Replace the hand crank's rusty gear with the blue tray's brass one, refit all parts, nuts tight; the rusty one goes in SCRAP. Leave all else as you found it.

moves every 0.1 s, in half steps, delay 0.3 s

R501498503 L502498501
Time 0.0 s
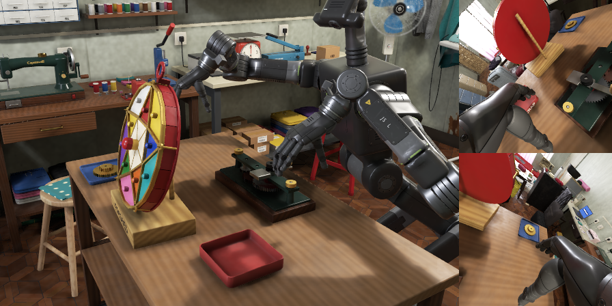C522 R470602594500600500402500482096t515488623i521606624m504606625r487607622l472604602e508584671 L544609499500600500598500518096t515512623i521394624m504394625r487393622l472396602e618608468

hold
Li501500500r500511501l500502501
Li502500500m501500500r500542494l502524507
Li502500500m502500500r502563467l506554496
Lr503550448l507561468
Lr502523457l505538455
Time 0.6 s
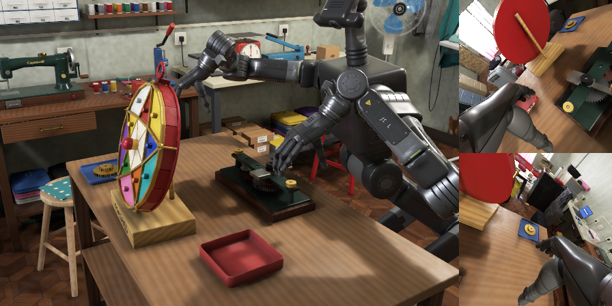C522 R470602594500600500402500482096t515488623i521606624m504606625r487607622l472604602e508584671 L544609499500600500598500518096t515512623i522395624m504394625r487401622l472398603e618609468

Ll501510466
Ll500499484
Lr500500498
Lr500499496l501500496
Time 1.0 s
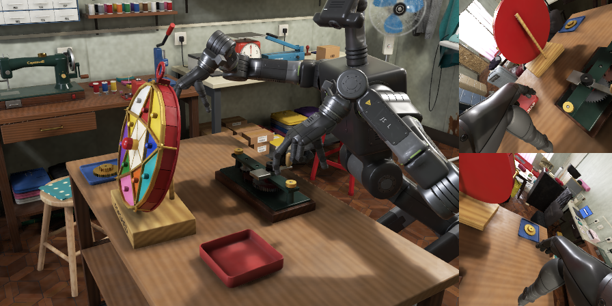C522 R470602594500600500402500482096t515488623i521606624m504606625r487607622l472604602e508584671 L544609499500600500598500518096t515512623i523394624m506394625r490460572l479462570e618609468

Ri501500500r500489501l500498501
Ri502500500m501500500r500458494l502476507 Lr500500498
Ri502500500m502500500r502437467l506446496 Lr500500499
Rm502500500r503450448l507439468
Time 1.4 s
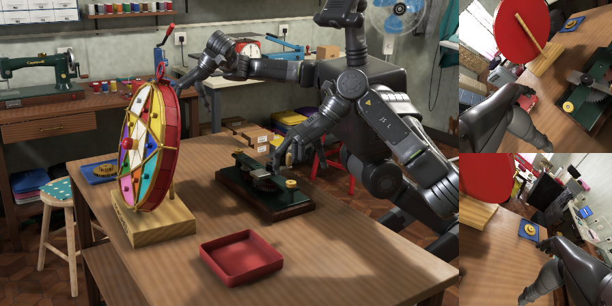C522 R470602594500600500402500482096t515488623i521606624m504606625r487606622l472604602e508584671 L544609499500600500598500518096t515512623i523394624m506394625r490460568l479461560e618609468

Rl505462455
Rl501489465
Rl500500486
Rr500500495l501500495
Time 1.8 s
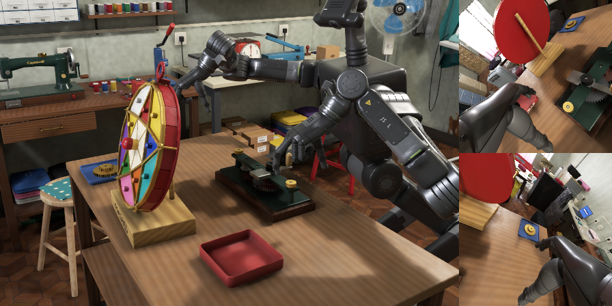C522 R470602594500600500402500482096t515488623i523606624m506606625r490540580l478541586e508584671 L544609499500600500598500518096t515512623i523394624m506394625r490460566l479461559e618609468

Rl501501496 E490496
Rr500501497l500501497 E464488
E432477
E408469
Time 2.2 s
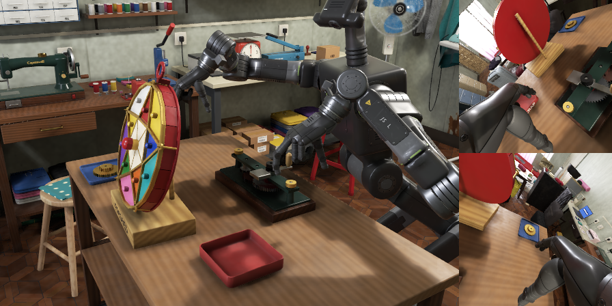C522 R470602594500600500402500482096t515488623i523606624m506606625r490540568l479538562e508584671 L544609499500600500598500518096t515512623i523394624m506394625r490460566l479461559e618609468

E402467
E418473
hold
hold
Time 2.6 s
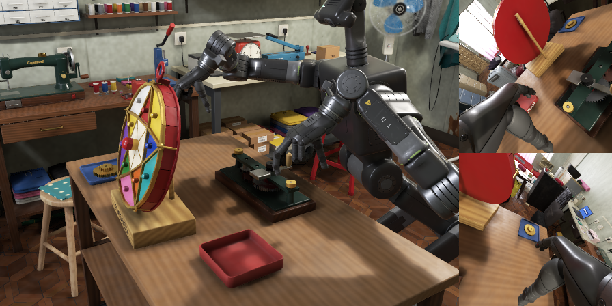C522 R470602594500600500402500482096t515488623i523606624m506606625r490540566l479539560e508584671 L544609499500600500598500518096t515512623i523394624m506394625r490460566l479461559e618609468

hold
hold
hold
L502496504
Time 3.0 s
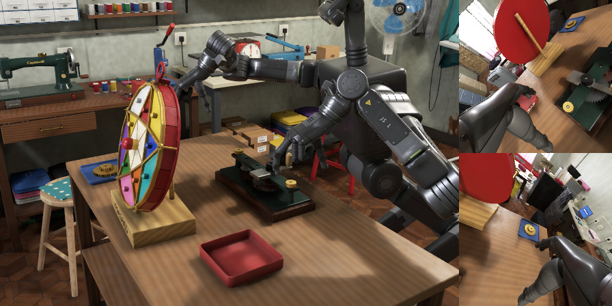C522 R470602594500600500402500482096t515488623i523606624m506606625r490540566l479539560e508584671 L544609499500600500598500518096t515512623i523394624m506394625r490460566l479461559e618609468

hold
B500500502
B498500510
B495500523
B493499537
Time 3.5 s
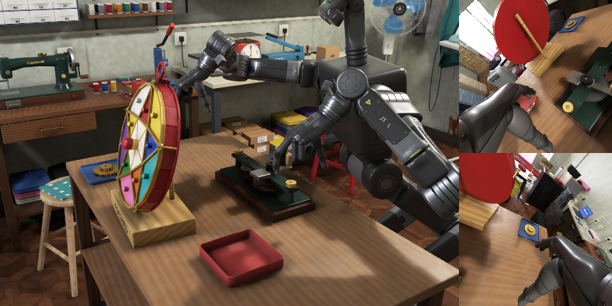C522 R470602594500600500402500482096t515488623i523606624m506606625r490540566l479539560e508584671 L544608499500600500598500518096t515512623i523394624m506394625r490460566l479461559e618608468

B491499550
R504496502 B488499561
R502498502 B487499569
B486498574
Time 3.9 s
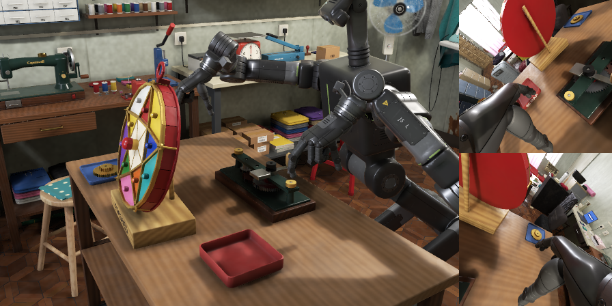C522 R474602583500600500403500474096t515488623i523606624m506606625r490540566l479539560e506584664 L555608495500600500597500526096t515512623i523394624m506394625r490460566l479461559e628608469

B486498574
B486498573
B487499568
B489499560
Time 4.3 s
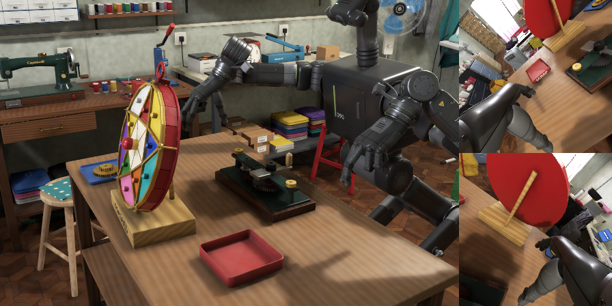C522 R487602556500600500411500455096t515488623i523606624m506606625r490540566l479539560e501584644 L584609487500600500589500545096t515512623i523394624m506394625r490460566l479461559e660608476

B491499549
B493499538
B495500524
hold
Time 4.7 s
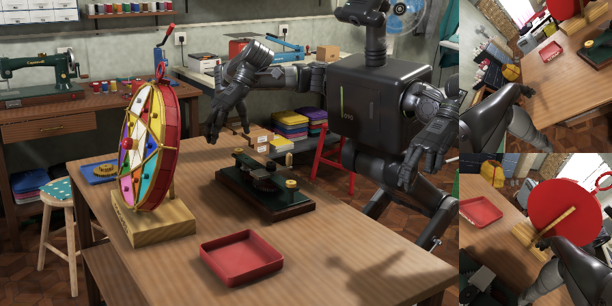C522 R503602534500600500421500438096t515488623i523606624m506606625r490540566l479539560e501584622 L612608485500600500579500562096t515512623i523394624m506394625r490460566l479461559e690608490

hold
hold
hold
hold
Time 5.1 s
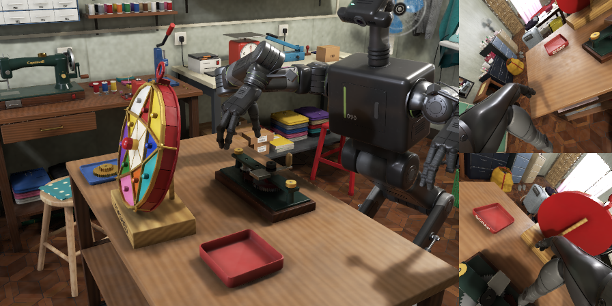C522 R509602529500600500425500434096t515488623i523606624m506606625r490540566l479539560e502584614 L621608486500600500575500566096t515512623i523394624m506394625r490460566l479461559e701608497

hold
hold
R502498501498500496500
R506500502496502492500e498498506
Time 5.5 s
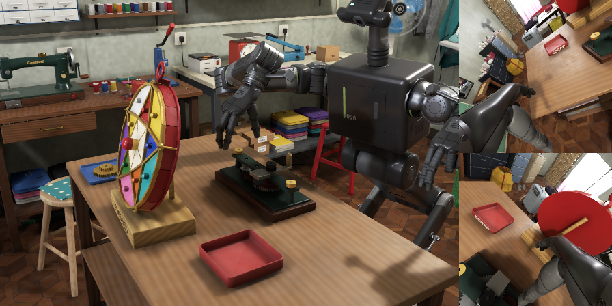C522 R509602529500600500425500434096t515488623i523606624m506606625r490540566l479539560e502584614 L621608486500600500575500566096t515512623i523394624m506394625r490460566l479461559e701608497

R512500501492504490500
R516500501491504484500e497494512
R522500500489506478500e494492515
R526498501486508474500e494492520
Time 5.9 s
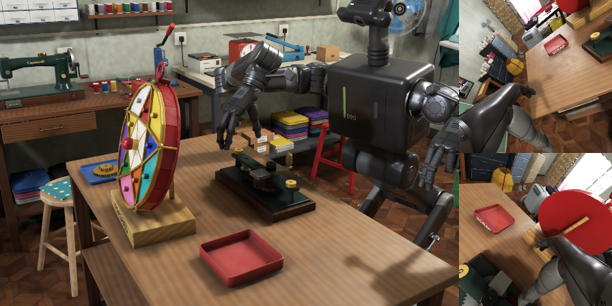C522 R510602528504600498424502435096t515488623i523606624m506606625r490540566l479539560e501584614 L621608485500600500575500566096t515512623i523394624m506394625r490460566l479461559e701608497

R533498501485510468500e494494520
R538494502483514462500e492490529
R544492503483516454500e492492529
R546486507483520447500e493490532
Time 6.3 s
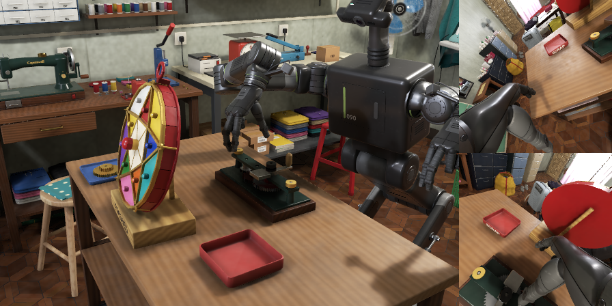C522 R515603527519598489422509438096t515488623i523606624m506606625r490540566l479539560e500583617 L621608486500600500575500566096t515512623i523394624m506394625r490460566l479461559e701608497

R548482508483522443500e492490536
R551476511486526435500e493490539
R553468512489530427500e493490542
R550458515491534421500e494488547
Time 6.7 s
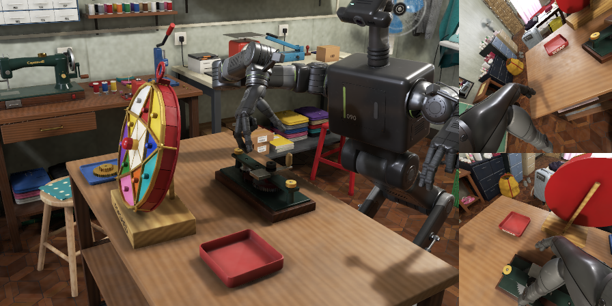C522 R526600527548584474421529446096t515488623i523606624m506606625r490540566l479539560e499581623 L621608486500600500575500566096t515512623i523394624m506394625r490460566l479461559e701608497

R548452518495538415500e495490550
R541444521501542406500e497492551
R531438521506542400500e498494552
R521432522509544395500e500492556
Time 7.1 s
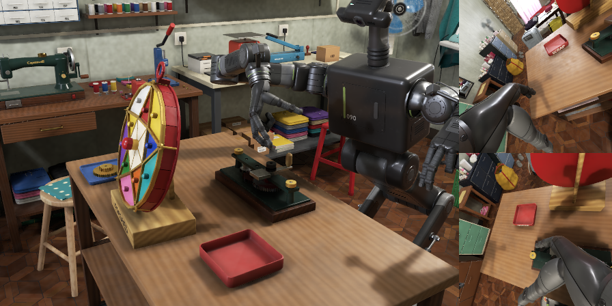C522 R537592529575547455435564459096t515488623i523606624m506606625r490541566l479539560e497579632 L621608486500600500575500566096t515512623i523394624m506394625r490460566l479461559e701608497

R509428523515546389500e502492557
R495428525519546384500e505494557
R480432525523544378500e507496558
R466436528528544371500e509498562
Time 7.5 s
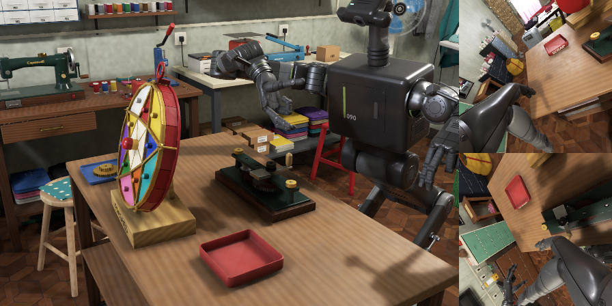C522 R543577532572494431487597478096t515488623i523606624m506606625r490541566l479539560e497577643 L621608486500600500575500566096t515512623i523394624m506394625r490460566l479461559e701608497

R454442529530542368500e510500563
R445454530529540365500e513502560
R433464531527538361500e514506561
R427468532520538364500e517500557
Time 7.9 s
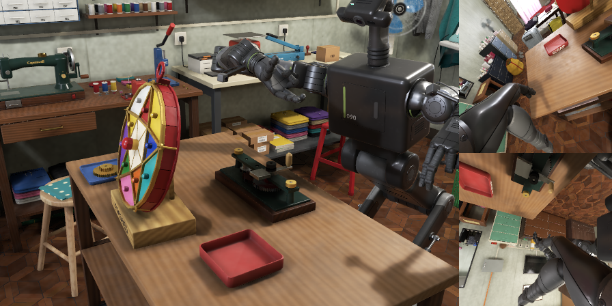C522 R536562535523465409563576487096t515488623i523606624m506606625r490541566l479539560e498575656 L621608486500600500575500566096t515512623i523394624m506394625r490460566l479461559e701608497

R421474533514538366500
R419480534509542378500
R419488534505544394500
R424500537504546409500e516492533
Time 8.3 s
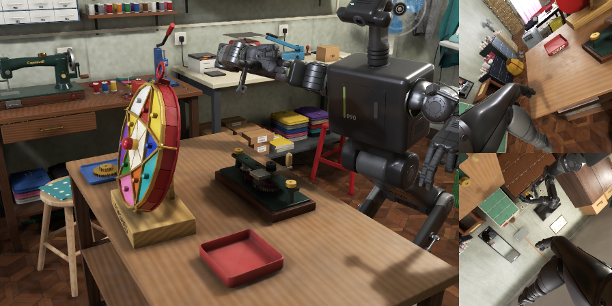C522 R520556541469488406595495470096t515488623i523606624m506606625r490541566l479539560e501575668 L621608486500600500575500566096t515512623i523394624m506394625r490460566l479461559e701608497

R429518541506548417500
R436532548510548422500
R449546553511546427500
R461554558514544430500
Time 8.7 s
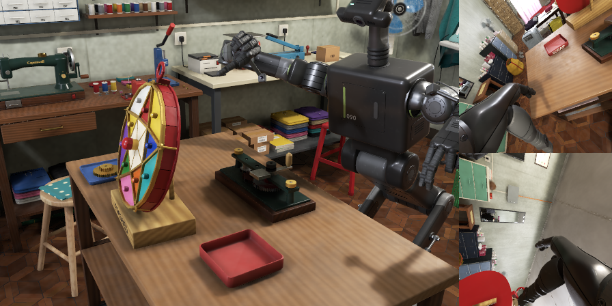C522 R502557549445526420553437443096t515488623i523606624m506606625r490541566l479539560e505574677 L621608486500600500575500566096t515512623i523394624m506394625r490460566l479461559e701608497

R473562561515542435500
R485568565518540438500e515490520
R495568567520538443500
R507564568521536449500
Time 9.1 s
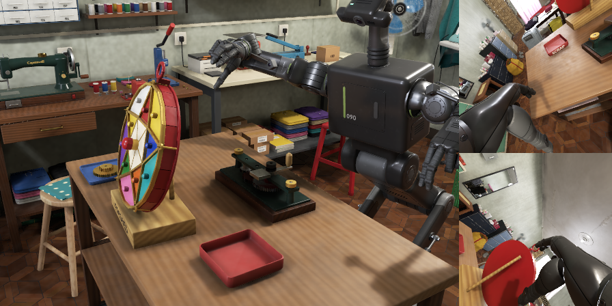C522 R492568561446561442496430429096t515488623i523606624m506606625r490541566l479539560e507573682 L621608486500600500575500566096t515512623i523394624m506394625r490460566l479461559e701608497

R514562568523534453500
R521558565524530458500
R523550562523526463500e509494511
R527544560521524466500
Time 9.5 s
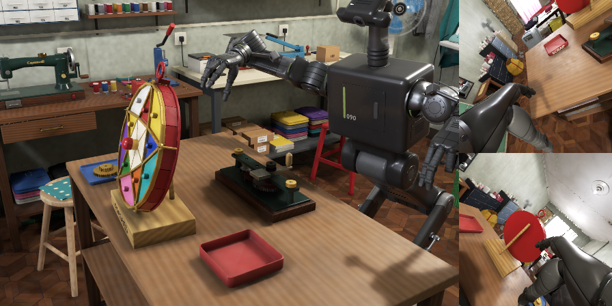C522 R492584576464586465451451428096t515488623i523606624m506606625r490541566l479539560e510573686 L621608486500600500575500566096t515512623i523394624m506394625r490460566l479461559e701608496

R528538555520520470500
R527532550520518475500
R522526542516516480500
R520520535514512483500
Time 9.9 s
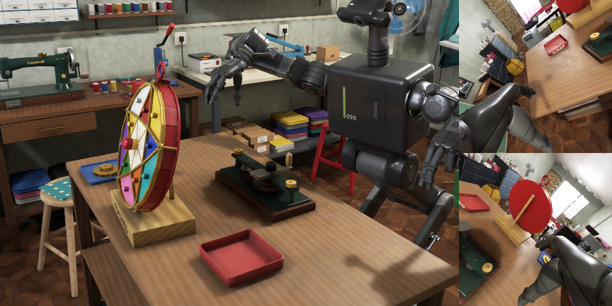C522 R498595589483597484429477434096t515488623i523606624m506606625r490541566l479539560e512573689 L621608486500600500575500566096t515512623i523394624m506394625r490460566l479461559e701608496

R517514528512508486500
R514508522508506491500
R508506513506504495500
hold
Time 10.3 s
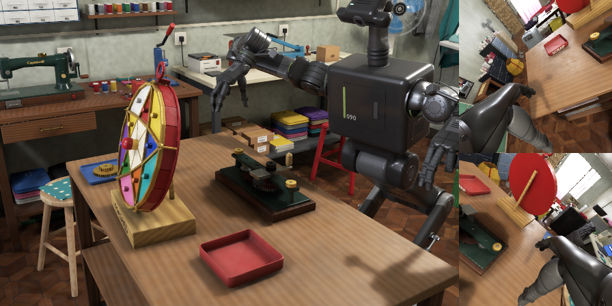C522 R503600598497600496420495440096t515488623i523606624m506606625r490541566l479539560e513574691 L621608486500600500575500566096t515512623i523394624m506394625r490460566l479461559e701608496

hold
hold
hold
L499498502
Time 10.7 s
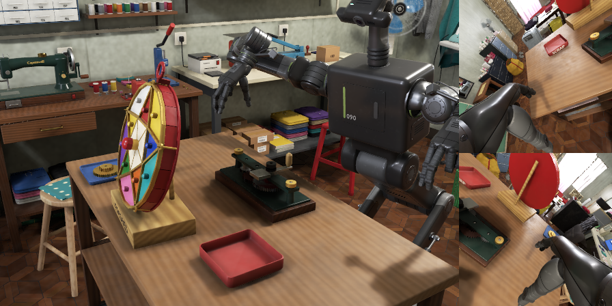C522 R505601601500600500419500442096t515488623i523606624m506606625r490541566l479539560e513574691 L621608486500600500575500566096t515512623i523394624m506394625r490460566l479461559e701608496

L494500501502500501500
L492500502502502501500
L488500504502504504500e491506496
Re503494502 L482500505504504505500e486512493
L478500507505504506500e481508492
L476498507505506506500e480504491
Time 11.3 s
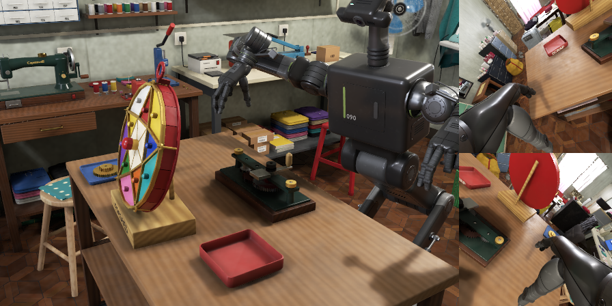C522 R505601601500600500419500442096t515488623i523606624m506606625r490541566l479539560e513574691 L620608486499600501575500566096t515512623i523394624m506394625r490460566l479461559e701608496

L472500510505506506500e481506489
L466500511505508506500e477506487
L460498512506508509500e473504486
L458496515506508509500e474504485
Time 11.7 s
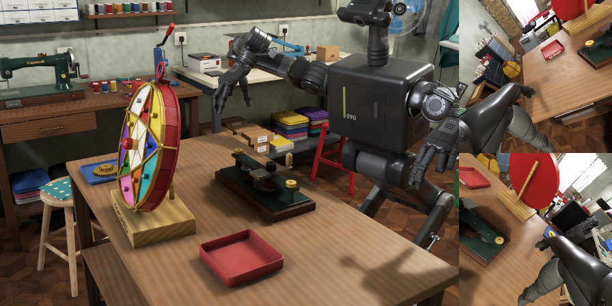C522 R505601600500600500419500442096t515488623i523606624m506606625r490541566l479539560e513573691 L615609487496600504577501563096t515512623i523394624m506394625r490460566l479461559e698609495

L456494518507510507500e469500481
L454492522507512507500e465498481
L450492524507512507500e463496480
L449492525505512506500e463492480
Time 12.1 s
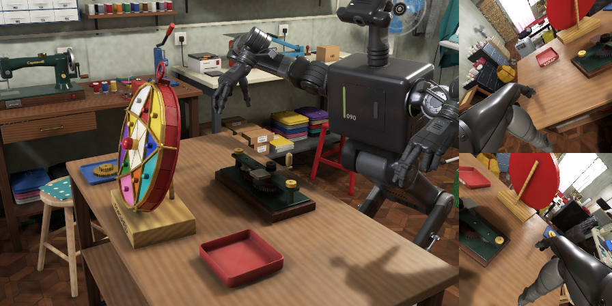C522 R505601601500600500419500442096t515488623i523606624m506606625r490541566l479539560e513573691 L607609490491599509581502559096t515512623i523394624m506394625r490460566l479461559e693610492

L450490527504512505500e463486480
R502498501 L448488530504514505500e461482478
L450488531502514504500e463478480
L452488531502512504500e462472481
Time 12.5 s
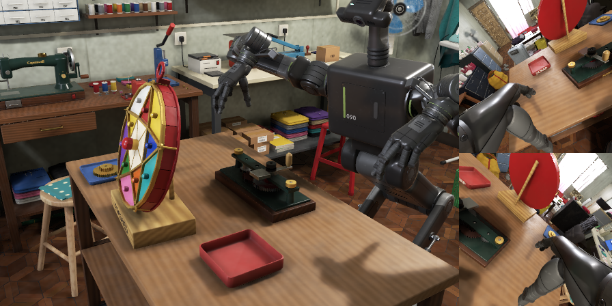C522 R505601601500600500419500442096t515488623i523606624m506606625r490541566l479539560e513573691 L597607495488598514585503552096t515512623i523394624m506394625r490460566l479461559e685609487

L454488532501512503500e464466482
L458490529500510500500e465462484
L459490528498510499500e469456486
L463492526497508498500e469452489
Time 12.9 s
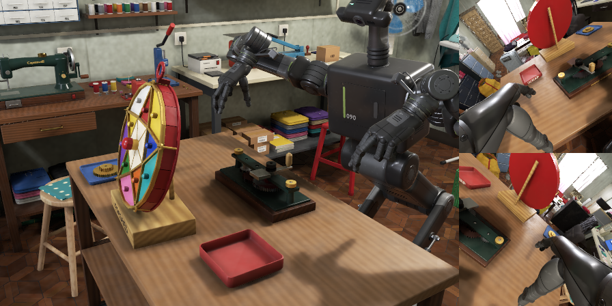C522 R505601601500600500419500442096t515488623i523606624m506606625r490541566l479539560e513573691 L586605501487598517590504543096t515512623i523394624m506394625r490460566l479461559e676604483

L467492523495508497500e473452489
L471492521495506497500e477452491
L476494517495504497500e481448496
L479496513493502495500e484446499
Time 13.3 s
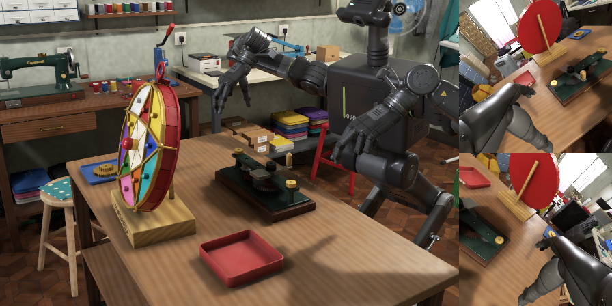C522 R505601601500600500419500442096t515488623i523606624m506606625r490541566l479539560e513573691 L578604506490598517593504537096t515512623i523394624m506394625r490460566l479461559e669595480

L483496508493500495500e487446501
L486496503493498495500e491446503
L489496498492498497500e494452505
L492496494491498496500e494456505
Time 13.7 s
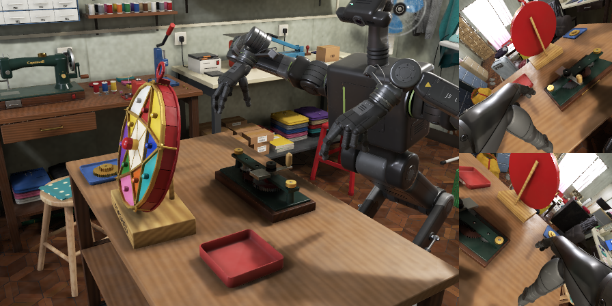C522 R505601601500600500419500442096t515488623i523606624m506606625r490541566l479539560e513573691 L572603510493599513594502533096t515512623i523394624m506394625r490460566l479461559e664584478

Re500500500 L493496493491496496500e497454508
L497496491493494495500e499458509
L498494489494494498500e503462509
L501496488494496498500e503468509
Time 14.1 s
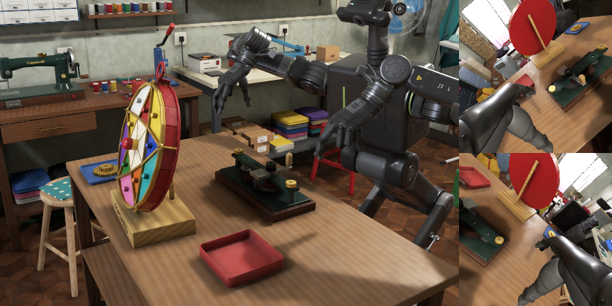C522 R505601601500600500419500442096t515488623i523606624m506606625r490541566l479539560e513573691 L569602509497600508594501535096t515512623i523394624m506394625r490460566l479461559e663574479

L502496489494496498500e503470509
L501496491497496498500e502474508
L503494492497496498500e504482505
L502496494e502488504
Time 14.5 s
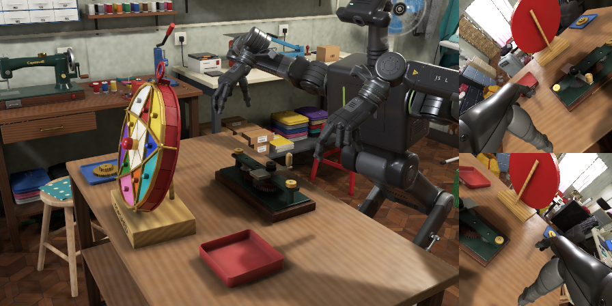C522 R505601601500600500419500442096t515488623i523606624m506606625r490541566l479539560e513573691 L568602507499600503592500538096t515512623i523394624m506394625r490460566l479461559e663566481

L502498497497498501500e499490504
hold
hold
hold
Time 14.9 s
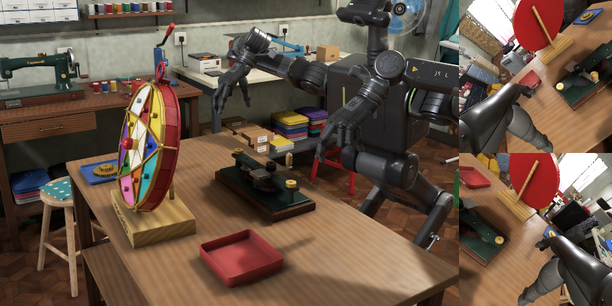C522 R505601601500600500419500442096t515488623i523606624m506606625r490541566l479539560e513573691 L569601505500600501591500540096t515512623i523394624m506394625r490460566l479461559e663562483

hold
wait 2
L503496499
L504496501
hold
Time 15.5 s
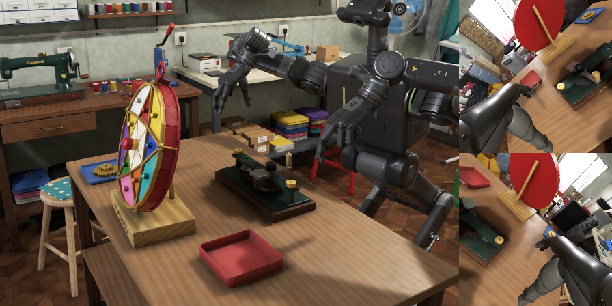C522 R505601601500600500419500442096t515488623i523606624m506606625r490541566l479539560e513573691 L569601505500600500591500541096t515512623i523394624m506394625r490460566l479461559e663561483

hold
hold
B503497498
B511491495
B517486492
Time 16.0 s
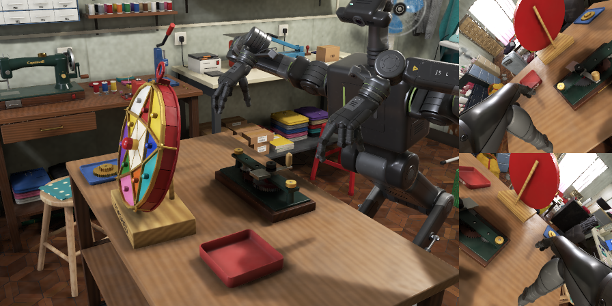C522 R505601601500600500419500442096t515488623i523606624m506606625r490541566l479539560e513573691 L569601505500600500591500541096t515512623i523394624m506394625r490460566l479461559e664561483

L490500501501500498500 B516487492
hold
hold
hold
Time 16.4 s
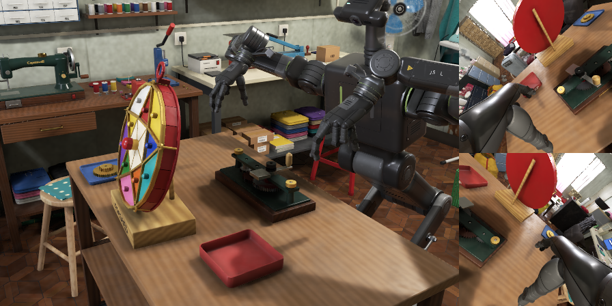C522 R501601602500600500418500443096t515488623i523606624m506606625r490541566l479539560e509573692 L564601505499600500592501540096t515512623i523394624m506394625r490460566l479461559e657561482

L513496499
hold
hold
hold
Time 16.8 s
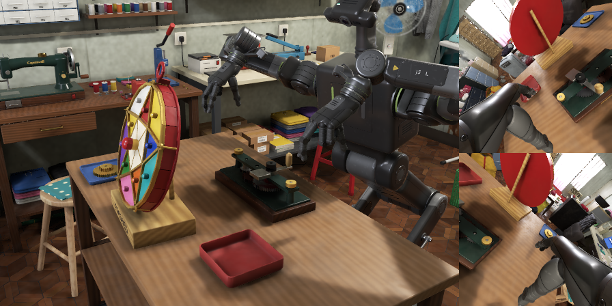C522 R497601603500600500418500443096t515488623i523606624m506606625r490541566l479539560e507573693 L559601506500600500592500539096t515512623i523394624m506394625r490460566l479461559e654561482

hold
hold
hold
R503492499500496500500t500501500i500497501m500499500 L501492503500504500500t500499500i500503501m500501500
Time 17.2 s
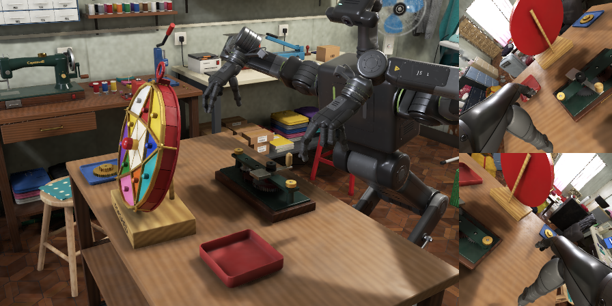C522 R497602603500600500418500443096t515488623i523606624m506606625r490541566l479539560e507573693 L559601506500600500592500539096t515512623i523394624m506394625r490460566l479461559e654561482

R501488498500490500500t500506501i500490501m500493500 L496488507500510500500t500494501i500510501m500507500
R503490495500468500500t500512501i500486501m500488500 L486488515500530500500t500488501i500514501m500512500
R507498490500446500500t500514501i501488500m500488500 L475494527500552500500t500486501i501512500m500512500
R507512486500422500500t500511500i501489500m500488500 L463504538499578502500t500488500i501511500m500512500
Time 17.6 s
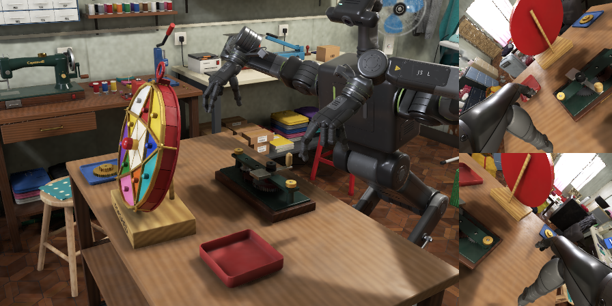C522 R497601603500600500418500443096t515488623i523605624m506606625r490541566l479539560e507573693 L559601506500600500592500538096t515512623i523395624m506394625r490460566l479461559e653561482

R508524481500404500500t500510500i500489500m500488500 L453514546501594503500t500488500i500511500m500512500
R508530481498396499500t500512500i500489500m500488500 L449522548502602501500t500487500i500511500m500512500e430532490
R508532481497394501500t500513500i500489500m500488500 L448522550502604501500t500487500i500511500m500512500e415530495
R508530481497398501500t500511500i500495500m500489500e481490474 L448522550501606503500t500490500i500505500m500511500e392532504
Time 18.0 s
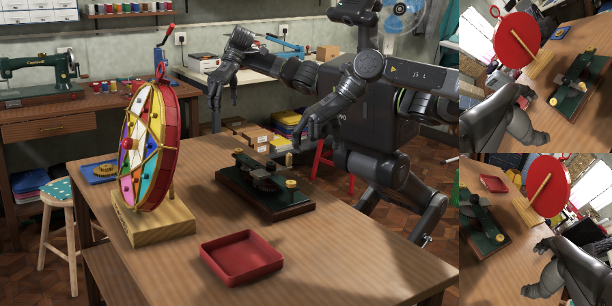C522 R498601601500600501444501417072t515503624i524589626m506592625r490541566l479539560e509577696 L554600511500600500600500504072t515497624i524411626m506408625r490460566l479461559e650563481

R509526482499408502500t500503500i500495500m500495500 L448522550501606503500t500498500i500505500m500505500e380542512
R507518486499428502500t500502500m500497500 L450522551501606503500t500498500m500504500e367536528
R505514492500452500500m500498500 L453524550502602501500t500498500e367532542
R504504498498476499500t501512498i499494499m500493498r500500498l500500498 L460522543502584501500t501486497i499507498m500507498r500499498l500500499e386526547
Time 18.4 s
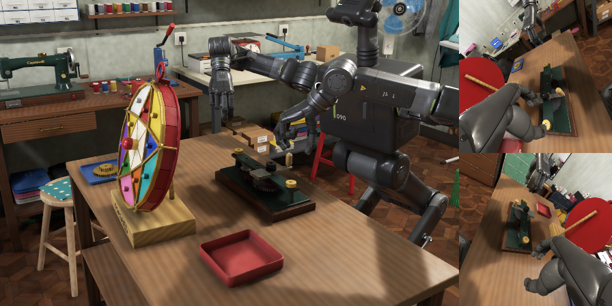C522 R499608597500600500514500401044t515517624i524576626m506577625r490541566l479539560e507578694 L543605521500600500577500436043t515482624i524424626m506424625r490460566l479461559e632570480

R504500501t500501500i500499500m500499500r500500499l501500500 L472524532502564501500t500498500i500501500m500501500r500500499l500500501e415522542
Rt500499500i500501500 L486520517501538503500i500499500m501499500l500500501
Rt499496501m500503501r500500501l500500501 L496514507501516503500r500500501
Ri500502500 L501508498499504502500
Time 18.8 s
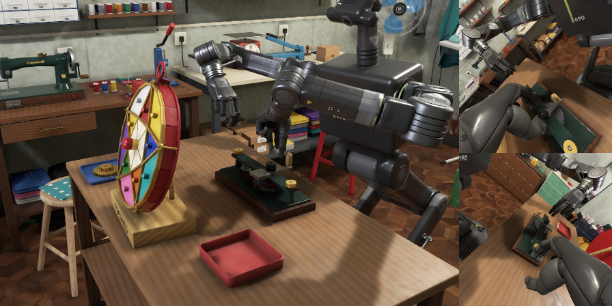C522 R500611594501600500549500413036t515521624i524572625m506572625r490541566l478539559e503576688 L532610531501600502517502401034t515478624i524429625m506429625r490460566l479461559e606577487

Lm500499500
hold
hold
hold
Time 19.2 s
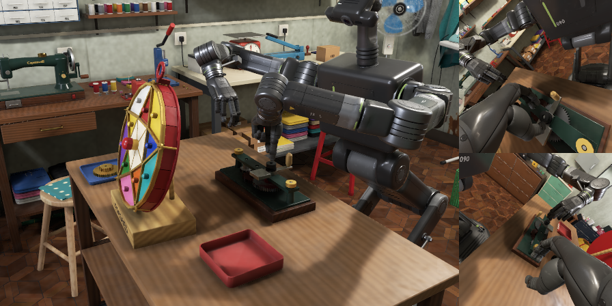C522 R500611595501600499550499413038t515520624i524573625m506573625r490540566l479539559e503576688 L530613533500600502499502400036t515479624i524428625m507428625r490460566l479461560e599579490

hold
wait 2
R504496501
hold
hold
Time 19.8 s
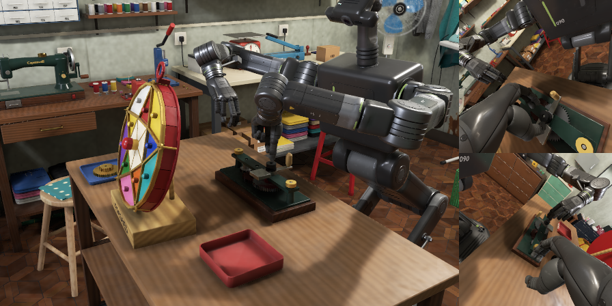C522 R500611595501600500550499413038t515520625i524573625m506573625r490540566l478539560e503576688 L530613533500600502499502400037t515479624i524428625m507427625r490460566l479461560e599579490

hold
L503506499
L504516501t500497500i500502500m500502500
R503496499502500501500 L504528501t500495500i500504500m500504500
L503534499t500495500i500504500m500504500
L503528499t500495500i500504500m500504500
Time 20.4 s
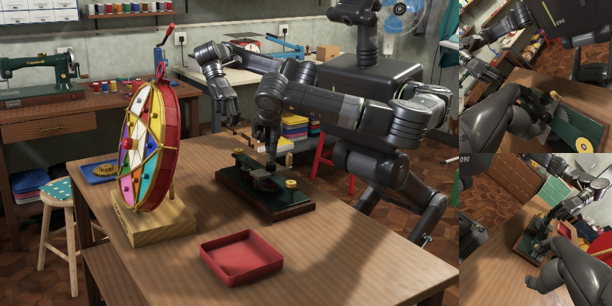C522 R500611595501600499550499413038t515520625i524573625m506573625r490540566l478539560e503576688 L530614533500600502499502400037t515479624i524428625m507427625r490460566l479461560e599579490

R503498499 L503516499t500496500i500504500m500504500
L503506499t500496500i500504500m500504500
Lt500501500i500504500m500505500
Lt500501500i500504500m499500500
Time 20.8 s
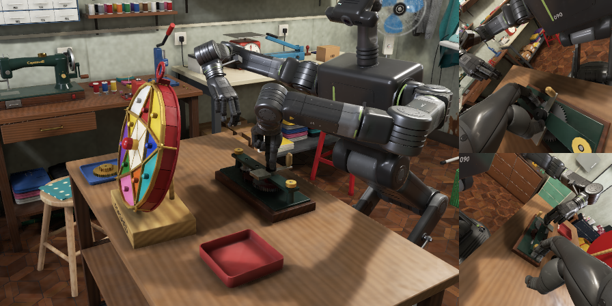C522 R500611595500600500550500413038t515520625i524573625m506573625r490540566l478539560e503576688 L530620533500600502499502400027t515473624i524432625m507431625r490460566l479461560e600583490

Li500505500m500499500
L503498499501500498500t500492498i500502499m500503499r500500499l500500499
Lt501481494i499507497m500509497r500500497l500500497
L503498499t502481494i498508497m500510497l501500497
Lt502480494i498509497m499510496r500500497
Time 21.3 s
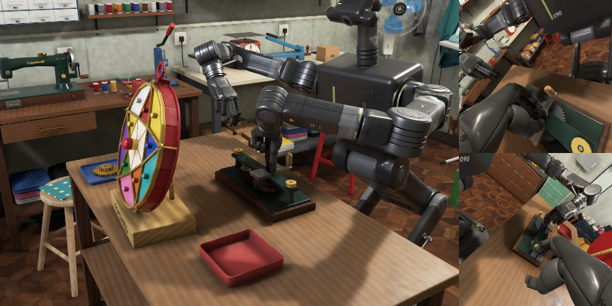C522 R500611595500600500550500413038t515520625i524573625m506573625r490540566l478539560e503576688 L530621533500600502499502400023t515473625i524437626m506434625r490460566l479461560e600583489

Lt502480494i498510497r500500497l501499497
L503498499499492502500t502477492i498511496m499512495
L502498501499480502500t502476491r500500497e519494489
L502498501502468501500t503473489i498513495m500514494r500499497l500500498
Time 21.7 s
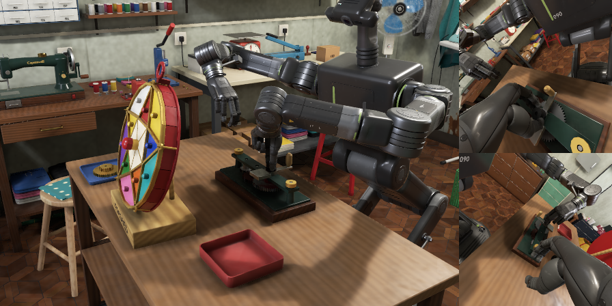C522 R500611595500600500550500413038t515520625i524573625m506573625r490540566l478539560e503576688 L530621533501600502499502400019t515470624i523438625m506435625r490460563l479461557e600584490

L502498501502460501500t505469487i498514495m500516493l500500498
L502498501500456500500t506466485i498515494m499517492r500499497l500500498
L500496500500454500500t508466485i498514495m499518492l500499498e534482484
L500496500500454500500t510466485r500499498
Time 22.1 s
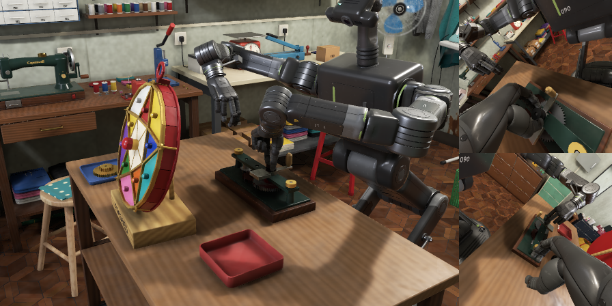C522 R500611595500600500550500413038t515520625i524573625m506573625r490540566l478539560e503576688 L530621533500600502512502401018t513470624i523439624m506435625r490460560l479460554e603583488

L500496500501454503500t512467485
L500496500501450503500
L500496500500444500500t516467485m498519491r499499499l500499499
L498496499500438500500
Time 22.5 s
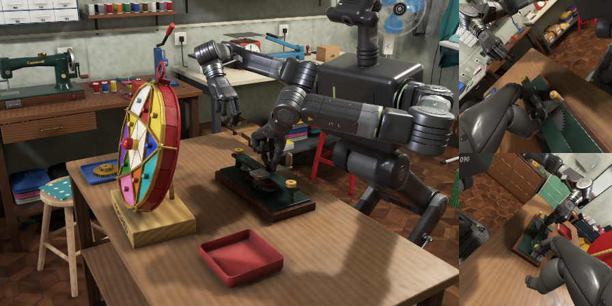C522 R500611595500600500550500413038t515520625i524573625m506573625r490540566l478539560e503576688 L531621533500600502541502409016t509469623i525440624m507435625r490459557l478459552e610580484

L498496499499432502500t518467485m498520490e530450498
L498496499499426502500
L501498503500424500500t511467485i495516494m498519492r500499500
L502496504502438501500
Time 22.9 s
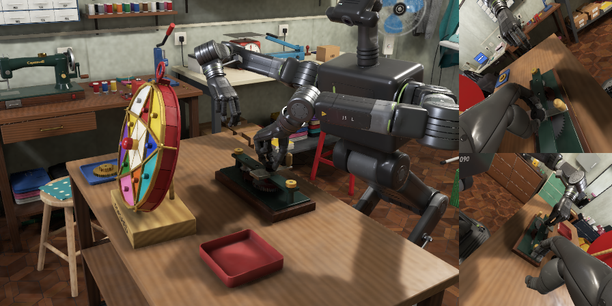C522 R500611595500600500550500413038t515520625i524573625m506573625r490540566l478539560e503576688 L531621534499600502572502430016t508468623i525441624m507434625r490458556l478458551e617576482

Lt503467485i496517493m499515493
L504498505500490500500
Lt500467485
hold
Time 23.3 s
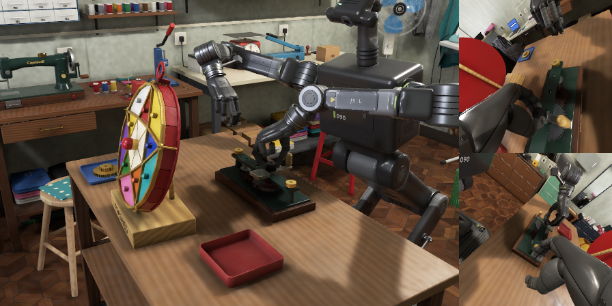C522 R500611595500600500550500413038t515520625i524573625m506573625r490540566l478539560e503576688 L530621533498600501596503474016t521469624i523437625m504438624r490457556l478458550e620565483

L505498503498498499500t498469487i498517494m501512494e498490503
L505498503498478499500t497473489i498515495m501511495
L504498505498454499500t497476491i498513495m501510495
L502498504500428500500t497478492i498512496e465480520
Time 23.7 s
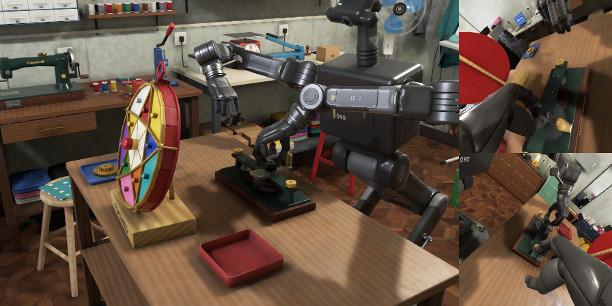C522 R500611594500600500550500413038t515520625i524573625m506573625r490540566l478539560e503576688 L530621533498600501598503478016t521469624i523437625m504438624r490457556l478458550e620565484

L501498503500410500500t499479493m501511495
L502498501498396499500t502480493i498510496m501511495
L500498500498386499500t503481494i498510497e409464567
L500498500498380499500i498509497
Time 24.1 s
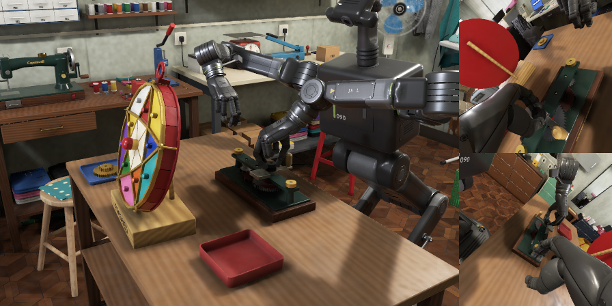C522 R500611595500600500550500413038t515520625i524573625m506573625r490540566l478539560e503576688 L530621534498600500600502508018t515469624i524437625m505436625r490457556l478458550e617560486

L501498498498378499500m501510496e407480580
L501498498498378499500
L503498499497378498500t504481494e424500577
L503498499498378499500i498508498e432500578
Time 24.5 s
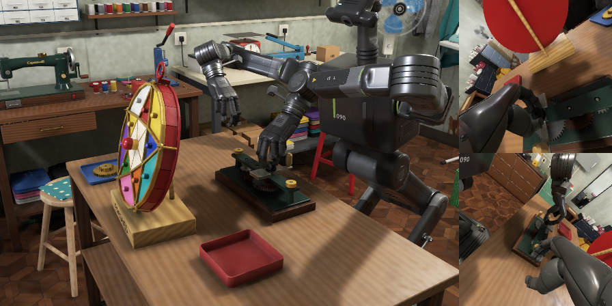C522 R500611595500600500550500413038t515520625i524573625m506573625r490540566l478539560e503576688 L530621534498600499565502576018t514470624i524438625m505436625r490457556l478458550e601554497

L503496499498378499500e439530556
L503496499498396499500
L503498499501422498500t503482494i498508497
L503498499501450498500t501491498i499504499m500505498e481508521
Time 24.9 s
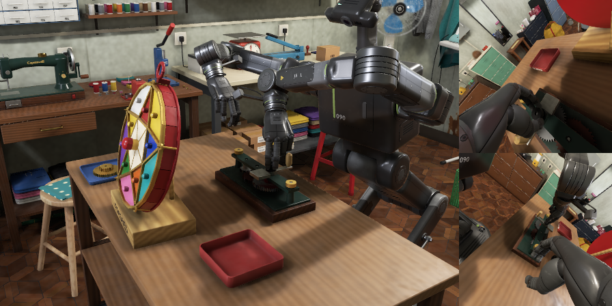C522 R500611595500600500550500413038t515520625i524573625m506573625r490540566l478539560e503576687 L529621534500600498485502599019t514470624i524438625m506435625r490457556l478458550e585553512

L504498501500470500500t500501500i500499500m500500501
L504498501500502500500m500499500
L506500502501534498500t500501500i500498500m500499500e506502487
L503498502500572500500t500502500i500498500m500498499
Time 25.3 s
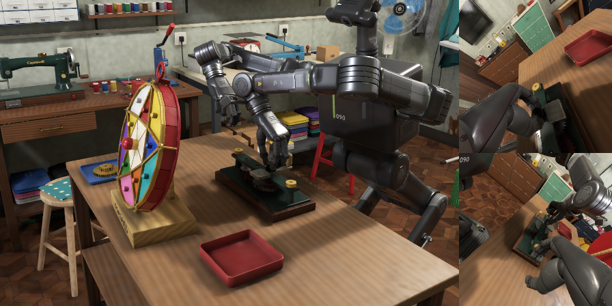C522 R500611594500600500550500413038t515520625i524573625m506573625r490540566l478539560e503576687 L529621533501600498433502574019t514471624i524438625m506435625r490457556l478458550e579559517

L503498502500602500500t500503500i500497500m500497500e541438489
L504496501500620500500t500505500i500494500m500495500r500501502l500501501e556422484
L507496500500624500500m500497500r500502506l501502505
L506498499500624500500i499497500r500502504l500502504
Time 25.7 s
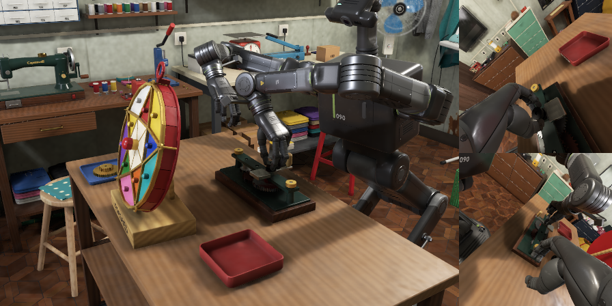C522 R500611595500600500550500413038t515520625i524573625m506573625r490540566l478539560e503576687 L529621534501600498449502586024t515473624i524435625m506433625r490457556l478458550e580558516

L504498498502624501500r500503504l501501506
L503498499502624501500t501500500r500502504
L504498501500622500500l501501504e592536417
L503498499500616500500l500500502
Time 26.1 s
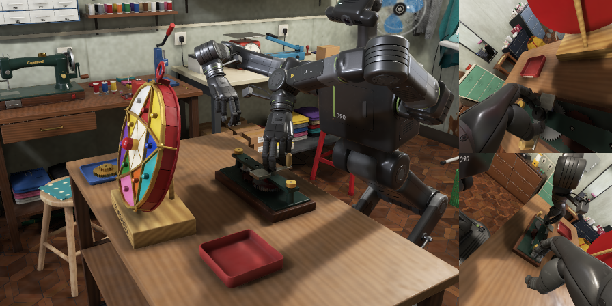C522 R501611595500600500550500413038t515520625i524573625m506573625r490540566l478539560e503576687 L530621534499600498533502594033t514477624i524430625m506429625r490459560l478460554e594548507

L503498499502602501500r500499502l500500501e569538449
L501498498502592501500
L502496497502584501500
L501498496502580501500
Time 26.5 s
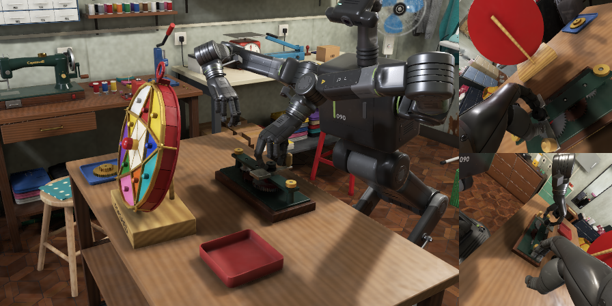C522 R500611595500600500550500413038t515520625i524573625m506573625r490540566l478539560e503576687 L530621534498600499594502535033t515477624i523429625m506429625r490461564l479461559e612554491

L499498497502578501500e505564477
L501498498500582500500e487594480
L503498499500588500500
L502500497500594500500
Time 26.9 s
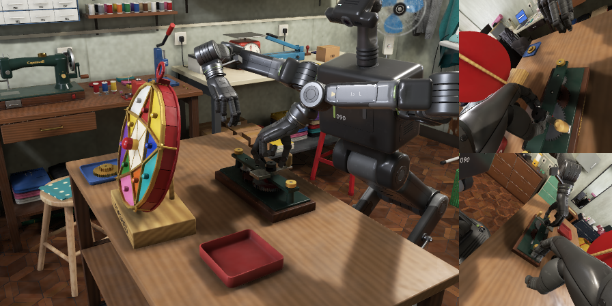C522 R500611595500600500550500413038t515520625i524573625m506573625r490540566l478539560e503576688 L530621534498600500597502474033t515477624i523429625m506429625r490460566l478461559e620562484

L501500498500604500500
L502500501500614500500
L501498503500620500500
L502498501499622502500t500498500i500502500m500501500e395506565
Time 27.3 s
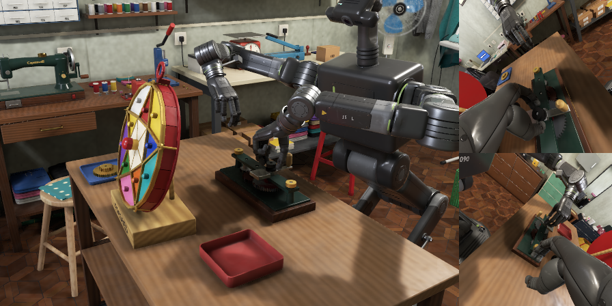C522 R500611595500600500550500413038t515520625i524573625m506573625r490540566l478539560e503576688 L530621533499600502564502423033t515477624i523430625m506429625r490460566l478461559e615579482

L502496501500604500500t500495500i500505500m500505500
L503496499500576500500
L503498499497548501500t500495500i500505500m500505500
L503500499497526501500t500501500i500505500m500505500
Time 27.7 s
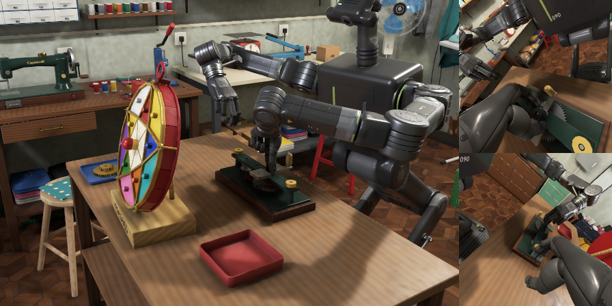C522 R500611595500600500550500413038t515520625i524573625m506573625r490540566l478539560e503576688 L530621533500600503486503401033t515477624i523430625m506429625r490460566l478461559e596585492

L503498499497492501500i500505500m500505500e504492498
L503498499498458499500i500501500m500505500
L504498498500422500500t500492499i500503499m500502499
L502500497499392502500t501484496i499506498m499505497r500500498l501500498e586502434
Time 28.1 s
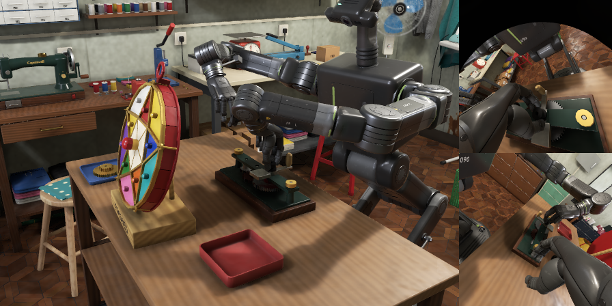C522 R500611595500600500550500413038t515520625i524573625m506573625r490540566l478539560e503576688 L530621534501600503449503414023t516474625i524436626m506436625r490460566l478461559e587585499

L503498495499376502500t502477494i499509497m499508496r500500497
L504498498500374500500t502481494m499510495l501500497e603476445
L503496499502384501500i498511496m500512495r500500497e593454460
L503496499501398503500r500500497l501500498
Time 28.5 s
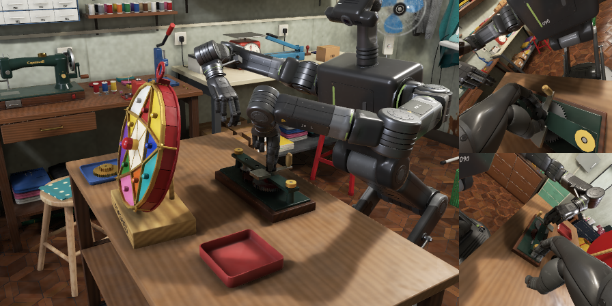C522 R500611595500600500550500413038t515520625i524573625m506573625r490540566l478539560e503576688 L530621534501600502495502400021t515473624i524438625m506437625r490460565l479461559e598585490

L503496499501406503500t502482495l500500498
L504496501501414503500i498510497r500500497l500500498e532436502
L504496501501418503500
L504496501500418500500t503481494r500499497l500499498e500456512
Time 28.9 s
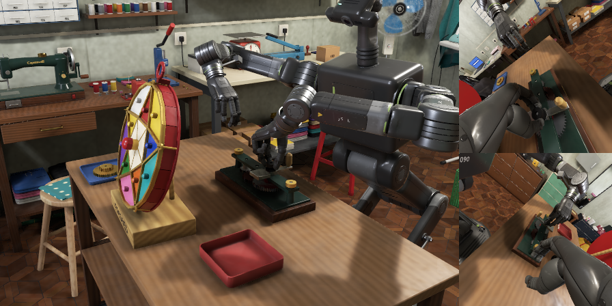C522 R500611595500600500550500413038t515520625i524573625m506573625r490540566l478539560e503576688 L530621534499600501569501428019t515471624i524438625m507436625r490460561l479461556e616577482

L504498501500412500500e480480513
L504498501499406502500
L504496501499398502500r500499499l500499498e440464540
L503498502500388500500
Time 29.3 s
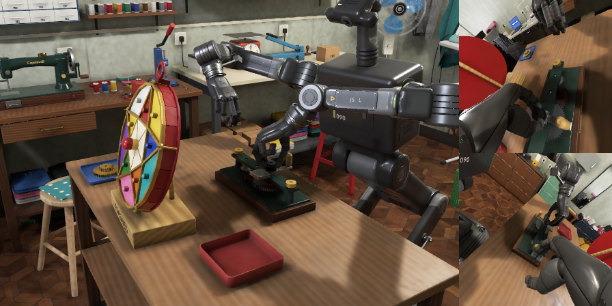C522 R500611595500600500550500413038t515520625i524573625m506573625r490540566l478539560e503576688 L530621534498600501598502479019t515471624i524438625m507436625r490460558l479460553e620566483

L502498501500378500500e404462571
L502496501497374501500i498511496r499499499
L502496501497374501500e405482584
L503498502498374499500e416488584
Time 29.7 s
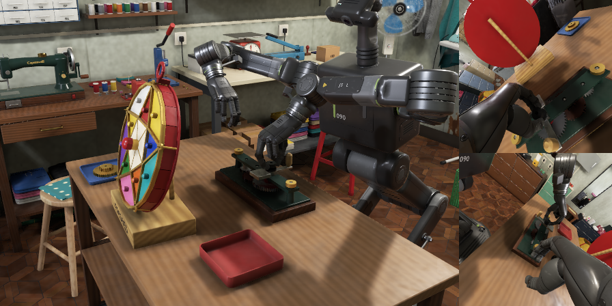C522 R500611595500600500550500413038t515520625i524573625m506573625r490540566l478539560e503576688 L530621534498600500587501549019t515471624i524438625m507436625r490459557l478459551e608560490

L504496501498374499500e431470594
L502496501498374499500
L502496501497384501500e446536546
L503496502500410500500
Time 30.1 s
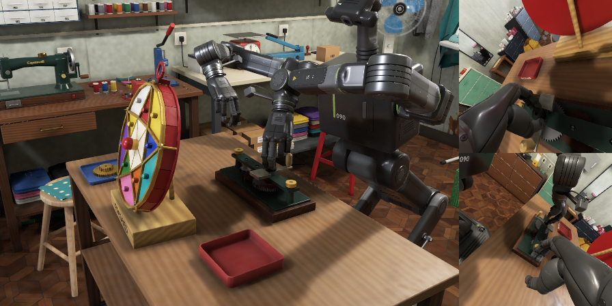C522 R500611595500600500550500413038t515520625i524573625m506573625r490540566l478539560e503576687 L530621534499600499517501598019t515471624i524438625m507437625r490458556l478459551e590556506

L503496502500438500500t501489497i499506498m499507497r500499500e477518521
L503496502500464500500t500498500i500501500m500501500r500499500
L503496502499482502500t500501500i500499500m500499500r500501500
L503498499500492500500t500501500i500499500m500499500r500501500e497500505
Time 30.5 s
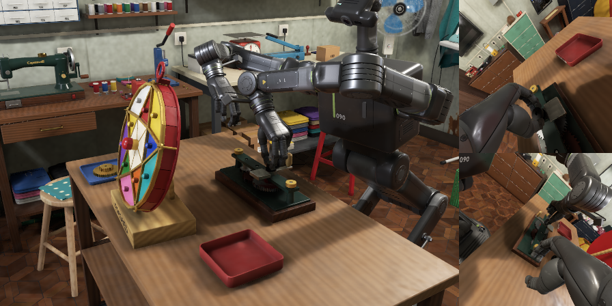C522 R500611594500600500550500413038t515520625i524573625m506573625r490540566l478539560e503576687 L530621533501600498441502581019t515471624i524438625m507437625r490458556l478459551e580559516

L503498499t500502499i500499499m500498499e499496509
Lt500502500i500498500e498500503
Lt500505500i499494500m500495500r500501502l500501501
Lt500503500i499493500r500501503l500501503
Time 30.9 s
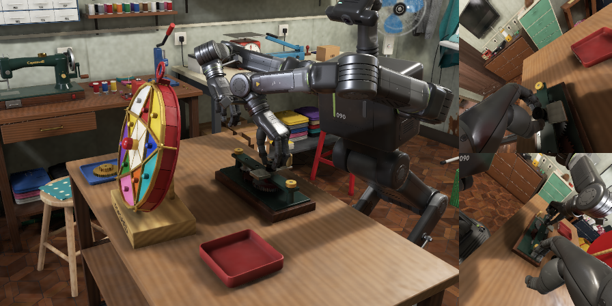C522 R500611595500600500550500413038t515520625i524573625m506573625r490540566l478539560e503575688 L530621534502600498428503569023t515473624i524435626m507435626r490458556l478459551e578559519

Li500496500r500501507l501502506
hold
Lr500500504
Lr500500502l500500503
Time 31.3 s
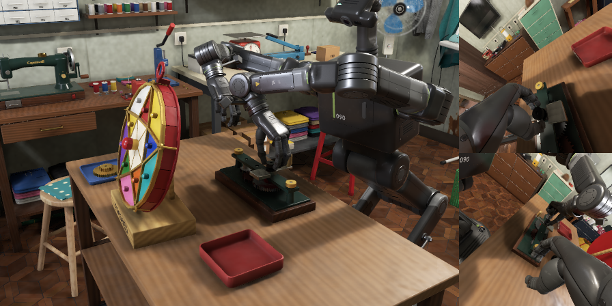C522 R500611595500600500550500413038t515520625i524573625m506573625r490540566l478539560e503576687 L530621534502600498428503569032t515477624i523430625m507430625r490459558l478460552e578559519

Lr500500502l500500502
L504498498r500500502
Ll501500501
L503498499r500500501
L503498499500502500500
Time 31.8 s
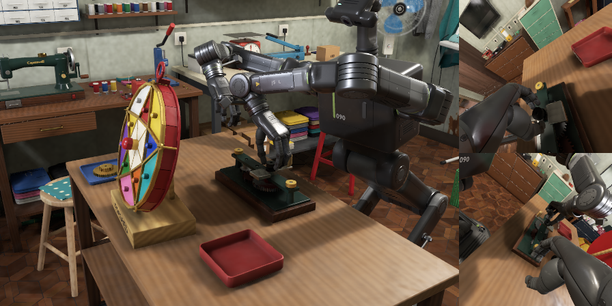C522 R500611595500600500550500413038t515520625i524573625m506573625r490540566l478539560e503576687 L530621534502600498428503569033t515477624i524429625m507429625r490460564l478461558e578559519

L503498499500520500500
L504498501500546500500e510502480
L504498501501578503500e521488475
L503498499502606501500
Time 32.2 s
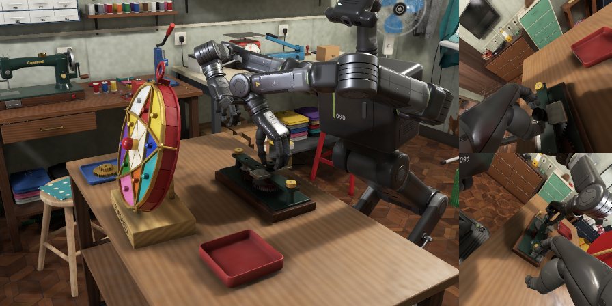C522 R500611595500600500550500413038t515520625i524573625m506573625r490540566l478539560e503576687 L530621533502600498429503571033t515477624i524429625m507429625r490460566l479461559e578559518

L503496499500620500500e552470453
L504496501500624500500
L504498501500624500500e573490433
L504500501500626500500
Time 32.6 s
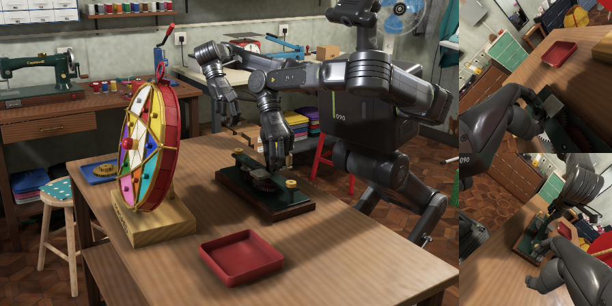C522 R500611595500600500550500413038t515520625i524573625m506573625r490540566l478539560e503576687 L530621533501600498483502598033t515477624i524429625m507429625r490460566l479461559e583556513

L503498499500624500500e591516423
L504498498502622501500
L504498498502614501500e589534437
L504498498502600501500
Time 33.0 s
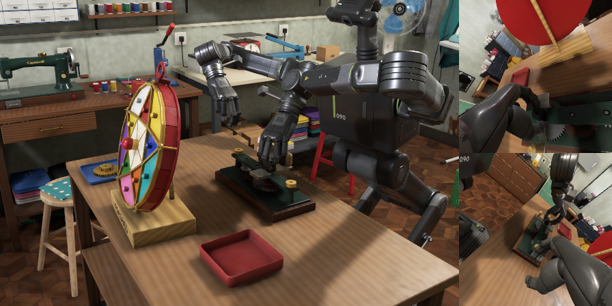C522 R500611595500600500550500413038t515520625i524573625m506573625r490540566l478539560e503576687 L530621534499600498566502575033t515477624i524429625m507429625r490460566l479461559e598554499

L501498498502590501500
L501498498502586501500
L501498496502580501500
L502498497502580501500
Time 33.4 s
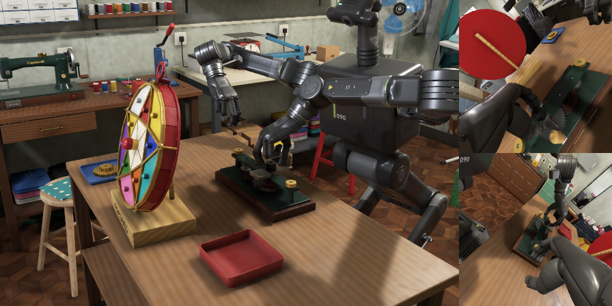C522 R500611595500600500550500413038t515520625i524573625m506573625r490540566l478539560e503576688 L530621534498600499600502507033t515477624i524429625m507429625r490460566l479461559e616560487

L501498498500582500500
L501500498500586500500
L501500498500588500500
L502500501500600500500
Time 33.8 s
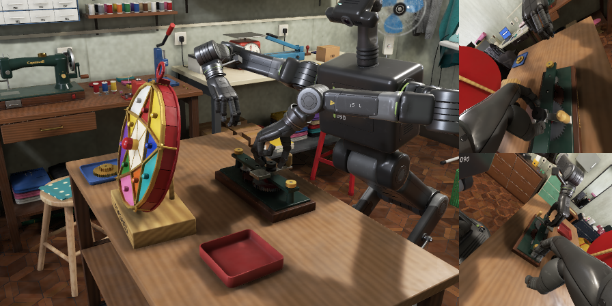C522 R500611595500600500550500413038t515520625i524573625m506573625r490540566l478539560e503576688 L530621533498600501587502451033t515477624i524429625m507429625r490460566l479461559e620569482

L502498501500612500500
L502498501500620500500e401520552
L502498501500620500500t500499500i500502500m500503500
L502498501500602500500t500496500i500505500m500506500
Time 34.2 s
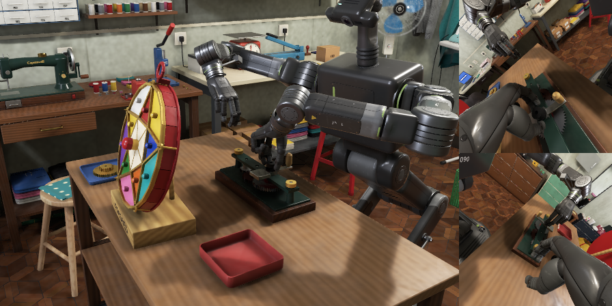C522 R500611595500600500550500413038t515520625i524573625m506573625r490540566l478539560e503576688 L530621533500600502537502407033t515477624i524429625m507429625r490460566l479461559e611581484

L502498501500574500500i500505500e437494552
L504498498497546501500i500505500m500506500
L504496498497524501500t500497501i500505500m500506500
L504500498498490499500t500497500i500505500m500501499
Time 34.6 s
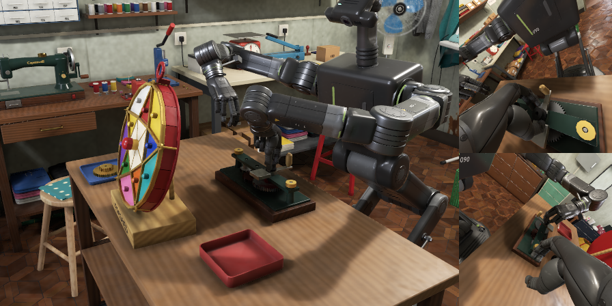C522 R500611595500600500550500413038t515520625i524573625m506573625r490540566l478539560e503576688 L530621534501600503463503407027t515475624i524432625m507433626r490460566l479461559e592584495

L504500498498456499500t500501500i500503500m500500499
L504500498499418502500t500493498i499503499m499505498r500500499e564502446
L504498498499390502500t502486496i498506498m499510497r500500497l500500498
L504498498500376500500t503479494i498509497m499512496e605488435
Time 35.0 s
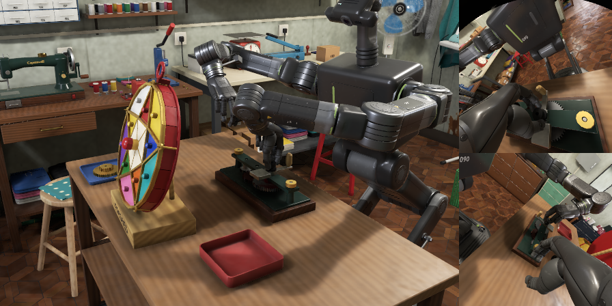C522 R500611595500600500550500413038t515520625i524573625m506573625r490540566l478539560e503576688 L530621534502600502456503410022t515473625i524436626m507436626r490460566l479461559e588583499

L504498498502374501500t503481494r500500497l501500497
L503496499501386503500i499510497r500500497e588454464
L504496501501404503500t503483495l501499497e563438484
L504496501502410501500r500500497
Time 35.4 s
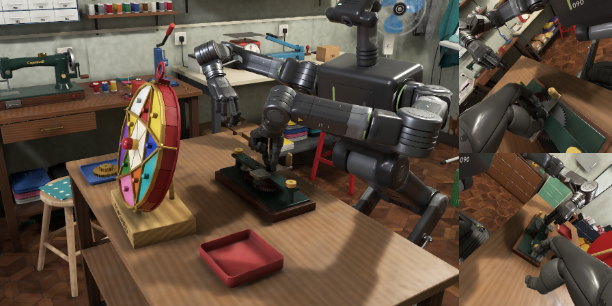C522 R500611595500600500550500413038t515520625i524573625m506573625r490540566l478539560e503576688 L530621533500600501531501405019t515471624i524436626m506437625r490460563l479461558e604583487

L504496501502414501500l500500498
L504496501501420503500r500499497l500500498
L504498501499422502500
L504498501500416500500e480470516
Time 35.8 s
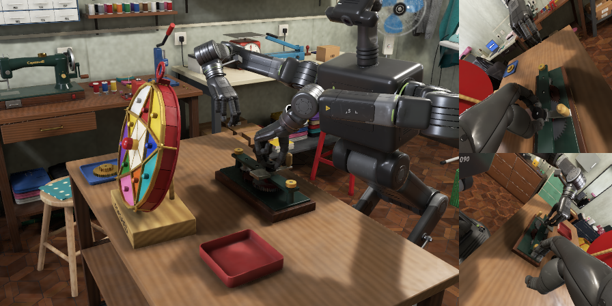C522 R500611595500600500550500413038t515520625i524573625m506573625r490540566l478539560e503576688 L530621533499600501584502446019t515471624i524436626m506437626r490460560l479460554e618572482

L504496501500410500500r500499498l500499499
L504496501500404500500
L503496502499392502500i498511496l500499499e424458553
L503496502499380502500r499499499l500499499
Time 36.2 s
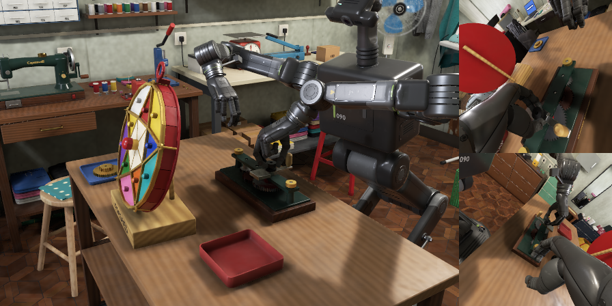C522 R500611595500600500550500413038t515520625i524573625m506573625r490540566l478539560e503576688 L530621533498600500600502501019t515471624i524436626m506437626r490459558l479460553e619562485

L502496501499374502500e401466581
L502496501498376499500
L503496499498374499500e411492585
L503498499498374499500e426496581
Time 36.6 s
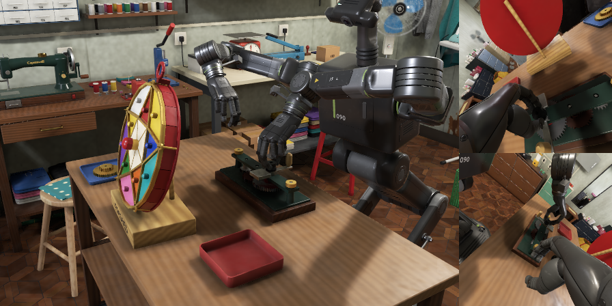C522 R500611595500600500550500413038t515520625i524573625m506573625r490540566l478539560e503576687 L530621533499600499570502571019t516471624i524437625m506438625r490458556l478459551e605556494

L502496501497372501500e435506574
L502496501497382501500e443544544
L503496499499408502500
L503496499500434500500t501487496i498507498m500506497r500499500e477518521
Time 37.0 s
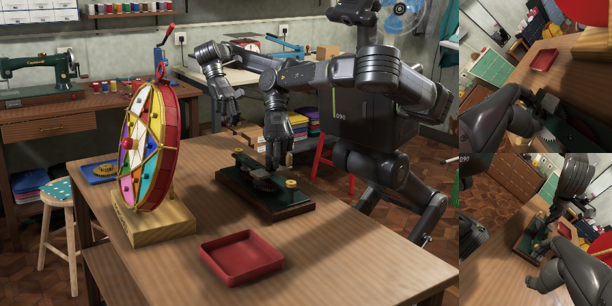C522 R500611595500600500550500413038t515520625i524573625m506573625r490540566l478539560e503576687 L530621533501600498487502599019t516472624i524437625m506438625r490458556l478458551e587553510

R504498501 L503496499500460500500t500496499i500502499m500502499r500499500
Lt500501500i500499500m500499500r500501500
L503498499500518500500i500499500m500499500r500501500
L503498499500552500500t501501500i500498500m500498500e512498482
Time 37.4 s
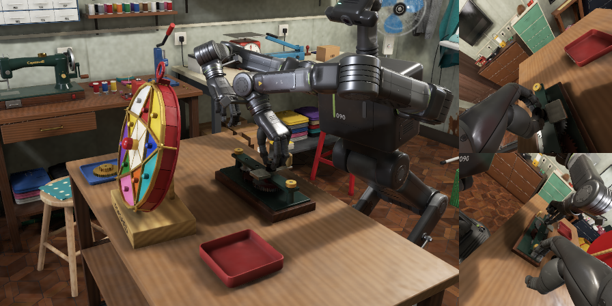C522 R500611594500600500550500413038t515520625i524573625m506573625r490540566l478539560e503575687 L530621533502600498433503574020t515472624i524437625m506438626r490457556l478458551e579559517

L502498501501588503500t500502500i500498500m500498500e531458485
L503498499501612503500t500505500i500495500m500492500r500500502l500501501e549428487
L506494499500624500500t500504500i500495500m500492499r500500504l500501504
L507498500498626499500t500502500m500495499r500501503l500501503
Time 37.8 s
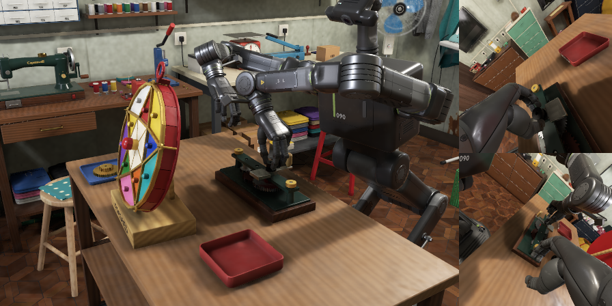C522 R500611595500600500550500413038t515520625i524573625m506573625r490540566l478539560e503575688 L530621534502600498449502586024t516474624i524434625m506435626r490458556l478458551e580559516

L503498499500624500500m500499500r500501506l501501505
L503498499500624500500m501501500l500500503
L504498501500624500500r500501504l500500503e594526415
L504498501502622501500r500500502l500500502
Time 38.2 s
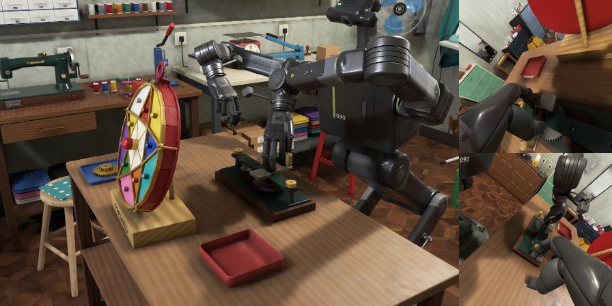C522 R500611595500600500550500413038t515520625i524573625m506573625r490540566l478539560e503576688 L530621534499600497534503594034t515477624i524429625m506428625r490459560l478460554e592548509

L504498498502608501500r500500502e580538440
L502498497502594501500
L501498498502588501500
L501498498502582501500l501501501
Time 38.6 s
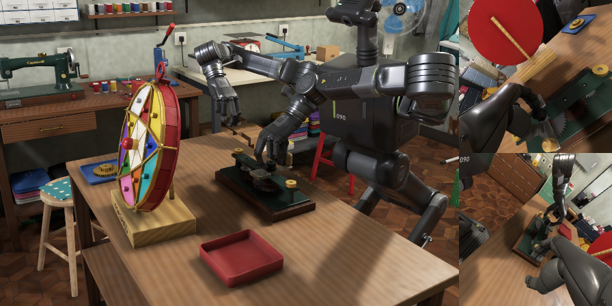C522 R500611595500600500550500413038t515520625i524573625m506573625r490540566l478539560e503576687 L530621534498600499594502535034t515477624i524429625m507429625r490460565l478460558e610553492

L499498497500578500500
L499498497500578500500e493572481
L501500498500582500500
L504500498500586500500
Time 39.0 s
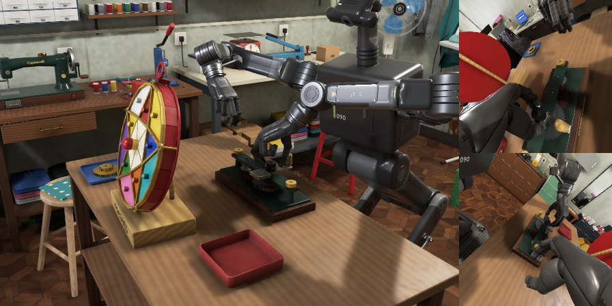C522 R500611595500600500550500413038t515520625i524573625m506573625r490540566l478539560e503576688 L530621534498600500597502474034t515477624i524429625m507429625r490460566l478461559e620561485

L503498499500592500500
L503498499500602500500
L500498500500614500500e413534539
L500498500500622500500
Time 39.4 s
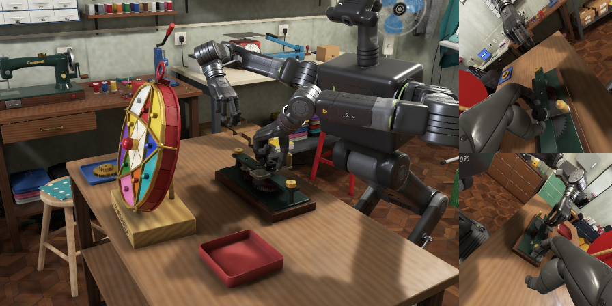C522 R500611595500600500550500413038t515520625i524573625m506573625r490540566l478539560e503576688 L530621533499600501566502425034t515477624i524429625m507429625r490460566l479461559e617575482

L502498501500620500500t500497500i499503500m500503500e396504568
L502498501500596500500t500495500i499505500m500505500
L503498499500566500500
L503498499497542501500t500496500i500505500m500505500
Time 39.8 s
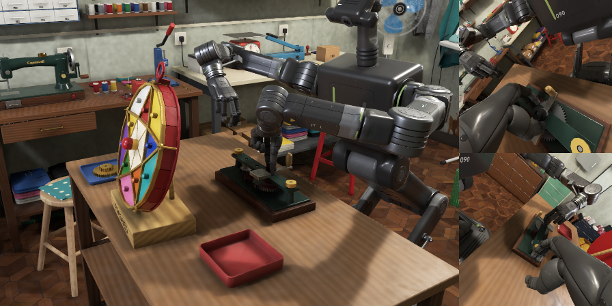C522 R500611595500600500550500413038t515520625i524573625m506573625r490540566l478539560e503576688 L530621533500600503491503400034t515477624i524429625m507429625r490460566l479461559e600583489

L503498499497522501500t499501500i500505500m500505500
Li500505500m500505500
L503500499500502500500t499499500i500501500m499500500
Lt501490498i500503499m499502499r500500499l500500499
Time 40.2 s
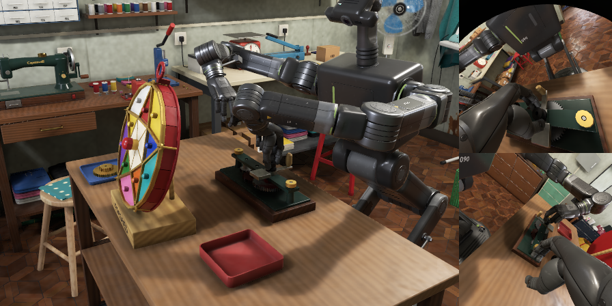C522 R500611595500600500550500413038t515520625i524573625m506573625r490540566l478539560e503576688 L530620533501600502449503414023t516473624i523435625m507435625r490460566l479461559e588583499

Lt501483496i499507498m499506497r500500497l500500497
L503498499t501480494i499510497m500510496l501500497
L503498499500484500500r500500497
L503498499500460500500t501481494i498511496m500511496r500500497l501499498e529496474
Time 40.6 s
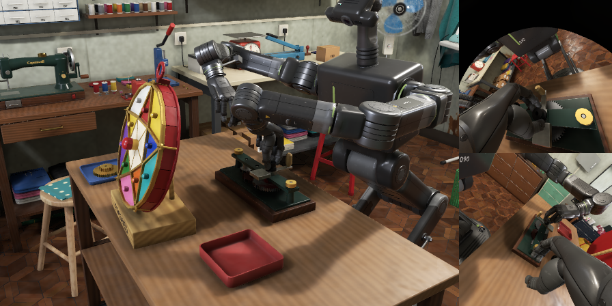C522 R500611595500600500550500413038t515520625i524573625m506573625r490540566l478539560e503576688 L530621533501600502447503415021t516472624i524437625m506436625r490460565l479461559e587583500

L503498499499428502500l501499498
L503498499499400502500i498510497r500500497l500500498
L504498498500382500500l500500498e599492436
L504498498500376500500r500499497l500500498
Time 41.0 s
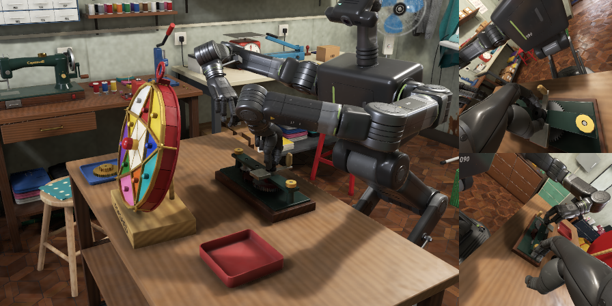C522 R500611595500600500550500413038t515520625i524573625m506573625r490540566l478539560e503576688 L530621533501600502465503407019t515471624i524438625m506437625r490460562l479460556e590583497

L503498499499382502500e590456461
L503498499501398503500r500499498l500499498e572442478
L504498498501408503500
L504498498502416501500
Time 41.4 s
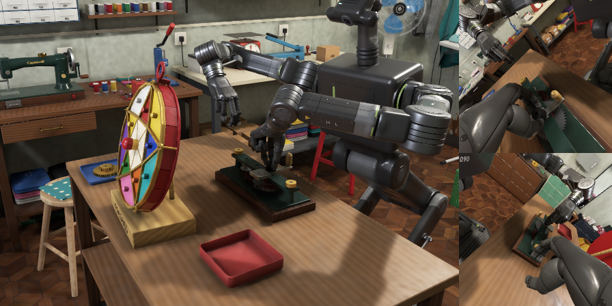C522 R500611595500600500550500413038t515520625i524573625m506573625r490540566l478539560e503576688 L530621534500600501544501410019t515471624i524438625m506436625r490459559l479460553e608581485

L504498498500418500500r499499499l500499499e520432510
L503498499500420500500
L504498501497420501500e488456518
L506498499497416501500t503481494r500498499
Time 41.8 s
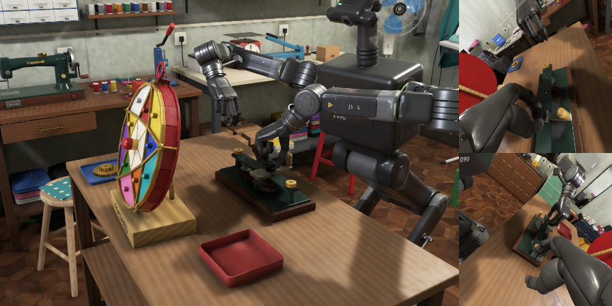C522 R500611595500600500550500413038t515520625i524573625m506573625r490540566l478539560e503576688 L530621534498600502589502455019t514471624i524438625m507436625r490459557l478459551e619569483

L504498498499410502500
L503498499500398500500
L503498499498386499500
L503498499498378499500e402468577
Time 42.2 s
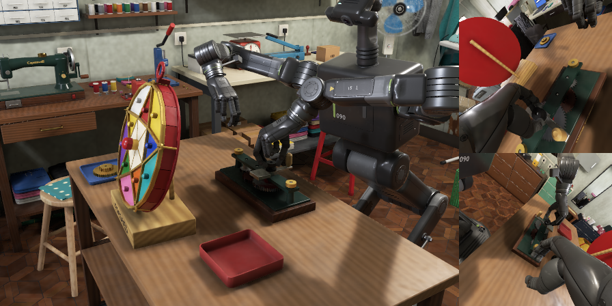C522 R500611595500600500550500413038t515520625i524573625m506573625r490540566l478539560e503576688 L530621534498600500599502512019t515471624i524438625m507436625r490457556l478458551e618559486

L503498499498374499500
L503498499498374499500e409490584
L503498499498374499500
L503498499498374499500e430504578
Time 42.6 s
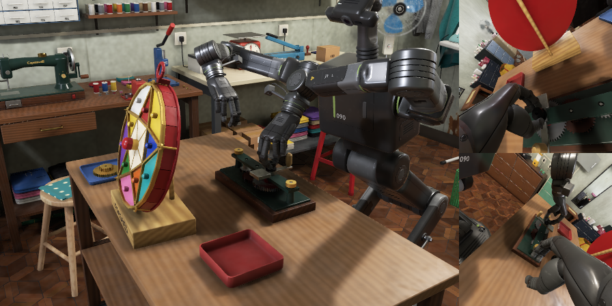C522 R500611595500600500550500413038t515520625i524573625m506573625r490540566l478539560e503576688 L530621534498600499560502580019t515471624i524438625m507436625r490457556l478458551e602552497

L503498499500376500500e438538550
L504496501500396500500
L504498501500422500500t502483495i498509497m499509496
L504498501500452500500t501492498i499504498m500504498e481510521
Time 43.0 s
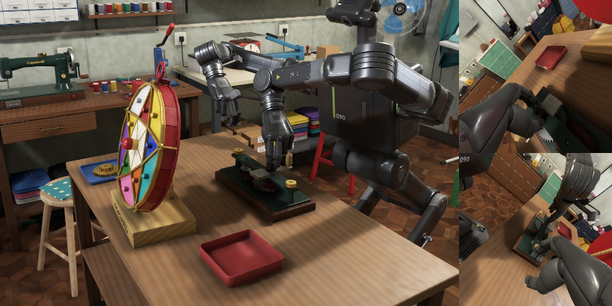C522 R500611595500600500550500413038t515520625i524573625m506573625r490540566l478539560e503576687 L530620533500600498474502597019t516471624i524438625m506437625r490457556l478458551e586552513

L504498501500474500500t499500500i500499500m500499500
L504498501500506500500t500501500i500499500
L504498501500538500500t500501500i500499500m500498500e505506484
L503498499502576501500t500502500i500498500m500498500e521484478
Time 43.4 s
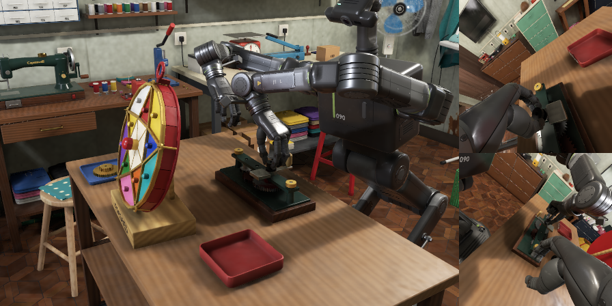C522 R500611595500600500550500413038t515520625i524573625m506573625r490540566l478539560e503576687 L530620533502600498431503572020t516472624i524437625m506436625r490457556l478458551e579558518

L503498499501604503500t499503500i500497500m500496500e543434490
L503496499499622502500t499505500i500493500m500495500r500502504l500501504e559426479
L504496501500626500500t499503500i499495500r500501503l500501503
L504498498501624498500t499501500r500502506l501502505
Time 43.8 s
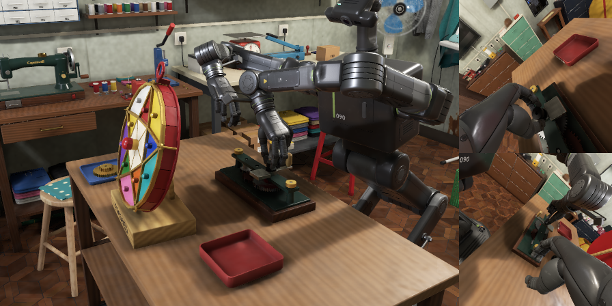C522 R500611595500600500550500413038t515520625i524573625m506573625r490540566l478539560e503576688 L530621534501600498459502591025t516474624i524434626m506434625r490457556l478458551e581557516

L504498498500624500500r500500504l500500503
L503498499502624501500r500500504l500500503
L504498501502624501500r500500502l500500503e594536418
L503498499502614501500r500500502
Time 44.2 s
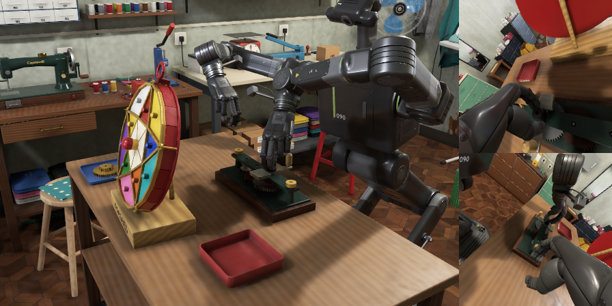C522 R500611595500600500550500413038t515520625i524573625m506573625r490540566l478539560e503576687 L530620534500600498546502589033t515478624i523429626m506429625r490459561l478460555e594548507

L503496499501600503500
L501498498502590501500r500501501e551538462
L501498496502584501500r500501501l501500501
L501498496502580501500
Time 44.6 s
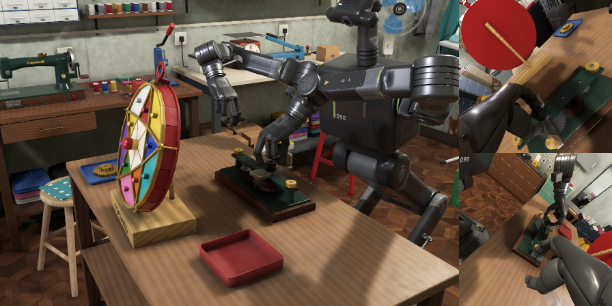C522 R501611595500600500550500413038t515520625i524573625m506573625r490540566l478539560e503576687 L530621534498600499597502525033t515477624i523429626m506429625r490458564l478460558e612554491

L501498498502580501500r500501501l501501501e503568478
L501498498500580500500
L501500498500584500500
L503498499499586502500
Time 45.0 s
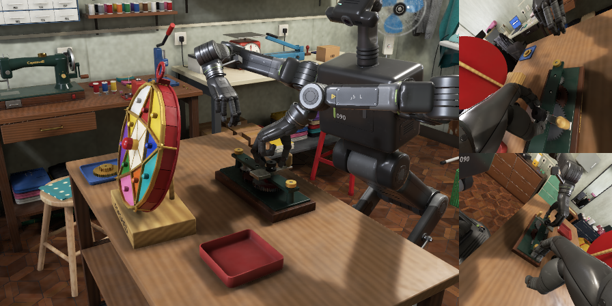C522 R500611595500600500550500413038t515520625i524573625m506573625r490540566l478539560e503576688 L530620534498600501594502466033t515477624i523429626m506429625r490459565l479460559e620563484

L503498499500598500500
L503498499500610500500
L500500500500620500500e401528550
L500498500500622500500t500499500i500502500m500501500
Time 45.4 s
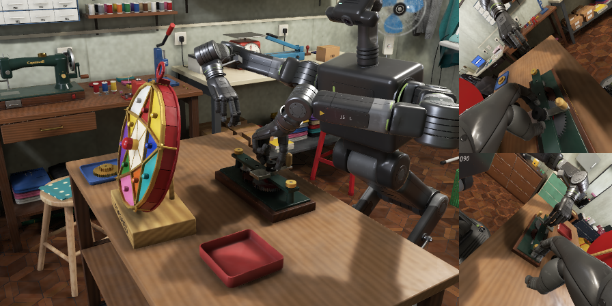C522 R500611595500600500550500413038t515520625i524573625m506573625r490540566l478539560e503576688 L530620533499600502558502419033t515477624i523429626m506429625r490460566l479461560e615576483

L501496503500604500500t500495500i500505500m500505500
L503498502500578500500t500495500i500505500e434494553
L506500499497550501500t500495500i500506500m500505500
L504498498497528501500t500501500i500506500m500505500
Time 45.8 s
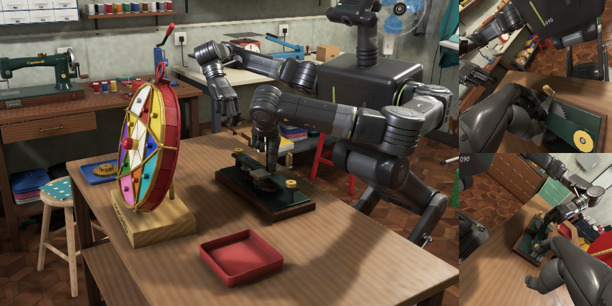C522 R500611595500600500550500413038t515520625i524573625m506573625r490540566l478539560e503576688 L530620533501600503479503402032t515477624i523430626m506430625r490460566l479461560e597583491

L503498499498496499500t500501500i500506500m500505500
L501498498500462500500t500494499i500502499m500502499
L502498497499426502500t501486497i499505498m500505498r500499498l500500498e558502452
L502498497499396502500t502479494i498509496m499508496r500500497
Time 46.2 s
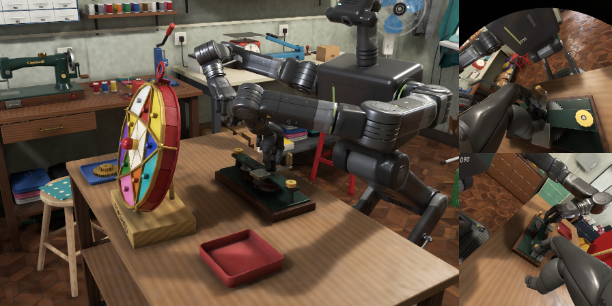C522 R500611595500600500550500413038t515520625i524573625m506573625r490540566l478539560e503576688 L530620534501600502449503414023t515474625i524436626m506436626r490460566l479461560e588582499

L504498498500378500500i498511496m499509496r500500497l501500497e603488434
L504498501500372500500t503481494i498513496m499511495r500500497
L503496499502384501500r500500497l501499497e589454463
L503496499501400503500r500500497
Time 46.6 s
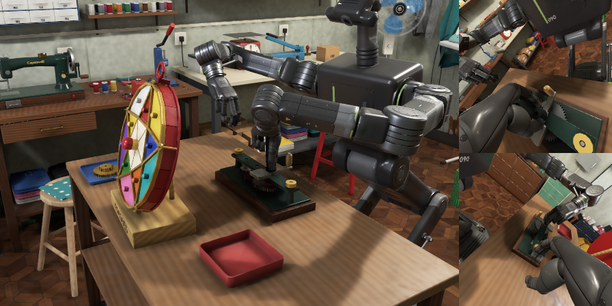C522 R500611595500600500550500413038t515520625i524573625m506573625r490540566l478539560e503576688 L530621533500600502504502400019t515471624i524436625m506436625r490460564l479461558e598583491

L503496499501408503500m500510496r500500497l500500498e552432493
L504496501501416503500r500499497l500500498
L504496501502418501500
L504498501500420500500r500499498l500499498
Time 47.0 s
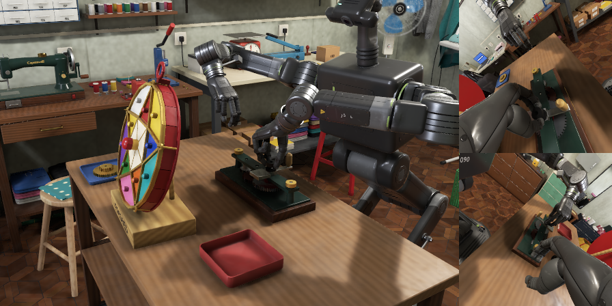C522 R500611595500600500550500413038t515520625i524573625m506573625r490540566l478539560e503576688 L530621534499600501573501432019t515471624i524437625m506437625r490460560l479460555e616575483

L504498501500420500500e485460519
L504496501499416502500
L504498501499410502500r499499499l500499499
L503498499498398499500
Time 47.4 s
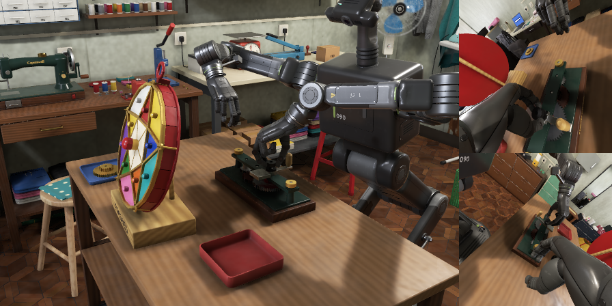C522 R500611595500600500550500413038t515520625i524573625m506573625r490540566l478539560e503576688 L530620534498600501599502483019t515470624i524437625m506437625r490459558l479460552e620561485

L503496499498384499500
L502496501498376499500t501481494r500499499l500499499e403466580
L502498501497374501500
L502498501497374501500e411494581
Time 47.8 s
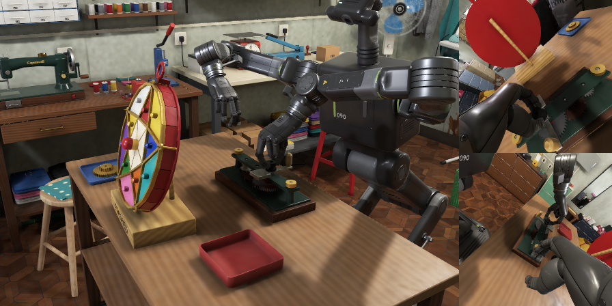C522 R500611595500600500550500413038t515520625i524573625m506573625r490540566l478539560e503575688 L530620533498600500587502549019t516470624i524437626m506437625r490458557l478459551e611555491

L502498501500376500500
L504498501501376498500e432506575
L502498501500376500500e436538554
L502496501498398499500
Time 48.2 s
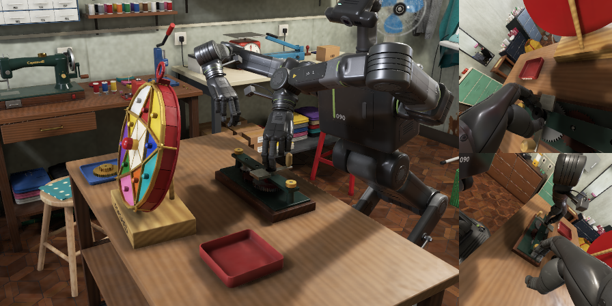C522 R500611595500600500550500413038t515520625i524573625m506573625r490540566l478539560e503576687 L530620534499600498517502599019t516471624i524437625m506437625r490457556l478458551e592551506

L503502499501424498500
L503496499500454500500e484506521
L504492501499474502500
L504490501499488502500t500481494m500508497r500499500
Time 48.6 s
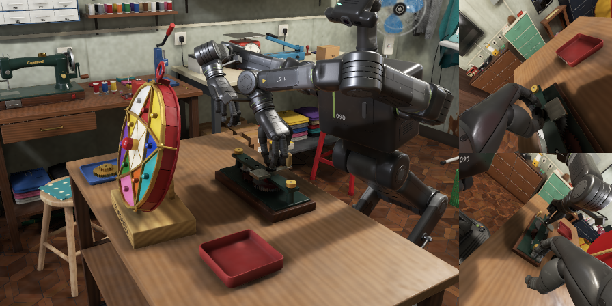C522 R500611595500600500550500413038t515520625i524573625m506573625r490540566l478539560e503576687 L530620534502600498441503581019t516471624i524437626m506437625r490457556l478458551e580557516

L503496499
hold
hold
hold
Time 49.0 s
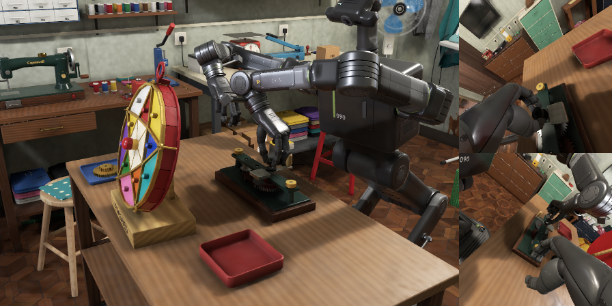C522 R500611595500600500550500413038t515520625i524573625m506573625r490540566l478539560e503576688 L530619534501600498428503569019t515471624i524437626m506437625r490457556l478458551e579558519

R505490496 L503488499500510500500
R508484488 L506478499500522500500
R520482465 L513468494500540500500
R532484440 L523468486502558501500e536474466
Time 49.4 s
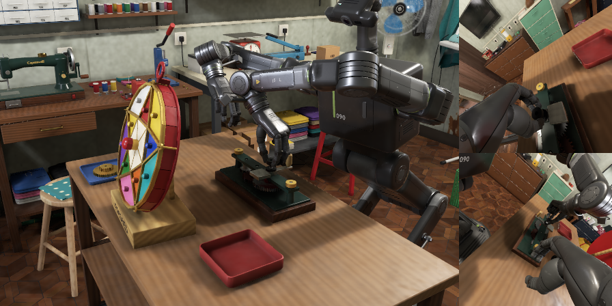C522 R500611595500600500550500413038t515520625i524573625m506573625r490540566l478539560e503576687 L530619534502600498428503570019t515471624i524437625m506437625r490457556l478458551e578558519

R547492414 L546480470502578501500e564476435
R553502396498500499500 L567498456500592500500e591480412
R557506391 L583516447500600500500e615490401
R557506391 L587528447500604500500e633508398
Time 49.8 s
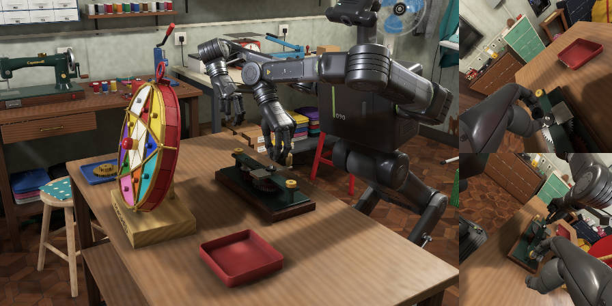C522 R505608586500600500550500413038t515520625i524573625m506573625r490540566l478539560e500573682 L533614532501600498455502589019t514471624i524437625m506437625r490457556l478458551e583553515

R556506393497500501500 L588542450500604500500e653532397
R554506392 L584554452500606500500e670558408
R554506392 L580566454500606500500e687580426
R554506395 L574574455498606499500e698592450
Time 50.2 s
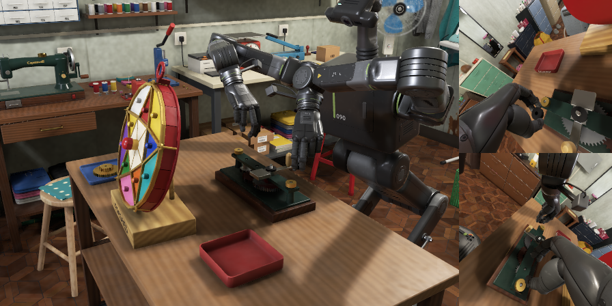C522 R516609563501600500550500413038t515520625i524573625m506573625r490540566l478539560e495565662 L549618521499600498526502597019t514471624i524437625m506437625r490457556l478458551e607551495

R549510410 L563570462500594500500
R535516435496500499500e511494428 L550564471500578500500
R517514463e506502458 L531550482500552500500
R506510487498500499500e501504484 L514538493499528502500
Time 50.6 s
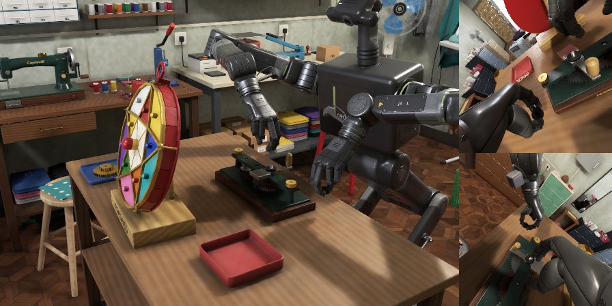C522 R528611541501600500550499413038t515520625i524573625m506573625r490540566l478539560e495560639 L564632512498600499585502553019t514471624i524437625m506437625r490457556l478458551e645566480

R500506500 L504528498
R501502503 L502522501500502500500t501486496i498510497m500507498
L502514501t500495499i499503499m500502499
L502508501t500501500i500499500m500499500
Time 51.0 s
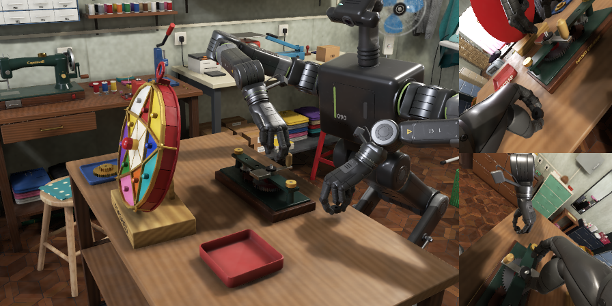C522 R531614533501600498550498413038t515520625i524573625m506573625r490540566l478539560e496559629 L570642508497600500597503522019t514471624i524437625m506437625r490457556l478458551e665577480

Lt500501500
Lt500501500i500498500m500498500
L499500502t500502500i500498500m500498500
Lt500506500i500494500m500494500r500501501l500501501
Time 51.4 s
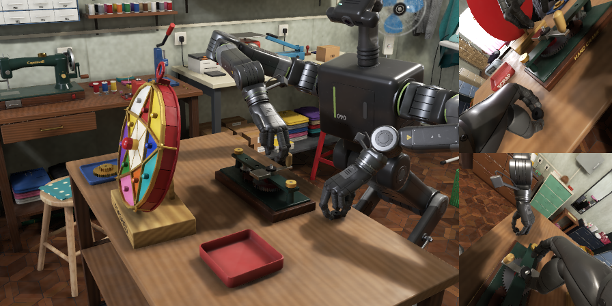C522 R531614533501600498550498413038t515520625i524573625m506573625r490540566l478539560e496559629 L570645508497600500597503522022t514472624i524436626m505436625r490457556l478458551e665579480

L501500503t500509500i499492500m500492500r500501502
Lt501510500i499494500m501494500r500502506l501502505
Lt501509501m501498500r500501504l501501503
Lt501507501r500501507l501501506
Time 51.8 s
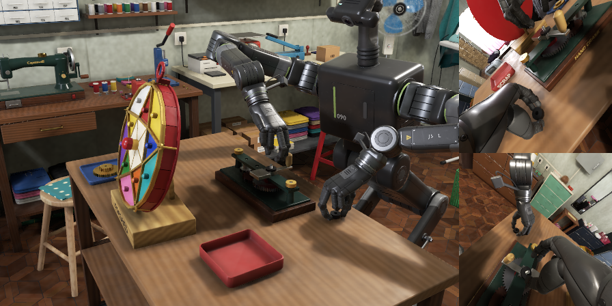C522 R531615533501600498550498413038t515520625i524573625m506573625r490540566l478539560e496559629 L570645508498600500597502522028t514474624i524431626m505431626r490457556l478459551e665579480

Li500501500r500501505
R498498503 Lr500501503l500501504
Lr500500502
Lt500502500r500500501
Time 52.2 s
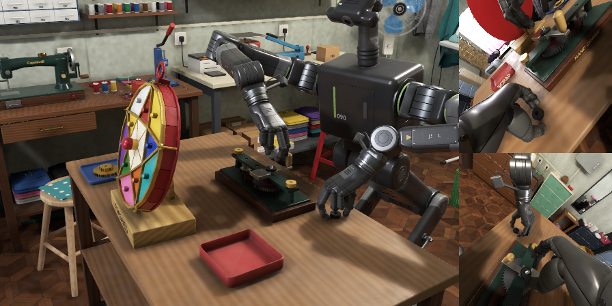C522 R531615534501600498550498413038t515520625i524573625m506573625r490540566l478539560e496559629 L570645508498600500597502522040t515481624i523427626m506427626r490459563l479460557e665579480

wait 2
R499504502 L501492503t500501500
R496512502 L501482503500502500500
R496526502499502502500 L498464499500506500500t500498500
R496536502t500504500i500497500m500497500 L494450494500516500500t500497500
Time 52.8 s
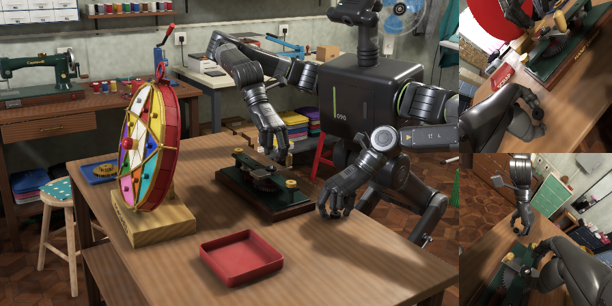C522 R531615534501600498550498413038t515520625i524573625m506573625r490540566l478539560e496560629 L570645508498600500597502522040t515482624i523428626m506427626r490460566l478461559e665579480

R498540503t500506500i500495500m500495500 L485436486498534499500t500497500
R499536502t500506500i500495500m500495500 L476430477498552499500
R501524503t500505500i500495500m500495500 L471430474501562498500
R501512503t500502500i500495500m500495500 L470436473501566498500
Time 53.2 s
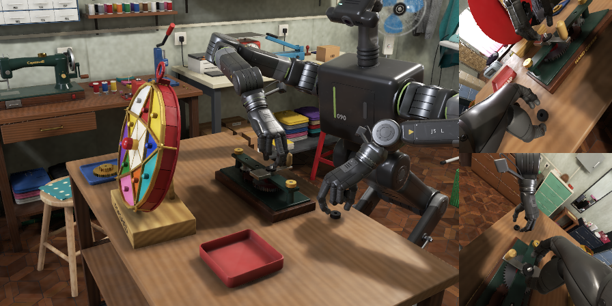C522 R530620533501600498549498413037t515521625i524573625m506572625r490540566l478539560e495562629 L570639507498600500599502517039t515481624i523428626m506427626r490460566l478461559e666577481

R501506503t500500499i500495500m500495500 L470438473500570500500e456504488
Rt500505499i500498499m500498499e502496497 L470436473498574499500e439512487
Rt501514497i499496499m500496498r500500498l501501498 L470434473500576500500e425506487
Rt502522494i499493497m500493496r500500497 L474444481500562500500e431492493
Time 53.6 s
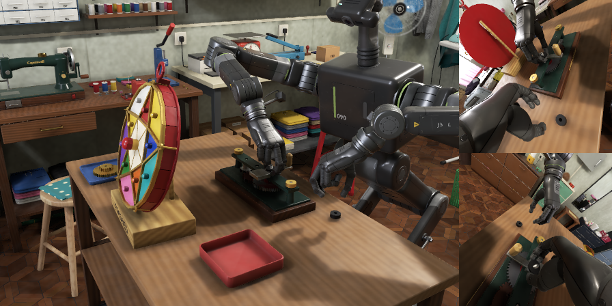C522 R530625534501600498549498413026t515526625i524567626m506567626r490540566l478539560e494565628 L564626502499600500597501477038t515480624i523428626m506427626r490460566l478461559e664572481

Rt502521493i499491497m500491496l501500497 L484466487500540500500e447494497
Rt502521494i499490497m500490496r500500497l500500498 L492482495500520500500e474492500
Rt502519494r500500497l500500498 Le490494501
Rr500500497l500500498
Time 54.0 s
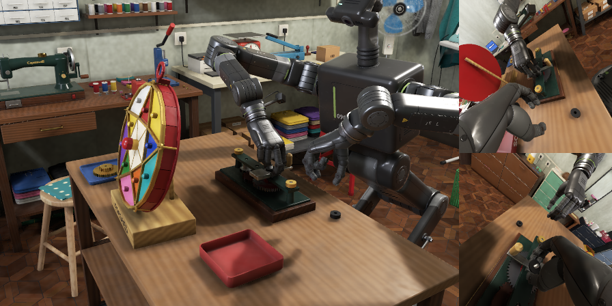C522 R530626533500600498549498413023t515528624i524566625m506566625r490541564l479540558e495564628 L558613496500600501574501433037t515480624i523428626m506427626r490460566l478461559e651573478

Rt502520494r500500497l501501498
hold
Rr500501497l500501498
hold
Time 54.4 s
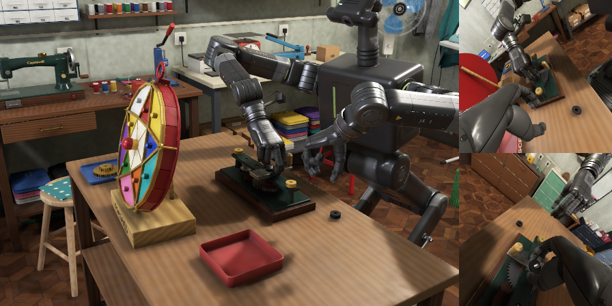C522 R530626534500600498549498413023t515528624i524566625m507566625r490540561l479540555e495564628 L557611495500600501568501427037t515480624i523428626m506427626r490460566l478461559e648572478

L499498504
Rr499501498l500501498
hold
hold
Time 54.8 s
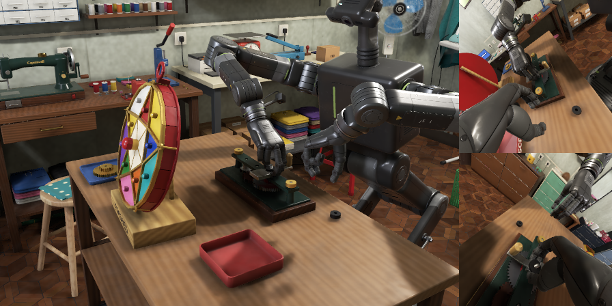C522 R530626534500600498549498413023t515528624i524566625m507566625r491541558l479541553e495564628 L557611495500600501568501427037t515480624i523428626m506427626r490460566l478461559e648572478

R501488503 L499492504498504499500
R501476503 L496486507500508500500
R499456502 L486486517500524500500
R499444504 L478492531500544500500
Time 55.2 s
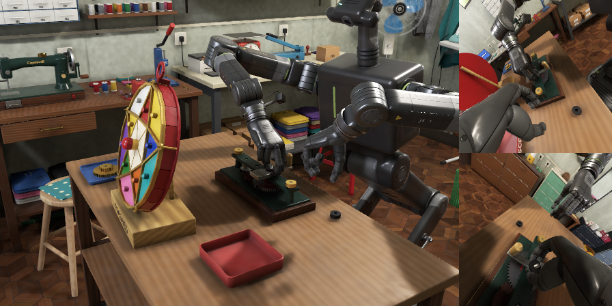C522 R530626534500600498549498413023t515528624i524566625m507566625r490542556l478542551e495564628 L557611495500600501568501427037t515480624i523428626m506427626r490460566l478461559e648572478

R496442517 L463504545500566500500
R490450534 L454514556502582501500e380506515
R478468562e494494563 L448520561502592501500
R469488587e492504588 L452520559502588501500
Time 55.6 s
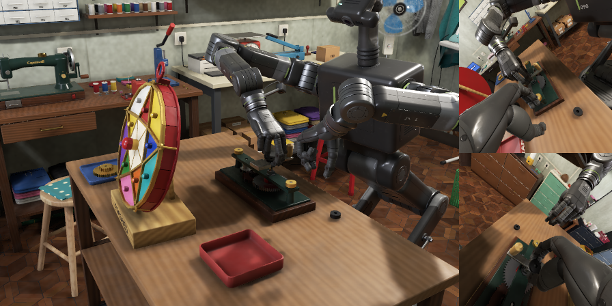C522 R530618534500600498549498413023t515528624i524566625m507566625r490542556l478542551e495562629 L554609499500600501550501413037t515480624i523428626m506427626r490460566l478461559e641572478

R466502607e491524609 L461524549502574501500
R464508613e497534615 L473524535500554500500
R464510613e506536611 L485518519500530500500
R463508612e515538612 L496510509500512500500
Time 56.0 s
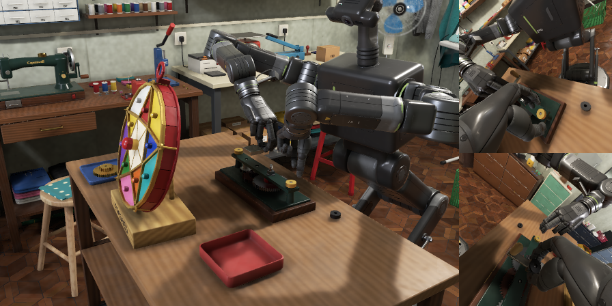C522 R525613548500600498549498413023t515528624i524566625m507566625r490542556l478542551e494560642 L543614510500600502489502401037t515480624i523428626m506427626r490460566l478461559e615573483

R464510613e524540609 L502508501
R464510610
R465518608
R463526607
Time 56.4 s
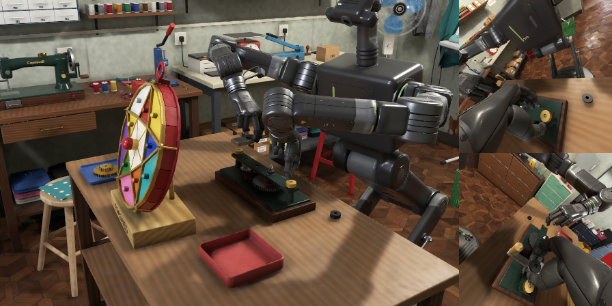C522 R516615571501600497549497413023t515528624i524566625m507566625r490542556l478542551e495568666 L540618514501600503470503405037t515480624i523428626m506427626r490460566l478461559e605576488

R466538600
R468550596
R470562593
R470564590
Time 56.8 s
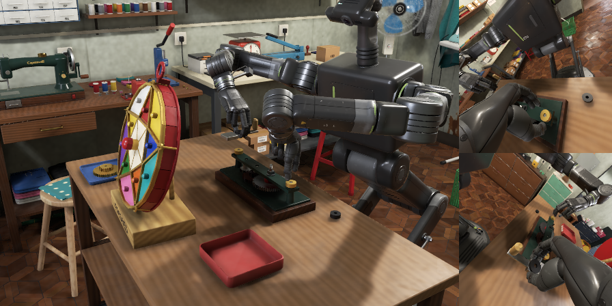C522 R508621594501600497549497413023t515528624i524566625m507566625r490542556l478542551e503578688 L540618514501600502470503404037t515480624i523428626m506427626r490460566l478461559e604576488

R474560581
R478552567
R488542544
R495532523e511510505
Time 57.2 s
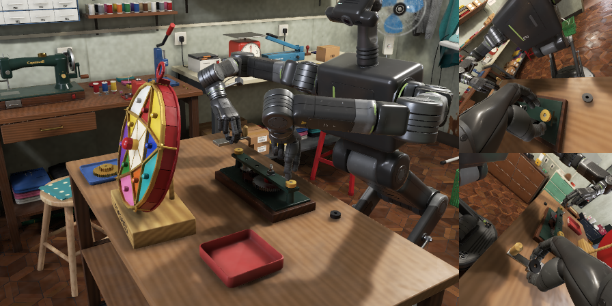C522 R501634613501600497549497413023t515528624i524566625m507566625r490542556l478542551e515587703 L540618514501600502471503404037t515480624i523428626m506427626r490460566l478461559e604576488

R500524507e503506499
R502520501t502515496i499492498m499492497r500501500e499504497
R501512498t501505499i500497499m500497499e498500496
R503506499t500499500i500501500m500501500r500499500e498500499 L504498501
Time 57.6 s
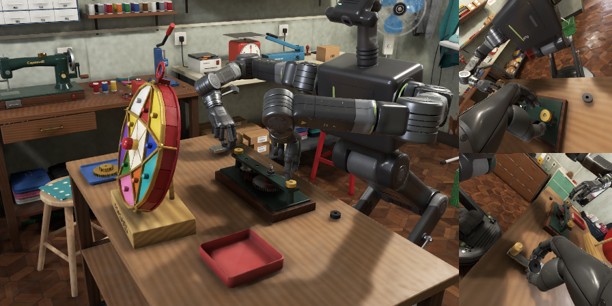C522 R499643621501600498549498413023t515528624i524566625m507566625r490542556l478542551e521591708 L540618514501600502471503404037t515480624i523428626m506427626r490460566l478461559e604576488

Ri500501500r500499500e498500499
Rt500498500i500502500m500502500
Rt500497500i500502500m500502500
R502502501t500493500i500505500m500505500r500500501l500499501
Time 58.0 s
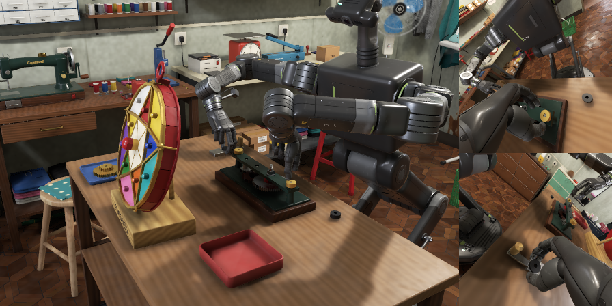C522 R499645621501600498549498413025t516527624i524568625m507568625r490542556l478542551e520591708 L540618514501600502471503404037t515480624i523428626m506427626r490460566l478461559e604576488

Rt499491500i499505500r500499504
Rt499490501i499503500l501498505
Rt499491501r500499507l500499504
Rm499500500l501498504
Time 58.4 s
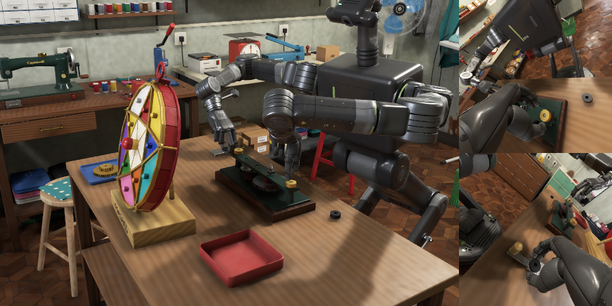C522 R498646621501600498549498413030t516526624i524572625m507571625r490541557l478541551e520591708 L540618514501600502471503404037t515480624i523428626m506427626r490460566l478461559e604576488

Rt499493501r500500504l501499503
Rr500500502 L503496499
Rr500500502l500500502 L504496498
hold
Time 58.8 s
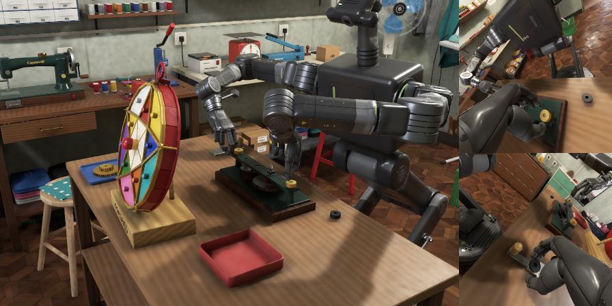C522 R499645621501600498549498413038t515521624i523573625m506573626r490540564l479539557e520591708 L540618514501600502471503404037t515480624i523428626m506427626r490460566l478461559e604576488

hold
Rl500500501
hold
R502498501
R502488501t500496501
R501472498500502500500
R502454494500510500500t501503500
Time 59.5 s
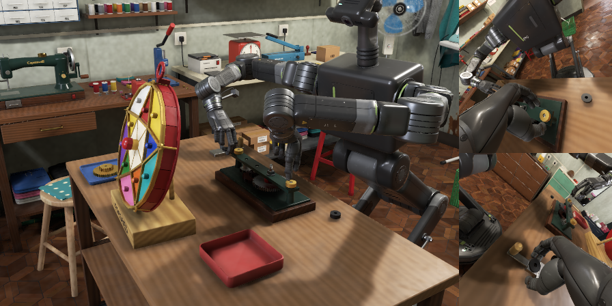C522 R498645621500600498549498413039t515519624i523573625m506573626r490540566l479539559e520591708 L540618514501600502471503404037t515480624i523428626m506427626r490460566l478461559e605576487

R497448483500528500500t500505499
R491452470500556500500
R486462460500576500500
R485472454500582500500
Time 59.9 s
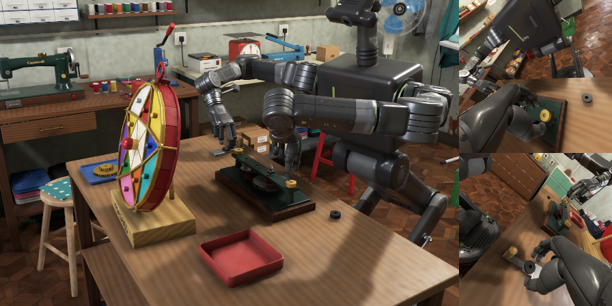C522 R498639620501600498545498411041t515517625i523573625m506573626r490540566l479539559e521591708 L540618514501600502471503404037t515480624i523428626m506427626r490460566l478461559e605576487

R486478452500584500500
R488478452497584501500
R492478454497582501500
R495478453500582500500
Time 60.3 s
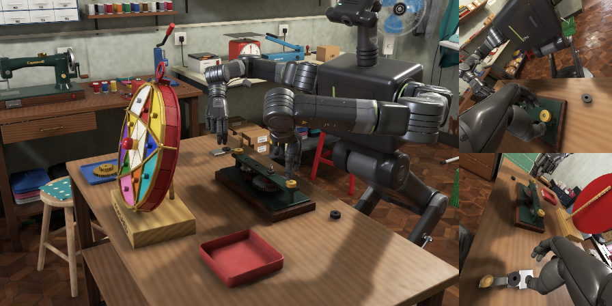C522 R495633612500600499494499400038t515520624i523573625m506573626r490540566l479539559e522591709 L540618514501600502471503404037t515480624i523428626m506427626r490460566l478461559e605576487

R496478452500584500500e431462431
R497476450499586502500e422448411
R502474449499590502500e417438379
R507474445500600500500
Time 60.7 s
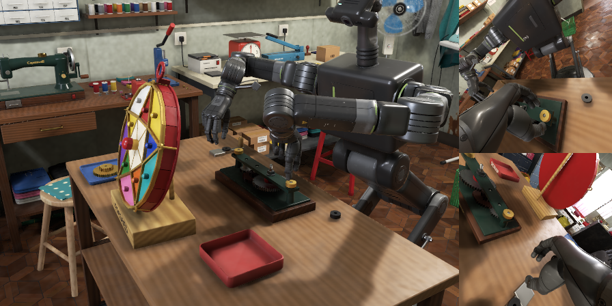C522 R493629602499600499440499420038t515520624i523573625m506573626r490540566l479539559e514587703 L540618514501600502471503404037t515480624i523428626m506427626r490460566l478461559e605576487

R514472442500606500500
R523470439500608500500e457420310 Le500500500
R533472443501610498500e494396315
R538472446503610499500e531378329
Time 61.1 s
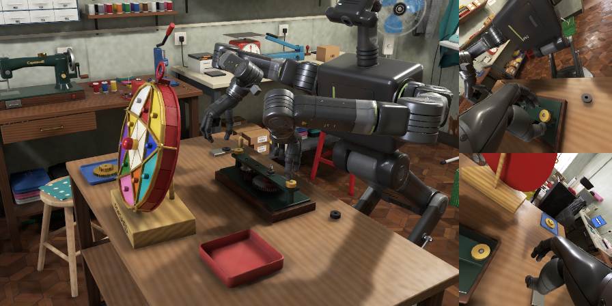C522 R493624591498600499403498475038t515520624i523573625m506573626r490540566l479539559e498576679 L540618514501600502471503404037t515480624i523428626m506427626r490460566l478461559e605576487

R540474450503610499500e557382346
R544478450502612501500e577394360
R541484455499602502500e573426388
R536496464500582500500e559460414
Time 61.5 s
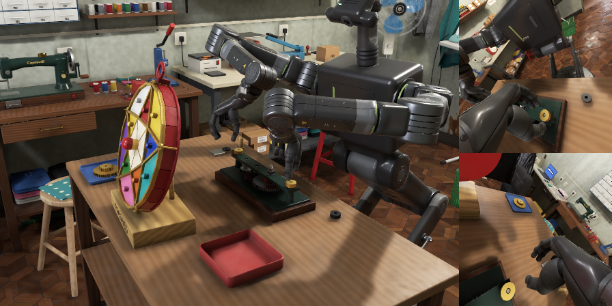C522 R499619580499600502413498550038t515520624i523573625m506573626r490540566l479539559e496556642 L540618514501600502471503404037t515480624i523428626m506427626r490460566l478461559e605576487

R524504475498556499500e534484444
R512508489498528499500e514498471
R506506499500512500500
hold
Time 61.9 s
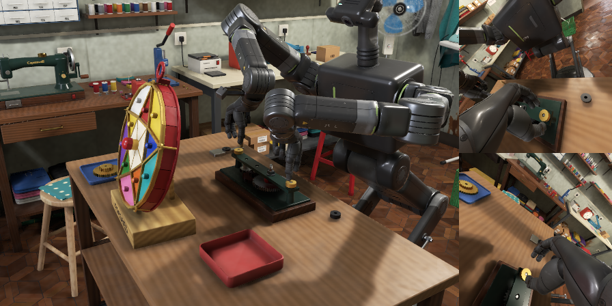C522 R507617571499600503463497593038t515520624i523573625m506573626r490540566l479539559e511539618 L541618513501600503471503404037t515480624i523428626m506427626r490460566l478461559e605576487

R501500503
hold
hold
hold
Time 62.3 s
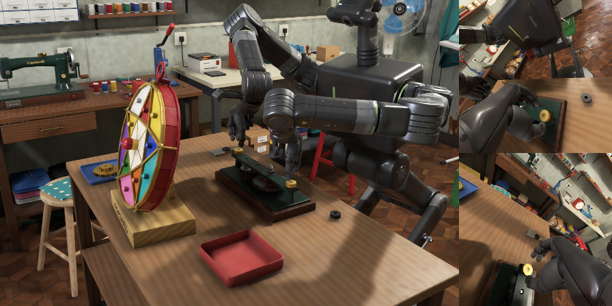C522 R508618570499600502471497596038t515520624i523573625m506573626r490540566l479539559e513539614 L541618513501600502471503404037t515480624i523428626m506427626r490460566l478461559e605576487

R503506502 L502506504
R504516501498500499500t500502500i500497500m500497500e503502492 L505516503t500497500i500504500m500503500
R504528501t500504500i500495500m500495500e507500486 L505528503499500502500t500495500i500506500m500505500
R504532501m500495500e509500482 L505534503i500507500m500506500
R504526501t500504500i500495500m500494500e505504484 L503530502t500495500i500507500m500506500
R502516501t500504500i500495500m500495500e502504489 L502518501t500496500i500507500m500506500
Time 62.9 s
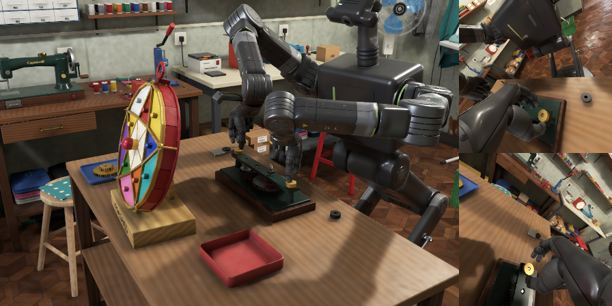C522 R508621570500600502471498596035t515521624i523572625m506572626r490540566l479539559e513539614 L541620514501600502471503404034t515478624i523430626m506429626r490460566l478461559e605577487

R502506501t500504500i500495500m500499500 L501506503t500496500i500507500m500506500
Rt500504500i500495500 Lt500498500i500501499m500500499
Rt500504500i500499500 Lt500488497i499507497m500505497r500500499l501500499
Rt500504500i500500499 Lt502476492i498512495m499510495r500500497l501500497
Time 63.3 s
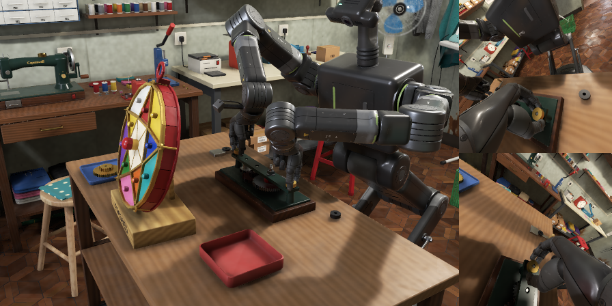C522 R508626570500600502471498596025t515526624i523566625m506566626r490540566l479539559e514539611 L541626514500600502471502404023t515473625i524437626m506435626r490460566l478461559e606579486

R502500501t500504499i499495499m500496499 Lt503469488i497517494m499515494
Rt502515495i499488497m500490496r500501498l500501498 Li497517494r500500497l501500497
Rt502520493i498485496m500487495r500500497l501500497 Li497518494r500500497l501499497
Rt502523492i498485495m500487495r500500497l501501497 Lr500500497
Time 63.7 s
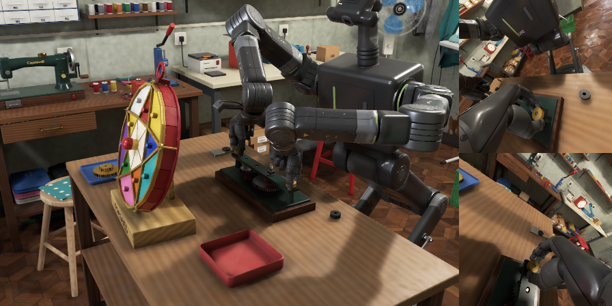C522 R508626570500600502471498596022t515530625i524566626m506567626r490540566l479539559e514539611 L541626514500600502471502404019t516471624i524438626m506437625r490460564l479461558e606579486

Rt502525491i497485495m499487495r500500497l501501497 Lr500500497l500500498
R502498501500492500500t503529488i497483494m499485494r500500497 L502498501500494500500t502470488m499515494r500500497l500500498
R502498501500480500500r500500497l500500498 L501498503500480500500
R502498501500468500500r500500497l500500498e485510512 L501498503500468500500
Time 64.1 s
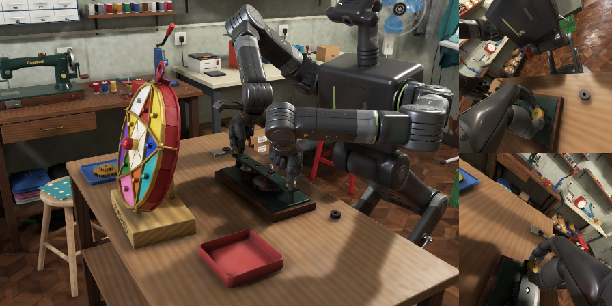C522 R508626570500600502471498596018t515531624i524563625m507565625r490540563l479539556e514539611 L541626514500600502471502404018t516471624i524438626m506437625r490460560l479460554e606579486

R502498501500460500500l500500498 L499498502500460500500r499499498l500499499
R502498501498456499500t502525490i497484495m500486494r500501497l500501498 L499498502500456500500
R502498501498456499500t502529488i497483494m500485493l500501498 L499498502499456502500
R502498501500454500500t502525490i497484494m500486494 L499498502499454502500t501470487r500498499l500499499e539494485
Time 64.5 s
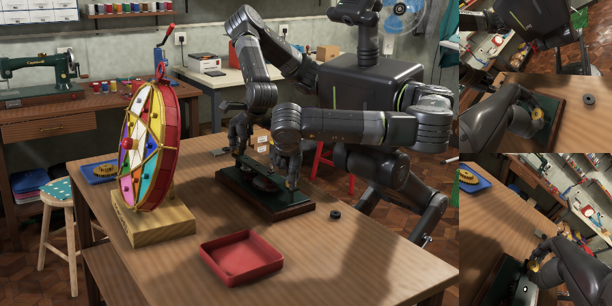C522 R508626570499600502456498590018t516531624i525563626m506565625r490540560l479540554e513540612 L542626514500600502486502401018t516471624i524439626m505438625r491460558l479460552e609580485

R502498501500454500500t502529488i497483494m499485494r499501499l500501499 L499498502500452500500
R502498501500452500500 L500498500500450500500
R502498501500448500500m499485493r500501499 L499498502499448502500e545486489
R502498501500442500500r500501499 L499498502499442502500
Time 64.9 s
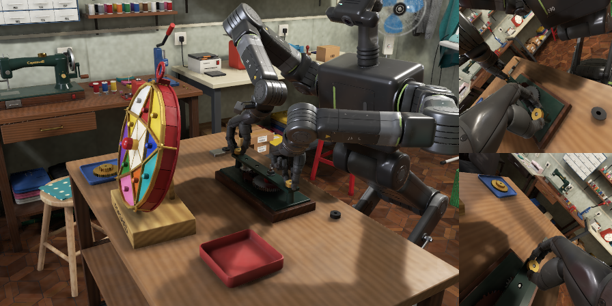C522 R509626570499600502430498571018t516531624i525563626m507565625r490541557l479541551e512539616 L542626514500600502518502402017t516471624i524439626m505438625r490458556l478459551e617579482

R502498501498434499500t503525490i496485495m500486494 L500498500500434500500
R502498501498428499500t503527489i496484494r500501499e474508557 L498498499500426500500e549470494
R502498501500424500500t503528488i497483494m499485493e466522566 L498498499497422501500
R502498501500440500500 L500498500499438502500
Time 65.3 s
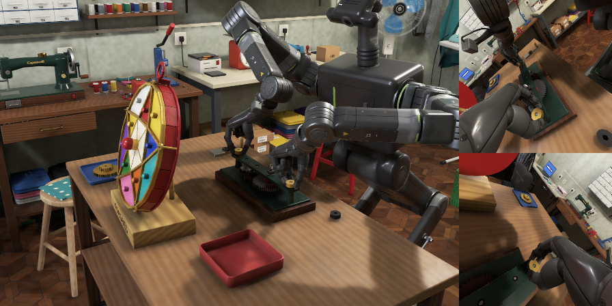C522 R509626570499600502408498539017t515531624i525563626m506565625r490542556l478542551e511538621 L542626514499600502554502416017t515471624i524440626m505437625r490458556l478459551e627577479

R502498501500468500500 L500498500500468500500
Rt502521492i497487495m500488495 L499498497500490500500t503472490i498513495m501513494r500499499
Rt502520493i497488496m501490496 Lt504471488i498514494m501514493
Rt502521492m501489495 Lt504469488i497515494m500515493
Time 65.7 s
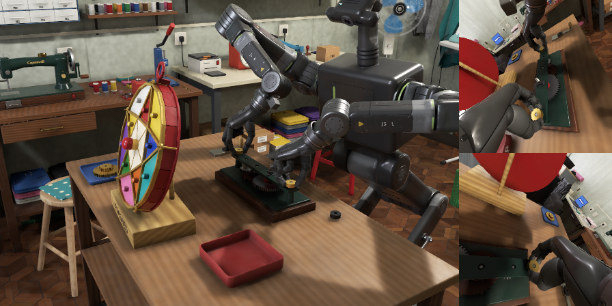C522 R509626570498600501400498494017t515531624i525563626m505565625r490543556l478542551e505541633 L541626515498600501586502449017t514471624i524440625m505437625r490458556l478459551e636570479

R502498501498498499500t503525490i497486495m500487495 L501498498500496500500t503471489i497514495m499514494
R502498501498476499500 L503498499500476500500t502474490i497513495m499512495
R502498501500452500500t503523491i497487495m499488495 L501498498498452499500t502476491i498512495m499511495
R502498501500436500500t503521493i498488496m500489496e473540573 L500498500498436499500t503477492e501446513
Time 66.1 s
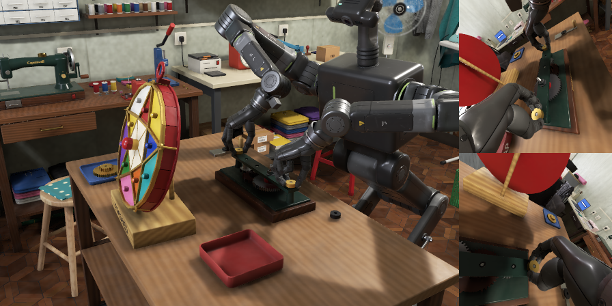C522 R509626570498600501400498492018t515531624i524563625m507565625r490543556l478542551e505541634 L541626515498600501587502450018t515471624i524440625m507437625r490457556l478459551e636569479

R502498501500432500500t502514496i499491497m500493497 L500498500498430499500t503478493i498511496e494460513
R501498503498430499500t502513496i499492497 L500498500498430499500t503479494m499511496e485490505
R502498501498426499500i498492498m500494498 L503498499500426500500t503486496i498507498m499507497
R502498501500418500500 L503498499499416502500
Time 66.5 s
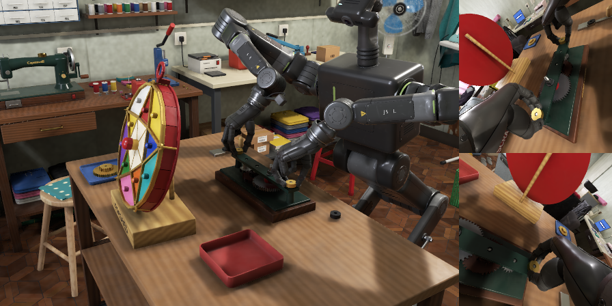C522 R509626570498600500409499458018t515531624i524563625m506565625r490543556l478542551e502545644 L541626515498600501598502483018t514471624i524440625m507437625r490457556l478459551e637563481

R502498501499412502500 L502498501499410502500t503485495m500508497
R502498501499416502500t501513496 L500498500500414500500t502485496i498509497m500509497e430472526
R502498501500424500500i499492497m500495498 L503498499500424500500t502487496i498508497m500508497
R501498498500426500500e491544528 L503498499500428500500t503485496
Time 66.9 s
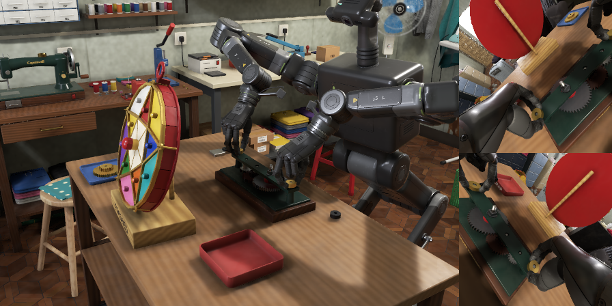C522 R509626570499600500445499417019t515530624i523563626m506565625r490543556l478542551e499553661 L541626515498600499593502537019t515471624i524439626m506436625r490457556l478459551e632560482

R501498498499426502500e483564515 L503498499500428500500t503486496
R501496498499426502500e478574505 L503498499501426498500
R501496498500422500500t500517495m500495498 L503498499501422498500t502487497m499507498
R501498498500418500500t500519494i499491497m500494498e476570470 L503498499500418500500t502485496i498509497m499508497e431494543
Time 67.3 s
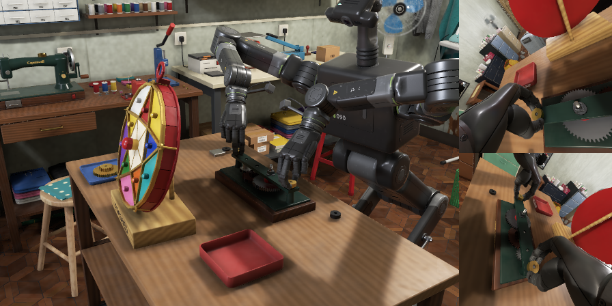C522 R508626570500600499496499400019t516529624i524562625m506564625r490543556l478542551e499561671 L540626514498600498560502580019t515471624i524439625m507436625r490457556l478459551e618556488

R501498498499404502500t500520494m500493498e472578448 L503498499500406500500t503483495i498510497m499509497
R500498500500390500500 L503500499500392500500t503481494i498511496m500510496e430490557
R501498498500378500500i498490497 L503500499501382498500
R502498497500376500500t499518494 L504498501500380500500e442506548
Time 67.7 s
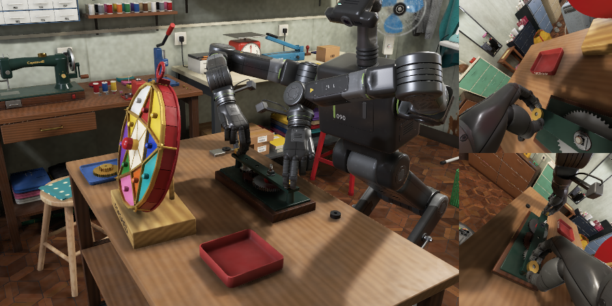C522 R508626570500600499550499413019t516529624i524562625m506564625r490543556l478542551e494575669 L540626514500600498507502600019t515471624i524439625m506436625r490457556l478459551e605554495

R504498498500396500500 L503498502500400500500e457498544
R504496498502426501500t499515496i498491498m500493498 L503498502500428500500t502485495i499509497m499508497e474492533
R504496498501454503500t500506499i499497499m500497499 L503498502502456501500t501494499i499503499m500503499
R504498498501476503500t500499500i500501500m500501500 L503498502502478501500t500501500i499500500m500499500
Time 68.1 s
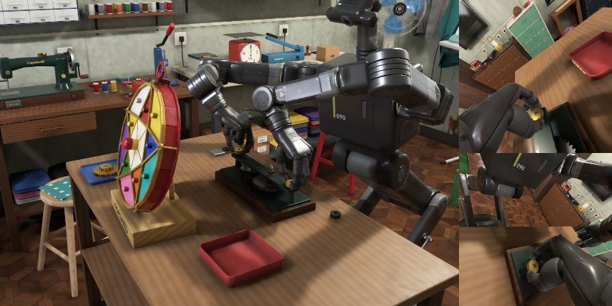C522 R508626570502600499598497479019t516530624i525563625m506565625r490543556l478542551e490583651 L541626514502600498431503572018t516471624i524439625m507436625r490457556l478459551e592554505

R503498499502510501500 L503498502502512501500t499501500i499499500
R504498501503542502500t499499500i500501500m500502500 L502500504502546501500t499502500i500499500m500498500
R503498502503580502500t499498500i500502500m500503500 L502500504502582501500t499502500i500498500m500498500e528474490
R503498502502608501500t499495500i500506500m500505500r500500501l500500501 L502498501502610501500t499505500i500495500m500495500r500501501l500500501
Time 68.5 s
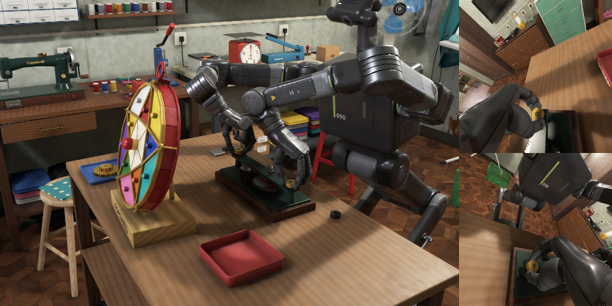C522 R508626570502600498600498506022t518529624i525565626m507566626r490543556l478542551e490583641 L541626514502600499414503551022t516472624i524437626m507435625r490457556l478459551e588553509

R503498502500620500500t499495500r500498504l500498504e516488604 L503496499502620501500t500504500i500494499r500502504l500501503
R504498501499620502500t499497500i499504500r500499504l500499503 L503496499502620501500t500502500i500495499l501503504
R506496499499608502500i499501500r500498506l501498505e522474576 L504498498499608502500i500498500r500502506l501502505e571482458
R506498499500594500500l500500503 L504500498499594502500r500501504l500501503
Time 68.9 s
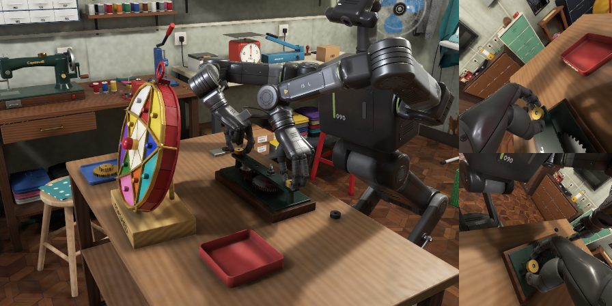C522 R508626570501600499585499447029t516525624i525569626m507570626r490543556l478542551e490583654 L541626514501600499460502592029t515476624i524432626m507431625r490457556l478459551e593549507

R503498499498588499500r500500504l500500503 L503498499500588500500l500500502
R503498499498586499500r500500502l500500502 L502498501500586500500r500500502l500500502e573512454
R503496499500586500500r500500502e504476498 L503498499502584501500r500500502
R504498501500584500500r500500502e499466483 L506498499502582501500r500500502l501500502
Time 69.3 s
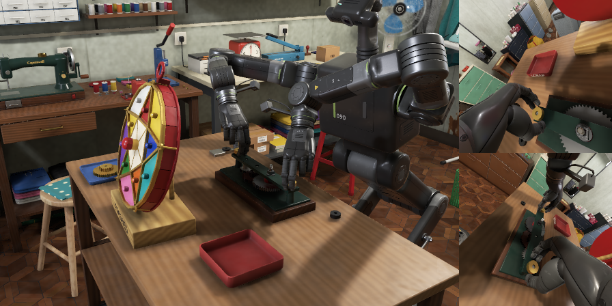C522 R508626570500600499527499404033t515523624i524571626m507571626r490540563l478540557e494579670 L541626514500600498533502594033t515477624i524429626m507429625r490460562l478461556e607546499

R503498499500586500500l501500501 L504498498500584500500r500500502
R503498499500588500500 L504500498500586500500m499500500l500500501e569522471
R502498497500586500500 L501500498500584500500l500500501e558514481
R501496498502580501500l500499501 L501498498502578501500
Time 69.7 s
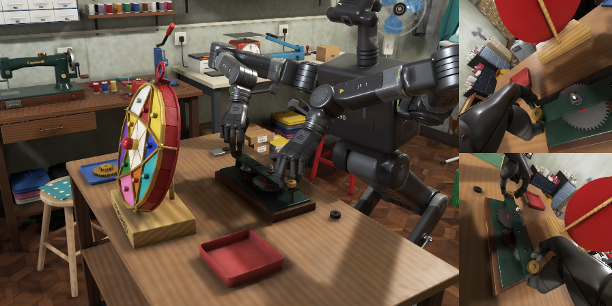C522 R509626570499600499467499406033t515523624i524571626m507571626r490540565l478540558e495574671 L541626514499600499581502558033t515477624i524429626m507429625r490460565l479461559e623549490

R500496500502574501500 L500496500502572501500
R502498501502570501500e497472417 L500496500502568501500e522554474
R503500499500570500500 L502498501499570502500e512584467
R503498499500574500500 L503500499499574502500e502604468
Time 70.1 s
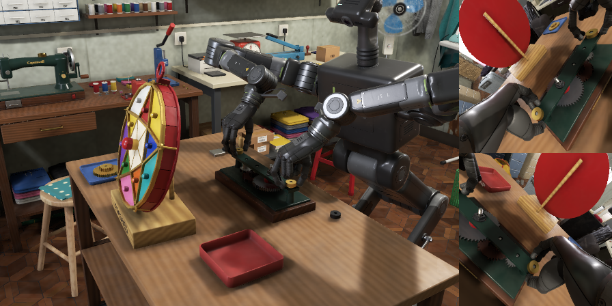C522 R509626570499600499420499440033t515523624i524571626m507571626r490541566l479539559e493569658 L541626514499600500600501504033t515477624i524429626m506429625r490460566l479461560e634553485

R503500499501576498500e513470415 L503500499500578500500e482606476
R502500501503582499500e530440414 L501498498500584500500e463602488
R500498500502600501500e549418407 L502498501500602500500e435594501
R500496500500618500500e559422407 L502498501499618502500
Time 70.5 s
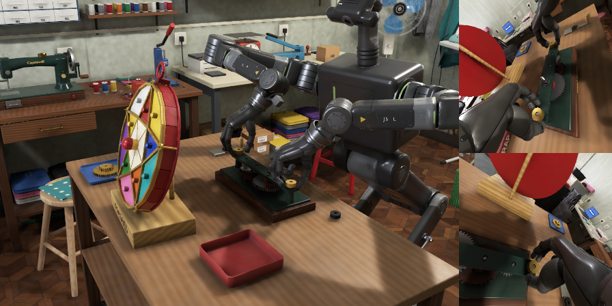C522 R509626570498600500401498487033t515523624i524571626m507571626r490541566l479539560e493564641 L541626514498600501589502455033t515477624i524429626m506429625r490460566l479461560e637568479

R500496500500624500500e553446420 L501500503499626502500
R499496502500616500500t500504500i500495500m500495500e542466439 L498496503500618500500t500497500i500505500m500504500
R501498503500590500500t500505500i500493500m500494500e532476459 L497494505500592500500t500496500i500506500m500505500
R502500504500564500500i500493500m500494500e537470465 L499496504498564499500t500496500i500506500m500505500
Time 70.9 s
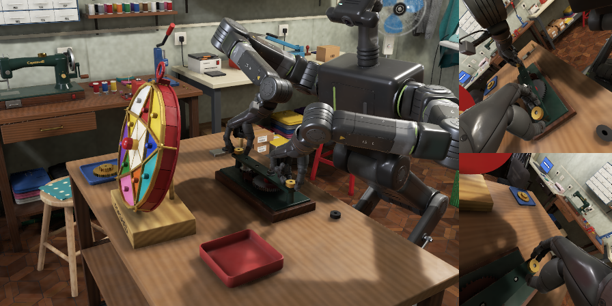C522 R509626570499600501418499558033t515523624i524571626m507571626r490541566l479539560e502550623 L541626513499600502535502406033t515477624i524429626m506429625r490460566l479461560e625586479

R503496502500538500500t500504500i500493499m500499499e538464475 L501496503497538501500t500496500i500506500m500505500
R504496501500514500500t499504500i500499499e530472484 L502498501497514501500t500496500i500502499m500505500
R502498501500478500500t500501500i499497499m500497499e501498503 L503498499497480501500t500501500m500505500
R502498501500444500500t501508498i498492498m499493499r500500498l500501498 L503500499498444499500t500495499i499505499m500502499
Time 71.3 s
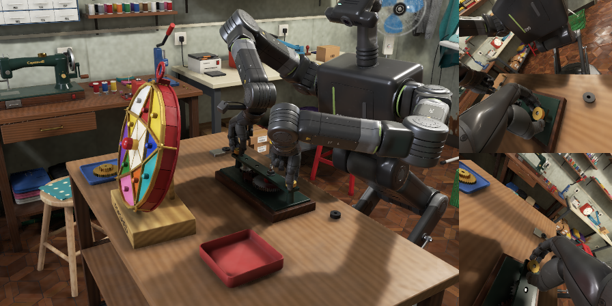C522 R508626570500600502465498594023t515527624i524565626m507566626r490541566l479539560e510543613 L541626514501600503476503403024t515473624i524435626m506435625r490460566l479461560e608587485

R502498501498408499500t501515495i498488497m499490497r500500497l501500497 L503498499498408499500t501488497i499509498m500505497r500500497l500500498
R503498499498388499500t502519493i498487496m499491496l501500497 L503498499500386500500t502481494i498512497m500508495l501500497
R503498499500380500500m500492497r500500497l501501497 L503496499499380502500t503481494m500509496r500500497e603488470
R503496499500384500500t501518494r500500497l501500497 L502496501499382502500t504481494i498512496r500500497l501499497e594464480
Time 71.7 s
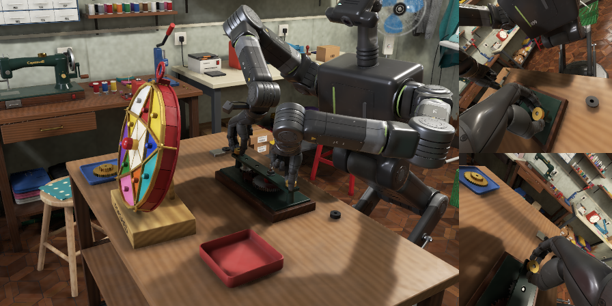C522 R508626570499600502444498583020t515529624i524565626m506564625r490541565l479539559e512540613 L541626514500600502498502400021t515473624i524436626m506437626r490460566l479461560e610587484

R503496502500394500500l500500498e459522588 L502496501501394503500m500510496
R502496501497410501500t501517495r500500497l500500498 L502496501501408503500r500500497l500500498
R502498501497416501500 L501496503502414501500t505482494r500500497l500500498
R503496499500418500500r499501497l500501498e469546595 L502496504502416501500e516462505
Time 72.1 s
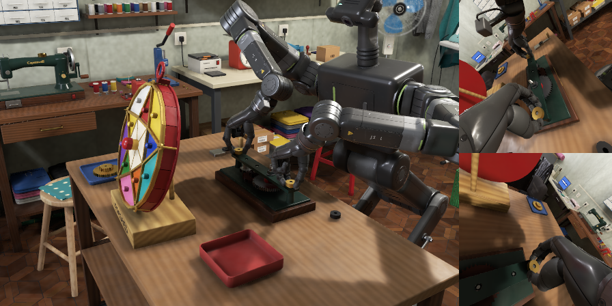C522 R509626570499600501401499515019t515530624i524564626m506564625r491541561l479539555e510537626 L541626514500600500572500431019t514471624i524437626m506437625r490460562l479461556e630584478

R502496501500418500500t501515495i499490497m500493497l500501498 L502496504499416502500t505483495i498511497m499508497r500499497l500499498
R502496501498418499500t502513497i499491498m500494498r500501498 L502496504499416502500t505481494i497512496m499509496l500499498e479458510
R502496501498416499500t502515495i499491497m500493497r500501498l500501499 L502496504499414502500r499499498
R502496501500414500500t502513496i499493498m500495498l500501499 L502496504500414500500r499499499l500499499
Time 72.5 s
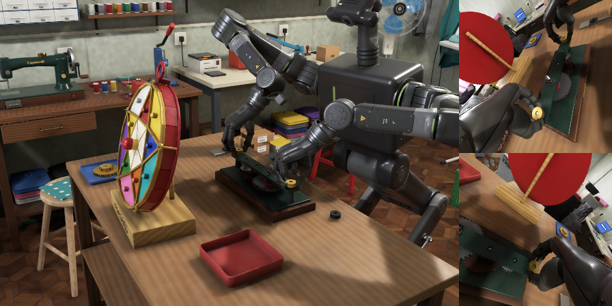C522 R508626570498600501411499455019t514529624i524563625m506564625r490541558l479540553e502545645 L541626514499600501599501485019t514471624i525437625m507438625r491460559l479460553e637577478

R502498501500414500500r500501499 L502496504500414500500t505481494e430476519
R502498501500418500500i498493498r500501499 L501496503500420500500
R502496501497426501500t501515496i498492498m501494498e495544533 L501496503498426499500r500498499
R503496499497428501500e487558520 L501496503498428499500
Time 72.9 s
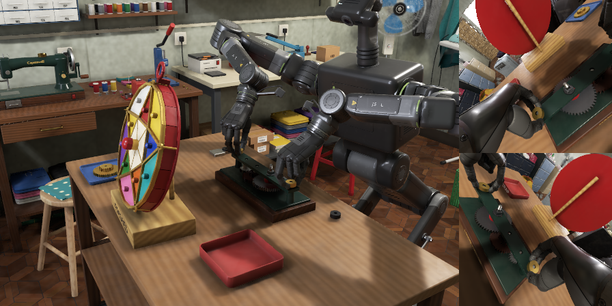C522 R508626570499600500452499412019t515529624i524563625m505563625r490542556l478541551e499555664 L541626514499600500589501545019t514471624i524437626m506438625r490458556l478459551e631570480

R501496498499426502500e480572506 L501496503498426499500
R501496498500424500500m500495498e477570492 L501496503498424499500e429484535
R502496501500420500500t501518494i498492497m500494497e477570477 L501496503500422500500e429476547
R502496501500408500500t501520494i498491497e475570455 L501496503501410498500e431442565
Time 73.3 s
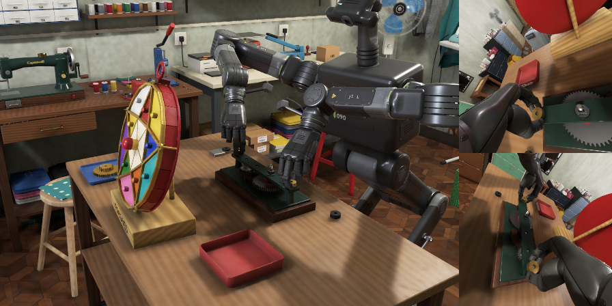C522 R508626570500600498503498400019t515528624i524562626m506563625r490543556l478542551e498564672 L541626514499600499554502584019t515471624i523437626m506438625r490457556l478459551e617566484

R500498500499392502500i498490497m500493497 L501496503501392498500e424422587
R501498498500380500500t500519494e475536403 L499496502498380499500e427450582
R501496498502374501500 L501496503498376499500e436482565
R504496498502390501500 L499496502500392500500e453498546
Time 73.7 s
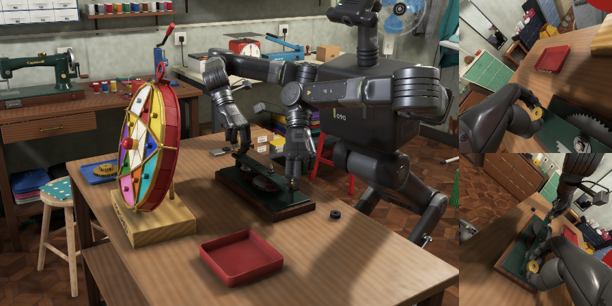C522 R508626570501600499560498420019t516529624i524563626m506563625r490543556l478542551e493579667 L541626514500600499495501600019t515471624i523437626m506438625r490457556l478459551e603560493

R504496498502416501500t499516495 L499496502500418500500t505481494m500508497e469504530
R503496499502446501500t499508498i499495499m500496499 L501496503500448500500t503491498i499506499m500504499e481504518
R503496499501466503500t499500500i500501500m500501500 L502496501502468501500t500501500i500501500m500501500
R503496499501484503500t500499500 L500496500502484501500t500501500i500499500m500499500
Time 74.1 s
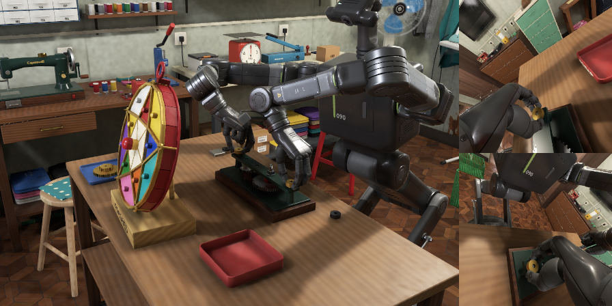C522 R508626570502600499599498488019t517530624i524564626m506563625r490543556l478542551e490583647 L541626514501600498425502566019t514471624i523437626m506438625r490457556l478459551e591553506

Rt500499500i500502500m500502500 Lt500502500i500499499m500499499
R503498499502498501500t500498500i500502500m500502500 Lt501502500i500498499m500498499
Rt500497500i500503500m500503500 Lt501503500i500497500m500498499
Rt499495500i499506499m500505500r500498503l500499501 Lt501504500i500494500m500494500r500501502l500501503
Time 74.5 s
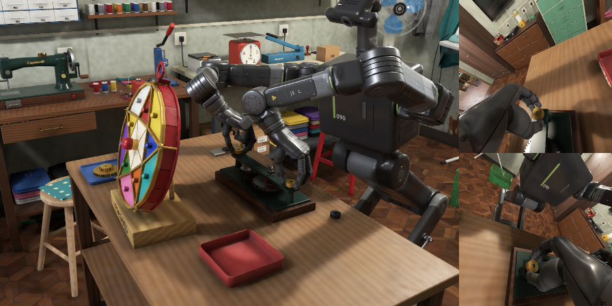C522 R508625570502600499600498508022t517528624i525566626m506565625r490543556l478542551e489584640 L541626514501600499413502549023t514473624i524435626m506436626r490457556l478459551e589554508

R503498502i499504499r500498506l500498505 Li500496500m500494500r500502506
Rt499498500r500499504l500499504 Lm500496500r500502504l501503504
R502498501500516500500r499501505l500499503 L503498502500516500500m500499500r500503504l501501505
R503498499500540500500t499500500i500499500r500500505l501498503 L503498502500540500500m500501500r500502504
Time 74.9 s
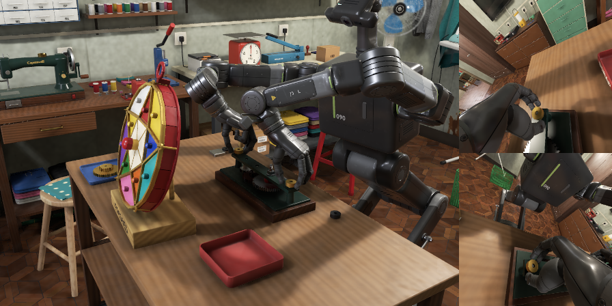C522 R508625570502600499600498509030t516524624i524570626m506569625r490541557l478541552e490584640 L541626514501600499413502549031t515476624i524430626m506431625r490457557l478459553e588554508

R503498502500572500500r500499505 L504498501500572500500e519476496
R503498502501602503500l501499502 L503496499500600500500l500500502
R503496502501618503500l500500501e514488602 L504496501500618500500r500500502
R504496501500620500500l500501501 L504496501500620500500
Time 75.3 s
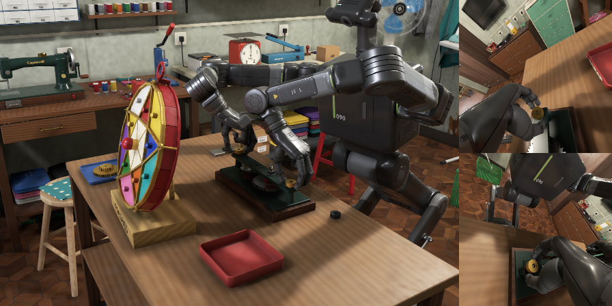C522 R508626570502600499600498490033t515523624i524571625m506571625r490541564l478538557e489584643 L541626514501600499424502565033t515477624i524429625m506429625r490461563l479461558e589553508

R504496498498614499500e522476586 L506498499500612500500r500499501
R504498498498600499500l500501501 L503500499500598500500r500499501e568492458
R503498499497590501500 L501498498500590500500
R503498499498584499500 L503496499500584500500
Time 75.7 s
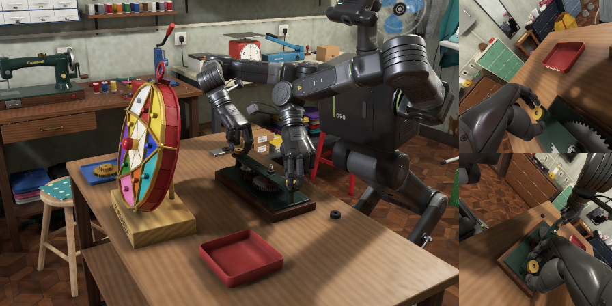C522 R508625570500600499561499421033t515523624i524571625m506571625r490540566l479538558e492582663 L541625514500600498496502600033t515477624i524429625m506429625r490461565l478461559e599547503

R504498501500582500500e506478506 L504498501502582501500e574518456
R503496499500584500500 L503498499502582501500
R503496499500586500500e495468468 L504498498500584500500e576526461
R504498498500590500500 L504500498500588500500e572520471
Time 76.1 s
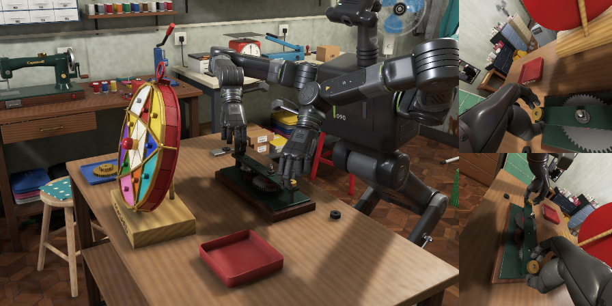C522 R508626570500600499501499400033t515523624i524571625m506571625r490540566l478539559e495578672 L541625515500600498557502582033t515477624i524429625m506429625r490460566l478461560e614547494

R501496498500592500500 L504498498502590501500
R501496498499584502500 L502498497502582501500e547520483
R501498498500578500500 L501498498501574503500
R501498498502572501500e496472414 L498496499501570503500e523550476
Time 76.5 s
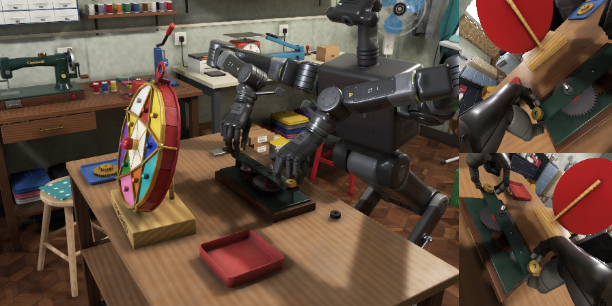C522 R509626570499600499443499418033t515523624i524571625m506571625r490540566l478539559e494572667 L541626514499600499594501534033t515477624i524429625m506429625r490460566l478461560e629552487

R502498501502572501500 L500498500500572500500e509586468
R502498501500574500500 L501500498500574500500e498600470
R503500499501576498500e510472418 L503500499500576500500e484602477
R503500499501582498500e527444415 L502498501500582500500e465602487
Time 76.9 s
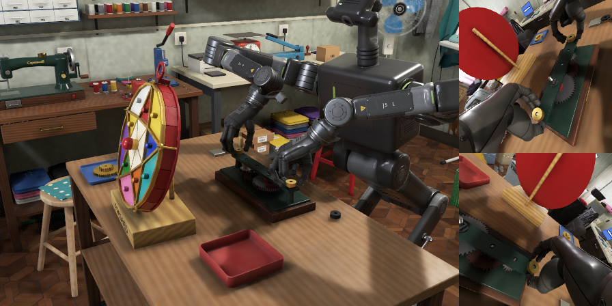C522 R508625570498600500408498460033t515523624i524571625m506571625r490540566l478539559e492567650 L541625514498600500598502481033t515477624i524429625m506429625r490460566l478461560e637558483

R502498501503598499500e549412407 L502498501500600500500e436598499
R500496500502614501500e557418409 L500496500499616502500
R500496500500624500500e554444418 L501498503499624502500
R499498502500618500500t500503500i500497500m500497500e544464436 L498498503500620500500t500498500i500503500m500503500
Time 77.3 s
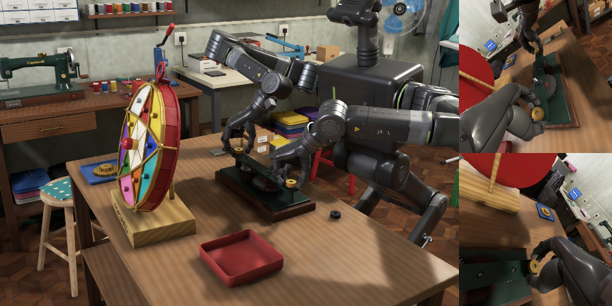C522 R509626570499600501401499516033t515523624i524571625m506571625r490540566l478539559e495559633 L541626514500600501573501431033t515477624i524429625m506429625r490460566l478461560e634579478

R501496503500594500500t500505500i500495500m500495500e528482456 L497496505500596500500t500496500i500505500m500504500
R502498504500566500500m500495500e537470465 L499496504500568500500i500505500m500504500
R502498504500540500500t500504500i500495500m500495500e539464473 L501496503497542501500t500497500i500505500m500504500
Rt500504500i500495500m500495500e531472482 Lt500497500i500505500m500504500
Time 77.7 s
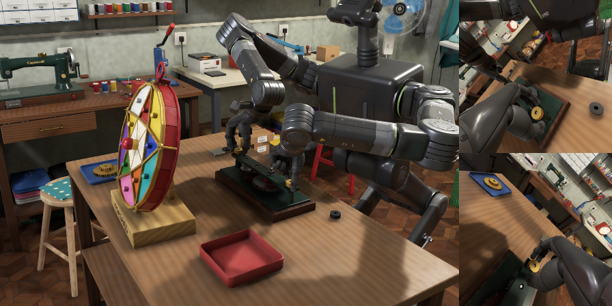C522 R508626569500600502446498584030t515524624i524569625m506569625r490540566l478539559e506546617 L541626514500600503497503400031t515476624i524431625m506431625r490460566l478461560e614587482

R503498502500482500500t500504500i500498500m500499500 L502496501497482501500t500502500i500505500m500504500
R502500501500448500500t500503499i499498499m500497498e492500516 L502498501498448499500i500501499m500502500
R502498501500412500500t500511497i499494498m500494497r500500498l501500498 L503498499498412499500t500493499i499504499m500502499r500500499l500500499
R502498501500388500500t501518494i499490497m500490496r500500497 L501498498499386502500t501484496i498507497m500506497r500500497l501500497
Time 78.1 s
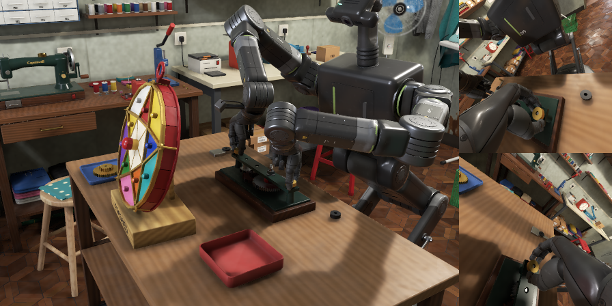C522 R508625570500600502467498594022t515528625i524565626m506565626r490540566l478539559e513540612 L541626514500600502473502404023t515473624i524436626m506436625r490460566l478461560e605587486

R503496502500380500500t501519493i499490497r500500497l501501497 L500496500499378502500t502480494i498510497m500509496e609490469
R503498502500382500500t501519494m500490496r500500497 L500496500501380503500t502483495i498511497r500500497l501499497e598468478
R502498501500394500500r500500497l500500498e458522590 L500496500501392503500r500500497l501500498
R502496501498406499500i498490497m499489496r500500497l500500498 L502496501501404503500m500509496r500500497l500500498
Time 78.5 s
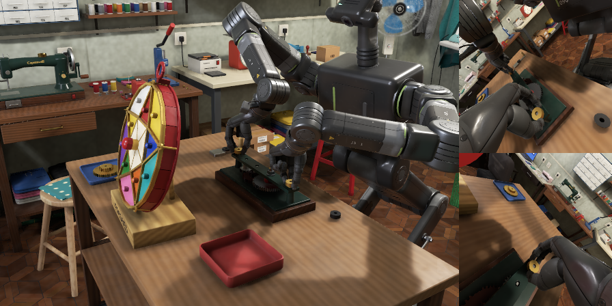C522 R508626570499600502416498555019t516530624i524564625m506565625r490540564l479539557e512538618 L541626514500600501537501407020t515471624i524437625m506436625r490460564l479461558e619588480

R500496500498414499500t500518494r500500497l500500498 L499496502500412500500i498511496r500500497l500500498
R502496501500416500500e467548595 L502496501500414500500r500500497l500500498
R502496501499418502500m500490496r500501497l500501498 L502496501501416503500e500454507
R501498503498418499500 L502496501499416502500r500499498l500499498
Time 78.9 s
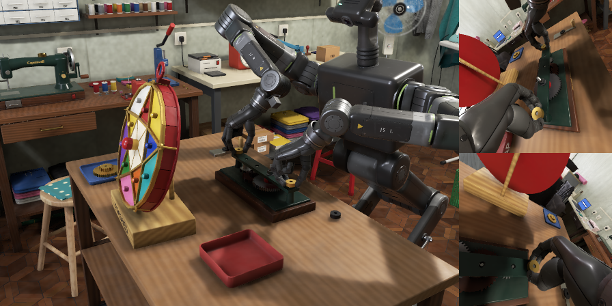C522 R509625570499600500401499484019t516530624i524563625m506564625r490540560l479540554e505541635 L541626514499600501590501456019t515471624i524438626m506436625r490460561l479461555e635581477

R501496503500414500500 L502496501500412500500
R500496500500412500500i499491497r500501499l500501499 L502496501500412500500t502486496i498509497m500508497
R500498500499414502500 L502496501500412500500t502484495i498510497m499509497r499499499l500499499e434474517
R500496500497420501500 L502496501499418502500t502486496i498509497m499508497
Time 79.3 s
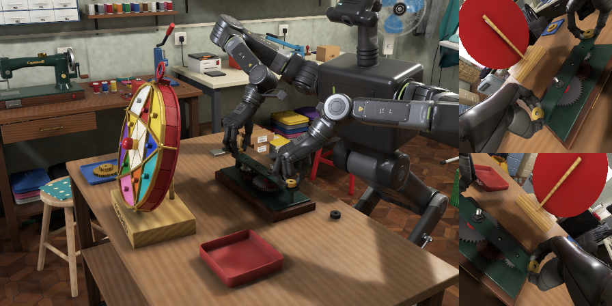C522 R509626570499600500428499431019t515530624i524563625m506564625r490541557l478541552e499550655 L541626514499600499599501515019t515471624i525438625m506436625r491460558l479460552e636573478

R500496500498426499500i498492498r499501499l500500499e495542533 L502496501499426502500t502484495i497510497m500509497l500499499
R501496498500428500500e486556517 L502496501500428500500t502486496i498509497m500508497r500499499
R501496498500426500500e481566504 L502498501501424498500t502490498i498507498m500506498
R501496498500422500500 L502498501500422500500t502489497i498508497r500498499
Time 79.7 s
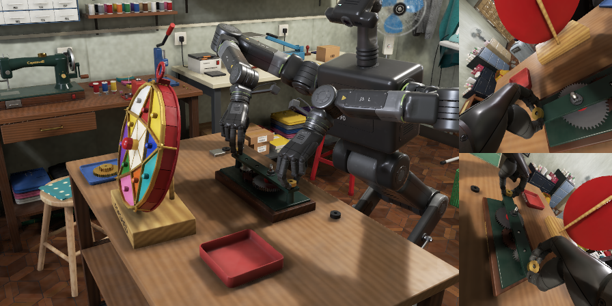C522 R508625570499600499478498402019t516529624i524562625m506564625r490542557l478542551e499559669 L541626514498600498573502568019t515471624i525438625m505436625r490459557l478459551e624568482

R501496498500418500500e476570475 L502498501500420500500t502486496i498509497m500508497e433474544
R501496498500406500500e471584450 L503498502501408498500t502484495i498510497m500509496e431438565
R501498498501388498500 L502498501501390498500e428420584
R501498498501376498500 L502496501500378500500t502485496m500508497e431448579
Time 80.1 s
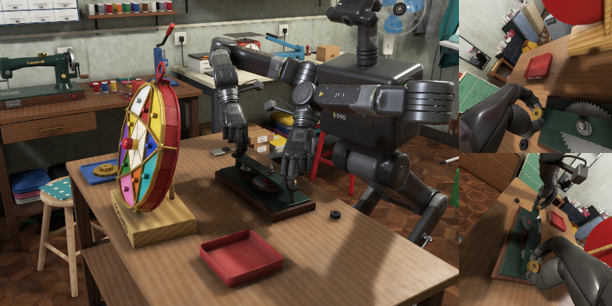C522 R508625570499600499531499405019t517529624i524563625m506563625r490542556l478542551e496570671 L541626514499600498528502596019t515471624i524437625m506436625r490457556l478458551e609566488

R502496497500374500500 L503496499500374500500t502484495i498511496m500509496e441478564
R502496497501392498500t497518494i499490497m500491497r500501500 L503498499500394500500e455500543
R504496498501420498500t497517495i499491497m500492497 L502496501500422500500t501486496i498510497m500508497e472496532
R504496498502446501500t499507498i499496499m500496499e498508444 L503496502502450501500t501493498i499504499m500503499e481492521
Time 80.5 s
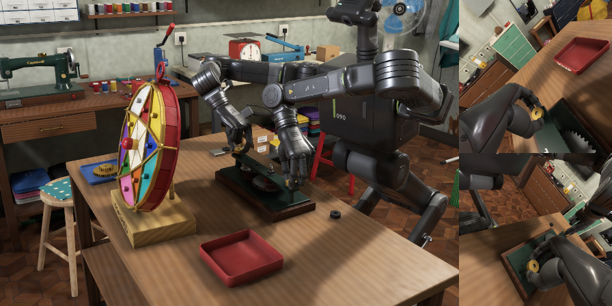C522 R508625570501600498589499455019t517530624i524564626m506564625r490542556l478542551e491582658 L541625514501600498452502587019t515470624i524437625m506436625r490457556l478458551e595554502

R506496499502470501500t501500500i499500500m500499500r500499500 L502496501502472501500t501500500i500499500m500499500
R506498499503502499500t501499500i499501500m500500499 L502498501500504500500t500501500i500499500m500499500
R506496499503536499500t500498500i500502500m500501499 L502498501500538500500t500502500i500499500m500499500
R504498501502574501500t499498500i500502500m500502500 L503498502502576501500t500502500i500498500m500498500
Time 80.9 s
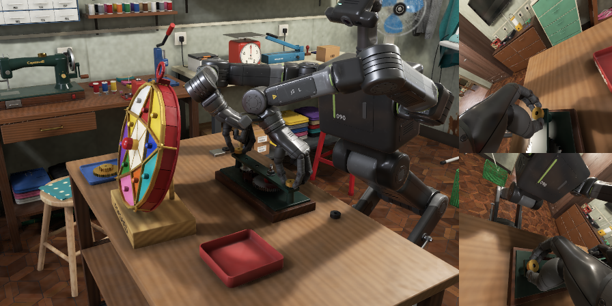C522 R508625570502600499600498505020t517530624i524565626m507565626r490543556l478542551e490583642 L541625514502600499415502552020t515471624i524437626m506436625r490457556l478458551e589553509

R503498502502604501500t499496500i500503500m500504500e507494595 L504498501502604501500t500504500i500497500m500497500e539470480
R503498502500618500500t499495500i500505500m500505500r500500503l501499504 L504498501500618500500t500504500i499495499m500496499r500502504l500502504
R506496502500618500500t498497500r500499504l500499503e521480600 L504496501499620502500i499496500m501497500r500501503l500501503
R507498500498610499500t498498500i500502500r500499507l501498505 L503498499500610500500r500502507l501502506
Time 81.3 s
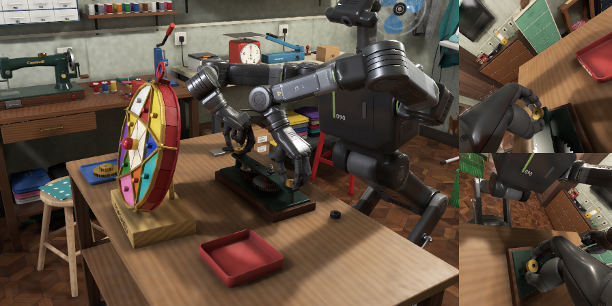C522 R508626570501600499595499470025t517527624i524567626m507567625r490542556l478542551e489584647 L541626514501600499438501579025t515473624i525434626m505433626r490457556l478458551e591551508

R506496499498598499500l500499503e521474559 L503498499500598500500r500501504l501500503e568494458
R504498498498590499500r500499504l500500503 L503500499500588500500r500500504l500500503
R503496499500586500500r500500502l500500503 L503498499500584500500t500501501r500500502l500500502e572508456
R504496501500584500500r500500502l501500502 L503496499502582501500r500500502
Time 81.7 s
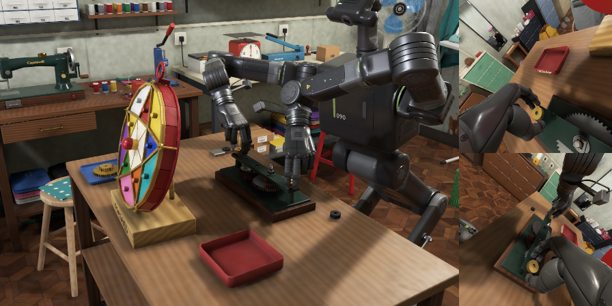C522 R508625570500600499544499410033t516523624i524572626m507571625r490541562l478540555e493581667 L541625514500600498515502599032t515476624i524429626m506429625r490459561l478460556e603546501

R504496501500584500500 L504498498502584501500r500500502e579522456
R504498498500586500500r500500501l501500501e492470468 L504500498500584500500r500500502l501500501
R502498497500588500500 L504498498500586500500r500501501e569522471
R501498498500588500500 L503500499502586501500r500501501e560520477
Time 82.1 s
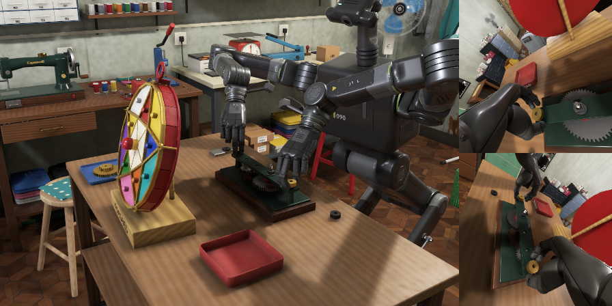C522 R508625571499600499484499401033t515523624i524571626m507571625r490540565l479540558e495576672 L541625515499600499570501572033t515477625i524429626m506429626r490459564l478460558e618547492

R501498498500582500500 L501498498502580501500l500501501
R500496500502576501500 L501496498502574501500
R502498501502572501500 L500498500499570502500e521552475
R503498499500572500500 L500498500499572502500e512584467
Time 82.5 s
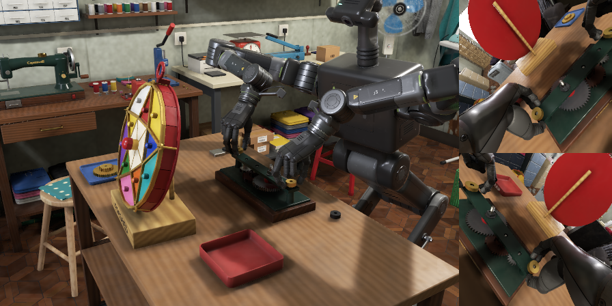C522 R509625570499600499431498428033t515523624i524571626m507571625r490540566l479539559e494570663 L541625514499600500598501519033t515477625i524429626m506429626r490460566l479460559e632552486

R503498499500574500500 L503498499500576500500e499602468
R503498499501578498500e513470415 L503498499500578500500e485606476
R503500499503582499500e527442415 L502498501500582500500e464604486
R502500501503598499500e550412409 L502500501500598500500e436598499
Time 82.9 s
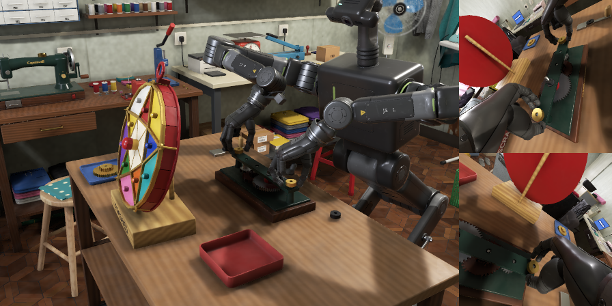C522 R509625570498600499404498472033t515523624i524571626m507571625r490540566l479539559e492566646 L541625514499600500595501469033t515477625i524429626m506429626r490460566l479461560e637562481

R499496502502614501500e563410407 L500498500500616500500
R499494502499624502500e555440419 L499498502501626503500
R499498502499618502500t500503500i500495499m500497500e539472437 L498496503499620502500t500495500i500504500m500504500
R501498503500596500500t500505500i500493499m500495500e526486457 L499496504500596500500t500494500i500506500m500506500
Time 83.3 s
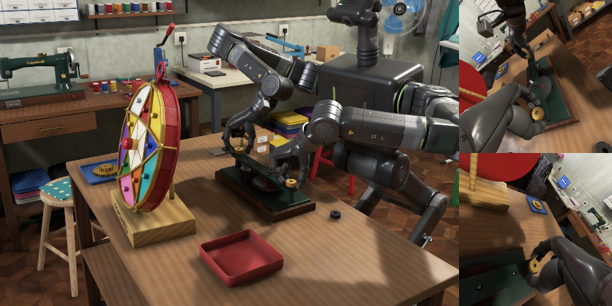C522 R509626570499600502407499536033t515523624i524571626m507571625r490540566l479539559e498555628 L541625514500600501557501418033t515477625i524429626m506429626r490460566l479461560e630583478

R501498503501566498500i500494500m500495500e537468465 L499494504498568499500t500494500i500506500
R502498504500538500500t500504500i500496500m500495500e541462474 L501498503497540501500t500494500i500506500m500506500
R504496501499522502500t500504500i500502500m500495500e532472480 L502496501497522501500t500499500i500506500m500506500
R504498501t500501500m499500500 L502498501498510499500i500501499m500506499
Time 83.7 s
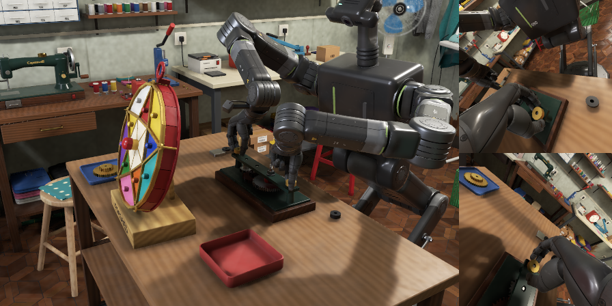C522 R508625570500600502457498590026t515526624i524566625m507568625r490540566l479539559e507545615 L541625514500600503485503401024t515473625i524434626m506434626r490460566l479461560e610587484

R500498500499502497500t500506498i499494498m499497498r500500499 Lt500491497i499504498m500503498r500500499l500500499
Rt501511496i499490498m500494497r500500497l500500497 Lt501482495i499507497m500505497r500500497l501499498
Rt500507498i499493499m500495498 Lt502476492i498511497m499508496l501500497
Rt501509498i499494499r500500497 Lm499509496r500500497l501499497
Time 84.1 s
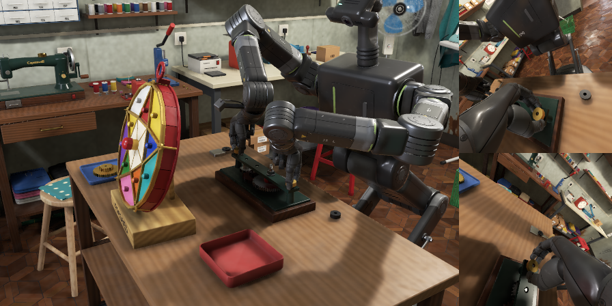C522 R509625570499600502470498595023t515529624i524567625m506566626r490540566l479539559e514539611 L541625514501600502470502405022t515474625i524436626m506438626r490460566l479461560e605586486

R502498501499484502500t501511497i499492498m500494498r500500497l501501498 L502498501499484502500r500500497
R502498501500460500500t502514496i499491498m500493498l501501498 L502498501499460502500i499512496r500500497l500500498
R502498501500428500500t501511497i499492498m500495498r500500497l500501498e488498526 L503498502500428500500m500509496r500500497l500500498
R502498501500398500500l500500498 L503498502500398500500
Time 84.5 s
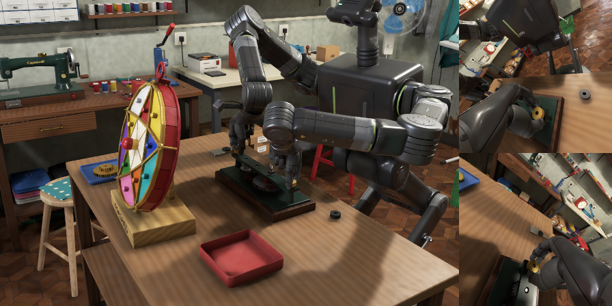C522 R508625570500600502469498595020t515530624i524565625m506565625r490540562l479540556e513540612 L541625514501600502471502404019t515471624i524436626m506437625r490460563l479461556e605586487

R502498501499382502500r500501497l500500498 L503498502500382500500t503479493r500499497l500499498
R502496501497380501500t502514496m500494498l500501498 L503496502500378500500e601480473
R502498501498388499500t502517495i498490497m500493497r500501498l500501498 L502496501500388500500t505479493r500499498l500499498e587460483
R502498501500402500500m500492497r500501498e460528586 L501498503501400503500
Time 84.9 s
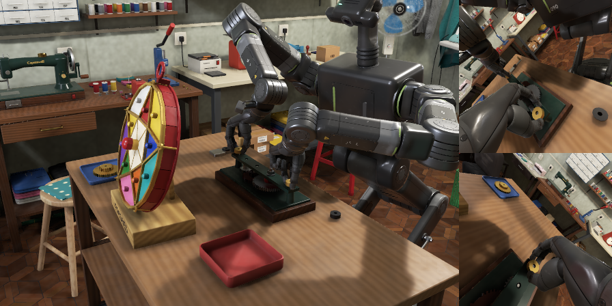C522 R508625570499600502422498563020t515530624i524565625m506564625r490540559l479541554e512539617 L541625514500600501527501404019t514471624i525437625m506437625r490460560l479460554e617587481

R502498501500412500500 L501498503501410503500i497511497r499499498l500499498
R500498500500414500500t503517495r499501499 L502498504499414502500
R503498499499416502500r499501499e468550596 L502496504500414500500e507460507
R502498501497418501500 L501498503500416500500r500498499e490454508
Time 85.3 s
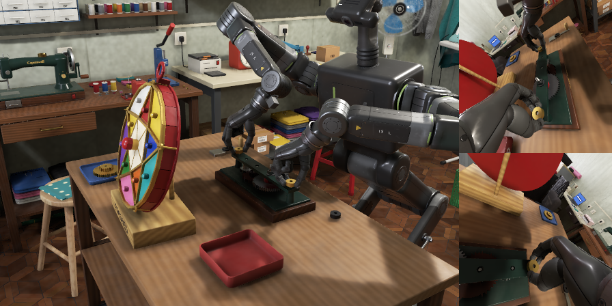C522 R509625570499600501400499492019t514530624i524565625m506564625r490542557l478542551e506539633 L541625514499600501586502449019t514471624i525437625m506437625r490459557l478459552e634581477

R500498500498416499500 L501498503500416500500
R501496498500414500500 L502496504497414501500
R501498498500412500500 L501498503498412499500
R503498499500416500500 L501498503498416499500e425470523
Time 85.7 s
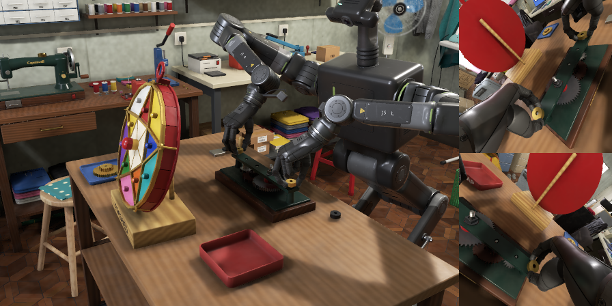C522 R509625570498600499423498437019t514530624i523565625m506564625r490542556l478542551e500549653 L541625514498600501600501507019t514471624i524437626m506437625r490458556l478458551e637573478

R503498499498424499500 L501496503498422499500
R503496499498428499500e494540520 L501496503497426501500
R501496498498428499500e484562513 L501498503498426499500t506478493
R501498498500426500500e478570497 L501498503498426499500
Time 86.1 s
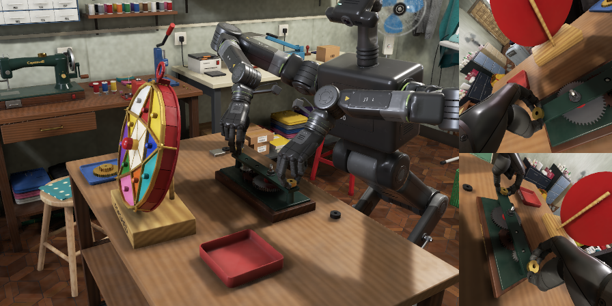C522 R508625570498600499473499404019t515529624i523564625m506563625r490542556l478542551e499558668 L541625514499600500578501563019t514471624i524437626m506437625r490457555l478458551e626568481

R503498499500424500500t502519494m500495498r500501500 L501496503498424499500
R503498499501418498500e475570469 L501498503501418498500e429462549
R503498499501400498500t501516495i499492498m500497499e470572440 L501498503501402498500e428424577
R503498499501384498500t501518494i499491497m500496498 L499498502498384499500e426428588
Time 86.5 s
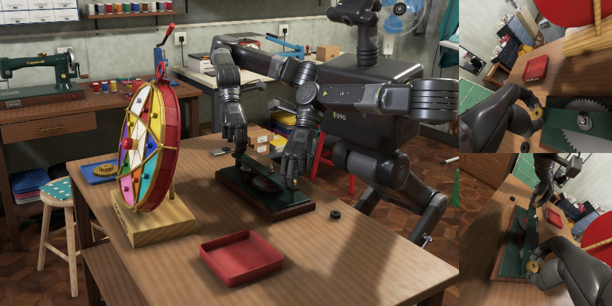C522 R508625570499600498524499403019t516529624i523564625m506562624r490542556l478542551e497569671 L541625514499600498535502594019t515471624i524437626m506437625r490457555l478458551e612565487

R503498499501376498500t501518494i499490497m500494498 L500496500498376499500e431470572
R504498498501380498500t500515495i499490497m500495498 L500496500500382500500e445492555
R504496498500404500500t500512496i499491497m500496498 L500496500501406498500
R504496501500432500500t500508498i499494499m500497499 L500496500501432498500t504485496i499509497m500507497e475504524
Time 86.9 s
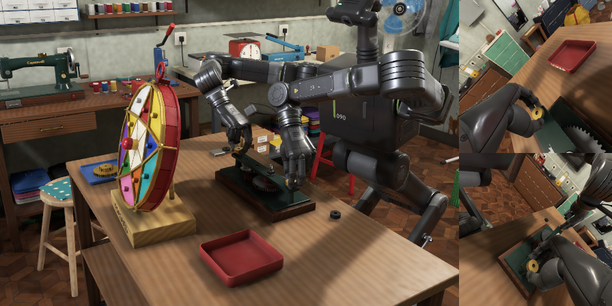C522 R508625570500600498583499444019t516530624i524565625m506564625r490543556l478542551e491580661 L541625514500600498463502593019t515470624i524436626m506437625r490457555l478458551e598554500

R504498501502458501500t500503500i499498500m500499500 L500498500500458500500t501496499i500503499m500502499
R503498499502484501500t501500500i500501500m500501500 Lt500501500i500499500m500499500
R503498499502518501500t500500499i500502500m500502500 L502498501500518500500t500501500i499499500m500499500
R502498501500552500500t500499500i500502500m500502500 L502498501501552498500t501502500i499498500m500499500
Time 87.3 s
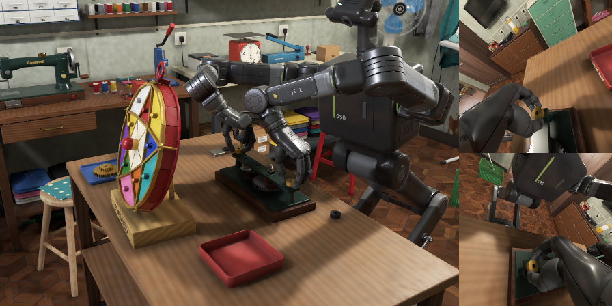C522 R508625570502600499600498503020t516529624i524565625m506564625r490543556l478542551e490582643 L541625514502600499417502555019t515471624i524436626m506437625r490457555l478458551e589554508

R503498502499588502500t500498500i500503500m500503500e503498583 L502496501500588500500t501502500i500498500m500498500e527470491
R503498502499612502500t500496500i500504500m500505500r500499502l500499501 L503496502500610500500t501506500i500494500m500494500r500501502l500501501
R503496502500622500500t500496500r500498503e518488605 L504496501500620500500t500504500m500494500r500502504l500501504
R504496501498618499500r500497505l501498505e524478592 L504498501500616500500i500497500m500496500r500503505l500501503e567480460
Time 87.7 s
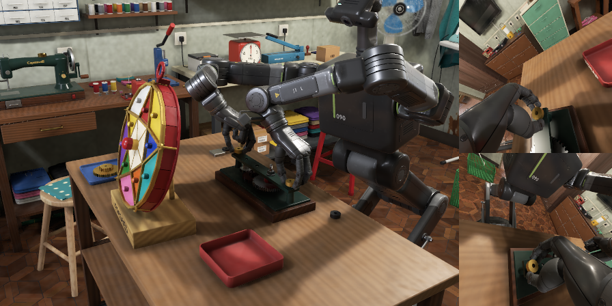C522 R508625570502600499598498483024t516527624i524567626m506566625r490543556l478542551e490582645 L541625514502600499429502571024t515473625i523433626m506434626r490457555l478458551e590552508

R504496498498604499500r500499506l501499504 L504498498500604500500m500499500r500501506l501501505
R506496499498590499500 L504498498500590500500m500501500
R504498501500584500500r500500504l500500502e515478531 L503500499500584500500r500500504l500500503e566506457
R503498499500584500500r500500502 L503498499502582501500l500500502
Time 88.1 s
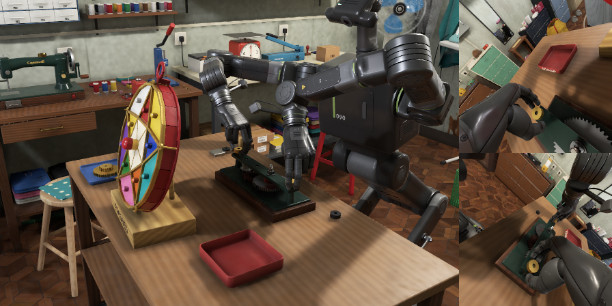C522 R508625570500600499553499415032t515523624i524571626m506570625r490540560l478540554e493579665 L541625514500600498505502600034t515477625i524428626m506428626r490460560l478460554e601546502

R503496499500584500500r500500502l500500502 L503496499502582501500r500500502l500500502
R503498499500584500500e499470480 L503498499500582500500e574524460
R504498498499586502500l500500502 L504500498500584500500r500500501
R501498498499588502500 L504498498500588500500l501501501e570518474
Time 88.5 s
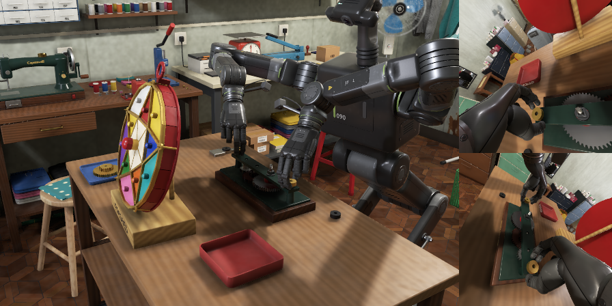C522 R508625570500600499495499400033t515523624i524571626m506570625r490540565l478539557e496575672 L541625514499600499561501579034t515477625i524429626m506429626r490460565l478460558e615547493

R501496498500588500500 L503498499502586501500
R501496498500580500500 L501496498502578501500e540518486
R503498499500574500500e495470416 L501500498502572501500
R502498501500572500500 L500496500499570502500e519558474
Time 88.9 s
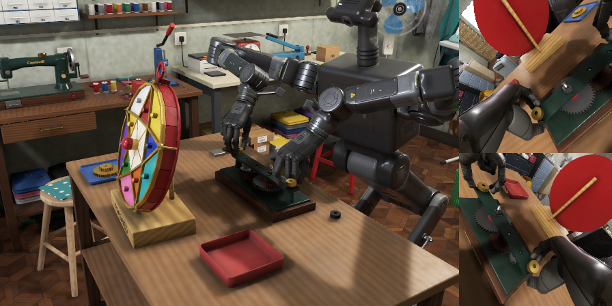C522 R508625570499600499439498421033t515523624i524571626m506570625r490541566l478539559e494569665 L541625514499600499596501529034t515477625i524429626m506429626r490460566l479461559e630552486

R502498501500572500500 L500496500499572502500e509592465
R503500499503576499500 L503502499500576500500e494608470
R501498498503578499500e514472413 L501498498500578500500e480602480
R503498499500586500500e531446413 L502498501500588500500e456604490
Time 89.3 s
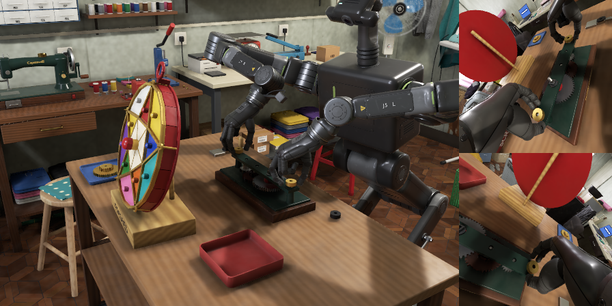C522 R508625570498600499407498463033t515523624i524571626m506570625r490541566l478539559e493563649 L541625514498600500597502478034t515477625i524429626m506429626r490460566l479461560e637558482

R502498501500604500500e547428409 L502498501500606500500e428592503
R499496502500618500500e556432410 L502498501500620500500
R499498502500626500500e551452421 L499498502500626500500
R499498502500612500500t500504500i500494500m500495500e536476442 L498498503500612500500t500495500i500507500m500506500
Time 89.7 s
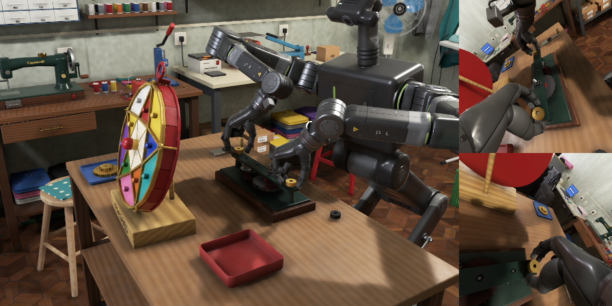C522 R509625570499600501402499521033t515523624i524571626m506570625r490541566l478539559e497556632 L541625514500600501568501427034t515477625i524429626m506429626r490460566l479461560e633580478

R502498501500586500500e529480459 L498494506499588502500
R502498504500558500500t499504500i500494500m500495500e537468469 L501496506499560502500t500495500i500507500m500506500
R503498502500532500500t499504500i500494500m500501500e538466475 L501496503498534499500t500495500i500508500m500506500
R503496499500506500500i499499500m500501500e529474485 L502498501498506499500t499500500i500508500m500506500
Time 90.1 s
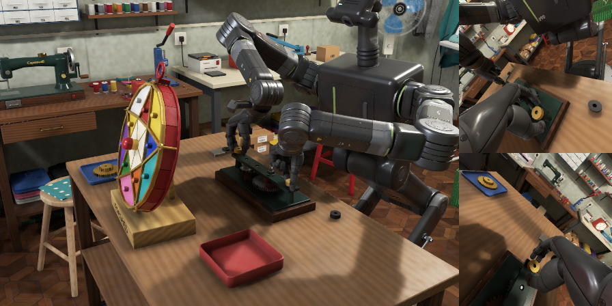C522 R508625570499600502450498586028t516525624i524568626m506568625r490541566l478539559e507546616 L541625514500600503493503400028t515475625i524432626m506432626r490460566l479461560e613588483

R503498499500472500500t500504500e505492503 L502498501497472501500t500495499i499504499m500502499
R503498502501436498500t500504500e486504522 L501500498497436501500t500487496i498506497m500505497r500500498l500499498
R502498501498404499500t500505499i499492498m500497499l501500500 L501498498498402499500t502479494i498508496m500508496r500500497l500500497
R502498501498384499500t500512496i499488497m500493498r500500497l501500498 L501498498500384500500t503479493i498510496m500510495l501500497
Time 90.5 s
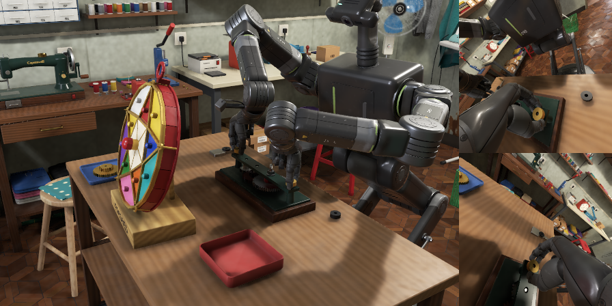C522 R508625570499600502465498594023t515529624i524565626m506568625r490541566l478539559e514539612 L541625514501600502476502403021t515474625i524438627m506437627r490460566l479461560e606587486

R502498504500378500500t501519494i499485496m499490497 L502498501499378502500t503481494i498511496r500500497l501500497e605486471
R502498504500384500500i498487496r500500497l501500497 L502496501499382502500r500500497e594462480
R503496502499398502500t501519494r500500497e465520587 L502496501501396503500l500500498
R502496504499408502500m500492497l501500498 L502496501501406503500r500500497l500500498
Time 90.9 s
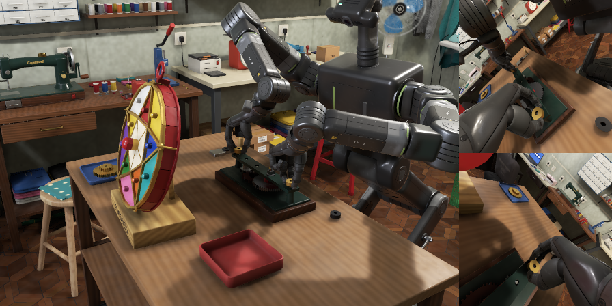C522 R508625570499600501413499549019t515530624i524563626m507566625r490541564l479540558e511538619 L541625514500600501542501409019t515470624i524437626m506436625r490460563l479461557e621588480

R501498503500412500500r500500497l500500498 L501496503501412503500
R501498503500414500500e466552600 L501496503501414503500r500499497l500499498
R501496503498416499500r500501497l500500498 L502496501500416500500e493458507
R501496503498416499500 L501496503500416500500
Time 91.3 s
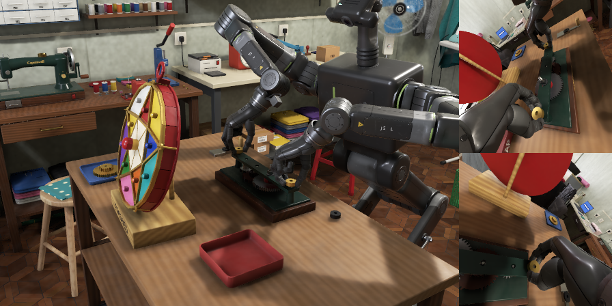C522 R509625570498600501402499480018t515530624i524563626m506565625r490540561l479540555e505541636 L541625514499600500592501460019t515471624i524437626m507436625r490460560l479461554e636580477

R501498503499414502500r500501497l500501498 L501496503500412500500r499499498l500499499
R501498503499412502500 L501498503500410500500e440470516
R499498502498414499500 L501498503500414500500
R499496502498422499500r500501499l500501499 L501496503499422502500r500498499l500499499
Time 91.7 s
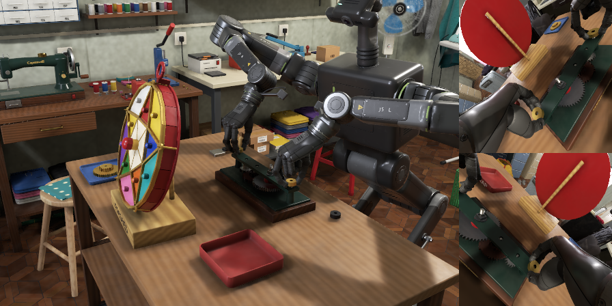C522 R509625570499600500431499428018t514530624i524562626m506565625r490541558l479540553e499551656 L541625514499600500598501519019t516471624i524437626m507436625r490459558l479460552e635573479

R498498499498426499500e492546526 L502498501500424500500
R498496499498426499500e485562516 L502498501500424500500
R498498499498424499500e479572503 L502498501501422498500
R498498499500422500500t501520493r499501499e477572485 L501498503501420498500e427486538
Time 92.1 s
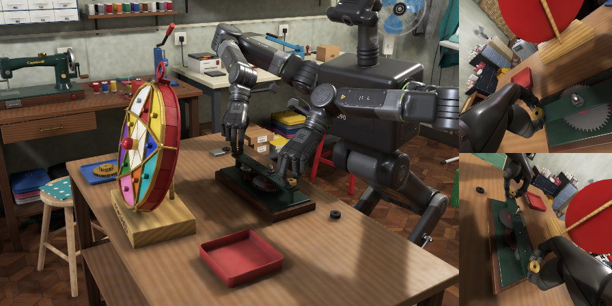C522 R509625570499600499483499401018t514530624i524562626m506565625r490542556l478541551e499559670 L541625514498600499571502571019t516471624i524437626m507436625r490457556l478458551e623568482

R499498497500416500500e474574466 L501500503499416497500e429460549
R499498497500400500500e472564441 L502500501499402497500e426424576
R498498499500384500500 L502498501500386500500e429424587
R499496497501374498500 L500498500500376500500e435456577
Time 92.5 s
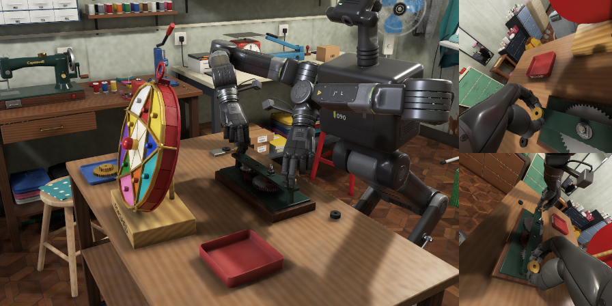C522 R508625570500600499537499407018t515530624i524562626m506564625r490543556l478541551e495572671 L541625514499600499522502598019t516471624i524437626m507436625r490457556l478458551e608565488

R501496496501380498500 L500496500500382500500e445492555
R503496495501402498500 L502498501500404500500e462502537
R503494495501432498500 L502496501502432501500e478496526
R505492496500460500500 L502494501502460501500
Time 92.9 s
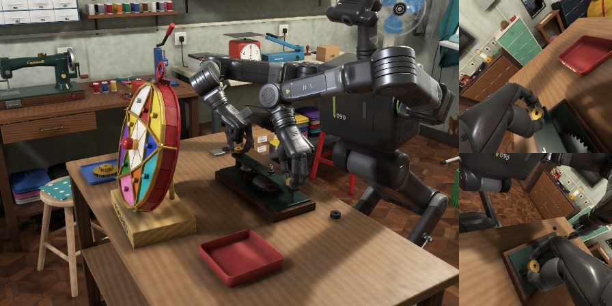C522 R508625571501600499593499463018t515531624i524563626m506565625r490543556l478541551e490581656 L541625514501600498444502583019t516471624i524437626m507436625r490457556l478458551e594553503

R505490496500478500500e501492469 L502490501502478501500
R505490496502490501500 Lt500482494
hold
R504494498
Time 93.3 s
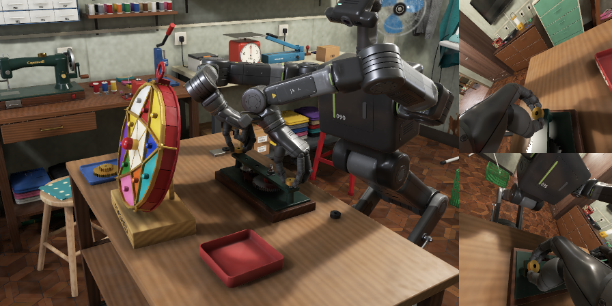C522 R508625571502600499600498506018t515530624i524563626m506565625r490543556l478541551e490582641 L541624514502600499414502552019t516471624i524437626m507436625r490457556l478458551e589552509

hold
hold
R504488498500508500500 L502492501500506500500
R504480498500522500500 L502484501500516500500
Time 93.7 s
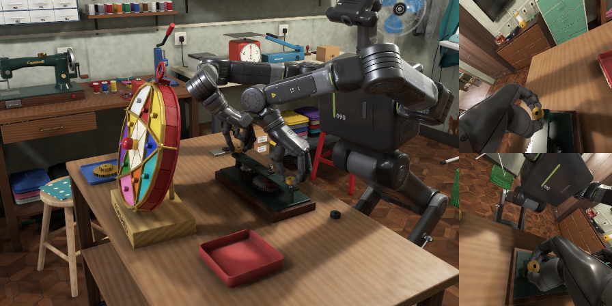C522 R508624570501600500600499509018t515531624i524563626m506565625r490543556l478541551e490580640 L541624514502600499413502550019t516471624i524437626m507436625r490457556l478458551e589552509

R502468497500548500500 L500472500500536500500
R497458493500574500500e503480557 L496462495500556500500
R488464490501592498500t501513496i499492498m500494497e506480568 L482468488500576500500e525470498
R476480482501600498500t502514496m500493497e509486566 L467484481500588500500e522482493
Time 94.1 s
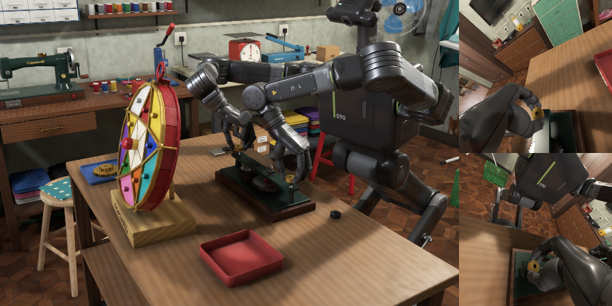C522 R508622570501600499600499498018t514531624i524562626m506565625r490543556l478541551e490580642 L540622514502600499417502556019t515471624i524438625m507436625r490457556l478458551e589551509

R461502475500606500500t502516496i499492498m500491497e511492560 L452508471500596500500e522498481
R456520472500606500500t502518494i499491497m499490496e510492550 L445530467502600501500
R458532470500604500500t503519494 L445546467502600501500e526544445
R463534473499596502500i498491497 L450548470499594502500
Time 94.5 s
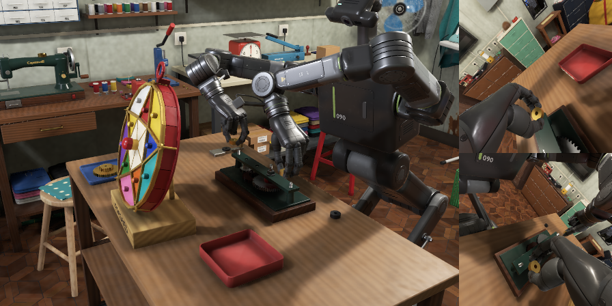C522 R504617567501600499578499437018t513531624i524561626m506566625r490543556l478541551e491576655 L535617511501600498460502592019t515471624i524438625m507436625r490457556l478458551e594546509

R468538476499592502500 L456550472499588502500
R469534478499588502500 L459546475501584503500
R470534480499582502500 L460544477501580503500e529542459
R468538479502586501500e489516462 L462544478501576503500e524540468
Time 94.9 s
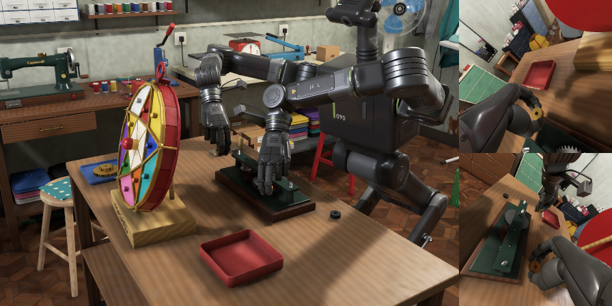C522 R494624562500600499516499401017t513531624i524561626m506566625r490543556l478541551e493575663 L524627505501600498528502596019t515471624i524438625m507436625r490457556l478458551e599553500

R466540475502592501500e484532444 L467542478501566503500e518540473
R466542475501592503500e484528432 L476540482502550501500
R468538476501586503500e489516426 L486534488502530501500
R477536485501566503500e493514433 L496528495502514501500
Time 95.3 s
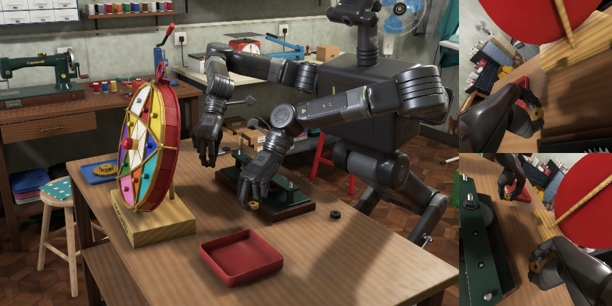C522 R488632557500600499456499410017t513531624i524561626m506566625r490543556l478541551e492573660 L515636500499600498575502566019t515471624i524438625m507436625r490457556l478458551e605561492

R487532491501542503500e496512455 L500522500i499510497
R495526497501520503500t504516495i499493498m500492497e499510473 L502516501t501490498i500505499m499505499
R500524500t504513496i499494498m500493497e499510483 L503512502t499500500i499500500m500501500
R502518501t501507498i499497499m500496499 L502506501t500501500i499499500m500499500
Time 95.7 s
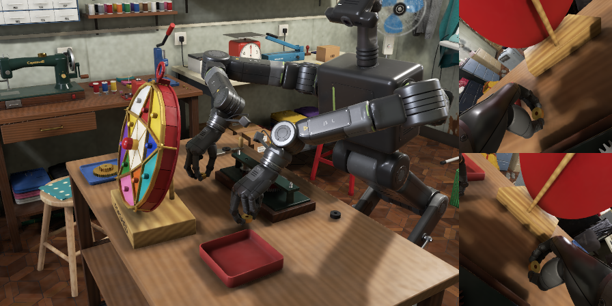C522 R481640553499600499417499445017t513531624i524561626m506566625r490543556l478541551e490578646 L512643498499600499587501550019t515471624i524438625m507436625r490457556l478458551e606567489

R502512501t499500500i500499500m499500500 Lt500501500i499498500m500498500
R503504499t498499500i500501500m500501500 Lt500501500i500498500m500498500
R503502499t499499500m500502500 Lt500502500i500497500m500497500
Rt500499500i500502500m500502500 Lt500507500i500492500m500494500r500502504l500501503
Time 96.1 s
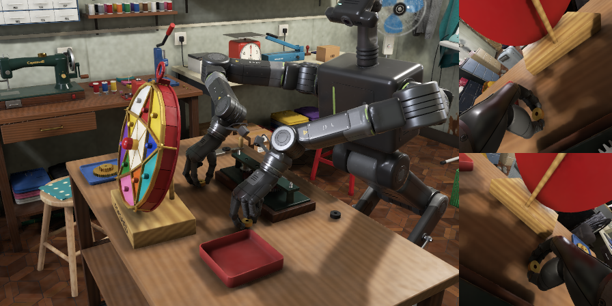C522 R481645553498600499414498449019t514530624i524562626m506566625r490543556l478541551e490580643 L512645498499600499586501550023t515473624i523436626m506435625r490457556l478458551e605568489

R502498501t500498500i500503500m500503500 Lt500508500m500494500
Rt501492500i499510500m500507500r500499504l500499502 Lt500508500r500502507l501502506
Rt502490500m501506500l501498505 Lt501506500l500501503
Rt502491500m501502500r500498507l500499504 Lr500500504l500500503
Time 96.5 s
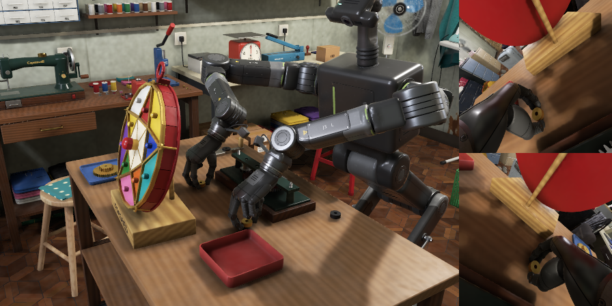C522 R481645553498600500414498449022t513528624i525563626m505568625r490543556l478541551e490580643 L512645498499600499586501550032t515477624i523430626m506430625r490458558l478459552e605568489

Rt502494500 Lr500500502l500500502
Rr500501503l500500502 Lt500501500r500500502
Rr500500502 Lt500499500
R503498499r500500502l501500502 Lr500500502l501500501
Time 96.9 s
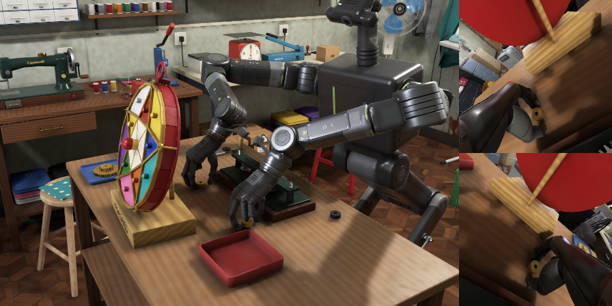C522 R481645553498600500414498449039t515519624i524573626m506574625r490541562l478540555e490580643 L512645498499600499586501550041t515483624i523427626m506427626r490459564l478460557e605568489

Rt500501500r500499503 Lt500498500
Rt500502500r500500502l501500502 Lt500497500
Rr500499501 Ll500501501
Rt499503500
R503496499l500499501 Lt499498500
R502490501t499503500 L502490501
R502480501500500500500t500498500i500503499m500503500 L503480502t499501500i500497500m500497500
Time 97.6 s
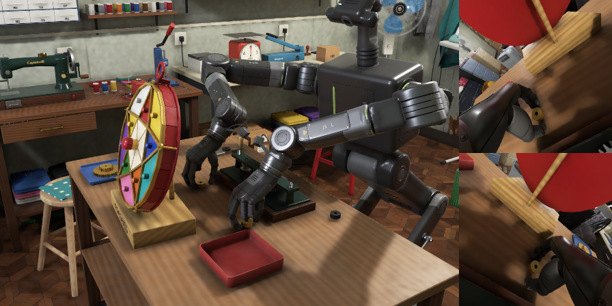C522 R481645553498600500414498449040t516518624i524573626m506573625r490540566l479540559e490580642 L512645498499600499586501550039t515481624i523427626m506427626r490459566l479461559e605568489

R507462504t500496500i500505499m500505500 L508462503t500504500i500495500m500495500
R516448508i500504500 L516448508
R531436518500500500500t500497500 L532436516
R549430527e507464519 L549430527e542454499
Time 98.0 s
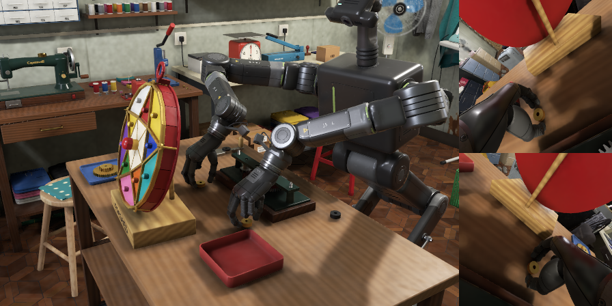C522 R481643553498600500414498449040t515520624i524574625m506574625r490540566l478539560e490580643 L512643498499600499586501550040t515480624i523426626m506426626r490459566l478461560e606568489

R562426536e507458522 L564426534e547450497
R570426539501500498500 L572428540e556452498
R575440542 L575440542e557462497
R574454544 L575454542e554470497
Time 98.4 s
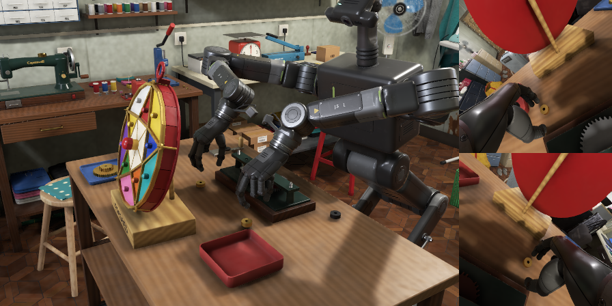C522 R488630557498600499414498449046t515516624i524578626m506578625r490540566l478539560e491574646 L519630503498600499586502550046t515484624i523422626m506422626r490459566l478461560e612561488

R564476537 L565476535e543482497
R552496529 L554496528e531492496
R530506517 L531506518
R514508507 L514508507501500498500
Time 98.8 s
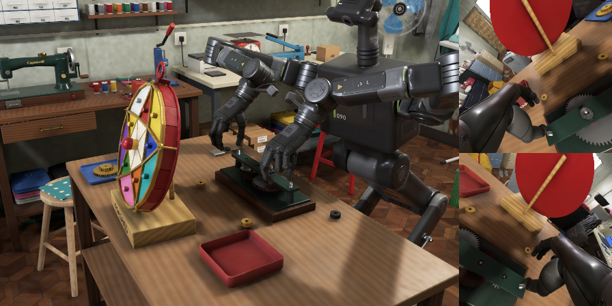C522 R503619566499600500414499449047t515516624i524577626m506578625r490540566l478539560e492567651 L534619511498600499586502550046t515484624i523422626m506422626r490459566l478461560e624552488

R505506503
hold
R502498501
hold
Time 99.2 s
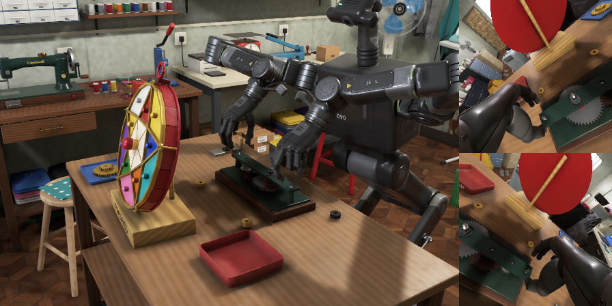C522 R508620569499600500414499449047t515516624i524577626m506578625r490540566l478539560e493566652 L540620514499600500586501550046t515484624i523422626m506422626r490459566l478461560e628551487

hold
R502504501 L501504503
R502510501 L501512503500502500500
R501520503500502500500 L501522503
R501528503t500503500i500497500m500497500 L502530501t500496500i500504500m500503500
R502532501t500506500i500495500m500495500 L502532501t500494500i500506500m500506500
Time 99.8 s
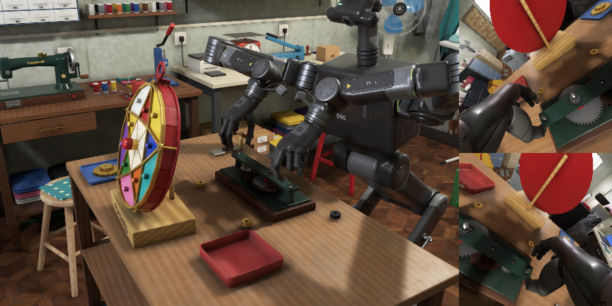C522 R508621569499600500414499449047t515516624i524577626m506578625r490540566l478539560e493567651 L540620514499600500586501550046t515484624i523422626m506422626r490459566l478461560e628551487

R502528501i500495500 L502530501t500494500i500506500
R502518501t500504500i500494500m500495500 L502520501t500495500i500506500m500506500
R502510501t500500501i500494500m500495500 L502510501t500501500i500507500m500506500
Rt500499500i500494500m500495500 Lt500501500i500507500m500506500
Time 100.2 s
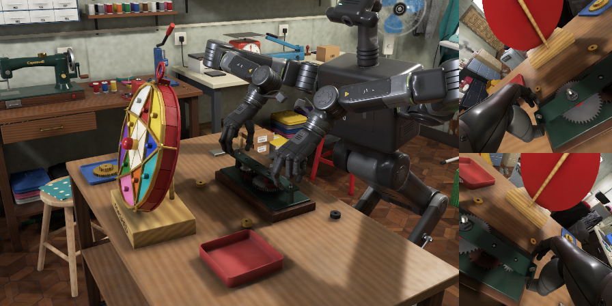C522 R508626569499600500413499450041t515518624i524575626m506575625r490540566l478539560e492570651 L540626514499600500587501550040t515481624i523426626m506425626r490459566l478461560e626554486

Rt500499500i500499500m500495500 Lt500498499i500502499m500501499
Rm500495500 Lt501485497i499505498m500503498r500500498l501500499
Rt501507499i500496499m500499499 Lt502474494i499509497m500507497r500500497l501500497
Rt501519497i499490498m500495498r500501498l501501498 Lt503469491i498514496m499512496
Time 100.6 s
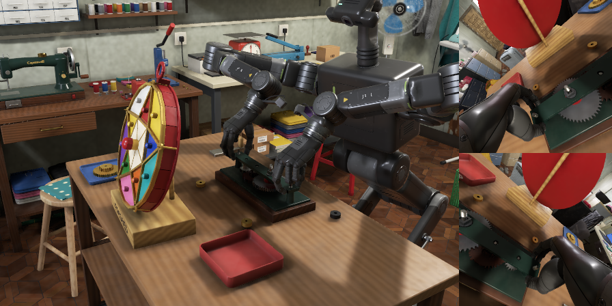C522 R508629569499600500413499450034t515520625i524569626m506569625r490540566l478539560e491571650 L540629514499600500587501550034t515481625i524432626m506432626r490459566l478461560e625556485

Rt502528492i498486496m499490495r500500497 Lt503471491m499513495r500500497l501500497
Rt503530491i498485495m499487495r500500497l501500497 Li498516495r500500497
Ri498483495m499486495r500500497l501500497 Lr500500497l501500498
Rr500500497 Lr500500497l500500498
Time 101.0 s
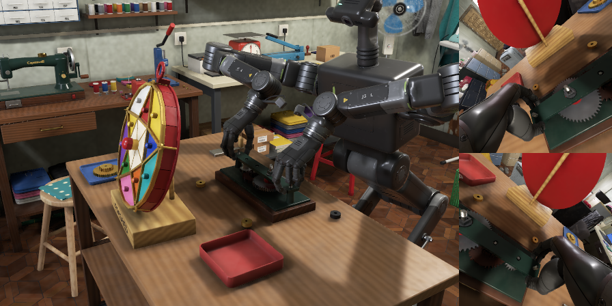C522 R508629569499600500413499450032t515520624i524567626m506568625r490540566l479539559e491571650 L540629515499600500587501550031t515477624i524432625m506432625r490460564l479461557e625556485

R502492501r500500497l500500498 L503494499
R502484501r500500497l500500498 L503484499r500499497l500500498
R502468501 L502468501
R502450501t502529491r500501497l500501498e506472509 L502448501e510474511
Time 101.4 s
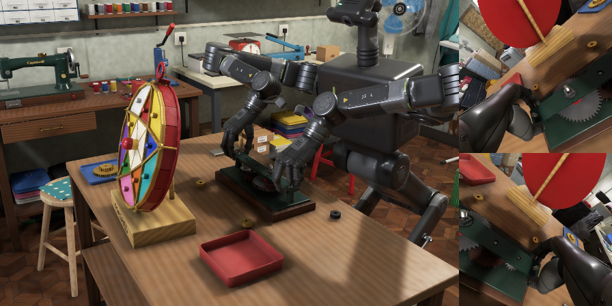C522 R508629569499600500413499450030t515522624i524567626m506567625r490540562l479540556e491571650 L540629515499600500587501550030t515477624i523432625m506432625r490460561l479461555e625556485

R500438500 L500438500r500499498l500499499e512466515
R498432499 L498434499
R487446494r500501499l500501498 L488446492
R472466484 L472464484r499499499l500499499
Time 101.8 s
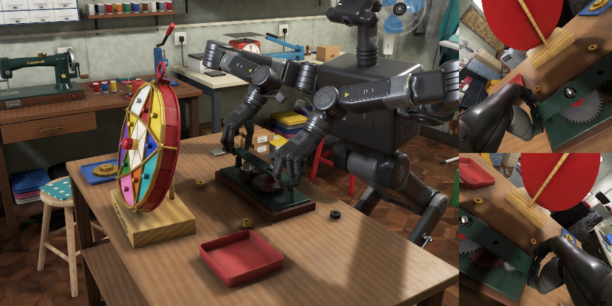C522 R508624569499600500413499450030t515522624i524567626m506567625r490540559l479540553e492568651 L540624514499600500587501550030t515477624i523432625m506432625r490459558l479461553e627553486

R454494475 L457494474
R444522468m500487495r500501499 L444522468
R441544466e492524487 L439544465e448526502
R443554467e491530485 L443556467
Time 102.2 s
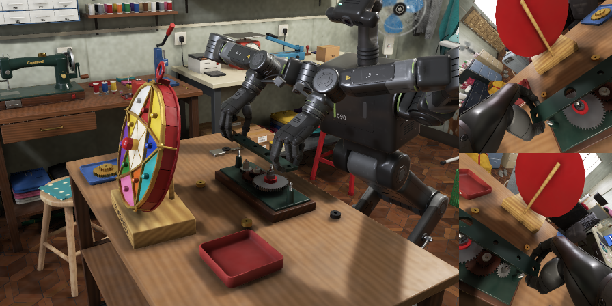C522 R505613568499600500413499450030t515522625i524567626m506567625r490541557l478541551e493564652 L537613513499600500587501550030t515477624i523432625m506432625r490458556l479460552e628549488

R444558468e491530485 L447558468
R446560469e491532480 L449560469
R450560470e493530478 L450558470
R457556474e493532481 L457556474
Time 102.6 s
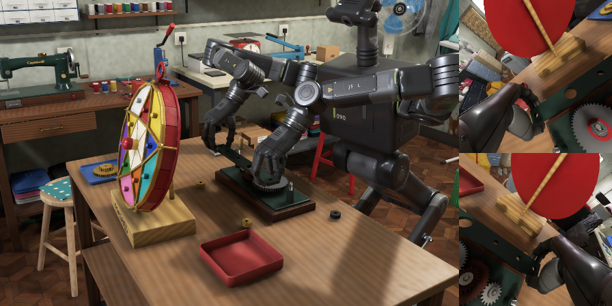C522 R493621560500600501413500450030t515522624i524567626m506567625r490542556l478541551e492569649 L525622506500600500587500550030t515477624i523432625m506432625r490458556l478459551e618554489

R467546481e496526481 L469544482
R483536489e497520491 L485534490
R495526497e498514492 L495526497
R501520498e498514496 L500522500
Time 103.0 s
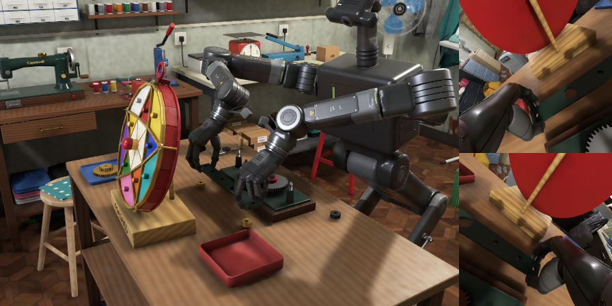C522 R482634554500600501413500450030t515522625i524567626m506567625r490542556l478541551e490575645 L514634499500600500587500550030t515477624i523432625m506432625r490458556l478459551e609562489

R503518499t501515497i499492498m500493498e499510494 L502518501t501485497i499508498m500507498
R503512499t501500500i500499500m500499500 L503512499t501500500i500500501m500501500
R502504501t500499500i500501500m500501500 Lt500501500i500499500m500499500
Rt500499500i500502500m500502500 L503502502t500501500i500498500m500498500
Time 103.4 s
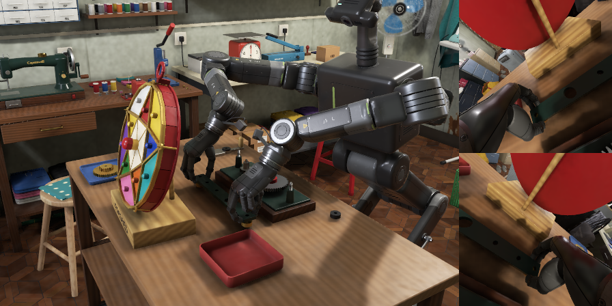C522 R480641553499600500413499450030t515522624i524567626m506567625r490542556l478541551e490579643 L512641498499600500587501550030t515477624i523432625m506432625r490458556l478459551e606566489

Rt500499500i500502500m500502500 L502502501t500501500m500498500
Rt500498500i500503500m500503500 Lt500502500i500497500m500497500
Rt500493500i500509500m500508500r500499504l500499503 Lt500507500i500492500m500493500r500500503l500500502
Rt500496500m500508500 Lt500505500r500501504l500501503
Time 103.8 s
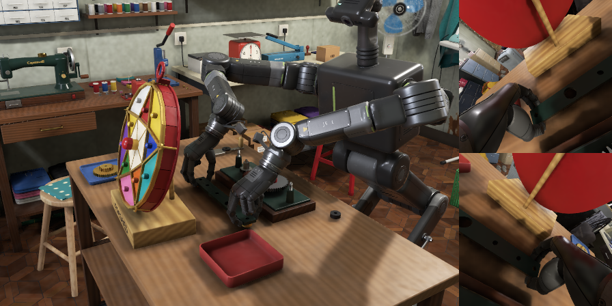C522 R480643553499600500413499450034t515519625i524568626m507569625r490542556l478541551e490579643 L512643498499600500587501550035t515480624i523430626m506430625r490458556l478459551e605567489

Rt500498500r500497504l501498506 Lt500503500r501503504l501502507
Rt500501500r500499505l500499504 Lr500501505l501501505
Rl500500502 Lt500499500r500501505
R503492499r500501503l500500502 L502492501r500500504l500500502
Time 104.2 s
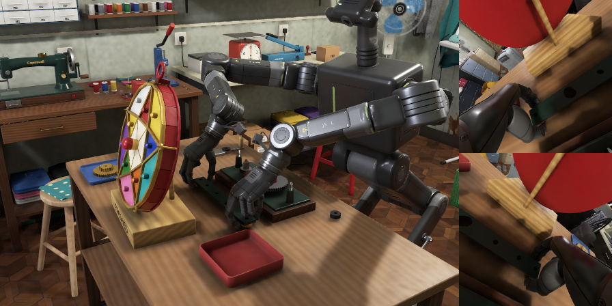C522 R480643553499600500413499450047t515514625i524576626m507576626r490541559l478541553e490579643 L511643498499600500587501550046t515485625i524423626m506424625r490458559l478459553e605567489

R503484499r500500502l501499502 L502484501
R508468498498498499500t500506500i499494500m500495500r500500502l501499503 L508470498t500502500i500499500m500498500r500500502
R518454495498496499500 L518458495500502500500r500500501
R539444487499494502500i500493500m500494500 L535446487498506499500m500498500
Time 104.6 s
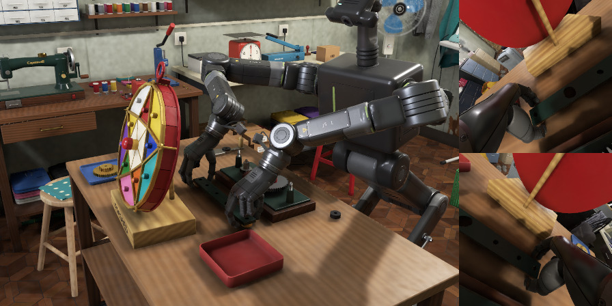C522 R480643553499600500413499450048t515515625i524578626m507578626r490540564l478540557e490579643 L511643498499600500587501550047t515484624i524422626m506423625r490460564l479461558e605567489

R566440476501490503500t500503499i500497499m500498499e506466473 L559444476498512499500
R586440468502486501500t501512497i500493498m500494498r500500498l500501498e508460462 L578446468500516500500
R597442461500482500500t500502500i500498500m500499500r499500500l500501500 L592448462502518501500
R600446460500482500500t500508498i500496499m500496499r500500499l500500499 L597450461501520498500e610490478
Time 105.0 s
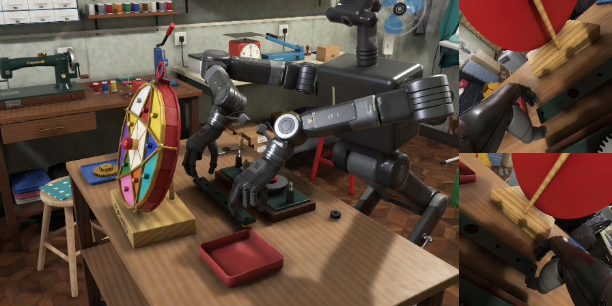C522 R483635551499600499415499448037t515520625i523572626m507573626r490540566l479539560e490576643 L515635497500600499588501548050t515486624i524421626m506421625r490460566l478461559e610564488

R602446461499482502500t499496501i500503501m500501501r500500501l500500501 L597448461501520498500e612494485
R601448463499484502500 L593450463501520498500
R601456463499484502500 L587452466501518498500
R591474466500484500500i500501500e522476440 L572462473501514498500
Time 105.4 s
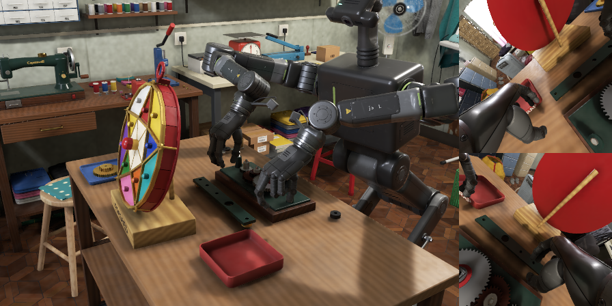C522 R502623544499600499421498438027t515527624i524567625m507569625r490540565l479539559e492569634 L532625489499600499593501537051t515486624i524421626m506420625r490460566l478461559e631560482

R575492473498486499500e521484449 L551472481500510500500
R551504483498492499500 L528484490498506499500
R526510493
R507508500 L501496503
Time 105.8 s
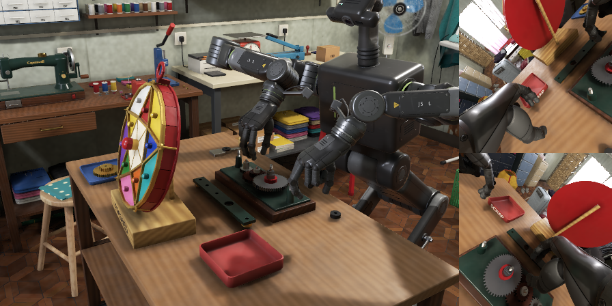C522 R523615536497600498429497429031t515524624i524570626m507570625r490540566l479539560e497562621 L550616482499600500597500525051t515486624i524421626m506420625r490460566l478461559e652563481

R502504501
R502498501500498500500
hold
hold
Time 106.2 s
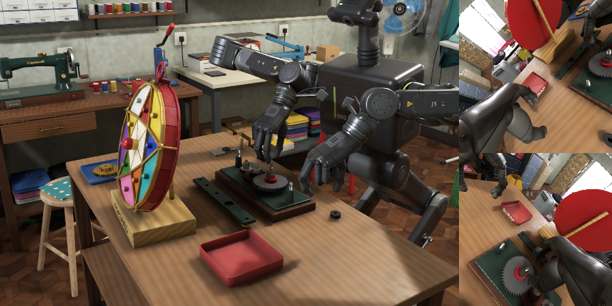C522 R530616533498600498432497427031t515524624i524570625m507570625r490540566l479539560e499562616 L554614481500600500598500522051t515486624i524421626m506420625r490460566l478461559e656564481

R499498504
hold
hold
hold
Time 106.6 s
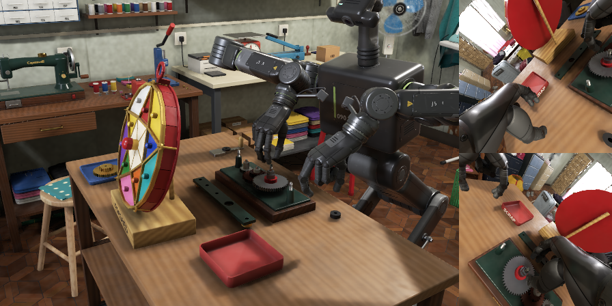C522 R530616533498600498432497426031t515524624i524570625m507570625r490540566l479539560e499562616 L554614481500600500598500522051t515486624i524421626m506420625r490460566l478461559e656564482

hold
hold
R499498504 L498496506
hold
hold
L501498503
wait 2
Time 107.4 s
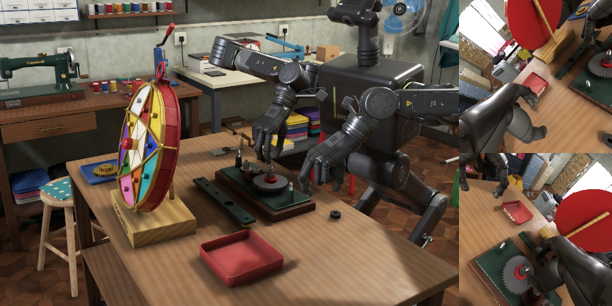C522 R530617533498600498432497426031t515524624i524570625m507570625r490540566l479539560e499562616 L554614481500600500597500522051t515486624i524421626m506420625r490460566l478461559e656563482

R501506503
R501514503
R501528503
R501538503t500503500i500497500m500497500
R501544503t500505500i500495500m500495500
R499538502497500501500i500495500m500495500
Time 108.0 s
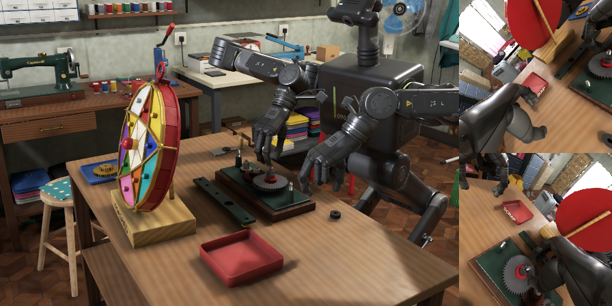C522 R530618534498600498432497427031t515524624i524570625m507570625r490540566l479539560e499563616 L554614481500600500598500522051t515486624i524421626m506420625r490460566l478461559e656563482

R501526503t500504500i500495500m500495500
R501514503t500504500i500495500m500495500
Rt500504500i500495500m500495500
Rt500499500i500494500m500498500
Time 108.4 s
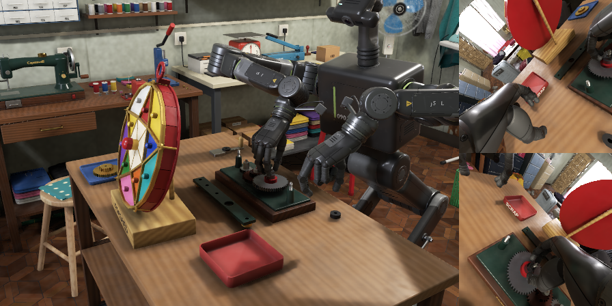C522 R530627533498600498432497426023t515528624i524566626m507565625r490540566l479539560e498568614 L554614481500600500597500522051t515486624i524421626m506420625r490460566l478461559e656563482

Rt501505499i500497499m500497499
Rt502516495i499493497m499493496r500501498l500500498
Rt502521493i498492496m499491495r500500497l501500497
Rm499492496
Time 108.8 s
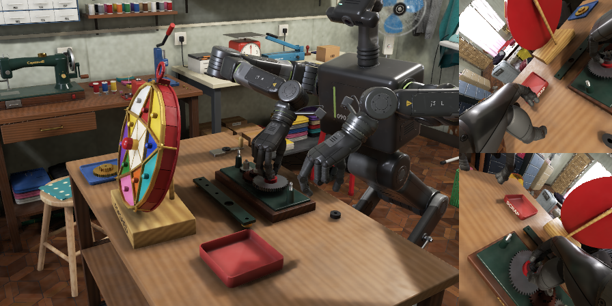C522 R530629533498600497432496427017t515529625i524561626m507562626r490540566l479539560e497569614 L554614481500600500598500522051t515486624i524421626m506420625r490460566l478461559e656563482

Ri498491497m500491497r500500497l501501497
Rr500500497
Ri498490497r500500497l500500498
R501492503r500500497l500500498
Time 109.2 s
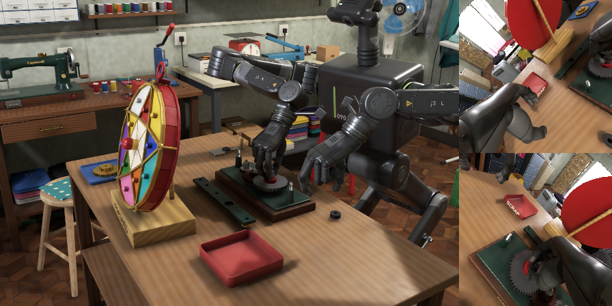C522 R530629533498600497432496426013t515532624i524560625m506560625r490540563l479539557e497569614 L554614481500600500597500522051t515486624i524421626m506420625r490460566l478461559e656563482

R501484503
R501466503t502520493m499490495r500501497l500501498e504478505
R501444503t502523492i498488496m499489495l500501498e508468505
R501426503t503525490i498487495m500487494e508464510 L501492506
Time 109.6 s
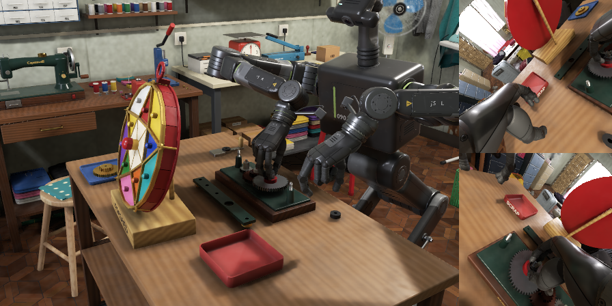C522 R530629534498600497432496426014t515532624i524560625m506560625r490540559l479540554e497569614 L554614481500600500597500522051t515486624i524421626m506420625r490460566l478461559e656563482

R501420503t503526490i498486495m500487494r499501499l500501499e509460508 L499488509
R495428511l500501499 L491484525
R486440525r499501499 L478482548
R472462551 L466486574500502500500e458470506
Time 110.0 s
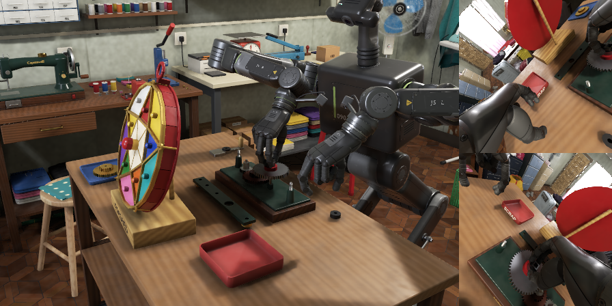C522 R530618534497600497432496426013t515532624i524560625m506560625r491541557l479541552e498563616 L554613481500600500597500522051t515486624i524421626m506420625r490460566l478461559e656563482

R456484579 L455496595e441462509
R444500597 L449502608e427462512
R438506605 L449504610e420464517
R440510607 L451504609501500503500e415466524
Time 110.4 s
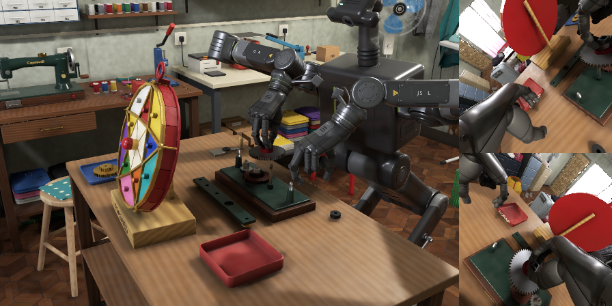C522 R526608540498600497432496426012t515532624i525559625m506560625r490542556l478542551e498558623 L549611492500600500598500522051t515486624i524421626m506420625r490460566l478461559e651560482

R442512608 L451506609e412468529
R442512608 L451504609e405472536
R441516605 L451504611e402474544
R449532593 L453510605499500502500e403480549
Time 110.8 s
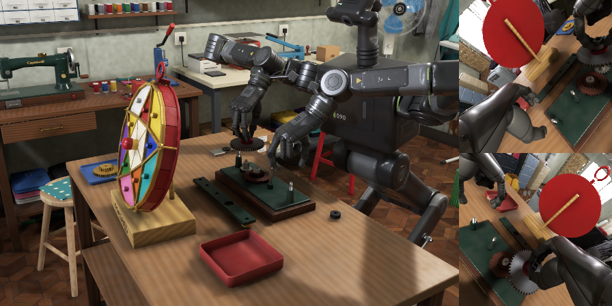C522 R513610562498600497432496426012t515532624i525559625m506560625r490542556l478542551e493564648 L537612514499600500598501521051t515486624i524421626m506420625r490460566l478461559e635551486

R458556575 L454522599e407488551
R468576556 L462534583
R478588541 L474546562
R488578526 L484542535
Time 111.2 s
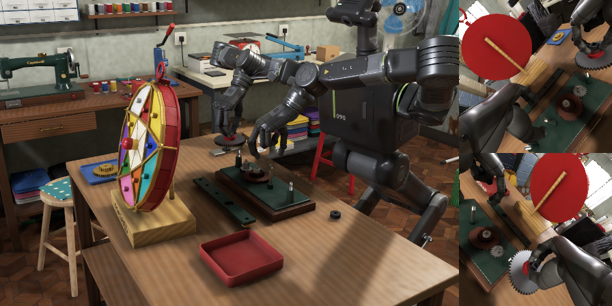C522 R501617582498600497432496426012t515532624i525559625m506560625r490542556l478542551e497574676 L526614537499600499598501521051t515486624i524421626m506420625r490460566l478461559e615546494

R496558514 L495530516
R498536506 L501514506
R502524504
R502520501t501514496i498493498m500493497
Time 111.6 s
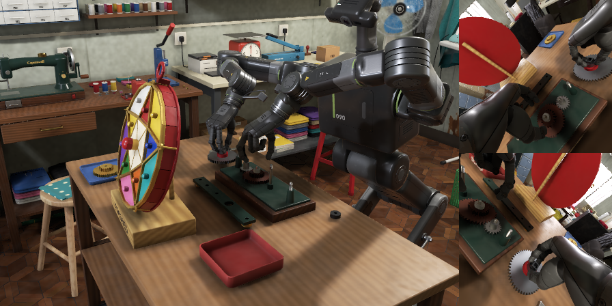C522 R496634590498600497432496426012t515532624i525559625m506560625r490542556l478542551e502584688 L520623548499600499598501522051t515486624i524421626m506420625r490460566l478461559e601548502

R503512499t499500500i500499500m500499500 L503498499
R503504499t500499500i500501500m500501500
Rt500499500i500502500m500502500
Rt500499500i500502500m500502500
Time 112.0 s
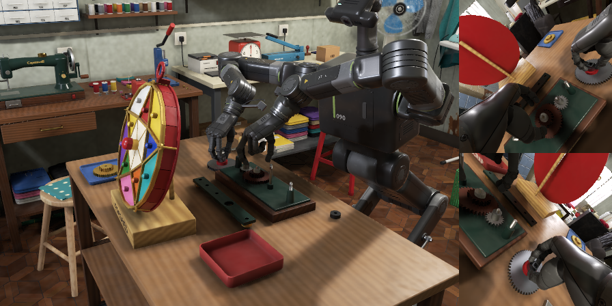C522 R495641591498600497432496426013t515532624i525559625m506560625r490542556l478542551e503586689 L521624549499600499598502521051t515486624i524421626m506420625r490460566l478461559e599549502

Rt500498500i500503500m500503500
Rt500492500i500510500m500509500r500500503l501498502
Rt500493500i500511500m500510500r500499504l500499503
Rt500496500i499507500m501509500r500498507l501498506
Ri499501500m501503500l500499504
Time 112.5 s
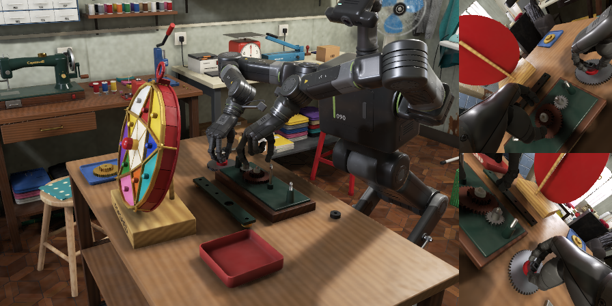C522 R496641591498600497432496426018t515529624i525562625m506563625r490542556l478542551e503586689 L521625549499600499598501521051t515486624i524421626m506420625r490460566l478461559e599549502

Ri499499500m500499500r500500504
Rm500497500r500500502l500500502 L504496498
R504496498r500500502 L505498496
Rr500500502
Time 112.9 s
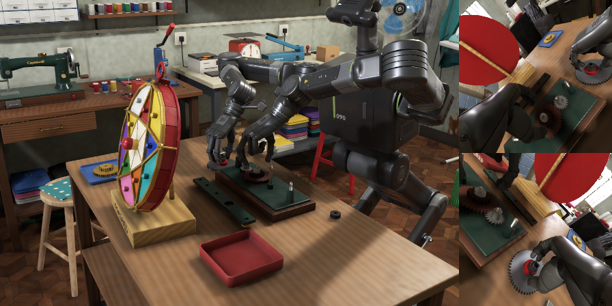C522 R496641591498600497432496426034t514523624i524571626m507573625r490540563l478540556e503586689 L521625549499600499598501521051t515486624i524421626m506420625r490460566l478461559e599549502

Rl501500501
hold
R503498499
R503496499l500499501
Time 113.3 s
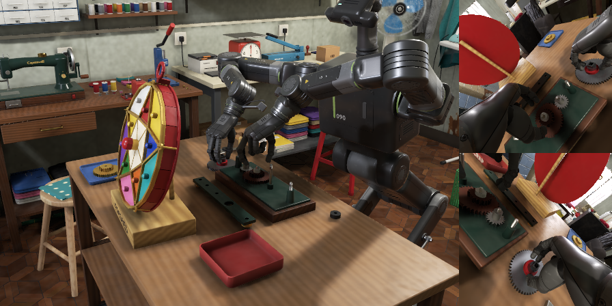C522 R496641590498600497432496426032t514523624i524571625m506570625r490540565l478540558e503586688 L521625548499600499598502521051t515486624i524421626m506420625r490460566l478461559e600549501

R503488499 L503502499
R501476498t501497500i500502500m500503500 L503510499
R496462499500502500500t501492500i500508500m500508500e501484498 L506522499502500501500
R487454498t500491500i500509500m500509500 L506530499t500497500i500503500m500503500
R464456493500506500500 L504530498t500494500i500505500m500505500
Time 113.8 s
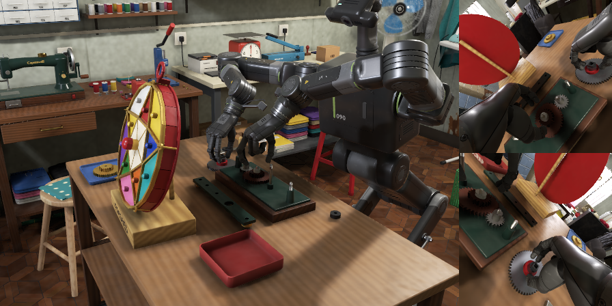C522 R496640590498600497432496426032t515523624i524571625m506570625r490540566l478539560e502586688 L521625548499600499598502521051t515486624i524421626m506420625r490460566l478461559e599549501

R436468489502510501500t500497500 L503528499i500506500m500505500e489510502
R406482486502516501500 L502520501t500495500i500506500m500505500
R391490484500518500500 L502510501t500496500i500507500m500505500
R384496484500518500500 L503504499t500496500i500507500m500505500
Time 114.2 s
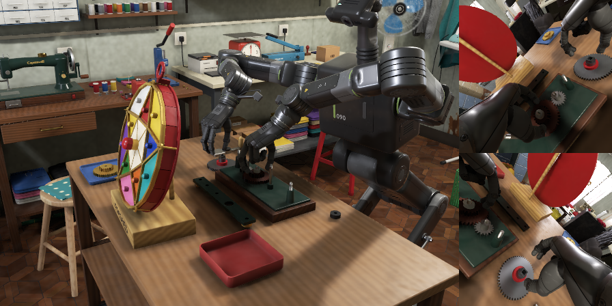C522 R490632589498600497430496429050t515514624i524579626m507580625r490540566l478539560e502583688 L521631548498600500598502521044t515483625i524424626m506424625r490460566l478461559e598553500

R384496484500518500500 Lt500496500i500507500m500505500
R384496484499520502500e479490455 Lt501500500i500501499m500505500
R383496481499520502500e477488447 Lt501494499i499506498m500503499
R383494481501518503500e478492443 Lt501482496i499511497m500506497r500499498l501500498
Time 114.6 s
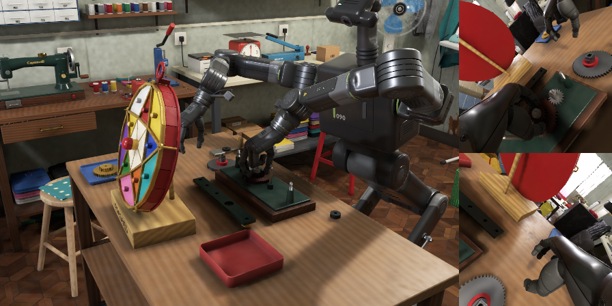C522 R467630586498600498422498438051t515514624i524580625m507580625r490540566l478539560e499582682 L521634548498600500598502521034t515479625i524431626m506429625r490460566l478461559e597553501

R382496483502518501500e475496429 Lt502473492i498515496m500510495r500500497
R382494483501520503500e477498423 Lt502472491i498516495m499512495r500500497l501499497
R384498484499520502500e480502418 Lr500500497
R387496483499518502500e484504411 Lt502477494i498514496m500510497r500500497l500500498
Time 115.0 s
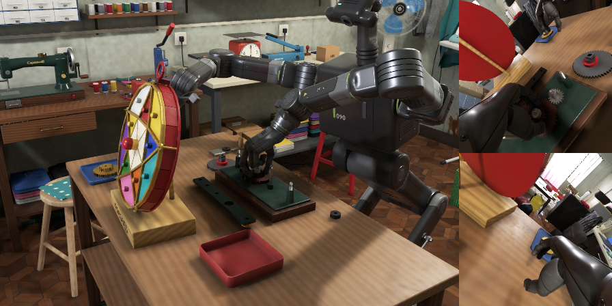C522 R442630582498600499414498449051t515514624i524580625m507580625r490540566l478539560e494580671 L521634548498600500598502521031t515477624i524432626m506431625r490459565l479461558e597553501

R390498485501518503500 Lt502481495i498512497m500508498r500500497l500500498
R407502485501516503500 Lr500500497l500500498
R427508488501512503500 Lt502479494i497513496m500509497l500499498
R457510493501508503500 Lr500499497l500499498
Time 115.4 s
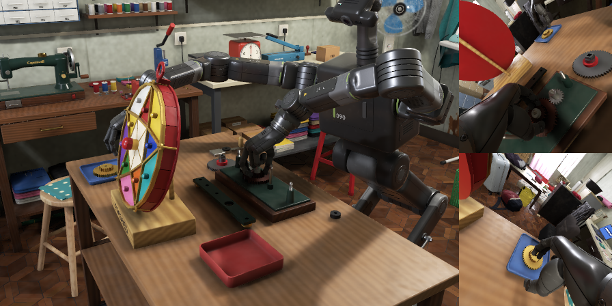C522 R418630579499600499408498461051t515514624i524580625m507580625r490540566l478539560e490580654 L521634548498600500598502521030t515477624i525432626m506432625r490460561l479460555e597553501

R482512498 Ll500499498
R496506499 Lt503478494
Lr499499499l500499499
hold
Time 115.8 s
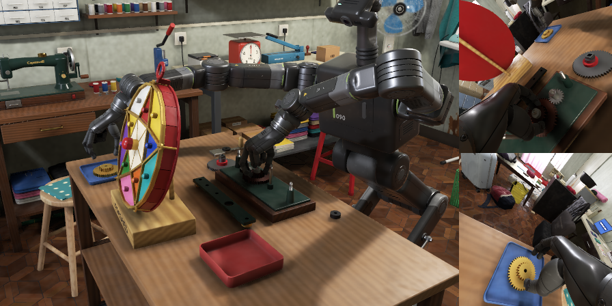C522 R404632577498600499405498468051t515514624i524580625m507580625r490540566l478539560e490583636 L521634548498600500598502521030t515477624i524432626m506432625r490459558l479459552e597553501

R504496501500500500500 Lt502480495i498513497m500508497r499499499
hold
hold
R507502500 L503488499
R509508501 L503476499
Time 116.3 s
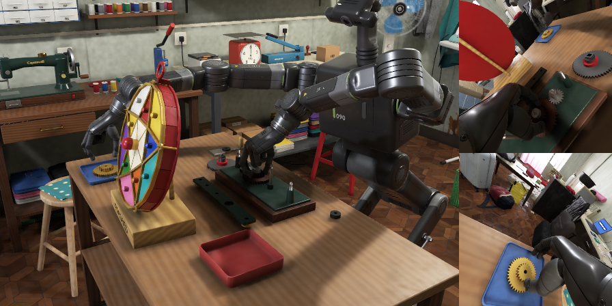C522 R404633577498600499405498468051t515514624i524580625m507580625r490540566l478539560e490584634 L521634548498600500598502521030t515477624i524432626m506431625r490458556l478458551e597553501

R509520501 L503456499t502479494i498514496m500509497r500499499
R509528501t500504500i500497500m500497500 L503438499t502476493i498515495m500510496
R509532501t500506500i500495500m500495500 L502426494499498502500t503473492i498516495m500511496
R506528502i500495500m500495500 L500424486t503472491i498517495m500512495e528468501
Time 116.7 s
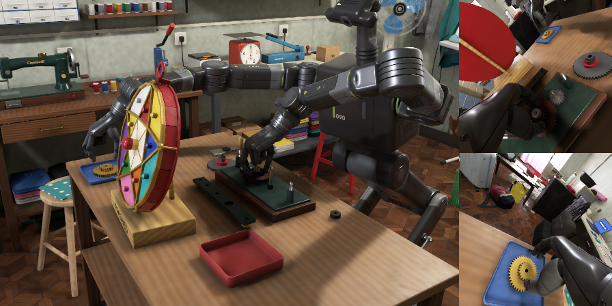C522 R404634577498600499405498468051t515514624i524580625m507580625r490540566l478539560e490584635 L521631548498600500598501521030t515477624i524432626m506431625r490458556l478458551e597553501

R503518499t500505500i500495500m500495500 L496432462500494500500e531474496
R503510499t500504500i500494500m500495500 L491442437500490500500e532488488
R504504501t500504500i500494500m500495500 L487464410500484500500e531504478
Rt500504500i500494500m500495500 L485486395500482500500e526514474
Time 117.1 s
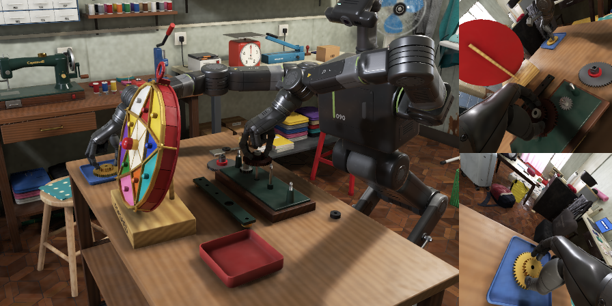C522 R405641577498600499405498468041t515519625i524575626m506575625r490540566l478539560e490587636 L521618546498600499597502522030t514477624i525433626m506432625r490457556l478458551e602547501

Rt500505500i500494500m500499500 L483504386500482500500e521524471
Rt500501499i499498499m500498499 L482516385499482502500e514526475
R504498501t501512497i499494498m500494497r500500498l501501499 L483524384499480502500
Rt502522494i498489497m499488496r500500497l501500497 L483524384500480500500
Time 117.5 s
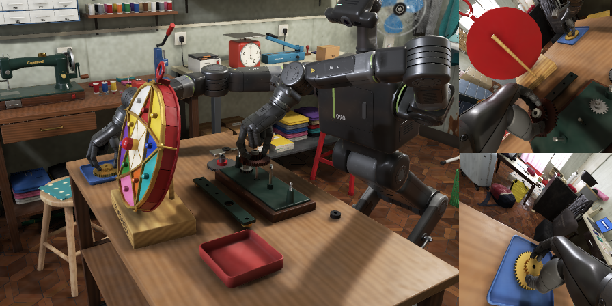C522 R405642577498600499405498468033t515522625i524569626m507571626r490540566l478539560e490588636 L518612527498600499594502533030t514477624i525433626m506432625r490457556l478458551e609546497

Rt503529491i498485496m499485495l501500497 L483524384500480500500
Rr500500497l501500497 L483524386499482502500e494532487
Rr500500497 L483524386499482502500e487532491
Rl501500498 L483522386499480502500e481536492
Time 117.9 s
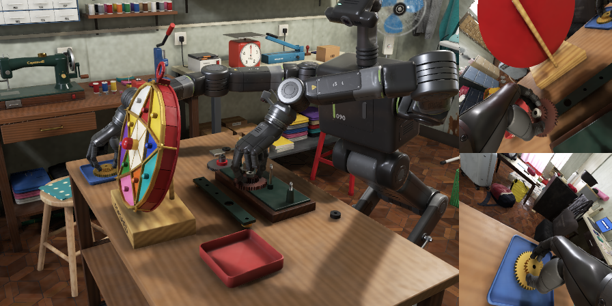C522 R405642577498600499405498468030t515524624i524568625m506570625r490540564l479539558e490588636 L514618502499600500589501546030t514477624i525433626m506432625r490457556l478458551e612553492

Rr500500497l500500498 L483524386499480502500e474542495
L483524391499482502500e471540500
Rr500501497l500500498 L487524410499484502500t505472491i496517495m500511496
L491524430499488502500
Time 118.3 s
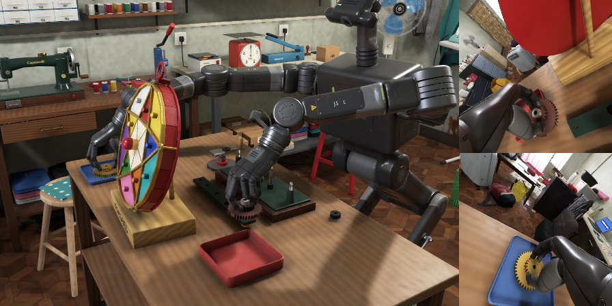C522 R405642577498600499405498468029t515524624i524568625m506570625r490540561l479539555e490588636 L510624478498600499581502558030t514477624i525433626m506432625r490457556l478458551e610560489

L495518461499494502500
Rt502528491r500501498l500501499 L498512484
L499502497500498500500
hold
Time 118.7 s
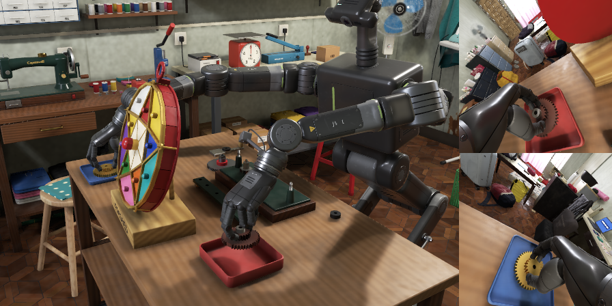C522 R405642577498600499405498468029t515524624i524568625m506570625r490541558l479539553e490588637 L507630460498600499575502566030t516477624i524432626m506432625r490457556l478458551e605568489

Rr499501499l500501499
L503496502499500502500
hold
L504494501
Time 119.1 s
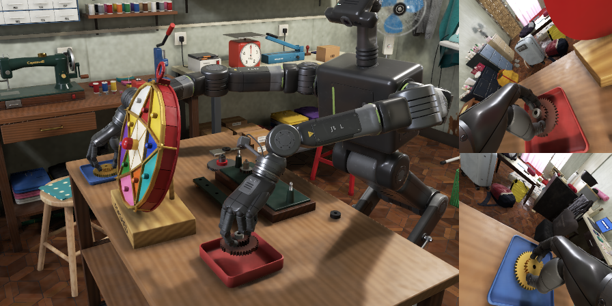C522 R405642577498600499405498468029t515524624i524568625m506570625r490541557l478540552e490588637 L507632459498600499575502567030t516477624i524432626m506432625r490457556l478458551e604570489

Lt502472491
hold
hold
hold
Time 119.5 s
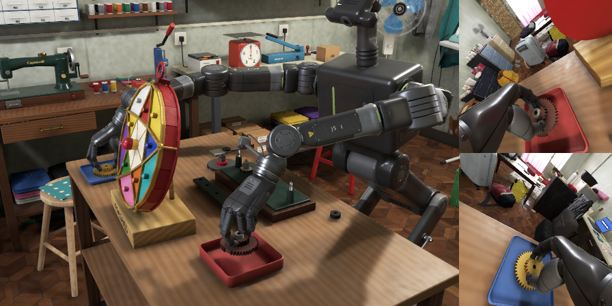C522 R405642577498600499405498468029t515524624i524568625m506570625r490542556l478541551e490588637 L507632459498600499575502567030t516477624i524432626m506432625r490457556l478458551e604570489

hold
R505496503 L503496502
hold
hold
hold
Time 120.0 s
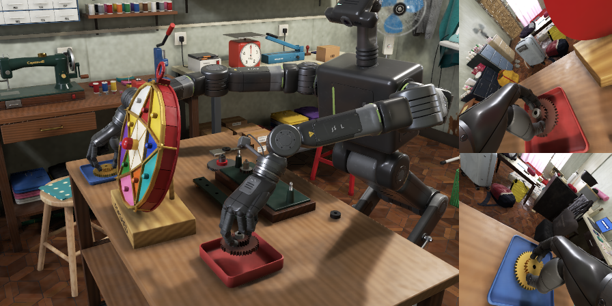C522 R405642577498600499405498468029t515524624i524568625m506570625r490542556l478541551e490588637 L507632459498600499575502567030t515477624i524432626m506432625r490457556l478458551e604569489

R508486503 L503492502
R516474498
R538458489499496502500e500472526 L505502503
R567448482499492502500 L507518504498500499500
R596450477500488500500 L508532503
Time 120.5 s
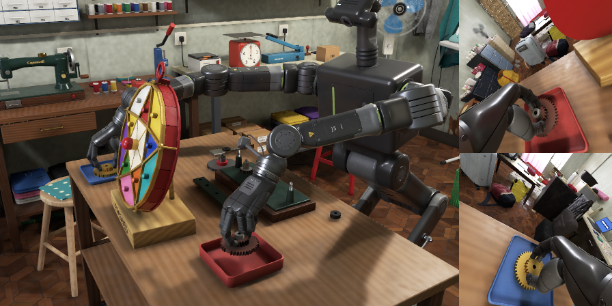C522 R405642577498600500405498468029t515524624i524568625m506570625r490542556l478541551e490588637 L507632459498600499575502567030t515477624i524432626m506432625r490457556l478458551e604569489

R614462472500486500500 L505534503
R623470468500484500500 L503528499
R625474467501484498500e507480533 L502524501t501479494i498513496m500508497
R623474468501484498500e506478520 L504516501t500493499i499505499m500503499
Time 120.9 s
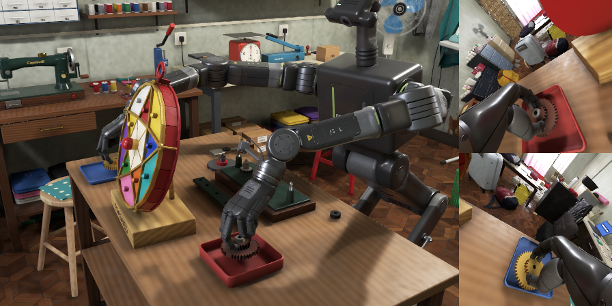C522 R417634574498600499407497464029t515524624i524568625m506570625r490542556l478541551e490582647 L507636460499600498575502566030t515477624i524432626m506432625r490457556l478458551e604571489

R626474468501484498500 L504508501t500501500i500499500m500499500
R623474468500486500500 Lt501501500m500499500
R623474466500486500500 Lt501501500i500498500m500498500
R623476466499484497500e500486486 Lt500502500i500498500m500498500
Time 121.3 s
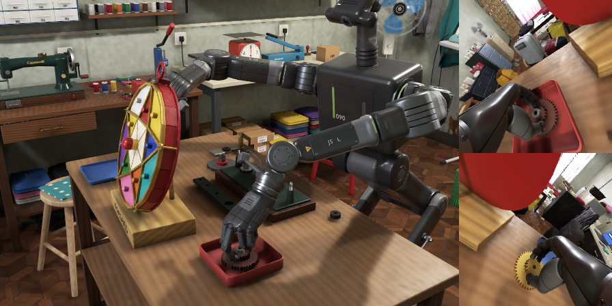C522 R442630568497600499411497454029t515524624i524568625m506570625r490542556l478541551e491578656 L507642460499600498575502567031t514477624i524432626m506431625r490457556l478458551e603574489

R623476466499484497500e500480478 L502498501t500505500i500493500m500494500r500501501l500501501
R625474467500484500500e500478471 L502492501t500510499i500489499m500490500r500501502l500500503
R623476468500484500500e500478460 L503484502501502498500t500508500i500492499m500493500r500502506l500501504
R623474468500484500500e501476451 L503472502t500503500r500501504l501503504
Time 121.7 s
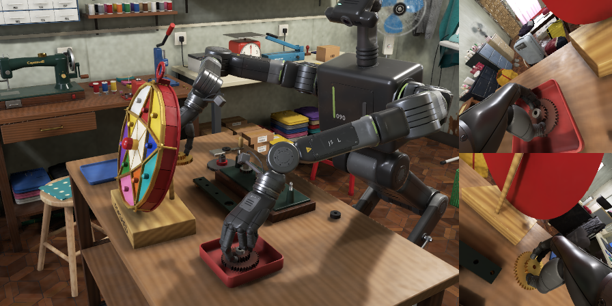C522 R467626562498600499417497445029t515524624i524568625m506570625r490542556l478541551e491575656 L507642460499600498575502567036t515480625i524429626m506429625r490457556l478458551e603574489

R622478470501484498500e502480442 L504468501503500499500t500499500l501502505
R623478468501484498500e504478436 L503466499503500499500r500500502
R620486471501486498500e508474429 L503476499i500501500
R600496475500488500500 L502488501r500500502l501500502
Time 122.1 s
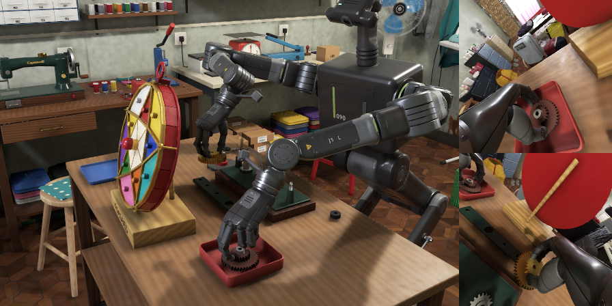C522 R492622555498600498423497436029t515524624i524568625m506570625r490542556l478541551e491571649 L507639460499600499575501566053t515488624i524420625m506421625r490459561l478460555e603573489

R574508482500490500500 Lr500500502
R542512491 Lr500500502
R518510498 Lr500500502
R504504501 Lr500500502
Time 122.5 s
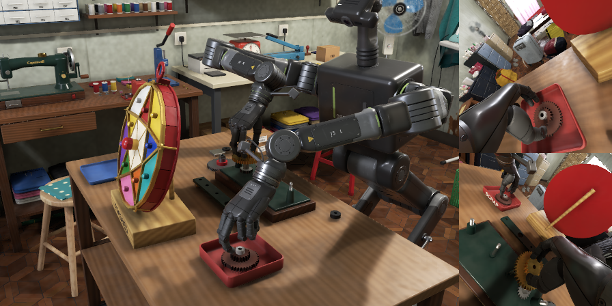C522 R516620549498600499430498428029t515524624i524568625m506570625r490542556l478541551e493566636 L507635460500600500575500566052t515487624i524420625m506421625r490459563l479461559e603572489

hold
hold
hold
hold
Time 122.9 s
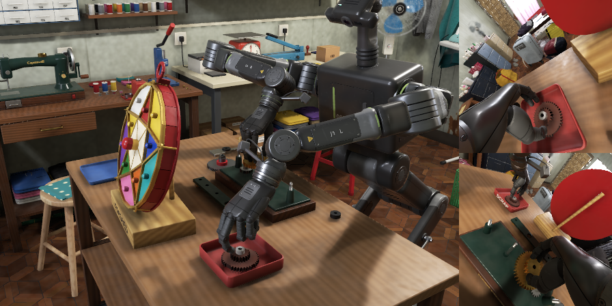C522 R522622548498600498432498427029t515524624i524568625m506570625r490542556l478541551e493567631 L507635460500600500575500566051t515487624i524420625m506421625r490459565l479461560e603572489

hold
hold
R499496502
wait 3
Li499498500
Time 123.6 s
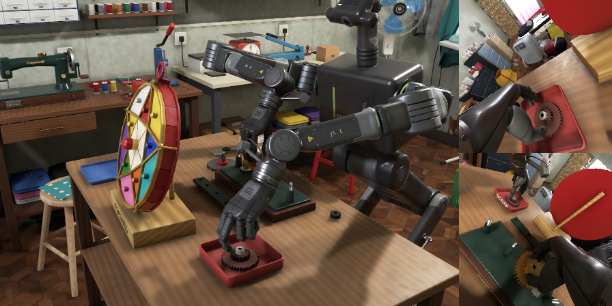C522 R521623548498600498432498427029t515524624i524568625m506570625r490542556l478541551e493567632 L507635460500600500575500566051t515487624i524420625m506421625r490459566l479461560e603572489

Lt500506501i498492501m499509497
Lt500515501i495483501m499526481
Lt500521500i494479499m499533462
Lt500519498i493483497m500524458
Li496491498m501509470
Lm501501488
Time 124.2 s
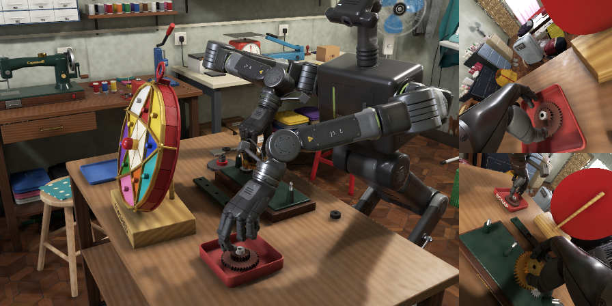C522 R521623548498600498432498427029t515524624i524568625m506570625r490542556l478541551e493567632 L507635460500600500575500566056t515493625i522411627m506433619r490459566l479461560e603572489

Lm501500495
hold
R502496501 Lt500495501i499505501
R502500501 Lt500489501i499510501
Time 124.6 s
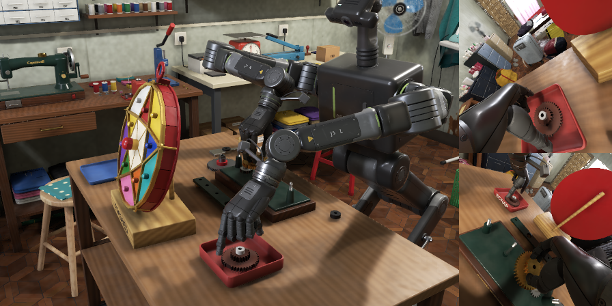C522 R521623548498600498432498427029t515524624i524568625m506570625r490542556l478541551e493567632 L507635460500600500575500566071t515512623i515395624m506456576r490459566l479461560e603572489

R503502502 Lt500488501i500512501
R503504502 Lt500489499i500508499
R502502501 Lt500489493i500509491
R502502501 Lt500488486i500510485
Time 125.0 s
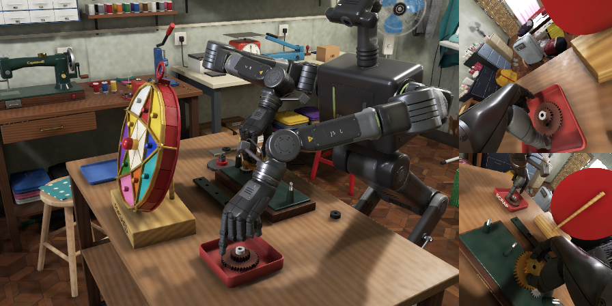C522 R521623548498600498432498427029t515524624i524568625m506570625r490542556l478541551e493567632 L507635460500600500575500566059t515504624i515405626m507456574r490459566l479461560e603572489

R502502501 Lt501489484i501510484
R502504501 Lt501491489i502509490
R502504501 Lt501489494i501510496
R501506503 Lt500497499i500501500m500500499l500500499
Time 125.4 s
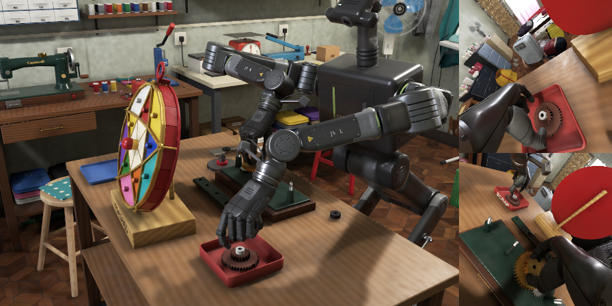C522 R521625548498600498432498427029t515524624i524568625m506570625r490542556l478541551e493568631 L507635460500600500575500566036t515488615i515419614m507456574r490459566l479461560e603572489

R501506503 Lt500499500i500502500m500501500l500500499
R502506501 Lt500499500i500503500l501500500
R502506501 Lt501497499m500500501l500500501
R502508501
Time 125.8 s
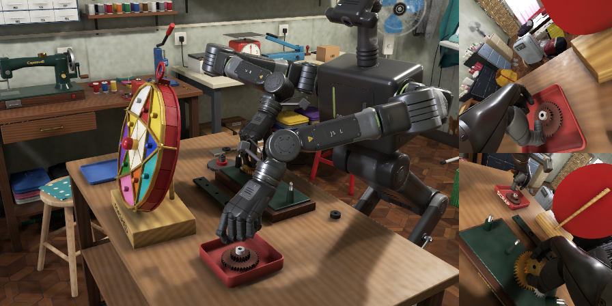C522 R521627548498600499432498427029t515524624i524568625m506570625r490542556l478541551e493569631 L507635460500600500575500566023t516479607i516427608m507456574r490459566l479461559e603572489

R501508503 Lt501496499i501504498m500500499l500500499
R501508503 Lt500492498i501509496m500500497r500500497l500500497
R502508501 Lt499501500i500500499m499500500r500501500l501500500
R502508501 Lt500502501i500496502m500500501l500500501
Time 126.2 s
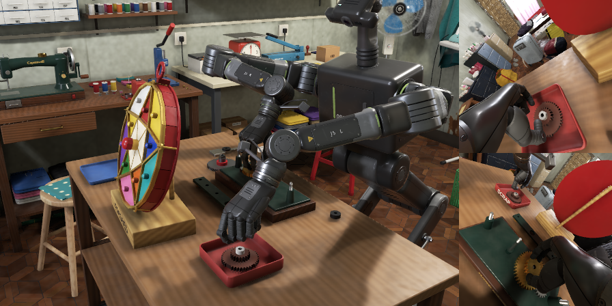C522 R521629548498600498432498427029t515524624i524568625m506570625r490542556l478541551e492570631 L507635460500600500575500566019t517477606i517431608m507456575r490459566l479461560e603572489

R502506501e498504499 Li499495502r500500502
R502506501
R502506501
R501506503
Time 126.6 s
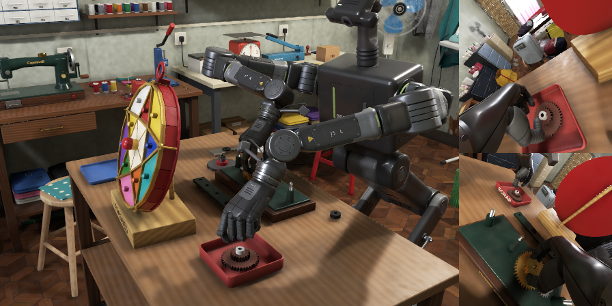C522 R521632548498600499432498427029t515524624i524568625m506570625r490542556l478541551e492572630 L507635460500600500575500566017t517476606i517432607m506457574r490460566l479461559e603572489

R501504503
hold
hold
R502498501t501521494i498489497m500489497r500501500l500501500 L502504501
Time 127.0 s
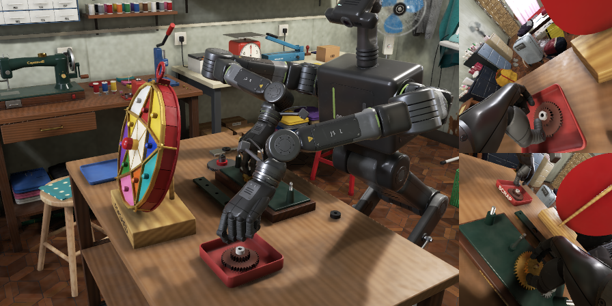C522 R521634548498600498432498427029t515524624i524568625m506570625r490542556l478541551e492573630 L507635460500600500575500566017t517476607i517431607m507457574r490460566l478461560e603572489

Rt500507498i499496499m500496499l500501500 L503510499
Rt500499500i500501500m500501500r500499500l500499500 L504520498e489508502
Rt500499500i500501500m500501500r500499500l500499500 L504528498498498499500t500497500i500502500
Rt500499500i500502500m500502500 L502532501t500495500i500505500
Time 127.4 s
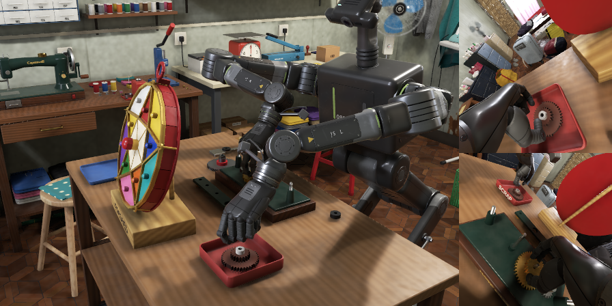C522 R521634548498600498432498427030t515524624i524568625m506570625r490542556l478542551e492573630 L507635460500600500575500566017t517476607i517431607m507457574r490460566l478461560e603572489

R501496503t500499500i500502500m500502500 L501530503500500500500
R501488503t500495500i500506500m500505500r500500501l501500501 L502518501t500497500i500505500
R502476501t501500500i500500499m500499500r500499510l501498509 L502510501t500498500i500505500
R502460504t501506499i500496499m500496499r500499509l501498508 Lt500498500i500505500
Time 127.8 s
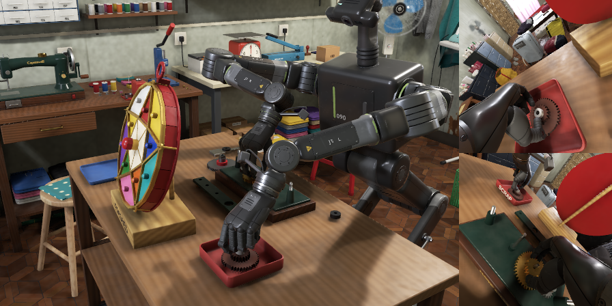C522 R521634548498600498432498427034t515522624i524570625m506573626r490541556l477541551e492573630 L508642459500600500575500567012t517473607i517434608m507457574r490460566l478461560e602574489

R497448508t501512498i499493499m500493498r500500504l501500504e503472517 Lt500498500i500505501
R485444526t499500500i500501500m500499499r500500502l501500502e501470542 Lt500500499i500501499
R475450546t500502500i500501500m500498500r500500501l501500500e498482565 Lt501498498i501502498m500500498r500500498l501500499
R460462572t499496501i500502501m500501501r500500502l500500501e496494600 Lt501495497i501504497m500500497r500500497l501500497
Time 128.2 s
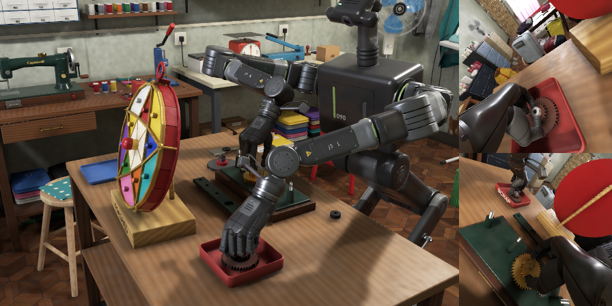C522 R521628548498600498432498427032t516523624i524570625m506572625r490540564l478539559e492571631 L508644459500600500575500566007t517470607i518439608m507457574r490460566l478461560e602575489

R447474592i500500501r500500501 Lm500500497r500500497
R443488601 Lt500495498i501506498m500500497r500500497l501500497
R440498602500500500500 Lm500500497r500500497
R443512599 Lm500500497r500500497l501499498
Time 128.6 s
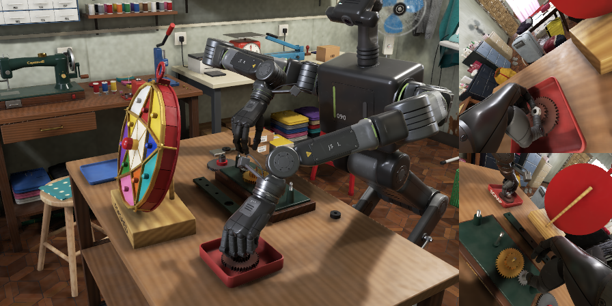C522 R515619559498600498432497427030t515525624i523570625m506570625r490540566l479539559e492567644 L508644459500600500575500566006t518469606i518439607m507457572r490460564l479461558e602575489

R446526594499500502500 Lt500496498m500500497r500500497l500500498
R457536577
R467540557 Lm500500497r500499497l500500498
R484532532
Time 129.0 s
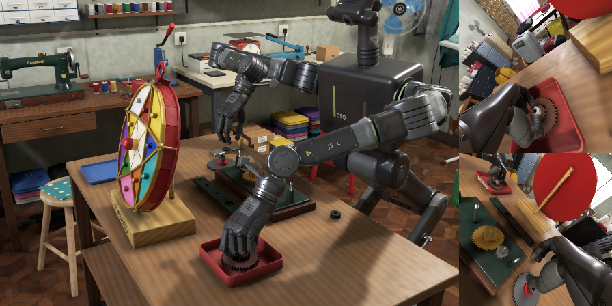C522 R502620580498600498432497427032t515524624i523570626m506570625r490540566l478539559e496574672 L508644459500600500575500566006t518468606i518439607m507457568r490460561l479460555e602575489

R494518513 Lm500500497l500499498
R501506503
Lm500499498r499499499l500499499
R503498499
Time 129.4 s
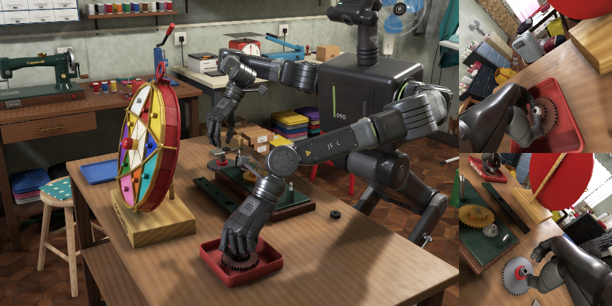C522 R496628590498600497432496427032t515524624i523570626m506570625r490540566l478539559e503582688 L507644459500600500575500566005t518468606i518439608m507456565r490459558l479460553e602576489

hold
Li501507497m500499500r500499499l500499499
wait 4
R504496498
hold
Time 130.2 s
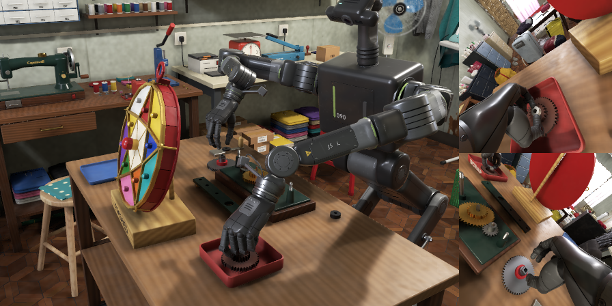C522 R496629591498600497432497427032t515524624i523570626m506570625r490540566l478539559e503582689 L507644459500600500575500566006t518468606i518439608m507455563r490458556l478458551e602576489

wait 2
L503490499
L503478502
L503460509500502500500
L506448523500504500500
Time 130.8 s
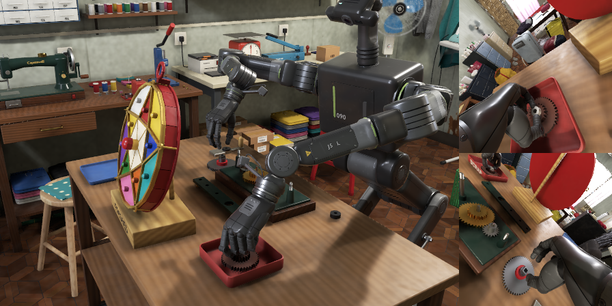C522 R496628590498600497432497427032t515524624i523570626m506570625r490540566l478539559e503582689 L507644459500600500575500566006t518468606i518439608m507455563r490458556l478458551e602576489

L510452550500508500500
L516460578500512500500e520456499
Re498496499 L518472600500516500500e521456501
L520476616500520500500e518462502
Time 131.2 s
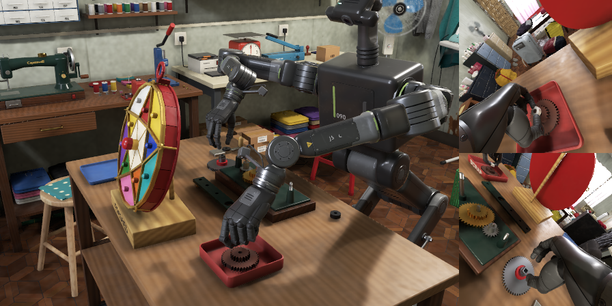C522 R496628590498600497432497427032t515524624i523570626m506570625r490540566l478539559e503582689 L508637461500600500576500565006t518468606i518439608m507455563r490458556l478458551e603572489

L521478621501520498500e514466504
L522480620501520498500e506470509
L519478620502520501500e500466514
L521482621503520499500
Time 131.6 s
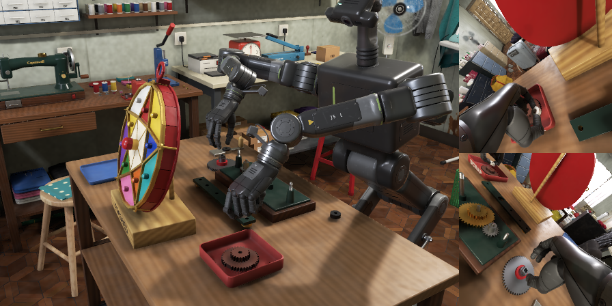C522 R496628590498600497432496427032t515524624i523570626m506570625r490540566l478539559e503582689 L511631481500600499582501557006t518468606i518439608m507455563r490458556l478458551e608563489

L522480620501518498500
L522480620501520498500
L522480620500520500500e482474524
R503498499 L520482619500520500500e475472531
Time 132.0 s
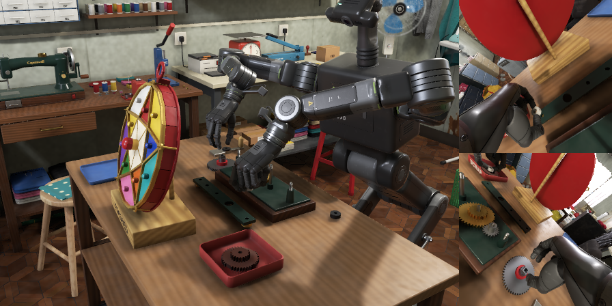C522 R496629590498600497432497427032t515524624i523570626m506570625r490540566l478539559e503582689 L514627506500600499590500544006t518468606i518439608m507455563r490458556l478458551e609556492

L520488611500518500500e471476534
L518500600503516499500e469488530
L514516574503512499500
L509530544502508501500
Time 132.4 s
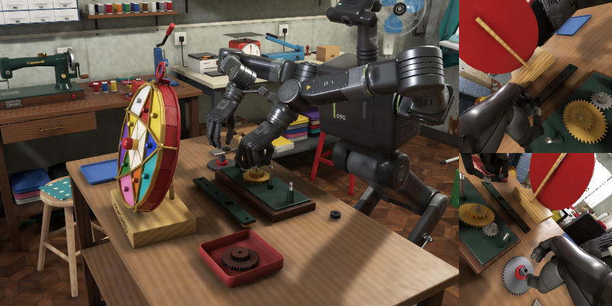C522 R496628590498600497432496427032t515524624i523570626m506570625r490540566l478539559e503582689 L518623531500600499595500531006t518468606i518439608m507455563r490458556l478458551e605550497

L506530520500504500500
L504520505
L503508499
hold
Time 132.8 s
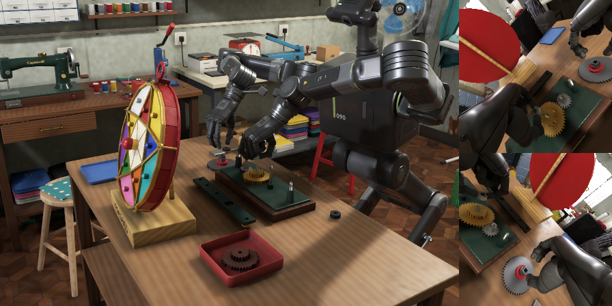C522 R496628590498600497432497427032t515524624i523570626m506570625r490540566l478539559e503582688 L521626547500600499597500523006t518468606i518439608m507455563r490458556l478458551e599550501

Lt499497499i501508496r500499500
hold
hold
hold
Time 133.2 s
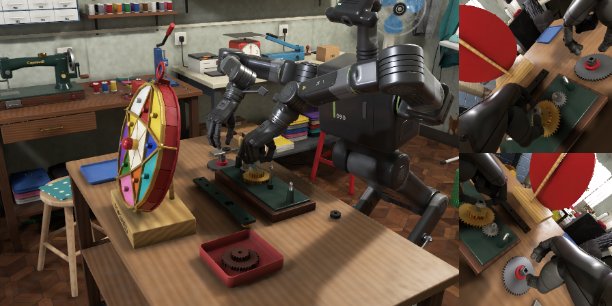C522 R496628590498600497432497427032t515524624i523570626m506570625r490540566l478539559e503582688 L521629548501600499597500522006t518468606i518439608m507455563r490458556l478458551e597551502

hold
L501498498
hold
hold
hold
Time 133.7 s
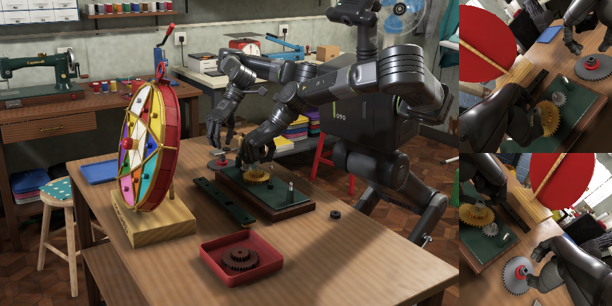C522 R496628590498600497432497427032t515524624i523570626m506570625r490540566l478539559e503582688 L521629548501600499597500522006t517469607i518440608m507455563r490457556l478458551e597551502

L504500498
L505502496
L505504496502500501500
L505504496
L504504498
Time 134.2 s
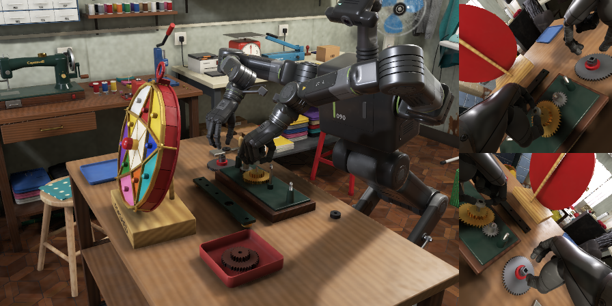C522 R496628590498600497432497427032t515524624i523570626m506570625r490540566l478539559e503582688 L521630548501600499597500522006t517469607i518440608m507455563r490457556l478458551e598552501

L503504499
L503504499
L503504499
L503506499
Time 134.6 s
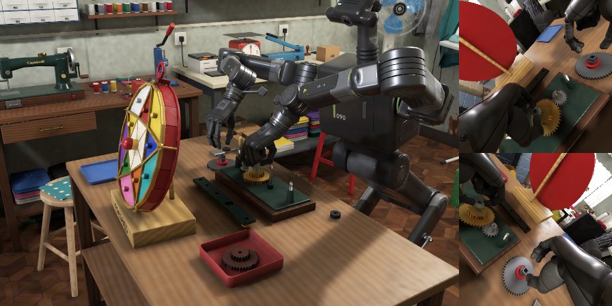C522 R496628590498600497432497427032t515524624i523570626m506570625r490540566l478539559e503582688 L521631547500600500597500522006t517469607i518440608m507455563r490457556l478458551e598553500

L503508499
L503508499
L502508501
L502510501
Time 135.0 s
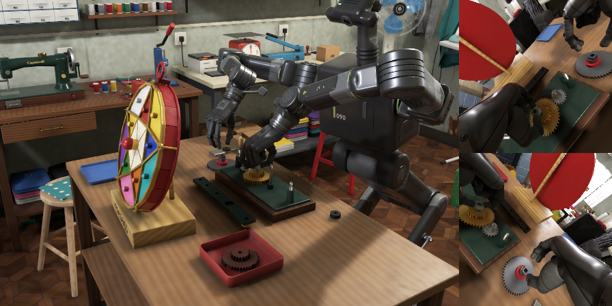C522 R496628590498600497432497427032t515524624i523570626m506570625r490540566l478539559e503582688 L521633547500600500597500522006t517469607i518440608m507455563r490457556l478458551e597553500

L503510499e495500504
L503508499
L503502499
hold
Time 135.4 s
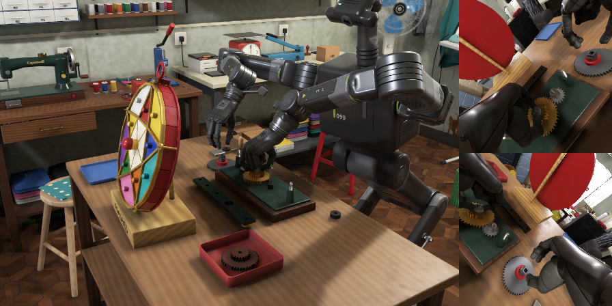C522 R496628590498600497432497427032t515524624i523570626m506570625r490540566l478539559e503582688 L521635547500600500597500522007t517469607i518440608m507455563r490457556l478458551e597555500

hold
R503504499 Lt500498499i501504498
R502514501 L503498499t500499500i500501500
R502528501 Lt500501500i500499500
R502540501t500502500i500496500m500498500 Lt500502500i500498500
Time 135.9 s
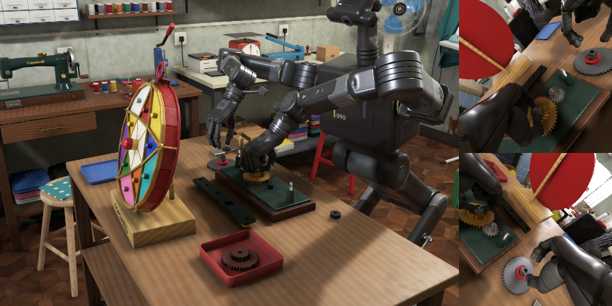C522 R496629590498600497432496427032t515524624i523570626m506570625r490540566l478539559e503582688 L521636547500600500597500522007t517469607i518440608m507455563r490457556l478458551e596555501

R502542501t500504500i500494500m500495500 Lt500503500i500498500
R502538501t500504500i500494500 L503496499t500504500i500497500
R503526499t500504500i500494500m500495500 L503488499t499508501i498492500m500501504r500502503l500501503
R503514499t500503500i500494500m500495500 L502478501t500505500i499493500m500502507r500503504
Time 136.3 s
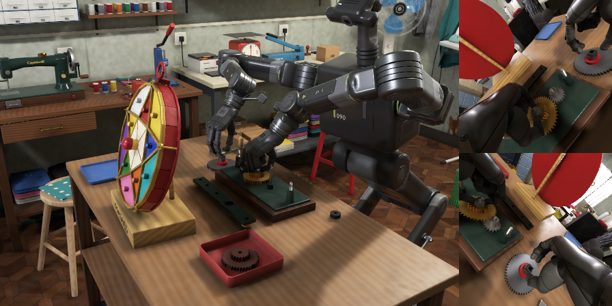C522 R496636591498600497432497427029t515524624i524568626m506569625r490540566l478539559e503583689 L521636547500600500597500522009t517470607i518438608m507455563r490457556l478458551e596555500

R503504499t500503500i500494499m500495500 L502462501t499502499m500502507r500502507l501502506
Rt500504500i500499499m500495500 L504446498t500499499i500499500m500500506l501501503
Rt500499500i500498499m500499500 L505432489500498500500m500500505r500500504
Rt501510497i499493498m500496498r500500499l501500499 L506430476500496500500r500500502l500500502e535466497
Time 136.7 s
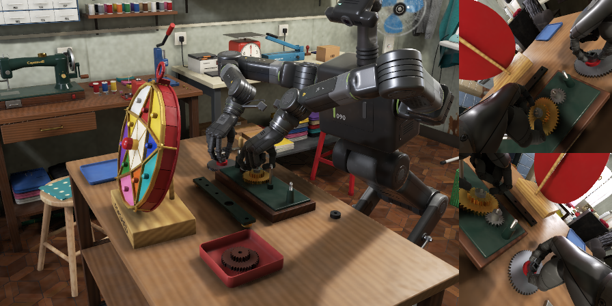C522 R496641591498600497432496427018t515529624i524561626m506563625r490540566l478539559e502585688 L521633547500600500597500522019t517477607i517431608m507457568r490459559l478459553e597554501

Rt502518494i498488497m500492496r500500497l501500497 L509434453500492500500r500500502e546470487
Rt502520493i498488496m500490495 L515446429500490500500r500500502e554484476
Rt502517494i498489496m500491496r500500497l501500497 L520466408500488500500l500500502e559500465
Rr500500497l501500498 L521486394500488500500e558512462
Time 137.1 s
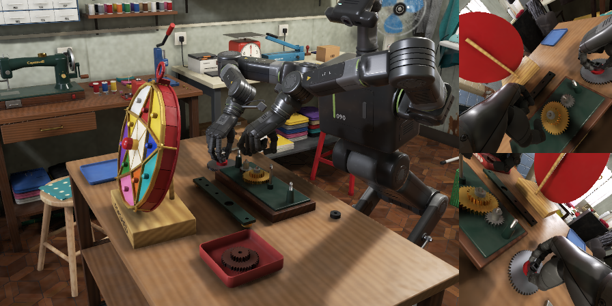C522 R496641591498600497432497427015t515531624i524560625m506561625r490540565l479539559e502585688 L522620544500600500597500524018t517476606i517430608m507457574r490460564l478460557e602548500

Rl500500498 L523498388500488500500e558520462
Ri497491497r500500497l500500498 L523502388500488500500e556522465
L521502387500486500500e550522471
Rr500501497l500501498 L522502386499486502500e552524472
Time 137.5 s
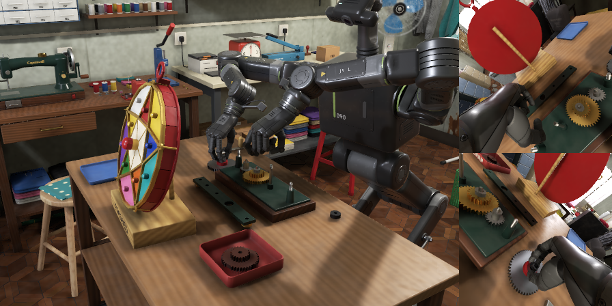C522 R496641591498600497432497427013t515531624i525558625m507561625r490540561l479539555e502585688 L525614524500600500595500532018t517476606i517430608m507457574r490460566l478461559e614547494

L523504388499486502500e543522478
L523504388500488500500
Rr500501498l500501499 L522502393500488500500
L520502403498488499500
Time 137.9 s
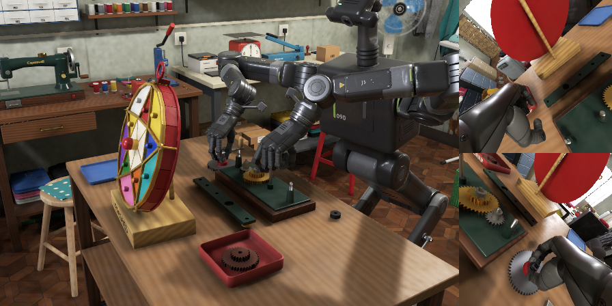C522 R496641591498600497432497427014t515531624i523559625m507561625r490541558l479540553e503585688 L530615500499600500591500541018t517476606i517430608m507457574r490460566l478460559e626552487

L515502426498492499500
Rr499501499l500501499 L509500453500496500500
L505498477499498502500
hold
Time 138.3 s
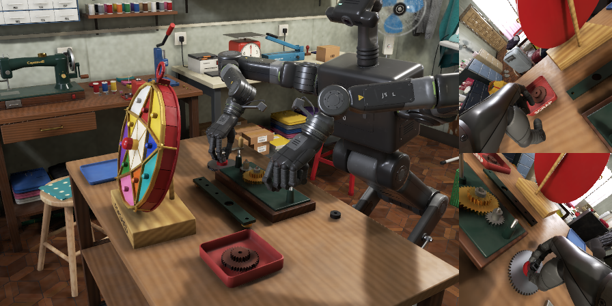C522 R496641591498600497432497427014t515531624i523559625m507561625r490542556l478541552e503585689 L534616479500600500587500549018t517476606i517430608m507457574r490460566l478460559e633557484

hold
hold
hold
hold
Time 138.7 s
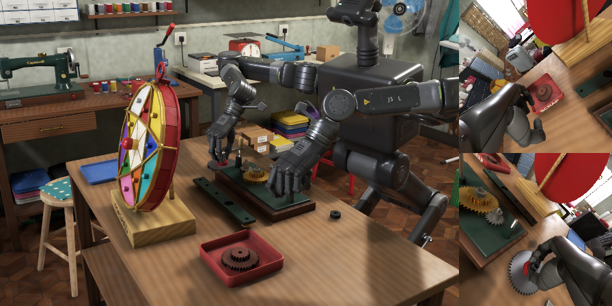C522 R496641591498600497432496427014t515531624i523559625m507561625r489542556l478542551e503585688 L535616475500600500587500550018t517476606i517430608m507457574r490460566l478460559e635558483

hold
L501498503
hold
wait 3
Lt501502504i500497506m499500504
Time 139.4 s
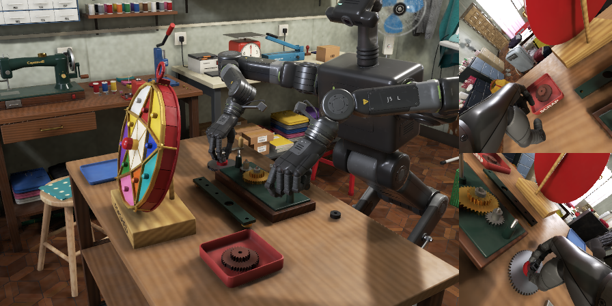C522 R496641591498600497432496427014t515531624i523559625m507561625r489542556l478542551e503585688 L534616475500600500587500550018t517476606i517430608m507457574r490460566l478460559e635558483

Lt501511513i500486515m499496522
Lt500524517i501472516m498473543
Lt498531512i504470509m499448545
Lt499524504i506484502m499444527
Lt498512499i506492499m502462507
Lt499505498m502483499
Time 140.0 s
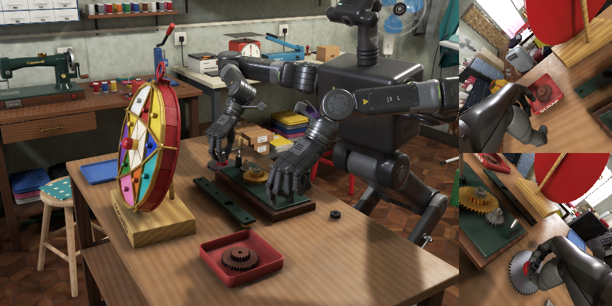C522 R496641591498600497432496427014t515531624i523559625m507561625r489542556l478542551e503585688 L534616475500600500587500550053t518493622i517407625m504444610r490460566l478460559e635558483

Lt499502499
hold
hold
R503486499 Lt500489501i500505501m500505500
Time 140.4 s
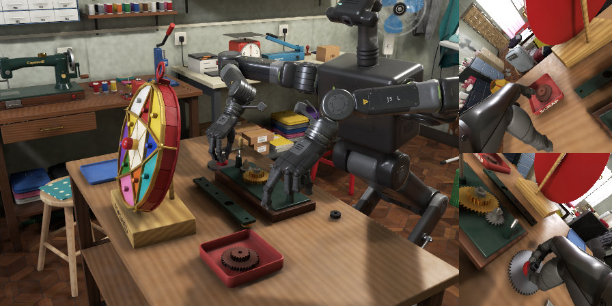C522 R496641591498600497432496427014t515531624i523559625m507561625r489542556l478542551e503585688 L534616475500600500587500550096t515511623i524394624m506395625r490460566l478460559e635558483

R505470496 Lt500484501i500510501m500511500
R510440485t502519494i499489496r500501500 Lt500484501i500512501m500512500
R518410473t502521492i498488495m499490495e484462470 L504496501t500486500i500512500m500512500
R525394461t502524491i498487495m499489495 Lt500487500i500512500m500512500
R530394450t503525490i497487495m499488494 Lt500494500i500511500m500512500
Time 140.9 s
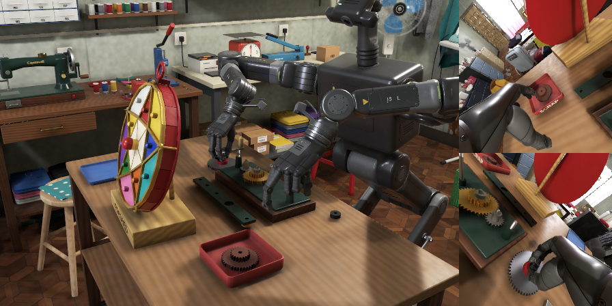C522 R496639590498600497432497427014t515531624i523559626m507561625r489542556l478542551e502585688 L534616475500600500587500550088t515502624i524400625m506399625r490460566l478460559e635558483

R541416434 Lt500495500i500511500m500511500
R549436417500498500500e470442397 Lt500497500i500501500m500501500
R557462406e474442378 Lt500486499i499504500m500503499r500500498l501500498e498494503
R561476399e484450368 Lt500499500i500502500m500503500r500501500l501500500
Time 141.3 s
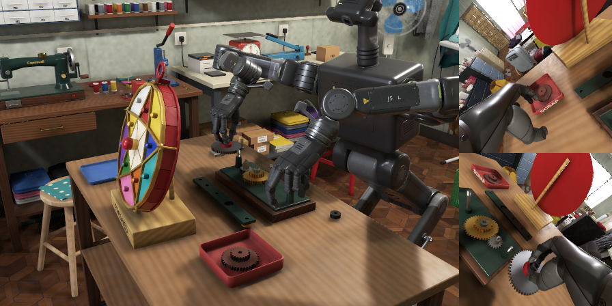C522 R500620583498600497432497427012t515532623i525558625m506561625r490543556l478542551e498576680 L534616475500600500587500550057t515487624i524415625m506415625r490460566l478460559e635558483

R567480393e493456361 Lt500493499i500507499m500507499r500500499l501500500
R566484395e505464365 Lt500506501i500501500m500502501r500500501
R563484396499498502500e516472369 Ll500500501
R561490399e524480375
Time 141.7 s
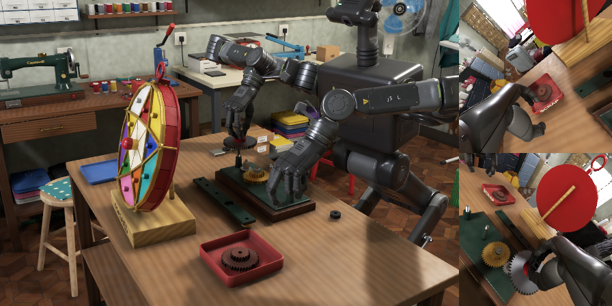C522 R511611564498600498433497426012t515532623i524558625m506561625r490543556l478542551e493565655 L534616475500600500587500550043t515479624i523421626m506420625r490460565l479460558e635557483

R551498414e526488398 Lt500502500
R540506438e523496424
R521512468e509506461
R508508488e503504485
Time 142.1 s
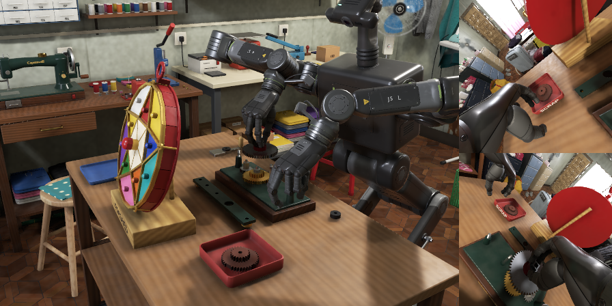C522 R524609542497600498433497426012t515532623i524558625m506561625r490543556l478542551e497559627 L535616475500600500587500550047t515484625i523422625m506422626r490460566l479461560e635557483

R502502501498500499500
hold
hold
R499494502
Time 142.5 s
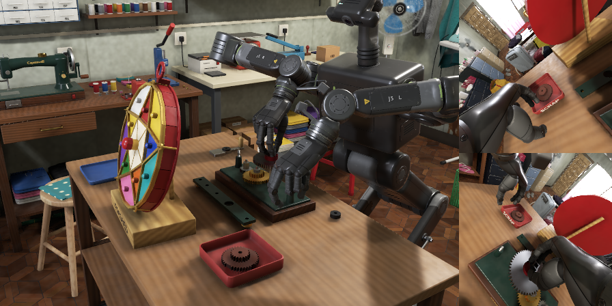C522 R530612533497600498433496426012t515532623i524559625m506561625r490543556l478542551e500558616 L535616474499600500587501550047t515484624i523422626m506422626r490460566l479461560e635557483

hold
hold
hold
hold
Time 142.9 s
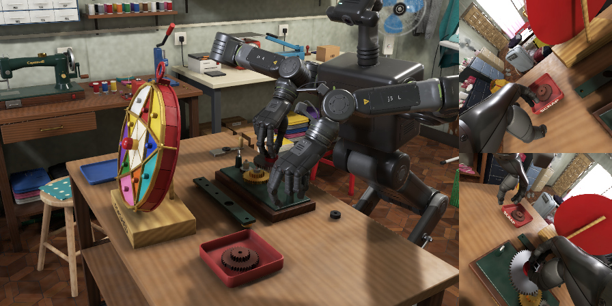C522 R530613533498600498433497426012t515532623i524559625m506561625r490543556l478542551e500559616 L535616475500600500587500550047t515484624i523422626m506422626r490460566l479461560e635557483

hold
R499494504
R498494506 L499498504
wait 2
L501496503
hold
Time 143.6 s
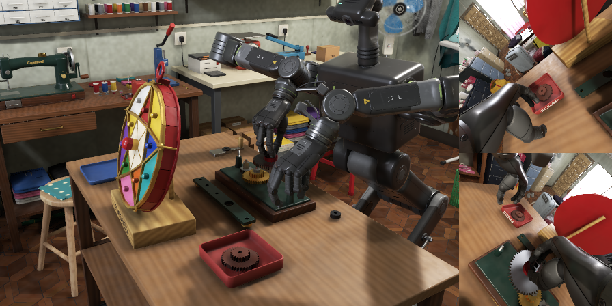C522 R530612533498600498433497426012t515532623i524559625m506561625r490543556l478542551e500559617 L535616475500600500587500550047t515484624i523422626m506422626r490460566l479461560e635557483

R501498503t503524491i497486494
R502500504
R501502506
R502502504
R501504503
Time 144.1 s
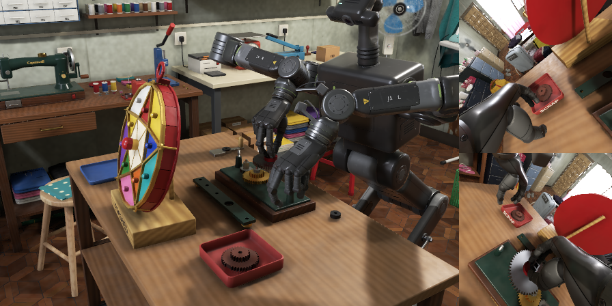C522 R530613533498600498433497426012t515532623i525558625m506561625r490543556l478542551e500559617 L534616475500600500587500550047t515484624i523422626m506422626r490460566l479461560e635557483

R501502503
R501502503
R501502503
R501504503
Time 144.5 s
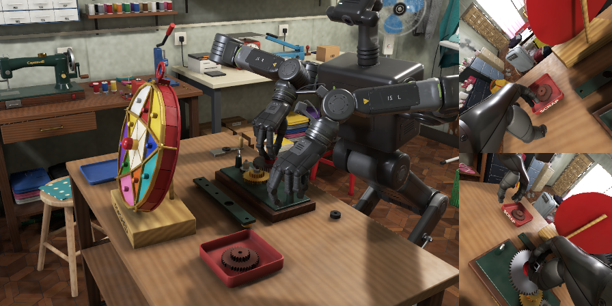C522 R530614533498600498433497426012t515532623i525558625m506561625r490543556l478542551e499560617 L534616475500600500587500550047t515484624i523422626m506422626r490460566l479461560e635557483

R501504503
R501506503
R501506503
R501506503
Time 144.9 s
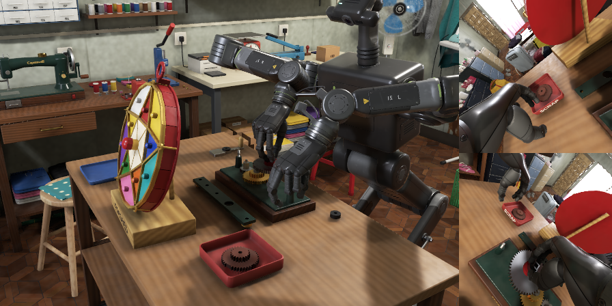C522 R530616533498600498433497425012t515532623i525558625m506561625r490543556l478542551e499561617 L534616475500600500587500550047t515484624i523422626m506422626r490460566l479461560e635557483

R501510503
R501512503
R501506503
R502506504
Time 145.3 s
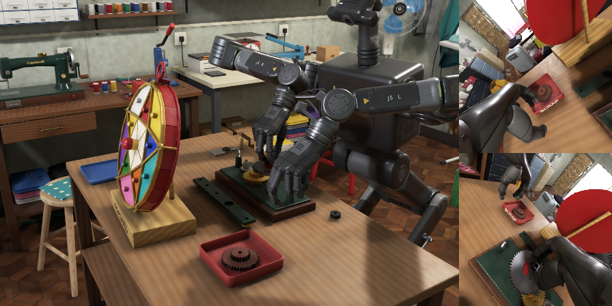C522 R530618534498600498433497426012t515532623i525558625m506561625r490543556l478542551e499562616 L535616475500600500587500550047t515484624i523422626m506422626r490460566l479461560e635557483

R501506503
R501506503
R501506503t504525491
R501506503
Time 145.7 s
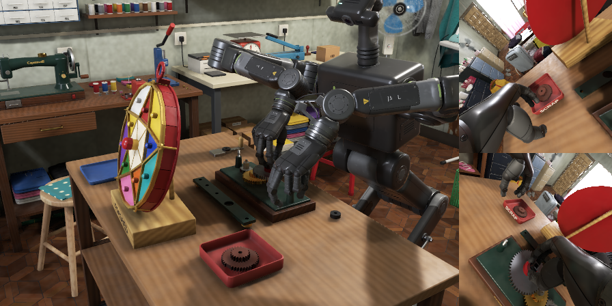C522 R530621534498600498433497425012t515532623i525558625m506561625r490543556l478542551e498563616 L534616475500600500587500550047t515484624i523422626m506422626r490460566l479461560e635557483

R501506503
R501506503
R501506503
R501506503e501498498
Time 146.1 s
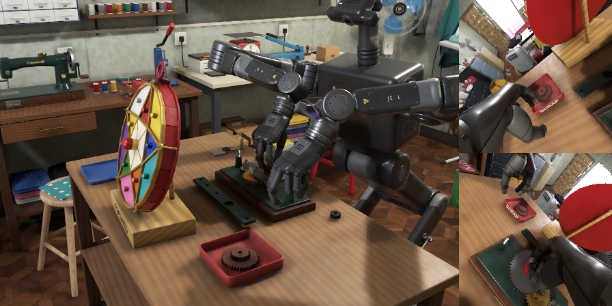C522 R530623533498600498433497426012t515532624i525558625m506560625r490543556l478542551e498565615 L534616475500600500587500550047t515484624i523422626m506422626r490460566l479461560e635557483

R501506503
R501506503
R501506503
R501508503
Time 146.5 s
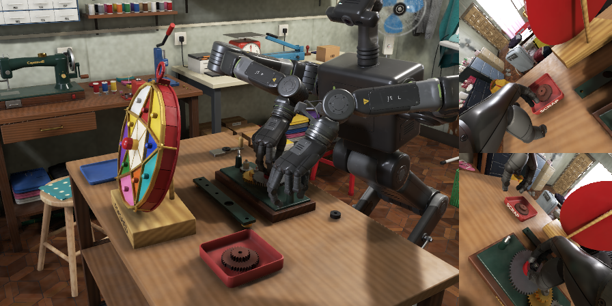C522 R530626533498600498433497425012t515532624i525558625m506560625r490543556l478542551e498566615 L534616475500600500587500550047t515484624i523422626m506422626r490460566l479461560e635557483

R501508503
R501504503
hold
hold
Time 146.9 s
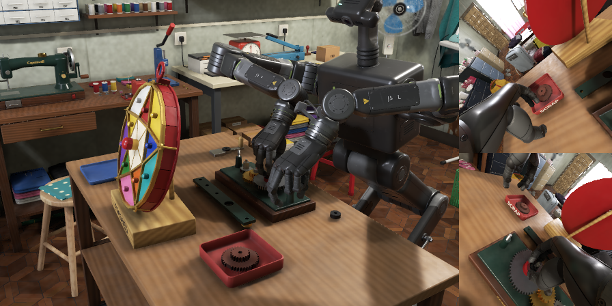C522 R530628533498600498433497426012t515532624i525558625m506561625r490543556l478542551e498567614 L534616475500600500587500550047t515484624i523422626m506422626r490460566l479461560e635557483

hold
R501500503t502513496i498493498m500494498
Rt500501500i500499500m500499500
Rt500499500i500501500m500501500
Rt500499500i500501500m500502500
Rt500498500i500502500m500502500
R501498503t500498500i500503500m500503500
R501490503t500492500i500511500m500509500r500498503l501498502
R501478503t500498500i499508500m500503500r500497503l501498503
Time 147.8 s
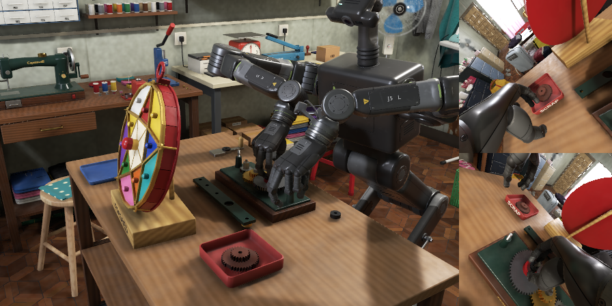C522 R530629533498600497433497426016t515530624i525560625m506563625r490543556l478542551e498567614 L534616475500600500587500550047t515484624i523422626m506422626r490460566l479461560e635557483

R499460502t500495500i499509500m500506500r500497504l501498503
R498446503t500491500i499509500m501509500r500499506l500499505
R490442508i499508500
R475446512500504500500l500500502
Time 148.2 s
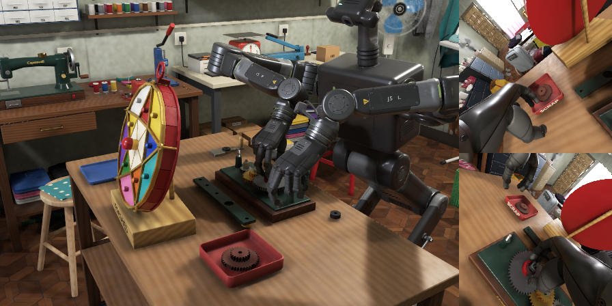C522 R530626534498600498433497425029t515525624i525569625m506569625r490541559l478540553e498566615 L534616475500600500587500550047t515484624i523422626m506422626r490460566l479461560e635557483

R447468523500510500500r500500502l501500502e491486539 L499492504
R424490532500514500500i500501500r500500502e484500554 L493490510
R407514540501516498500e481518559 L480496523
R399528541501518498500l500500501e479526561 L466508537
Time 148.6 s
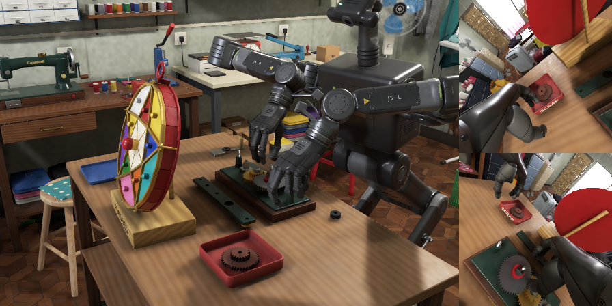C522 R526616535498600498432497427046t515516624i524577625m507578625r490540564l478539557e498562618 L535616475500600500587500550047t515484624i523422626m506422626r490460566l479461560e635557483

R396538542500520500500 L448526554
R401542543500518500500 L438544565
R402544541501518498500 L435554570
R405542539501518498500 L439552568499498502500e419510526
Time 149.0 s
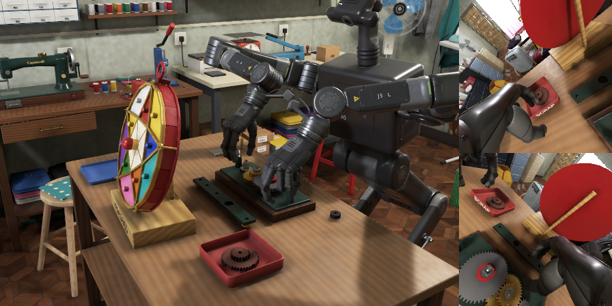C522 R506619542498600499424498436047t515516624i524578625m507578625r490540566l479539559e494564630 L529617480500600500587500550047t515484624i523422626m506422626r490460566l479461560e631556484

R422538532500516500500 L448548557
R442534527499512502500e497518519 L463542542
R467526514 L479530525
R487516506 L493518510
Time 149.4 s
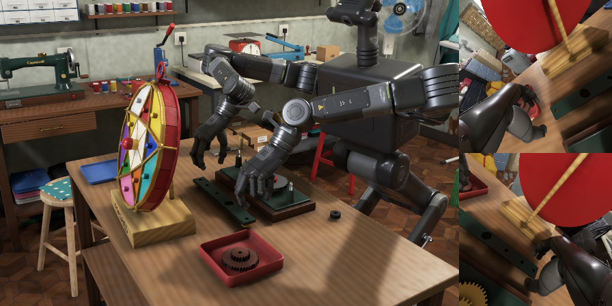C522 R486629550500600499416499446047t515515624i524578625m507578625r490540566l478539559e491571641 L516628494500600500586500550047t515484624i523422626m506422626r490460566l479461560e614558488

R500506500502500501500
hold
hold
hold
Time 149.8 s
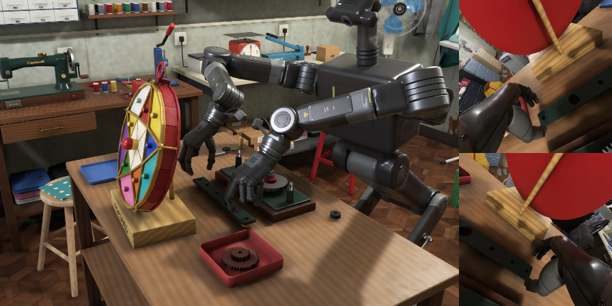C522 R479634553499600499414499449047t515515624i524578625m507578625r490540566l478539559e490574645 L511634498499600500586501551047t515484624i523422626m506422626r490460566l479461560e606561491

hold
hold
L503498499
R504498498 L504498498
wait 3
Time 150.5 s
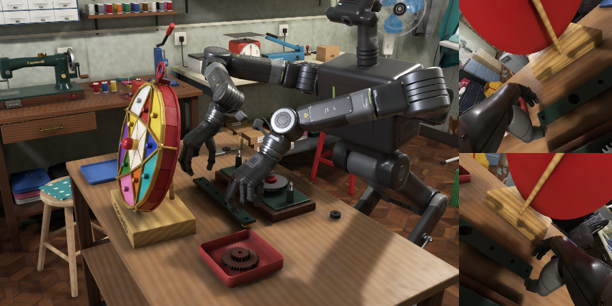C522 R479634553499600500414499449047t515515624i524578625m507578625r490540566l478539559e490574644 L511634498499600500586501551047t515484624i523422626m506422626r490460566l479461560e607561491

R503502499 L503502499
R504508501498502499500 L501510498500502500500
R504520501 L501522498
R503528499t500503500i500497500m500497500 L501530498t500497500i500503500m500503500
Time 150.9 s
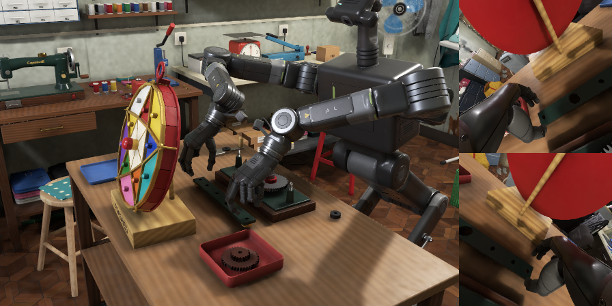C522 R480634553499600500414499449047t515515624i524578625m507578625r490540566l478539559e490575644 L512634498499600500586501551047t515484624i523422626m506422626r490460566l479461560e607561490

R503530499t500505500i500495500m500495500 L503532499t500495500i500505500m500506500
R502528501t500505500 L503528499t500495500i500505500
R502518501t500504500i500495500m500495500 L502518501499502502500t500495500i500505500m500506500
R502510501t500504500i500495500m500495500 L502510501t500496500i500505500m500506500
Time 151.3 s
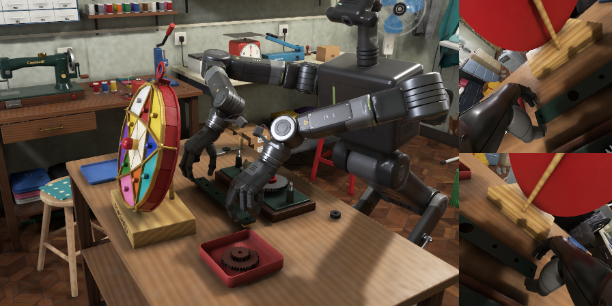C522 R480639552499600499413499450044t515517624i524576625m507576625r490540566l478539559e490577643 L512639497499600500587501550044t515483624i523424626m506424626r490460566l479461560e606564490

Rt500504500i500495500m500495500 Lt500501500i500505500m500506500
Rt500499500i500495500m500495500 Li500506500m500501500
Rt500506499i500498499m500498499 Lt500493499i500502500m500503499
Rt501517496i499493498m499494497r500501498l501500498 Lt501480496i500505498m500507497r500500498l500500498
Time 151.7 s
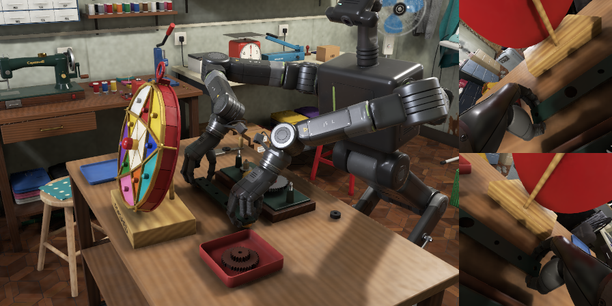C522 R480643552499600499413499450034t515521624i524570625m507570625r490540566l478539559e490579643 L512643497499600499587501549034t515479625i523430626m506431626r490460566l479461560e605566489

Rt503528492i498489497m499490496r500500497 Lt502470492i499509497m500512495r500500497
Rt503529491i498488496m499488495r500500497l501501497 Lt503470491i499513496m499514494r500500497l501500497
Ri499486496m500487495r500500497 Li498514496m499516494r500500497
Ri499486496r500500497l501500498 Lr500500497l501500498
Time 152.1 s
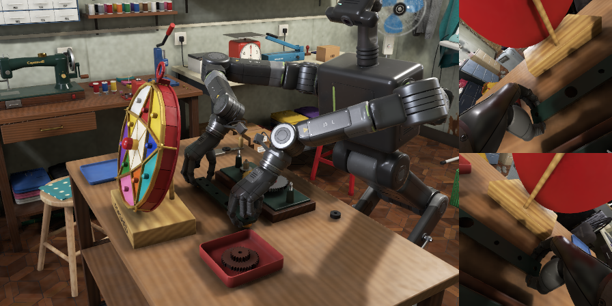C522 R480643552499600499413499450031t515522624i524569625m506569625r490541565l479539558e490579643 L512643497499600499587501549031t515478624i524432625m506432626r490460565l479460559e605566489

Rr500500497l500500498 Li498514496r500500497l500500498
R503492499r500500497l500500498 L503492499r500500497l500500498
R504484501 L504484501
R508470503r500501497l500501498 L507470504t502471491r500499497l500499498e504478505
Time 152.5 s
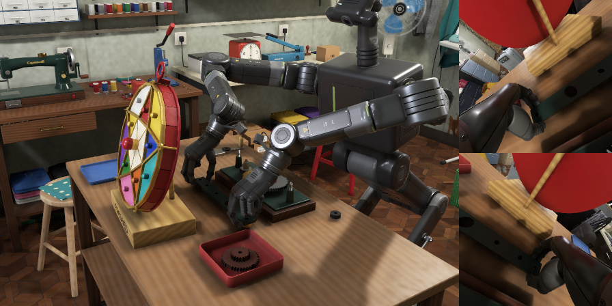C522 R480643552499600499413499450030t515523624i524569625m507569625r490540561l479540555e490579643 L512643497499600499587501549030t515477624i523432625m506432625r490460562l479460556e605567489

R515452510e504474505 L515452510
R528440516e505466510 L527440518
R542434523r500501499l500501498 L540434523r499499499l500499498
R551432528 L551434528
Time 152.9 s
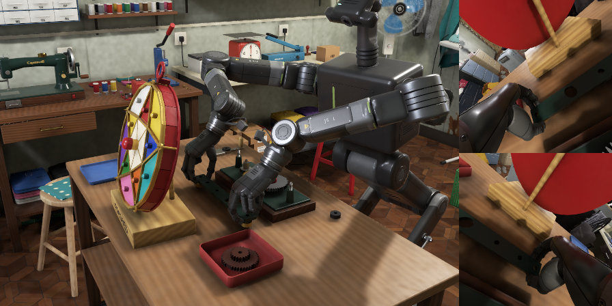C522 R481640553499600499413499450030t515523624i524569625m507569625r490541558l478540553e490578643 L512640497499600499587501549030t515477624i523432625m506432626r490460558l479460553e606565489

R554432531 L554434531
R556436532r500501499 L556436532r500499499
R555440533 L557438533e543462504
R556448534 L558448536e543466504
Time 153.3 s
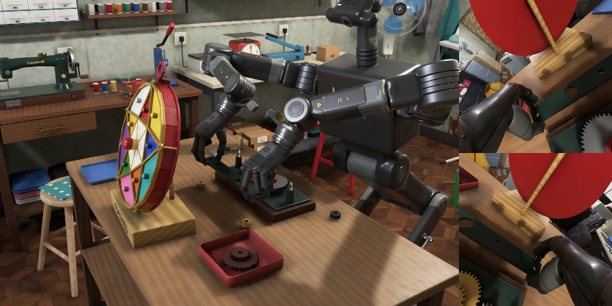C522 R489627558499600499413499450030t515523624i524569625m507569625r490542557l478542551e491572647 L521627503498600499587502549030t515477624i523432625m506432626r490459557l478459551e614557489

R560462537 L560462537e540472505
R557484533 L557484533
R544502524 L544502524
R528512516 L528512516
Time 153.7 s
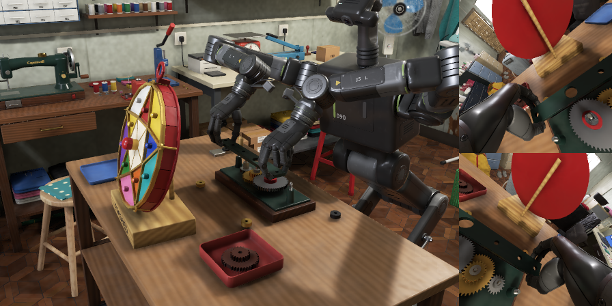C522 R500616565499600499413498450030t515523624i524569625m507569625r490543556l478542551e493566652 L532616510498600499587502549030t515477624i523432625m506432626r490458556l478459551e624549489

R512514508 L512514508
R505508503 L505508503
hold
hold
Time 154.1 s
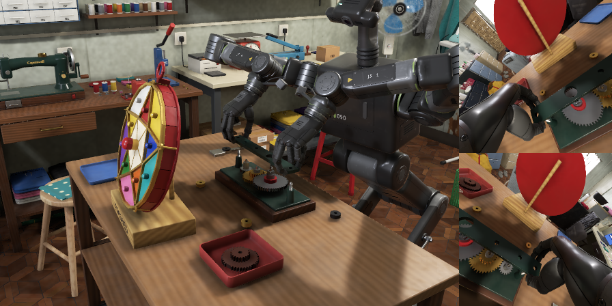C522 R508616569499600499413499450030t515523624i524569625m507569625r490543556l478542551e493565653 L540616514498600499587502549030t515477624i523432625m506432626r490458556l478459551e629548489

hold
L502498501
hold
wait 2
R502498501 Lt503470490r500499499
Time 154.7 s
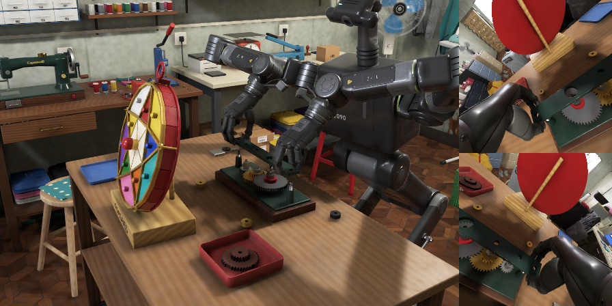C522 R508617569499600499413499450030t515523624i524569625m507569625r490543556l478542551e493565653 L540618514499600499587501549030t515477624i523432625m506432626r490458556l478459551e629548489

R501500498 L503500499500498500500
R501504498e502498494 L503502499
R501504498e502498494 L503504499
R502504501e501498498 L503504499
R502504501 L502504501
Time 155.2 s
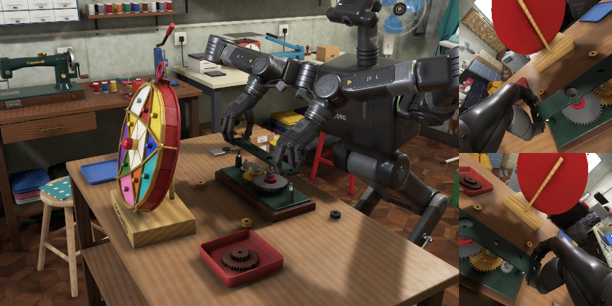C522 R508618569499600499413499450030t515523624i524569625m507569625r490543556l478542551e493565652 L540618514499600499587501550030t515477624i523432625m506432626r490457556l478459551e629548488

R502504501 L502504501
R502504501 L502504501
R502504501 L502504501
R503506502 L502506501
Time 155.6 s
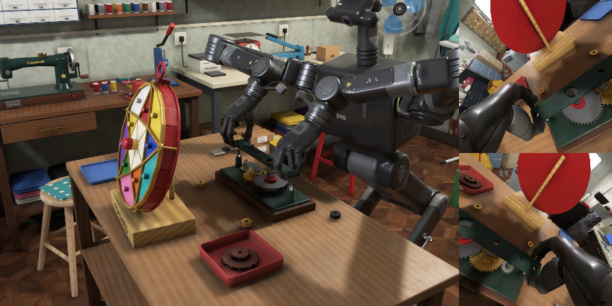C522 R508619569499600499413499450030t515523624i524569625m507569625r490543556l478542551e493565652 L540619514499600499587501550030t515477624i523432625m506432626r490457556l478459551e628549488

R503508502 L503508502
R502508501 L503508502
R502508501 L503508499
R503508499 L503508499
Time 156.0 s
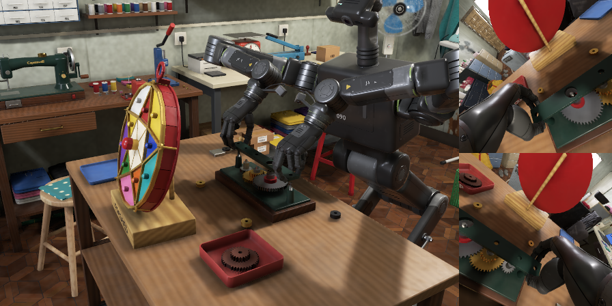C522 R508621569499600499413499450030t515523624i524569625m507569625r490543556l478542551e493566652 L540621514499600499587501550030t515477624i523432625m506432626r490457556l478459551e628550488

R503508499 L502508501
R502508501 L502508501
R502508501 L502508501
R502508501 L502508501
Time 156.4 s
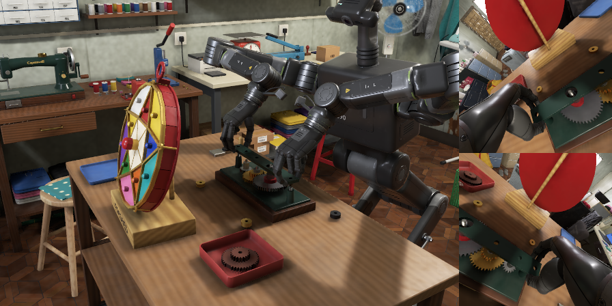C522 R508624569499600499413499450030t515523624i524569625m507569625r490543556l478542551e492567652 L540624514499600499587501550030t515477624i523432625m506432626r490457556l478459551e627551487

R502508501 L502508501
R502508501 L502508501
R502508501 L502508501e494502501
R502510501 L502510501e494500501
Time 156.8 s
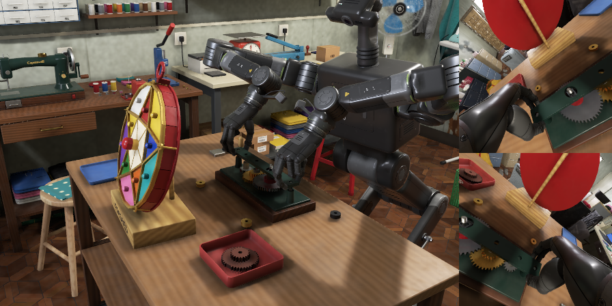C522 R508626569499600499413499450030t515523624i524568625m507569625r490543556l478542551e492569651 L540626514499600499587501550030t515477624i523432625m506432626r490457556l478459551e626552487

R502512501 L502514501
R500494500 L500498500
R500492500
hold
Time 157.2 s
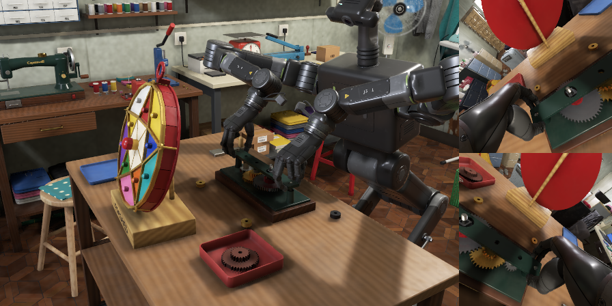C522 R508628569499600499413499450030t515524624i524569625m507569625r490543556l478542551e492570651 L540627514498600499587502550030t515477624i523432625m506432625r490457556l478459551e626552487

hold
hold
hold
R500498500 L503498499t504470490m499514494
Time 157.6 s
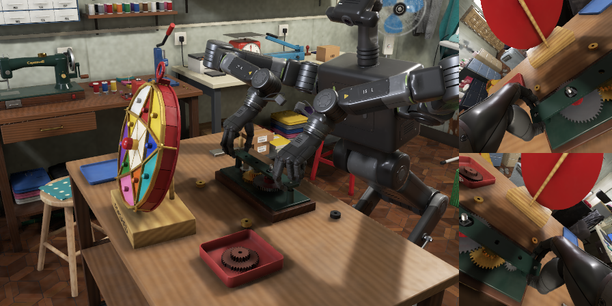C522 R508627569500600499413500450030t515524624i524569625m507569625r490543556l478542551e492570651 L540627514499600499587501550030t515478624i523433625m506433625r490457556l478459551e626552487

R500502500 L504502501
R500506500501498503500 L504508501
R500508500 L504512501501498498500
R500508500 L500508500
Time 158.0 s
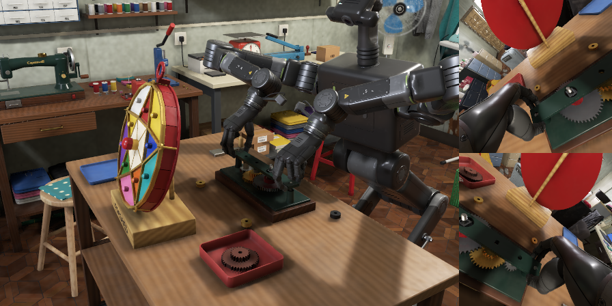C522 R508627569500600499413499450030t515524624i524569625m507569625r490543556l478542551e492569651 L540627514499600499587502550030t515478624i523433625m506433625r490457556l478459551e626552487

hold
L502498501
hold
hold
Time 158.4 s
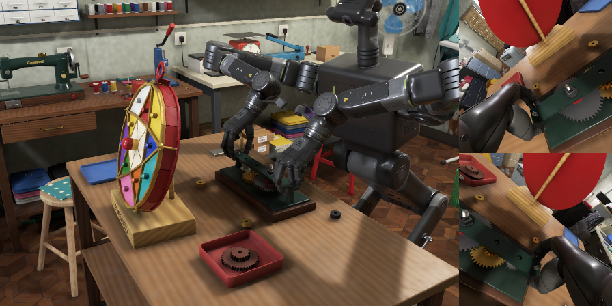C522 R508629569499600500414499449030t515523624i524569625m507569625r490543556l478542551e492570651 L540630514499600500586501550030t516478624i523433625m506433625r490457556l478459551e625553487

R500496500t502524493i498488497m499489496 Lt502474492i499511497m500512495
Rt501510498i499495499m500495499 Lt501489498i500505499m500505499
Rt500499500i500501500m500501500 Lt500501500i500499500m499500500
Rt500499500 L502494501t500501500m500499500
Rt500499500i500502500m500502500 Lt500501500i500498500m500498500
R502496501t500499500i500503500m500502500 Lt500501500i500498500m500498500
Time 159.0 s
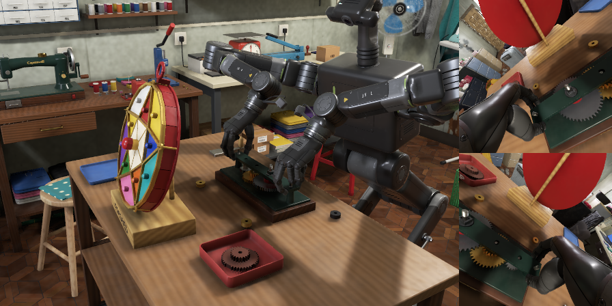C522 R508629569499600500414499449031t515522624i524569625m507569625r490543556l478542551e492570651 L540630514499600500586501550032t516479625i524433625m506433625r490457556l478459551e625554487

R502488501t500497500i500505500m500505500 L502490501t500503500i500496500m500495500r500500501
R502478501t500499500i500501500m500501500r500499502l500499501 L502480501t500501500i500497500m500497500r500501502l500501501
R500464500t500501500 L500464500t500499500r500500503l500500503
R495454497500498500500m500499500r500499504l500499503 L493452496500502500500r500501503l500501503
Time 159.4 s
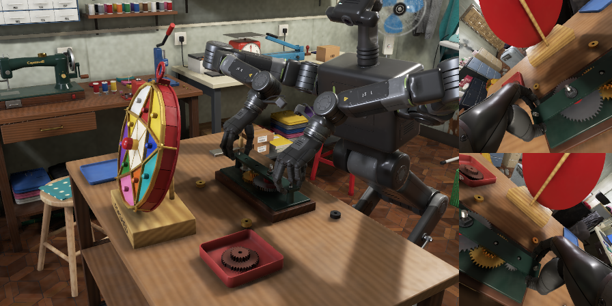C522 R508629569499600499414498449037t515520624i524572625m507571625r490543556l478542551e492570651 L540629514499600500586501550036t516481625i524430625m506430626r490457556l478459551e625553487

R475456486500490500500l501499506 L477456485500504500500t500498500r500503504l501502506
R454472475500482500500t500501500r500499506 L457472474500506500500t499498500r500502506
R433502463500472500500i500501500e498516518 L436502463499510502500l501501504e463512505
R422530459500466500500r500499505l500500502e496526514 L423528457499512502500r500499503e454526501
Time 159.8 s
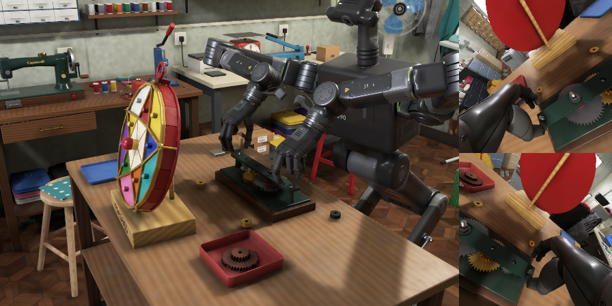C522 R507621568498600499414498448037t515520624i524572625m507572625r490541559l478540553e492568652 L539622513499600500587501550039t516481625i524427625m506427626r490458559l478459554e627551487

R418552458499462502500r500500502l500500502e493538507 L421550453499514502500r500500502l500500501e443542499
R422560459497462501500r500500502e493542500 L424562455499512502500l500500501e442550501
R438558467497468501500e493536496 L440560463499510502500
R456552476499476502500l500499501e494528487 L457552474499508502500
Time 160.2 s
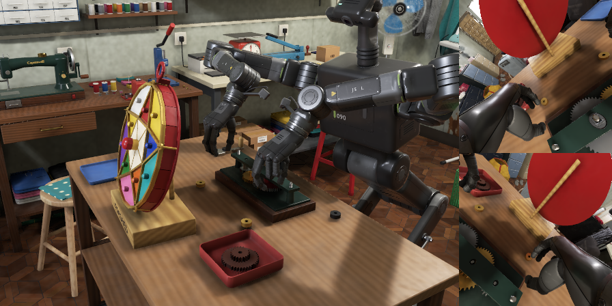C522 R493624560499600500427499432037t515520624i524573625m507572625r490540565l479540558e492570655 L525624505499600500590501543037t515479625i524427625m506427626r490460565l479461559e621553488

R477538485499486502500 L478536486
R493520493 L492520495499502502500
R500508500 L500508500
R502500501499500502500
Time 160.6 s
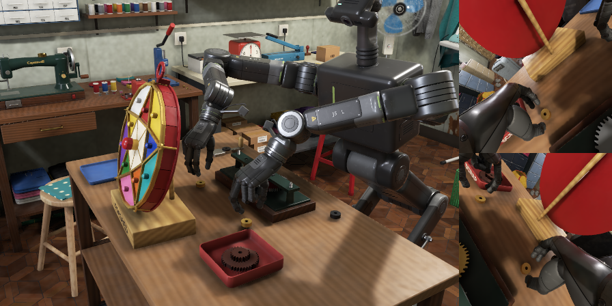C522 R480636554499600499443499418037t515520624i524573625m507572625r490540566l478539560e491577654 L513636498499600499593501537037t515479625i524427625m506427626r490460566l479461560e611562488

hold
hold
hold
R503506499 L501506498
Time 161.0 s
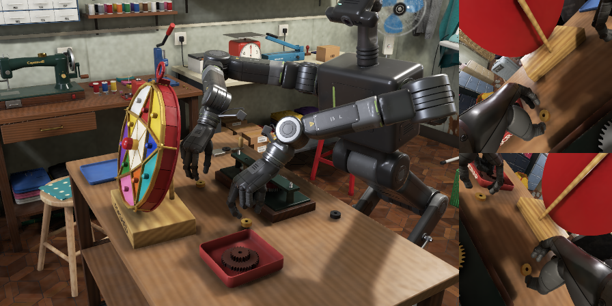C522 R480638553499600498444498417037t515520624i524573625m507572625r490540566l478539560e490579653 L513637498499600499593502537037t515479625i524427625m506427626r490460566l479461560e609564488

R503516499t500503500i500498500m499498500 L500516500502500501500t500496500i500502500m500503500
R502528501t500505500i500496500m499495500 L502528501t500494500i500504500m500506500
R500534500i500496500 L502534501t500494500i500504500
R502528501t500504500i500496500m500495500 L503528499t500494500i500504500m500506500
R502516501t500504500i500496500m500496500 L503516499t500495500i500504500m500506500
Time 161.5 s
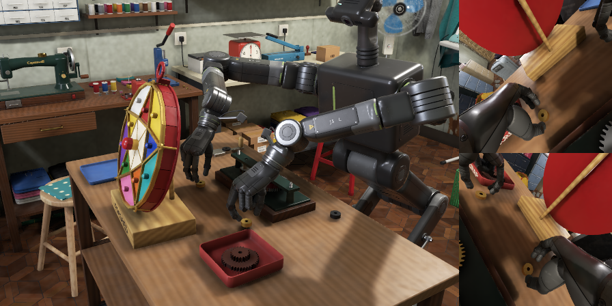C522 R480640553499600498444498417035t515522624i524572625m506571625r490540566l478539560e490580653 L512640498498600500593502537034t515478625i524428625m506429626r490460566l479461560e609565488

R502504501498500499500t500504500i500496500m500496500 Lt500495499i500504500m500506499
Rt500504500i500496500m500495500 L502500501t500500499i500504500m500500499
Rt500505500i500496500m500495500 Lt500497499i500501500m500502499
Rt500503499i500499499m500499499 Lt501489497i499503499m500505498r500499499l500500499
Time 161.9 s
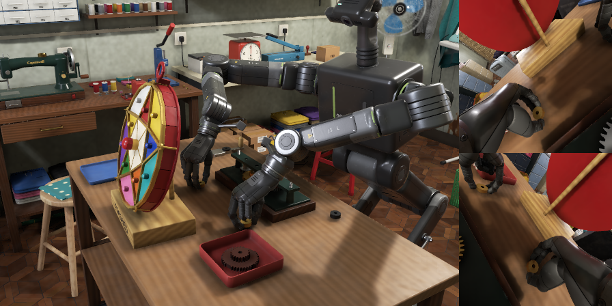C522 R479645553499600498444498417024t516527624i524567625m506565625r490540566l478539560e490583653 L512645498498600500593502537023t515472625i524434625m506435626r490460566l479461560e608569487

Rt500511497i499496499m500497498r500500498l501501498 Lt502481495i499505498m500509497r500500497l501500497
Rt501519494i499493498m500494497r500500497 Lt502478493i499508497m500510496
Rt502520494i499491498m500492497l501501497 Li499509497m500510496r500500497l501499497
Rt502519494i499490497m500491496r500500497 Lr500500497l501500497
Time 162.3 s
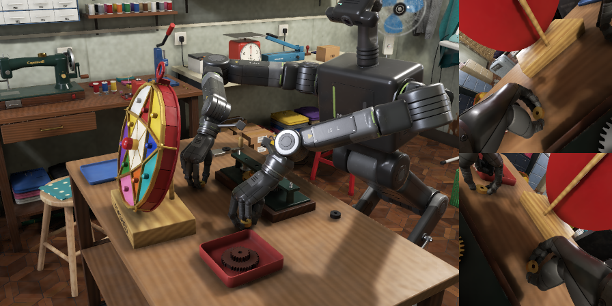C522 R480645553499600498444498417021t515527625i524565625m506563625r490540566l478539560e490583653 L512645498498600500593502537021t515471624i524435625m506436625r490460565l479461559e608569487

Rr500500497l500500498 Lt501481494r500500497l500500498
R503494499500492500500i498490497l500500498 L503494499499492502500r500500497l500500498
R504484501500480500500r500500497l500500498 L504484501499480502500e492484509
R511472505499460502500e505478515 L510472507500460500500r500499497l500499498e486472515
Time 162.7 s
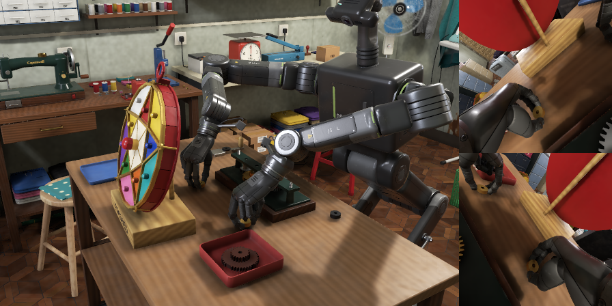C522 R480645553499600498444498417018t515530624i524564625m506563625r491540563l479540557e490583653 L512645498498600500593502537019t516469624i524434625m506437625r490460561l479461555e608569487

R518460512499440502500m499491497r499500497l500501498e505474525 L518458512500440500500e479466525
R523454515500428500500 L525454514500428500500e473466527
R530452517500424500500 L528452516500424500500r499499499l500499499e468464531
R535454516500420500500r500501498l500501498e499532509 L534456517500420500500e463466538
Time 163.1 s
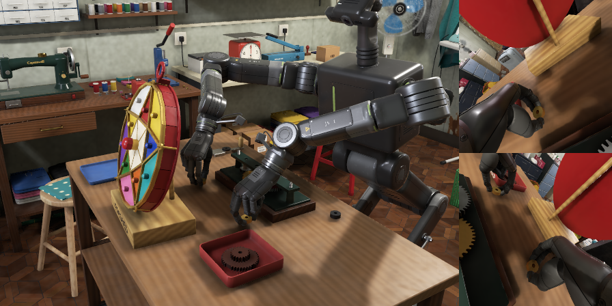C522 R481642554499600498462498408018t515530624i524564625m506562625r491540560l479540554e490581655 L513642498498600499584502555019t515469624i524434625m506437625r491460558l479460553e607566489

R539454521500414500500e496540495 L537452520498414499500e460468543
R543452526500404500500e494528477 L544450524499404497500i498510497r500499499l500499499e457472548
R548442525500394500500r500502499e493506460 L547444526501394498500e454476551
R554442528500388500500e492496442 L551444528501390498500e459482548
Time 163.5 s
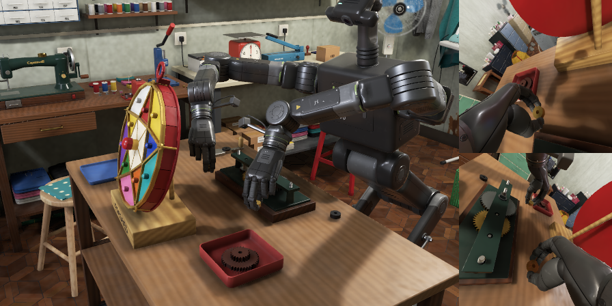C522 R487633557501600498516498401018t515530624i524564625m506562625r490541557l478541552e491581659 L519633502498600498542502591019t515469624i524434625m506437625r490459557l478459552e601558495

R556448527500388500500e494492432 L554448528501390498500e467490540
R557458530500390500500e497490431 L559460531501392498500e473486537
R557474530503398499500e499486435 L559476531501400498500e480486530
R547494526503418499500e501490451 L549494527501420498500e487488523
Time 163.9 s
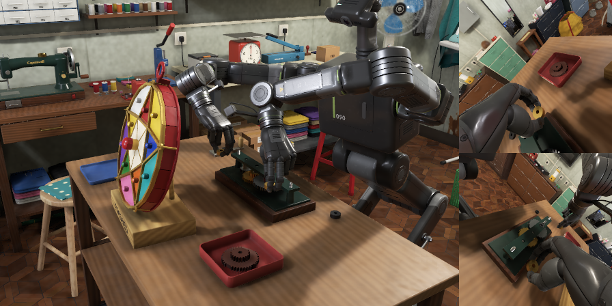C522 R496622563501600498579498438018t515530624i524564625m506562625r490542556l478542551e490584652 L528622507500600498470502595019t515469624i523434625m506437625r490458556l478458551e593553504

R537508520502440501500 L536508521501442498500e492492516
R521514511502468501500 L520512510501468498500e496496509
R508510505 L509510504
R503504502 L504506501502496501500
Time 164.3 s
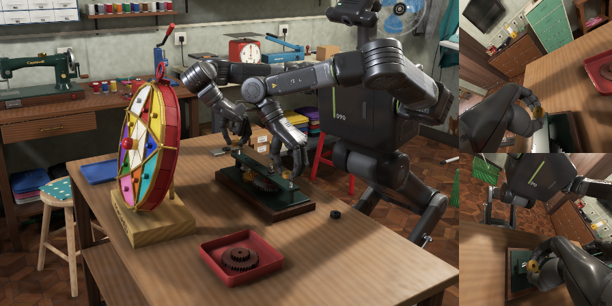C522 R506619569503600499600497499018t515530624i524564625m506562625r490542556l478542551e490581641 L539619513501600498418502558019t515469624i523434625m506437625r490458556l478458551e589550510

hold
R503498499502500501500
hold
hold
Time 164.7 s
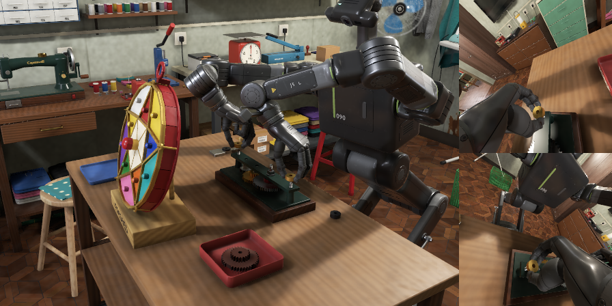C522 R508621570503600500600497508018t515530624i524564625m506562625r490542556l478542551e490582639 L540621514502600498413502549019t515469624i523434625m506437625r490458556l478458551e589549511

hold
L502498501
R504502501 L502500504
R504506501 L504502505
R502506501 L506504506
R502504501 L504504505
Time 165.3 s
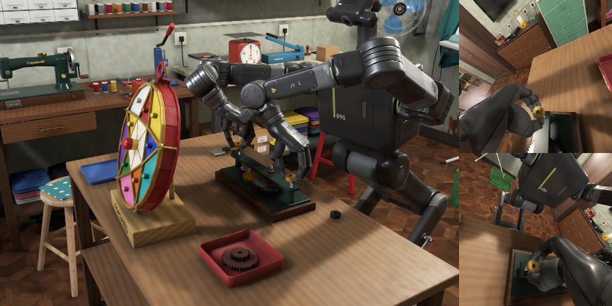C522 R508621570502600501600498508018t515530624i524564625m506562625r490542556l478542551e490582639 L540621514502600499413502549019t515469624i523434625m506437625r490458556l478458551e589549511

R503504499 L503504502
R503504499 L503504502
R503504499 L503504499t500481494i499510497r500499500
R503508499 L503506499
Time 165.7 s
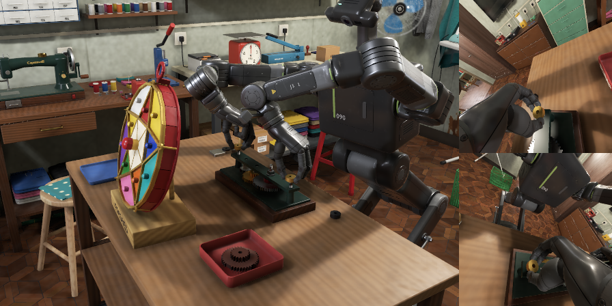C522 R508623570502600501600498508018t515530624i524564625m506562625r490542556l478542551e490583639 L541622515502600499413502549019t515469624i523434625m506437625r490458556l478458551e589550511

R503512499 L503508499
R502508501 L503508499
R502504501 L503506499
R502500501499500502500 L502504501
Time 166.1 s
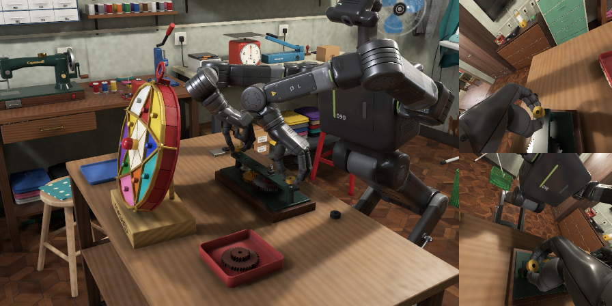C522 R508624570502600501600498508018t515530624i524564625m506562625r490542556l478542551e490584639 L541624515502600499413502549019t515469624i524435625m506437625r490457556l478458551e588550511

hold
hold
R500500500500502500500 L500500500500502500500
R500500500500520500500 L502498501500520500500
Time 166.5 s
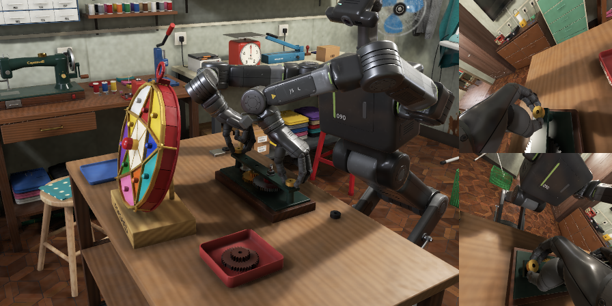C522 R508625570502600500600498508018t515530624i524565625m506562625r490542556l478542551e490584639 L541625515502600499413502549018t514469624i524434625m506437625r490457556l478458551e588551511

R502500501500546500500 L503498499500546500500
R502500501500578500500e502498578 L503500499500580500500
R501500503500606500500 L503500499500606500500e541466484
R502500501500620500500 L503500499502618501500
R502500501500624500500e523484604 L503500499502622501500e569498442
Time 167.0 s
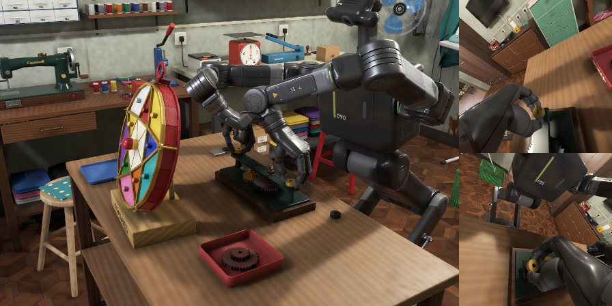C522 R508625570502600500600498494018t515530624i524565625m506562625r490542556l478542551e489585643 L541625515502600499421502562018t514469624i524434625m506437625r490457556l478458551e589550510

R502500501498612499500t504518495i498489497 L501500498500612500500
R503498499497598501500e521474559 L501500498500596500500t503482495
R504500501499590502500 L500498500500590500500
R504500501500586500500 L500500500502586501500
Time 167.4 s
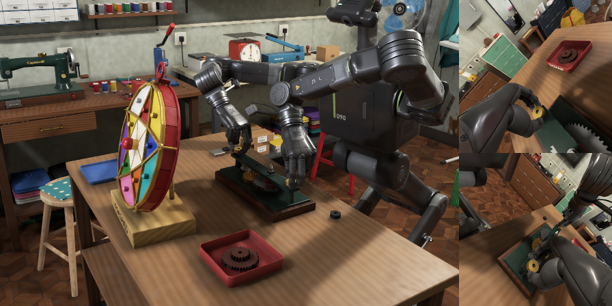C522 R508625570501600499565499424018t514530624i524564625m506562625r490542556l478542551e492583663 L541625515501600498489502599018t514469624i524434625m506437625r490457556l478458551e600546504

R504500501498584499500 L500500500502584501500e577518455
R504500501500584500500e498476489 L500500500502584501500
R504500501500586500500 L500500500502586501500
R506500499500590500500e486468441 L500500500502590501500e572534466
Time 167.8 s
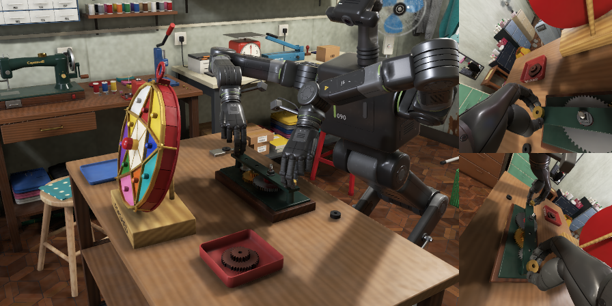C522 R508625570500600499505499400018t515529624i523564625m506561625r490542556l478542551e495578672 L542625514500600498553502585019t514469624i524435625m506437625r490457556l478458551e615548493

R504500498500590500500 L499500502502590501500
R503500499502584501500 L499500502502584501500e545524482
R503500499502576501500 L499500502503576502500
R503500499501570503500t505520494i499491497m500493497 L498500503502570501500e518544480
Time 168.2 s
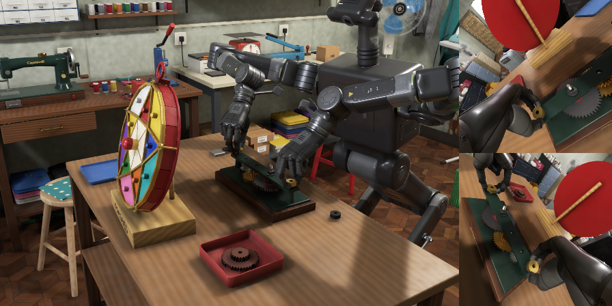C522 R508625570500600498446499416018t514529624i523563625m505561625r490542556l478542551e494573667 L541625514499600499592501539019t514469624i524435625m506437625r490457556l478458551e630553486

R503500499502572501500e499478411 L498500503502570501500t504480493m499508497e504576472
R503500499500574500500 L498500503502574501500e494600472
R504500498500576500500e514466413 L501500503503576499500e480600480
R504500498503582499500e527442410 L501500503503582499500
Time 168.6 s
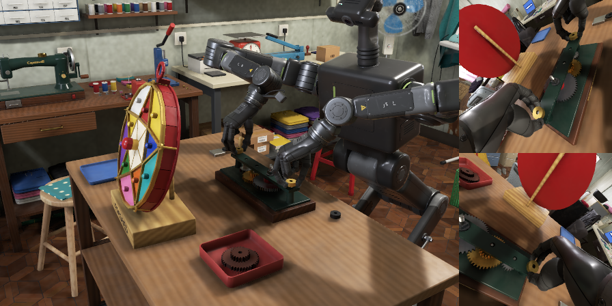C522 R508625570498600499410498457018t514529624i523563625m505561625r490542556l478542551e492568650 L541625513498600500599502484018t514470625i523435625m506438625r490457556l478458551e637560482

R502500497503594499500e546416408 L499500504501594498500
R501500498503606499500e559412410 L499500504501606498500t501480494i499510497m501506498
R501500498500616500500t507520494e559430417 L499500504503616499500
R501500498500618500500e548458431 L498500506503618499500
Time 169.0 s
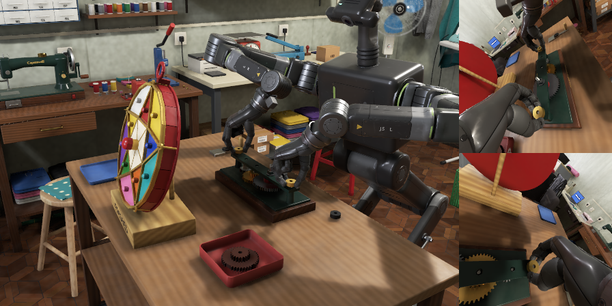C522 R508625570498600500401498510018t513529624i523563625m505562625r490542556l478542551e495561633 L541625513498600500576501435018t516470624i523435625m505439625r490457556l478458551e633577478

R501500498500598500500e536476449 L501500506501598498500t500481494m500508497
R501500498501572498500t505515496i499493498m500494498e545464457 L501500506499572497500t500486496i499508498m500506498
R501500498500542500500t501505499i500497499m500498499e545460467 L502500504499542497500t500495499i500502500m500502500
R501500498500520500500t500499500i500501500m500501500e534472477 L503500502500520500500t501500500i500499500m500499500
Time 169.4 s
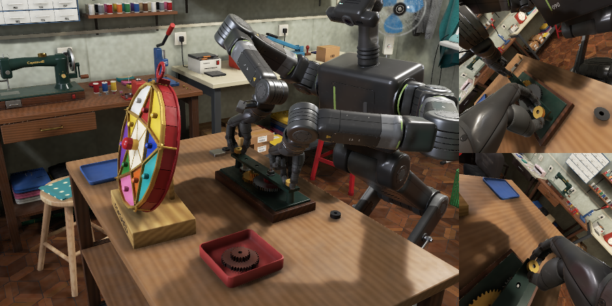C522 R508625570499600501437498578018t514529624i524563625m505562625r490542556l478542551e506546618 L540625514499600502508502400018t516469624i524435625m506438625r490457556l478458551e615582482

R500500500498486499500t500498500m500501500e507494497 L506500502500486500500t500501500i500498500m500498500
R500500500499452497500t501498500i500501500m500501500e489502517 L506500502498450499500t500501500i500498500m500498500
R502498501500416500500t501498500i500502500m500502500 L506498502498414499500t501501500i500497500m500497500
R504498501500392500500t500495500i500505500m500506500r500499501l500499501 L504498501500390500500t501505499i500494500m500493500r500501501l500501501
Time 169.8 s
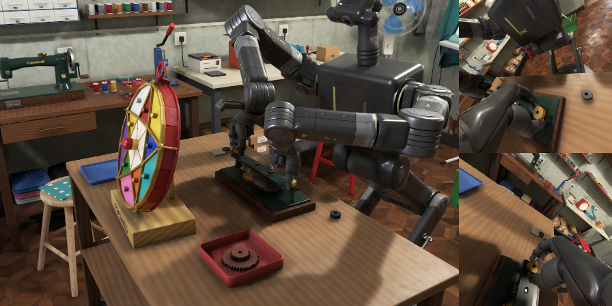C522 R508625570499600502468497595020t513529624i524565625m505563625r490542556l478542551e514539611 L540625514500600502472502404020t516471625i524434625m506438626r490457556l478458551e605582486

R504496501500382500500t500496500m501506499r500497503l500500503 L504496501500380500500t501505499i500496500r500501502e606486469
R503498502500386500500t501497500m501504500r500498506l501498505e469506577 L503496502502382501500t499504500i500499501r500502506l501502505
R501498503500398500500l500499503 L499496504501396503500t499501500i500501500r500501504l501501503e578452491
R498500503500414500500t501500500r500500503l501498504e466522581 L499498504502412501500r500503504l501501506
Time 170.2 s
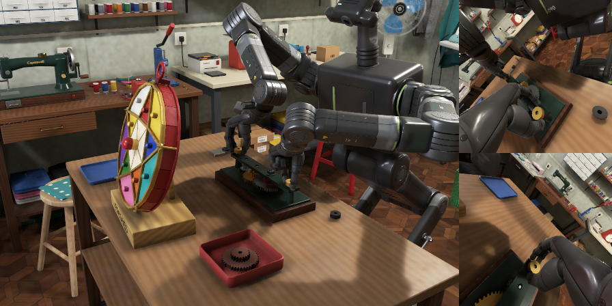C522 R508626570499600501424498565027t514525624i524568625m505567625r490542556l478542551e512538617 L541626514500600501524501403027t516474625i524430625m506433626r490457556l478458551e619583481

R499498502497420501500r500500502 L501496503502418501500r500502503
R501500503498424499500r500500502l501499503e463548590 L503498502502422501500r500501503l500501504
R501496503500424500500r500500502 L501496503499424502500
R499498504500426500500r500500502 L499496504500424500500r500499501e490446515
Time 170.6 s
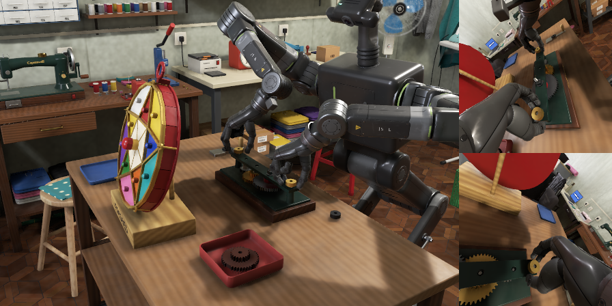C522 R508626570498600501400498497033t515523624i524570625m506571625r490540562l478540556e506539633 L541626514499600501583501445034t515478624i524429625m506429626r490460561l479460556e635574478

R501498503499422502500r500500502l500500501 L499498504500420500500r500499501
R501498503500418500500 L502498501500416500500r500499501
R501500503500414500500 L500500500500412500500r500500501
R499498502498416499500e504532563 L497496501499416502500e433470526
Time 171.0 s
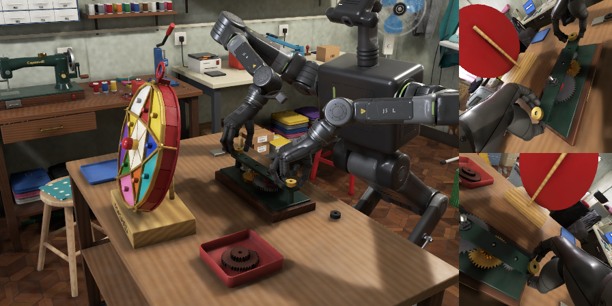C522 R508626570499600500416499445033t515523624i524570625m506571625r490540564l479539559e500548652 L541626514498600500600502497034t515478624i524429625m506429626r490461564l478461559e637565480

R499498502498422499500 L499496502499422502500
R498496499497428501500e493546529 L502496501500426500500
R501498498499430502500e482566517 L502498501500426500500
R502500501500426500500e478576505 L500500500500426500500
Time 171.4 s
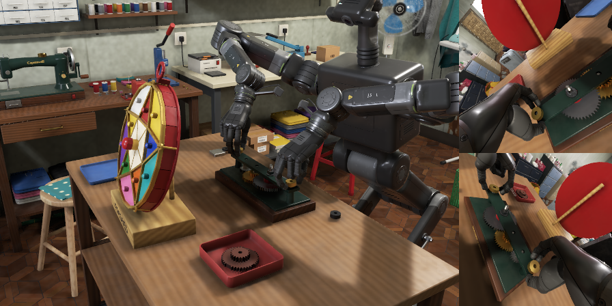C522 R508626570500600499461499408033t515523624i524570625m506571625r490540566l479539560e499556667 L541626514498600499585502553034t515478624i524429625m506429626r490460566l478461560e627558484

R502498501500422500500 L502500501500424500500
R502498501500420500500e476570475 L502500501501422498500e433492540
R503496499499406502500e472578448 L502498501501406498500
R502500501500388500500 L501498498500390500500e425488561
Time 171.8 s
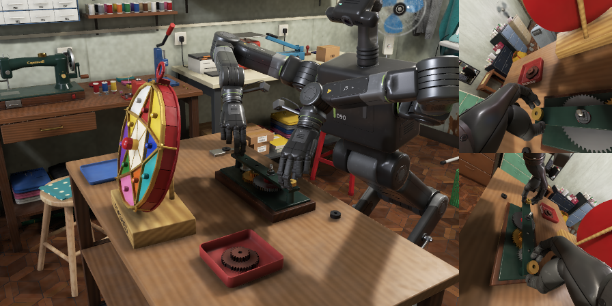C522 R508626570500600498512498401033t515523624i524570625m506571625r490540566l479539560e497568671 L541625514498600498546502589034t515478624i524429625m506429626r490460566l478461560e613554491

R501498498500376500500 L500498500500378500500
R502498497499376502500t500502500i500499500m500498500 L503498499500378500500t500499500i500501500m500502500e442500553
R505498496499396502500t500505500i500496500m500495500 L503498499500398500500t500495500i500504500m500506500
R506496499500422500500t500505500m500495500 L503496499498424499500e472508525
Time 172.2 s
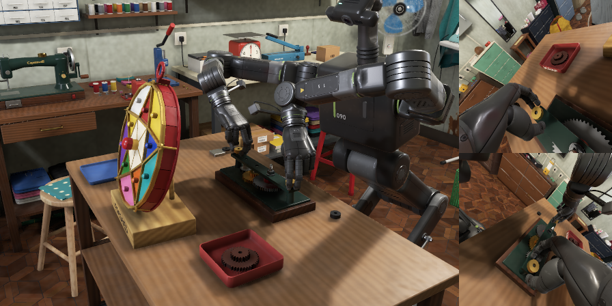C522 R508626571501600499571498430033t515523624i524570625m506571625r490540566l479539560e492581662 L541626514500600498481502598034t515478624i524429625m506429626r490460566l478461560e598553500

R504496501502452501500t500505500i500496500m500495500 L504498501500452500500t500496500i500504500m500506499
R503498499502474501500t500504500i500495500m500495500 L503498502500476500500t500496500i500504500m500501499e490494515
R502498501501508503500t500499500m500497500 L502498501502510501500t500496500i500504500e499478516
R502498501499542502500t500502499i500499500m500498499 L502498501502542501500t500496500i499499500m500499500
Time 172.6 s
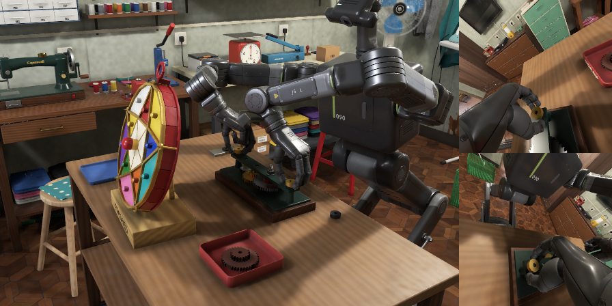C522 R508626570503600499600497496025t515527624i524567625m506567625r490540566l479539560e489583643 L540626514502600498420502560027t515474624i524433625m506433626r490460566l478461560e589554508

R502500501500578500500t500511497i499497499m500495498r500501499l500501499 L502498501500578500500t500499500i499501500m500502500
R500500500500606500500t501518495i499493498m499491496r500500497l501500497e508496594 L502498501500606500500t500492498i499505499m500506499r500499499l501499499
R500498500500622500500t502520494i498491497m499489496l501500497 L504498501500620500500t500485495i499510498m500509497r500500497l501500497
R503498499499624502500r500500497l501500497e522480598 L504498501502620501500t500481494i499511497m500510496l501500497
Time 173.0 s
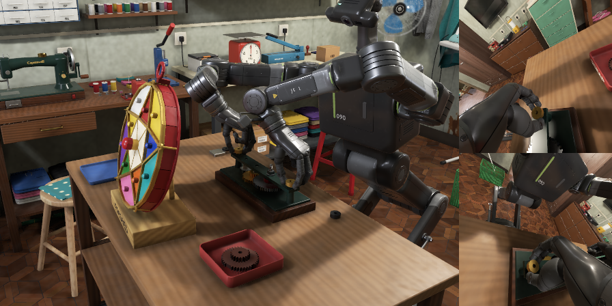C522 R508626570502600500600498494022t515527625i524564626m506565626r490540566l479539560e489583644 L541626514502600499422502562022t516471625i524434626m506433625r490460566l478461560e589551510

R503498499500610500500i498490497m500489496r500500497l501500497 L504498501500608500500t500482494r500500497l501500497
R503496499497594501500r500500497e520474556 L503498499499596502500t500481494i498510497m499511496r500500497l501500497
R503498499498586499500r500500497l500500498 L503498499501586503500
R503498499500584500500 L503498499502582501500r500500497l500500498
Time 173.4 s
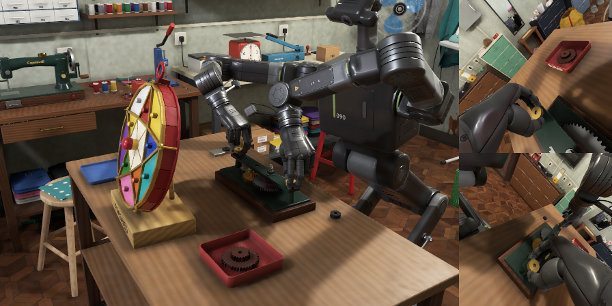C522 R508626570501600499565499424019t515530624i524564625m506564625r490540563l479539556e492581664 L541626515501600498489502599019t516469624i524436625m507435625r491460563l479461557e599546504

R503498499500584500500r500501497l500501498 L503498499500582500500
R504498498500584500500e500472486 L503498499500582500500m500510496r499499497l500499498e574522460
R502498497500586500500 L501498498500586500500
R501498498500590500500r499501499l500501499 L501498498502588501500e574526467
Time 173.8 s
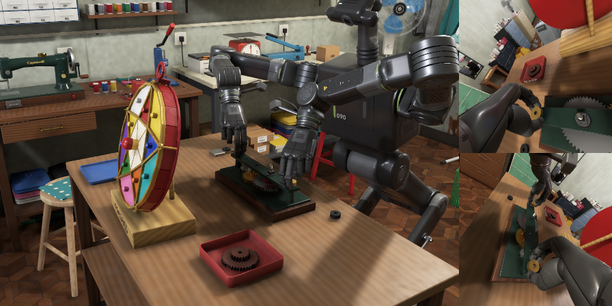C522 R508626571500600499506499400019t515530624i524564625m506564625r491540559l479539554e495577672 L541626515499600498552502585019t516469624i523436625m506435625r491460560l480461554e614547494

R501498498500592500500 L501498498502590501500r500499499l500499499
R501498498500584500500 L501498498500582500500
R501498498500576500500r500501499l500501499e492470414 L501498498499574502500e523518491
R501498498502570501500 L500498500501568503500t500480493r500499499l500499499e522540481
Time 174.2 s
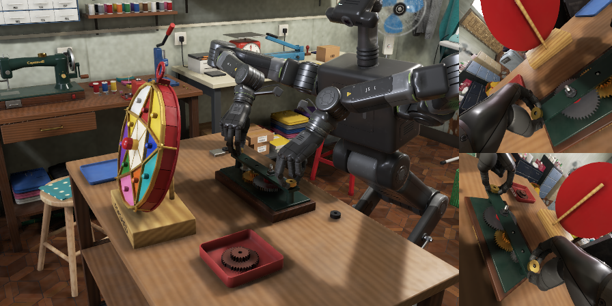C522 R508626570499600499448499415018t514530624i524563625m506564625r490541557l479540552e494571667 L541626515499600499592501540019t515470624i523437625m506435625r490460557l479460552e629552487

R501498498502570501500 L498498499502568501500e511582469
R501498498502574501500 L498498499502574501500e496604469
R501498498500576500500 L498498499500578500500i499507498m500508497r499498500e482606476
R500498500501582498500t505519494r500501500e523458414 L497498501500582500500e464604486
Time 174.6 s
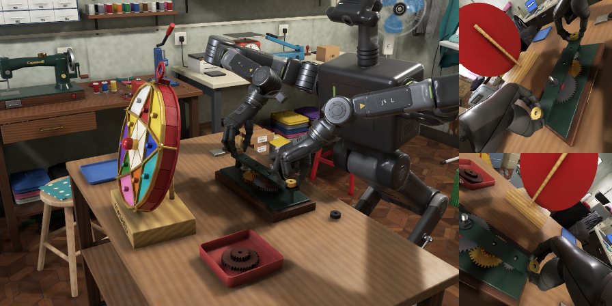C522 R508626570499600499411498455018t514530624i524563625m506564625r490542556l478542551e493566651 L541626514498600500599502487019t516470624i523437625m506436625r490459557l478459551e637557483

R500500500502596497500e546420408 L497498501501596498500e436590499
R500498500503612499500e560412405 L497498501501612498500
R500498500503622499500e558436411 L499498502503622499500t497480493i499509497
R500498500501620498500e550458427 L498498503501620498500
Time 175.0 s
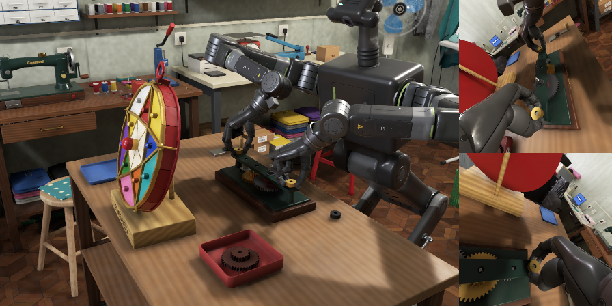C522 R508626570498600499400498507018t513530624i524563625m506564625r490542556l478542551e495561634 L541626514499600500578501437019t516471624i523437625m506436625r490457556l478458551e634578478

R500498500500600500500e538472449 L497498505501600498500e405496539
R502498501500572500500t504515496i499494498m500492497e543464459 L498498506501572498500t499486496i499507498m500508497
R502498501501546498500t501505499i500498499m500497499e544462469 L498496506500546500500t499495499i499502500m500503499
R501498498499526497500t500499500i500501500m500501500e534472477 L498496506498526499500t500501500i500499500m500499500
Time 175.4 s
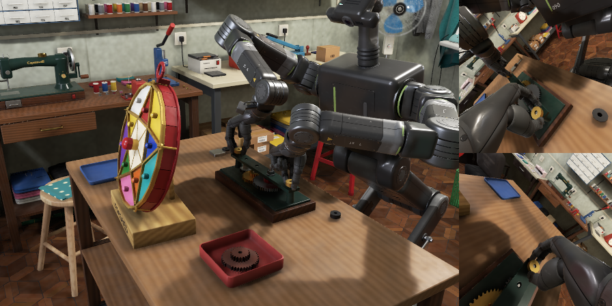C522 R508626570499600502437498577018t514530624i524563625m506564625r490543556l478542551e506546617 L541626513500600502508502400019t516469624i524436625m506435625r490457556l478458551e615586482

R500498500498512499500t500499500i500501500m500501500 L499498504498512499500t500501500i500498500m500499500
R502498501t500498500i499501500m500501500 Lt499501500i500498500m500498500
Rt501497500i500502500m500501500 L501498506t499502500i500498500m500498500
Rt501495500i500506500m500505500r500499501l500499501 Lt499505500i500495500m500495500r500501501l500501501
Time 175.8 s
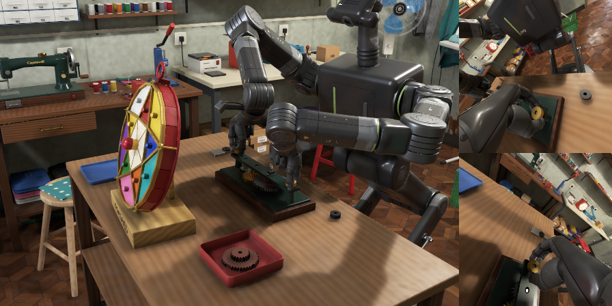C522 R508626570499600502469498595020t513529624i525564625m506565626r490543556l478542551e514540611 L541626514500600502472502404021t517471624i524435626m507434626r490457556l478458551e606585486

Ri500506500m500506499r500497503 Lt499506500m500497500r500500503
Rt501497500i499504500m501504499r500498506l500498505 Lt499504500r500501504l501502505
Ri499501500m501501499r500500505l500499504 Li499500500r501504505l501501503
R501498503r500500504l501498504 L502498504r500502506l501501506
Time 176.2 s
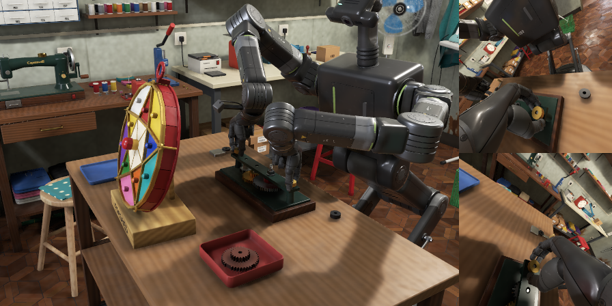C522 R508626570499600502471498596027t514526624i524567625m506568626r490543556l478542551e514539611 L541626514500600502470502405028t516474625i524432626m507431626r490457556l478458551e605585486

Rm500499500l501499504
Rr500500502l501500504 Lr500499503l500501504
Rr500500502l500500502 Lr500500502
Rr500500502l500500501
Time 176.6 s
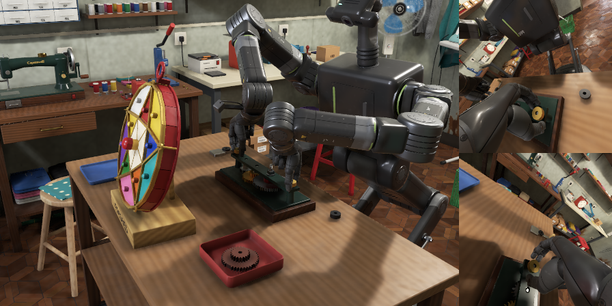C522 R508626570499600502471498596033t515523624i523571625m507572625r490541562l478539556e514539611 L541626514500600502470502405033t515478625i524429626m507429626r490460562l479460556e605585486

Rr500500502
R502498504500486500500 L501498503500486500500
R502498504500462500500e487508513 L501498503500464500500
R502498501500432500500 L503498502500432500500
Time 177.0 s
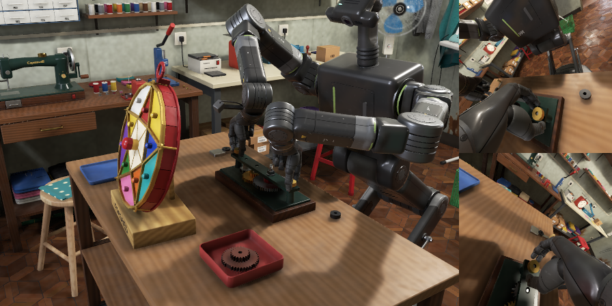C522 R508626570499600502471498596033t515523624i523571625m506571625r490540565l479539559e514539611 L541626514500600502470502405033t515478625i523430626m507429626r490460566l478461560e605585486

R502498501500402500500 L504498501500402500500e591494464
R503498502500384500500 L504496501500382500500
R505498503500380500500e471502574 L503496502500380500500
R501498503500388500500e459520585 L501498503501388503500e586462485
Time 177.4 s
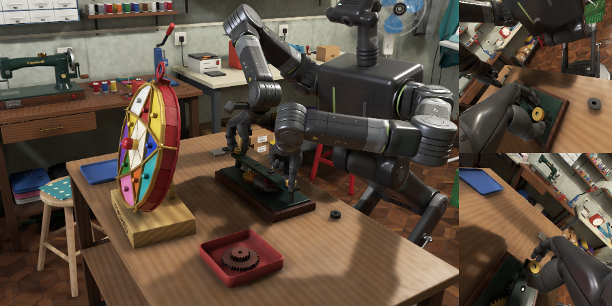C522 R508626570499600502440498580033t515523624i523571625m506571625r490540566l479539559e513539614 L541626514500600502504502400033t515478625i523430626m507429626r490460566l478461560e611586483

R498500503497404501500 L498498503501402503500
R499498502497416501500 L499496504501414503500
R501498503500420500500e465544587 L502498504500420500500
R501498503500422500500 L503496502500420500500
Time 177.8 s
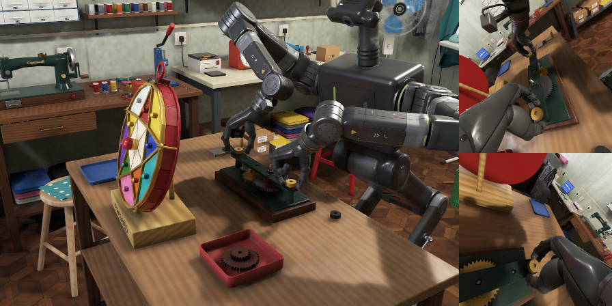C522 R509626570498600501401498510033t515523624i523571625m506571625r490540566l479539559e508539628 L541626514499600501576502435033t515478625i523430626m507429626r490460566l478461560e631581478

R499500504500424500500 L501498503500422500500e493454510
R499498502499422502500 L501498503500420500500
R501496503499418502500 L499496502500416500500
R501498503500414500500e500540584 L499498502500412500500e444472516
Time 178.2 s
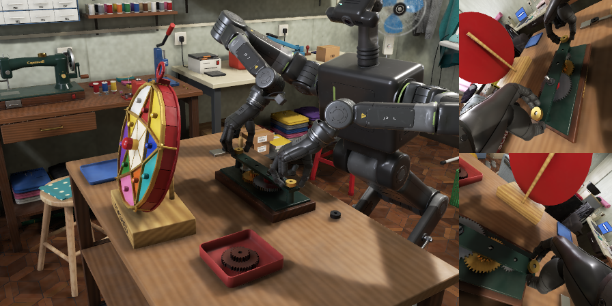C522 R508626570499600500411499455033t515523624i523571625m506571625r490540566l479539559e501546646 L541626514498600500599502486033t515478625i523430626m507429626r490460566l478461560e638572478

R499498502500414500500 L499498502499412502500
R499498502498420499500 L500498500499418502500
R500498500498426499500e495540533 L502496501500424500500e429476528
R501498498500428500500e486556522 L502498501501428498500
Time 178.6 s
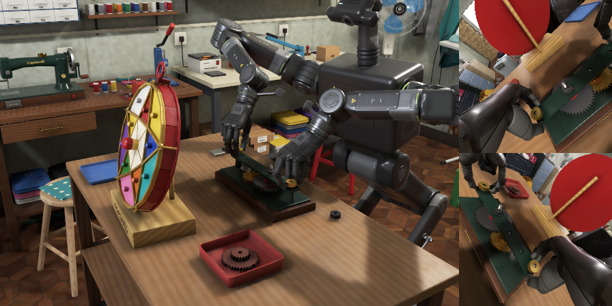C522 R508626570499600499452499412033t515523624i523571625m506571625r490540566l479539559e499554664 L541626515499600499590502544033t515478625i523430626m507429626r490460566l478461560e631565481

R500498500499426502500e480572509 L502498501500428500500
R500498500499424502500e476576496 L502500501500424500500
R500496500500422500500e477570480 L500496500500422500500
R502498501500410500500e474570456 L502498501501412498500e431468555
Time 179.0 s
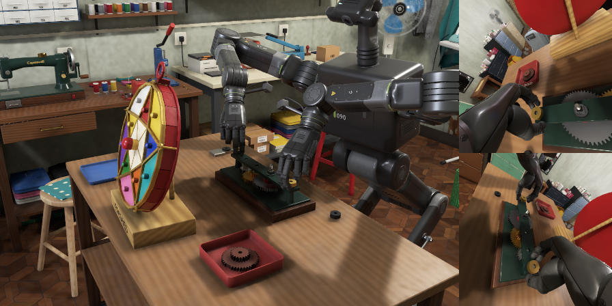C522 R508626570500600499503499400033t515523624i523571625m506571625r490540566l479539559e498563671 L541626515499600499554502584033t515478625i523430626m507429626r490460566l478461560e617560486

R503498499500394500500 L502500501501396498500e428456570
R503498499500384500500e476536408 L500498500498384499500t500499500e432476568
R504498498499378502500 L501498498498378499500e437492559
R504500498500390500500t500504500i500496500m500496500 L502498497500392500500t500494500i500506500m500506500e455494547
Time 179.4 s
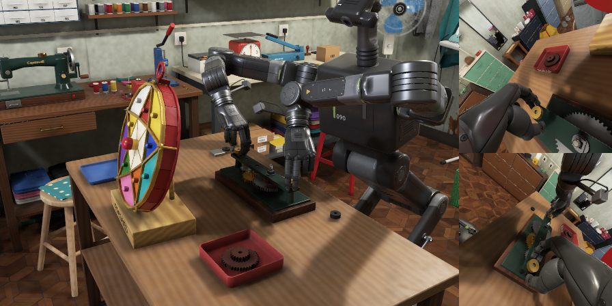C522 R508626571501600499559498420033t515523624i523571625m506571625r490540566l479539559e493578667 L541626515500600499496501600033t515478625i523430626m507429626r490460566l478461560e603558494

R504496498500416500500 L503498499499418502500
R504496501500444500500t500504500i500496500m500496500 L504498501500446500500t500495500i500506500m500506500e482500520
R504498501501466503500t500504500i500496500m500496500 L503498502500468500500t500495500i500501499m500500499
R502498501501498503500i500496500m500496500 L501498503500498500500t500495500i500500499e496488514
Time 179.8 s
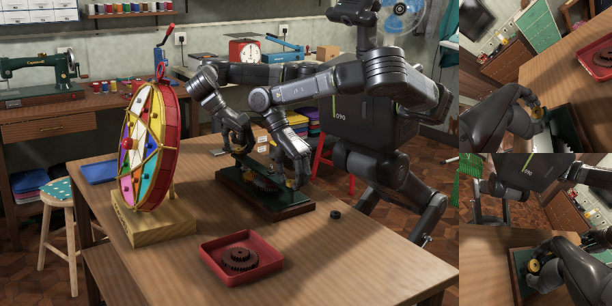C522 R508626570503600500599497486029t515525624i523569625m506569625r490540566l479539559e490583648 L540626514502600499426502567028t515474625i524432626m507432626r490460566l478461560e590553507

R502498501502532501500t500499500i500496500m500496500 L502498501500532500500t500500499i500503499m500502499
R502498501500568500500t500501500i500499500m500499500e501496560 L504498501500568500500t501494498i499508499m500506499r500500499l501499499
R502498501499598502500t501509498i500497499m500496498r500500499l500500499 L504498501502600501500t501487496i498512498m499510498r500500497l501500497
R502498501499618502500t502517496i499494498m500493497r500500497l501500497 L502498501502618501500t502481494i498514497m499510497l501500497
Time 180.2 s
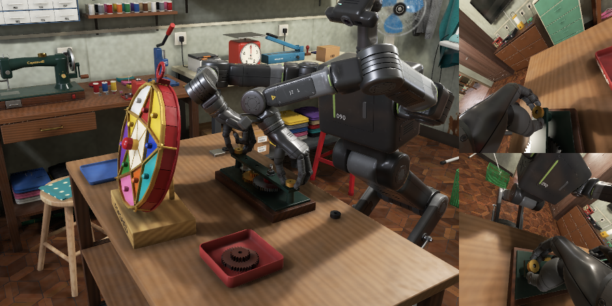C522 R508626570502600500600498501022t515528624i524565625m506565625r490540566l479539559e490583641 L541626515502600499417502555022t515470625i524432626m507433625r490460566l478461560e588553510

R502498501500622500500t502519494i499491497m499490496e520486604 L502498501500622500500i498513496r500500497l501500497
R500496500498614499500r500500497l501501497e524470587 L501498503500612500500r500500497l501499497
R501496498497602501500t502518494i498490497m499489496r499500497l501500497 L501498503502600501500
R503496499497590501500i498490497l500500498 L501498503502590501500r500500497l500500498
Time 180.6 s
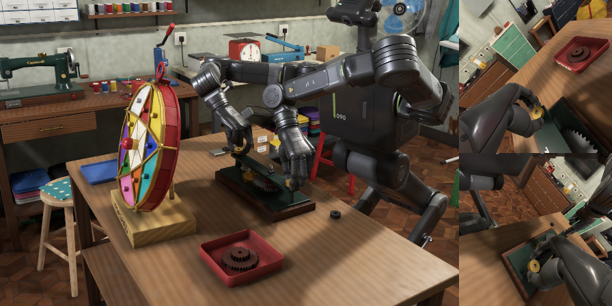C522 R508626571501600499577499437020t515530624i524564625m507565625r491540564l479539557e491583658 L541626514501600498472502596019t515469624i524434626m506437625r490460563l479461557e595547506

R503496499500584500500t500512497i499493498m500492497r500500497l500500498 L501498503502586501500l500500498
R501496498500582500500t500514496i499493498m500491497l500500498 L501498503502584501500t502482494r500499497l500500498e576514454
R500496500500584500500t500516495i499492498r500501497l500501498e501472491 L501498503502584501500
R502496501499586502500t500516495i499493498 L501496503502586501500
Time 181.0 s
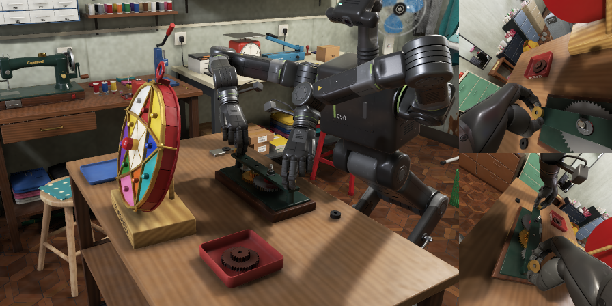C522 R508626571500600498518498402019t516530624i524563625m506565625r490540561l479539554e495578671 L541626514500600498541502591019t514469624i524435626m506437625r490460560l479460554e609546497

R502498501499588502500t501513496i499494498m500492497r500501498l500501499e492470454 L501498503502590501500r500499498l500499499
R500496500500590500500t501515496i498493498m500491497r500501498l500501499 L499498504502592501500
R500496500498586499500t501516495m499491496 L501498506502586501500e552524479
R500496500500578500500t501513496i499494498m499492497r499501499l500501499 L501498503502574501500r499499499l500499499
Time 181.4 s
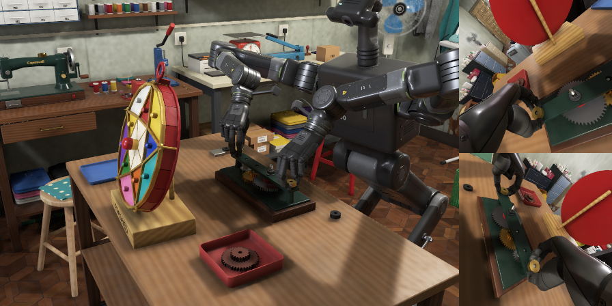C522 R509626570499600499459499409019t515530624i524563625m506565626r490541558l479540552e495573670 L541626514499600499586501552019t514469624i524435626m505437625r490459558l479460552e624550489

R501496503500570500500t501515496r499501499 L499496504502568501500
R501496503500570500500t502518495i499493498m500491497e500472416 L499496504502568501500e514564475
R501496503500572500500t501514496i499495498m500493497 L499496504502574501500e504598469
R501496503502576501500t501513496r500501500 L499496504502576501500e489606473
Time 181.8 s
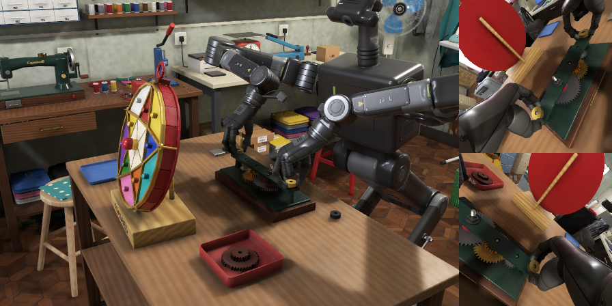C522 R508626570499600499416498446019t515529624i524563625m506564625r490542556l478541551e493567656 L541626514499600499600501496019t513470624i523435626m505437625r490458556l478459551e635555484

R502498501500578500500e516470417 L501496506502578501500e472600484
R502498501500592500500e536434411 L501496506501592498500e448596495
R501498503500606500500t503514496i499494499m499491497e552420410 L502498504501608498500
R499498504502618501500t503512497e560426412 L501498503503620499500
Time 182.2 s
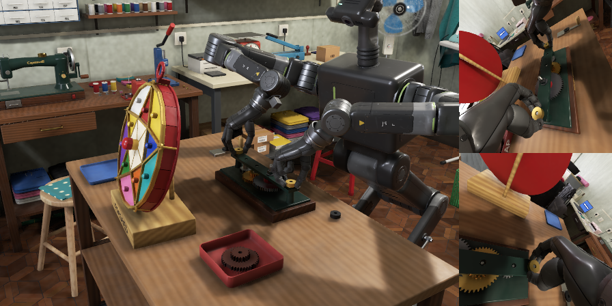C522 R509626570498600500400498496019t515530624i524563625m506565626r490543556l478541551e493563639 L541626514498600500585502447019t514471624i523436625m506438625r490458556l478458551e636572479

R499498504500622500500e546458430 L499496504503624499500
R501498503500606500500t502513496e535476446 L501496506501606498500
R502498504501578498500t501514496m500492497e541466460 L501496506500578500500t503482494i499509497m500506497r500499500
R502498504500548500500t501506498i499497499m500496498e549456465 L502496504500550500500t501492498i500504499m500503499
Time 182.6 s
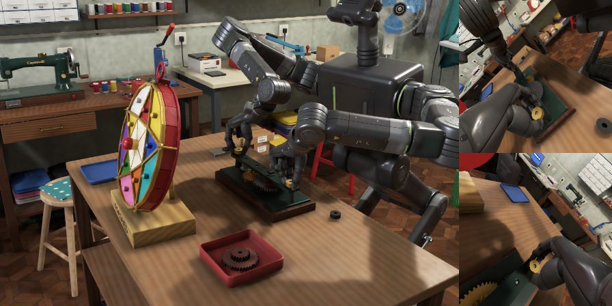C522 R508626570498600501425498567019t515529624i524563625m506565626r490543556l478542551e503549621 L541626514499600502524502403019t514471624i523436625m506438625r490458556l478458551e622585480

R503498502500528500500t501500500i500501500m500501500e541464474 L502496504500528500500t499500500i500499500m500499500r500501500
R503498502500496500500t501499500 L502496504498496499500t499501500m500498500r500501500
R503498502500462500500t501498500i500502500m500501500e490506512 L502498504498462499500t499501500i499498500m500498500e531494485
R503498502500424500500t500498500i500502500m500502500 L502498501498424499500t500501499i500497500m500497500
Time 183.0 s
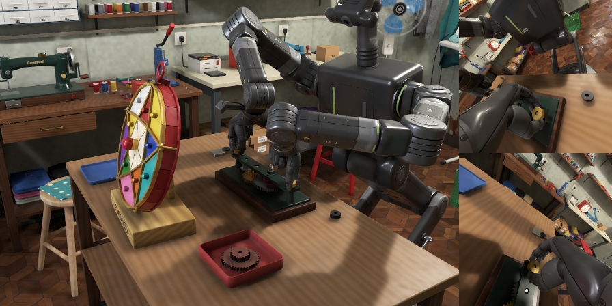C522 R508626570499600502467498595020t514529624i524563625m506565626r490543556l478542551e512541612 L541626514500600503473503404020t514472624i524436625m506438625r490457556l478458551e607586485

R501498503500396500500t500496500i500504500m500504500 L502498501499396502500t500502499i500496500m500496500
R501498503500382500500t499494500i500505500m500505500r500498503l500499504 L503496499499382502500t502504500i500495500m500494500r500501504l500501503e608488466
R503498502500380500500t499495500r500499503l500499503e470502576 L503496502499380502500i500497500
R503498502500390500500t499496500m500501499r500498506l501498506 L501496503501390503500t501501500m501497500r500501507l501502506e583460487
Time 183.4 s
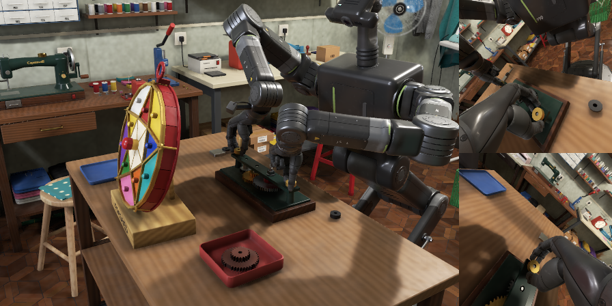C522 R508626570499600501437498577025t516526624i524566625m506567626r490543556l478542551e513539614 L541626514501600502508502400026t513475624i523433625m506435625r490458556l478458551e612585483

R501500503500404500500t500500501r500499504l501500503 L499498504501402503500l501501503
R499498502499416502500t500501500l500500503e462534587 L501498503502414501500r500501504
R501496503497422501500t500502500r500500502l500500502 L501496503502420501500r500500502l500500502
R499498504498422499500r500500502 L501496503500420500500r500500502e505458508
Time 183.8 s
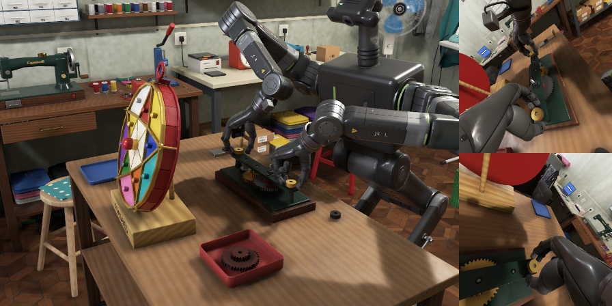C522 R509626570498600501400498507035t515521624i524570625m506571625r490541561l478540556e508539628 L541626514499600501578501437033t515478624i523429625m506430625r490459562l478460556e632580478

R499498504500422500500r500500502 L501496503499422502500e493452510
R501498503500422500500r500500502l501500501 L501496503499420502500r500500501l500500502
R502498501500418500500 L501498503500416500500
R499498502500412500500 L499498502500412500500l501500501e440474516
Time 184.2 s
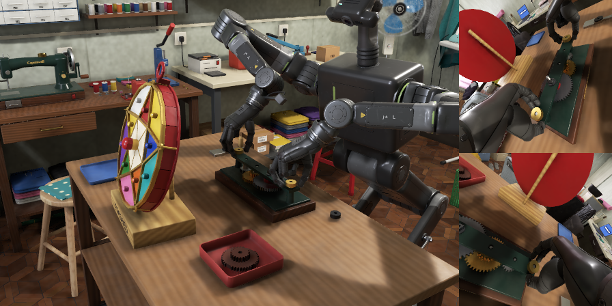C522 R508626570499600499412498452033t515523624i524571625m506571625r490541564l478540558e501545647 L541626515499600500599501489033t515477624i523429625m507429625r490460565l478461558e637572479

R499498502498416499500 L499498502500414500500
R501498503498424499500r500499501 L500498500500420500500
R502498501497428501500l500499501e492552531 L502500501500426500500e432478532
R500496500499430502500e484568521 L502498501500430500500
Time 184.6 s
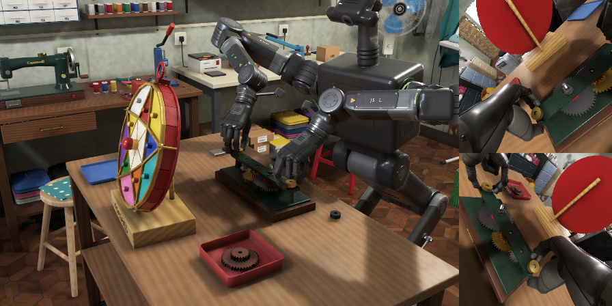C522 R508626570499600499455499411033t515523624i524571625m506571625r490541565l479540559e500554664 L541626515498600499588502547033t515477624i523429625m507429625r490460566l479461559e630565481

R500498500499426502500e478578507 L502498501500428500500
R500498500499424502500e477572492 L502496501500424500500
R502498501500422500500e478568476 L502498501500422500500
R502498501500408500500e473572454 L502500501501410498500e430470557
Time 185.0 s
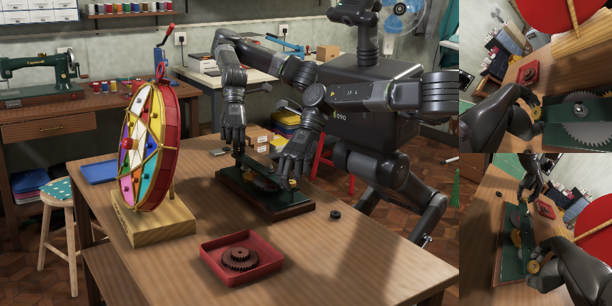C522 R508626570500600498504498400033t515523624i524571625m506571625r490540566l479539560e498563672 L541626515499600499553502585033t515477624i523429625m507429625r490460566l479461559e616561486

R503498499500392500500 L500498500500396500500e428458570
R503500499500382500500e476536405 L501498498498384499500e433478566
R502496497499378502500i500499500 L501496498500378500500i500501500e442492555
R505498496500392500500t500505500i500495500m500496500 L503500499500392500500t501496500i500505500m500504500e454500544
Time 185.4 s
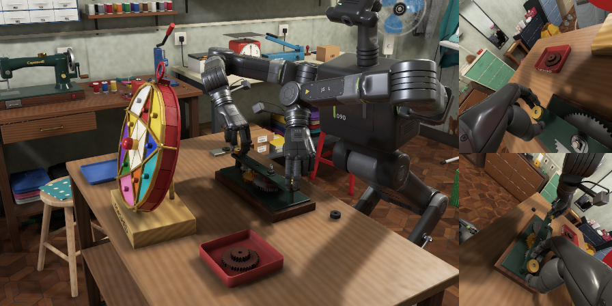C522 R508626571501600499561498421033t515523624i524571625m506571625r490540566l479539560e493578667 L541626515500600499494501600033t515477624i523429625m507429625r490460566l479461559e602557495

R504496498500420500500 L503496499500422500500e471500529
R504496501499448502500t500505500i500495500m500496500 L504496501500450500500i500505500m500504500e482498520
R503498502501470503500t500504500i500495500m500496500 L503498502500472500500t500497500i500500499m500505500e489494517
R502498501502484501500t500504500i500499500m501496500 L503498502500486500500
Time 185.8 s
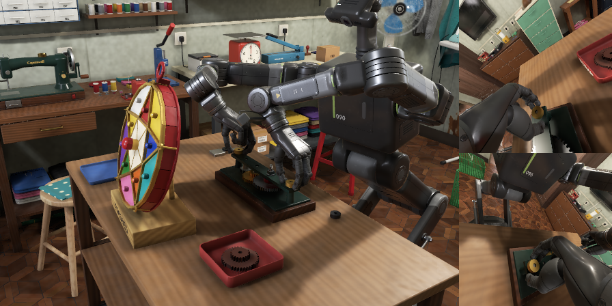C522 R508626570503600500599497488028t515525624i524568625m506569625r490540566l479539560e490583647 L540626515502600498424502566029t515475624i524432626m507431625r490460566l479461559e590554507

Rt500499500m501496501 L502498501t500497501m500499500
Rt500504499i499496499m500499500 Li500499501m500499500
Rt501511497i499491498m499495498r500500497l501501498 Lt500497499i500502500m500504499
Rt501516495i498490497m499494496 Lt501491497i499506499m499509497r500500497l500500498
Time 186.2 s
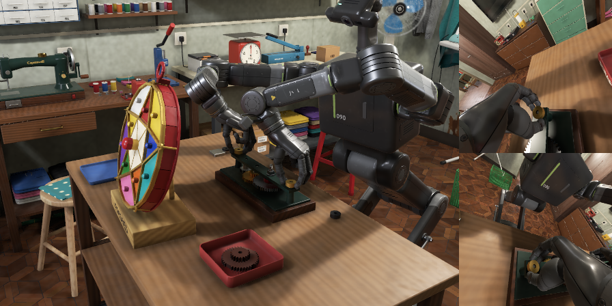C522 R508626570503600500600497508022t515528625i524566626m506565625r490540566l479539560e490583640 L541626515502600499413503550024t515472624i524432625m507435626r490460566l479461559e588553510

Rt501513496m500494497r500500497l501500497
Rr500500497l501500497 Lt501490497r500500497l501500497
R501498498t502513497r500500497 Lt501489497r500500497
Rt502514496m500494498r500500497l500500498 Lt500488497i499506499m500509498l501499498
Rt502515495i499490497r500500497l500500498 Lr500500497l500500498
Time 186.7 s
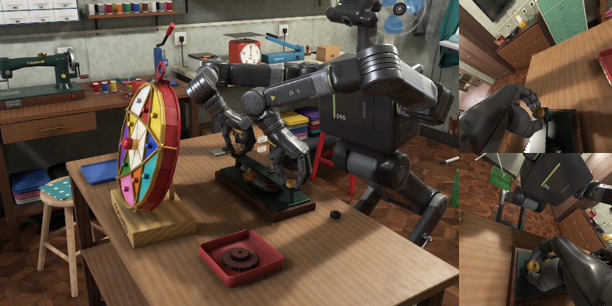C522 R508626570502600500600498508019t515530624i524564626m506565625r490540563l479539557e490583640 L541626515502600499413502550021t515470624i523433625m506435625r490460563l479461557e588553510

R501498498t502517495i499488497m500492497l500500498 Lm500508497l500500498
Rr500501497l500501498 Lr500499497l500500498
Rl500501498
R501498498499506502500t502517494i497488496 L502498501500506500500r500499497l500499498
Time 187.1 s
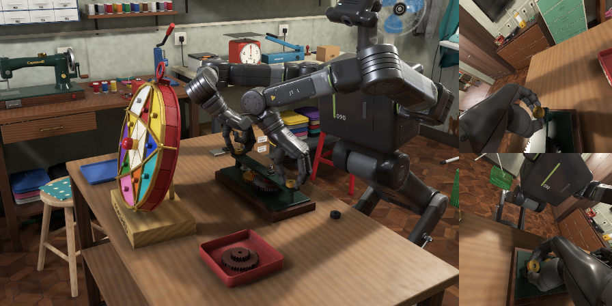C522 R508626570502600500600498508019t515530624i524565626m506565625r490540560l479539554e490583640 L541626515502600499413502550020t515470624i523434625m506436626r490460560l479460555e588553510

R501498498499528502500 L503498499500526500500
R503498499500554500500r500501499l500501499 L503498499502554501500
R502498501500588500500e504496582 L503498499502588501500r500499499l500499499e531472489
R502498501500612500500 L503498499501612503500t500487496i500507498m500508497
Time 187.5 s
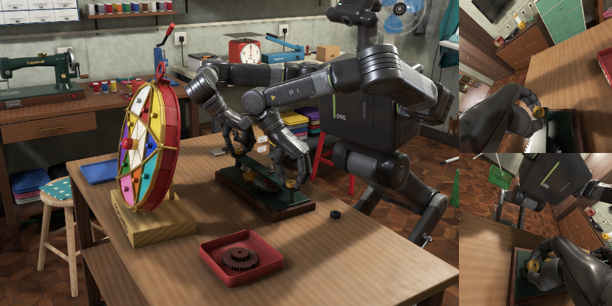C522 R508626570502600500600498505019t515531624i525564626m506565625r490540557l478540552e490583640 L541626515502600499415503553020t516470624i523433626m506436625r490459557l479460552e588553510

R502498501499620502500r499502499e518488607 L502498501499618502500t500485496m500510497r499498499
R501498498499618502500e524474592 L502498501500616500500t500482494i499509497m500511496
R501498498500608500500 L502498501500606500500
R501498498498592499500 L500498500502592501500m500512495e568496458
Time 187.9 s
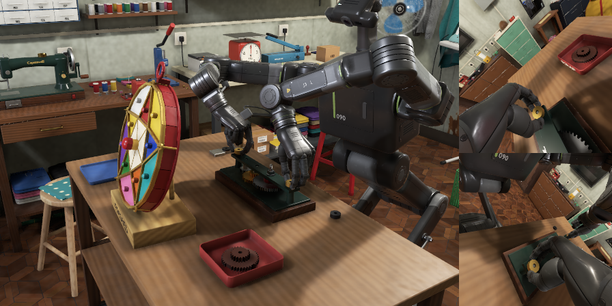C522 R508626571502600499583498444019t515530624i525564626m506564625r490541556l478541551e490583655 L541626515501600498465502593020t515470624i524434625m506436625r490458556l478458551e594548507

R501498498497586501500 L500498500502584501500t502484495
R501498498499582502500e508478513 L502498501502582501500
R501498498500582500500t502519494m500494498 L501498503502582501500
R501498498500584500500e499468480 L501498503502584501500e574522460
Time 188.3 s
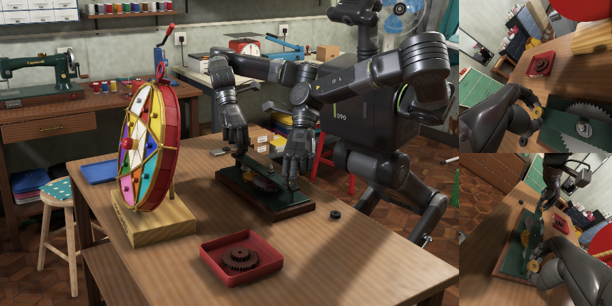C522 R508626570501600499524499403019t515529624i524564625m506563624r490543556l478541551e494578670 L541626514500600498536502593019t513469624i524435625m505435626r490457556l478458551e608545499

R500498500500586500500 L501498503502586501500
R500498500501590503500 L501498503502588501500e568520473
R500498500501588503500 L501498503502586501500e554514483
R500498500502580501500 L499498504502578501500
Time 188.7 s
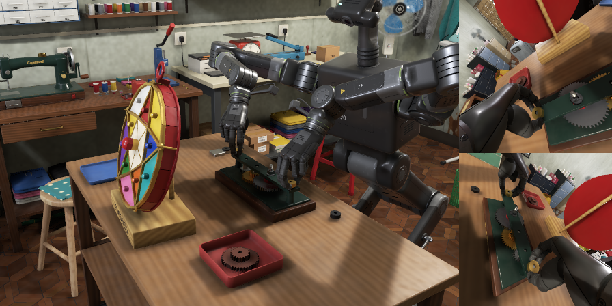C522 R508626570500600498465498406019t514529624i524563625m506563624r490543556l478541551e495574671 L541626514499600498582502557019t514470624i524435625m505436626r490457556l478458551e623548490

R500498500502572501500 L499498504502570501500t504483494i499507498
R500498500502568501500e497472417 L499498504502566501500e519562472
R500498500502572501500 L499498504503570499500e509590465
R500498500502576501500 L501498506503574499500e497606467
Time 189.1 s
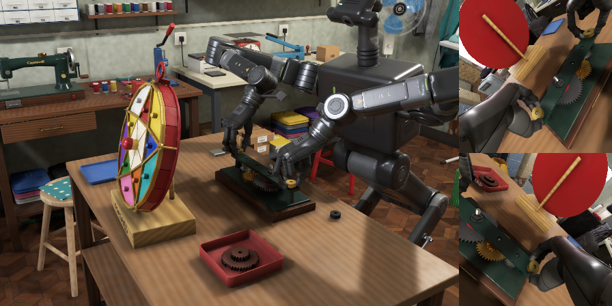C522 R508626570499600499419498441019t513529624i524563625m506563625r490543556l478541551e493568658 L541626514498600499600502502019t513470624i524435625m505436625r490457556l478458551e634552486

R500498500502578501500e511478414 L501498506503576499500e479608477
R502498501503582499500t506520494e525452414 L501498506504582498500e463594488
R501498503503594499500e544428411 L501498506504594498500
R501498503502606501500e552428412 L501498506504606498500t502480494i499505499m500509496
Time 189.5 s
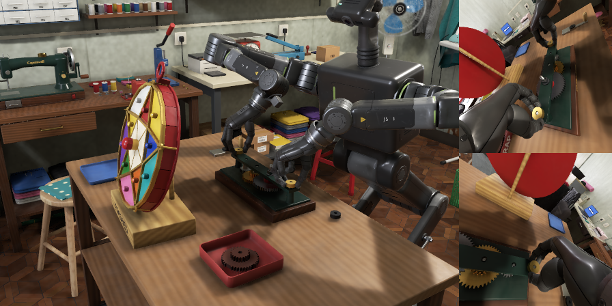C522 R508626570498600499401498489019t512529624i524562625m506564625r490543556l478541551e493563641 L541626514498600499588502453020t515471624i524436624m505437625r490457556l478458551e637567480

R499498502502616501500e556440415 L501498506502616497500
R500498500503618499500e544462433 L503498507501618498500
R502498501501598498500e534478448 L503496507501598498500
R502498501501572498500t505515496i498492498m500495499e545464457 L503496507502572497500t501486496i499505499m501508497
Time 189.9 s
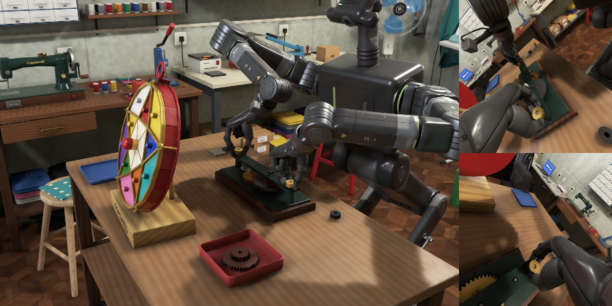C522 R508626570498600500416498554019t513529624i524563625m506564625r490543556l478541551e501551625 L541626514499600501538502408020t516470624i524435625m505437625r490457556l478458551e626582479

R502498501500544500500t502505499i499497499m500498499e546460466 L503496507502544497500t500495499i500501500m500503499
R502496501502520501500t500499500i500500499m500500499e535472475 L504496505501520498500t499500500i500499500m500499500
R502498501501486498500t500498500i500501500m500501500e509490497 L504498505499486497500t500500499i500498500m499498500
R502498501501452498500t501498500i500501500m500501500e488504514 L505498503499452497500t500500499i500497500m500497500
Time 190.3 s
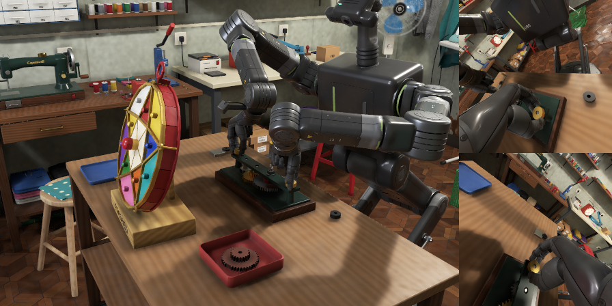C522 R508626570499600501464498593019t512530624i524563625m506565625r490543556l478541551e510543614 L541626514499600502477502403020t516471624i524435625m506437625r490457556l478458551e608583485

R503498502500416500500t501497500i500502500m500502500 L503498502501416498500t500501500i500497500m500497500
R503498502500392500500t501495500i500505500m500504500r500499501l500499501 L503498502500390500500t500503500i500496500m500495500r500501501l500501501
R505498503500380500500t501495500i500505500m500504500r500499502l500499504e491482561 L503498502500380500500t500504500r500501502l500500503e606488469
R503498502500382500500t501495500r500498506l500499503e470504578 L503496502502380501500m501497500r500502506l500501503e597466480
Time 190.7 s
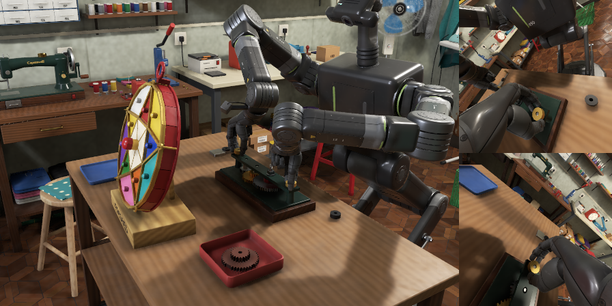C522 R508626570499600502448498585024t513527624i524565625m506567625r490543556l478541551e513540613 L541626514500600501494501400025t515474624i524433625m505434625r490457556l478458551e610583484

R501498503500394500500t501498501r500499504l501499506 L501496503502394501500t500501500r500501504l501502506
R498498503500410500500t501500501l501499504 L499496504502408501500r500501507e553454499
R499498502499418502500r500498503l501499504e467530586 L499498504502418501500l500500503
R501498503497420501500r500499503e462552595 L501498503502420501500r500501503l500500502
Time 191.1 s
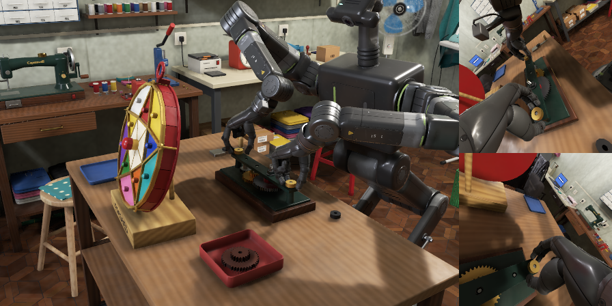C522 R509626570498600501402498519034t514522624i524570625m506571625r490541560l478540554e509538625 L541626514499600501570501428033t515477624i524429625m506430625r490459560l478459554e630580478

R501500503500422500500t500501500 L501500503500422500500r500500502
R499496504500422500500r500500502 L501496503500420500500e487484506
R501498503500422500500r500500502 L502498501500418500500l501500501
R501498503498416499500e497544589 L500498500500412500500
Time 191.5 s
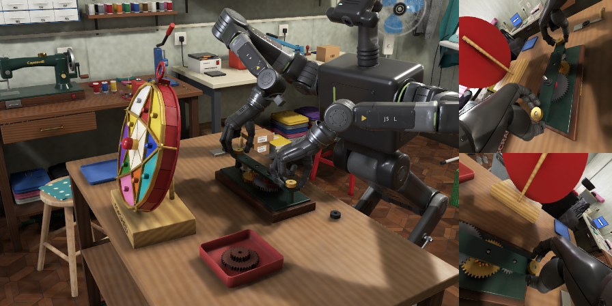C522 R508626570498600499408498460033t515522625i524570625m506571625r490539564l479539559e502545643 L541626514498600501598502479033t515477624i524429625m506429625r490460565l478461559e638571479

R499498502498412499500r500501501 L499494502499412502500
R499498502500418500500 L499496502497416501500
R499498502499424502500 L500498500498422499500
R500496500497428501500e492546526 L500498500500426500500
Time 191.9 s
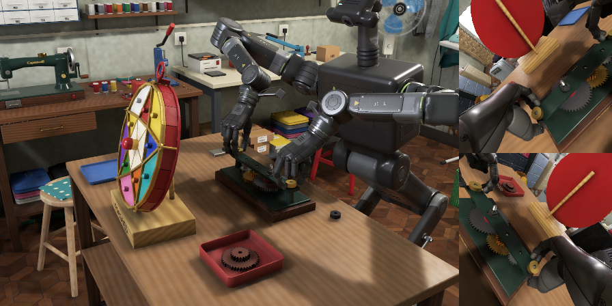C522 R508626570499600499445499416033t515523625i524570625m506571625r490539566l479539559e499553662 L541626514498600500593502538033t515477624i524429625m506429625r490460566l479461560e633567480

R500498500497428501500e484566518 L502500501500428500500
R502498501500426500500e477576502 L502500501501426498500
R502498501502422501500 L502498501501422498500
R503498499500416500500e474572466 L502498501500418500500e430476545
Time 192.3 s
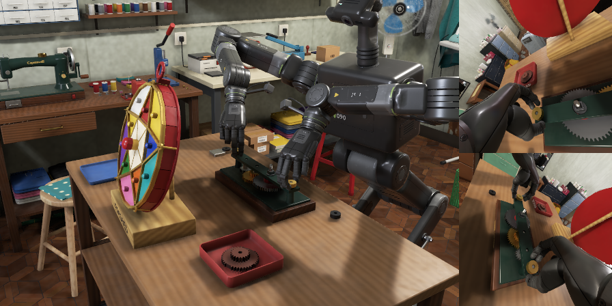C522 R508626570500600498496498400033t515523625i524570625m506571625r490540566l479539559e499561671 L541626515498600498559502581033t515477624i524429625m506429625r490460566l479461560e618563485

R503498499499402502500e471576445 L502498501498406499500e429444568
R502500501500388500500 L503498499498390499500e430432586
R501498498500380500500 L500496500500380500500e434468572
R502496497500380500500t500504500i500497500m500497500 L501498498500380500500t500498500i500502500m500503500e447490556
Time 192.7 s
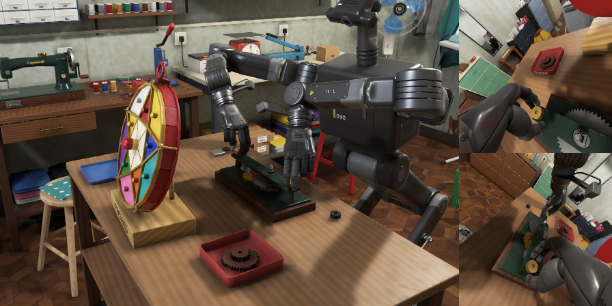C522 R508626570501600499551498414033t515523625i524570625m506571625r490540566l479539559e494575668 L541626515500600498506502600033t515477624i524429625m506429625r490460566l479461560e604561492

R505498496500402500500t500506500i500495500m500495500 L502500497500404500500t500496500i500504500m500505500
R504498498499430502500t500506500 L503496499499432502500m500505500
R504496501499458502500t500506500i500495500m500495500 L504498501500458500500t500496500i500504500m500505500
R502496501501480503500t500505500i499500500m500498500 L503498502500480500500t500497500i500504500m500505500
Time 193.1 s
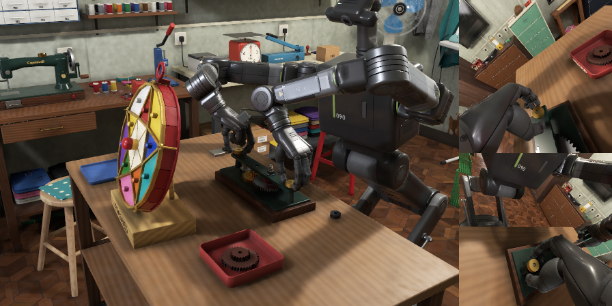C522 R508626570503600500598497480029t515525625i524569625m506570625r490540566l479539559e490582650 L541626515502600498430502572031t515476624i524430625m506431625r490460566l479461560e591553506

R502498501502510501500t500504498i499498499 L502498501500512500500t500497500i500504500m500505500e499494504
R502498501502538501500t501512496i499494498m500496498r500500498l500500498 L502498501502540501500t500497500i500499500m500500499
R503498502500570500500t502518493i499490497m499491496r500500497l501500497 L502498501502570501500i499502499m500503498
R502498501500592500500t503519494m499490496r500500497 L502498501500592500500t501490497i499507498m500506497r500500497l500500498
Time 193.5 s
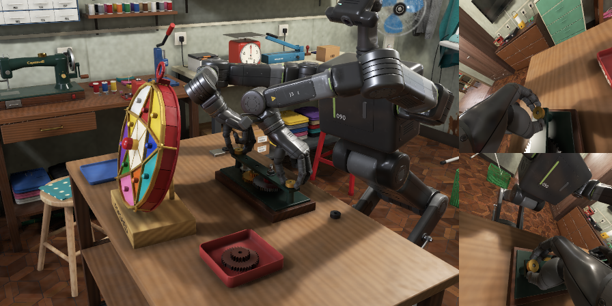C522 R508626570502600500600498506022t515529625i524567626m506566626r490540566l479539559e490583641 L541626515502600498414503552022t515472624i524434625m506436626r490460566l479461560e588555508

R503498499500602500500i498491497r500500497l501501497e512492591 L503498499500602500500t501484495i499512497m500510497e542472480
R503496499499600502500r500500497 L502498501502602501500t502483494i499512497m500511496r500500497l501500497
R503496499499600502500t502518494i498491498r500500497l500500498 L500498500501602503500r500500497
R503496499498598499500r500500497l500500498 L499498502501600503500r500500497l501499498e564490461
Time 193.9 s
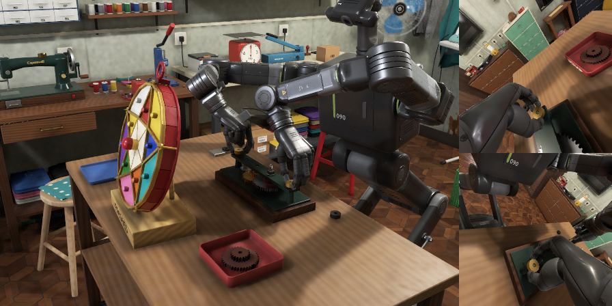C522 R508626570502600500589498454019t515531624i524565625m506565625r490540563l479539556e490584652 L541626515502600498452503588019t515469624i524434625m506437625r490459565l479461559e592551506

R501496498498580499500e515484546 L501496503500582500500r500500497l500500498
R502496497498558499500t502519494r500501497l500501498 L499496504500560500500r500500497l500500498
R501496498500536500500 L498498503502538501500
R501496498500522500500 L499496504502522501500r500499497l500499498
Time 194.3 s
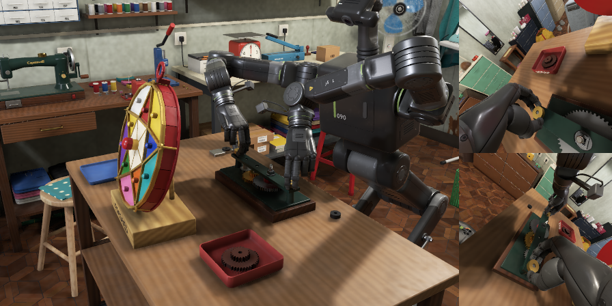C522 R508626571501600499539498408019t515530624i524564625m506565625r490540559l479540554e493581668 L541626514500600498520502598018t515469623i524435625m507437625r490460562l479460556e604547500

Rm500493497r500501499l500501499 L499496504502512501500
hold
Lr500499498l500499498
Rr499501499
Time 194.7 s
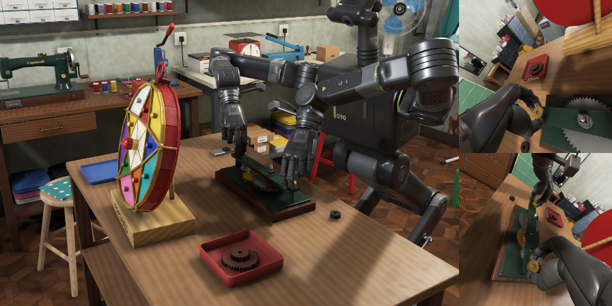C522 R508626570500600498516498401019t515529624i524564625m506564625r490541557l478541552e495579672 L542626514500600498542502591018t514469623i524435625m507437625r490459558l478460553e611547495

hold
L499498504502508501500t504476491i497515495m499514494r500499500
L499498504502524501500t505469487i497518493m499517492
L501496503500538500500t506468486i497519493
L501496503500546500500r499499499e539506480
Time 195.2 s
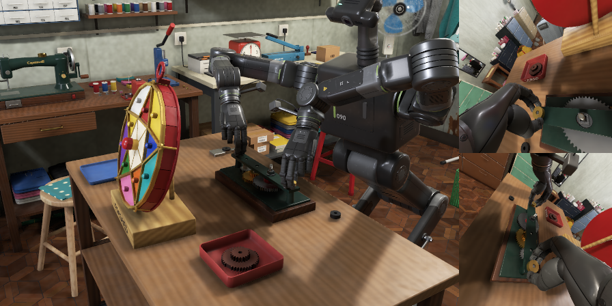C522 R508626570500600498515498401019t515530624i524564625m506564625r490542556l478541551e495579672 L541626514500600498544502590018t514469623i524435625m506437625r490458556l478459551e612547495

L501496503502546501500
L499496504501546503500
L499496504501546503500
L501496506502546501500
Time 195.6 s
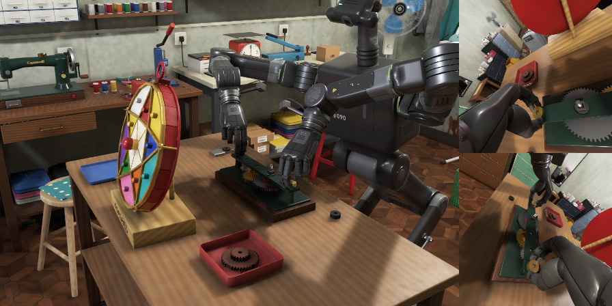C522 R508626570500600498516498401019t515530624i524564625m506564625r490542556l478541551e495579672 L542626514500600498566502575017t515469624i524435625m506438625r490457556l478459551e618549492

L501496506502546501500e536514485
L500496507502546501500
Rt501520493r500501500 L500496507502548501500
L500498507502548501500
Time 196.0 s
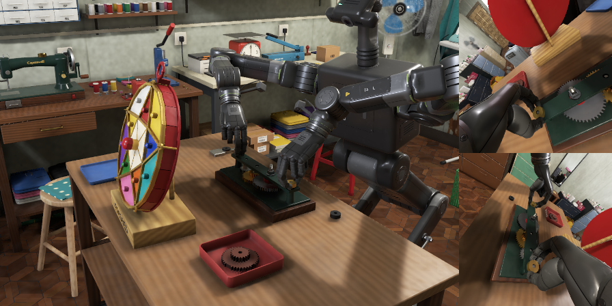C522 R508626570500600498515498401019t515529624i524564625m506564625r490542556l478541551e495579672 L542626514499600499586502551017t516469624i524435625m506438625r489457556l478458551e626552487

L500496507502546501500e524508492
L502496508502546501500t500468486m499513494
L501496510502548501500
L502496508502548501500
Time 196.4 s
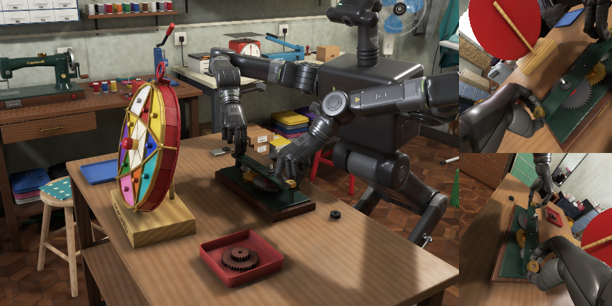C522 R508626570500600498515498401019t514529624i524563625m506564625r490543556l478541551e495579672 L541626513498600499598502522017t519469624i523435625m506440625r489457556l478458551e633555484

L502496508502548501500t497469486
L502496508502546501500
L502496508500542500500t495470486
L502496508500530500500
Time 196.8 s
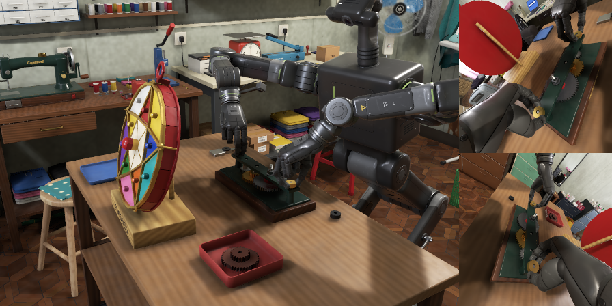C522 R508626570500600498515498401019t514529624i524563625m506564625r490543556l478541551e495579672 L541626513498600500599502490016t521468624i524435625m504441624r489457556l478458551e637558483

L502496508502520501500
L502496508502516501500
L503496507502518501500t496469486
L503496507501518498500
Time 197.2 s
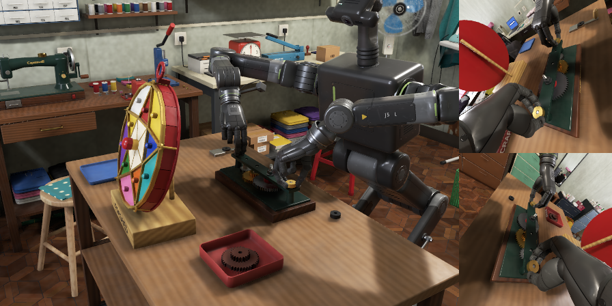C522 R508626570500600498515498401019t514529624i524563625m506564625r490543556l478541551e495579672 L541626513498600500594502466016t518469624i524435625m504440625r489457556l478458551e637563481

L503496507501522498500
L503496507500532500500e488516497
L503496507502536501500
L503496507503530499500t495469486
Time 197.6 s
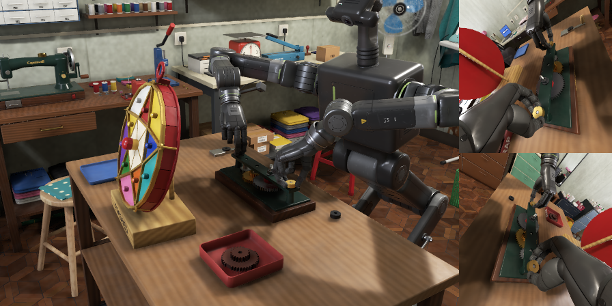C522 R508626570500600498515498401019t514529624i524563625m506564625r490543556l478541551e495579672 L541626513498600500589502455016t518469624i524435625m504440625r489457556l478458551e637566480

L505496508501522498500
L505496508500518500500
L505496508500518500500t494469486
L505496508503518499500
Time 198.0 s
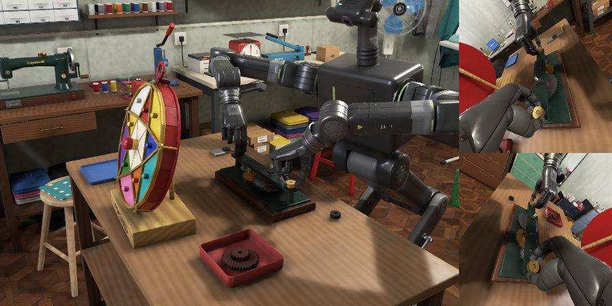C522 R508626570500600498515498401019t514529624i524563625m506564625r490543556l478541551e495579672 L541626513498600501579502438016t518469624i524435625m504440625r489457556l478458551e635570479

R502498501 L502498501500496500500
Lt492469486
hold
hold
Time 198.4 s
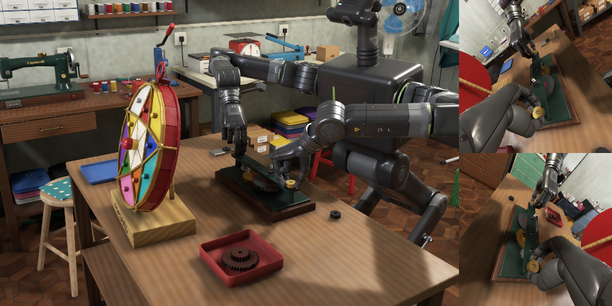C522 R508626570500600498515498401019t514529624i524564625m506564625r490543556l478541551e495579672 L541626513498600502572502431016t518469624i524435625m504440625r489457556l478458551e633572479

hold
R503498499500506500500t502526490i499488496m500489495
R503498499500524500500t504534485i498484494m500485493
R503496499500538500500
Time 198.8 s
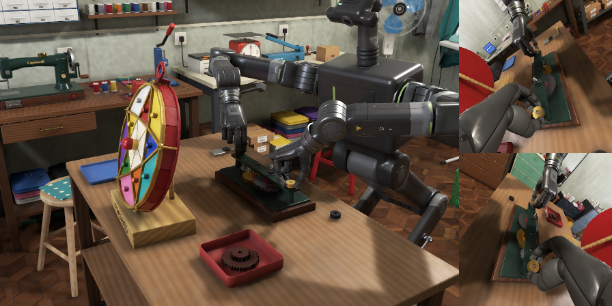C522 R508626571500600498516498401019t514530624i523564625m506565625r490543556l478541551e495579672 L541626513498600501576502435016t517469624i524435625m504440625r489457556l478458551e634571479

R503496499500544500500t505535485m500484494
R503496499500544500500 Lt493469486
R500496500500544500500
R500498500500546500500
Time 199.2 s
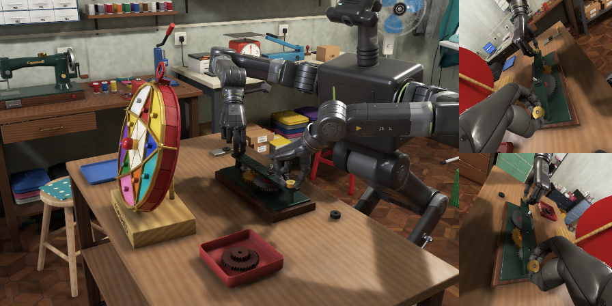C522 R508626571500600498497498400017t511531623i525563625m506564624r490543556l478541551e495578673 L541626513498600501576502435016t516469624i524435625m504440625r489457556l478458551e634571479

R500498500499546502500t509534485i496485494m499483492e495484478
R500496500502546501500
R500496500502546501500t511534485
R500498500500544500500t509531487i497486495m499485493 Lt493469486m502513494
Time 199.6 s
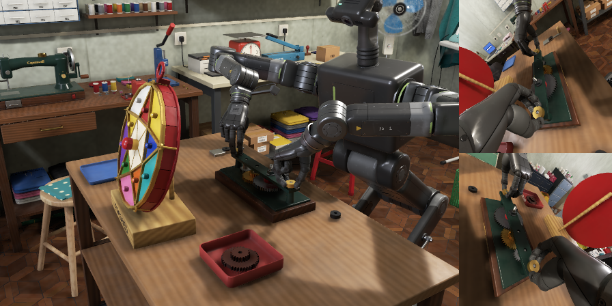C522 R509626571500600498466498406017t510531624i525562625m507565625r490543556l478541551e495577671 L541626513498600501576502435017t516469624i524435625m504440625r489457556l478458551e634571479

R502498501500544500500t509535484i497484494m499483492
R502498501500546500500
R503496499502546501500
R503496499502546501500 Lm500512494
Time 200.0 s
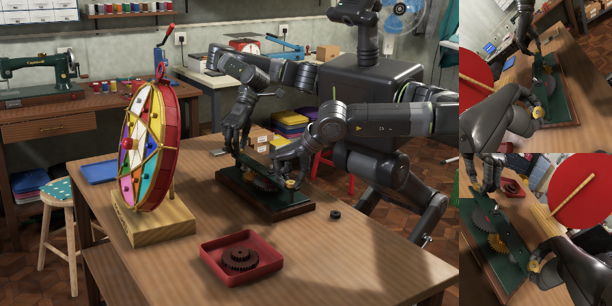C522 R508626571499600498438498421018t514531624i524563625m506564625r490543556l478541551e493574665 L541626513498600501576502435017t515469624i524435625m505439625r489457556l478458551e634571479

R500498500502544501500e496478447
R500498500500544500500
R500496500500546500500
R500498500500546500500
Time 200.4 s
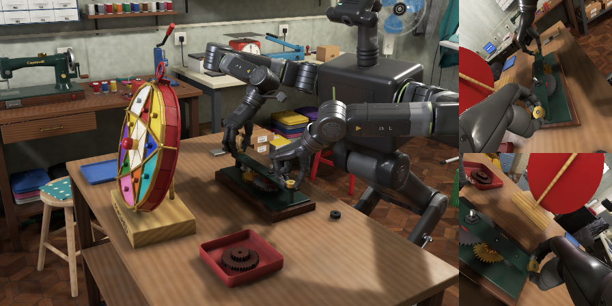C522 R508626570499600499416498445018t514531624i524563625m506564625r490543556l478541551e492572655 L541626513498600501576502435017t515469624i525435625m506439625r489457556l478458551e634571479

R500498500502544501500
R500496500502544501500e505482448
R502498501502546501500e511466450 Le498504499
R502498501500546500500e519452453 Le498506499
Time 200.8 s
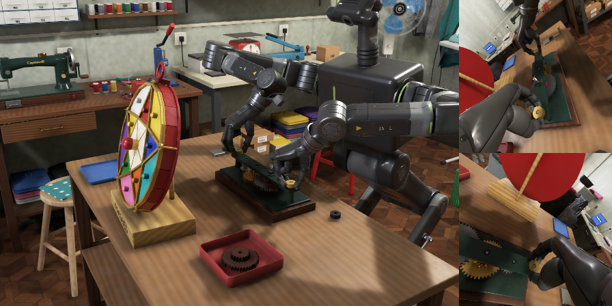C522 R509626570499600499403499474018t513531624i524563625m506564625r490543556l478541551e492569645 L541626513498600501576502435017t515469624i525435625m506439625r489457556l478458551e634571479

R501496503500546500500t512535484e524444456
R501496503500546500500e527448455
R501498503502546501500e526454457
R501498503502542501500t515535484e521466464
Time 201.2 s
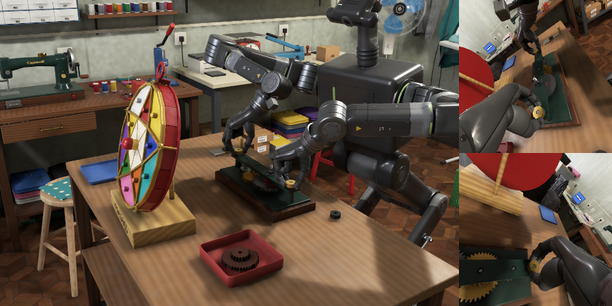C522 R509626570498600500400498505017t510531623i524562625m507565625r490543556l478541551e494563635 L541626513498600501576502435017t515469624i525435625m506439625r489457556l478458551e634572479

R501498506500530500500
R501496506501520498500e512484486
R501498506501516498500t518535484m498482492 Li496520492
R502498501500516500500e512484486
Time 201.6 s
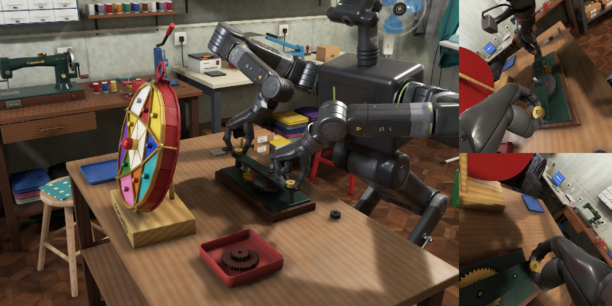C522 R508626570498600500406498534017t508532623i525562625m507565625r490543556l478541551e499553627 L541626513498600501576502435017t514469624i525435625m506438625r489457556l478458551e634572479

R500498500500516500500
R500498500500516500500t517535483i496482493m499485493
R500498500500516500500
R500498500500516500500
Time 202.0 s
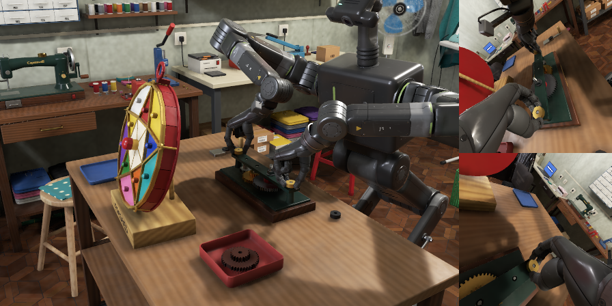C522 R509626570498600501411498545016t510532624i524563625m506563624r490543556l478541551e501551624 L541626513498600501576502435017t514469624i524435625m506438625r489457556l478458551e634572479

R500498500500516500500e505498489
R498498499500516500500e510488488
R498498499500516500500t518534484m501489495
R498496499497518501500e511486490
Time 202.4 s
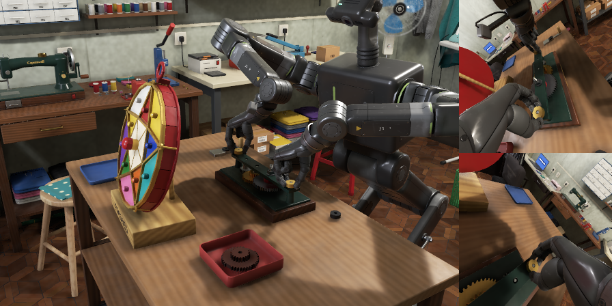C522 R509626571499600502416498554015t510532623i524564625m504561624r490543556l478541551e502550622 L541626513498600501576502435017t514469624i524435625m506438625r489457556l478458551e634572479

R497498498497518501500t519534483i497480492
R498498496500516500500
R498498496500516500500
R498496496499516502500
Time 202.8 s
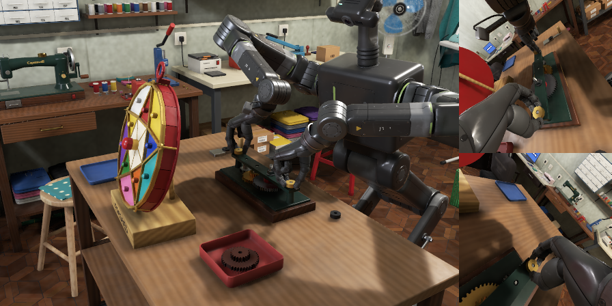C522 R509626571499600501422498563015t510532623i524564625m505560623r490543556l478541551e504548620 L541626513498600501576502435017t514469624i524435625m506438625r489457556l478458551e634572479

R497496498497516501500
R497498498498516499500
R497498498500516500500e505496492
R497496498499518502500
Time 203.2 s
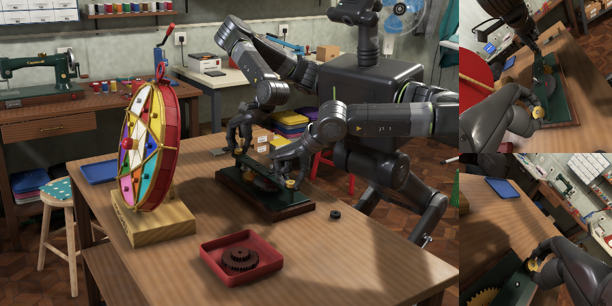C522 R509626571498600502429498571014t510533623i525564625m506560624r490543556l478541551e505548619 L541626513498600501576502435017t514469624i524435625m506438625r489457556l478458551e634572479

R497496498499518502500t520534483i496479492e512488489
R497498498498516499500
R497498498498516499500
R495496497499522502500i495478491
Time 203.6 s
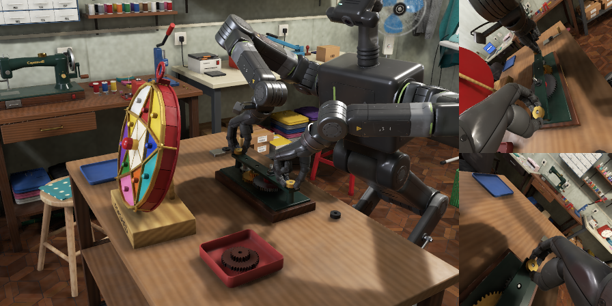C522 R509626571499600502437498578014t510533623i525564625m506560624r490543556l478541551e505547617 L541626513498600501576502435017t514469624i524435625m506438625r489457556l478458551e634572479

R495498497499532502500e507498486
R501498503498492499500e499498504 L502498501500500500500
R501498503e496500509 Lt496470486i497521492
Re495504508
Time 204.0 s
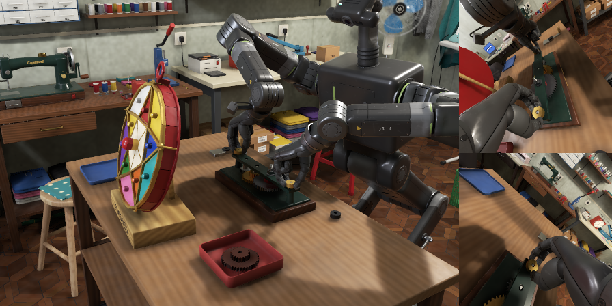C522 R509626570499600502448497585014t509533623i526564625m506560624r490543556l478541551e507546616 L541626513498600501576502435017t514469624i524435625m506438625r489457556l478458551e634572479

R500498500500500500500
Ri495477490m500491496 L501498503
Rt511518494i497488496m500495498 Lt497484495i497511497m500507498
R497496501t499500500i499500500m500499500 L501496503t500501500i499500500m500501500
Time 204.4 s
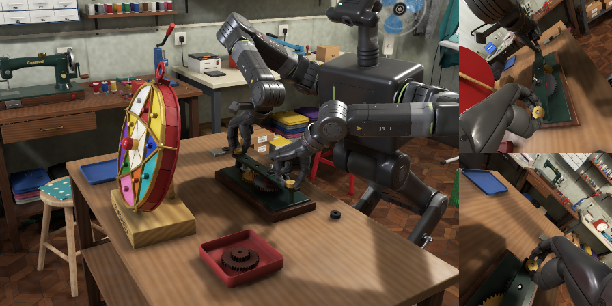C522 R509626571499600502442498581014t511533623i526564625m506559623r490543556l478541551e507546616 L541626513498600501577502436017t514468623i526435625m506438625r489457556l478458551e634572479

Rt500499500i499501500m500501500 Li500499500m500499500
Rt501499500i500502500m500501500 Lt500501500i500499500m500498500
Rt502499500i500502500m500502500 Lt499501500i500499500m500497500
Rt502498500i500502500m500503500 Lt499502500i500498500m500497500
R500492500t503490500i499508500m500510500r500499502l500499501 L501492503t500509500i499492500m501491500r500502504l500501503
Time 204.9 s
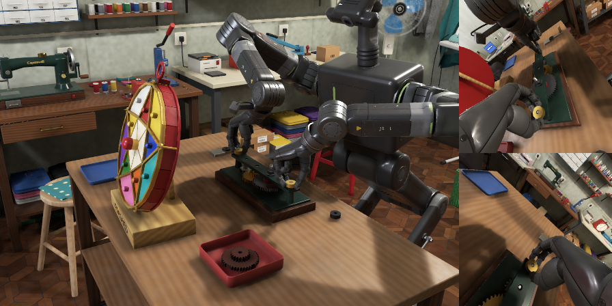C522 R509626571499600502442498581017t509531624i526566625m506560624r490543556l478541551e507546616 L541626513498600501576502436020t515471624i526434626m505437626r489457556l478458551e634572479

R502484501t505488500i499507500m501513501r500498506l501498505 L501482503t500508500m501490499r500501503
R498472506500494500500t504492501i499503500m501511501r500499505l500499504 L509470501500494500500t501505500i498496499m501494499r500502507l501502506
R492462512500482500500t502498501i499500500m501503501l500499503 L523462498500484500500i499501500m500499500
R483464522500460500500i499499500r500500502l500500502 L548470493500464500500r500500504l500500503
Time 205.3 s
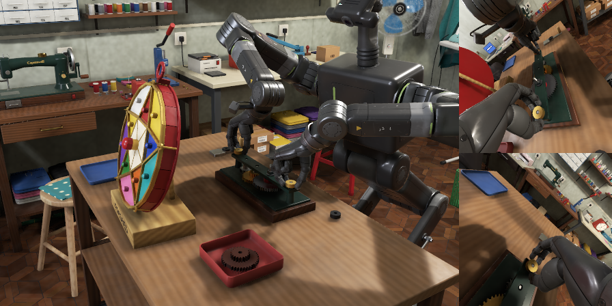C522 R509626570499600502442498582025t511527624i526569625m506565624r490543557l478541551e507546617 L541626513498600501576502435028t514474624i526430626m505432626r490458557l478459551e634572479

R470474535500432500500t500502500m500498500r500500502 L574494486498440499500r500500502l500500502e597472506
R462488544500414500500r500500502l501500502 L588522486500426500500r500500502
R461500549500408500500r500500502 L586544489500422500500
R462510551500406500500r500500502l501500502e480530644 L576560490501424498500l501500501e573532505
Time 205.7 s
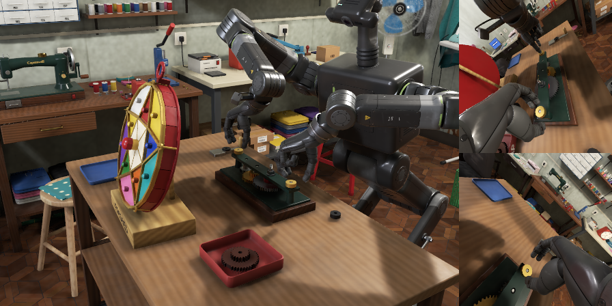C522 R507619572499600502431498573039t515520625i524573625m507574625r490541562l478539556e506543623 L546620512498600501584502445037t515479624i524427625m506427625r490459563l478461557e641568479

R461514556500398500500e488552672 L561562490500432500500r500501501e552544501
R469516559500396500500r500499501e500580686 L546554492500448500500
R478516560499404502500r500499501e516600680 L527534496500470500500
R484516557499412502500e531620661 L513520499500486500500
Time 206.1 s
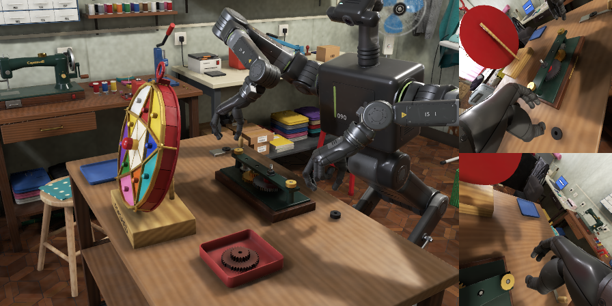C522 R499619582499600501401499517037t515521624i524573625m507573625r490541565l479539558e502545648 L563628509498600500600502496037t515479624i524427626m506427625r490459565l478461559e661569481

R490516551499416502500e542634640 L504510501
R496516550499420502500e552628610
R498514551500422500500e558606586
R502512552500422500500e555582565
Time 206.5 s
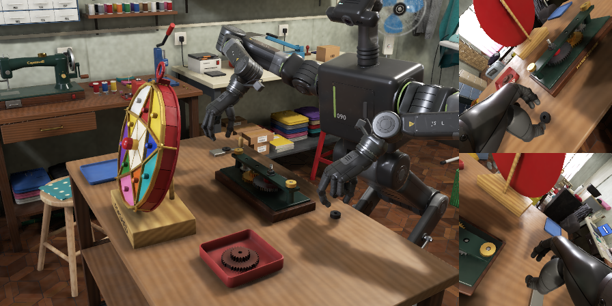C522 R493623593499600499414498450037t515521624i524573625m507573625r490540566l479540559e504565684 L570636508498600500598502521037t515479624i524428626m506427625r490460566l479461559e666574481

R508512550499420502500e549562546
R511514553501416503500
R514516555502412501500
R519516555500408500500
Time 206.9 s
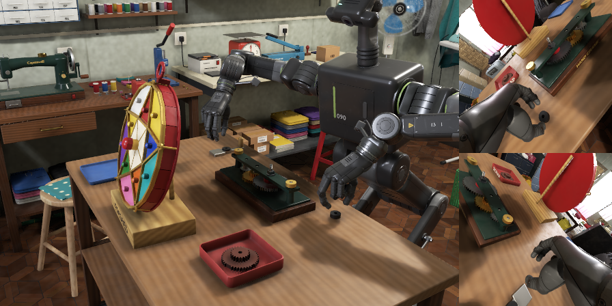C522 R493626603500600498454498411037t515521624i524573625m507573625r490540566l479540559e515587703 L570637508498600500598502522037t515479624i524428626m506427625r490460566l479461559e666575481

R519518551500414500500
R518522543500426500500
R511520527502452501500
R507516512502476501500
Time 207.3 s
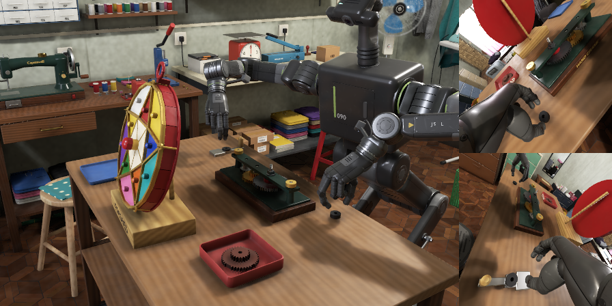C522 R496629615500600498513498401037t515521624i524573625m507573625r490540566l479540559e521594708 L570637508498600500598502522037t515479624i524428626m506427625r490460566l479461559e666575481

R505508503
R502502501500498500500
hold
hold
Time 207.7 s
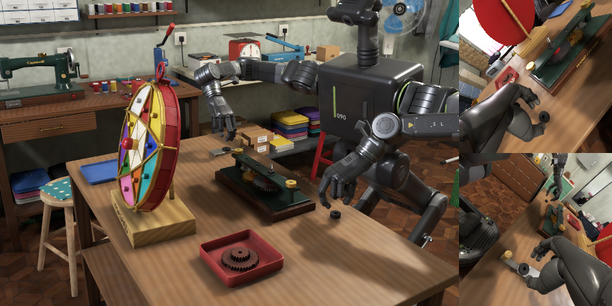C522 R498634621501600498548498413037t515521624i524573625m507573625r490540566l479540559e520593708 L570637508498600500598502522037t515479624i524428626m506427625r490460566l479461559e666575481

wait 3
L499500497
hold
L501500498
hold
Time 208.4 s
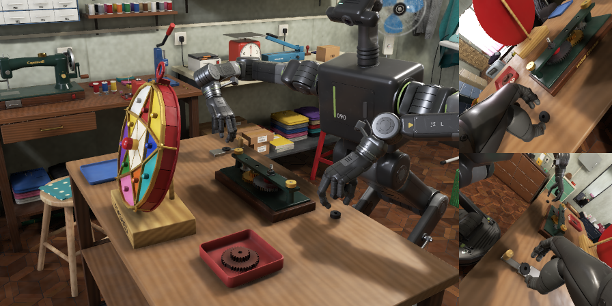C522 R498634621501600498549498413037t515521624i524573625m507573625r490540566l479540559e520593708 L570637508498600500598502522037t515479624i524428626m506427625r490460566l479461559e666575481

hold
R503504499 L503508499
R504512501501502498500 L504516498t500498501i500504500m500503500
R506526499 L504528498t500496501i500506500m500505500
R506534499t500503500i500497500m500498500 L502534497500498500500t500496500i500506500m500505500
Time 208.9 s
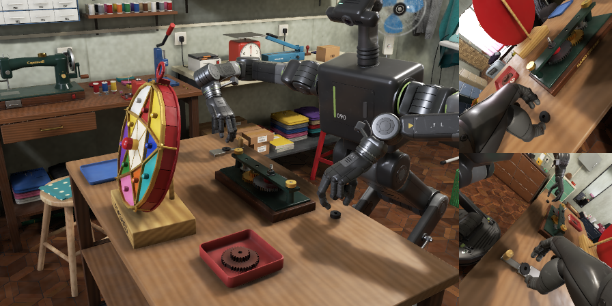C522 R498634621501600498549498413037t515521624i524573625m507573625r490540566l479540559e520593708 L570637508498600500598502522037t515479624i524428626m506427625r490460566l479461559e666575481

R503538499502500501500t500505500i500495500m500496500 L501530498t500494500i500506500m500505500
R502534501i500495500m500496500 L500518500t500494500i500506500m500505500
R500524500t500504500i500495500m500496500 L502508501i500506500m500505500
R500514500t500504500i500495500m500496500 Lt500500499i499501500m500505500
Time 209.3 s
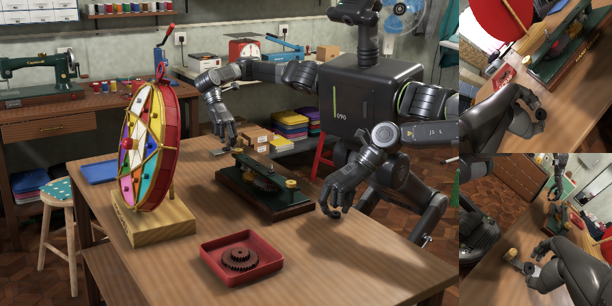C522 R499640621502600498548498412034t515522624i524571625m506572625r490540566l479540559e521593708 L570644508498600500597502522028t515475625i524434626m506432625r490460566l479461559e665577480

Rt500504500i500499500m500496500 L503500499t501501499m500505500
Rt500499500m500498500 Lt501498499i499503499m500501499
Rt501507498i499496499m500498499r500500499 Lt501489498i499507498m500502498r500499499
Rt502515496i499491498m499495498r500500497l500500498 Lt501482496i499510497m500504497r500500497l500500497
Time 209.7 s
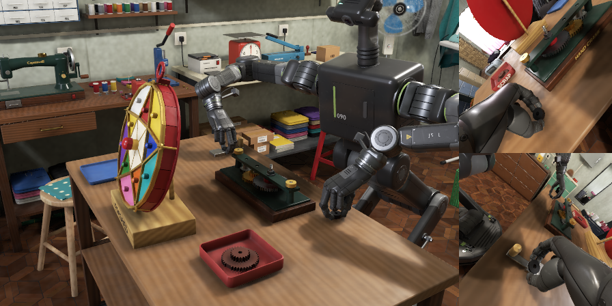C522 R499645621501600499548498412025t515526625i524567626m506567625r490540566l479540559e520593708 L570645508498600500597502522022t514474625i524436626m506438626r490460566l479461559e665578480

R503498499t502521494i499489497m499492497 Lt501482496m500505498l501500497
Rr500500497l501500497 Li499510497m500506498r500500497
Rt502520494i498489497m500491497r500500497 Lr500500497l501499498
Rl501501498 Ll501500498
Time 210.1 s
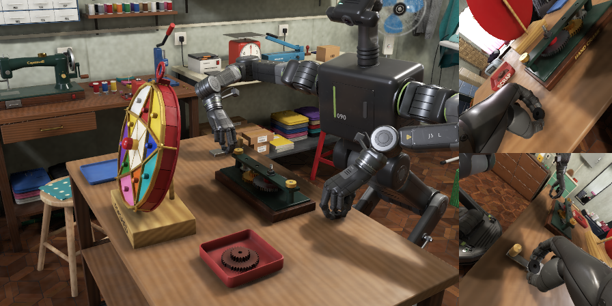C522 R499645621501600499548498412023t515527624i524566625m506566625r490540564l479540558e520593708 L570645508498600500597502522019t514472624i524437626m506438625r490460564l478461558e665578480

Rr500500497l500500498 Lt502483495i498511497r500500497l500500498
Ll500500498
R501492498r500501497l500500498 Lt503482495r500499497l500500498
R503484495 Lm500507497l500499498
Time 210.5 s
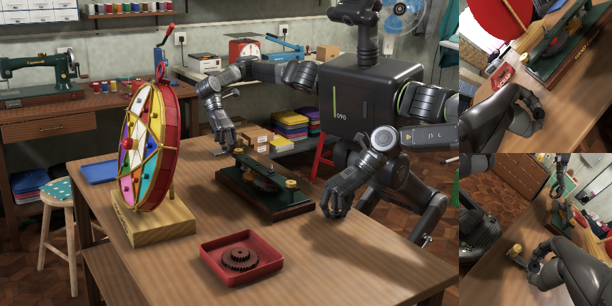C522 R499645621501600499548498412023t515528624i523565625m506566625r490540561l479540555e520593708 L570645508498600500597502522019t514472624i525437626m506438625r490460561l479460555e665578480

R508466481r500501498l500501498 Lr500499498l500499498
R514446461 Lt503481494i498512496r500499498
R522430438 Lm499508497l500499499
R530426422r500501499l500501499
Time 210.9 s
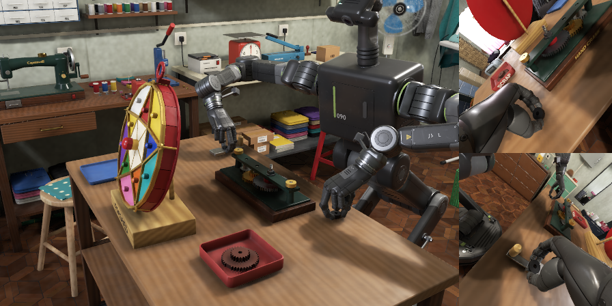C522 R499643620501600499548498412023t515528624i523565625m506566625r490541558l479540553e520593708 L570645508498600499597502522019t514471624i525438626m506438625r490459558l478460552e665578480

R534426412 Lt504480494i497512496r500498499
R533426409
R532434407r499501499
R535446403498498499500 Lt504479494i497513496
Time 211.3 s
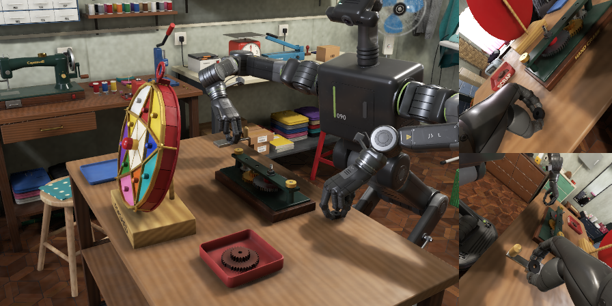C522 R504630607501600499548499413023t515528624i523565625m506566625r490542557l478541552e513586702 L570645508498600499597502522018t514471624i525438626m506439625r490459556l478459551e665578480

R538462398
R540474392
R540482392
R539486389e477452389
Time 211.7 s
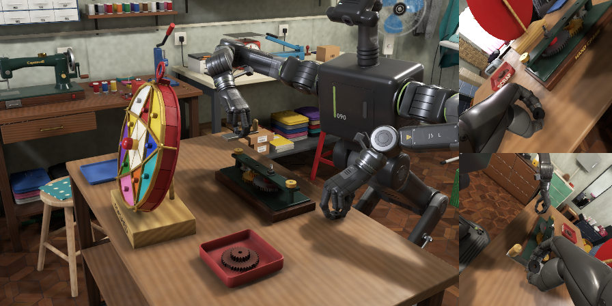C522 R511618587502600499549499413023t515528624i523565625m506566625r490543556l478542551e503573686 L570645508498600499597502522018t514471624i524437626m506439625r490457556l478458551e665578480

R539488389e486456383
R539486389e495460384
R540490392e501472386
R537492395e507480387
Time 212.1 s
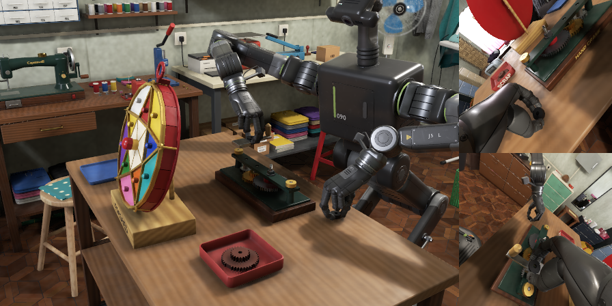C522 R519615564502600499549499413023t515528624i523565625m506566625r489543556l478542551e496563664 L570645507498600500597502522018t514471625i524437626m506439625r490457556l478458551e665578480

R531500408499498502500e510490401
R524506427e512494419
R514514457
R506510480 Lt502480493i498514495
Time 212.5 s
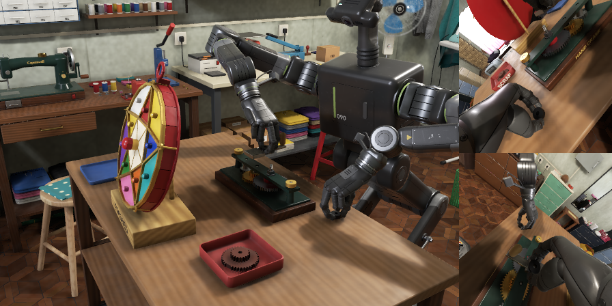C522 R527614541502600500549499413023t515528624i523565625m506566625r489543556l478542551e496557639 L570645507498600500597502522018t515471625i524437626m506439625r490457556l478458551e665578480

R501506498
hold
R499498504
hold
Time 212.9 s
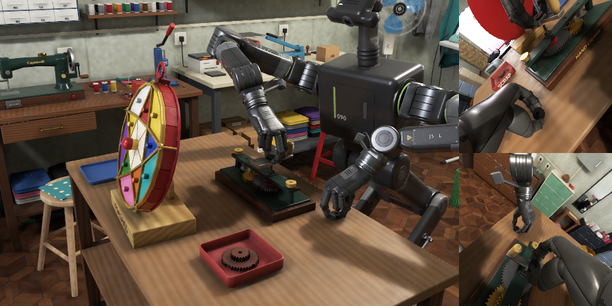C522 R530617533501600500550499414023t515528624i523565625m506566625r489543556l478542551e498556627 L570645507498600500597502522018t514471624i524437626m506439625r490457556l478458551e665578480

hold
hold
hold
hold
hold
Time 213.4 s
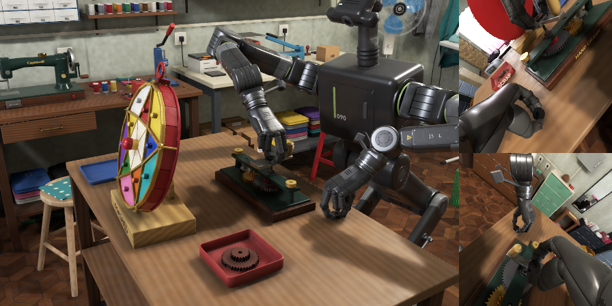C522 R530617533501600499550499413023t515528624i523565625m506566625r489543556l478542551e497557628 L570645507498600500597502522018t514471624i524437626m506439625r490457556l478458551e665578480

R499496504
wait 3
R499500504497502501500
R500504507497504501500
R499508509
R499510504
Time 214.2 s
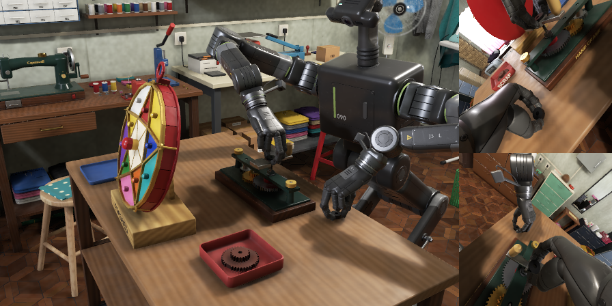C522 R530617533501600499550499413023t515528624i523565625m506566625r489543556l478542551e497557628 L570645507498600500597502522018t514471624i524437626m506439625r490457556l478458551e665578480

R500512500504500498500
R502514497507500497500
R502510494509500497500
R501508496508500498500
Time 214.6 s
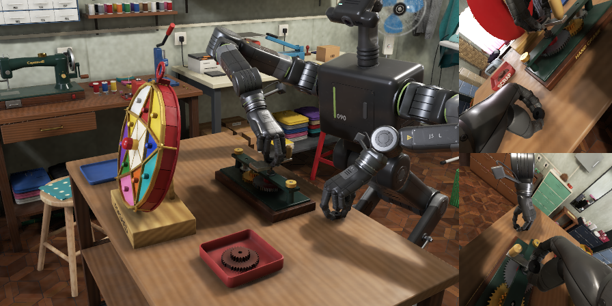C522 R530620534501600498549498413023t515528624i523565625m506566625r489543556l478542551e497557629 L570645507498600500597502522018t514471624i524437626m506439625r490457556l478458551e665578480

R501504498
R502504501
R501504503
R501502506
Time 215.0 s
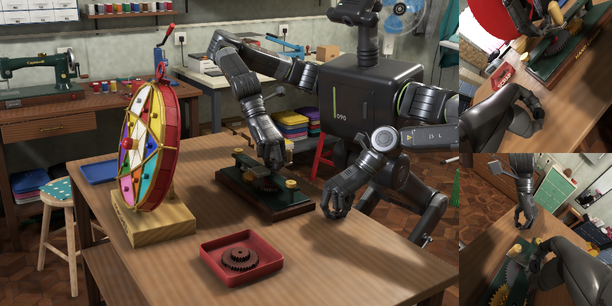C522 R530622533503600504549502413023t515528624i523565625m506566625r489543556l478542551e497559625 L570645507498600500597502522018t514471624i524437626m506439625r490457556l478458551e665578480

R502502508
R503502509
R502502511
R501502513
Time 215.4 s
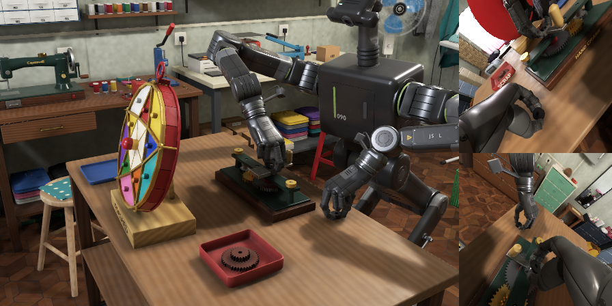C522 R530623533503600504549502413022t514528624i523565625m506566625r489543556l478542551e497559625 L570645507498600500597502522018t514471624i524437626m506439625r490457556l478458551e665578480

R501502510
R501502510497500501500
R503500507494500501500
R502498504492500502500e500496507
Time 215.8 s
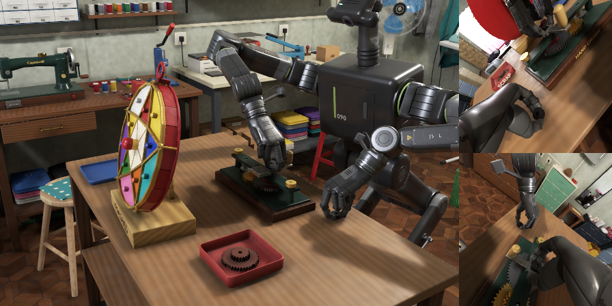C522 R530624534503600504549502413023t514528624i523566626m506566625r489543556l478542551e497559626 L570645507498600500597502522018t514471624i524438626m506439625r490457556l478458551e665578480

R502498501492500502500 L501498503
R500498500493500503500
R498498499
R498496499
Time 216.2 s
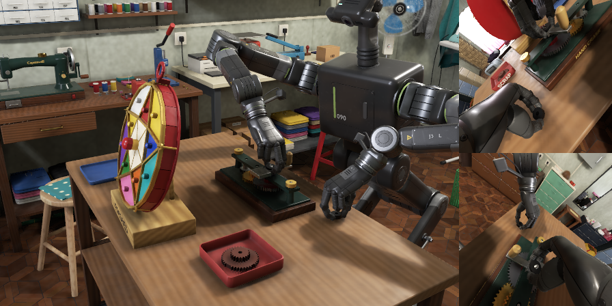C522 R530624534502600500549499413023t514528624i523565626m506566625r489543556l478542551e496559627 L570645507498600500597502522018t514471624i524438626m506439625r490457556l478458551e665578480

hold
hold
hold
hold
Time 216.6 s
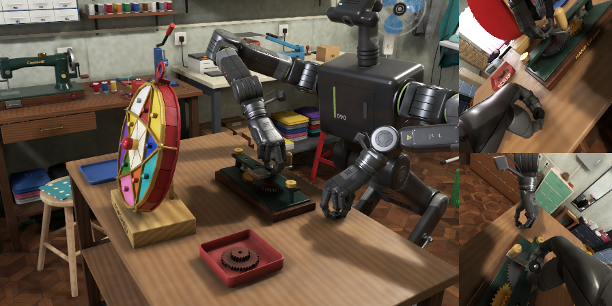C522 R530625534501600498549498413023t514528624i523565626m506566625r489543556l478542551e496559628 L570645507498600500597502522018t514471624i524438626m506439625r490457556l478458551e665578480

R501498503
R501502503t501515496i499492498m499493497
R501504503t500505499i500497499m500498499
R501502503t500499500i500501500m500501500
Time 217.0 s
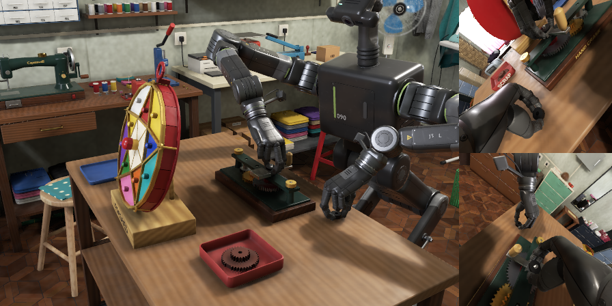C522 R530625534501600498549498413023t514528624i523565626m506566625r489543556l478542551e496559628 L570645507498600500597502522018t514471624i524438626m506439625r490457556l478458551e665578480

Rt500499500
Rt500499500i500502500m500502500
Rt500498500i500502500m500502500
Rt500495500i500506500m500506500r500499501l500499501
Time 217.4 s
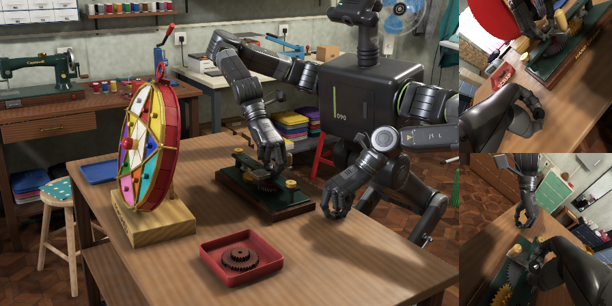C522 R530625534501600498549498413026t514526624i524567626m506567625r489543556l478542551e496559628 L570645507498600500597502522018t514471624i524438626m506439625r490457556l478458551e665578480

R502490501t501494500m500505500r501497503l500500503
R501480503t501496500m500503500r500498506l501498505 L501496503
R499462504500502500500r500499505l501499503 L498488503500490500500
R497450508500504500500l501498504e508474513 L493474503500476500500
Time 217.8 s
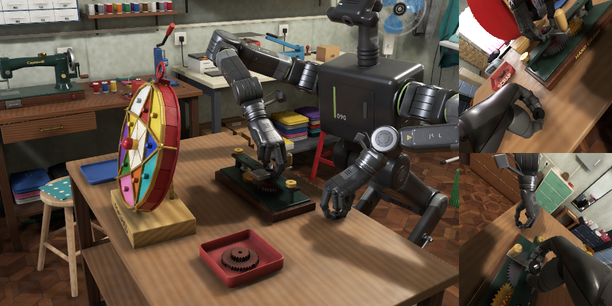C522 R530625534501600498549498413033t514523624i524571626m506572625r490542557l478541552e496559628 L570645507498600500597502522018t514471624i524438626m506439625r490457556l478458551e665578480

R489448524500514500500r500500502 L478452505500450500500
R479458546500526500500r500500502l501499503 L462430506498426499500e396444492
R465470572500540500500r500500502l500500502 L445418512498408499500e353418506
R454480592500552500500r500500502 L431410517498396499500e325408527
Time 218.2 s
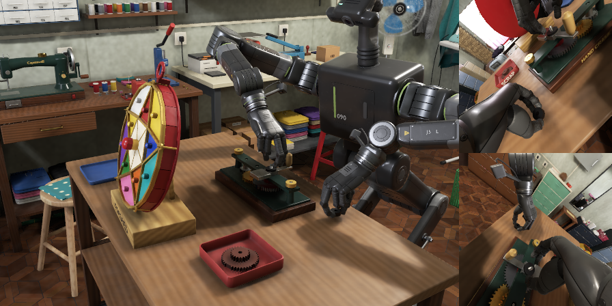C522 R530618534501600498547498412038t515520624i524573626m506573625r490540562l479539557e497556629 L570642507498600500594502534018t514471624i524438626m506439625r490457556l478458551e663577480

R452488603501558498500r500500502e518480615 L424418525498392499500e314418551
R454486604500560500500e508512615 L419424533498392499500e324428576
R451490604502560501500e500544613 L417444546498392499500e332418610
R449490603502562501500e504558608 L416460560498390499500t504479494m500507498e346414641
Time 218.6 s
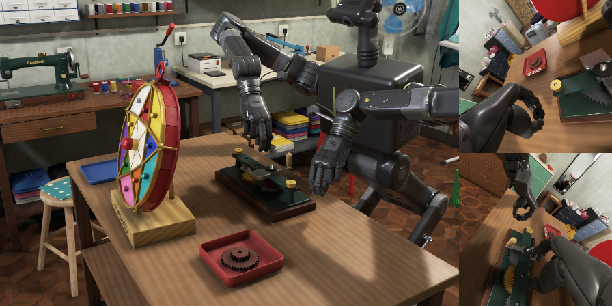C522 R522613550500600498517498401038t515520624i524573626m506573625r490540565l478539559e500547646 L558626509499600499553501585018t514471624i524438626m506439625r490457556l478458551e636563481

R449490603503562499500e508564601 L420472572499392502500e360454640
R451488604503562499500e515562591 L429482580499398502500e379516612
R454488596504558501500e521556578 L447498570500416500500e400556569
R460490586504552501500e519554563 L464508551500436500500e429560547
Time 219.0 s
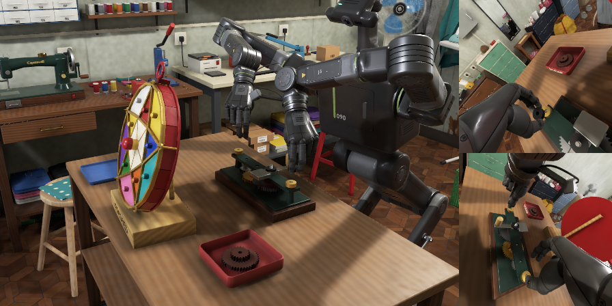C522 R511611571500600498474498404038t515520624i524573626m506573625r490540566l478539559e502554670 L540616519501600498477502597018t514471624i524438626m506439625r490457556l478458551e602546502

R471492562503540499500 L484512525502464501500
R482494543503526499500 L495512511501486503500
R493496522502512501500
R500498507502504501500
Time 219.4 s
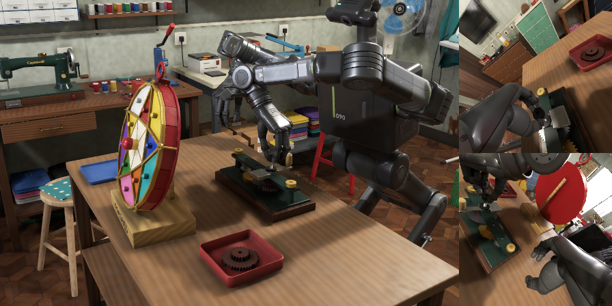C522 R501609590500600499439499421038t515520624i524573626m506573625r490540566l478539559e505566687 L530615532502600498430503571018t514471624i524438626m506439625r490457556l478458551e581553519

L503498499500500500500
hold
hold
hold
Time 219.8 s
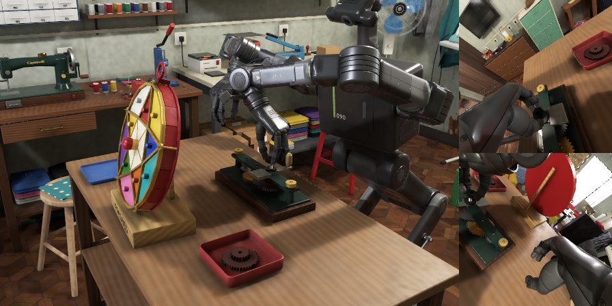C522 R499609594499600499432499427038t515520624i524573626m506573625r490540566l478539559e507570691 L529617533501600499428502569018t514471624i524438626m506439625r490457556l478458551e579555520

L503498499
R504496498
hold
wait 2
L504498501
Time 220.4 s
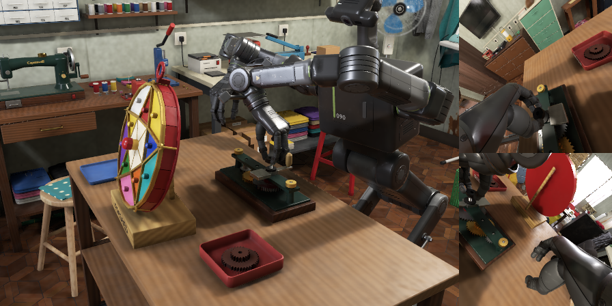C522 R500608594500600499432499426038t515520624i524573626m506573625r490540566l478539559e507570691 L529617533501600498428502569018t514471624i524438626m506439625r490457556l478458551e579555520

L506500502
L508502503
L508504503
L508504503
L504504501
L503504499
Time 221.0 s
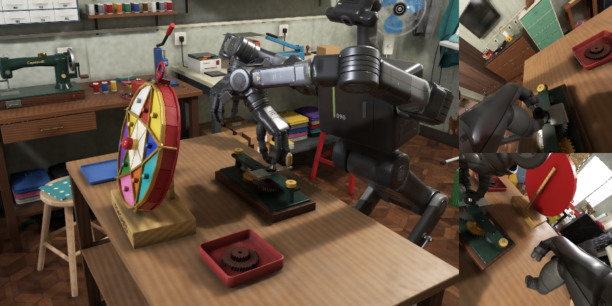C522 R500608594500600499432499426038t515520624i524573626m506573625r490540566l478539559e506570691 L530617533501600498428502569018t514471624i524438626m506439625r490457556l478458551e579555520

L503506499
L503506499e496514495
L503508499e495520492
L503506499
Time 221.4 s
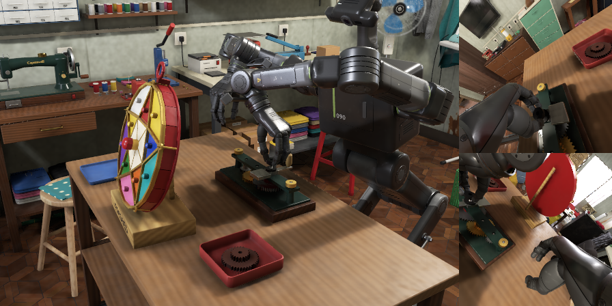C522 R500608594500600499432499426038t515520624i524573626m506573625r490540566l478539559e506570691 L530619534501600499428502569018t514471624i524438626m506439625r490457556l478458551e579556519

hold
hold
hold
L503502499500504500500
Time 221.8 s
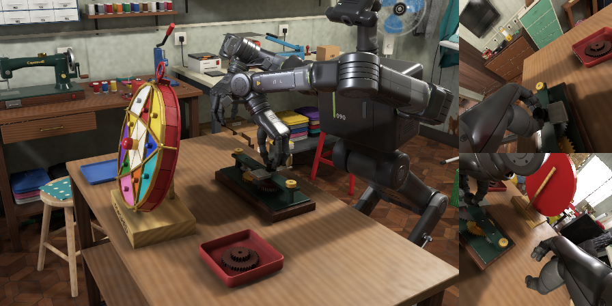C522 R500609594500600499432499426038t515520624i524573626m506573625r490540566l478539559e506570691 L530620534501600498428502569018t514472624i524438626m506439625r490457556l478458551e579558518

L503502499500524500500e502506489
L503502499502552501500
L503502499502584501500e529458488
L504502498500610500500e546432487
L504502498500624500500
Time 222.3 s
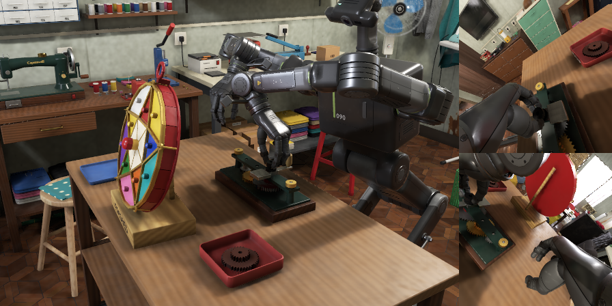C522 R500608594500600499432499426038t515520624i524573626m506573625r490540566l478539559e506570691 L530620534501600498432502574018t514472624i524438626m506439625r490457556l478458551e579559517

L504502498500628500500
L503502499500628500500
L503502499500628500500
R503498499 L503502499500626500500e591524419
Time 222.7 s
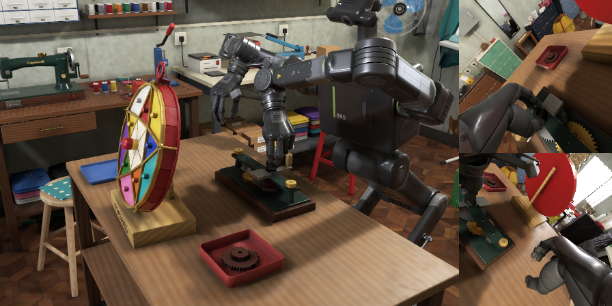C522 R500608594499600499432499426038t515520624i524573626m506573625r490540566l478539559e506570691 L530620533500600498496502600018t515472625i524438626m506439625r490457556l478458551e588549512

L504502501500626500500
L504502501500614500500
L504502501500600500500e561540454
L503502502502590501500
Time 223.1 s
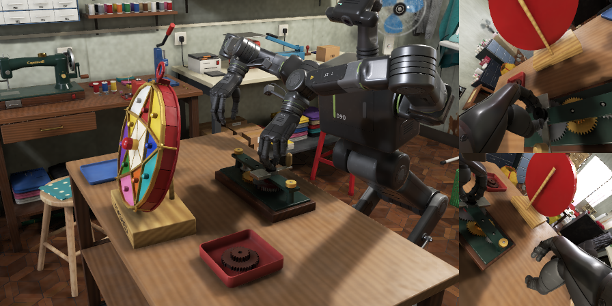C522 R500609594500600499432499426038t515520624i524573626m506573625r490540566l478539559e506570691 L530620533499600499575501566018t515472625i524437626m506440625r490457556l478458551e605551496

L503502502502584501500
L504502501502580501500
L504502501502578501500t502480493m500507496e503544485
L504502501500580500500
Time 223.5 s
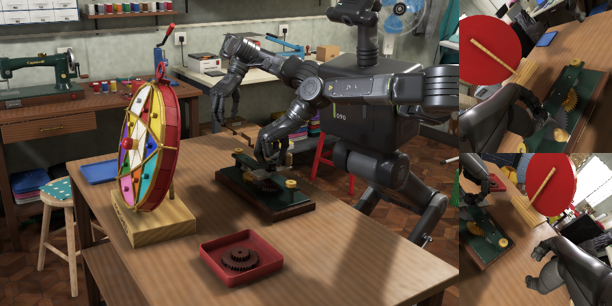C522 R500608594499600499432499426038t515520624i524573626m506573625r490540566l478539559e507570691 L530620533499600500600501498018t515471624i524437626m506439625r490457556l478458551e618559486

L503502502500584500500
L503502502500590500500e453556505
L503502499501600498500
L504502501501612498500
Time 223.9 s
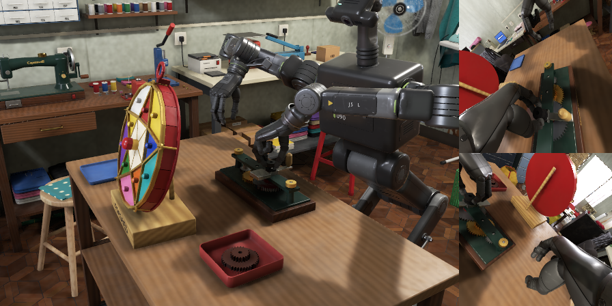C522 R500609594500600499432499426038t515520624i524573626m506573625r490540566l478539559e507570691 L529620533499600500584501445018t515470624i524437626m506438625r490457556l478458551e619568483

L504502501501622498500t502481494e401532550
L503502502500622500500
L503502502500604500500e413504563
L504500501501576498500t502485496i499511497m500506498
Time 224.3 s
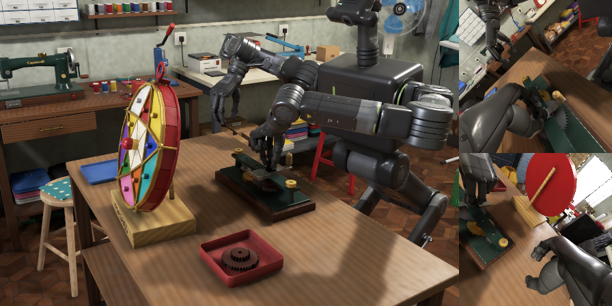C522 R500608594499600499432499427038t515520624i524573626m506573625r490540566l478539559e507570691 L529620533500600501529501404018t514470624i524437626m506438625r490457556l478458551e606579486

L504500501501548498500t501494499i499504499m500502500
L504502501500524500500t500500499i500499500m500499500
L506502499500490500500t500501500i499498500
L505502496500456500500t500501500i500498500m500498500e534498470
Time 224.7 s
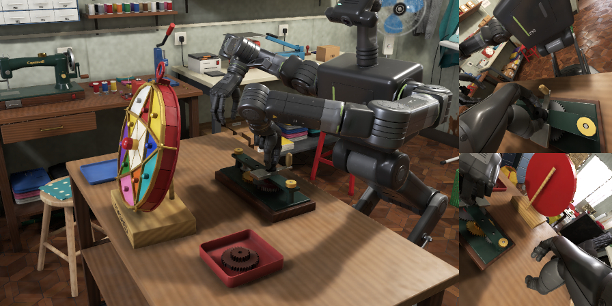C522 R499608594499600499432499426038t515520624i524573626m506573625r490540566l478539559e507570691 L529620534501600502459502409018t514471624i524437626m506438625r490457556l478458551e590581497

L505500496500420500500t500501500i500497500m500497500
L505496496499392502500t501504500i500494500m500495500r500500501l500500501e590492435
L506496499499378502500t501505500i500494500m500493500r500502504l500501504
L504496501500376500500t501503500m500494500r500501503l500501503e598466452
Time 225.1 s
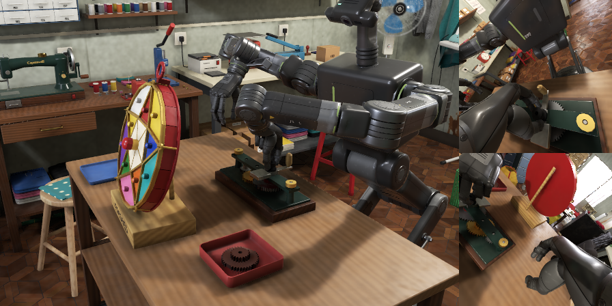C522 R500609594500600499432499426038t515520624i524573626m506573625r490540566l478539559e506570691 L530621534501600502462502407023t513474624i524435626m506436625r490457556l478458551e591581496

L503494502502386501500m500497500r500502506l501502505e584444471
L503494502502404504500i500500499m500500501l500500503e563432488
L503496502501412503500t501500500m500501500r500500504l500500503
L502498501502418501500r500500502l500500502
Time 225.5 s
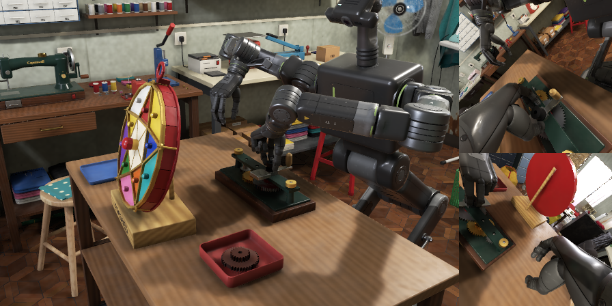C522 R500608594500600499432499426038t515520624i524573626m506573625r490540566l478539559e507570691 L530621533500600500542500409034t514478624i524429626m506429625r490458559l478459554e610578485

L502496501502424501500r500500502
L503498502502426501500e500428529
L503498502500424500500r500500502l501500501e486454525
L502498501500418500500e471490515
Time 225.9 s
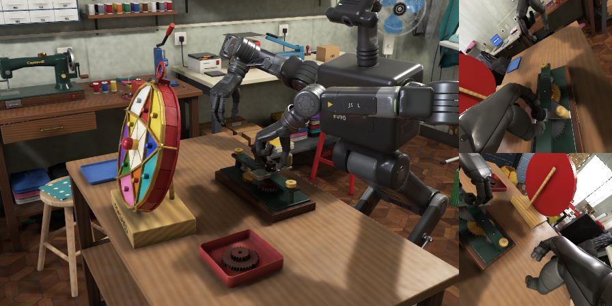C522 R500609594500600499432499426038t515520624i524573626m506573625r490540566l478539559e507570691 L530621533499600500588501453034t515478624i524429625m506429625r490459564l478460558e620564484

L500498500500412500500e457502515
L500496500499402502500l500501501
L501496503500386500500e417466561
L501496503500378500500
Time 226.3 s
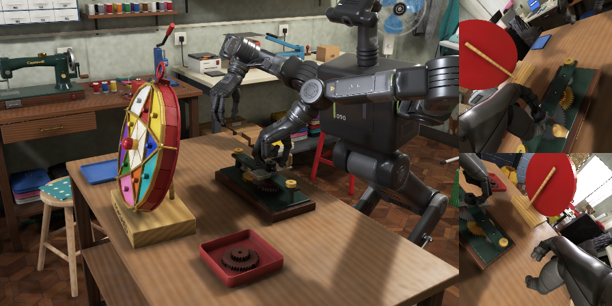C522 R500609594500600499432499426038t515520624i524573626m506573625r490540566l478539559e506570691 L530621534499600500600501505034t515478624i524429625m506429625r490459566l479460559e618555488

L500498500498372499500e404472588
L503500499498374499500
L503498499498374499500
L504498501501376498500e429518568
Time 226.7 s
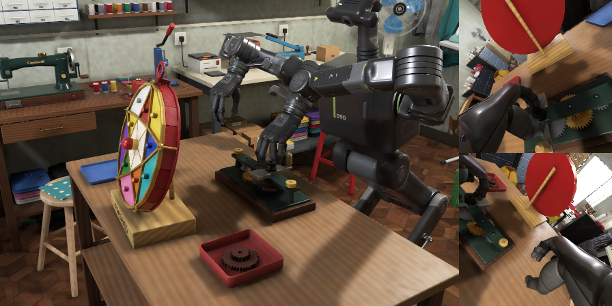C522 R500608594499600499432499426038t515520624i524573626m506573625r490540566l478539559e507570691 L530621534499600500568501573034t515478624i524429625m506429625r490459566l479461560e602550499

L502498501501376498500t500499500m500501500e434550546
L502498501500394500500t500495500i500504500m500505500e450562522
L504502501500422500500
L503498499500452500500t500496500i500504500m500505500
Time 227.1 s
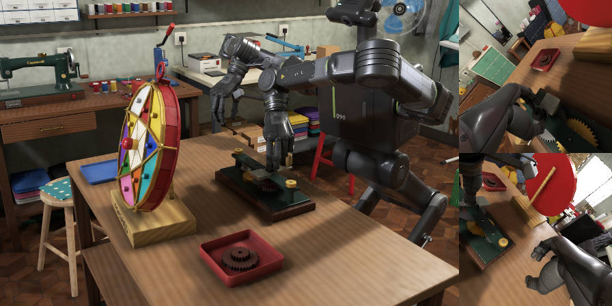C522 R499609594500600499432499427038t515520624i524573626m506573625r490540566l478539559e506570691 L530621533500600498485502599034t515478624i524429625m506429625r490459566l479461560e586550514

L504498501500472500500t500496500i500504500m500505500e490504512
L504498501500504500500t500496500i500504500m500505500
L503498499500538500500t500501500i500504500m500501500e506498487
L502500501502574501500i499504501e523476484
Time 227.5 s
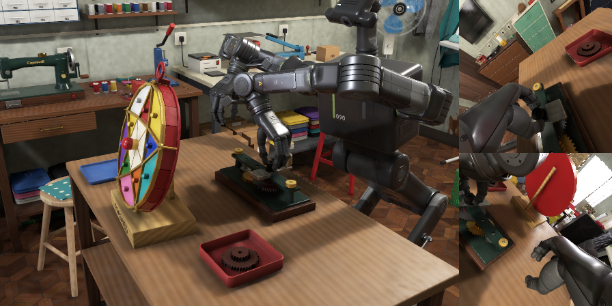C522 R499609594500600499432499426038t515520624i524573626m506573625r490540566l478539559e506570690 L530621533501600498432502573025t515474624i524433625m506434625r490459566l479461560e579559517

L502500501502604501500t500493498i499501499m500504498r500500499l500500499e541438489
L504496501500620500500t501485496i499505498m500508497r500500497l501500497e556434477
L504496501500624500500t501478494i499509497m500511496
L504496498500626500500t500480494i499510497r500500497l501499497
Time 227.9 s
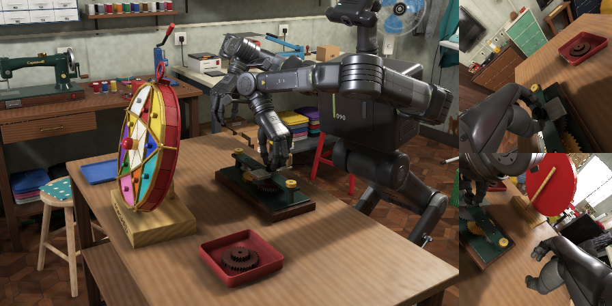C522 R500609594500600499432499426038t515520624i524573626m506573625r490540566l478539559e506570691 L530621534501600499450502587023t515474625i524436626m506435626r490459566l479461560e581557516

L504496498500624500500i498510497r500500497l501500497
L503496499500624500500
L503498499502624501500r499500497l500500498e594536418
L504496501502614501500r499500497l500500498
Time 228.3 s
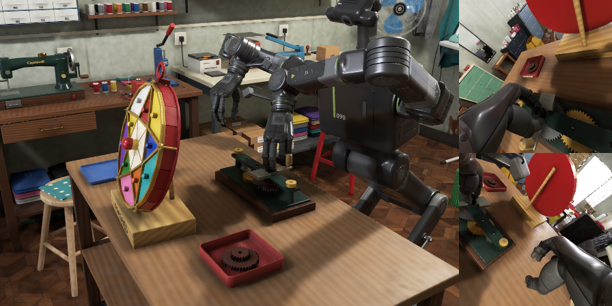C522 R500608594500600499432499426038t515520624i524573626m506573625r490540566l478539559e506570691 L530621534500600499535501594019t516471624i524436625m507437625r491460563l479461557e594549506

L504496501502600501500
L504498501502592501500r500499497l500499498e550538463
L503498499502584501500
L503496499502578501500
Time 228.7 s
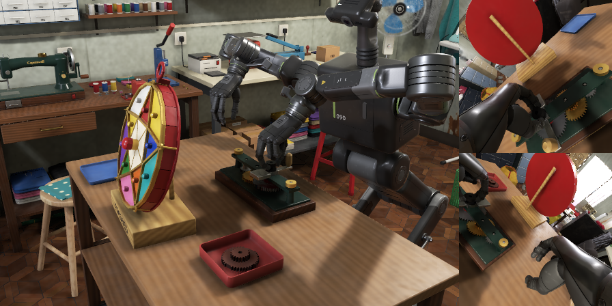C522 R500609594500600499432499426038t515520624i524573626m506573625r490540566l478539559e506570691 L530621533499600499594501534019t516470624i524436625m507437625r490460560l479461554e612555491

L503498499503574499500r500499499l500499499e505540484
L503498499501578498500
L503496499501582498500
L503498499501584498500t500485496i499509497m499509496r500499499l500499499
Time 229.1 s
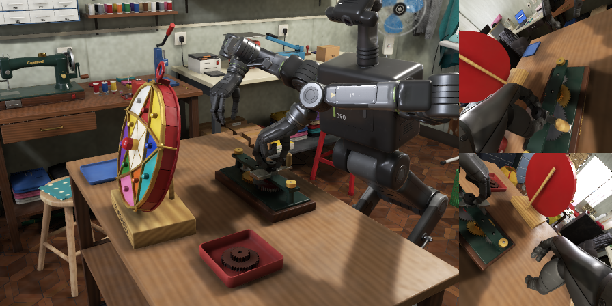C522 R500608594499600499432499426038t515520624i524573626m506573625r490540566l478539559e507570691 L530621533498600500596502474019t516470624i523435625m507437626r490459557l479460552e620563484

L504498501501592498500t500483495i499510497m499510496e447554511
L504498501500606500500t499488497i499507498m499508497r499499499
L503498499500618500500e407530544
L503498499500624500500
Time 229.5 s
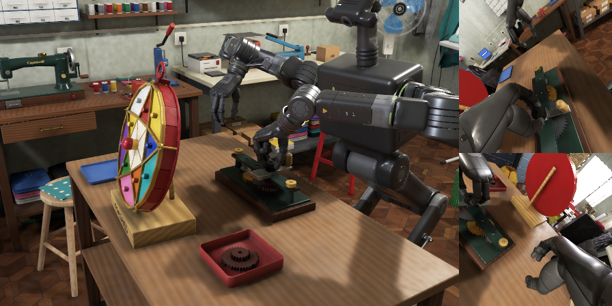C522 R499609594500600499432499426038t515520624i524573626m506573625r490540566l478539559e507570691 L530621533499600501567501426019t516470624i524436625m506437626r490458556l478459551e616574483

L502496501500610500500e405506565
L504496501501584498500
L504496501500554500500t500493498i500503499m500503498
L504496501500532500500t500499500i500499500m500499500
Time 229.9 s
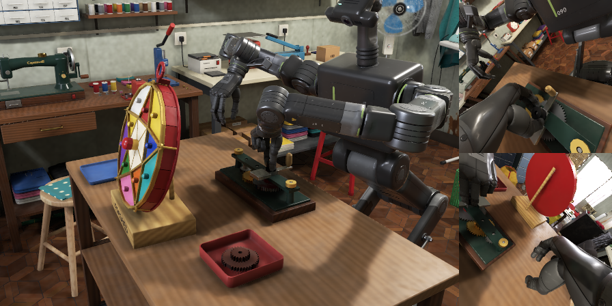C522 R500608594499600499432499426038t515520624i524573626m506573625r490540566l478539559e507570691 L530621533500600501493501400020t515471624i523436625m505437626r489457556l478458550e598581491

L504496501497516501500t499500500i500498500m500498500
L503498499t500501500i500498500m500498500
Lt500501499i500497500m500497500
L503498499500500500500t500502499i500497500m500497500
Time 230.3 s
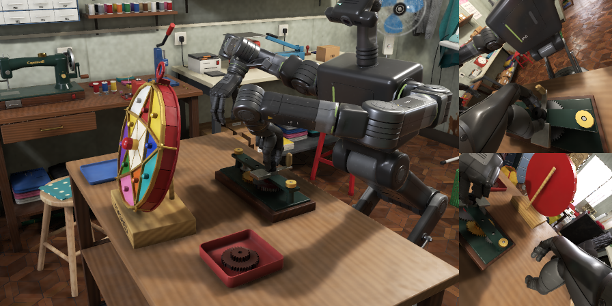C522 R500609594500600499432499426038t515520624i524573626m506573625r490540566l478539559e507570691 L530621533501600503450503413021t515473625i524436625m505437625r489457556l478458550e588582499

L503498499t500504500i500496500m500494500r500501504l500501503
hold
L503498499500494500500t500502500m501497500r500502507l501502506
L503498499500474500500i500499500r500501504l501501503e521496483
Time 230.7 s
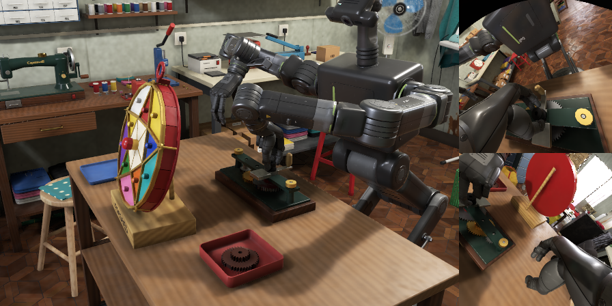C522 R500608594500600499432499426038t515520624i524573626m506573625r490540566l478539559e507570691 L530621534501600501448502415027t515475624i524432625m505434625r489457556l478458550e587581499

L504498498500446500500l501502503
L504498498499412502500r500500502l501501503e570496443
L506498499499388502500
L506498499500376500500r500500502e600480441
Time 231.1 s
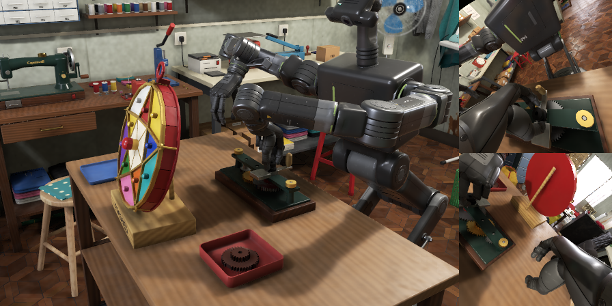C522 R499609594500600499432499426038t515520624i524573626m506573625r490540566l478539559e507570691 L530621534501600502454502411033t515478624i524430625m506429625r490459562l478460556e589581498

L504496501502378501500r500500502l500500501
L503496502501392503500e579440475
L503498502501404503500
L502496501501414503500e540424505
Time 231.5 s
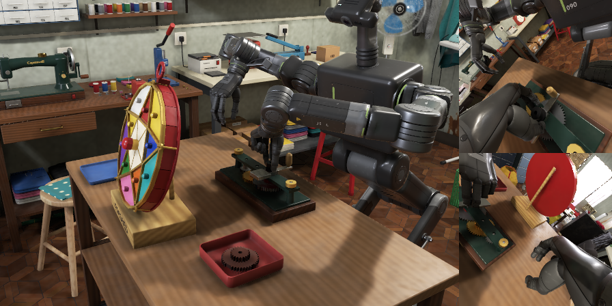C522 R500608594500600499432499426038t515520624i524573626m506573625r490540566l478539559e506570691 L530621533501600501525500403033t515477624i524429625m506429625r490460564l479461559e606579486

L502496501502420501500
L502496501502424501500
L503500502502426501500
L503498502500422500500e485466519
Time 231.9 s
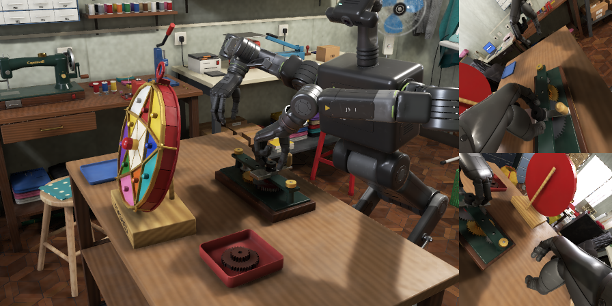C522 R500609594500600499432499426038t515520624i524573626m506573625r490540566l478539559e507570691 L530621533499600500582501443033t515477624i524429625m506429625r490460566l478461559e619566484

L502498501500416500500e468498512
L500496500500412500500
L500498500500398500500
L500496500499384502500e416462567
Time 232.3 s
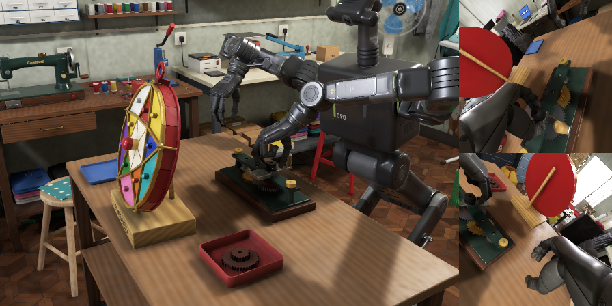C522 R500609594500600499432499426038t515520624i524573626m506573625r490540566l478539559e507570691 L530621534499600500600501493033t515477624i524429625m506429625r490460566l478461559e619554488

L502496501499374502500
L502496501498374499500e406480585
L502498501499374497500
L503500499501374498500e422508576
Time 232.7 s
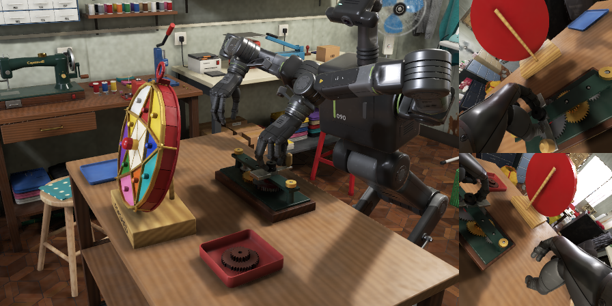C522 R500609594500600500432499426038t515520624i524573626m506573625r490540566l478539559e506570691 L530621533499600500580501560033t515477624i524429625m506429625r490460566l478461559e606551496

L502500501500374500500
L502496501500376500500t500499500i500502500m500502500e436566532
L503498502500400500500t500496500i500505500m500505500
L504500498501428498500m500505500
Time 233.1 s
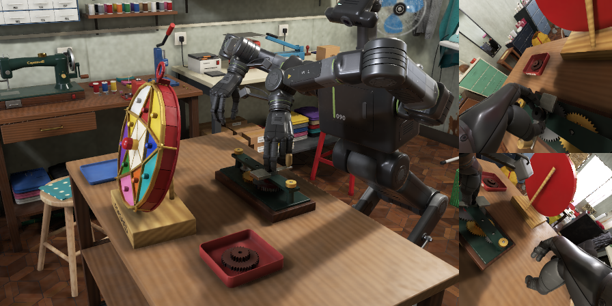C522 R499609594500600499432499427038t515520624i524573626m506573625r490540566l478539559e506570691 L530621533500600499504501600033t515477624i524429625m506429625r490460566l478461559e589550511

L503498499500454500500t500496500i500505500m500505500e484506518
L504498501500478500500t500497500i500505500m500505500
L504498501500512500500t500497500i500505500m500505500
L503498499500546500500t500499500i500501500m500502499e511498483
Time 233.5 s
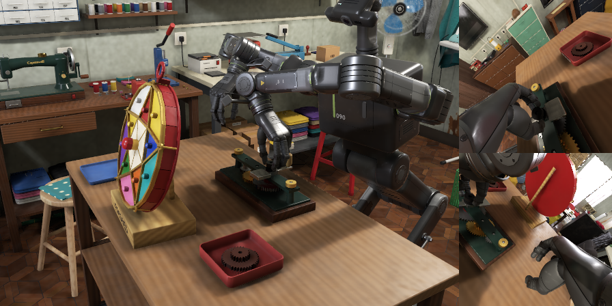C522 R499609594500600499432499426038t515520624i524573626m506573625r490540566l478539559e506569690 L530621534501600499436502577026t515475624i524433625m506433625r490460566l478461559e579560516

L502498501502580501500t500491498i499504499m500504498r500500499l500499499e526466486
L502500501500608500500t500483495i499507497m500507496r500500497l501500497e545436486
L504498501500622500500t500481494i498509497m499509496l501499497
L504498501500624500500t501481494i499510497m499511496r500500497
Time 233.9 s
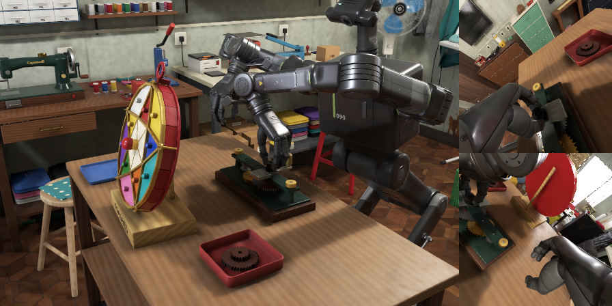C522 R500609594500600499432499426038t515520624i524573626m506573625r490540566l478539559e506570691 L530621533501600498440502580022t516473624i524436626m506436626r490460566l478461559e580559516

L504496498500624500500r500500497l501499498
L506496499500624500500t500482495l500500498e584508419
L504496501502624501500i498510497m500510496r500500497l500500498
L504496501502624501500e594534423
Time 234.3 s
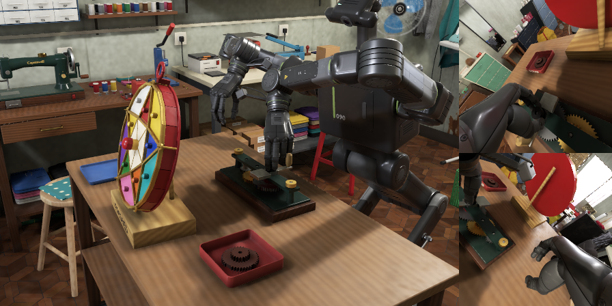C522 R500609594500600499432499426038t515520624i524573626m506573625r490540566l478539559e506570691 L530621534500600498517502598019t516471624i524437625m506436625r490460563l479460556e591550509

L504498501502614501500t499482495r500499497l500499498
L504498501502598501500
L503496499502588501500e545536467
L503498499502582501500t499483494r500499498l500499498
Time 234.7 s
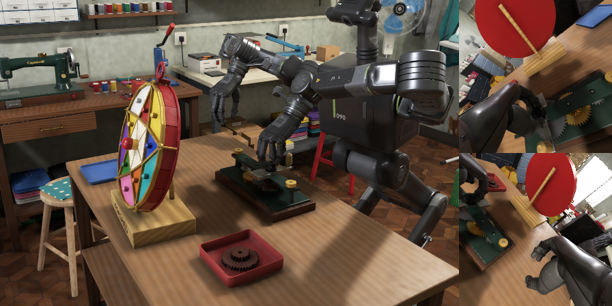C522 R500609594500600499432499426038t515520624i524573626m506573625r490540566l478539559e506570691 L530621534499600499588501548019t517470624i524437625m506437625r490460559l479460554e609554493

L503498499502578501500
L504498498503576499500e503544485
L502498497503578499500
L503496499501580498500
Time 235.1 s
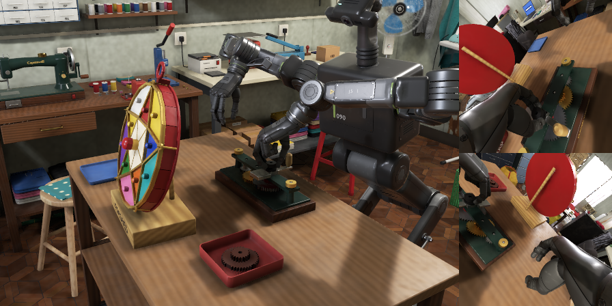C522 R499608594499600499432499426038t515520624i524573626m506573625r490540566l478539559e507570691 L530621534498600499599502484019t516470624i524437626m506436626r490459557l478459552e619561485

L503496499501582498500
L501498498501594498500e440548516
L501498498500610500500
L503496499500618500500
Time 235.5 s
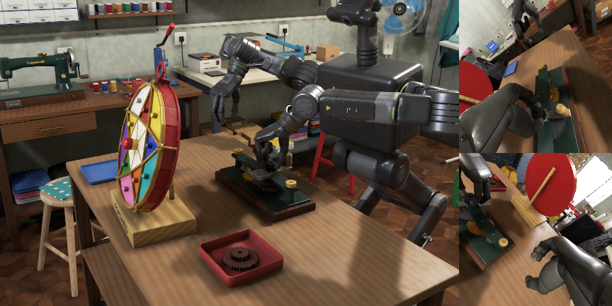C522 R500609594500600499432499426038t515520624i524573626m506573625r490540566l478539559e507570691 L530621533499600500575501434019t515470624i524437625m506436626r490458556l478458551e618571483

L503496499502624501500e398518560
L503496499502606501500
L502496501500580500500t500484495i499509497m500510496r500499500
L503496499498550499500t500492498i499504499m500504498
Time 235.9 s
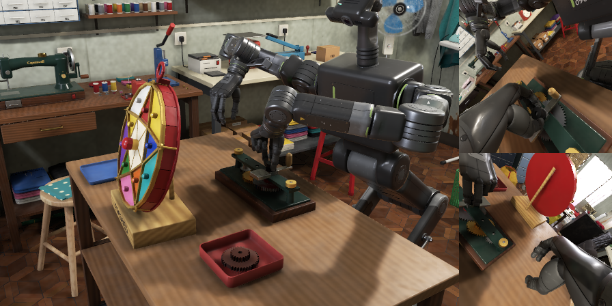C522 R500609594499600499432499426038t515520624i524573626m506573625r490540566l478539559e507570691 L530621533500600501511501401019t515471624i524437625m506436626r490458556l478458551e603581488

L503496499497528501500t500499500i500499500m500499500r500501500
L503496499497496501500t500501500r500501500e503492499
L503496499498462499500t500501500i500498500m500498500e526494479
L504498498500426500500t499501500i500498500m500498500
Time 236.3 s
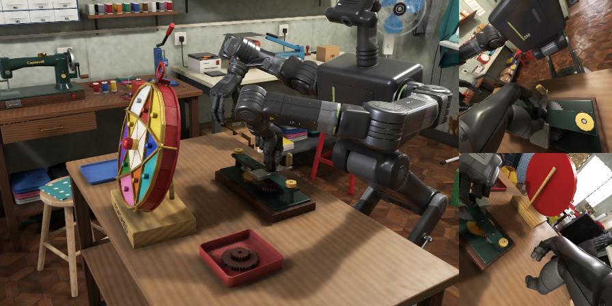C522 R500609594500600499432499426038t515520624i524573626m506573625r490540566l478539559e507570691 L530621533501600502453503412020t515471624i524438625m506437625r490457556l478458551e589582498

L504500498499396502500t500503500i500496500m500496500e587496437
L504500498499380502500t500505500i500493500m500495500r500500503l500501504
L504498501500374500500t500503500i500495500r500501503l500501503e604470446
L503496502502386501500r500501507l501502505e587450466
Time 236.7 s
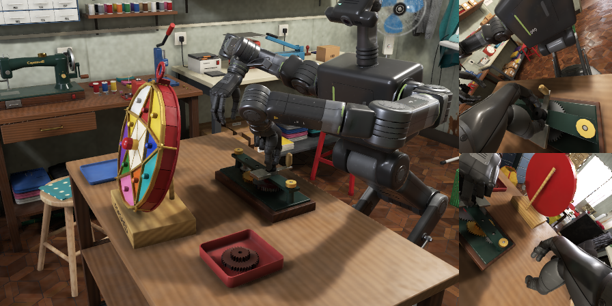C522 R500608594499600499432499426038t515520624i524573626m506573625r490540566l478539559e507570691 L530621534501600501474502403024t515474624i524435626m506434626r490458556l478458551e594581494

L503496502501400503500l500500503
L503496499501410503500l500499503e549430498
L504498501501418503500r500500502l500500502
L504498501502424501500r500500502e517420521
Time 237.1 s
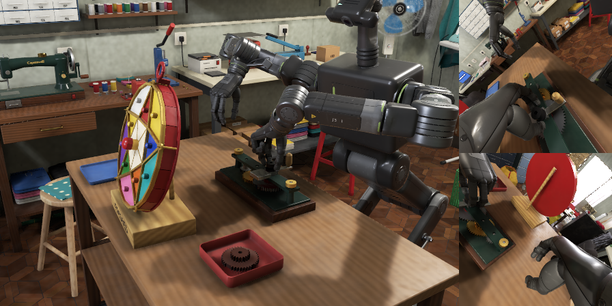C522 R500609594500600499432499426038t515520624i524573626m506573625r490540566l478539559e507570691 L530621533500600501555501417033t515477624i524429626m506429626r490459560l478460554e613575484

L503500502502426501500r500500502
L502498501500424500500l501500501e489452524
L502498501500418500500e472494513
L500496500500414500500e460502514
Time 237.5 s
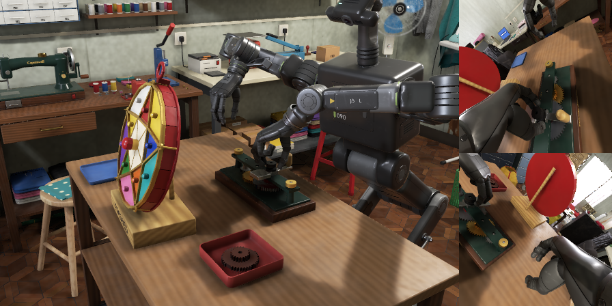C522 R500608594500600499432499426038t515520624i524573626m506573625r490540566l478539559e507570691 L530621533499600500593502462033t515477624i524429626m506429626r490460565l478460558e620560485

L500496500500404500500l500501501
L502496501500390500500
L501496503499378502500e409466574
L502498501500374500500e405472586
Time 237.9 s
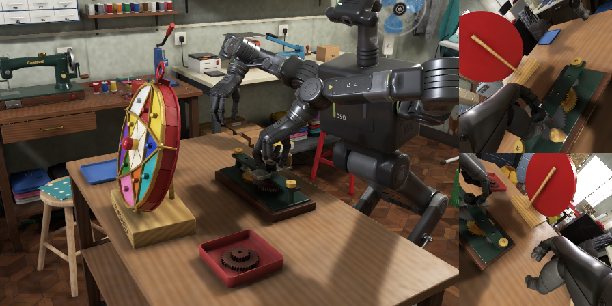C522 R500609594500600499432499426038t515520624i524573626m506573625r490540566l478539559e506570691 L530621533499600500598501518033t515477624i524429626m506429626r490460566l479460559e615555489

L502498501498374499500
L503498499498376499500
L503498499501376498500e426518569
L502498501501374498500e432552546
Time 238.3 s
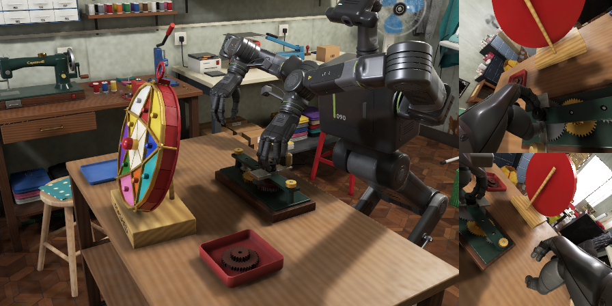C522 R500609594500600499432499426038t515520624i524573626m506573625r490540566l478539559e506570691 L530621534499600499553502585033t515477624i524429626m506429626r490460566l479461559e598549503

L503498502500388500500t500495500i500506500m500506500e444570520
L504502501500416500500
L503498499500444500500t500495500i500506500m500506500e481514518
L503498499500468500500t500495500i500506500m500506500
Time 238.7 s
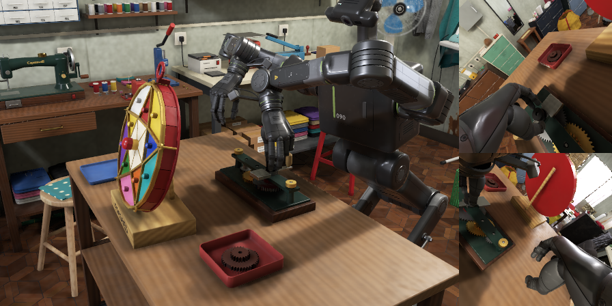C522 R500608594499600499432499426038t515520624i524573626m506573625r490540566l478539559e506570691 L530621533500600498468502595033t515477624i524429626m506429626r490460566l479461559e583553515

L504498501500484500500t501500500i500506500m500506500
Lt501498499i500502499m500502499
Lt501490497i499504498m500503497r500500499l500500499
Lt502481495i498507497m500506496r500500497l501500497
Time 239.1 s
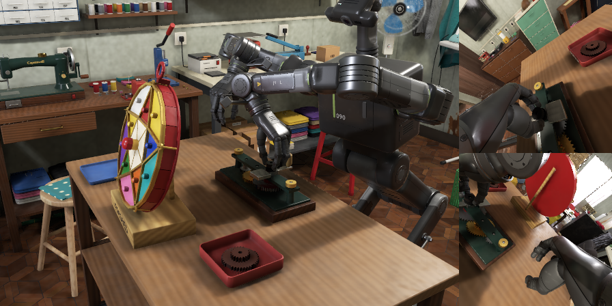C522 R500608594499600499432499426038t515520624i524573626m506573625r490540566l478539559e507569691 L530621534501600498429502571022t514473625i524435626m506436626r490460566l479461559e578559518

L502498501t503478493i498510497m500509496
L503496499500504500500r500500497l501499497
L503498499500524500500t503480494r500500497l501499498
L503498499500552500500t503481494r500500497l500500498
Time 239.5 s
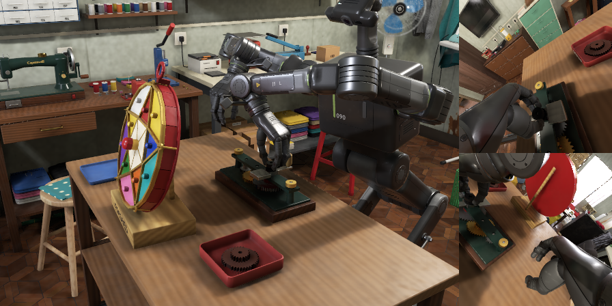C522 R500609594500600499432499426038t515520624i524573626m506573625r490540566l478539559e506569691 L530621534501600499428502569020t514472624i524437625m506438625r490460565l479461558e578560518

L503496499501584503500i498511497r500500497l500500498e529456488
L503496499502610501500e549432484
L503498499500622500500r500499497l500499498
L503498499500624500500
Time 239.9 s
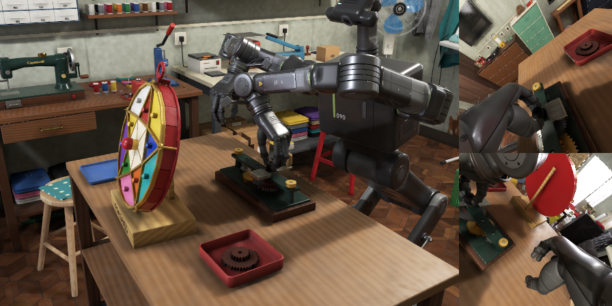C522 R500609594500600499432499426038t515520624i524573626m506573625r490540566l478539559e506569691 L530621534501600498441502581019t515471624i524436625m506438625r490460561l479460555e580559517

L503498499500626500500
L503498499500626500500r499499498l500499499
L502498501500624500500e590526418
L503498502500622500500
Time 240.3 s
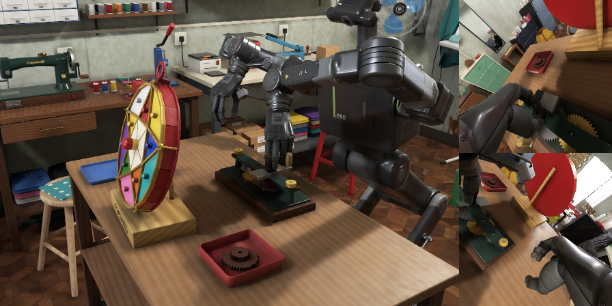C522 R500608594500600499432499426038t515520624i524573626m506573625r490540566l478539559e506570691 L530621534500600498519502598019t515471624i524436626m506438625r490459558l479460553e591549509

L503498502502610501500t501481494r500498499l500499499e582538437
L503498502502598501500
L503498502500590500500
L503498502500584500500
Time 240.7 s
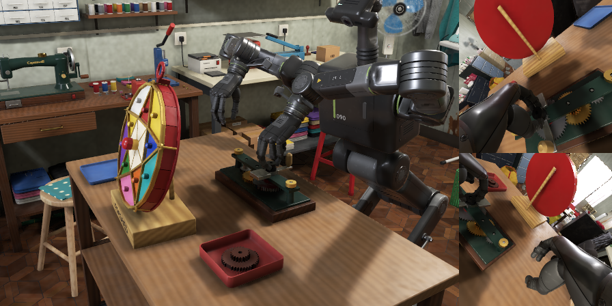C522 R500609594500600499432499426038t515520624i524573626m506573625r490540566l478539559e506570691 L530621533499600499588501547019t515471624i524436626m506438625r490458556l478459551e609554493

L503498502503578499500
L503498502503576499500e502540487
L503498502501578498500
L503498502501582498500
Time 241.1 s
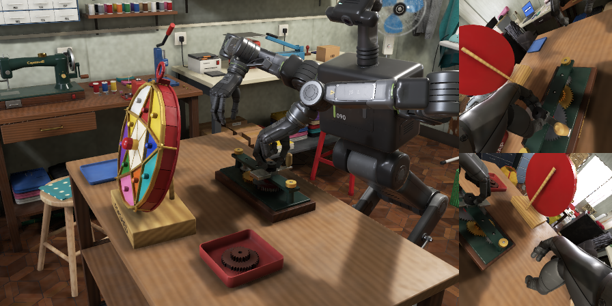C522 R500609594500600499432499426038t515520624i524573626m506573625r490540566l478539559e507570691 L530621533498600499599502483019t514470624i524436626m506437625r490457556l478458551e619562485

L504498501501584498500
L504498501501598498500e440548516
L504498501500610500500
L504496501500620500500e402528548
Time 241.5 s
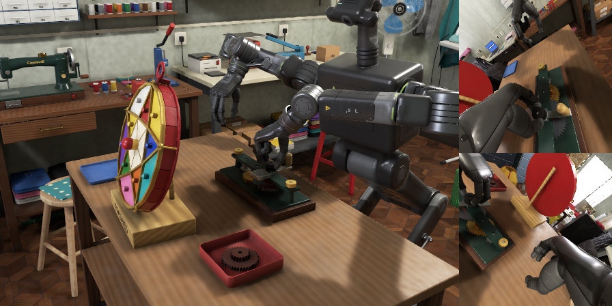C522 R500609594500600499432499426038t515520624i524573626m506573625r490540566l478539559e507570691 L530621533499600501575501434019t514470624i524436626m506437625r490457556l478458551e617572483

L504496501500622500500
L504496501500604500500e411502564
L504496501500578500500t503484495i499510496m500508497
L504496501498548499500t501493498i499504499m500503499
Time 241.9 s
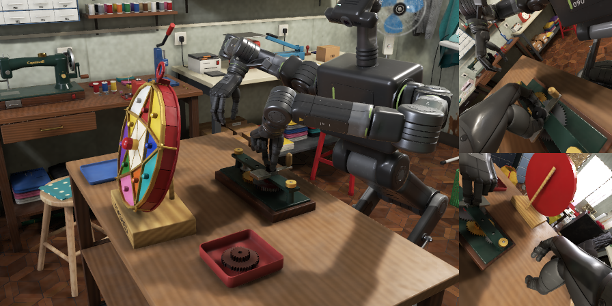C522 R499609594500600499432499427038t515520624i524573626m506573625r490540566l478539559e507570691 L530621533500600502509502400019t514470624i524436626m506437625r490457556l478458551e602581488

L506496499498526499500t499500500i500499500m500499500
L506496499498492499500t499500500i500498500m500498500
L506498499497458501500t500501500i500498500m500497500
L504498498499422502500i500497500m500497500e562496450
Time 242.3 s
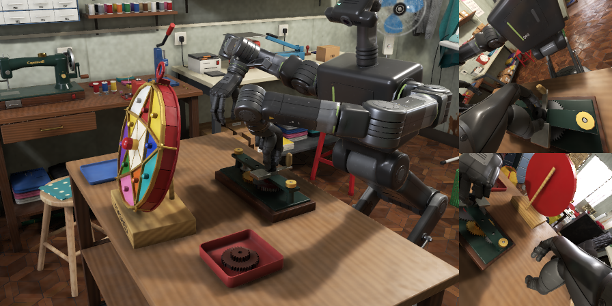C522 R499609594500600499432499426038t515520624i524573626m506573625r490540566l478539559e507570691 L530621534501600502453502412019t514472624i524437625m506438625r490457556l478458551e589581498

L504498498499392502500t501503499i500495500m500495500
L504498498500376500500t502505500i500494500m500495500r500501502l500501501e604484436
L504498501502374501500t501503500i500496500r500502506l500502503
L503496502501386503500m500498500r500502504l500502505e588446467
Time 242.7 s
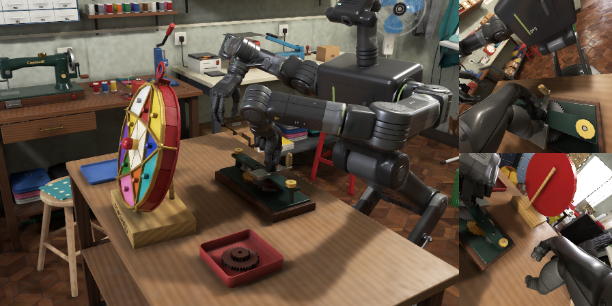C522 R500609594500600499432499426038t515520624i524573626m506573625r490540566l478539559e506570691 L530621533501600501475501403025t513474624i524434626m506434625r490457556l478458551e594581494

L502496504501402503500r500502506l501501503e564432487
L502496501501410503500r500501505l501502504
Re500498500 L502498501502418501500i500501500e528426511
L503498499502424501500l501501503
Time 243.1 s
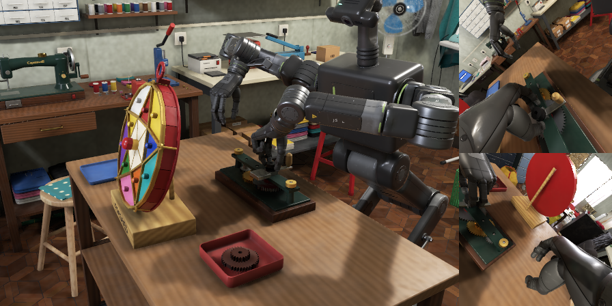C522 R500608594499600499432499426038t515520624i524573626m506573625r490540566l478539559e507570691 L530621533500600501556500417034t515478624i524429626m506430625r490459560l478460554e613575484

L503496502502426501500r500500501
L503498502500424500500r500500501e490454522
L503498502500418500500l500500501e471492515
L500496500499414502500
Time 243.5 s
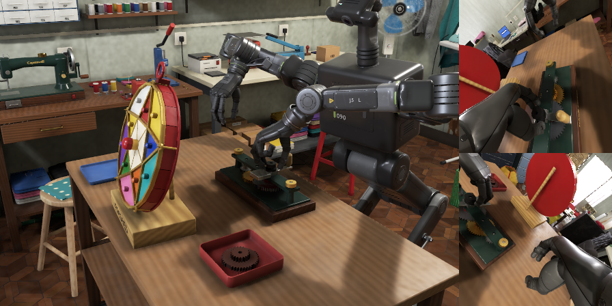C522 R500609594500600499432499426038t515520624i524573626m506573625r490540566l478539559e507570691 L530621533499600500593501464033t515477624i524429626m506429625r490460565l479462558e620560486

L500496500499404502500
L502496501500388500500
L501498503500378500500
L500498500500374500500e405478584
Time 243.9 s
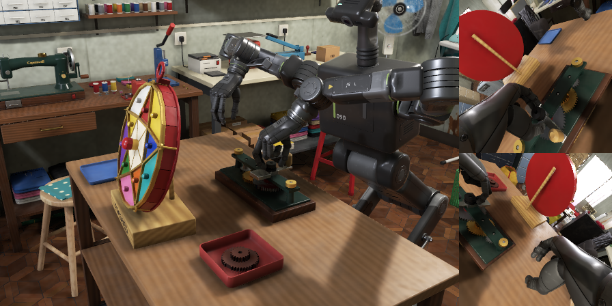C522 R500609594500600499432499426038t515520624i524573626m506573625r490540566l478539559e507570691 L530621534499600500598501519033t515477624i524430626m506429625r490460566l479462559e615555489

L502498501500374500500
L503498499498374499500
L503500502499374497500e427522567
L502498501501374498500i500501500m500501500e433554544
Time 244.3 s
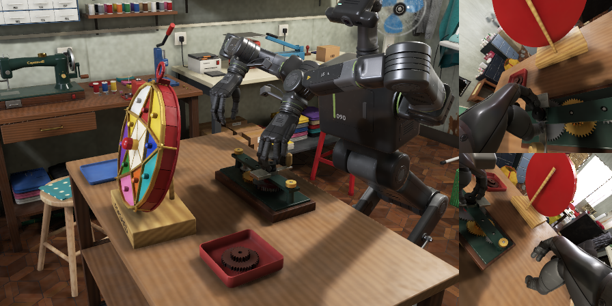C522 R500608594500600499432499427038t515520624i524573626m506573625r490540566l478539559e507570691 L530621534499600499552501585033t515477624i524430626m506429625r490460566l479462559e598549503

L503498502500390500500t500496500i500506500m500505500e446568520
L504500501501418498500e466546516
L504500501500448500500t500496500i500506500m500505500
L503496499500470500500t500496500i500506500m500505500e491498513
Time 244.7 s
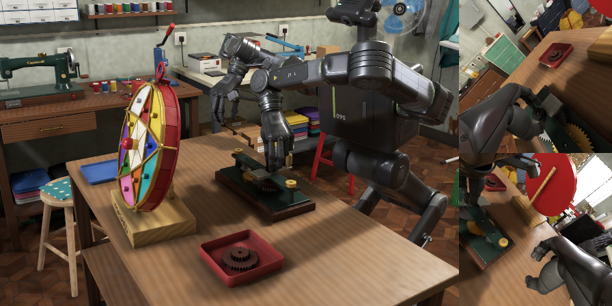C522 R500609594500600499432499426038t515520624i524573626m506573625r490540566l478539559e506570691 L530621534500600498466502594033t515477624i524430626m506429625r490460566l479462559e583554515

L504500501500496500500i500502500m500505500
L502498501500522500500t500501500i499503499m500501499e503498495
L502498501502546501500t501493498i499506498m500503498r500500499e508502481
L502498501502566501500t501485496i498510497m500507497r500500497l501499498e520480484
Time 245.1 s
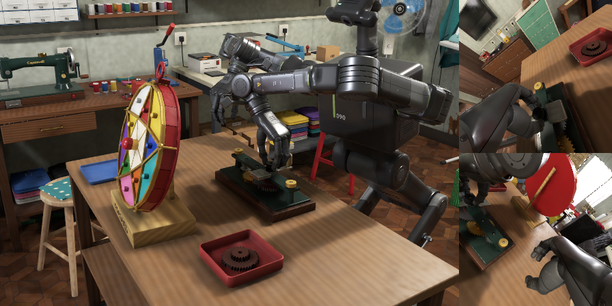C522 R500608594499600499432499426038t515520624i524573626m506573625r490540566l478539559e507569691 L530621534501600498429502570023t515473624i524436626m506435626r490460566l479462559e578559518

L502498501500566500500t502481494i498512496m500509496e528450497
L503498502500552500500t501485496i498510497m500508497r500500497l501500497e522446510
L503496502500534500500t501488497i498509498m500506498r500500497l500500497
L503496499500520500500t500488497i498509497
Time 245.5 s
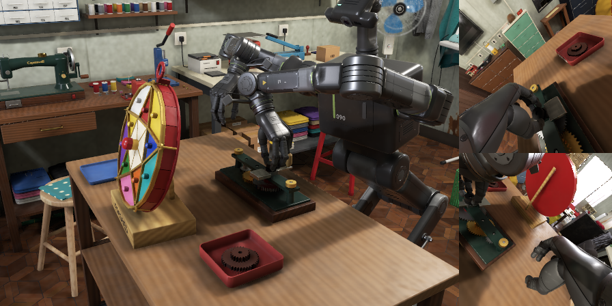C522 R500609594500600499432499426038t515520624i524573626m506573625r490540566l478539559e506570691 L530621534501600499452501588020t515472624i524437626m506436625r490460565l479461559e581558515

L503498499500510500500t500486496i498511496m499507497r500500497l500500498
Lt500483495i498512496m499508497r500500497l500499498
Lt500488497i499508498m500506498l500499498
Lr500499498l500499498
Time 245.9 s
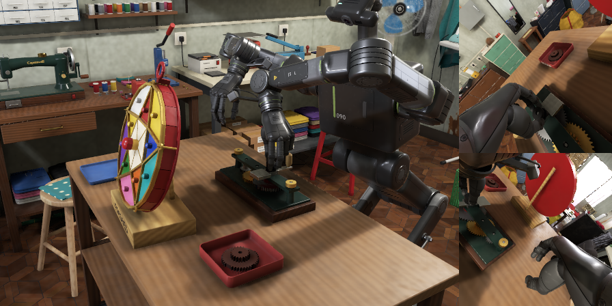C522 R500609594500600499432499426038t515520624i524573626m506573625r490540566l478539559e507569691 L530621534501600498478502597020t516471624i524437626m506436625r490460561l479461555e585550516

Lr500499498l500499498
L502498501502504501500t500485496i498511497m500507497
L502498501502520501500t501478492i497514495m500511495r499499499l500499499e509490497
L502498501500534500500t501477492
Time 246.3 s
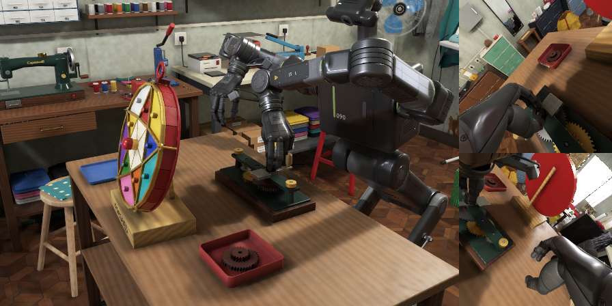C522 R500609594500600499432499426038t515520624i524573626m506573625r490540566l478539559e507569691 L530621534501600498479502598020t515471624i524437626m506437625r490459558l479460552e585550515

L503498502500544500500t502474490i497516494m499513494r500498499
L504496501500544500500t503471488i497518493m499515493
L504496501500546500500t503468486i497520492m499516492
L504496501500544500500
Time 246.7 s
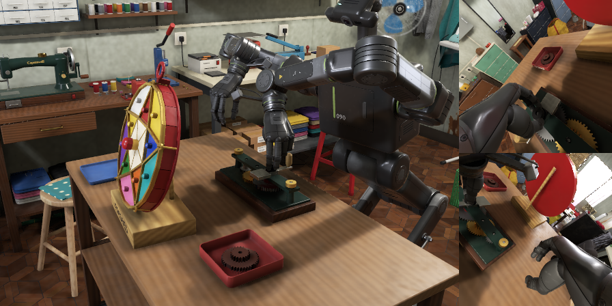C522 R500609594500600499432499426038t515520624i524573626m506573625r490540566l478539559e507570691 L530621534500600498495502600019t515471624i524437626m506437625r490458556l478459551e587549514

L504496501500544500500
L503496499500544500500t503472489i495517494m500514494
L503496499502546501500t504469486i495519492m500515493e532496473
L504496501502546501500
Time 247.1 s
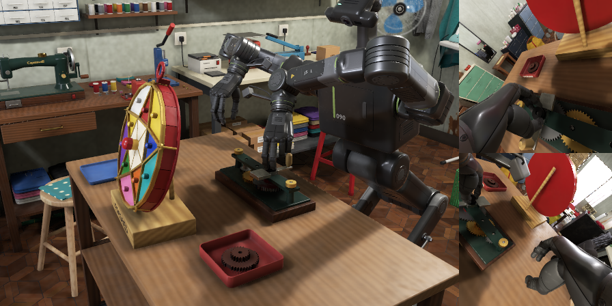C522 R500609594500600499432499426038t515520624i524573626m506573625r490540566l478539559e507570691 L530621534500600498527502596017t514469623i526438626m505437625r490457556l478458551e592548509

L504496501500544500500t503476491i497516494m500512495
L503496499500544500500t503477491m500511495
L503496499500544500500t503474489i495518493m500513494
L502496501502544501500t503470487i495519492m500514493
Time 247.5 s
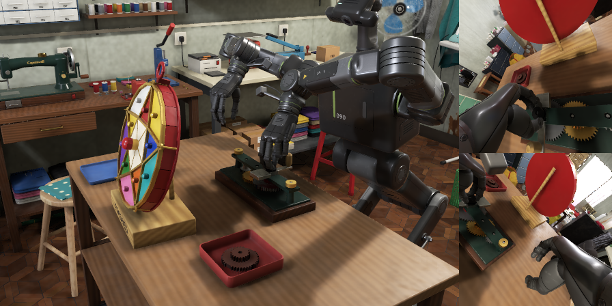C522 R500608594500600499432499426038t515520624i524573626m506573625r490540566l478539559e507569691 L530621534499600499557502582017t514469623i526438626m505437625r490457556l478458551e598547504

L503496502502544501500t502468486i496521492m500515493e535510473
L503496502502546501500m501514494
L503496502500546500500t500469486
L502496504500544500500
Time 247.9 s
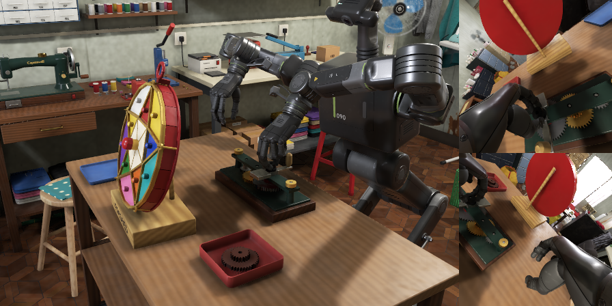C522 R500609594500600499432499426038t515520624i524573626m506573625r490540566l478539559e507569691 L530621533499600499579502561017t517470624i524437626m505438624r490457556l478458551e605550497

L502496504502532501500
L501496506502522501500t496469487
L501496506500518500500
L503496507500516500500
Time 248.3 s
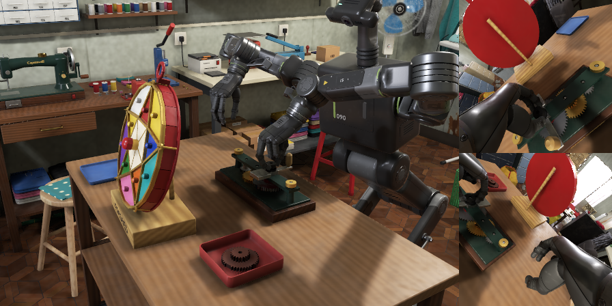C522 R500609594500600499432499426038t515520624i524573626m506573625r490540566l478539559e507570691 L530621533499600499594502534017t520470624i527437626m506439625r490457556l478458551e612553492

L504498505502516501500t494468486i494520492m499513494e509500497
L504498505502516501500
L503498502501516498500
L503498502501516498500t493469486
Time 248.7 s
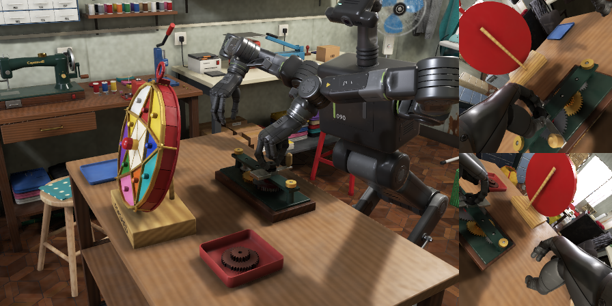C522 R500609594500600499432499426038t515520624i524573626m506573625r490540566l478539559e507570691 L530621533498600499597502523017t521470624i526438626m506438625r490457556l478458551e614555490

L503498502500516500500
L504498501500516500500
L504498501501516498500t491469486
L504498501501516498500
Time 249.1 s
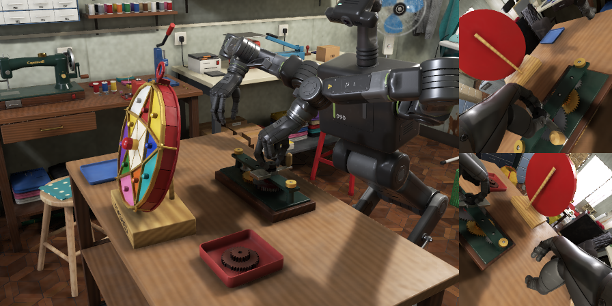C522 R500609594500600499432499427038t515520624i524573626m506573625r490540566l478539559e507570691 L530621533498600499599502513017t520470624i523437626m505439625r490457556l478458551e616555489

L504498501502516501500
L504498501502516501500t490469486
L503498499500498500500
hold
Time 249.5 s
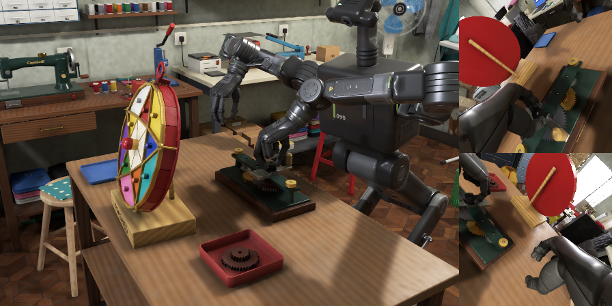C522 R499609594500600499432499426038t515520624i524573626m506573625r490540566l478539559e507570691 L530621533498600500600502502017t520470624i523437626m505439625r490457556l478458551e618557488

Lt488469486
hold
hold
L503496499t494476491i499516495m500510496
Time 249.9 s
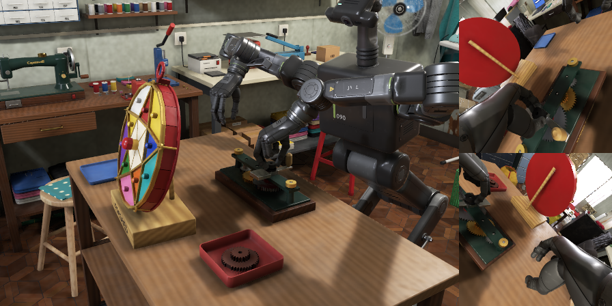C522 R500609594500600499432499426038t515520624i524573626m506573625r490540566l478539559e507570691 L530621533498600500600502503017t520470624i523437626m505439625r490457556l478458551e618557487

Lt496492498i500505499m500503499
Lt500501500i500499500m500499500
Lt499501500i499499500
Lt499501500i499498500m500498500
L504496501t498502500i499498500m500498500
L503488499t498505500i500494500m500494500r500501501l500501501
L504478498t496508500i500493499m501490500r500501502l501502503
L511464490500498500500t496506500i501494499m501492500r500502506l501502505
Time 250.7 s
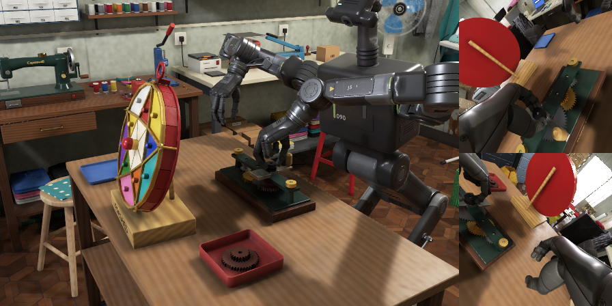C522 R500609594500600499432499426038t515520624i524573626m506573625r490540566l478539559e507570691 L530621533498600500600502502022t521472624i523435626m505436625r490457556l478458551e618557487

L523456479500496500500t497503500i501497499m501496500r500501504
L545458457500492500500t498500500r500503504e559486491
L563466436501488498500r500502503l500500502e583496483
L578474422499484497500r500501503e597508480
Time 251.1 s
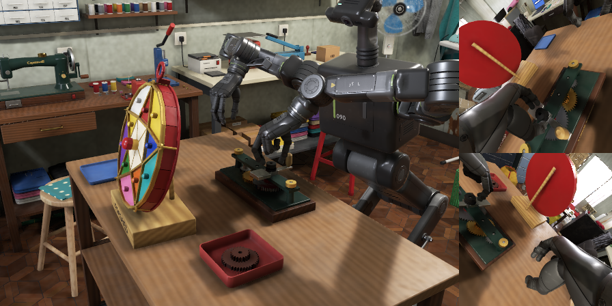C522 R500609594500600499432499426038t515520624i524573626m506573625r490540566l478539559e507570691 L530617533498600500600502502037t517479624i523428625m506427625r490459559l479460554e620556487

L581478417499484497500l500500502e600520482
L580480418501484498500l500500502e603522489
L573482426501486498500r500499501e593526494
L556484443499490497500r500499501e569522497
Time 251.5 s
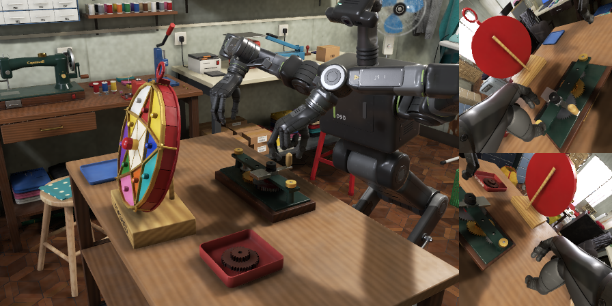C522 R500608594500600499432499426038t515520624i524573626m506573625r490540566l478539559e507570691 L542610521499600500599501510038t515479624i524427625m506427625r491461564l479461557e636555484

L537488465499494497500r500499501l500500501e543514500
L517494485e518502502
L506498494500498500500
hold
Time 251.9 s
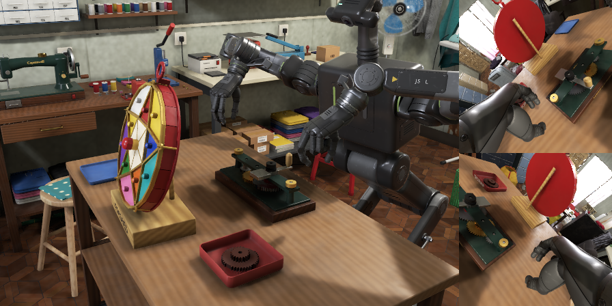C522 R500608594499600499432499426038t515520624i524573626m506573625r490540566l478539559e507570691 L557607506500600500598500520038t515479624i524427625m506427625r491460565l478461559e655560482

hold
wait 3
L499498502
hold
hold
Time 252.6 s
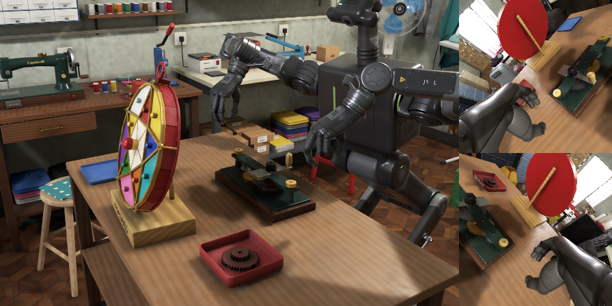C522 R500608594500600499432499426038t515520624i524573626m506573625r490540566l478539559e507570691 L559606504500600500598500522038t515479624i524427625m506427625r491460566l478461560e657561483

hold
hold
hold
hold
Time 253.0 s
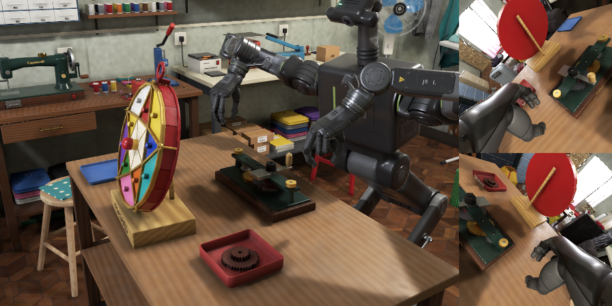C522 R500608594500600499432499426038t515520624i524573626m506573625r490540566l478539559e507570691 L558606504500600500598500522038t515479624i524427625m506427625r491460566l478461560e657560483

hold
hold
hold
hold
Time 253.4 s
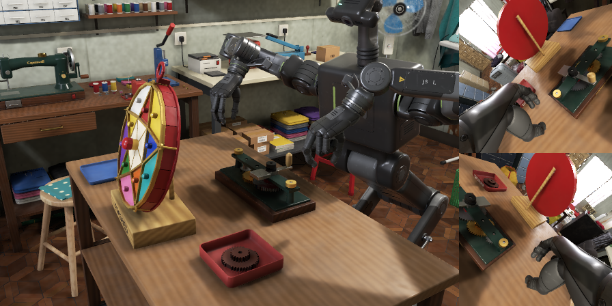C522 R500608594499600499432499426038t515520624i524573626m506573625r490540566l478539559e507570691 L558606504500600500598500522038t515479624i524427625m506427625r491460566l478461560e657560483

hold
hold
hold
hold
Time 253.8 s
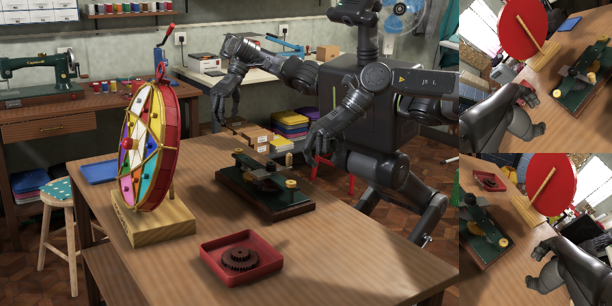C522 R500608594499600499432499426038t515520624i524573626m506573625r490540566l478539559e507570691 L558606504500600500598500522038t515479624i524427625m506427625r491460566l478461560e657560483

done
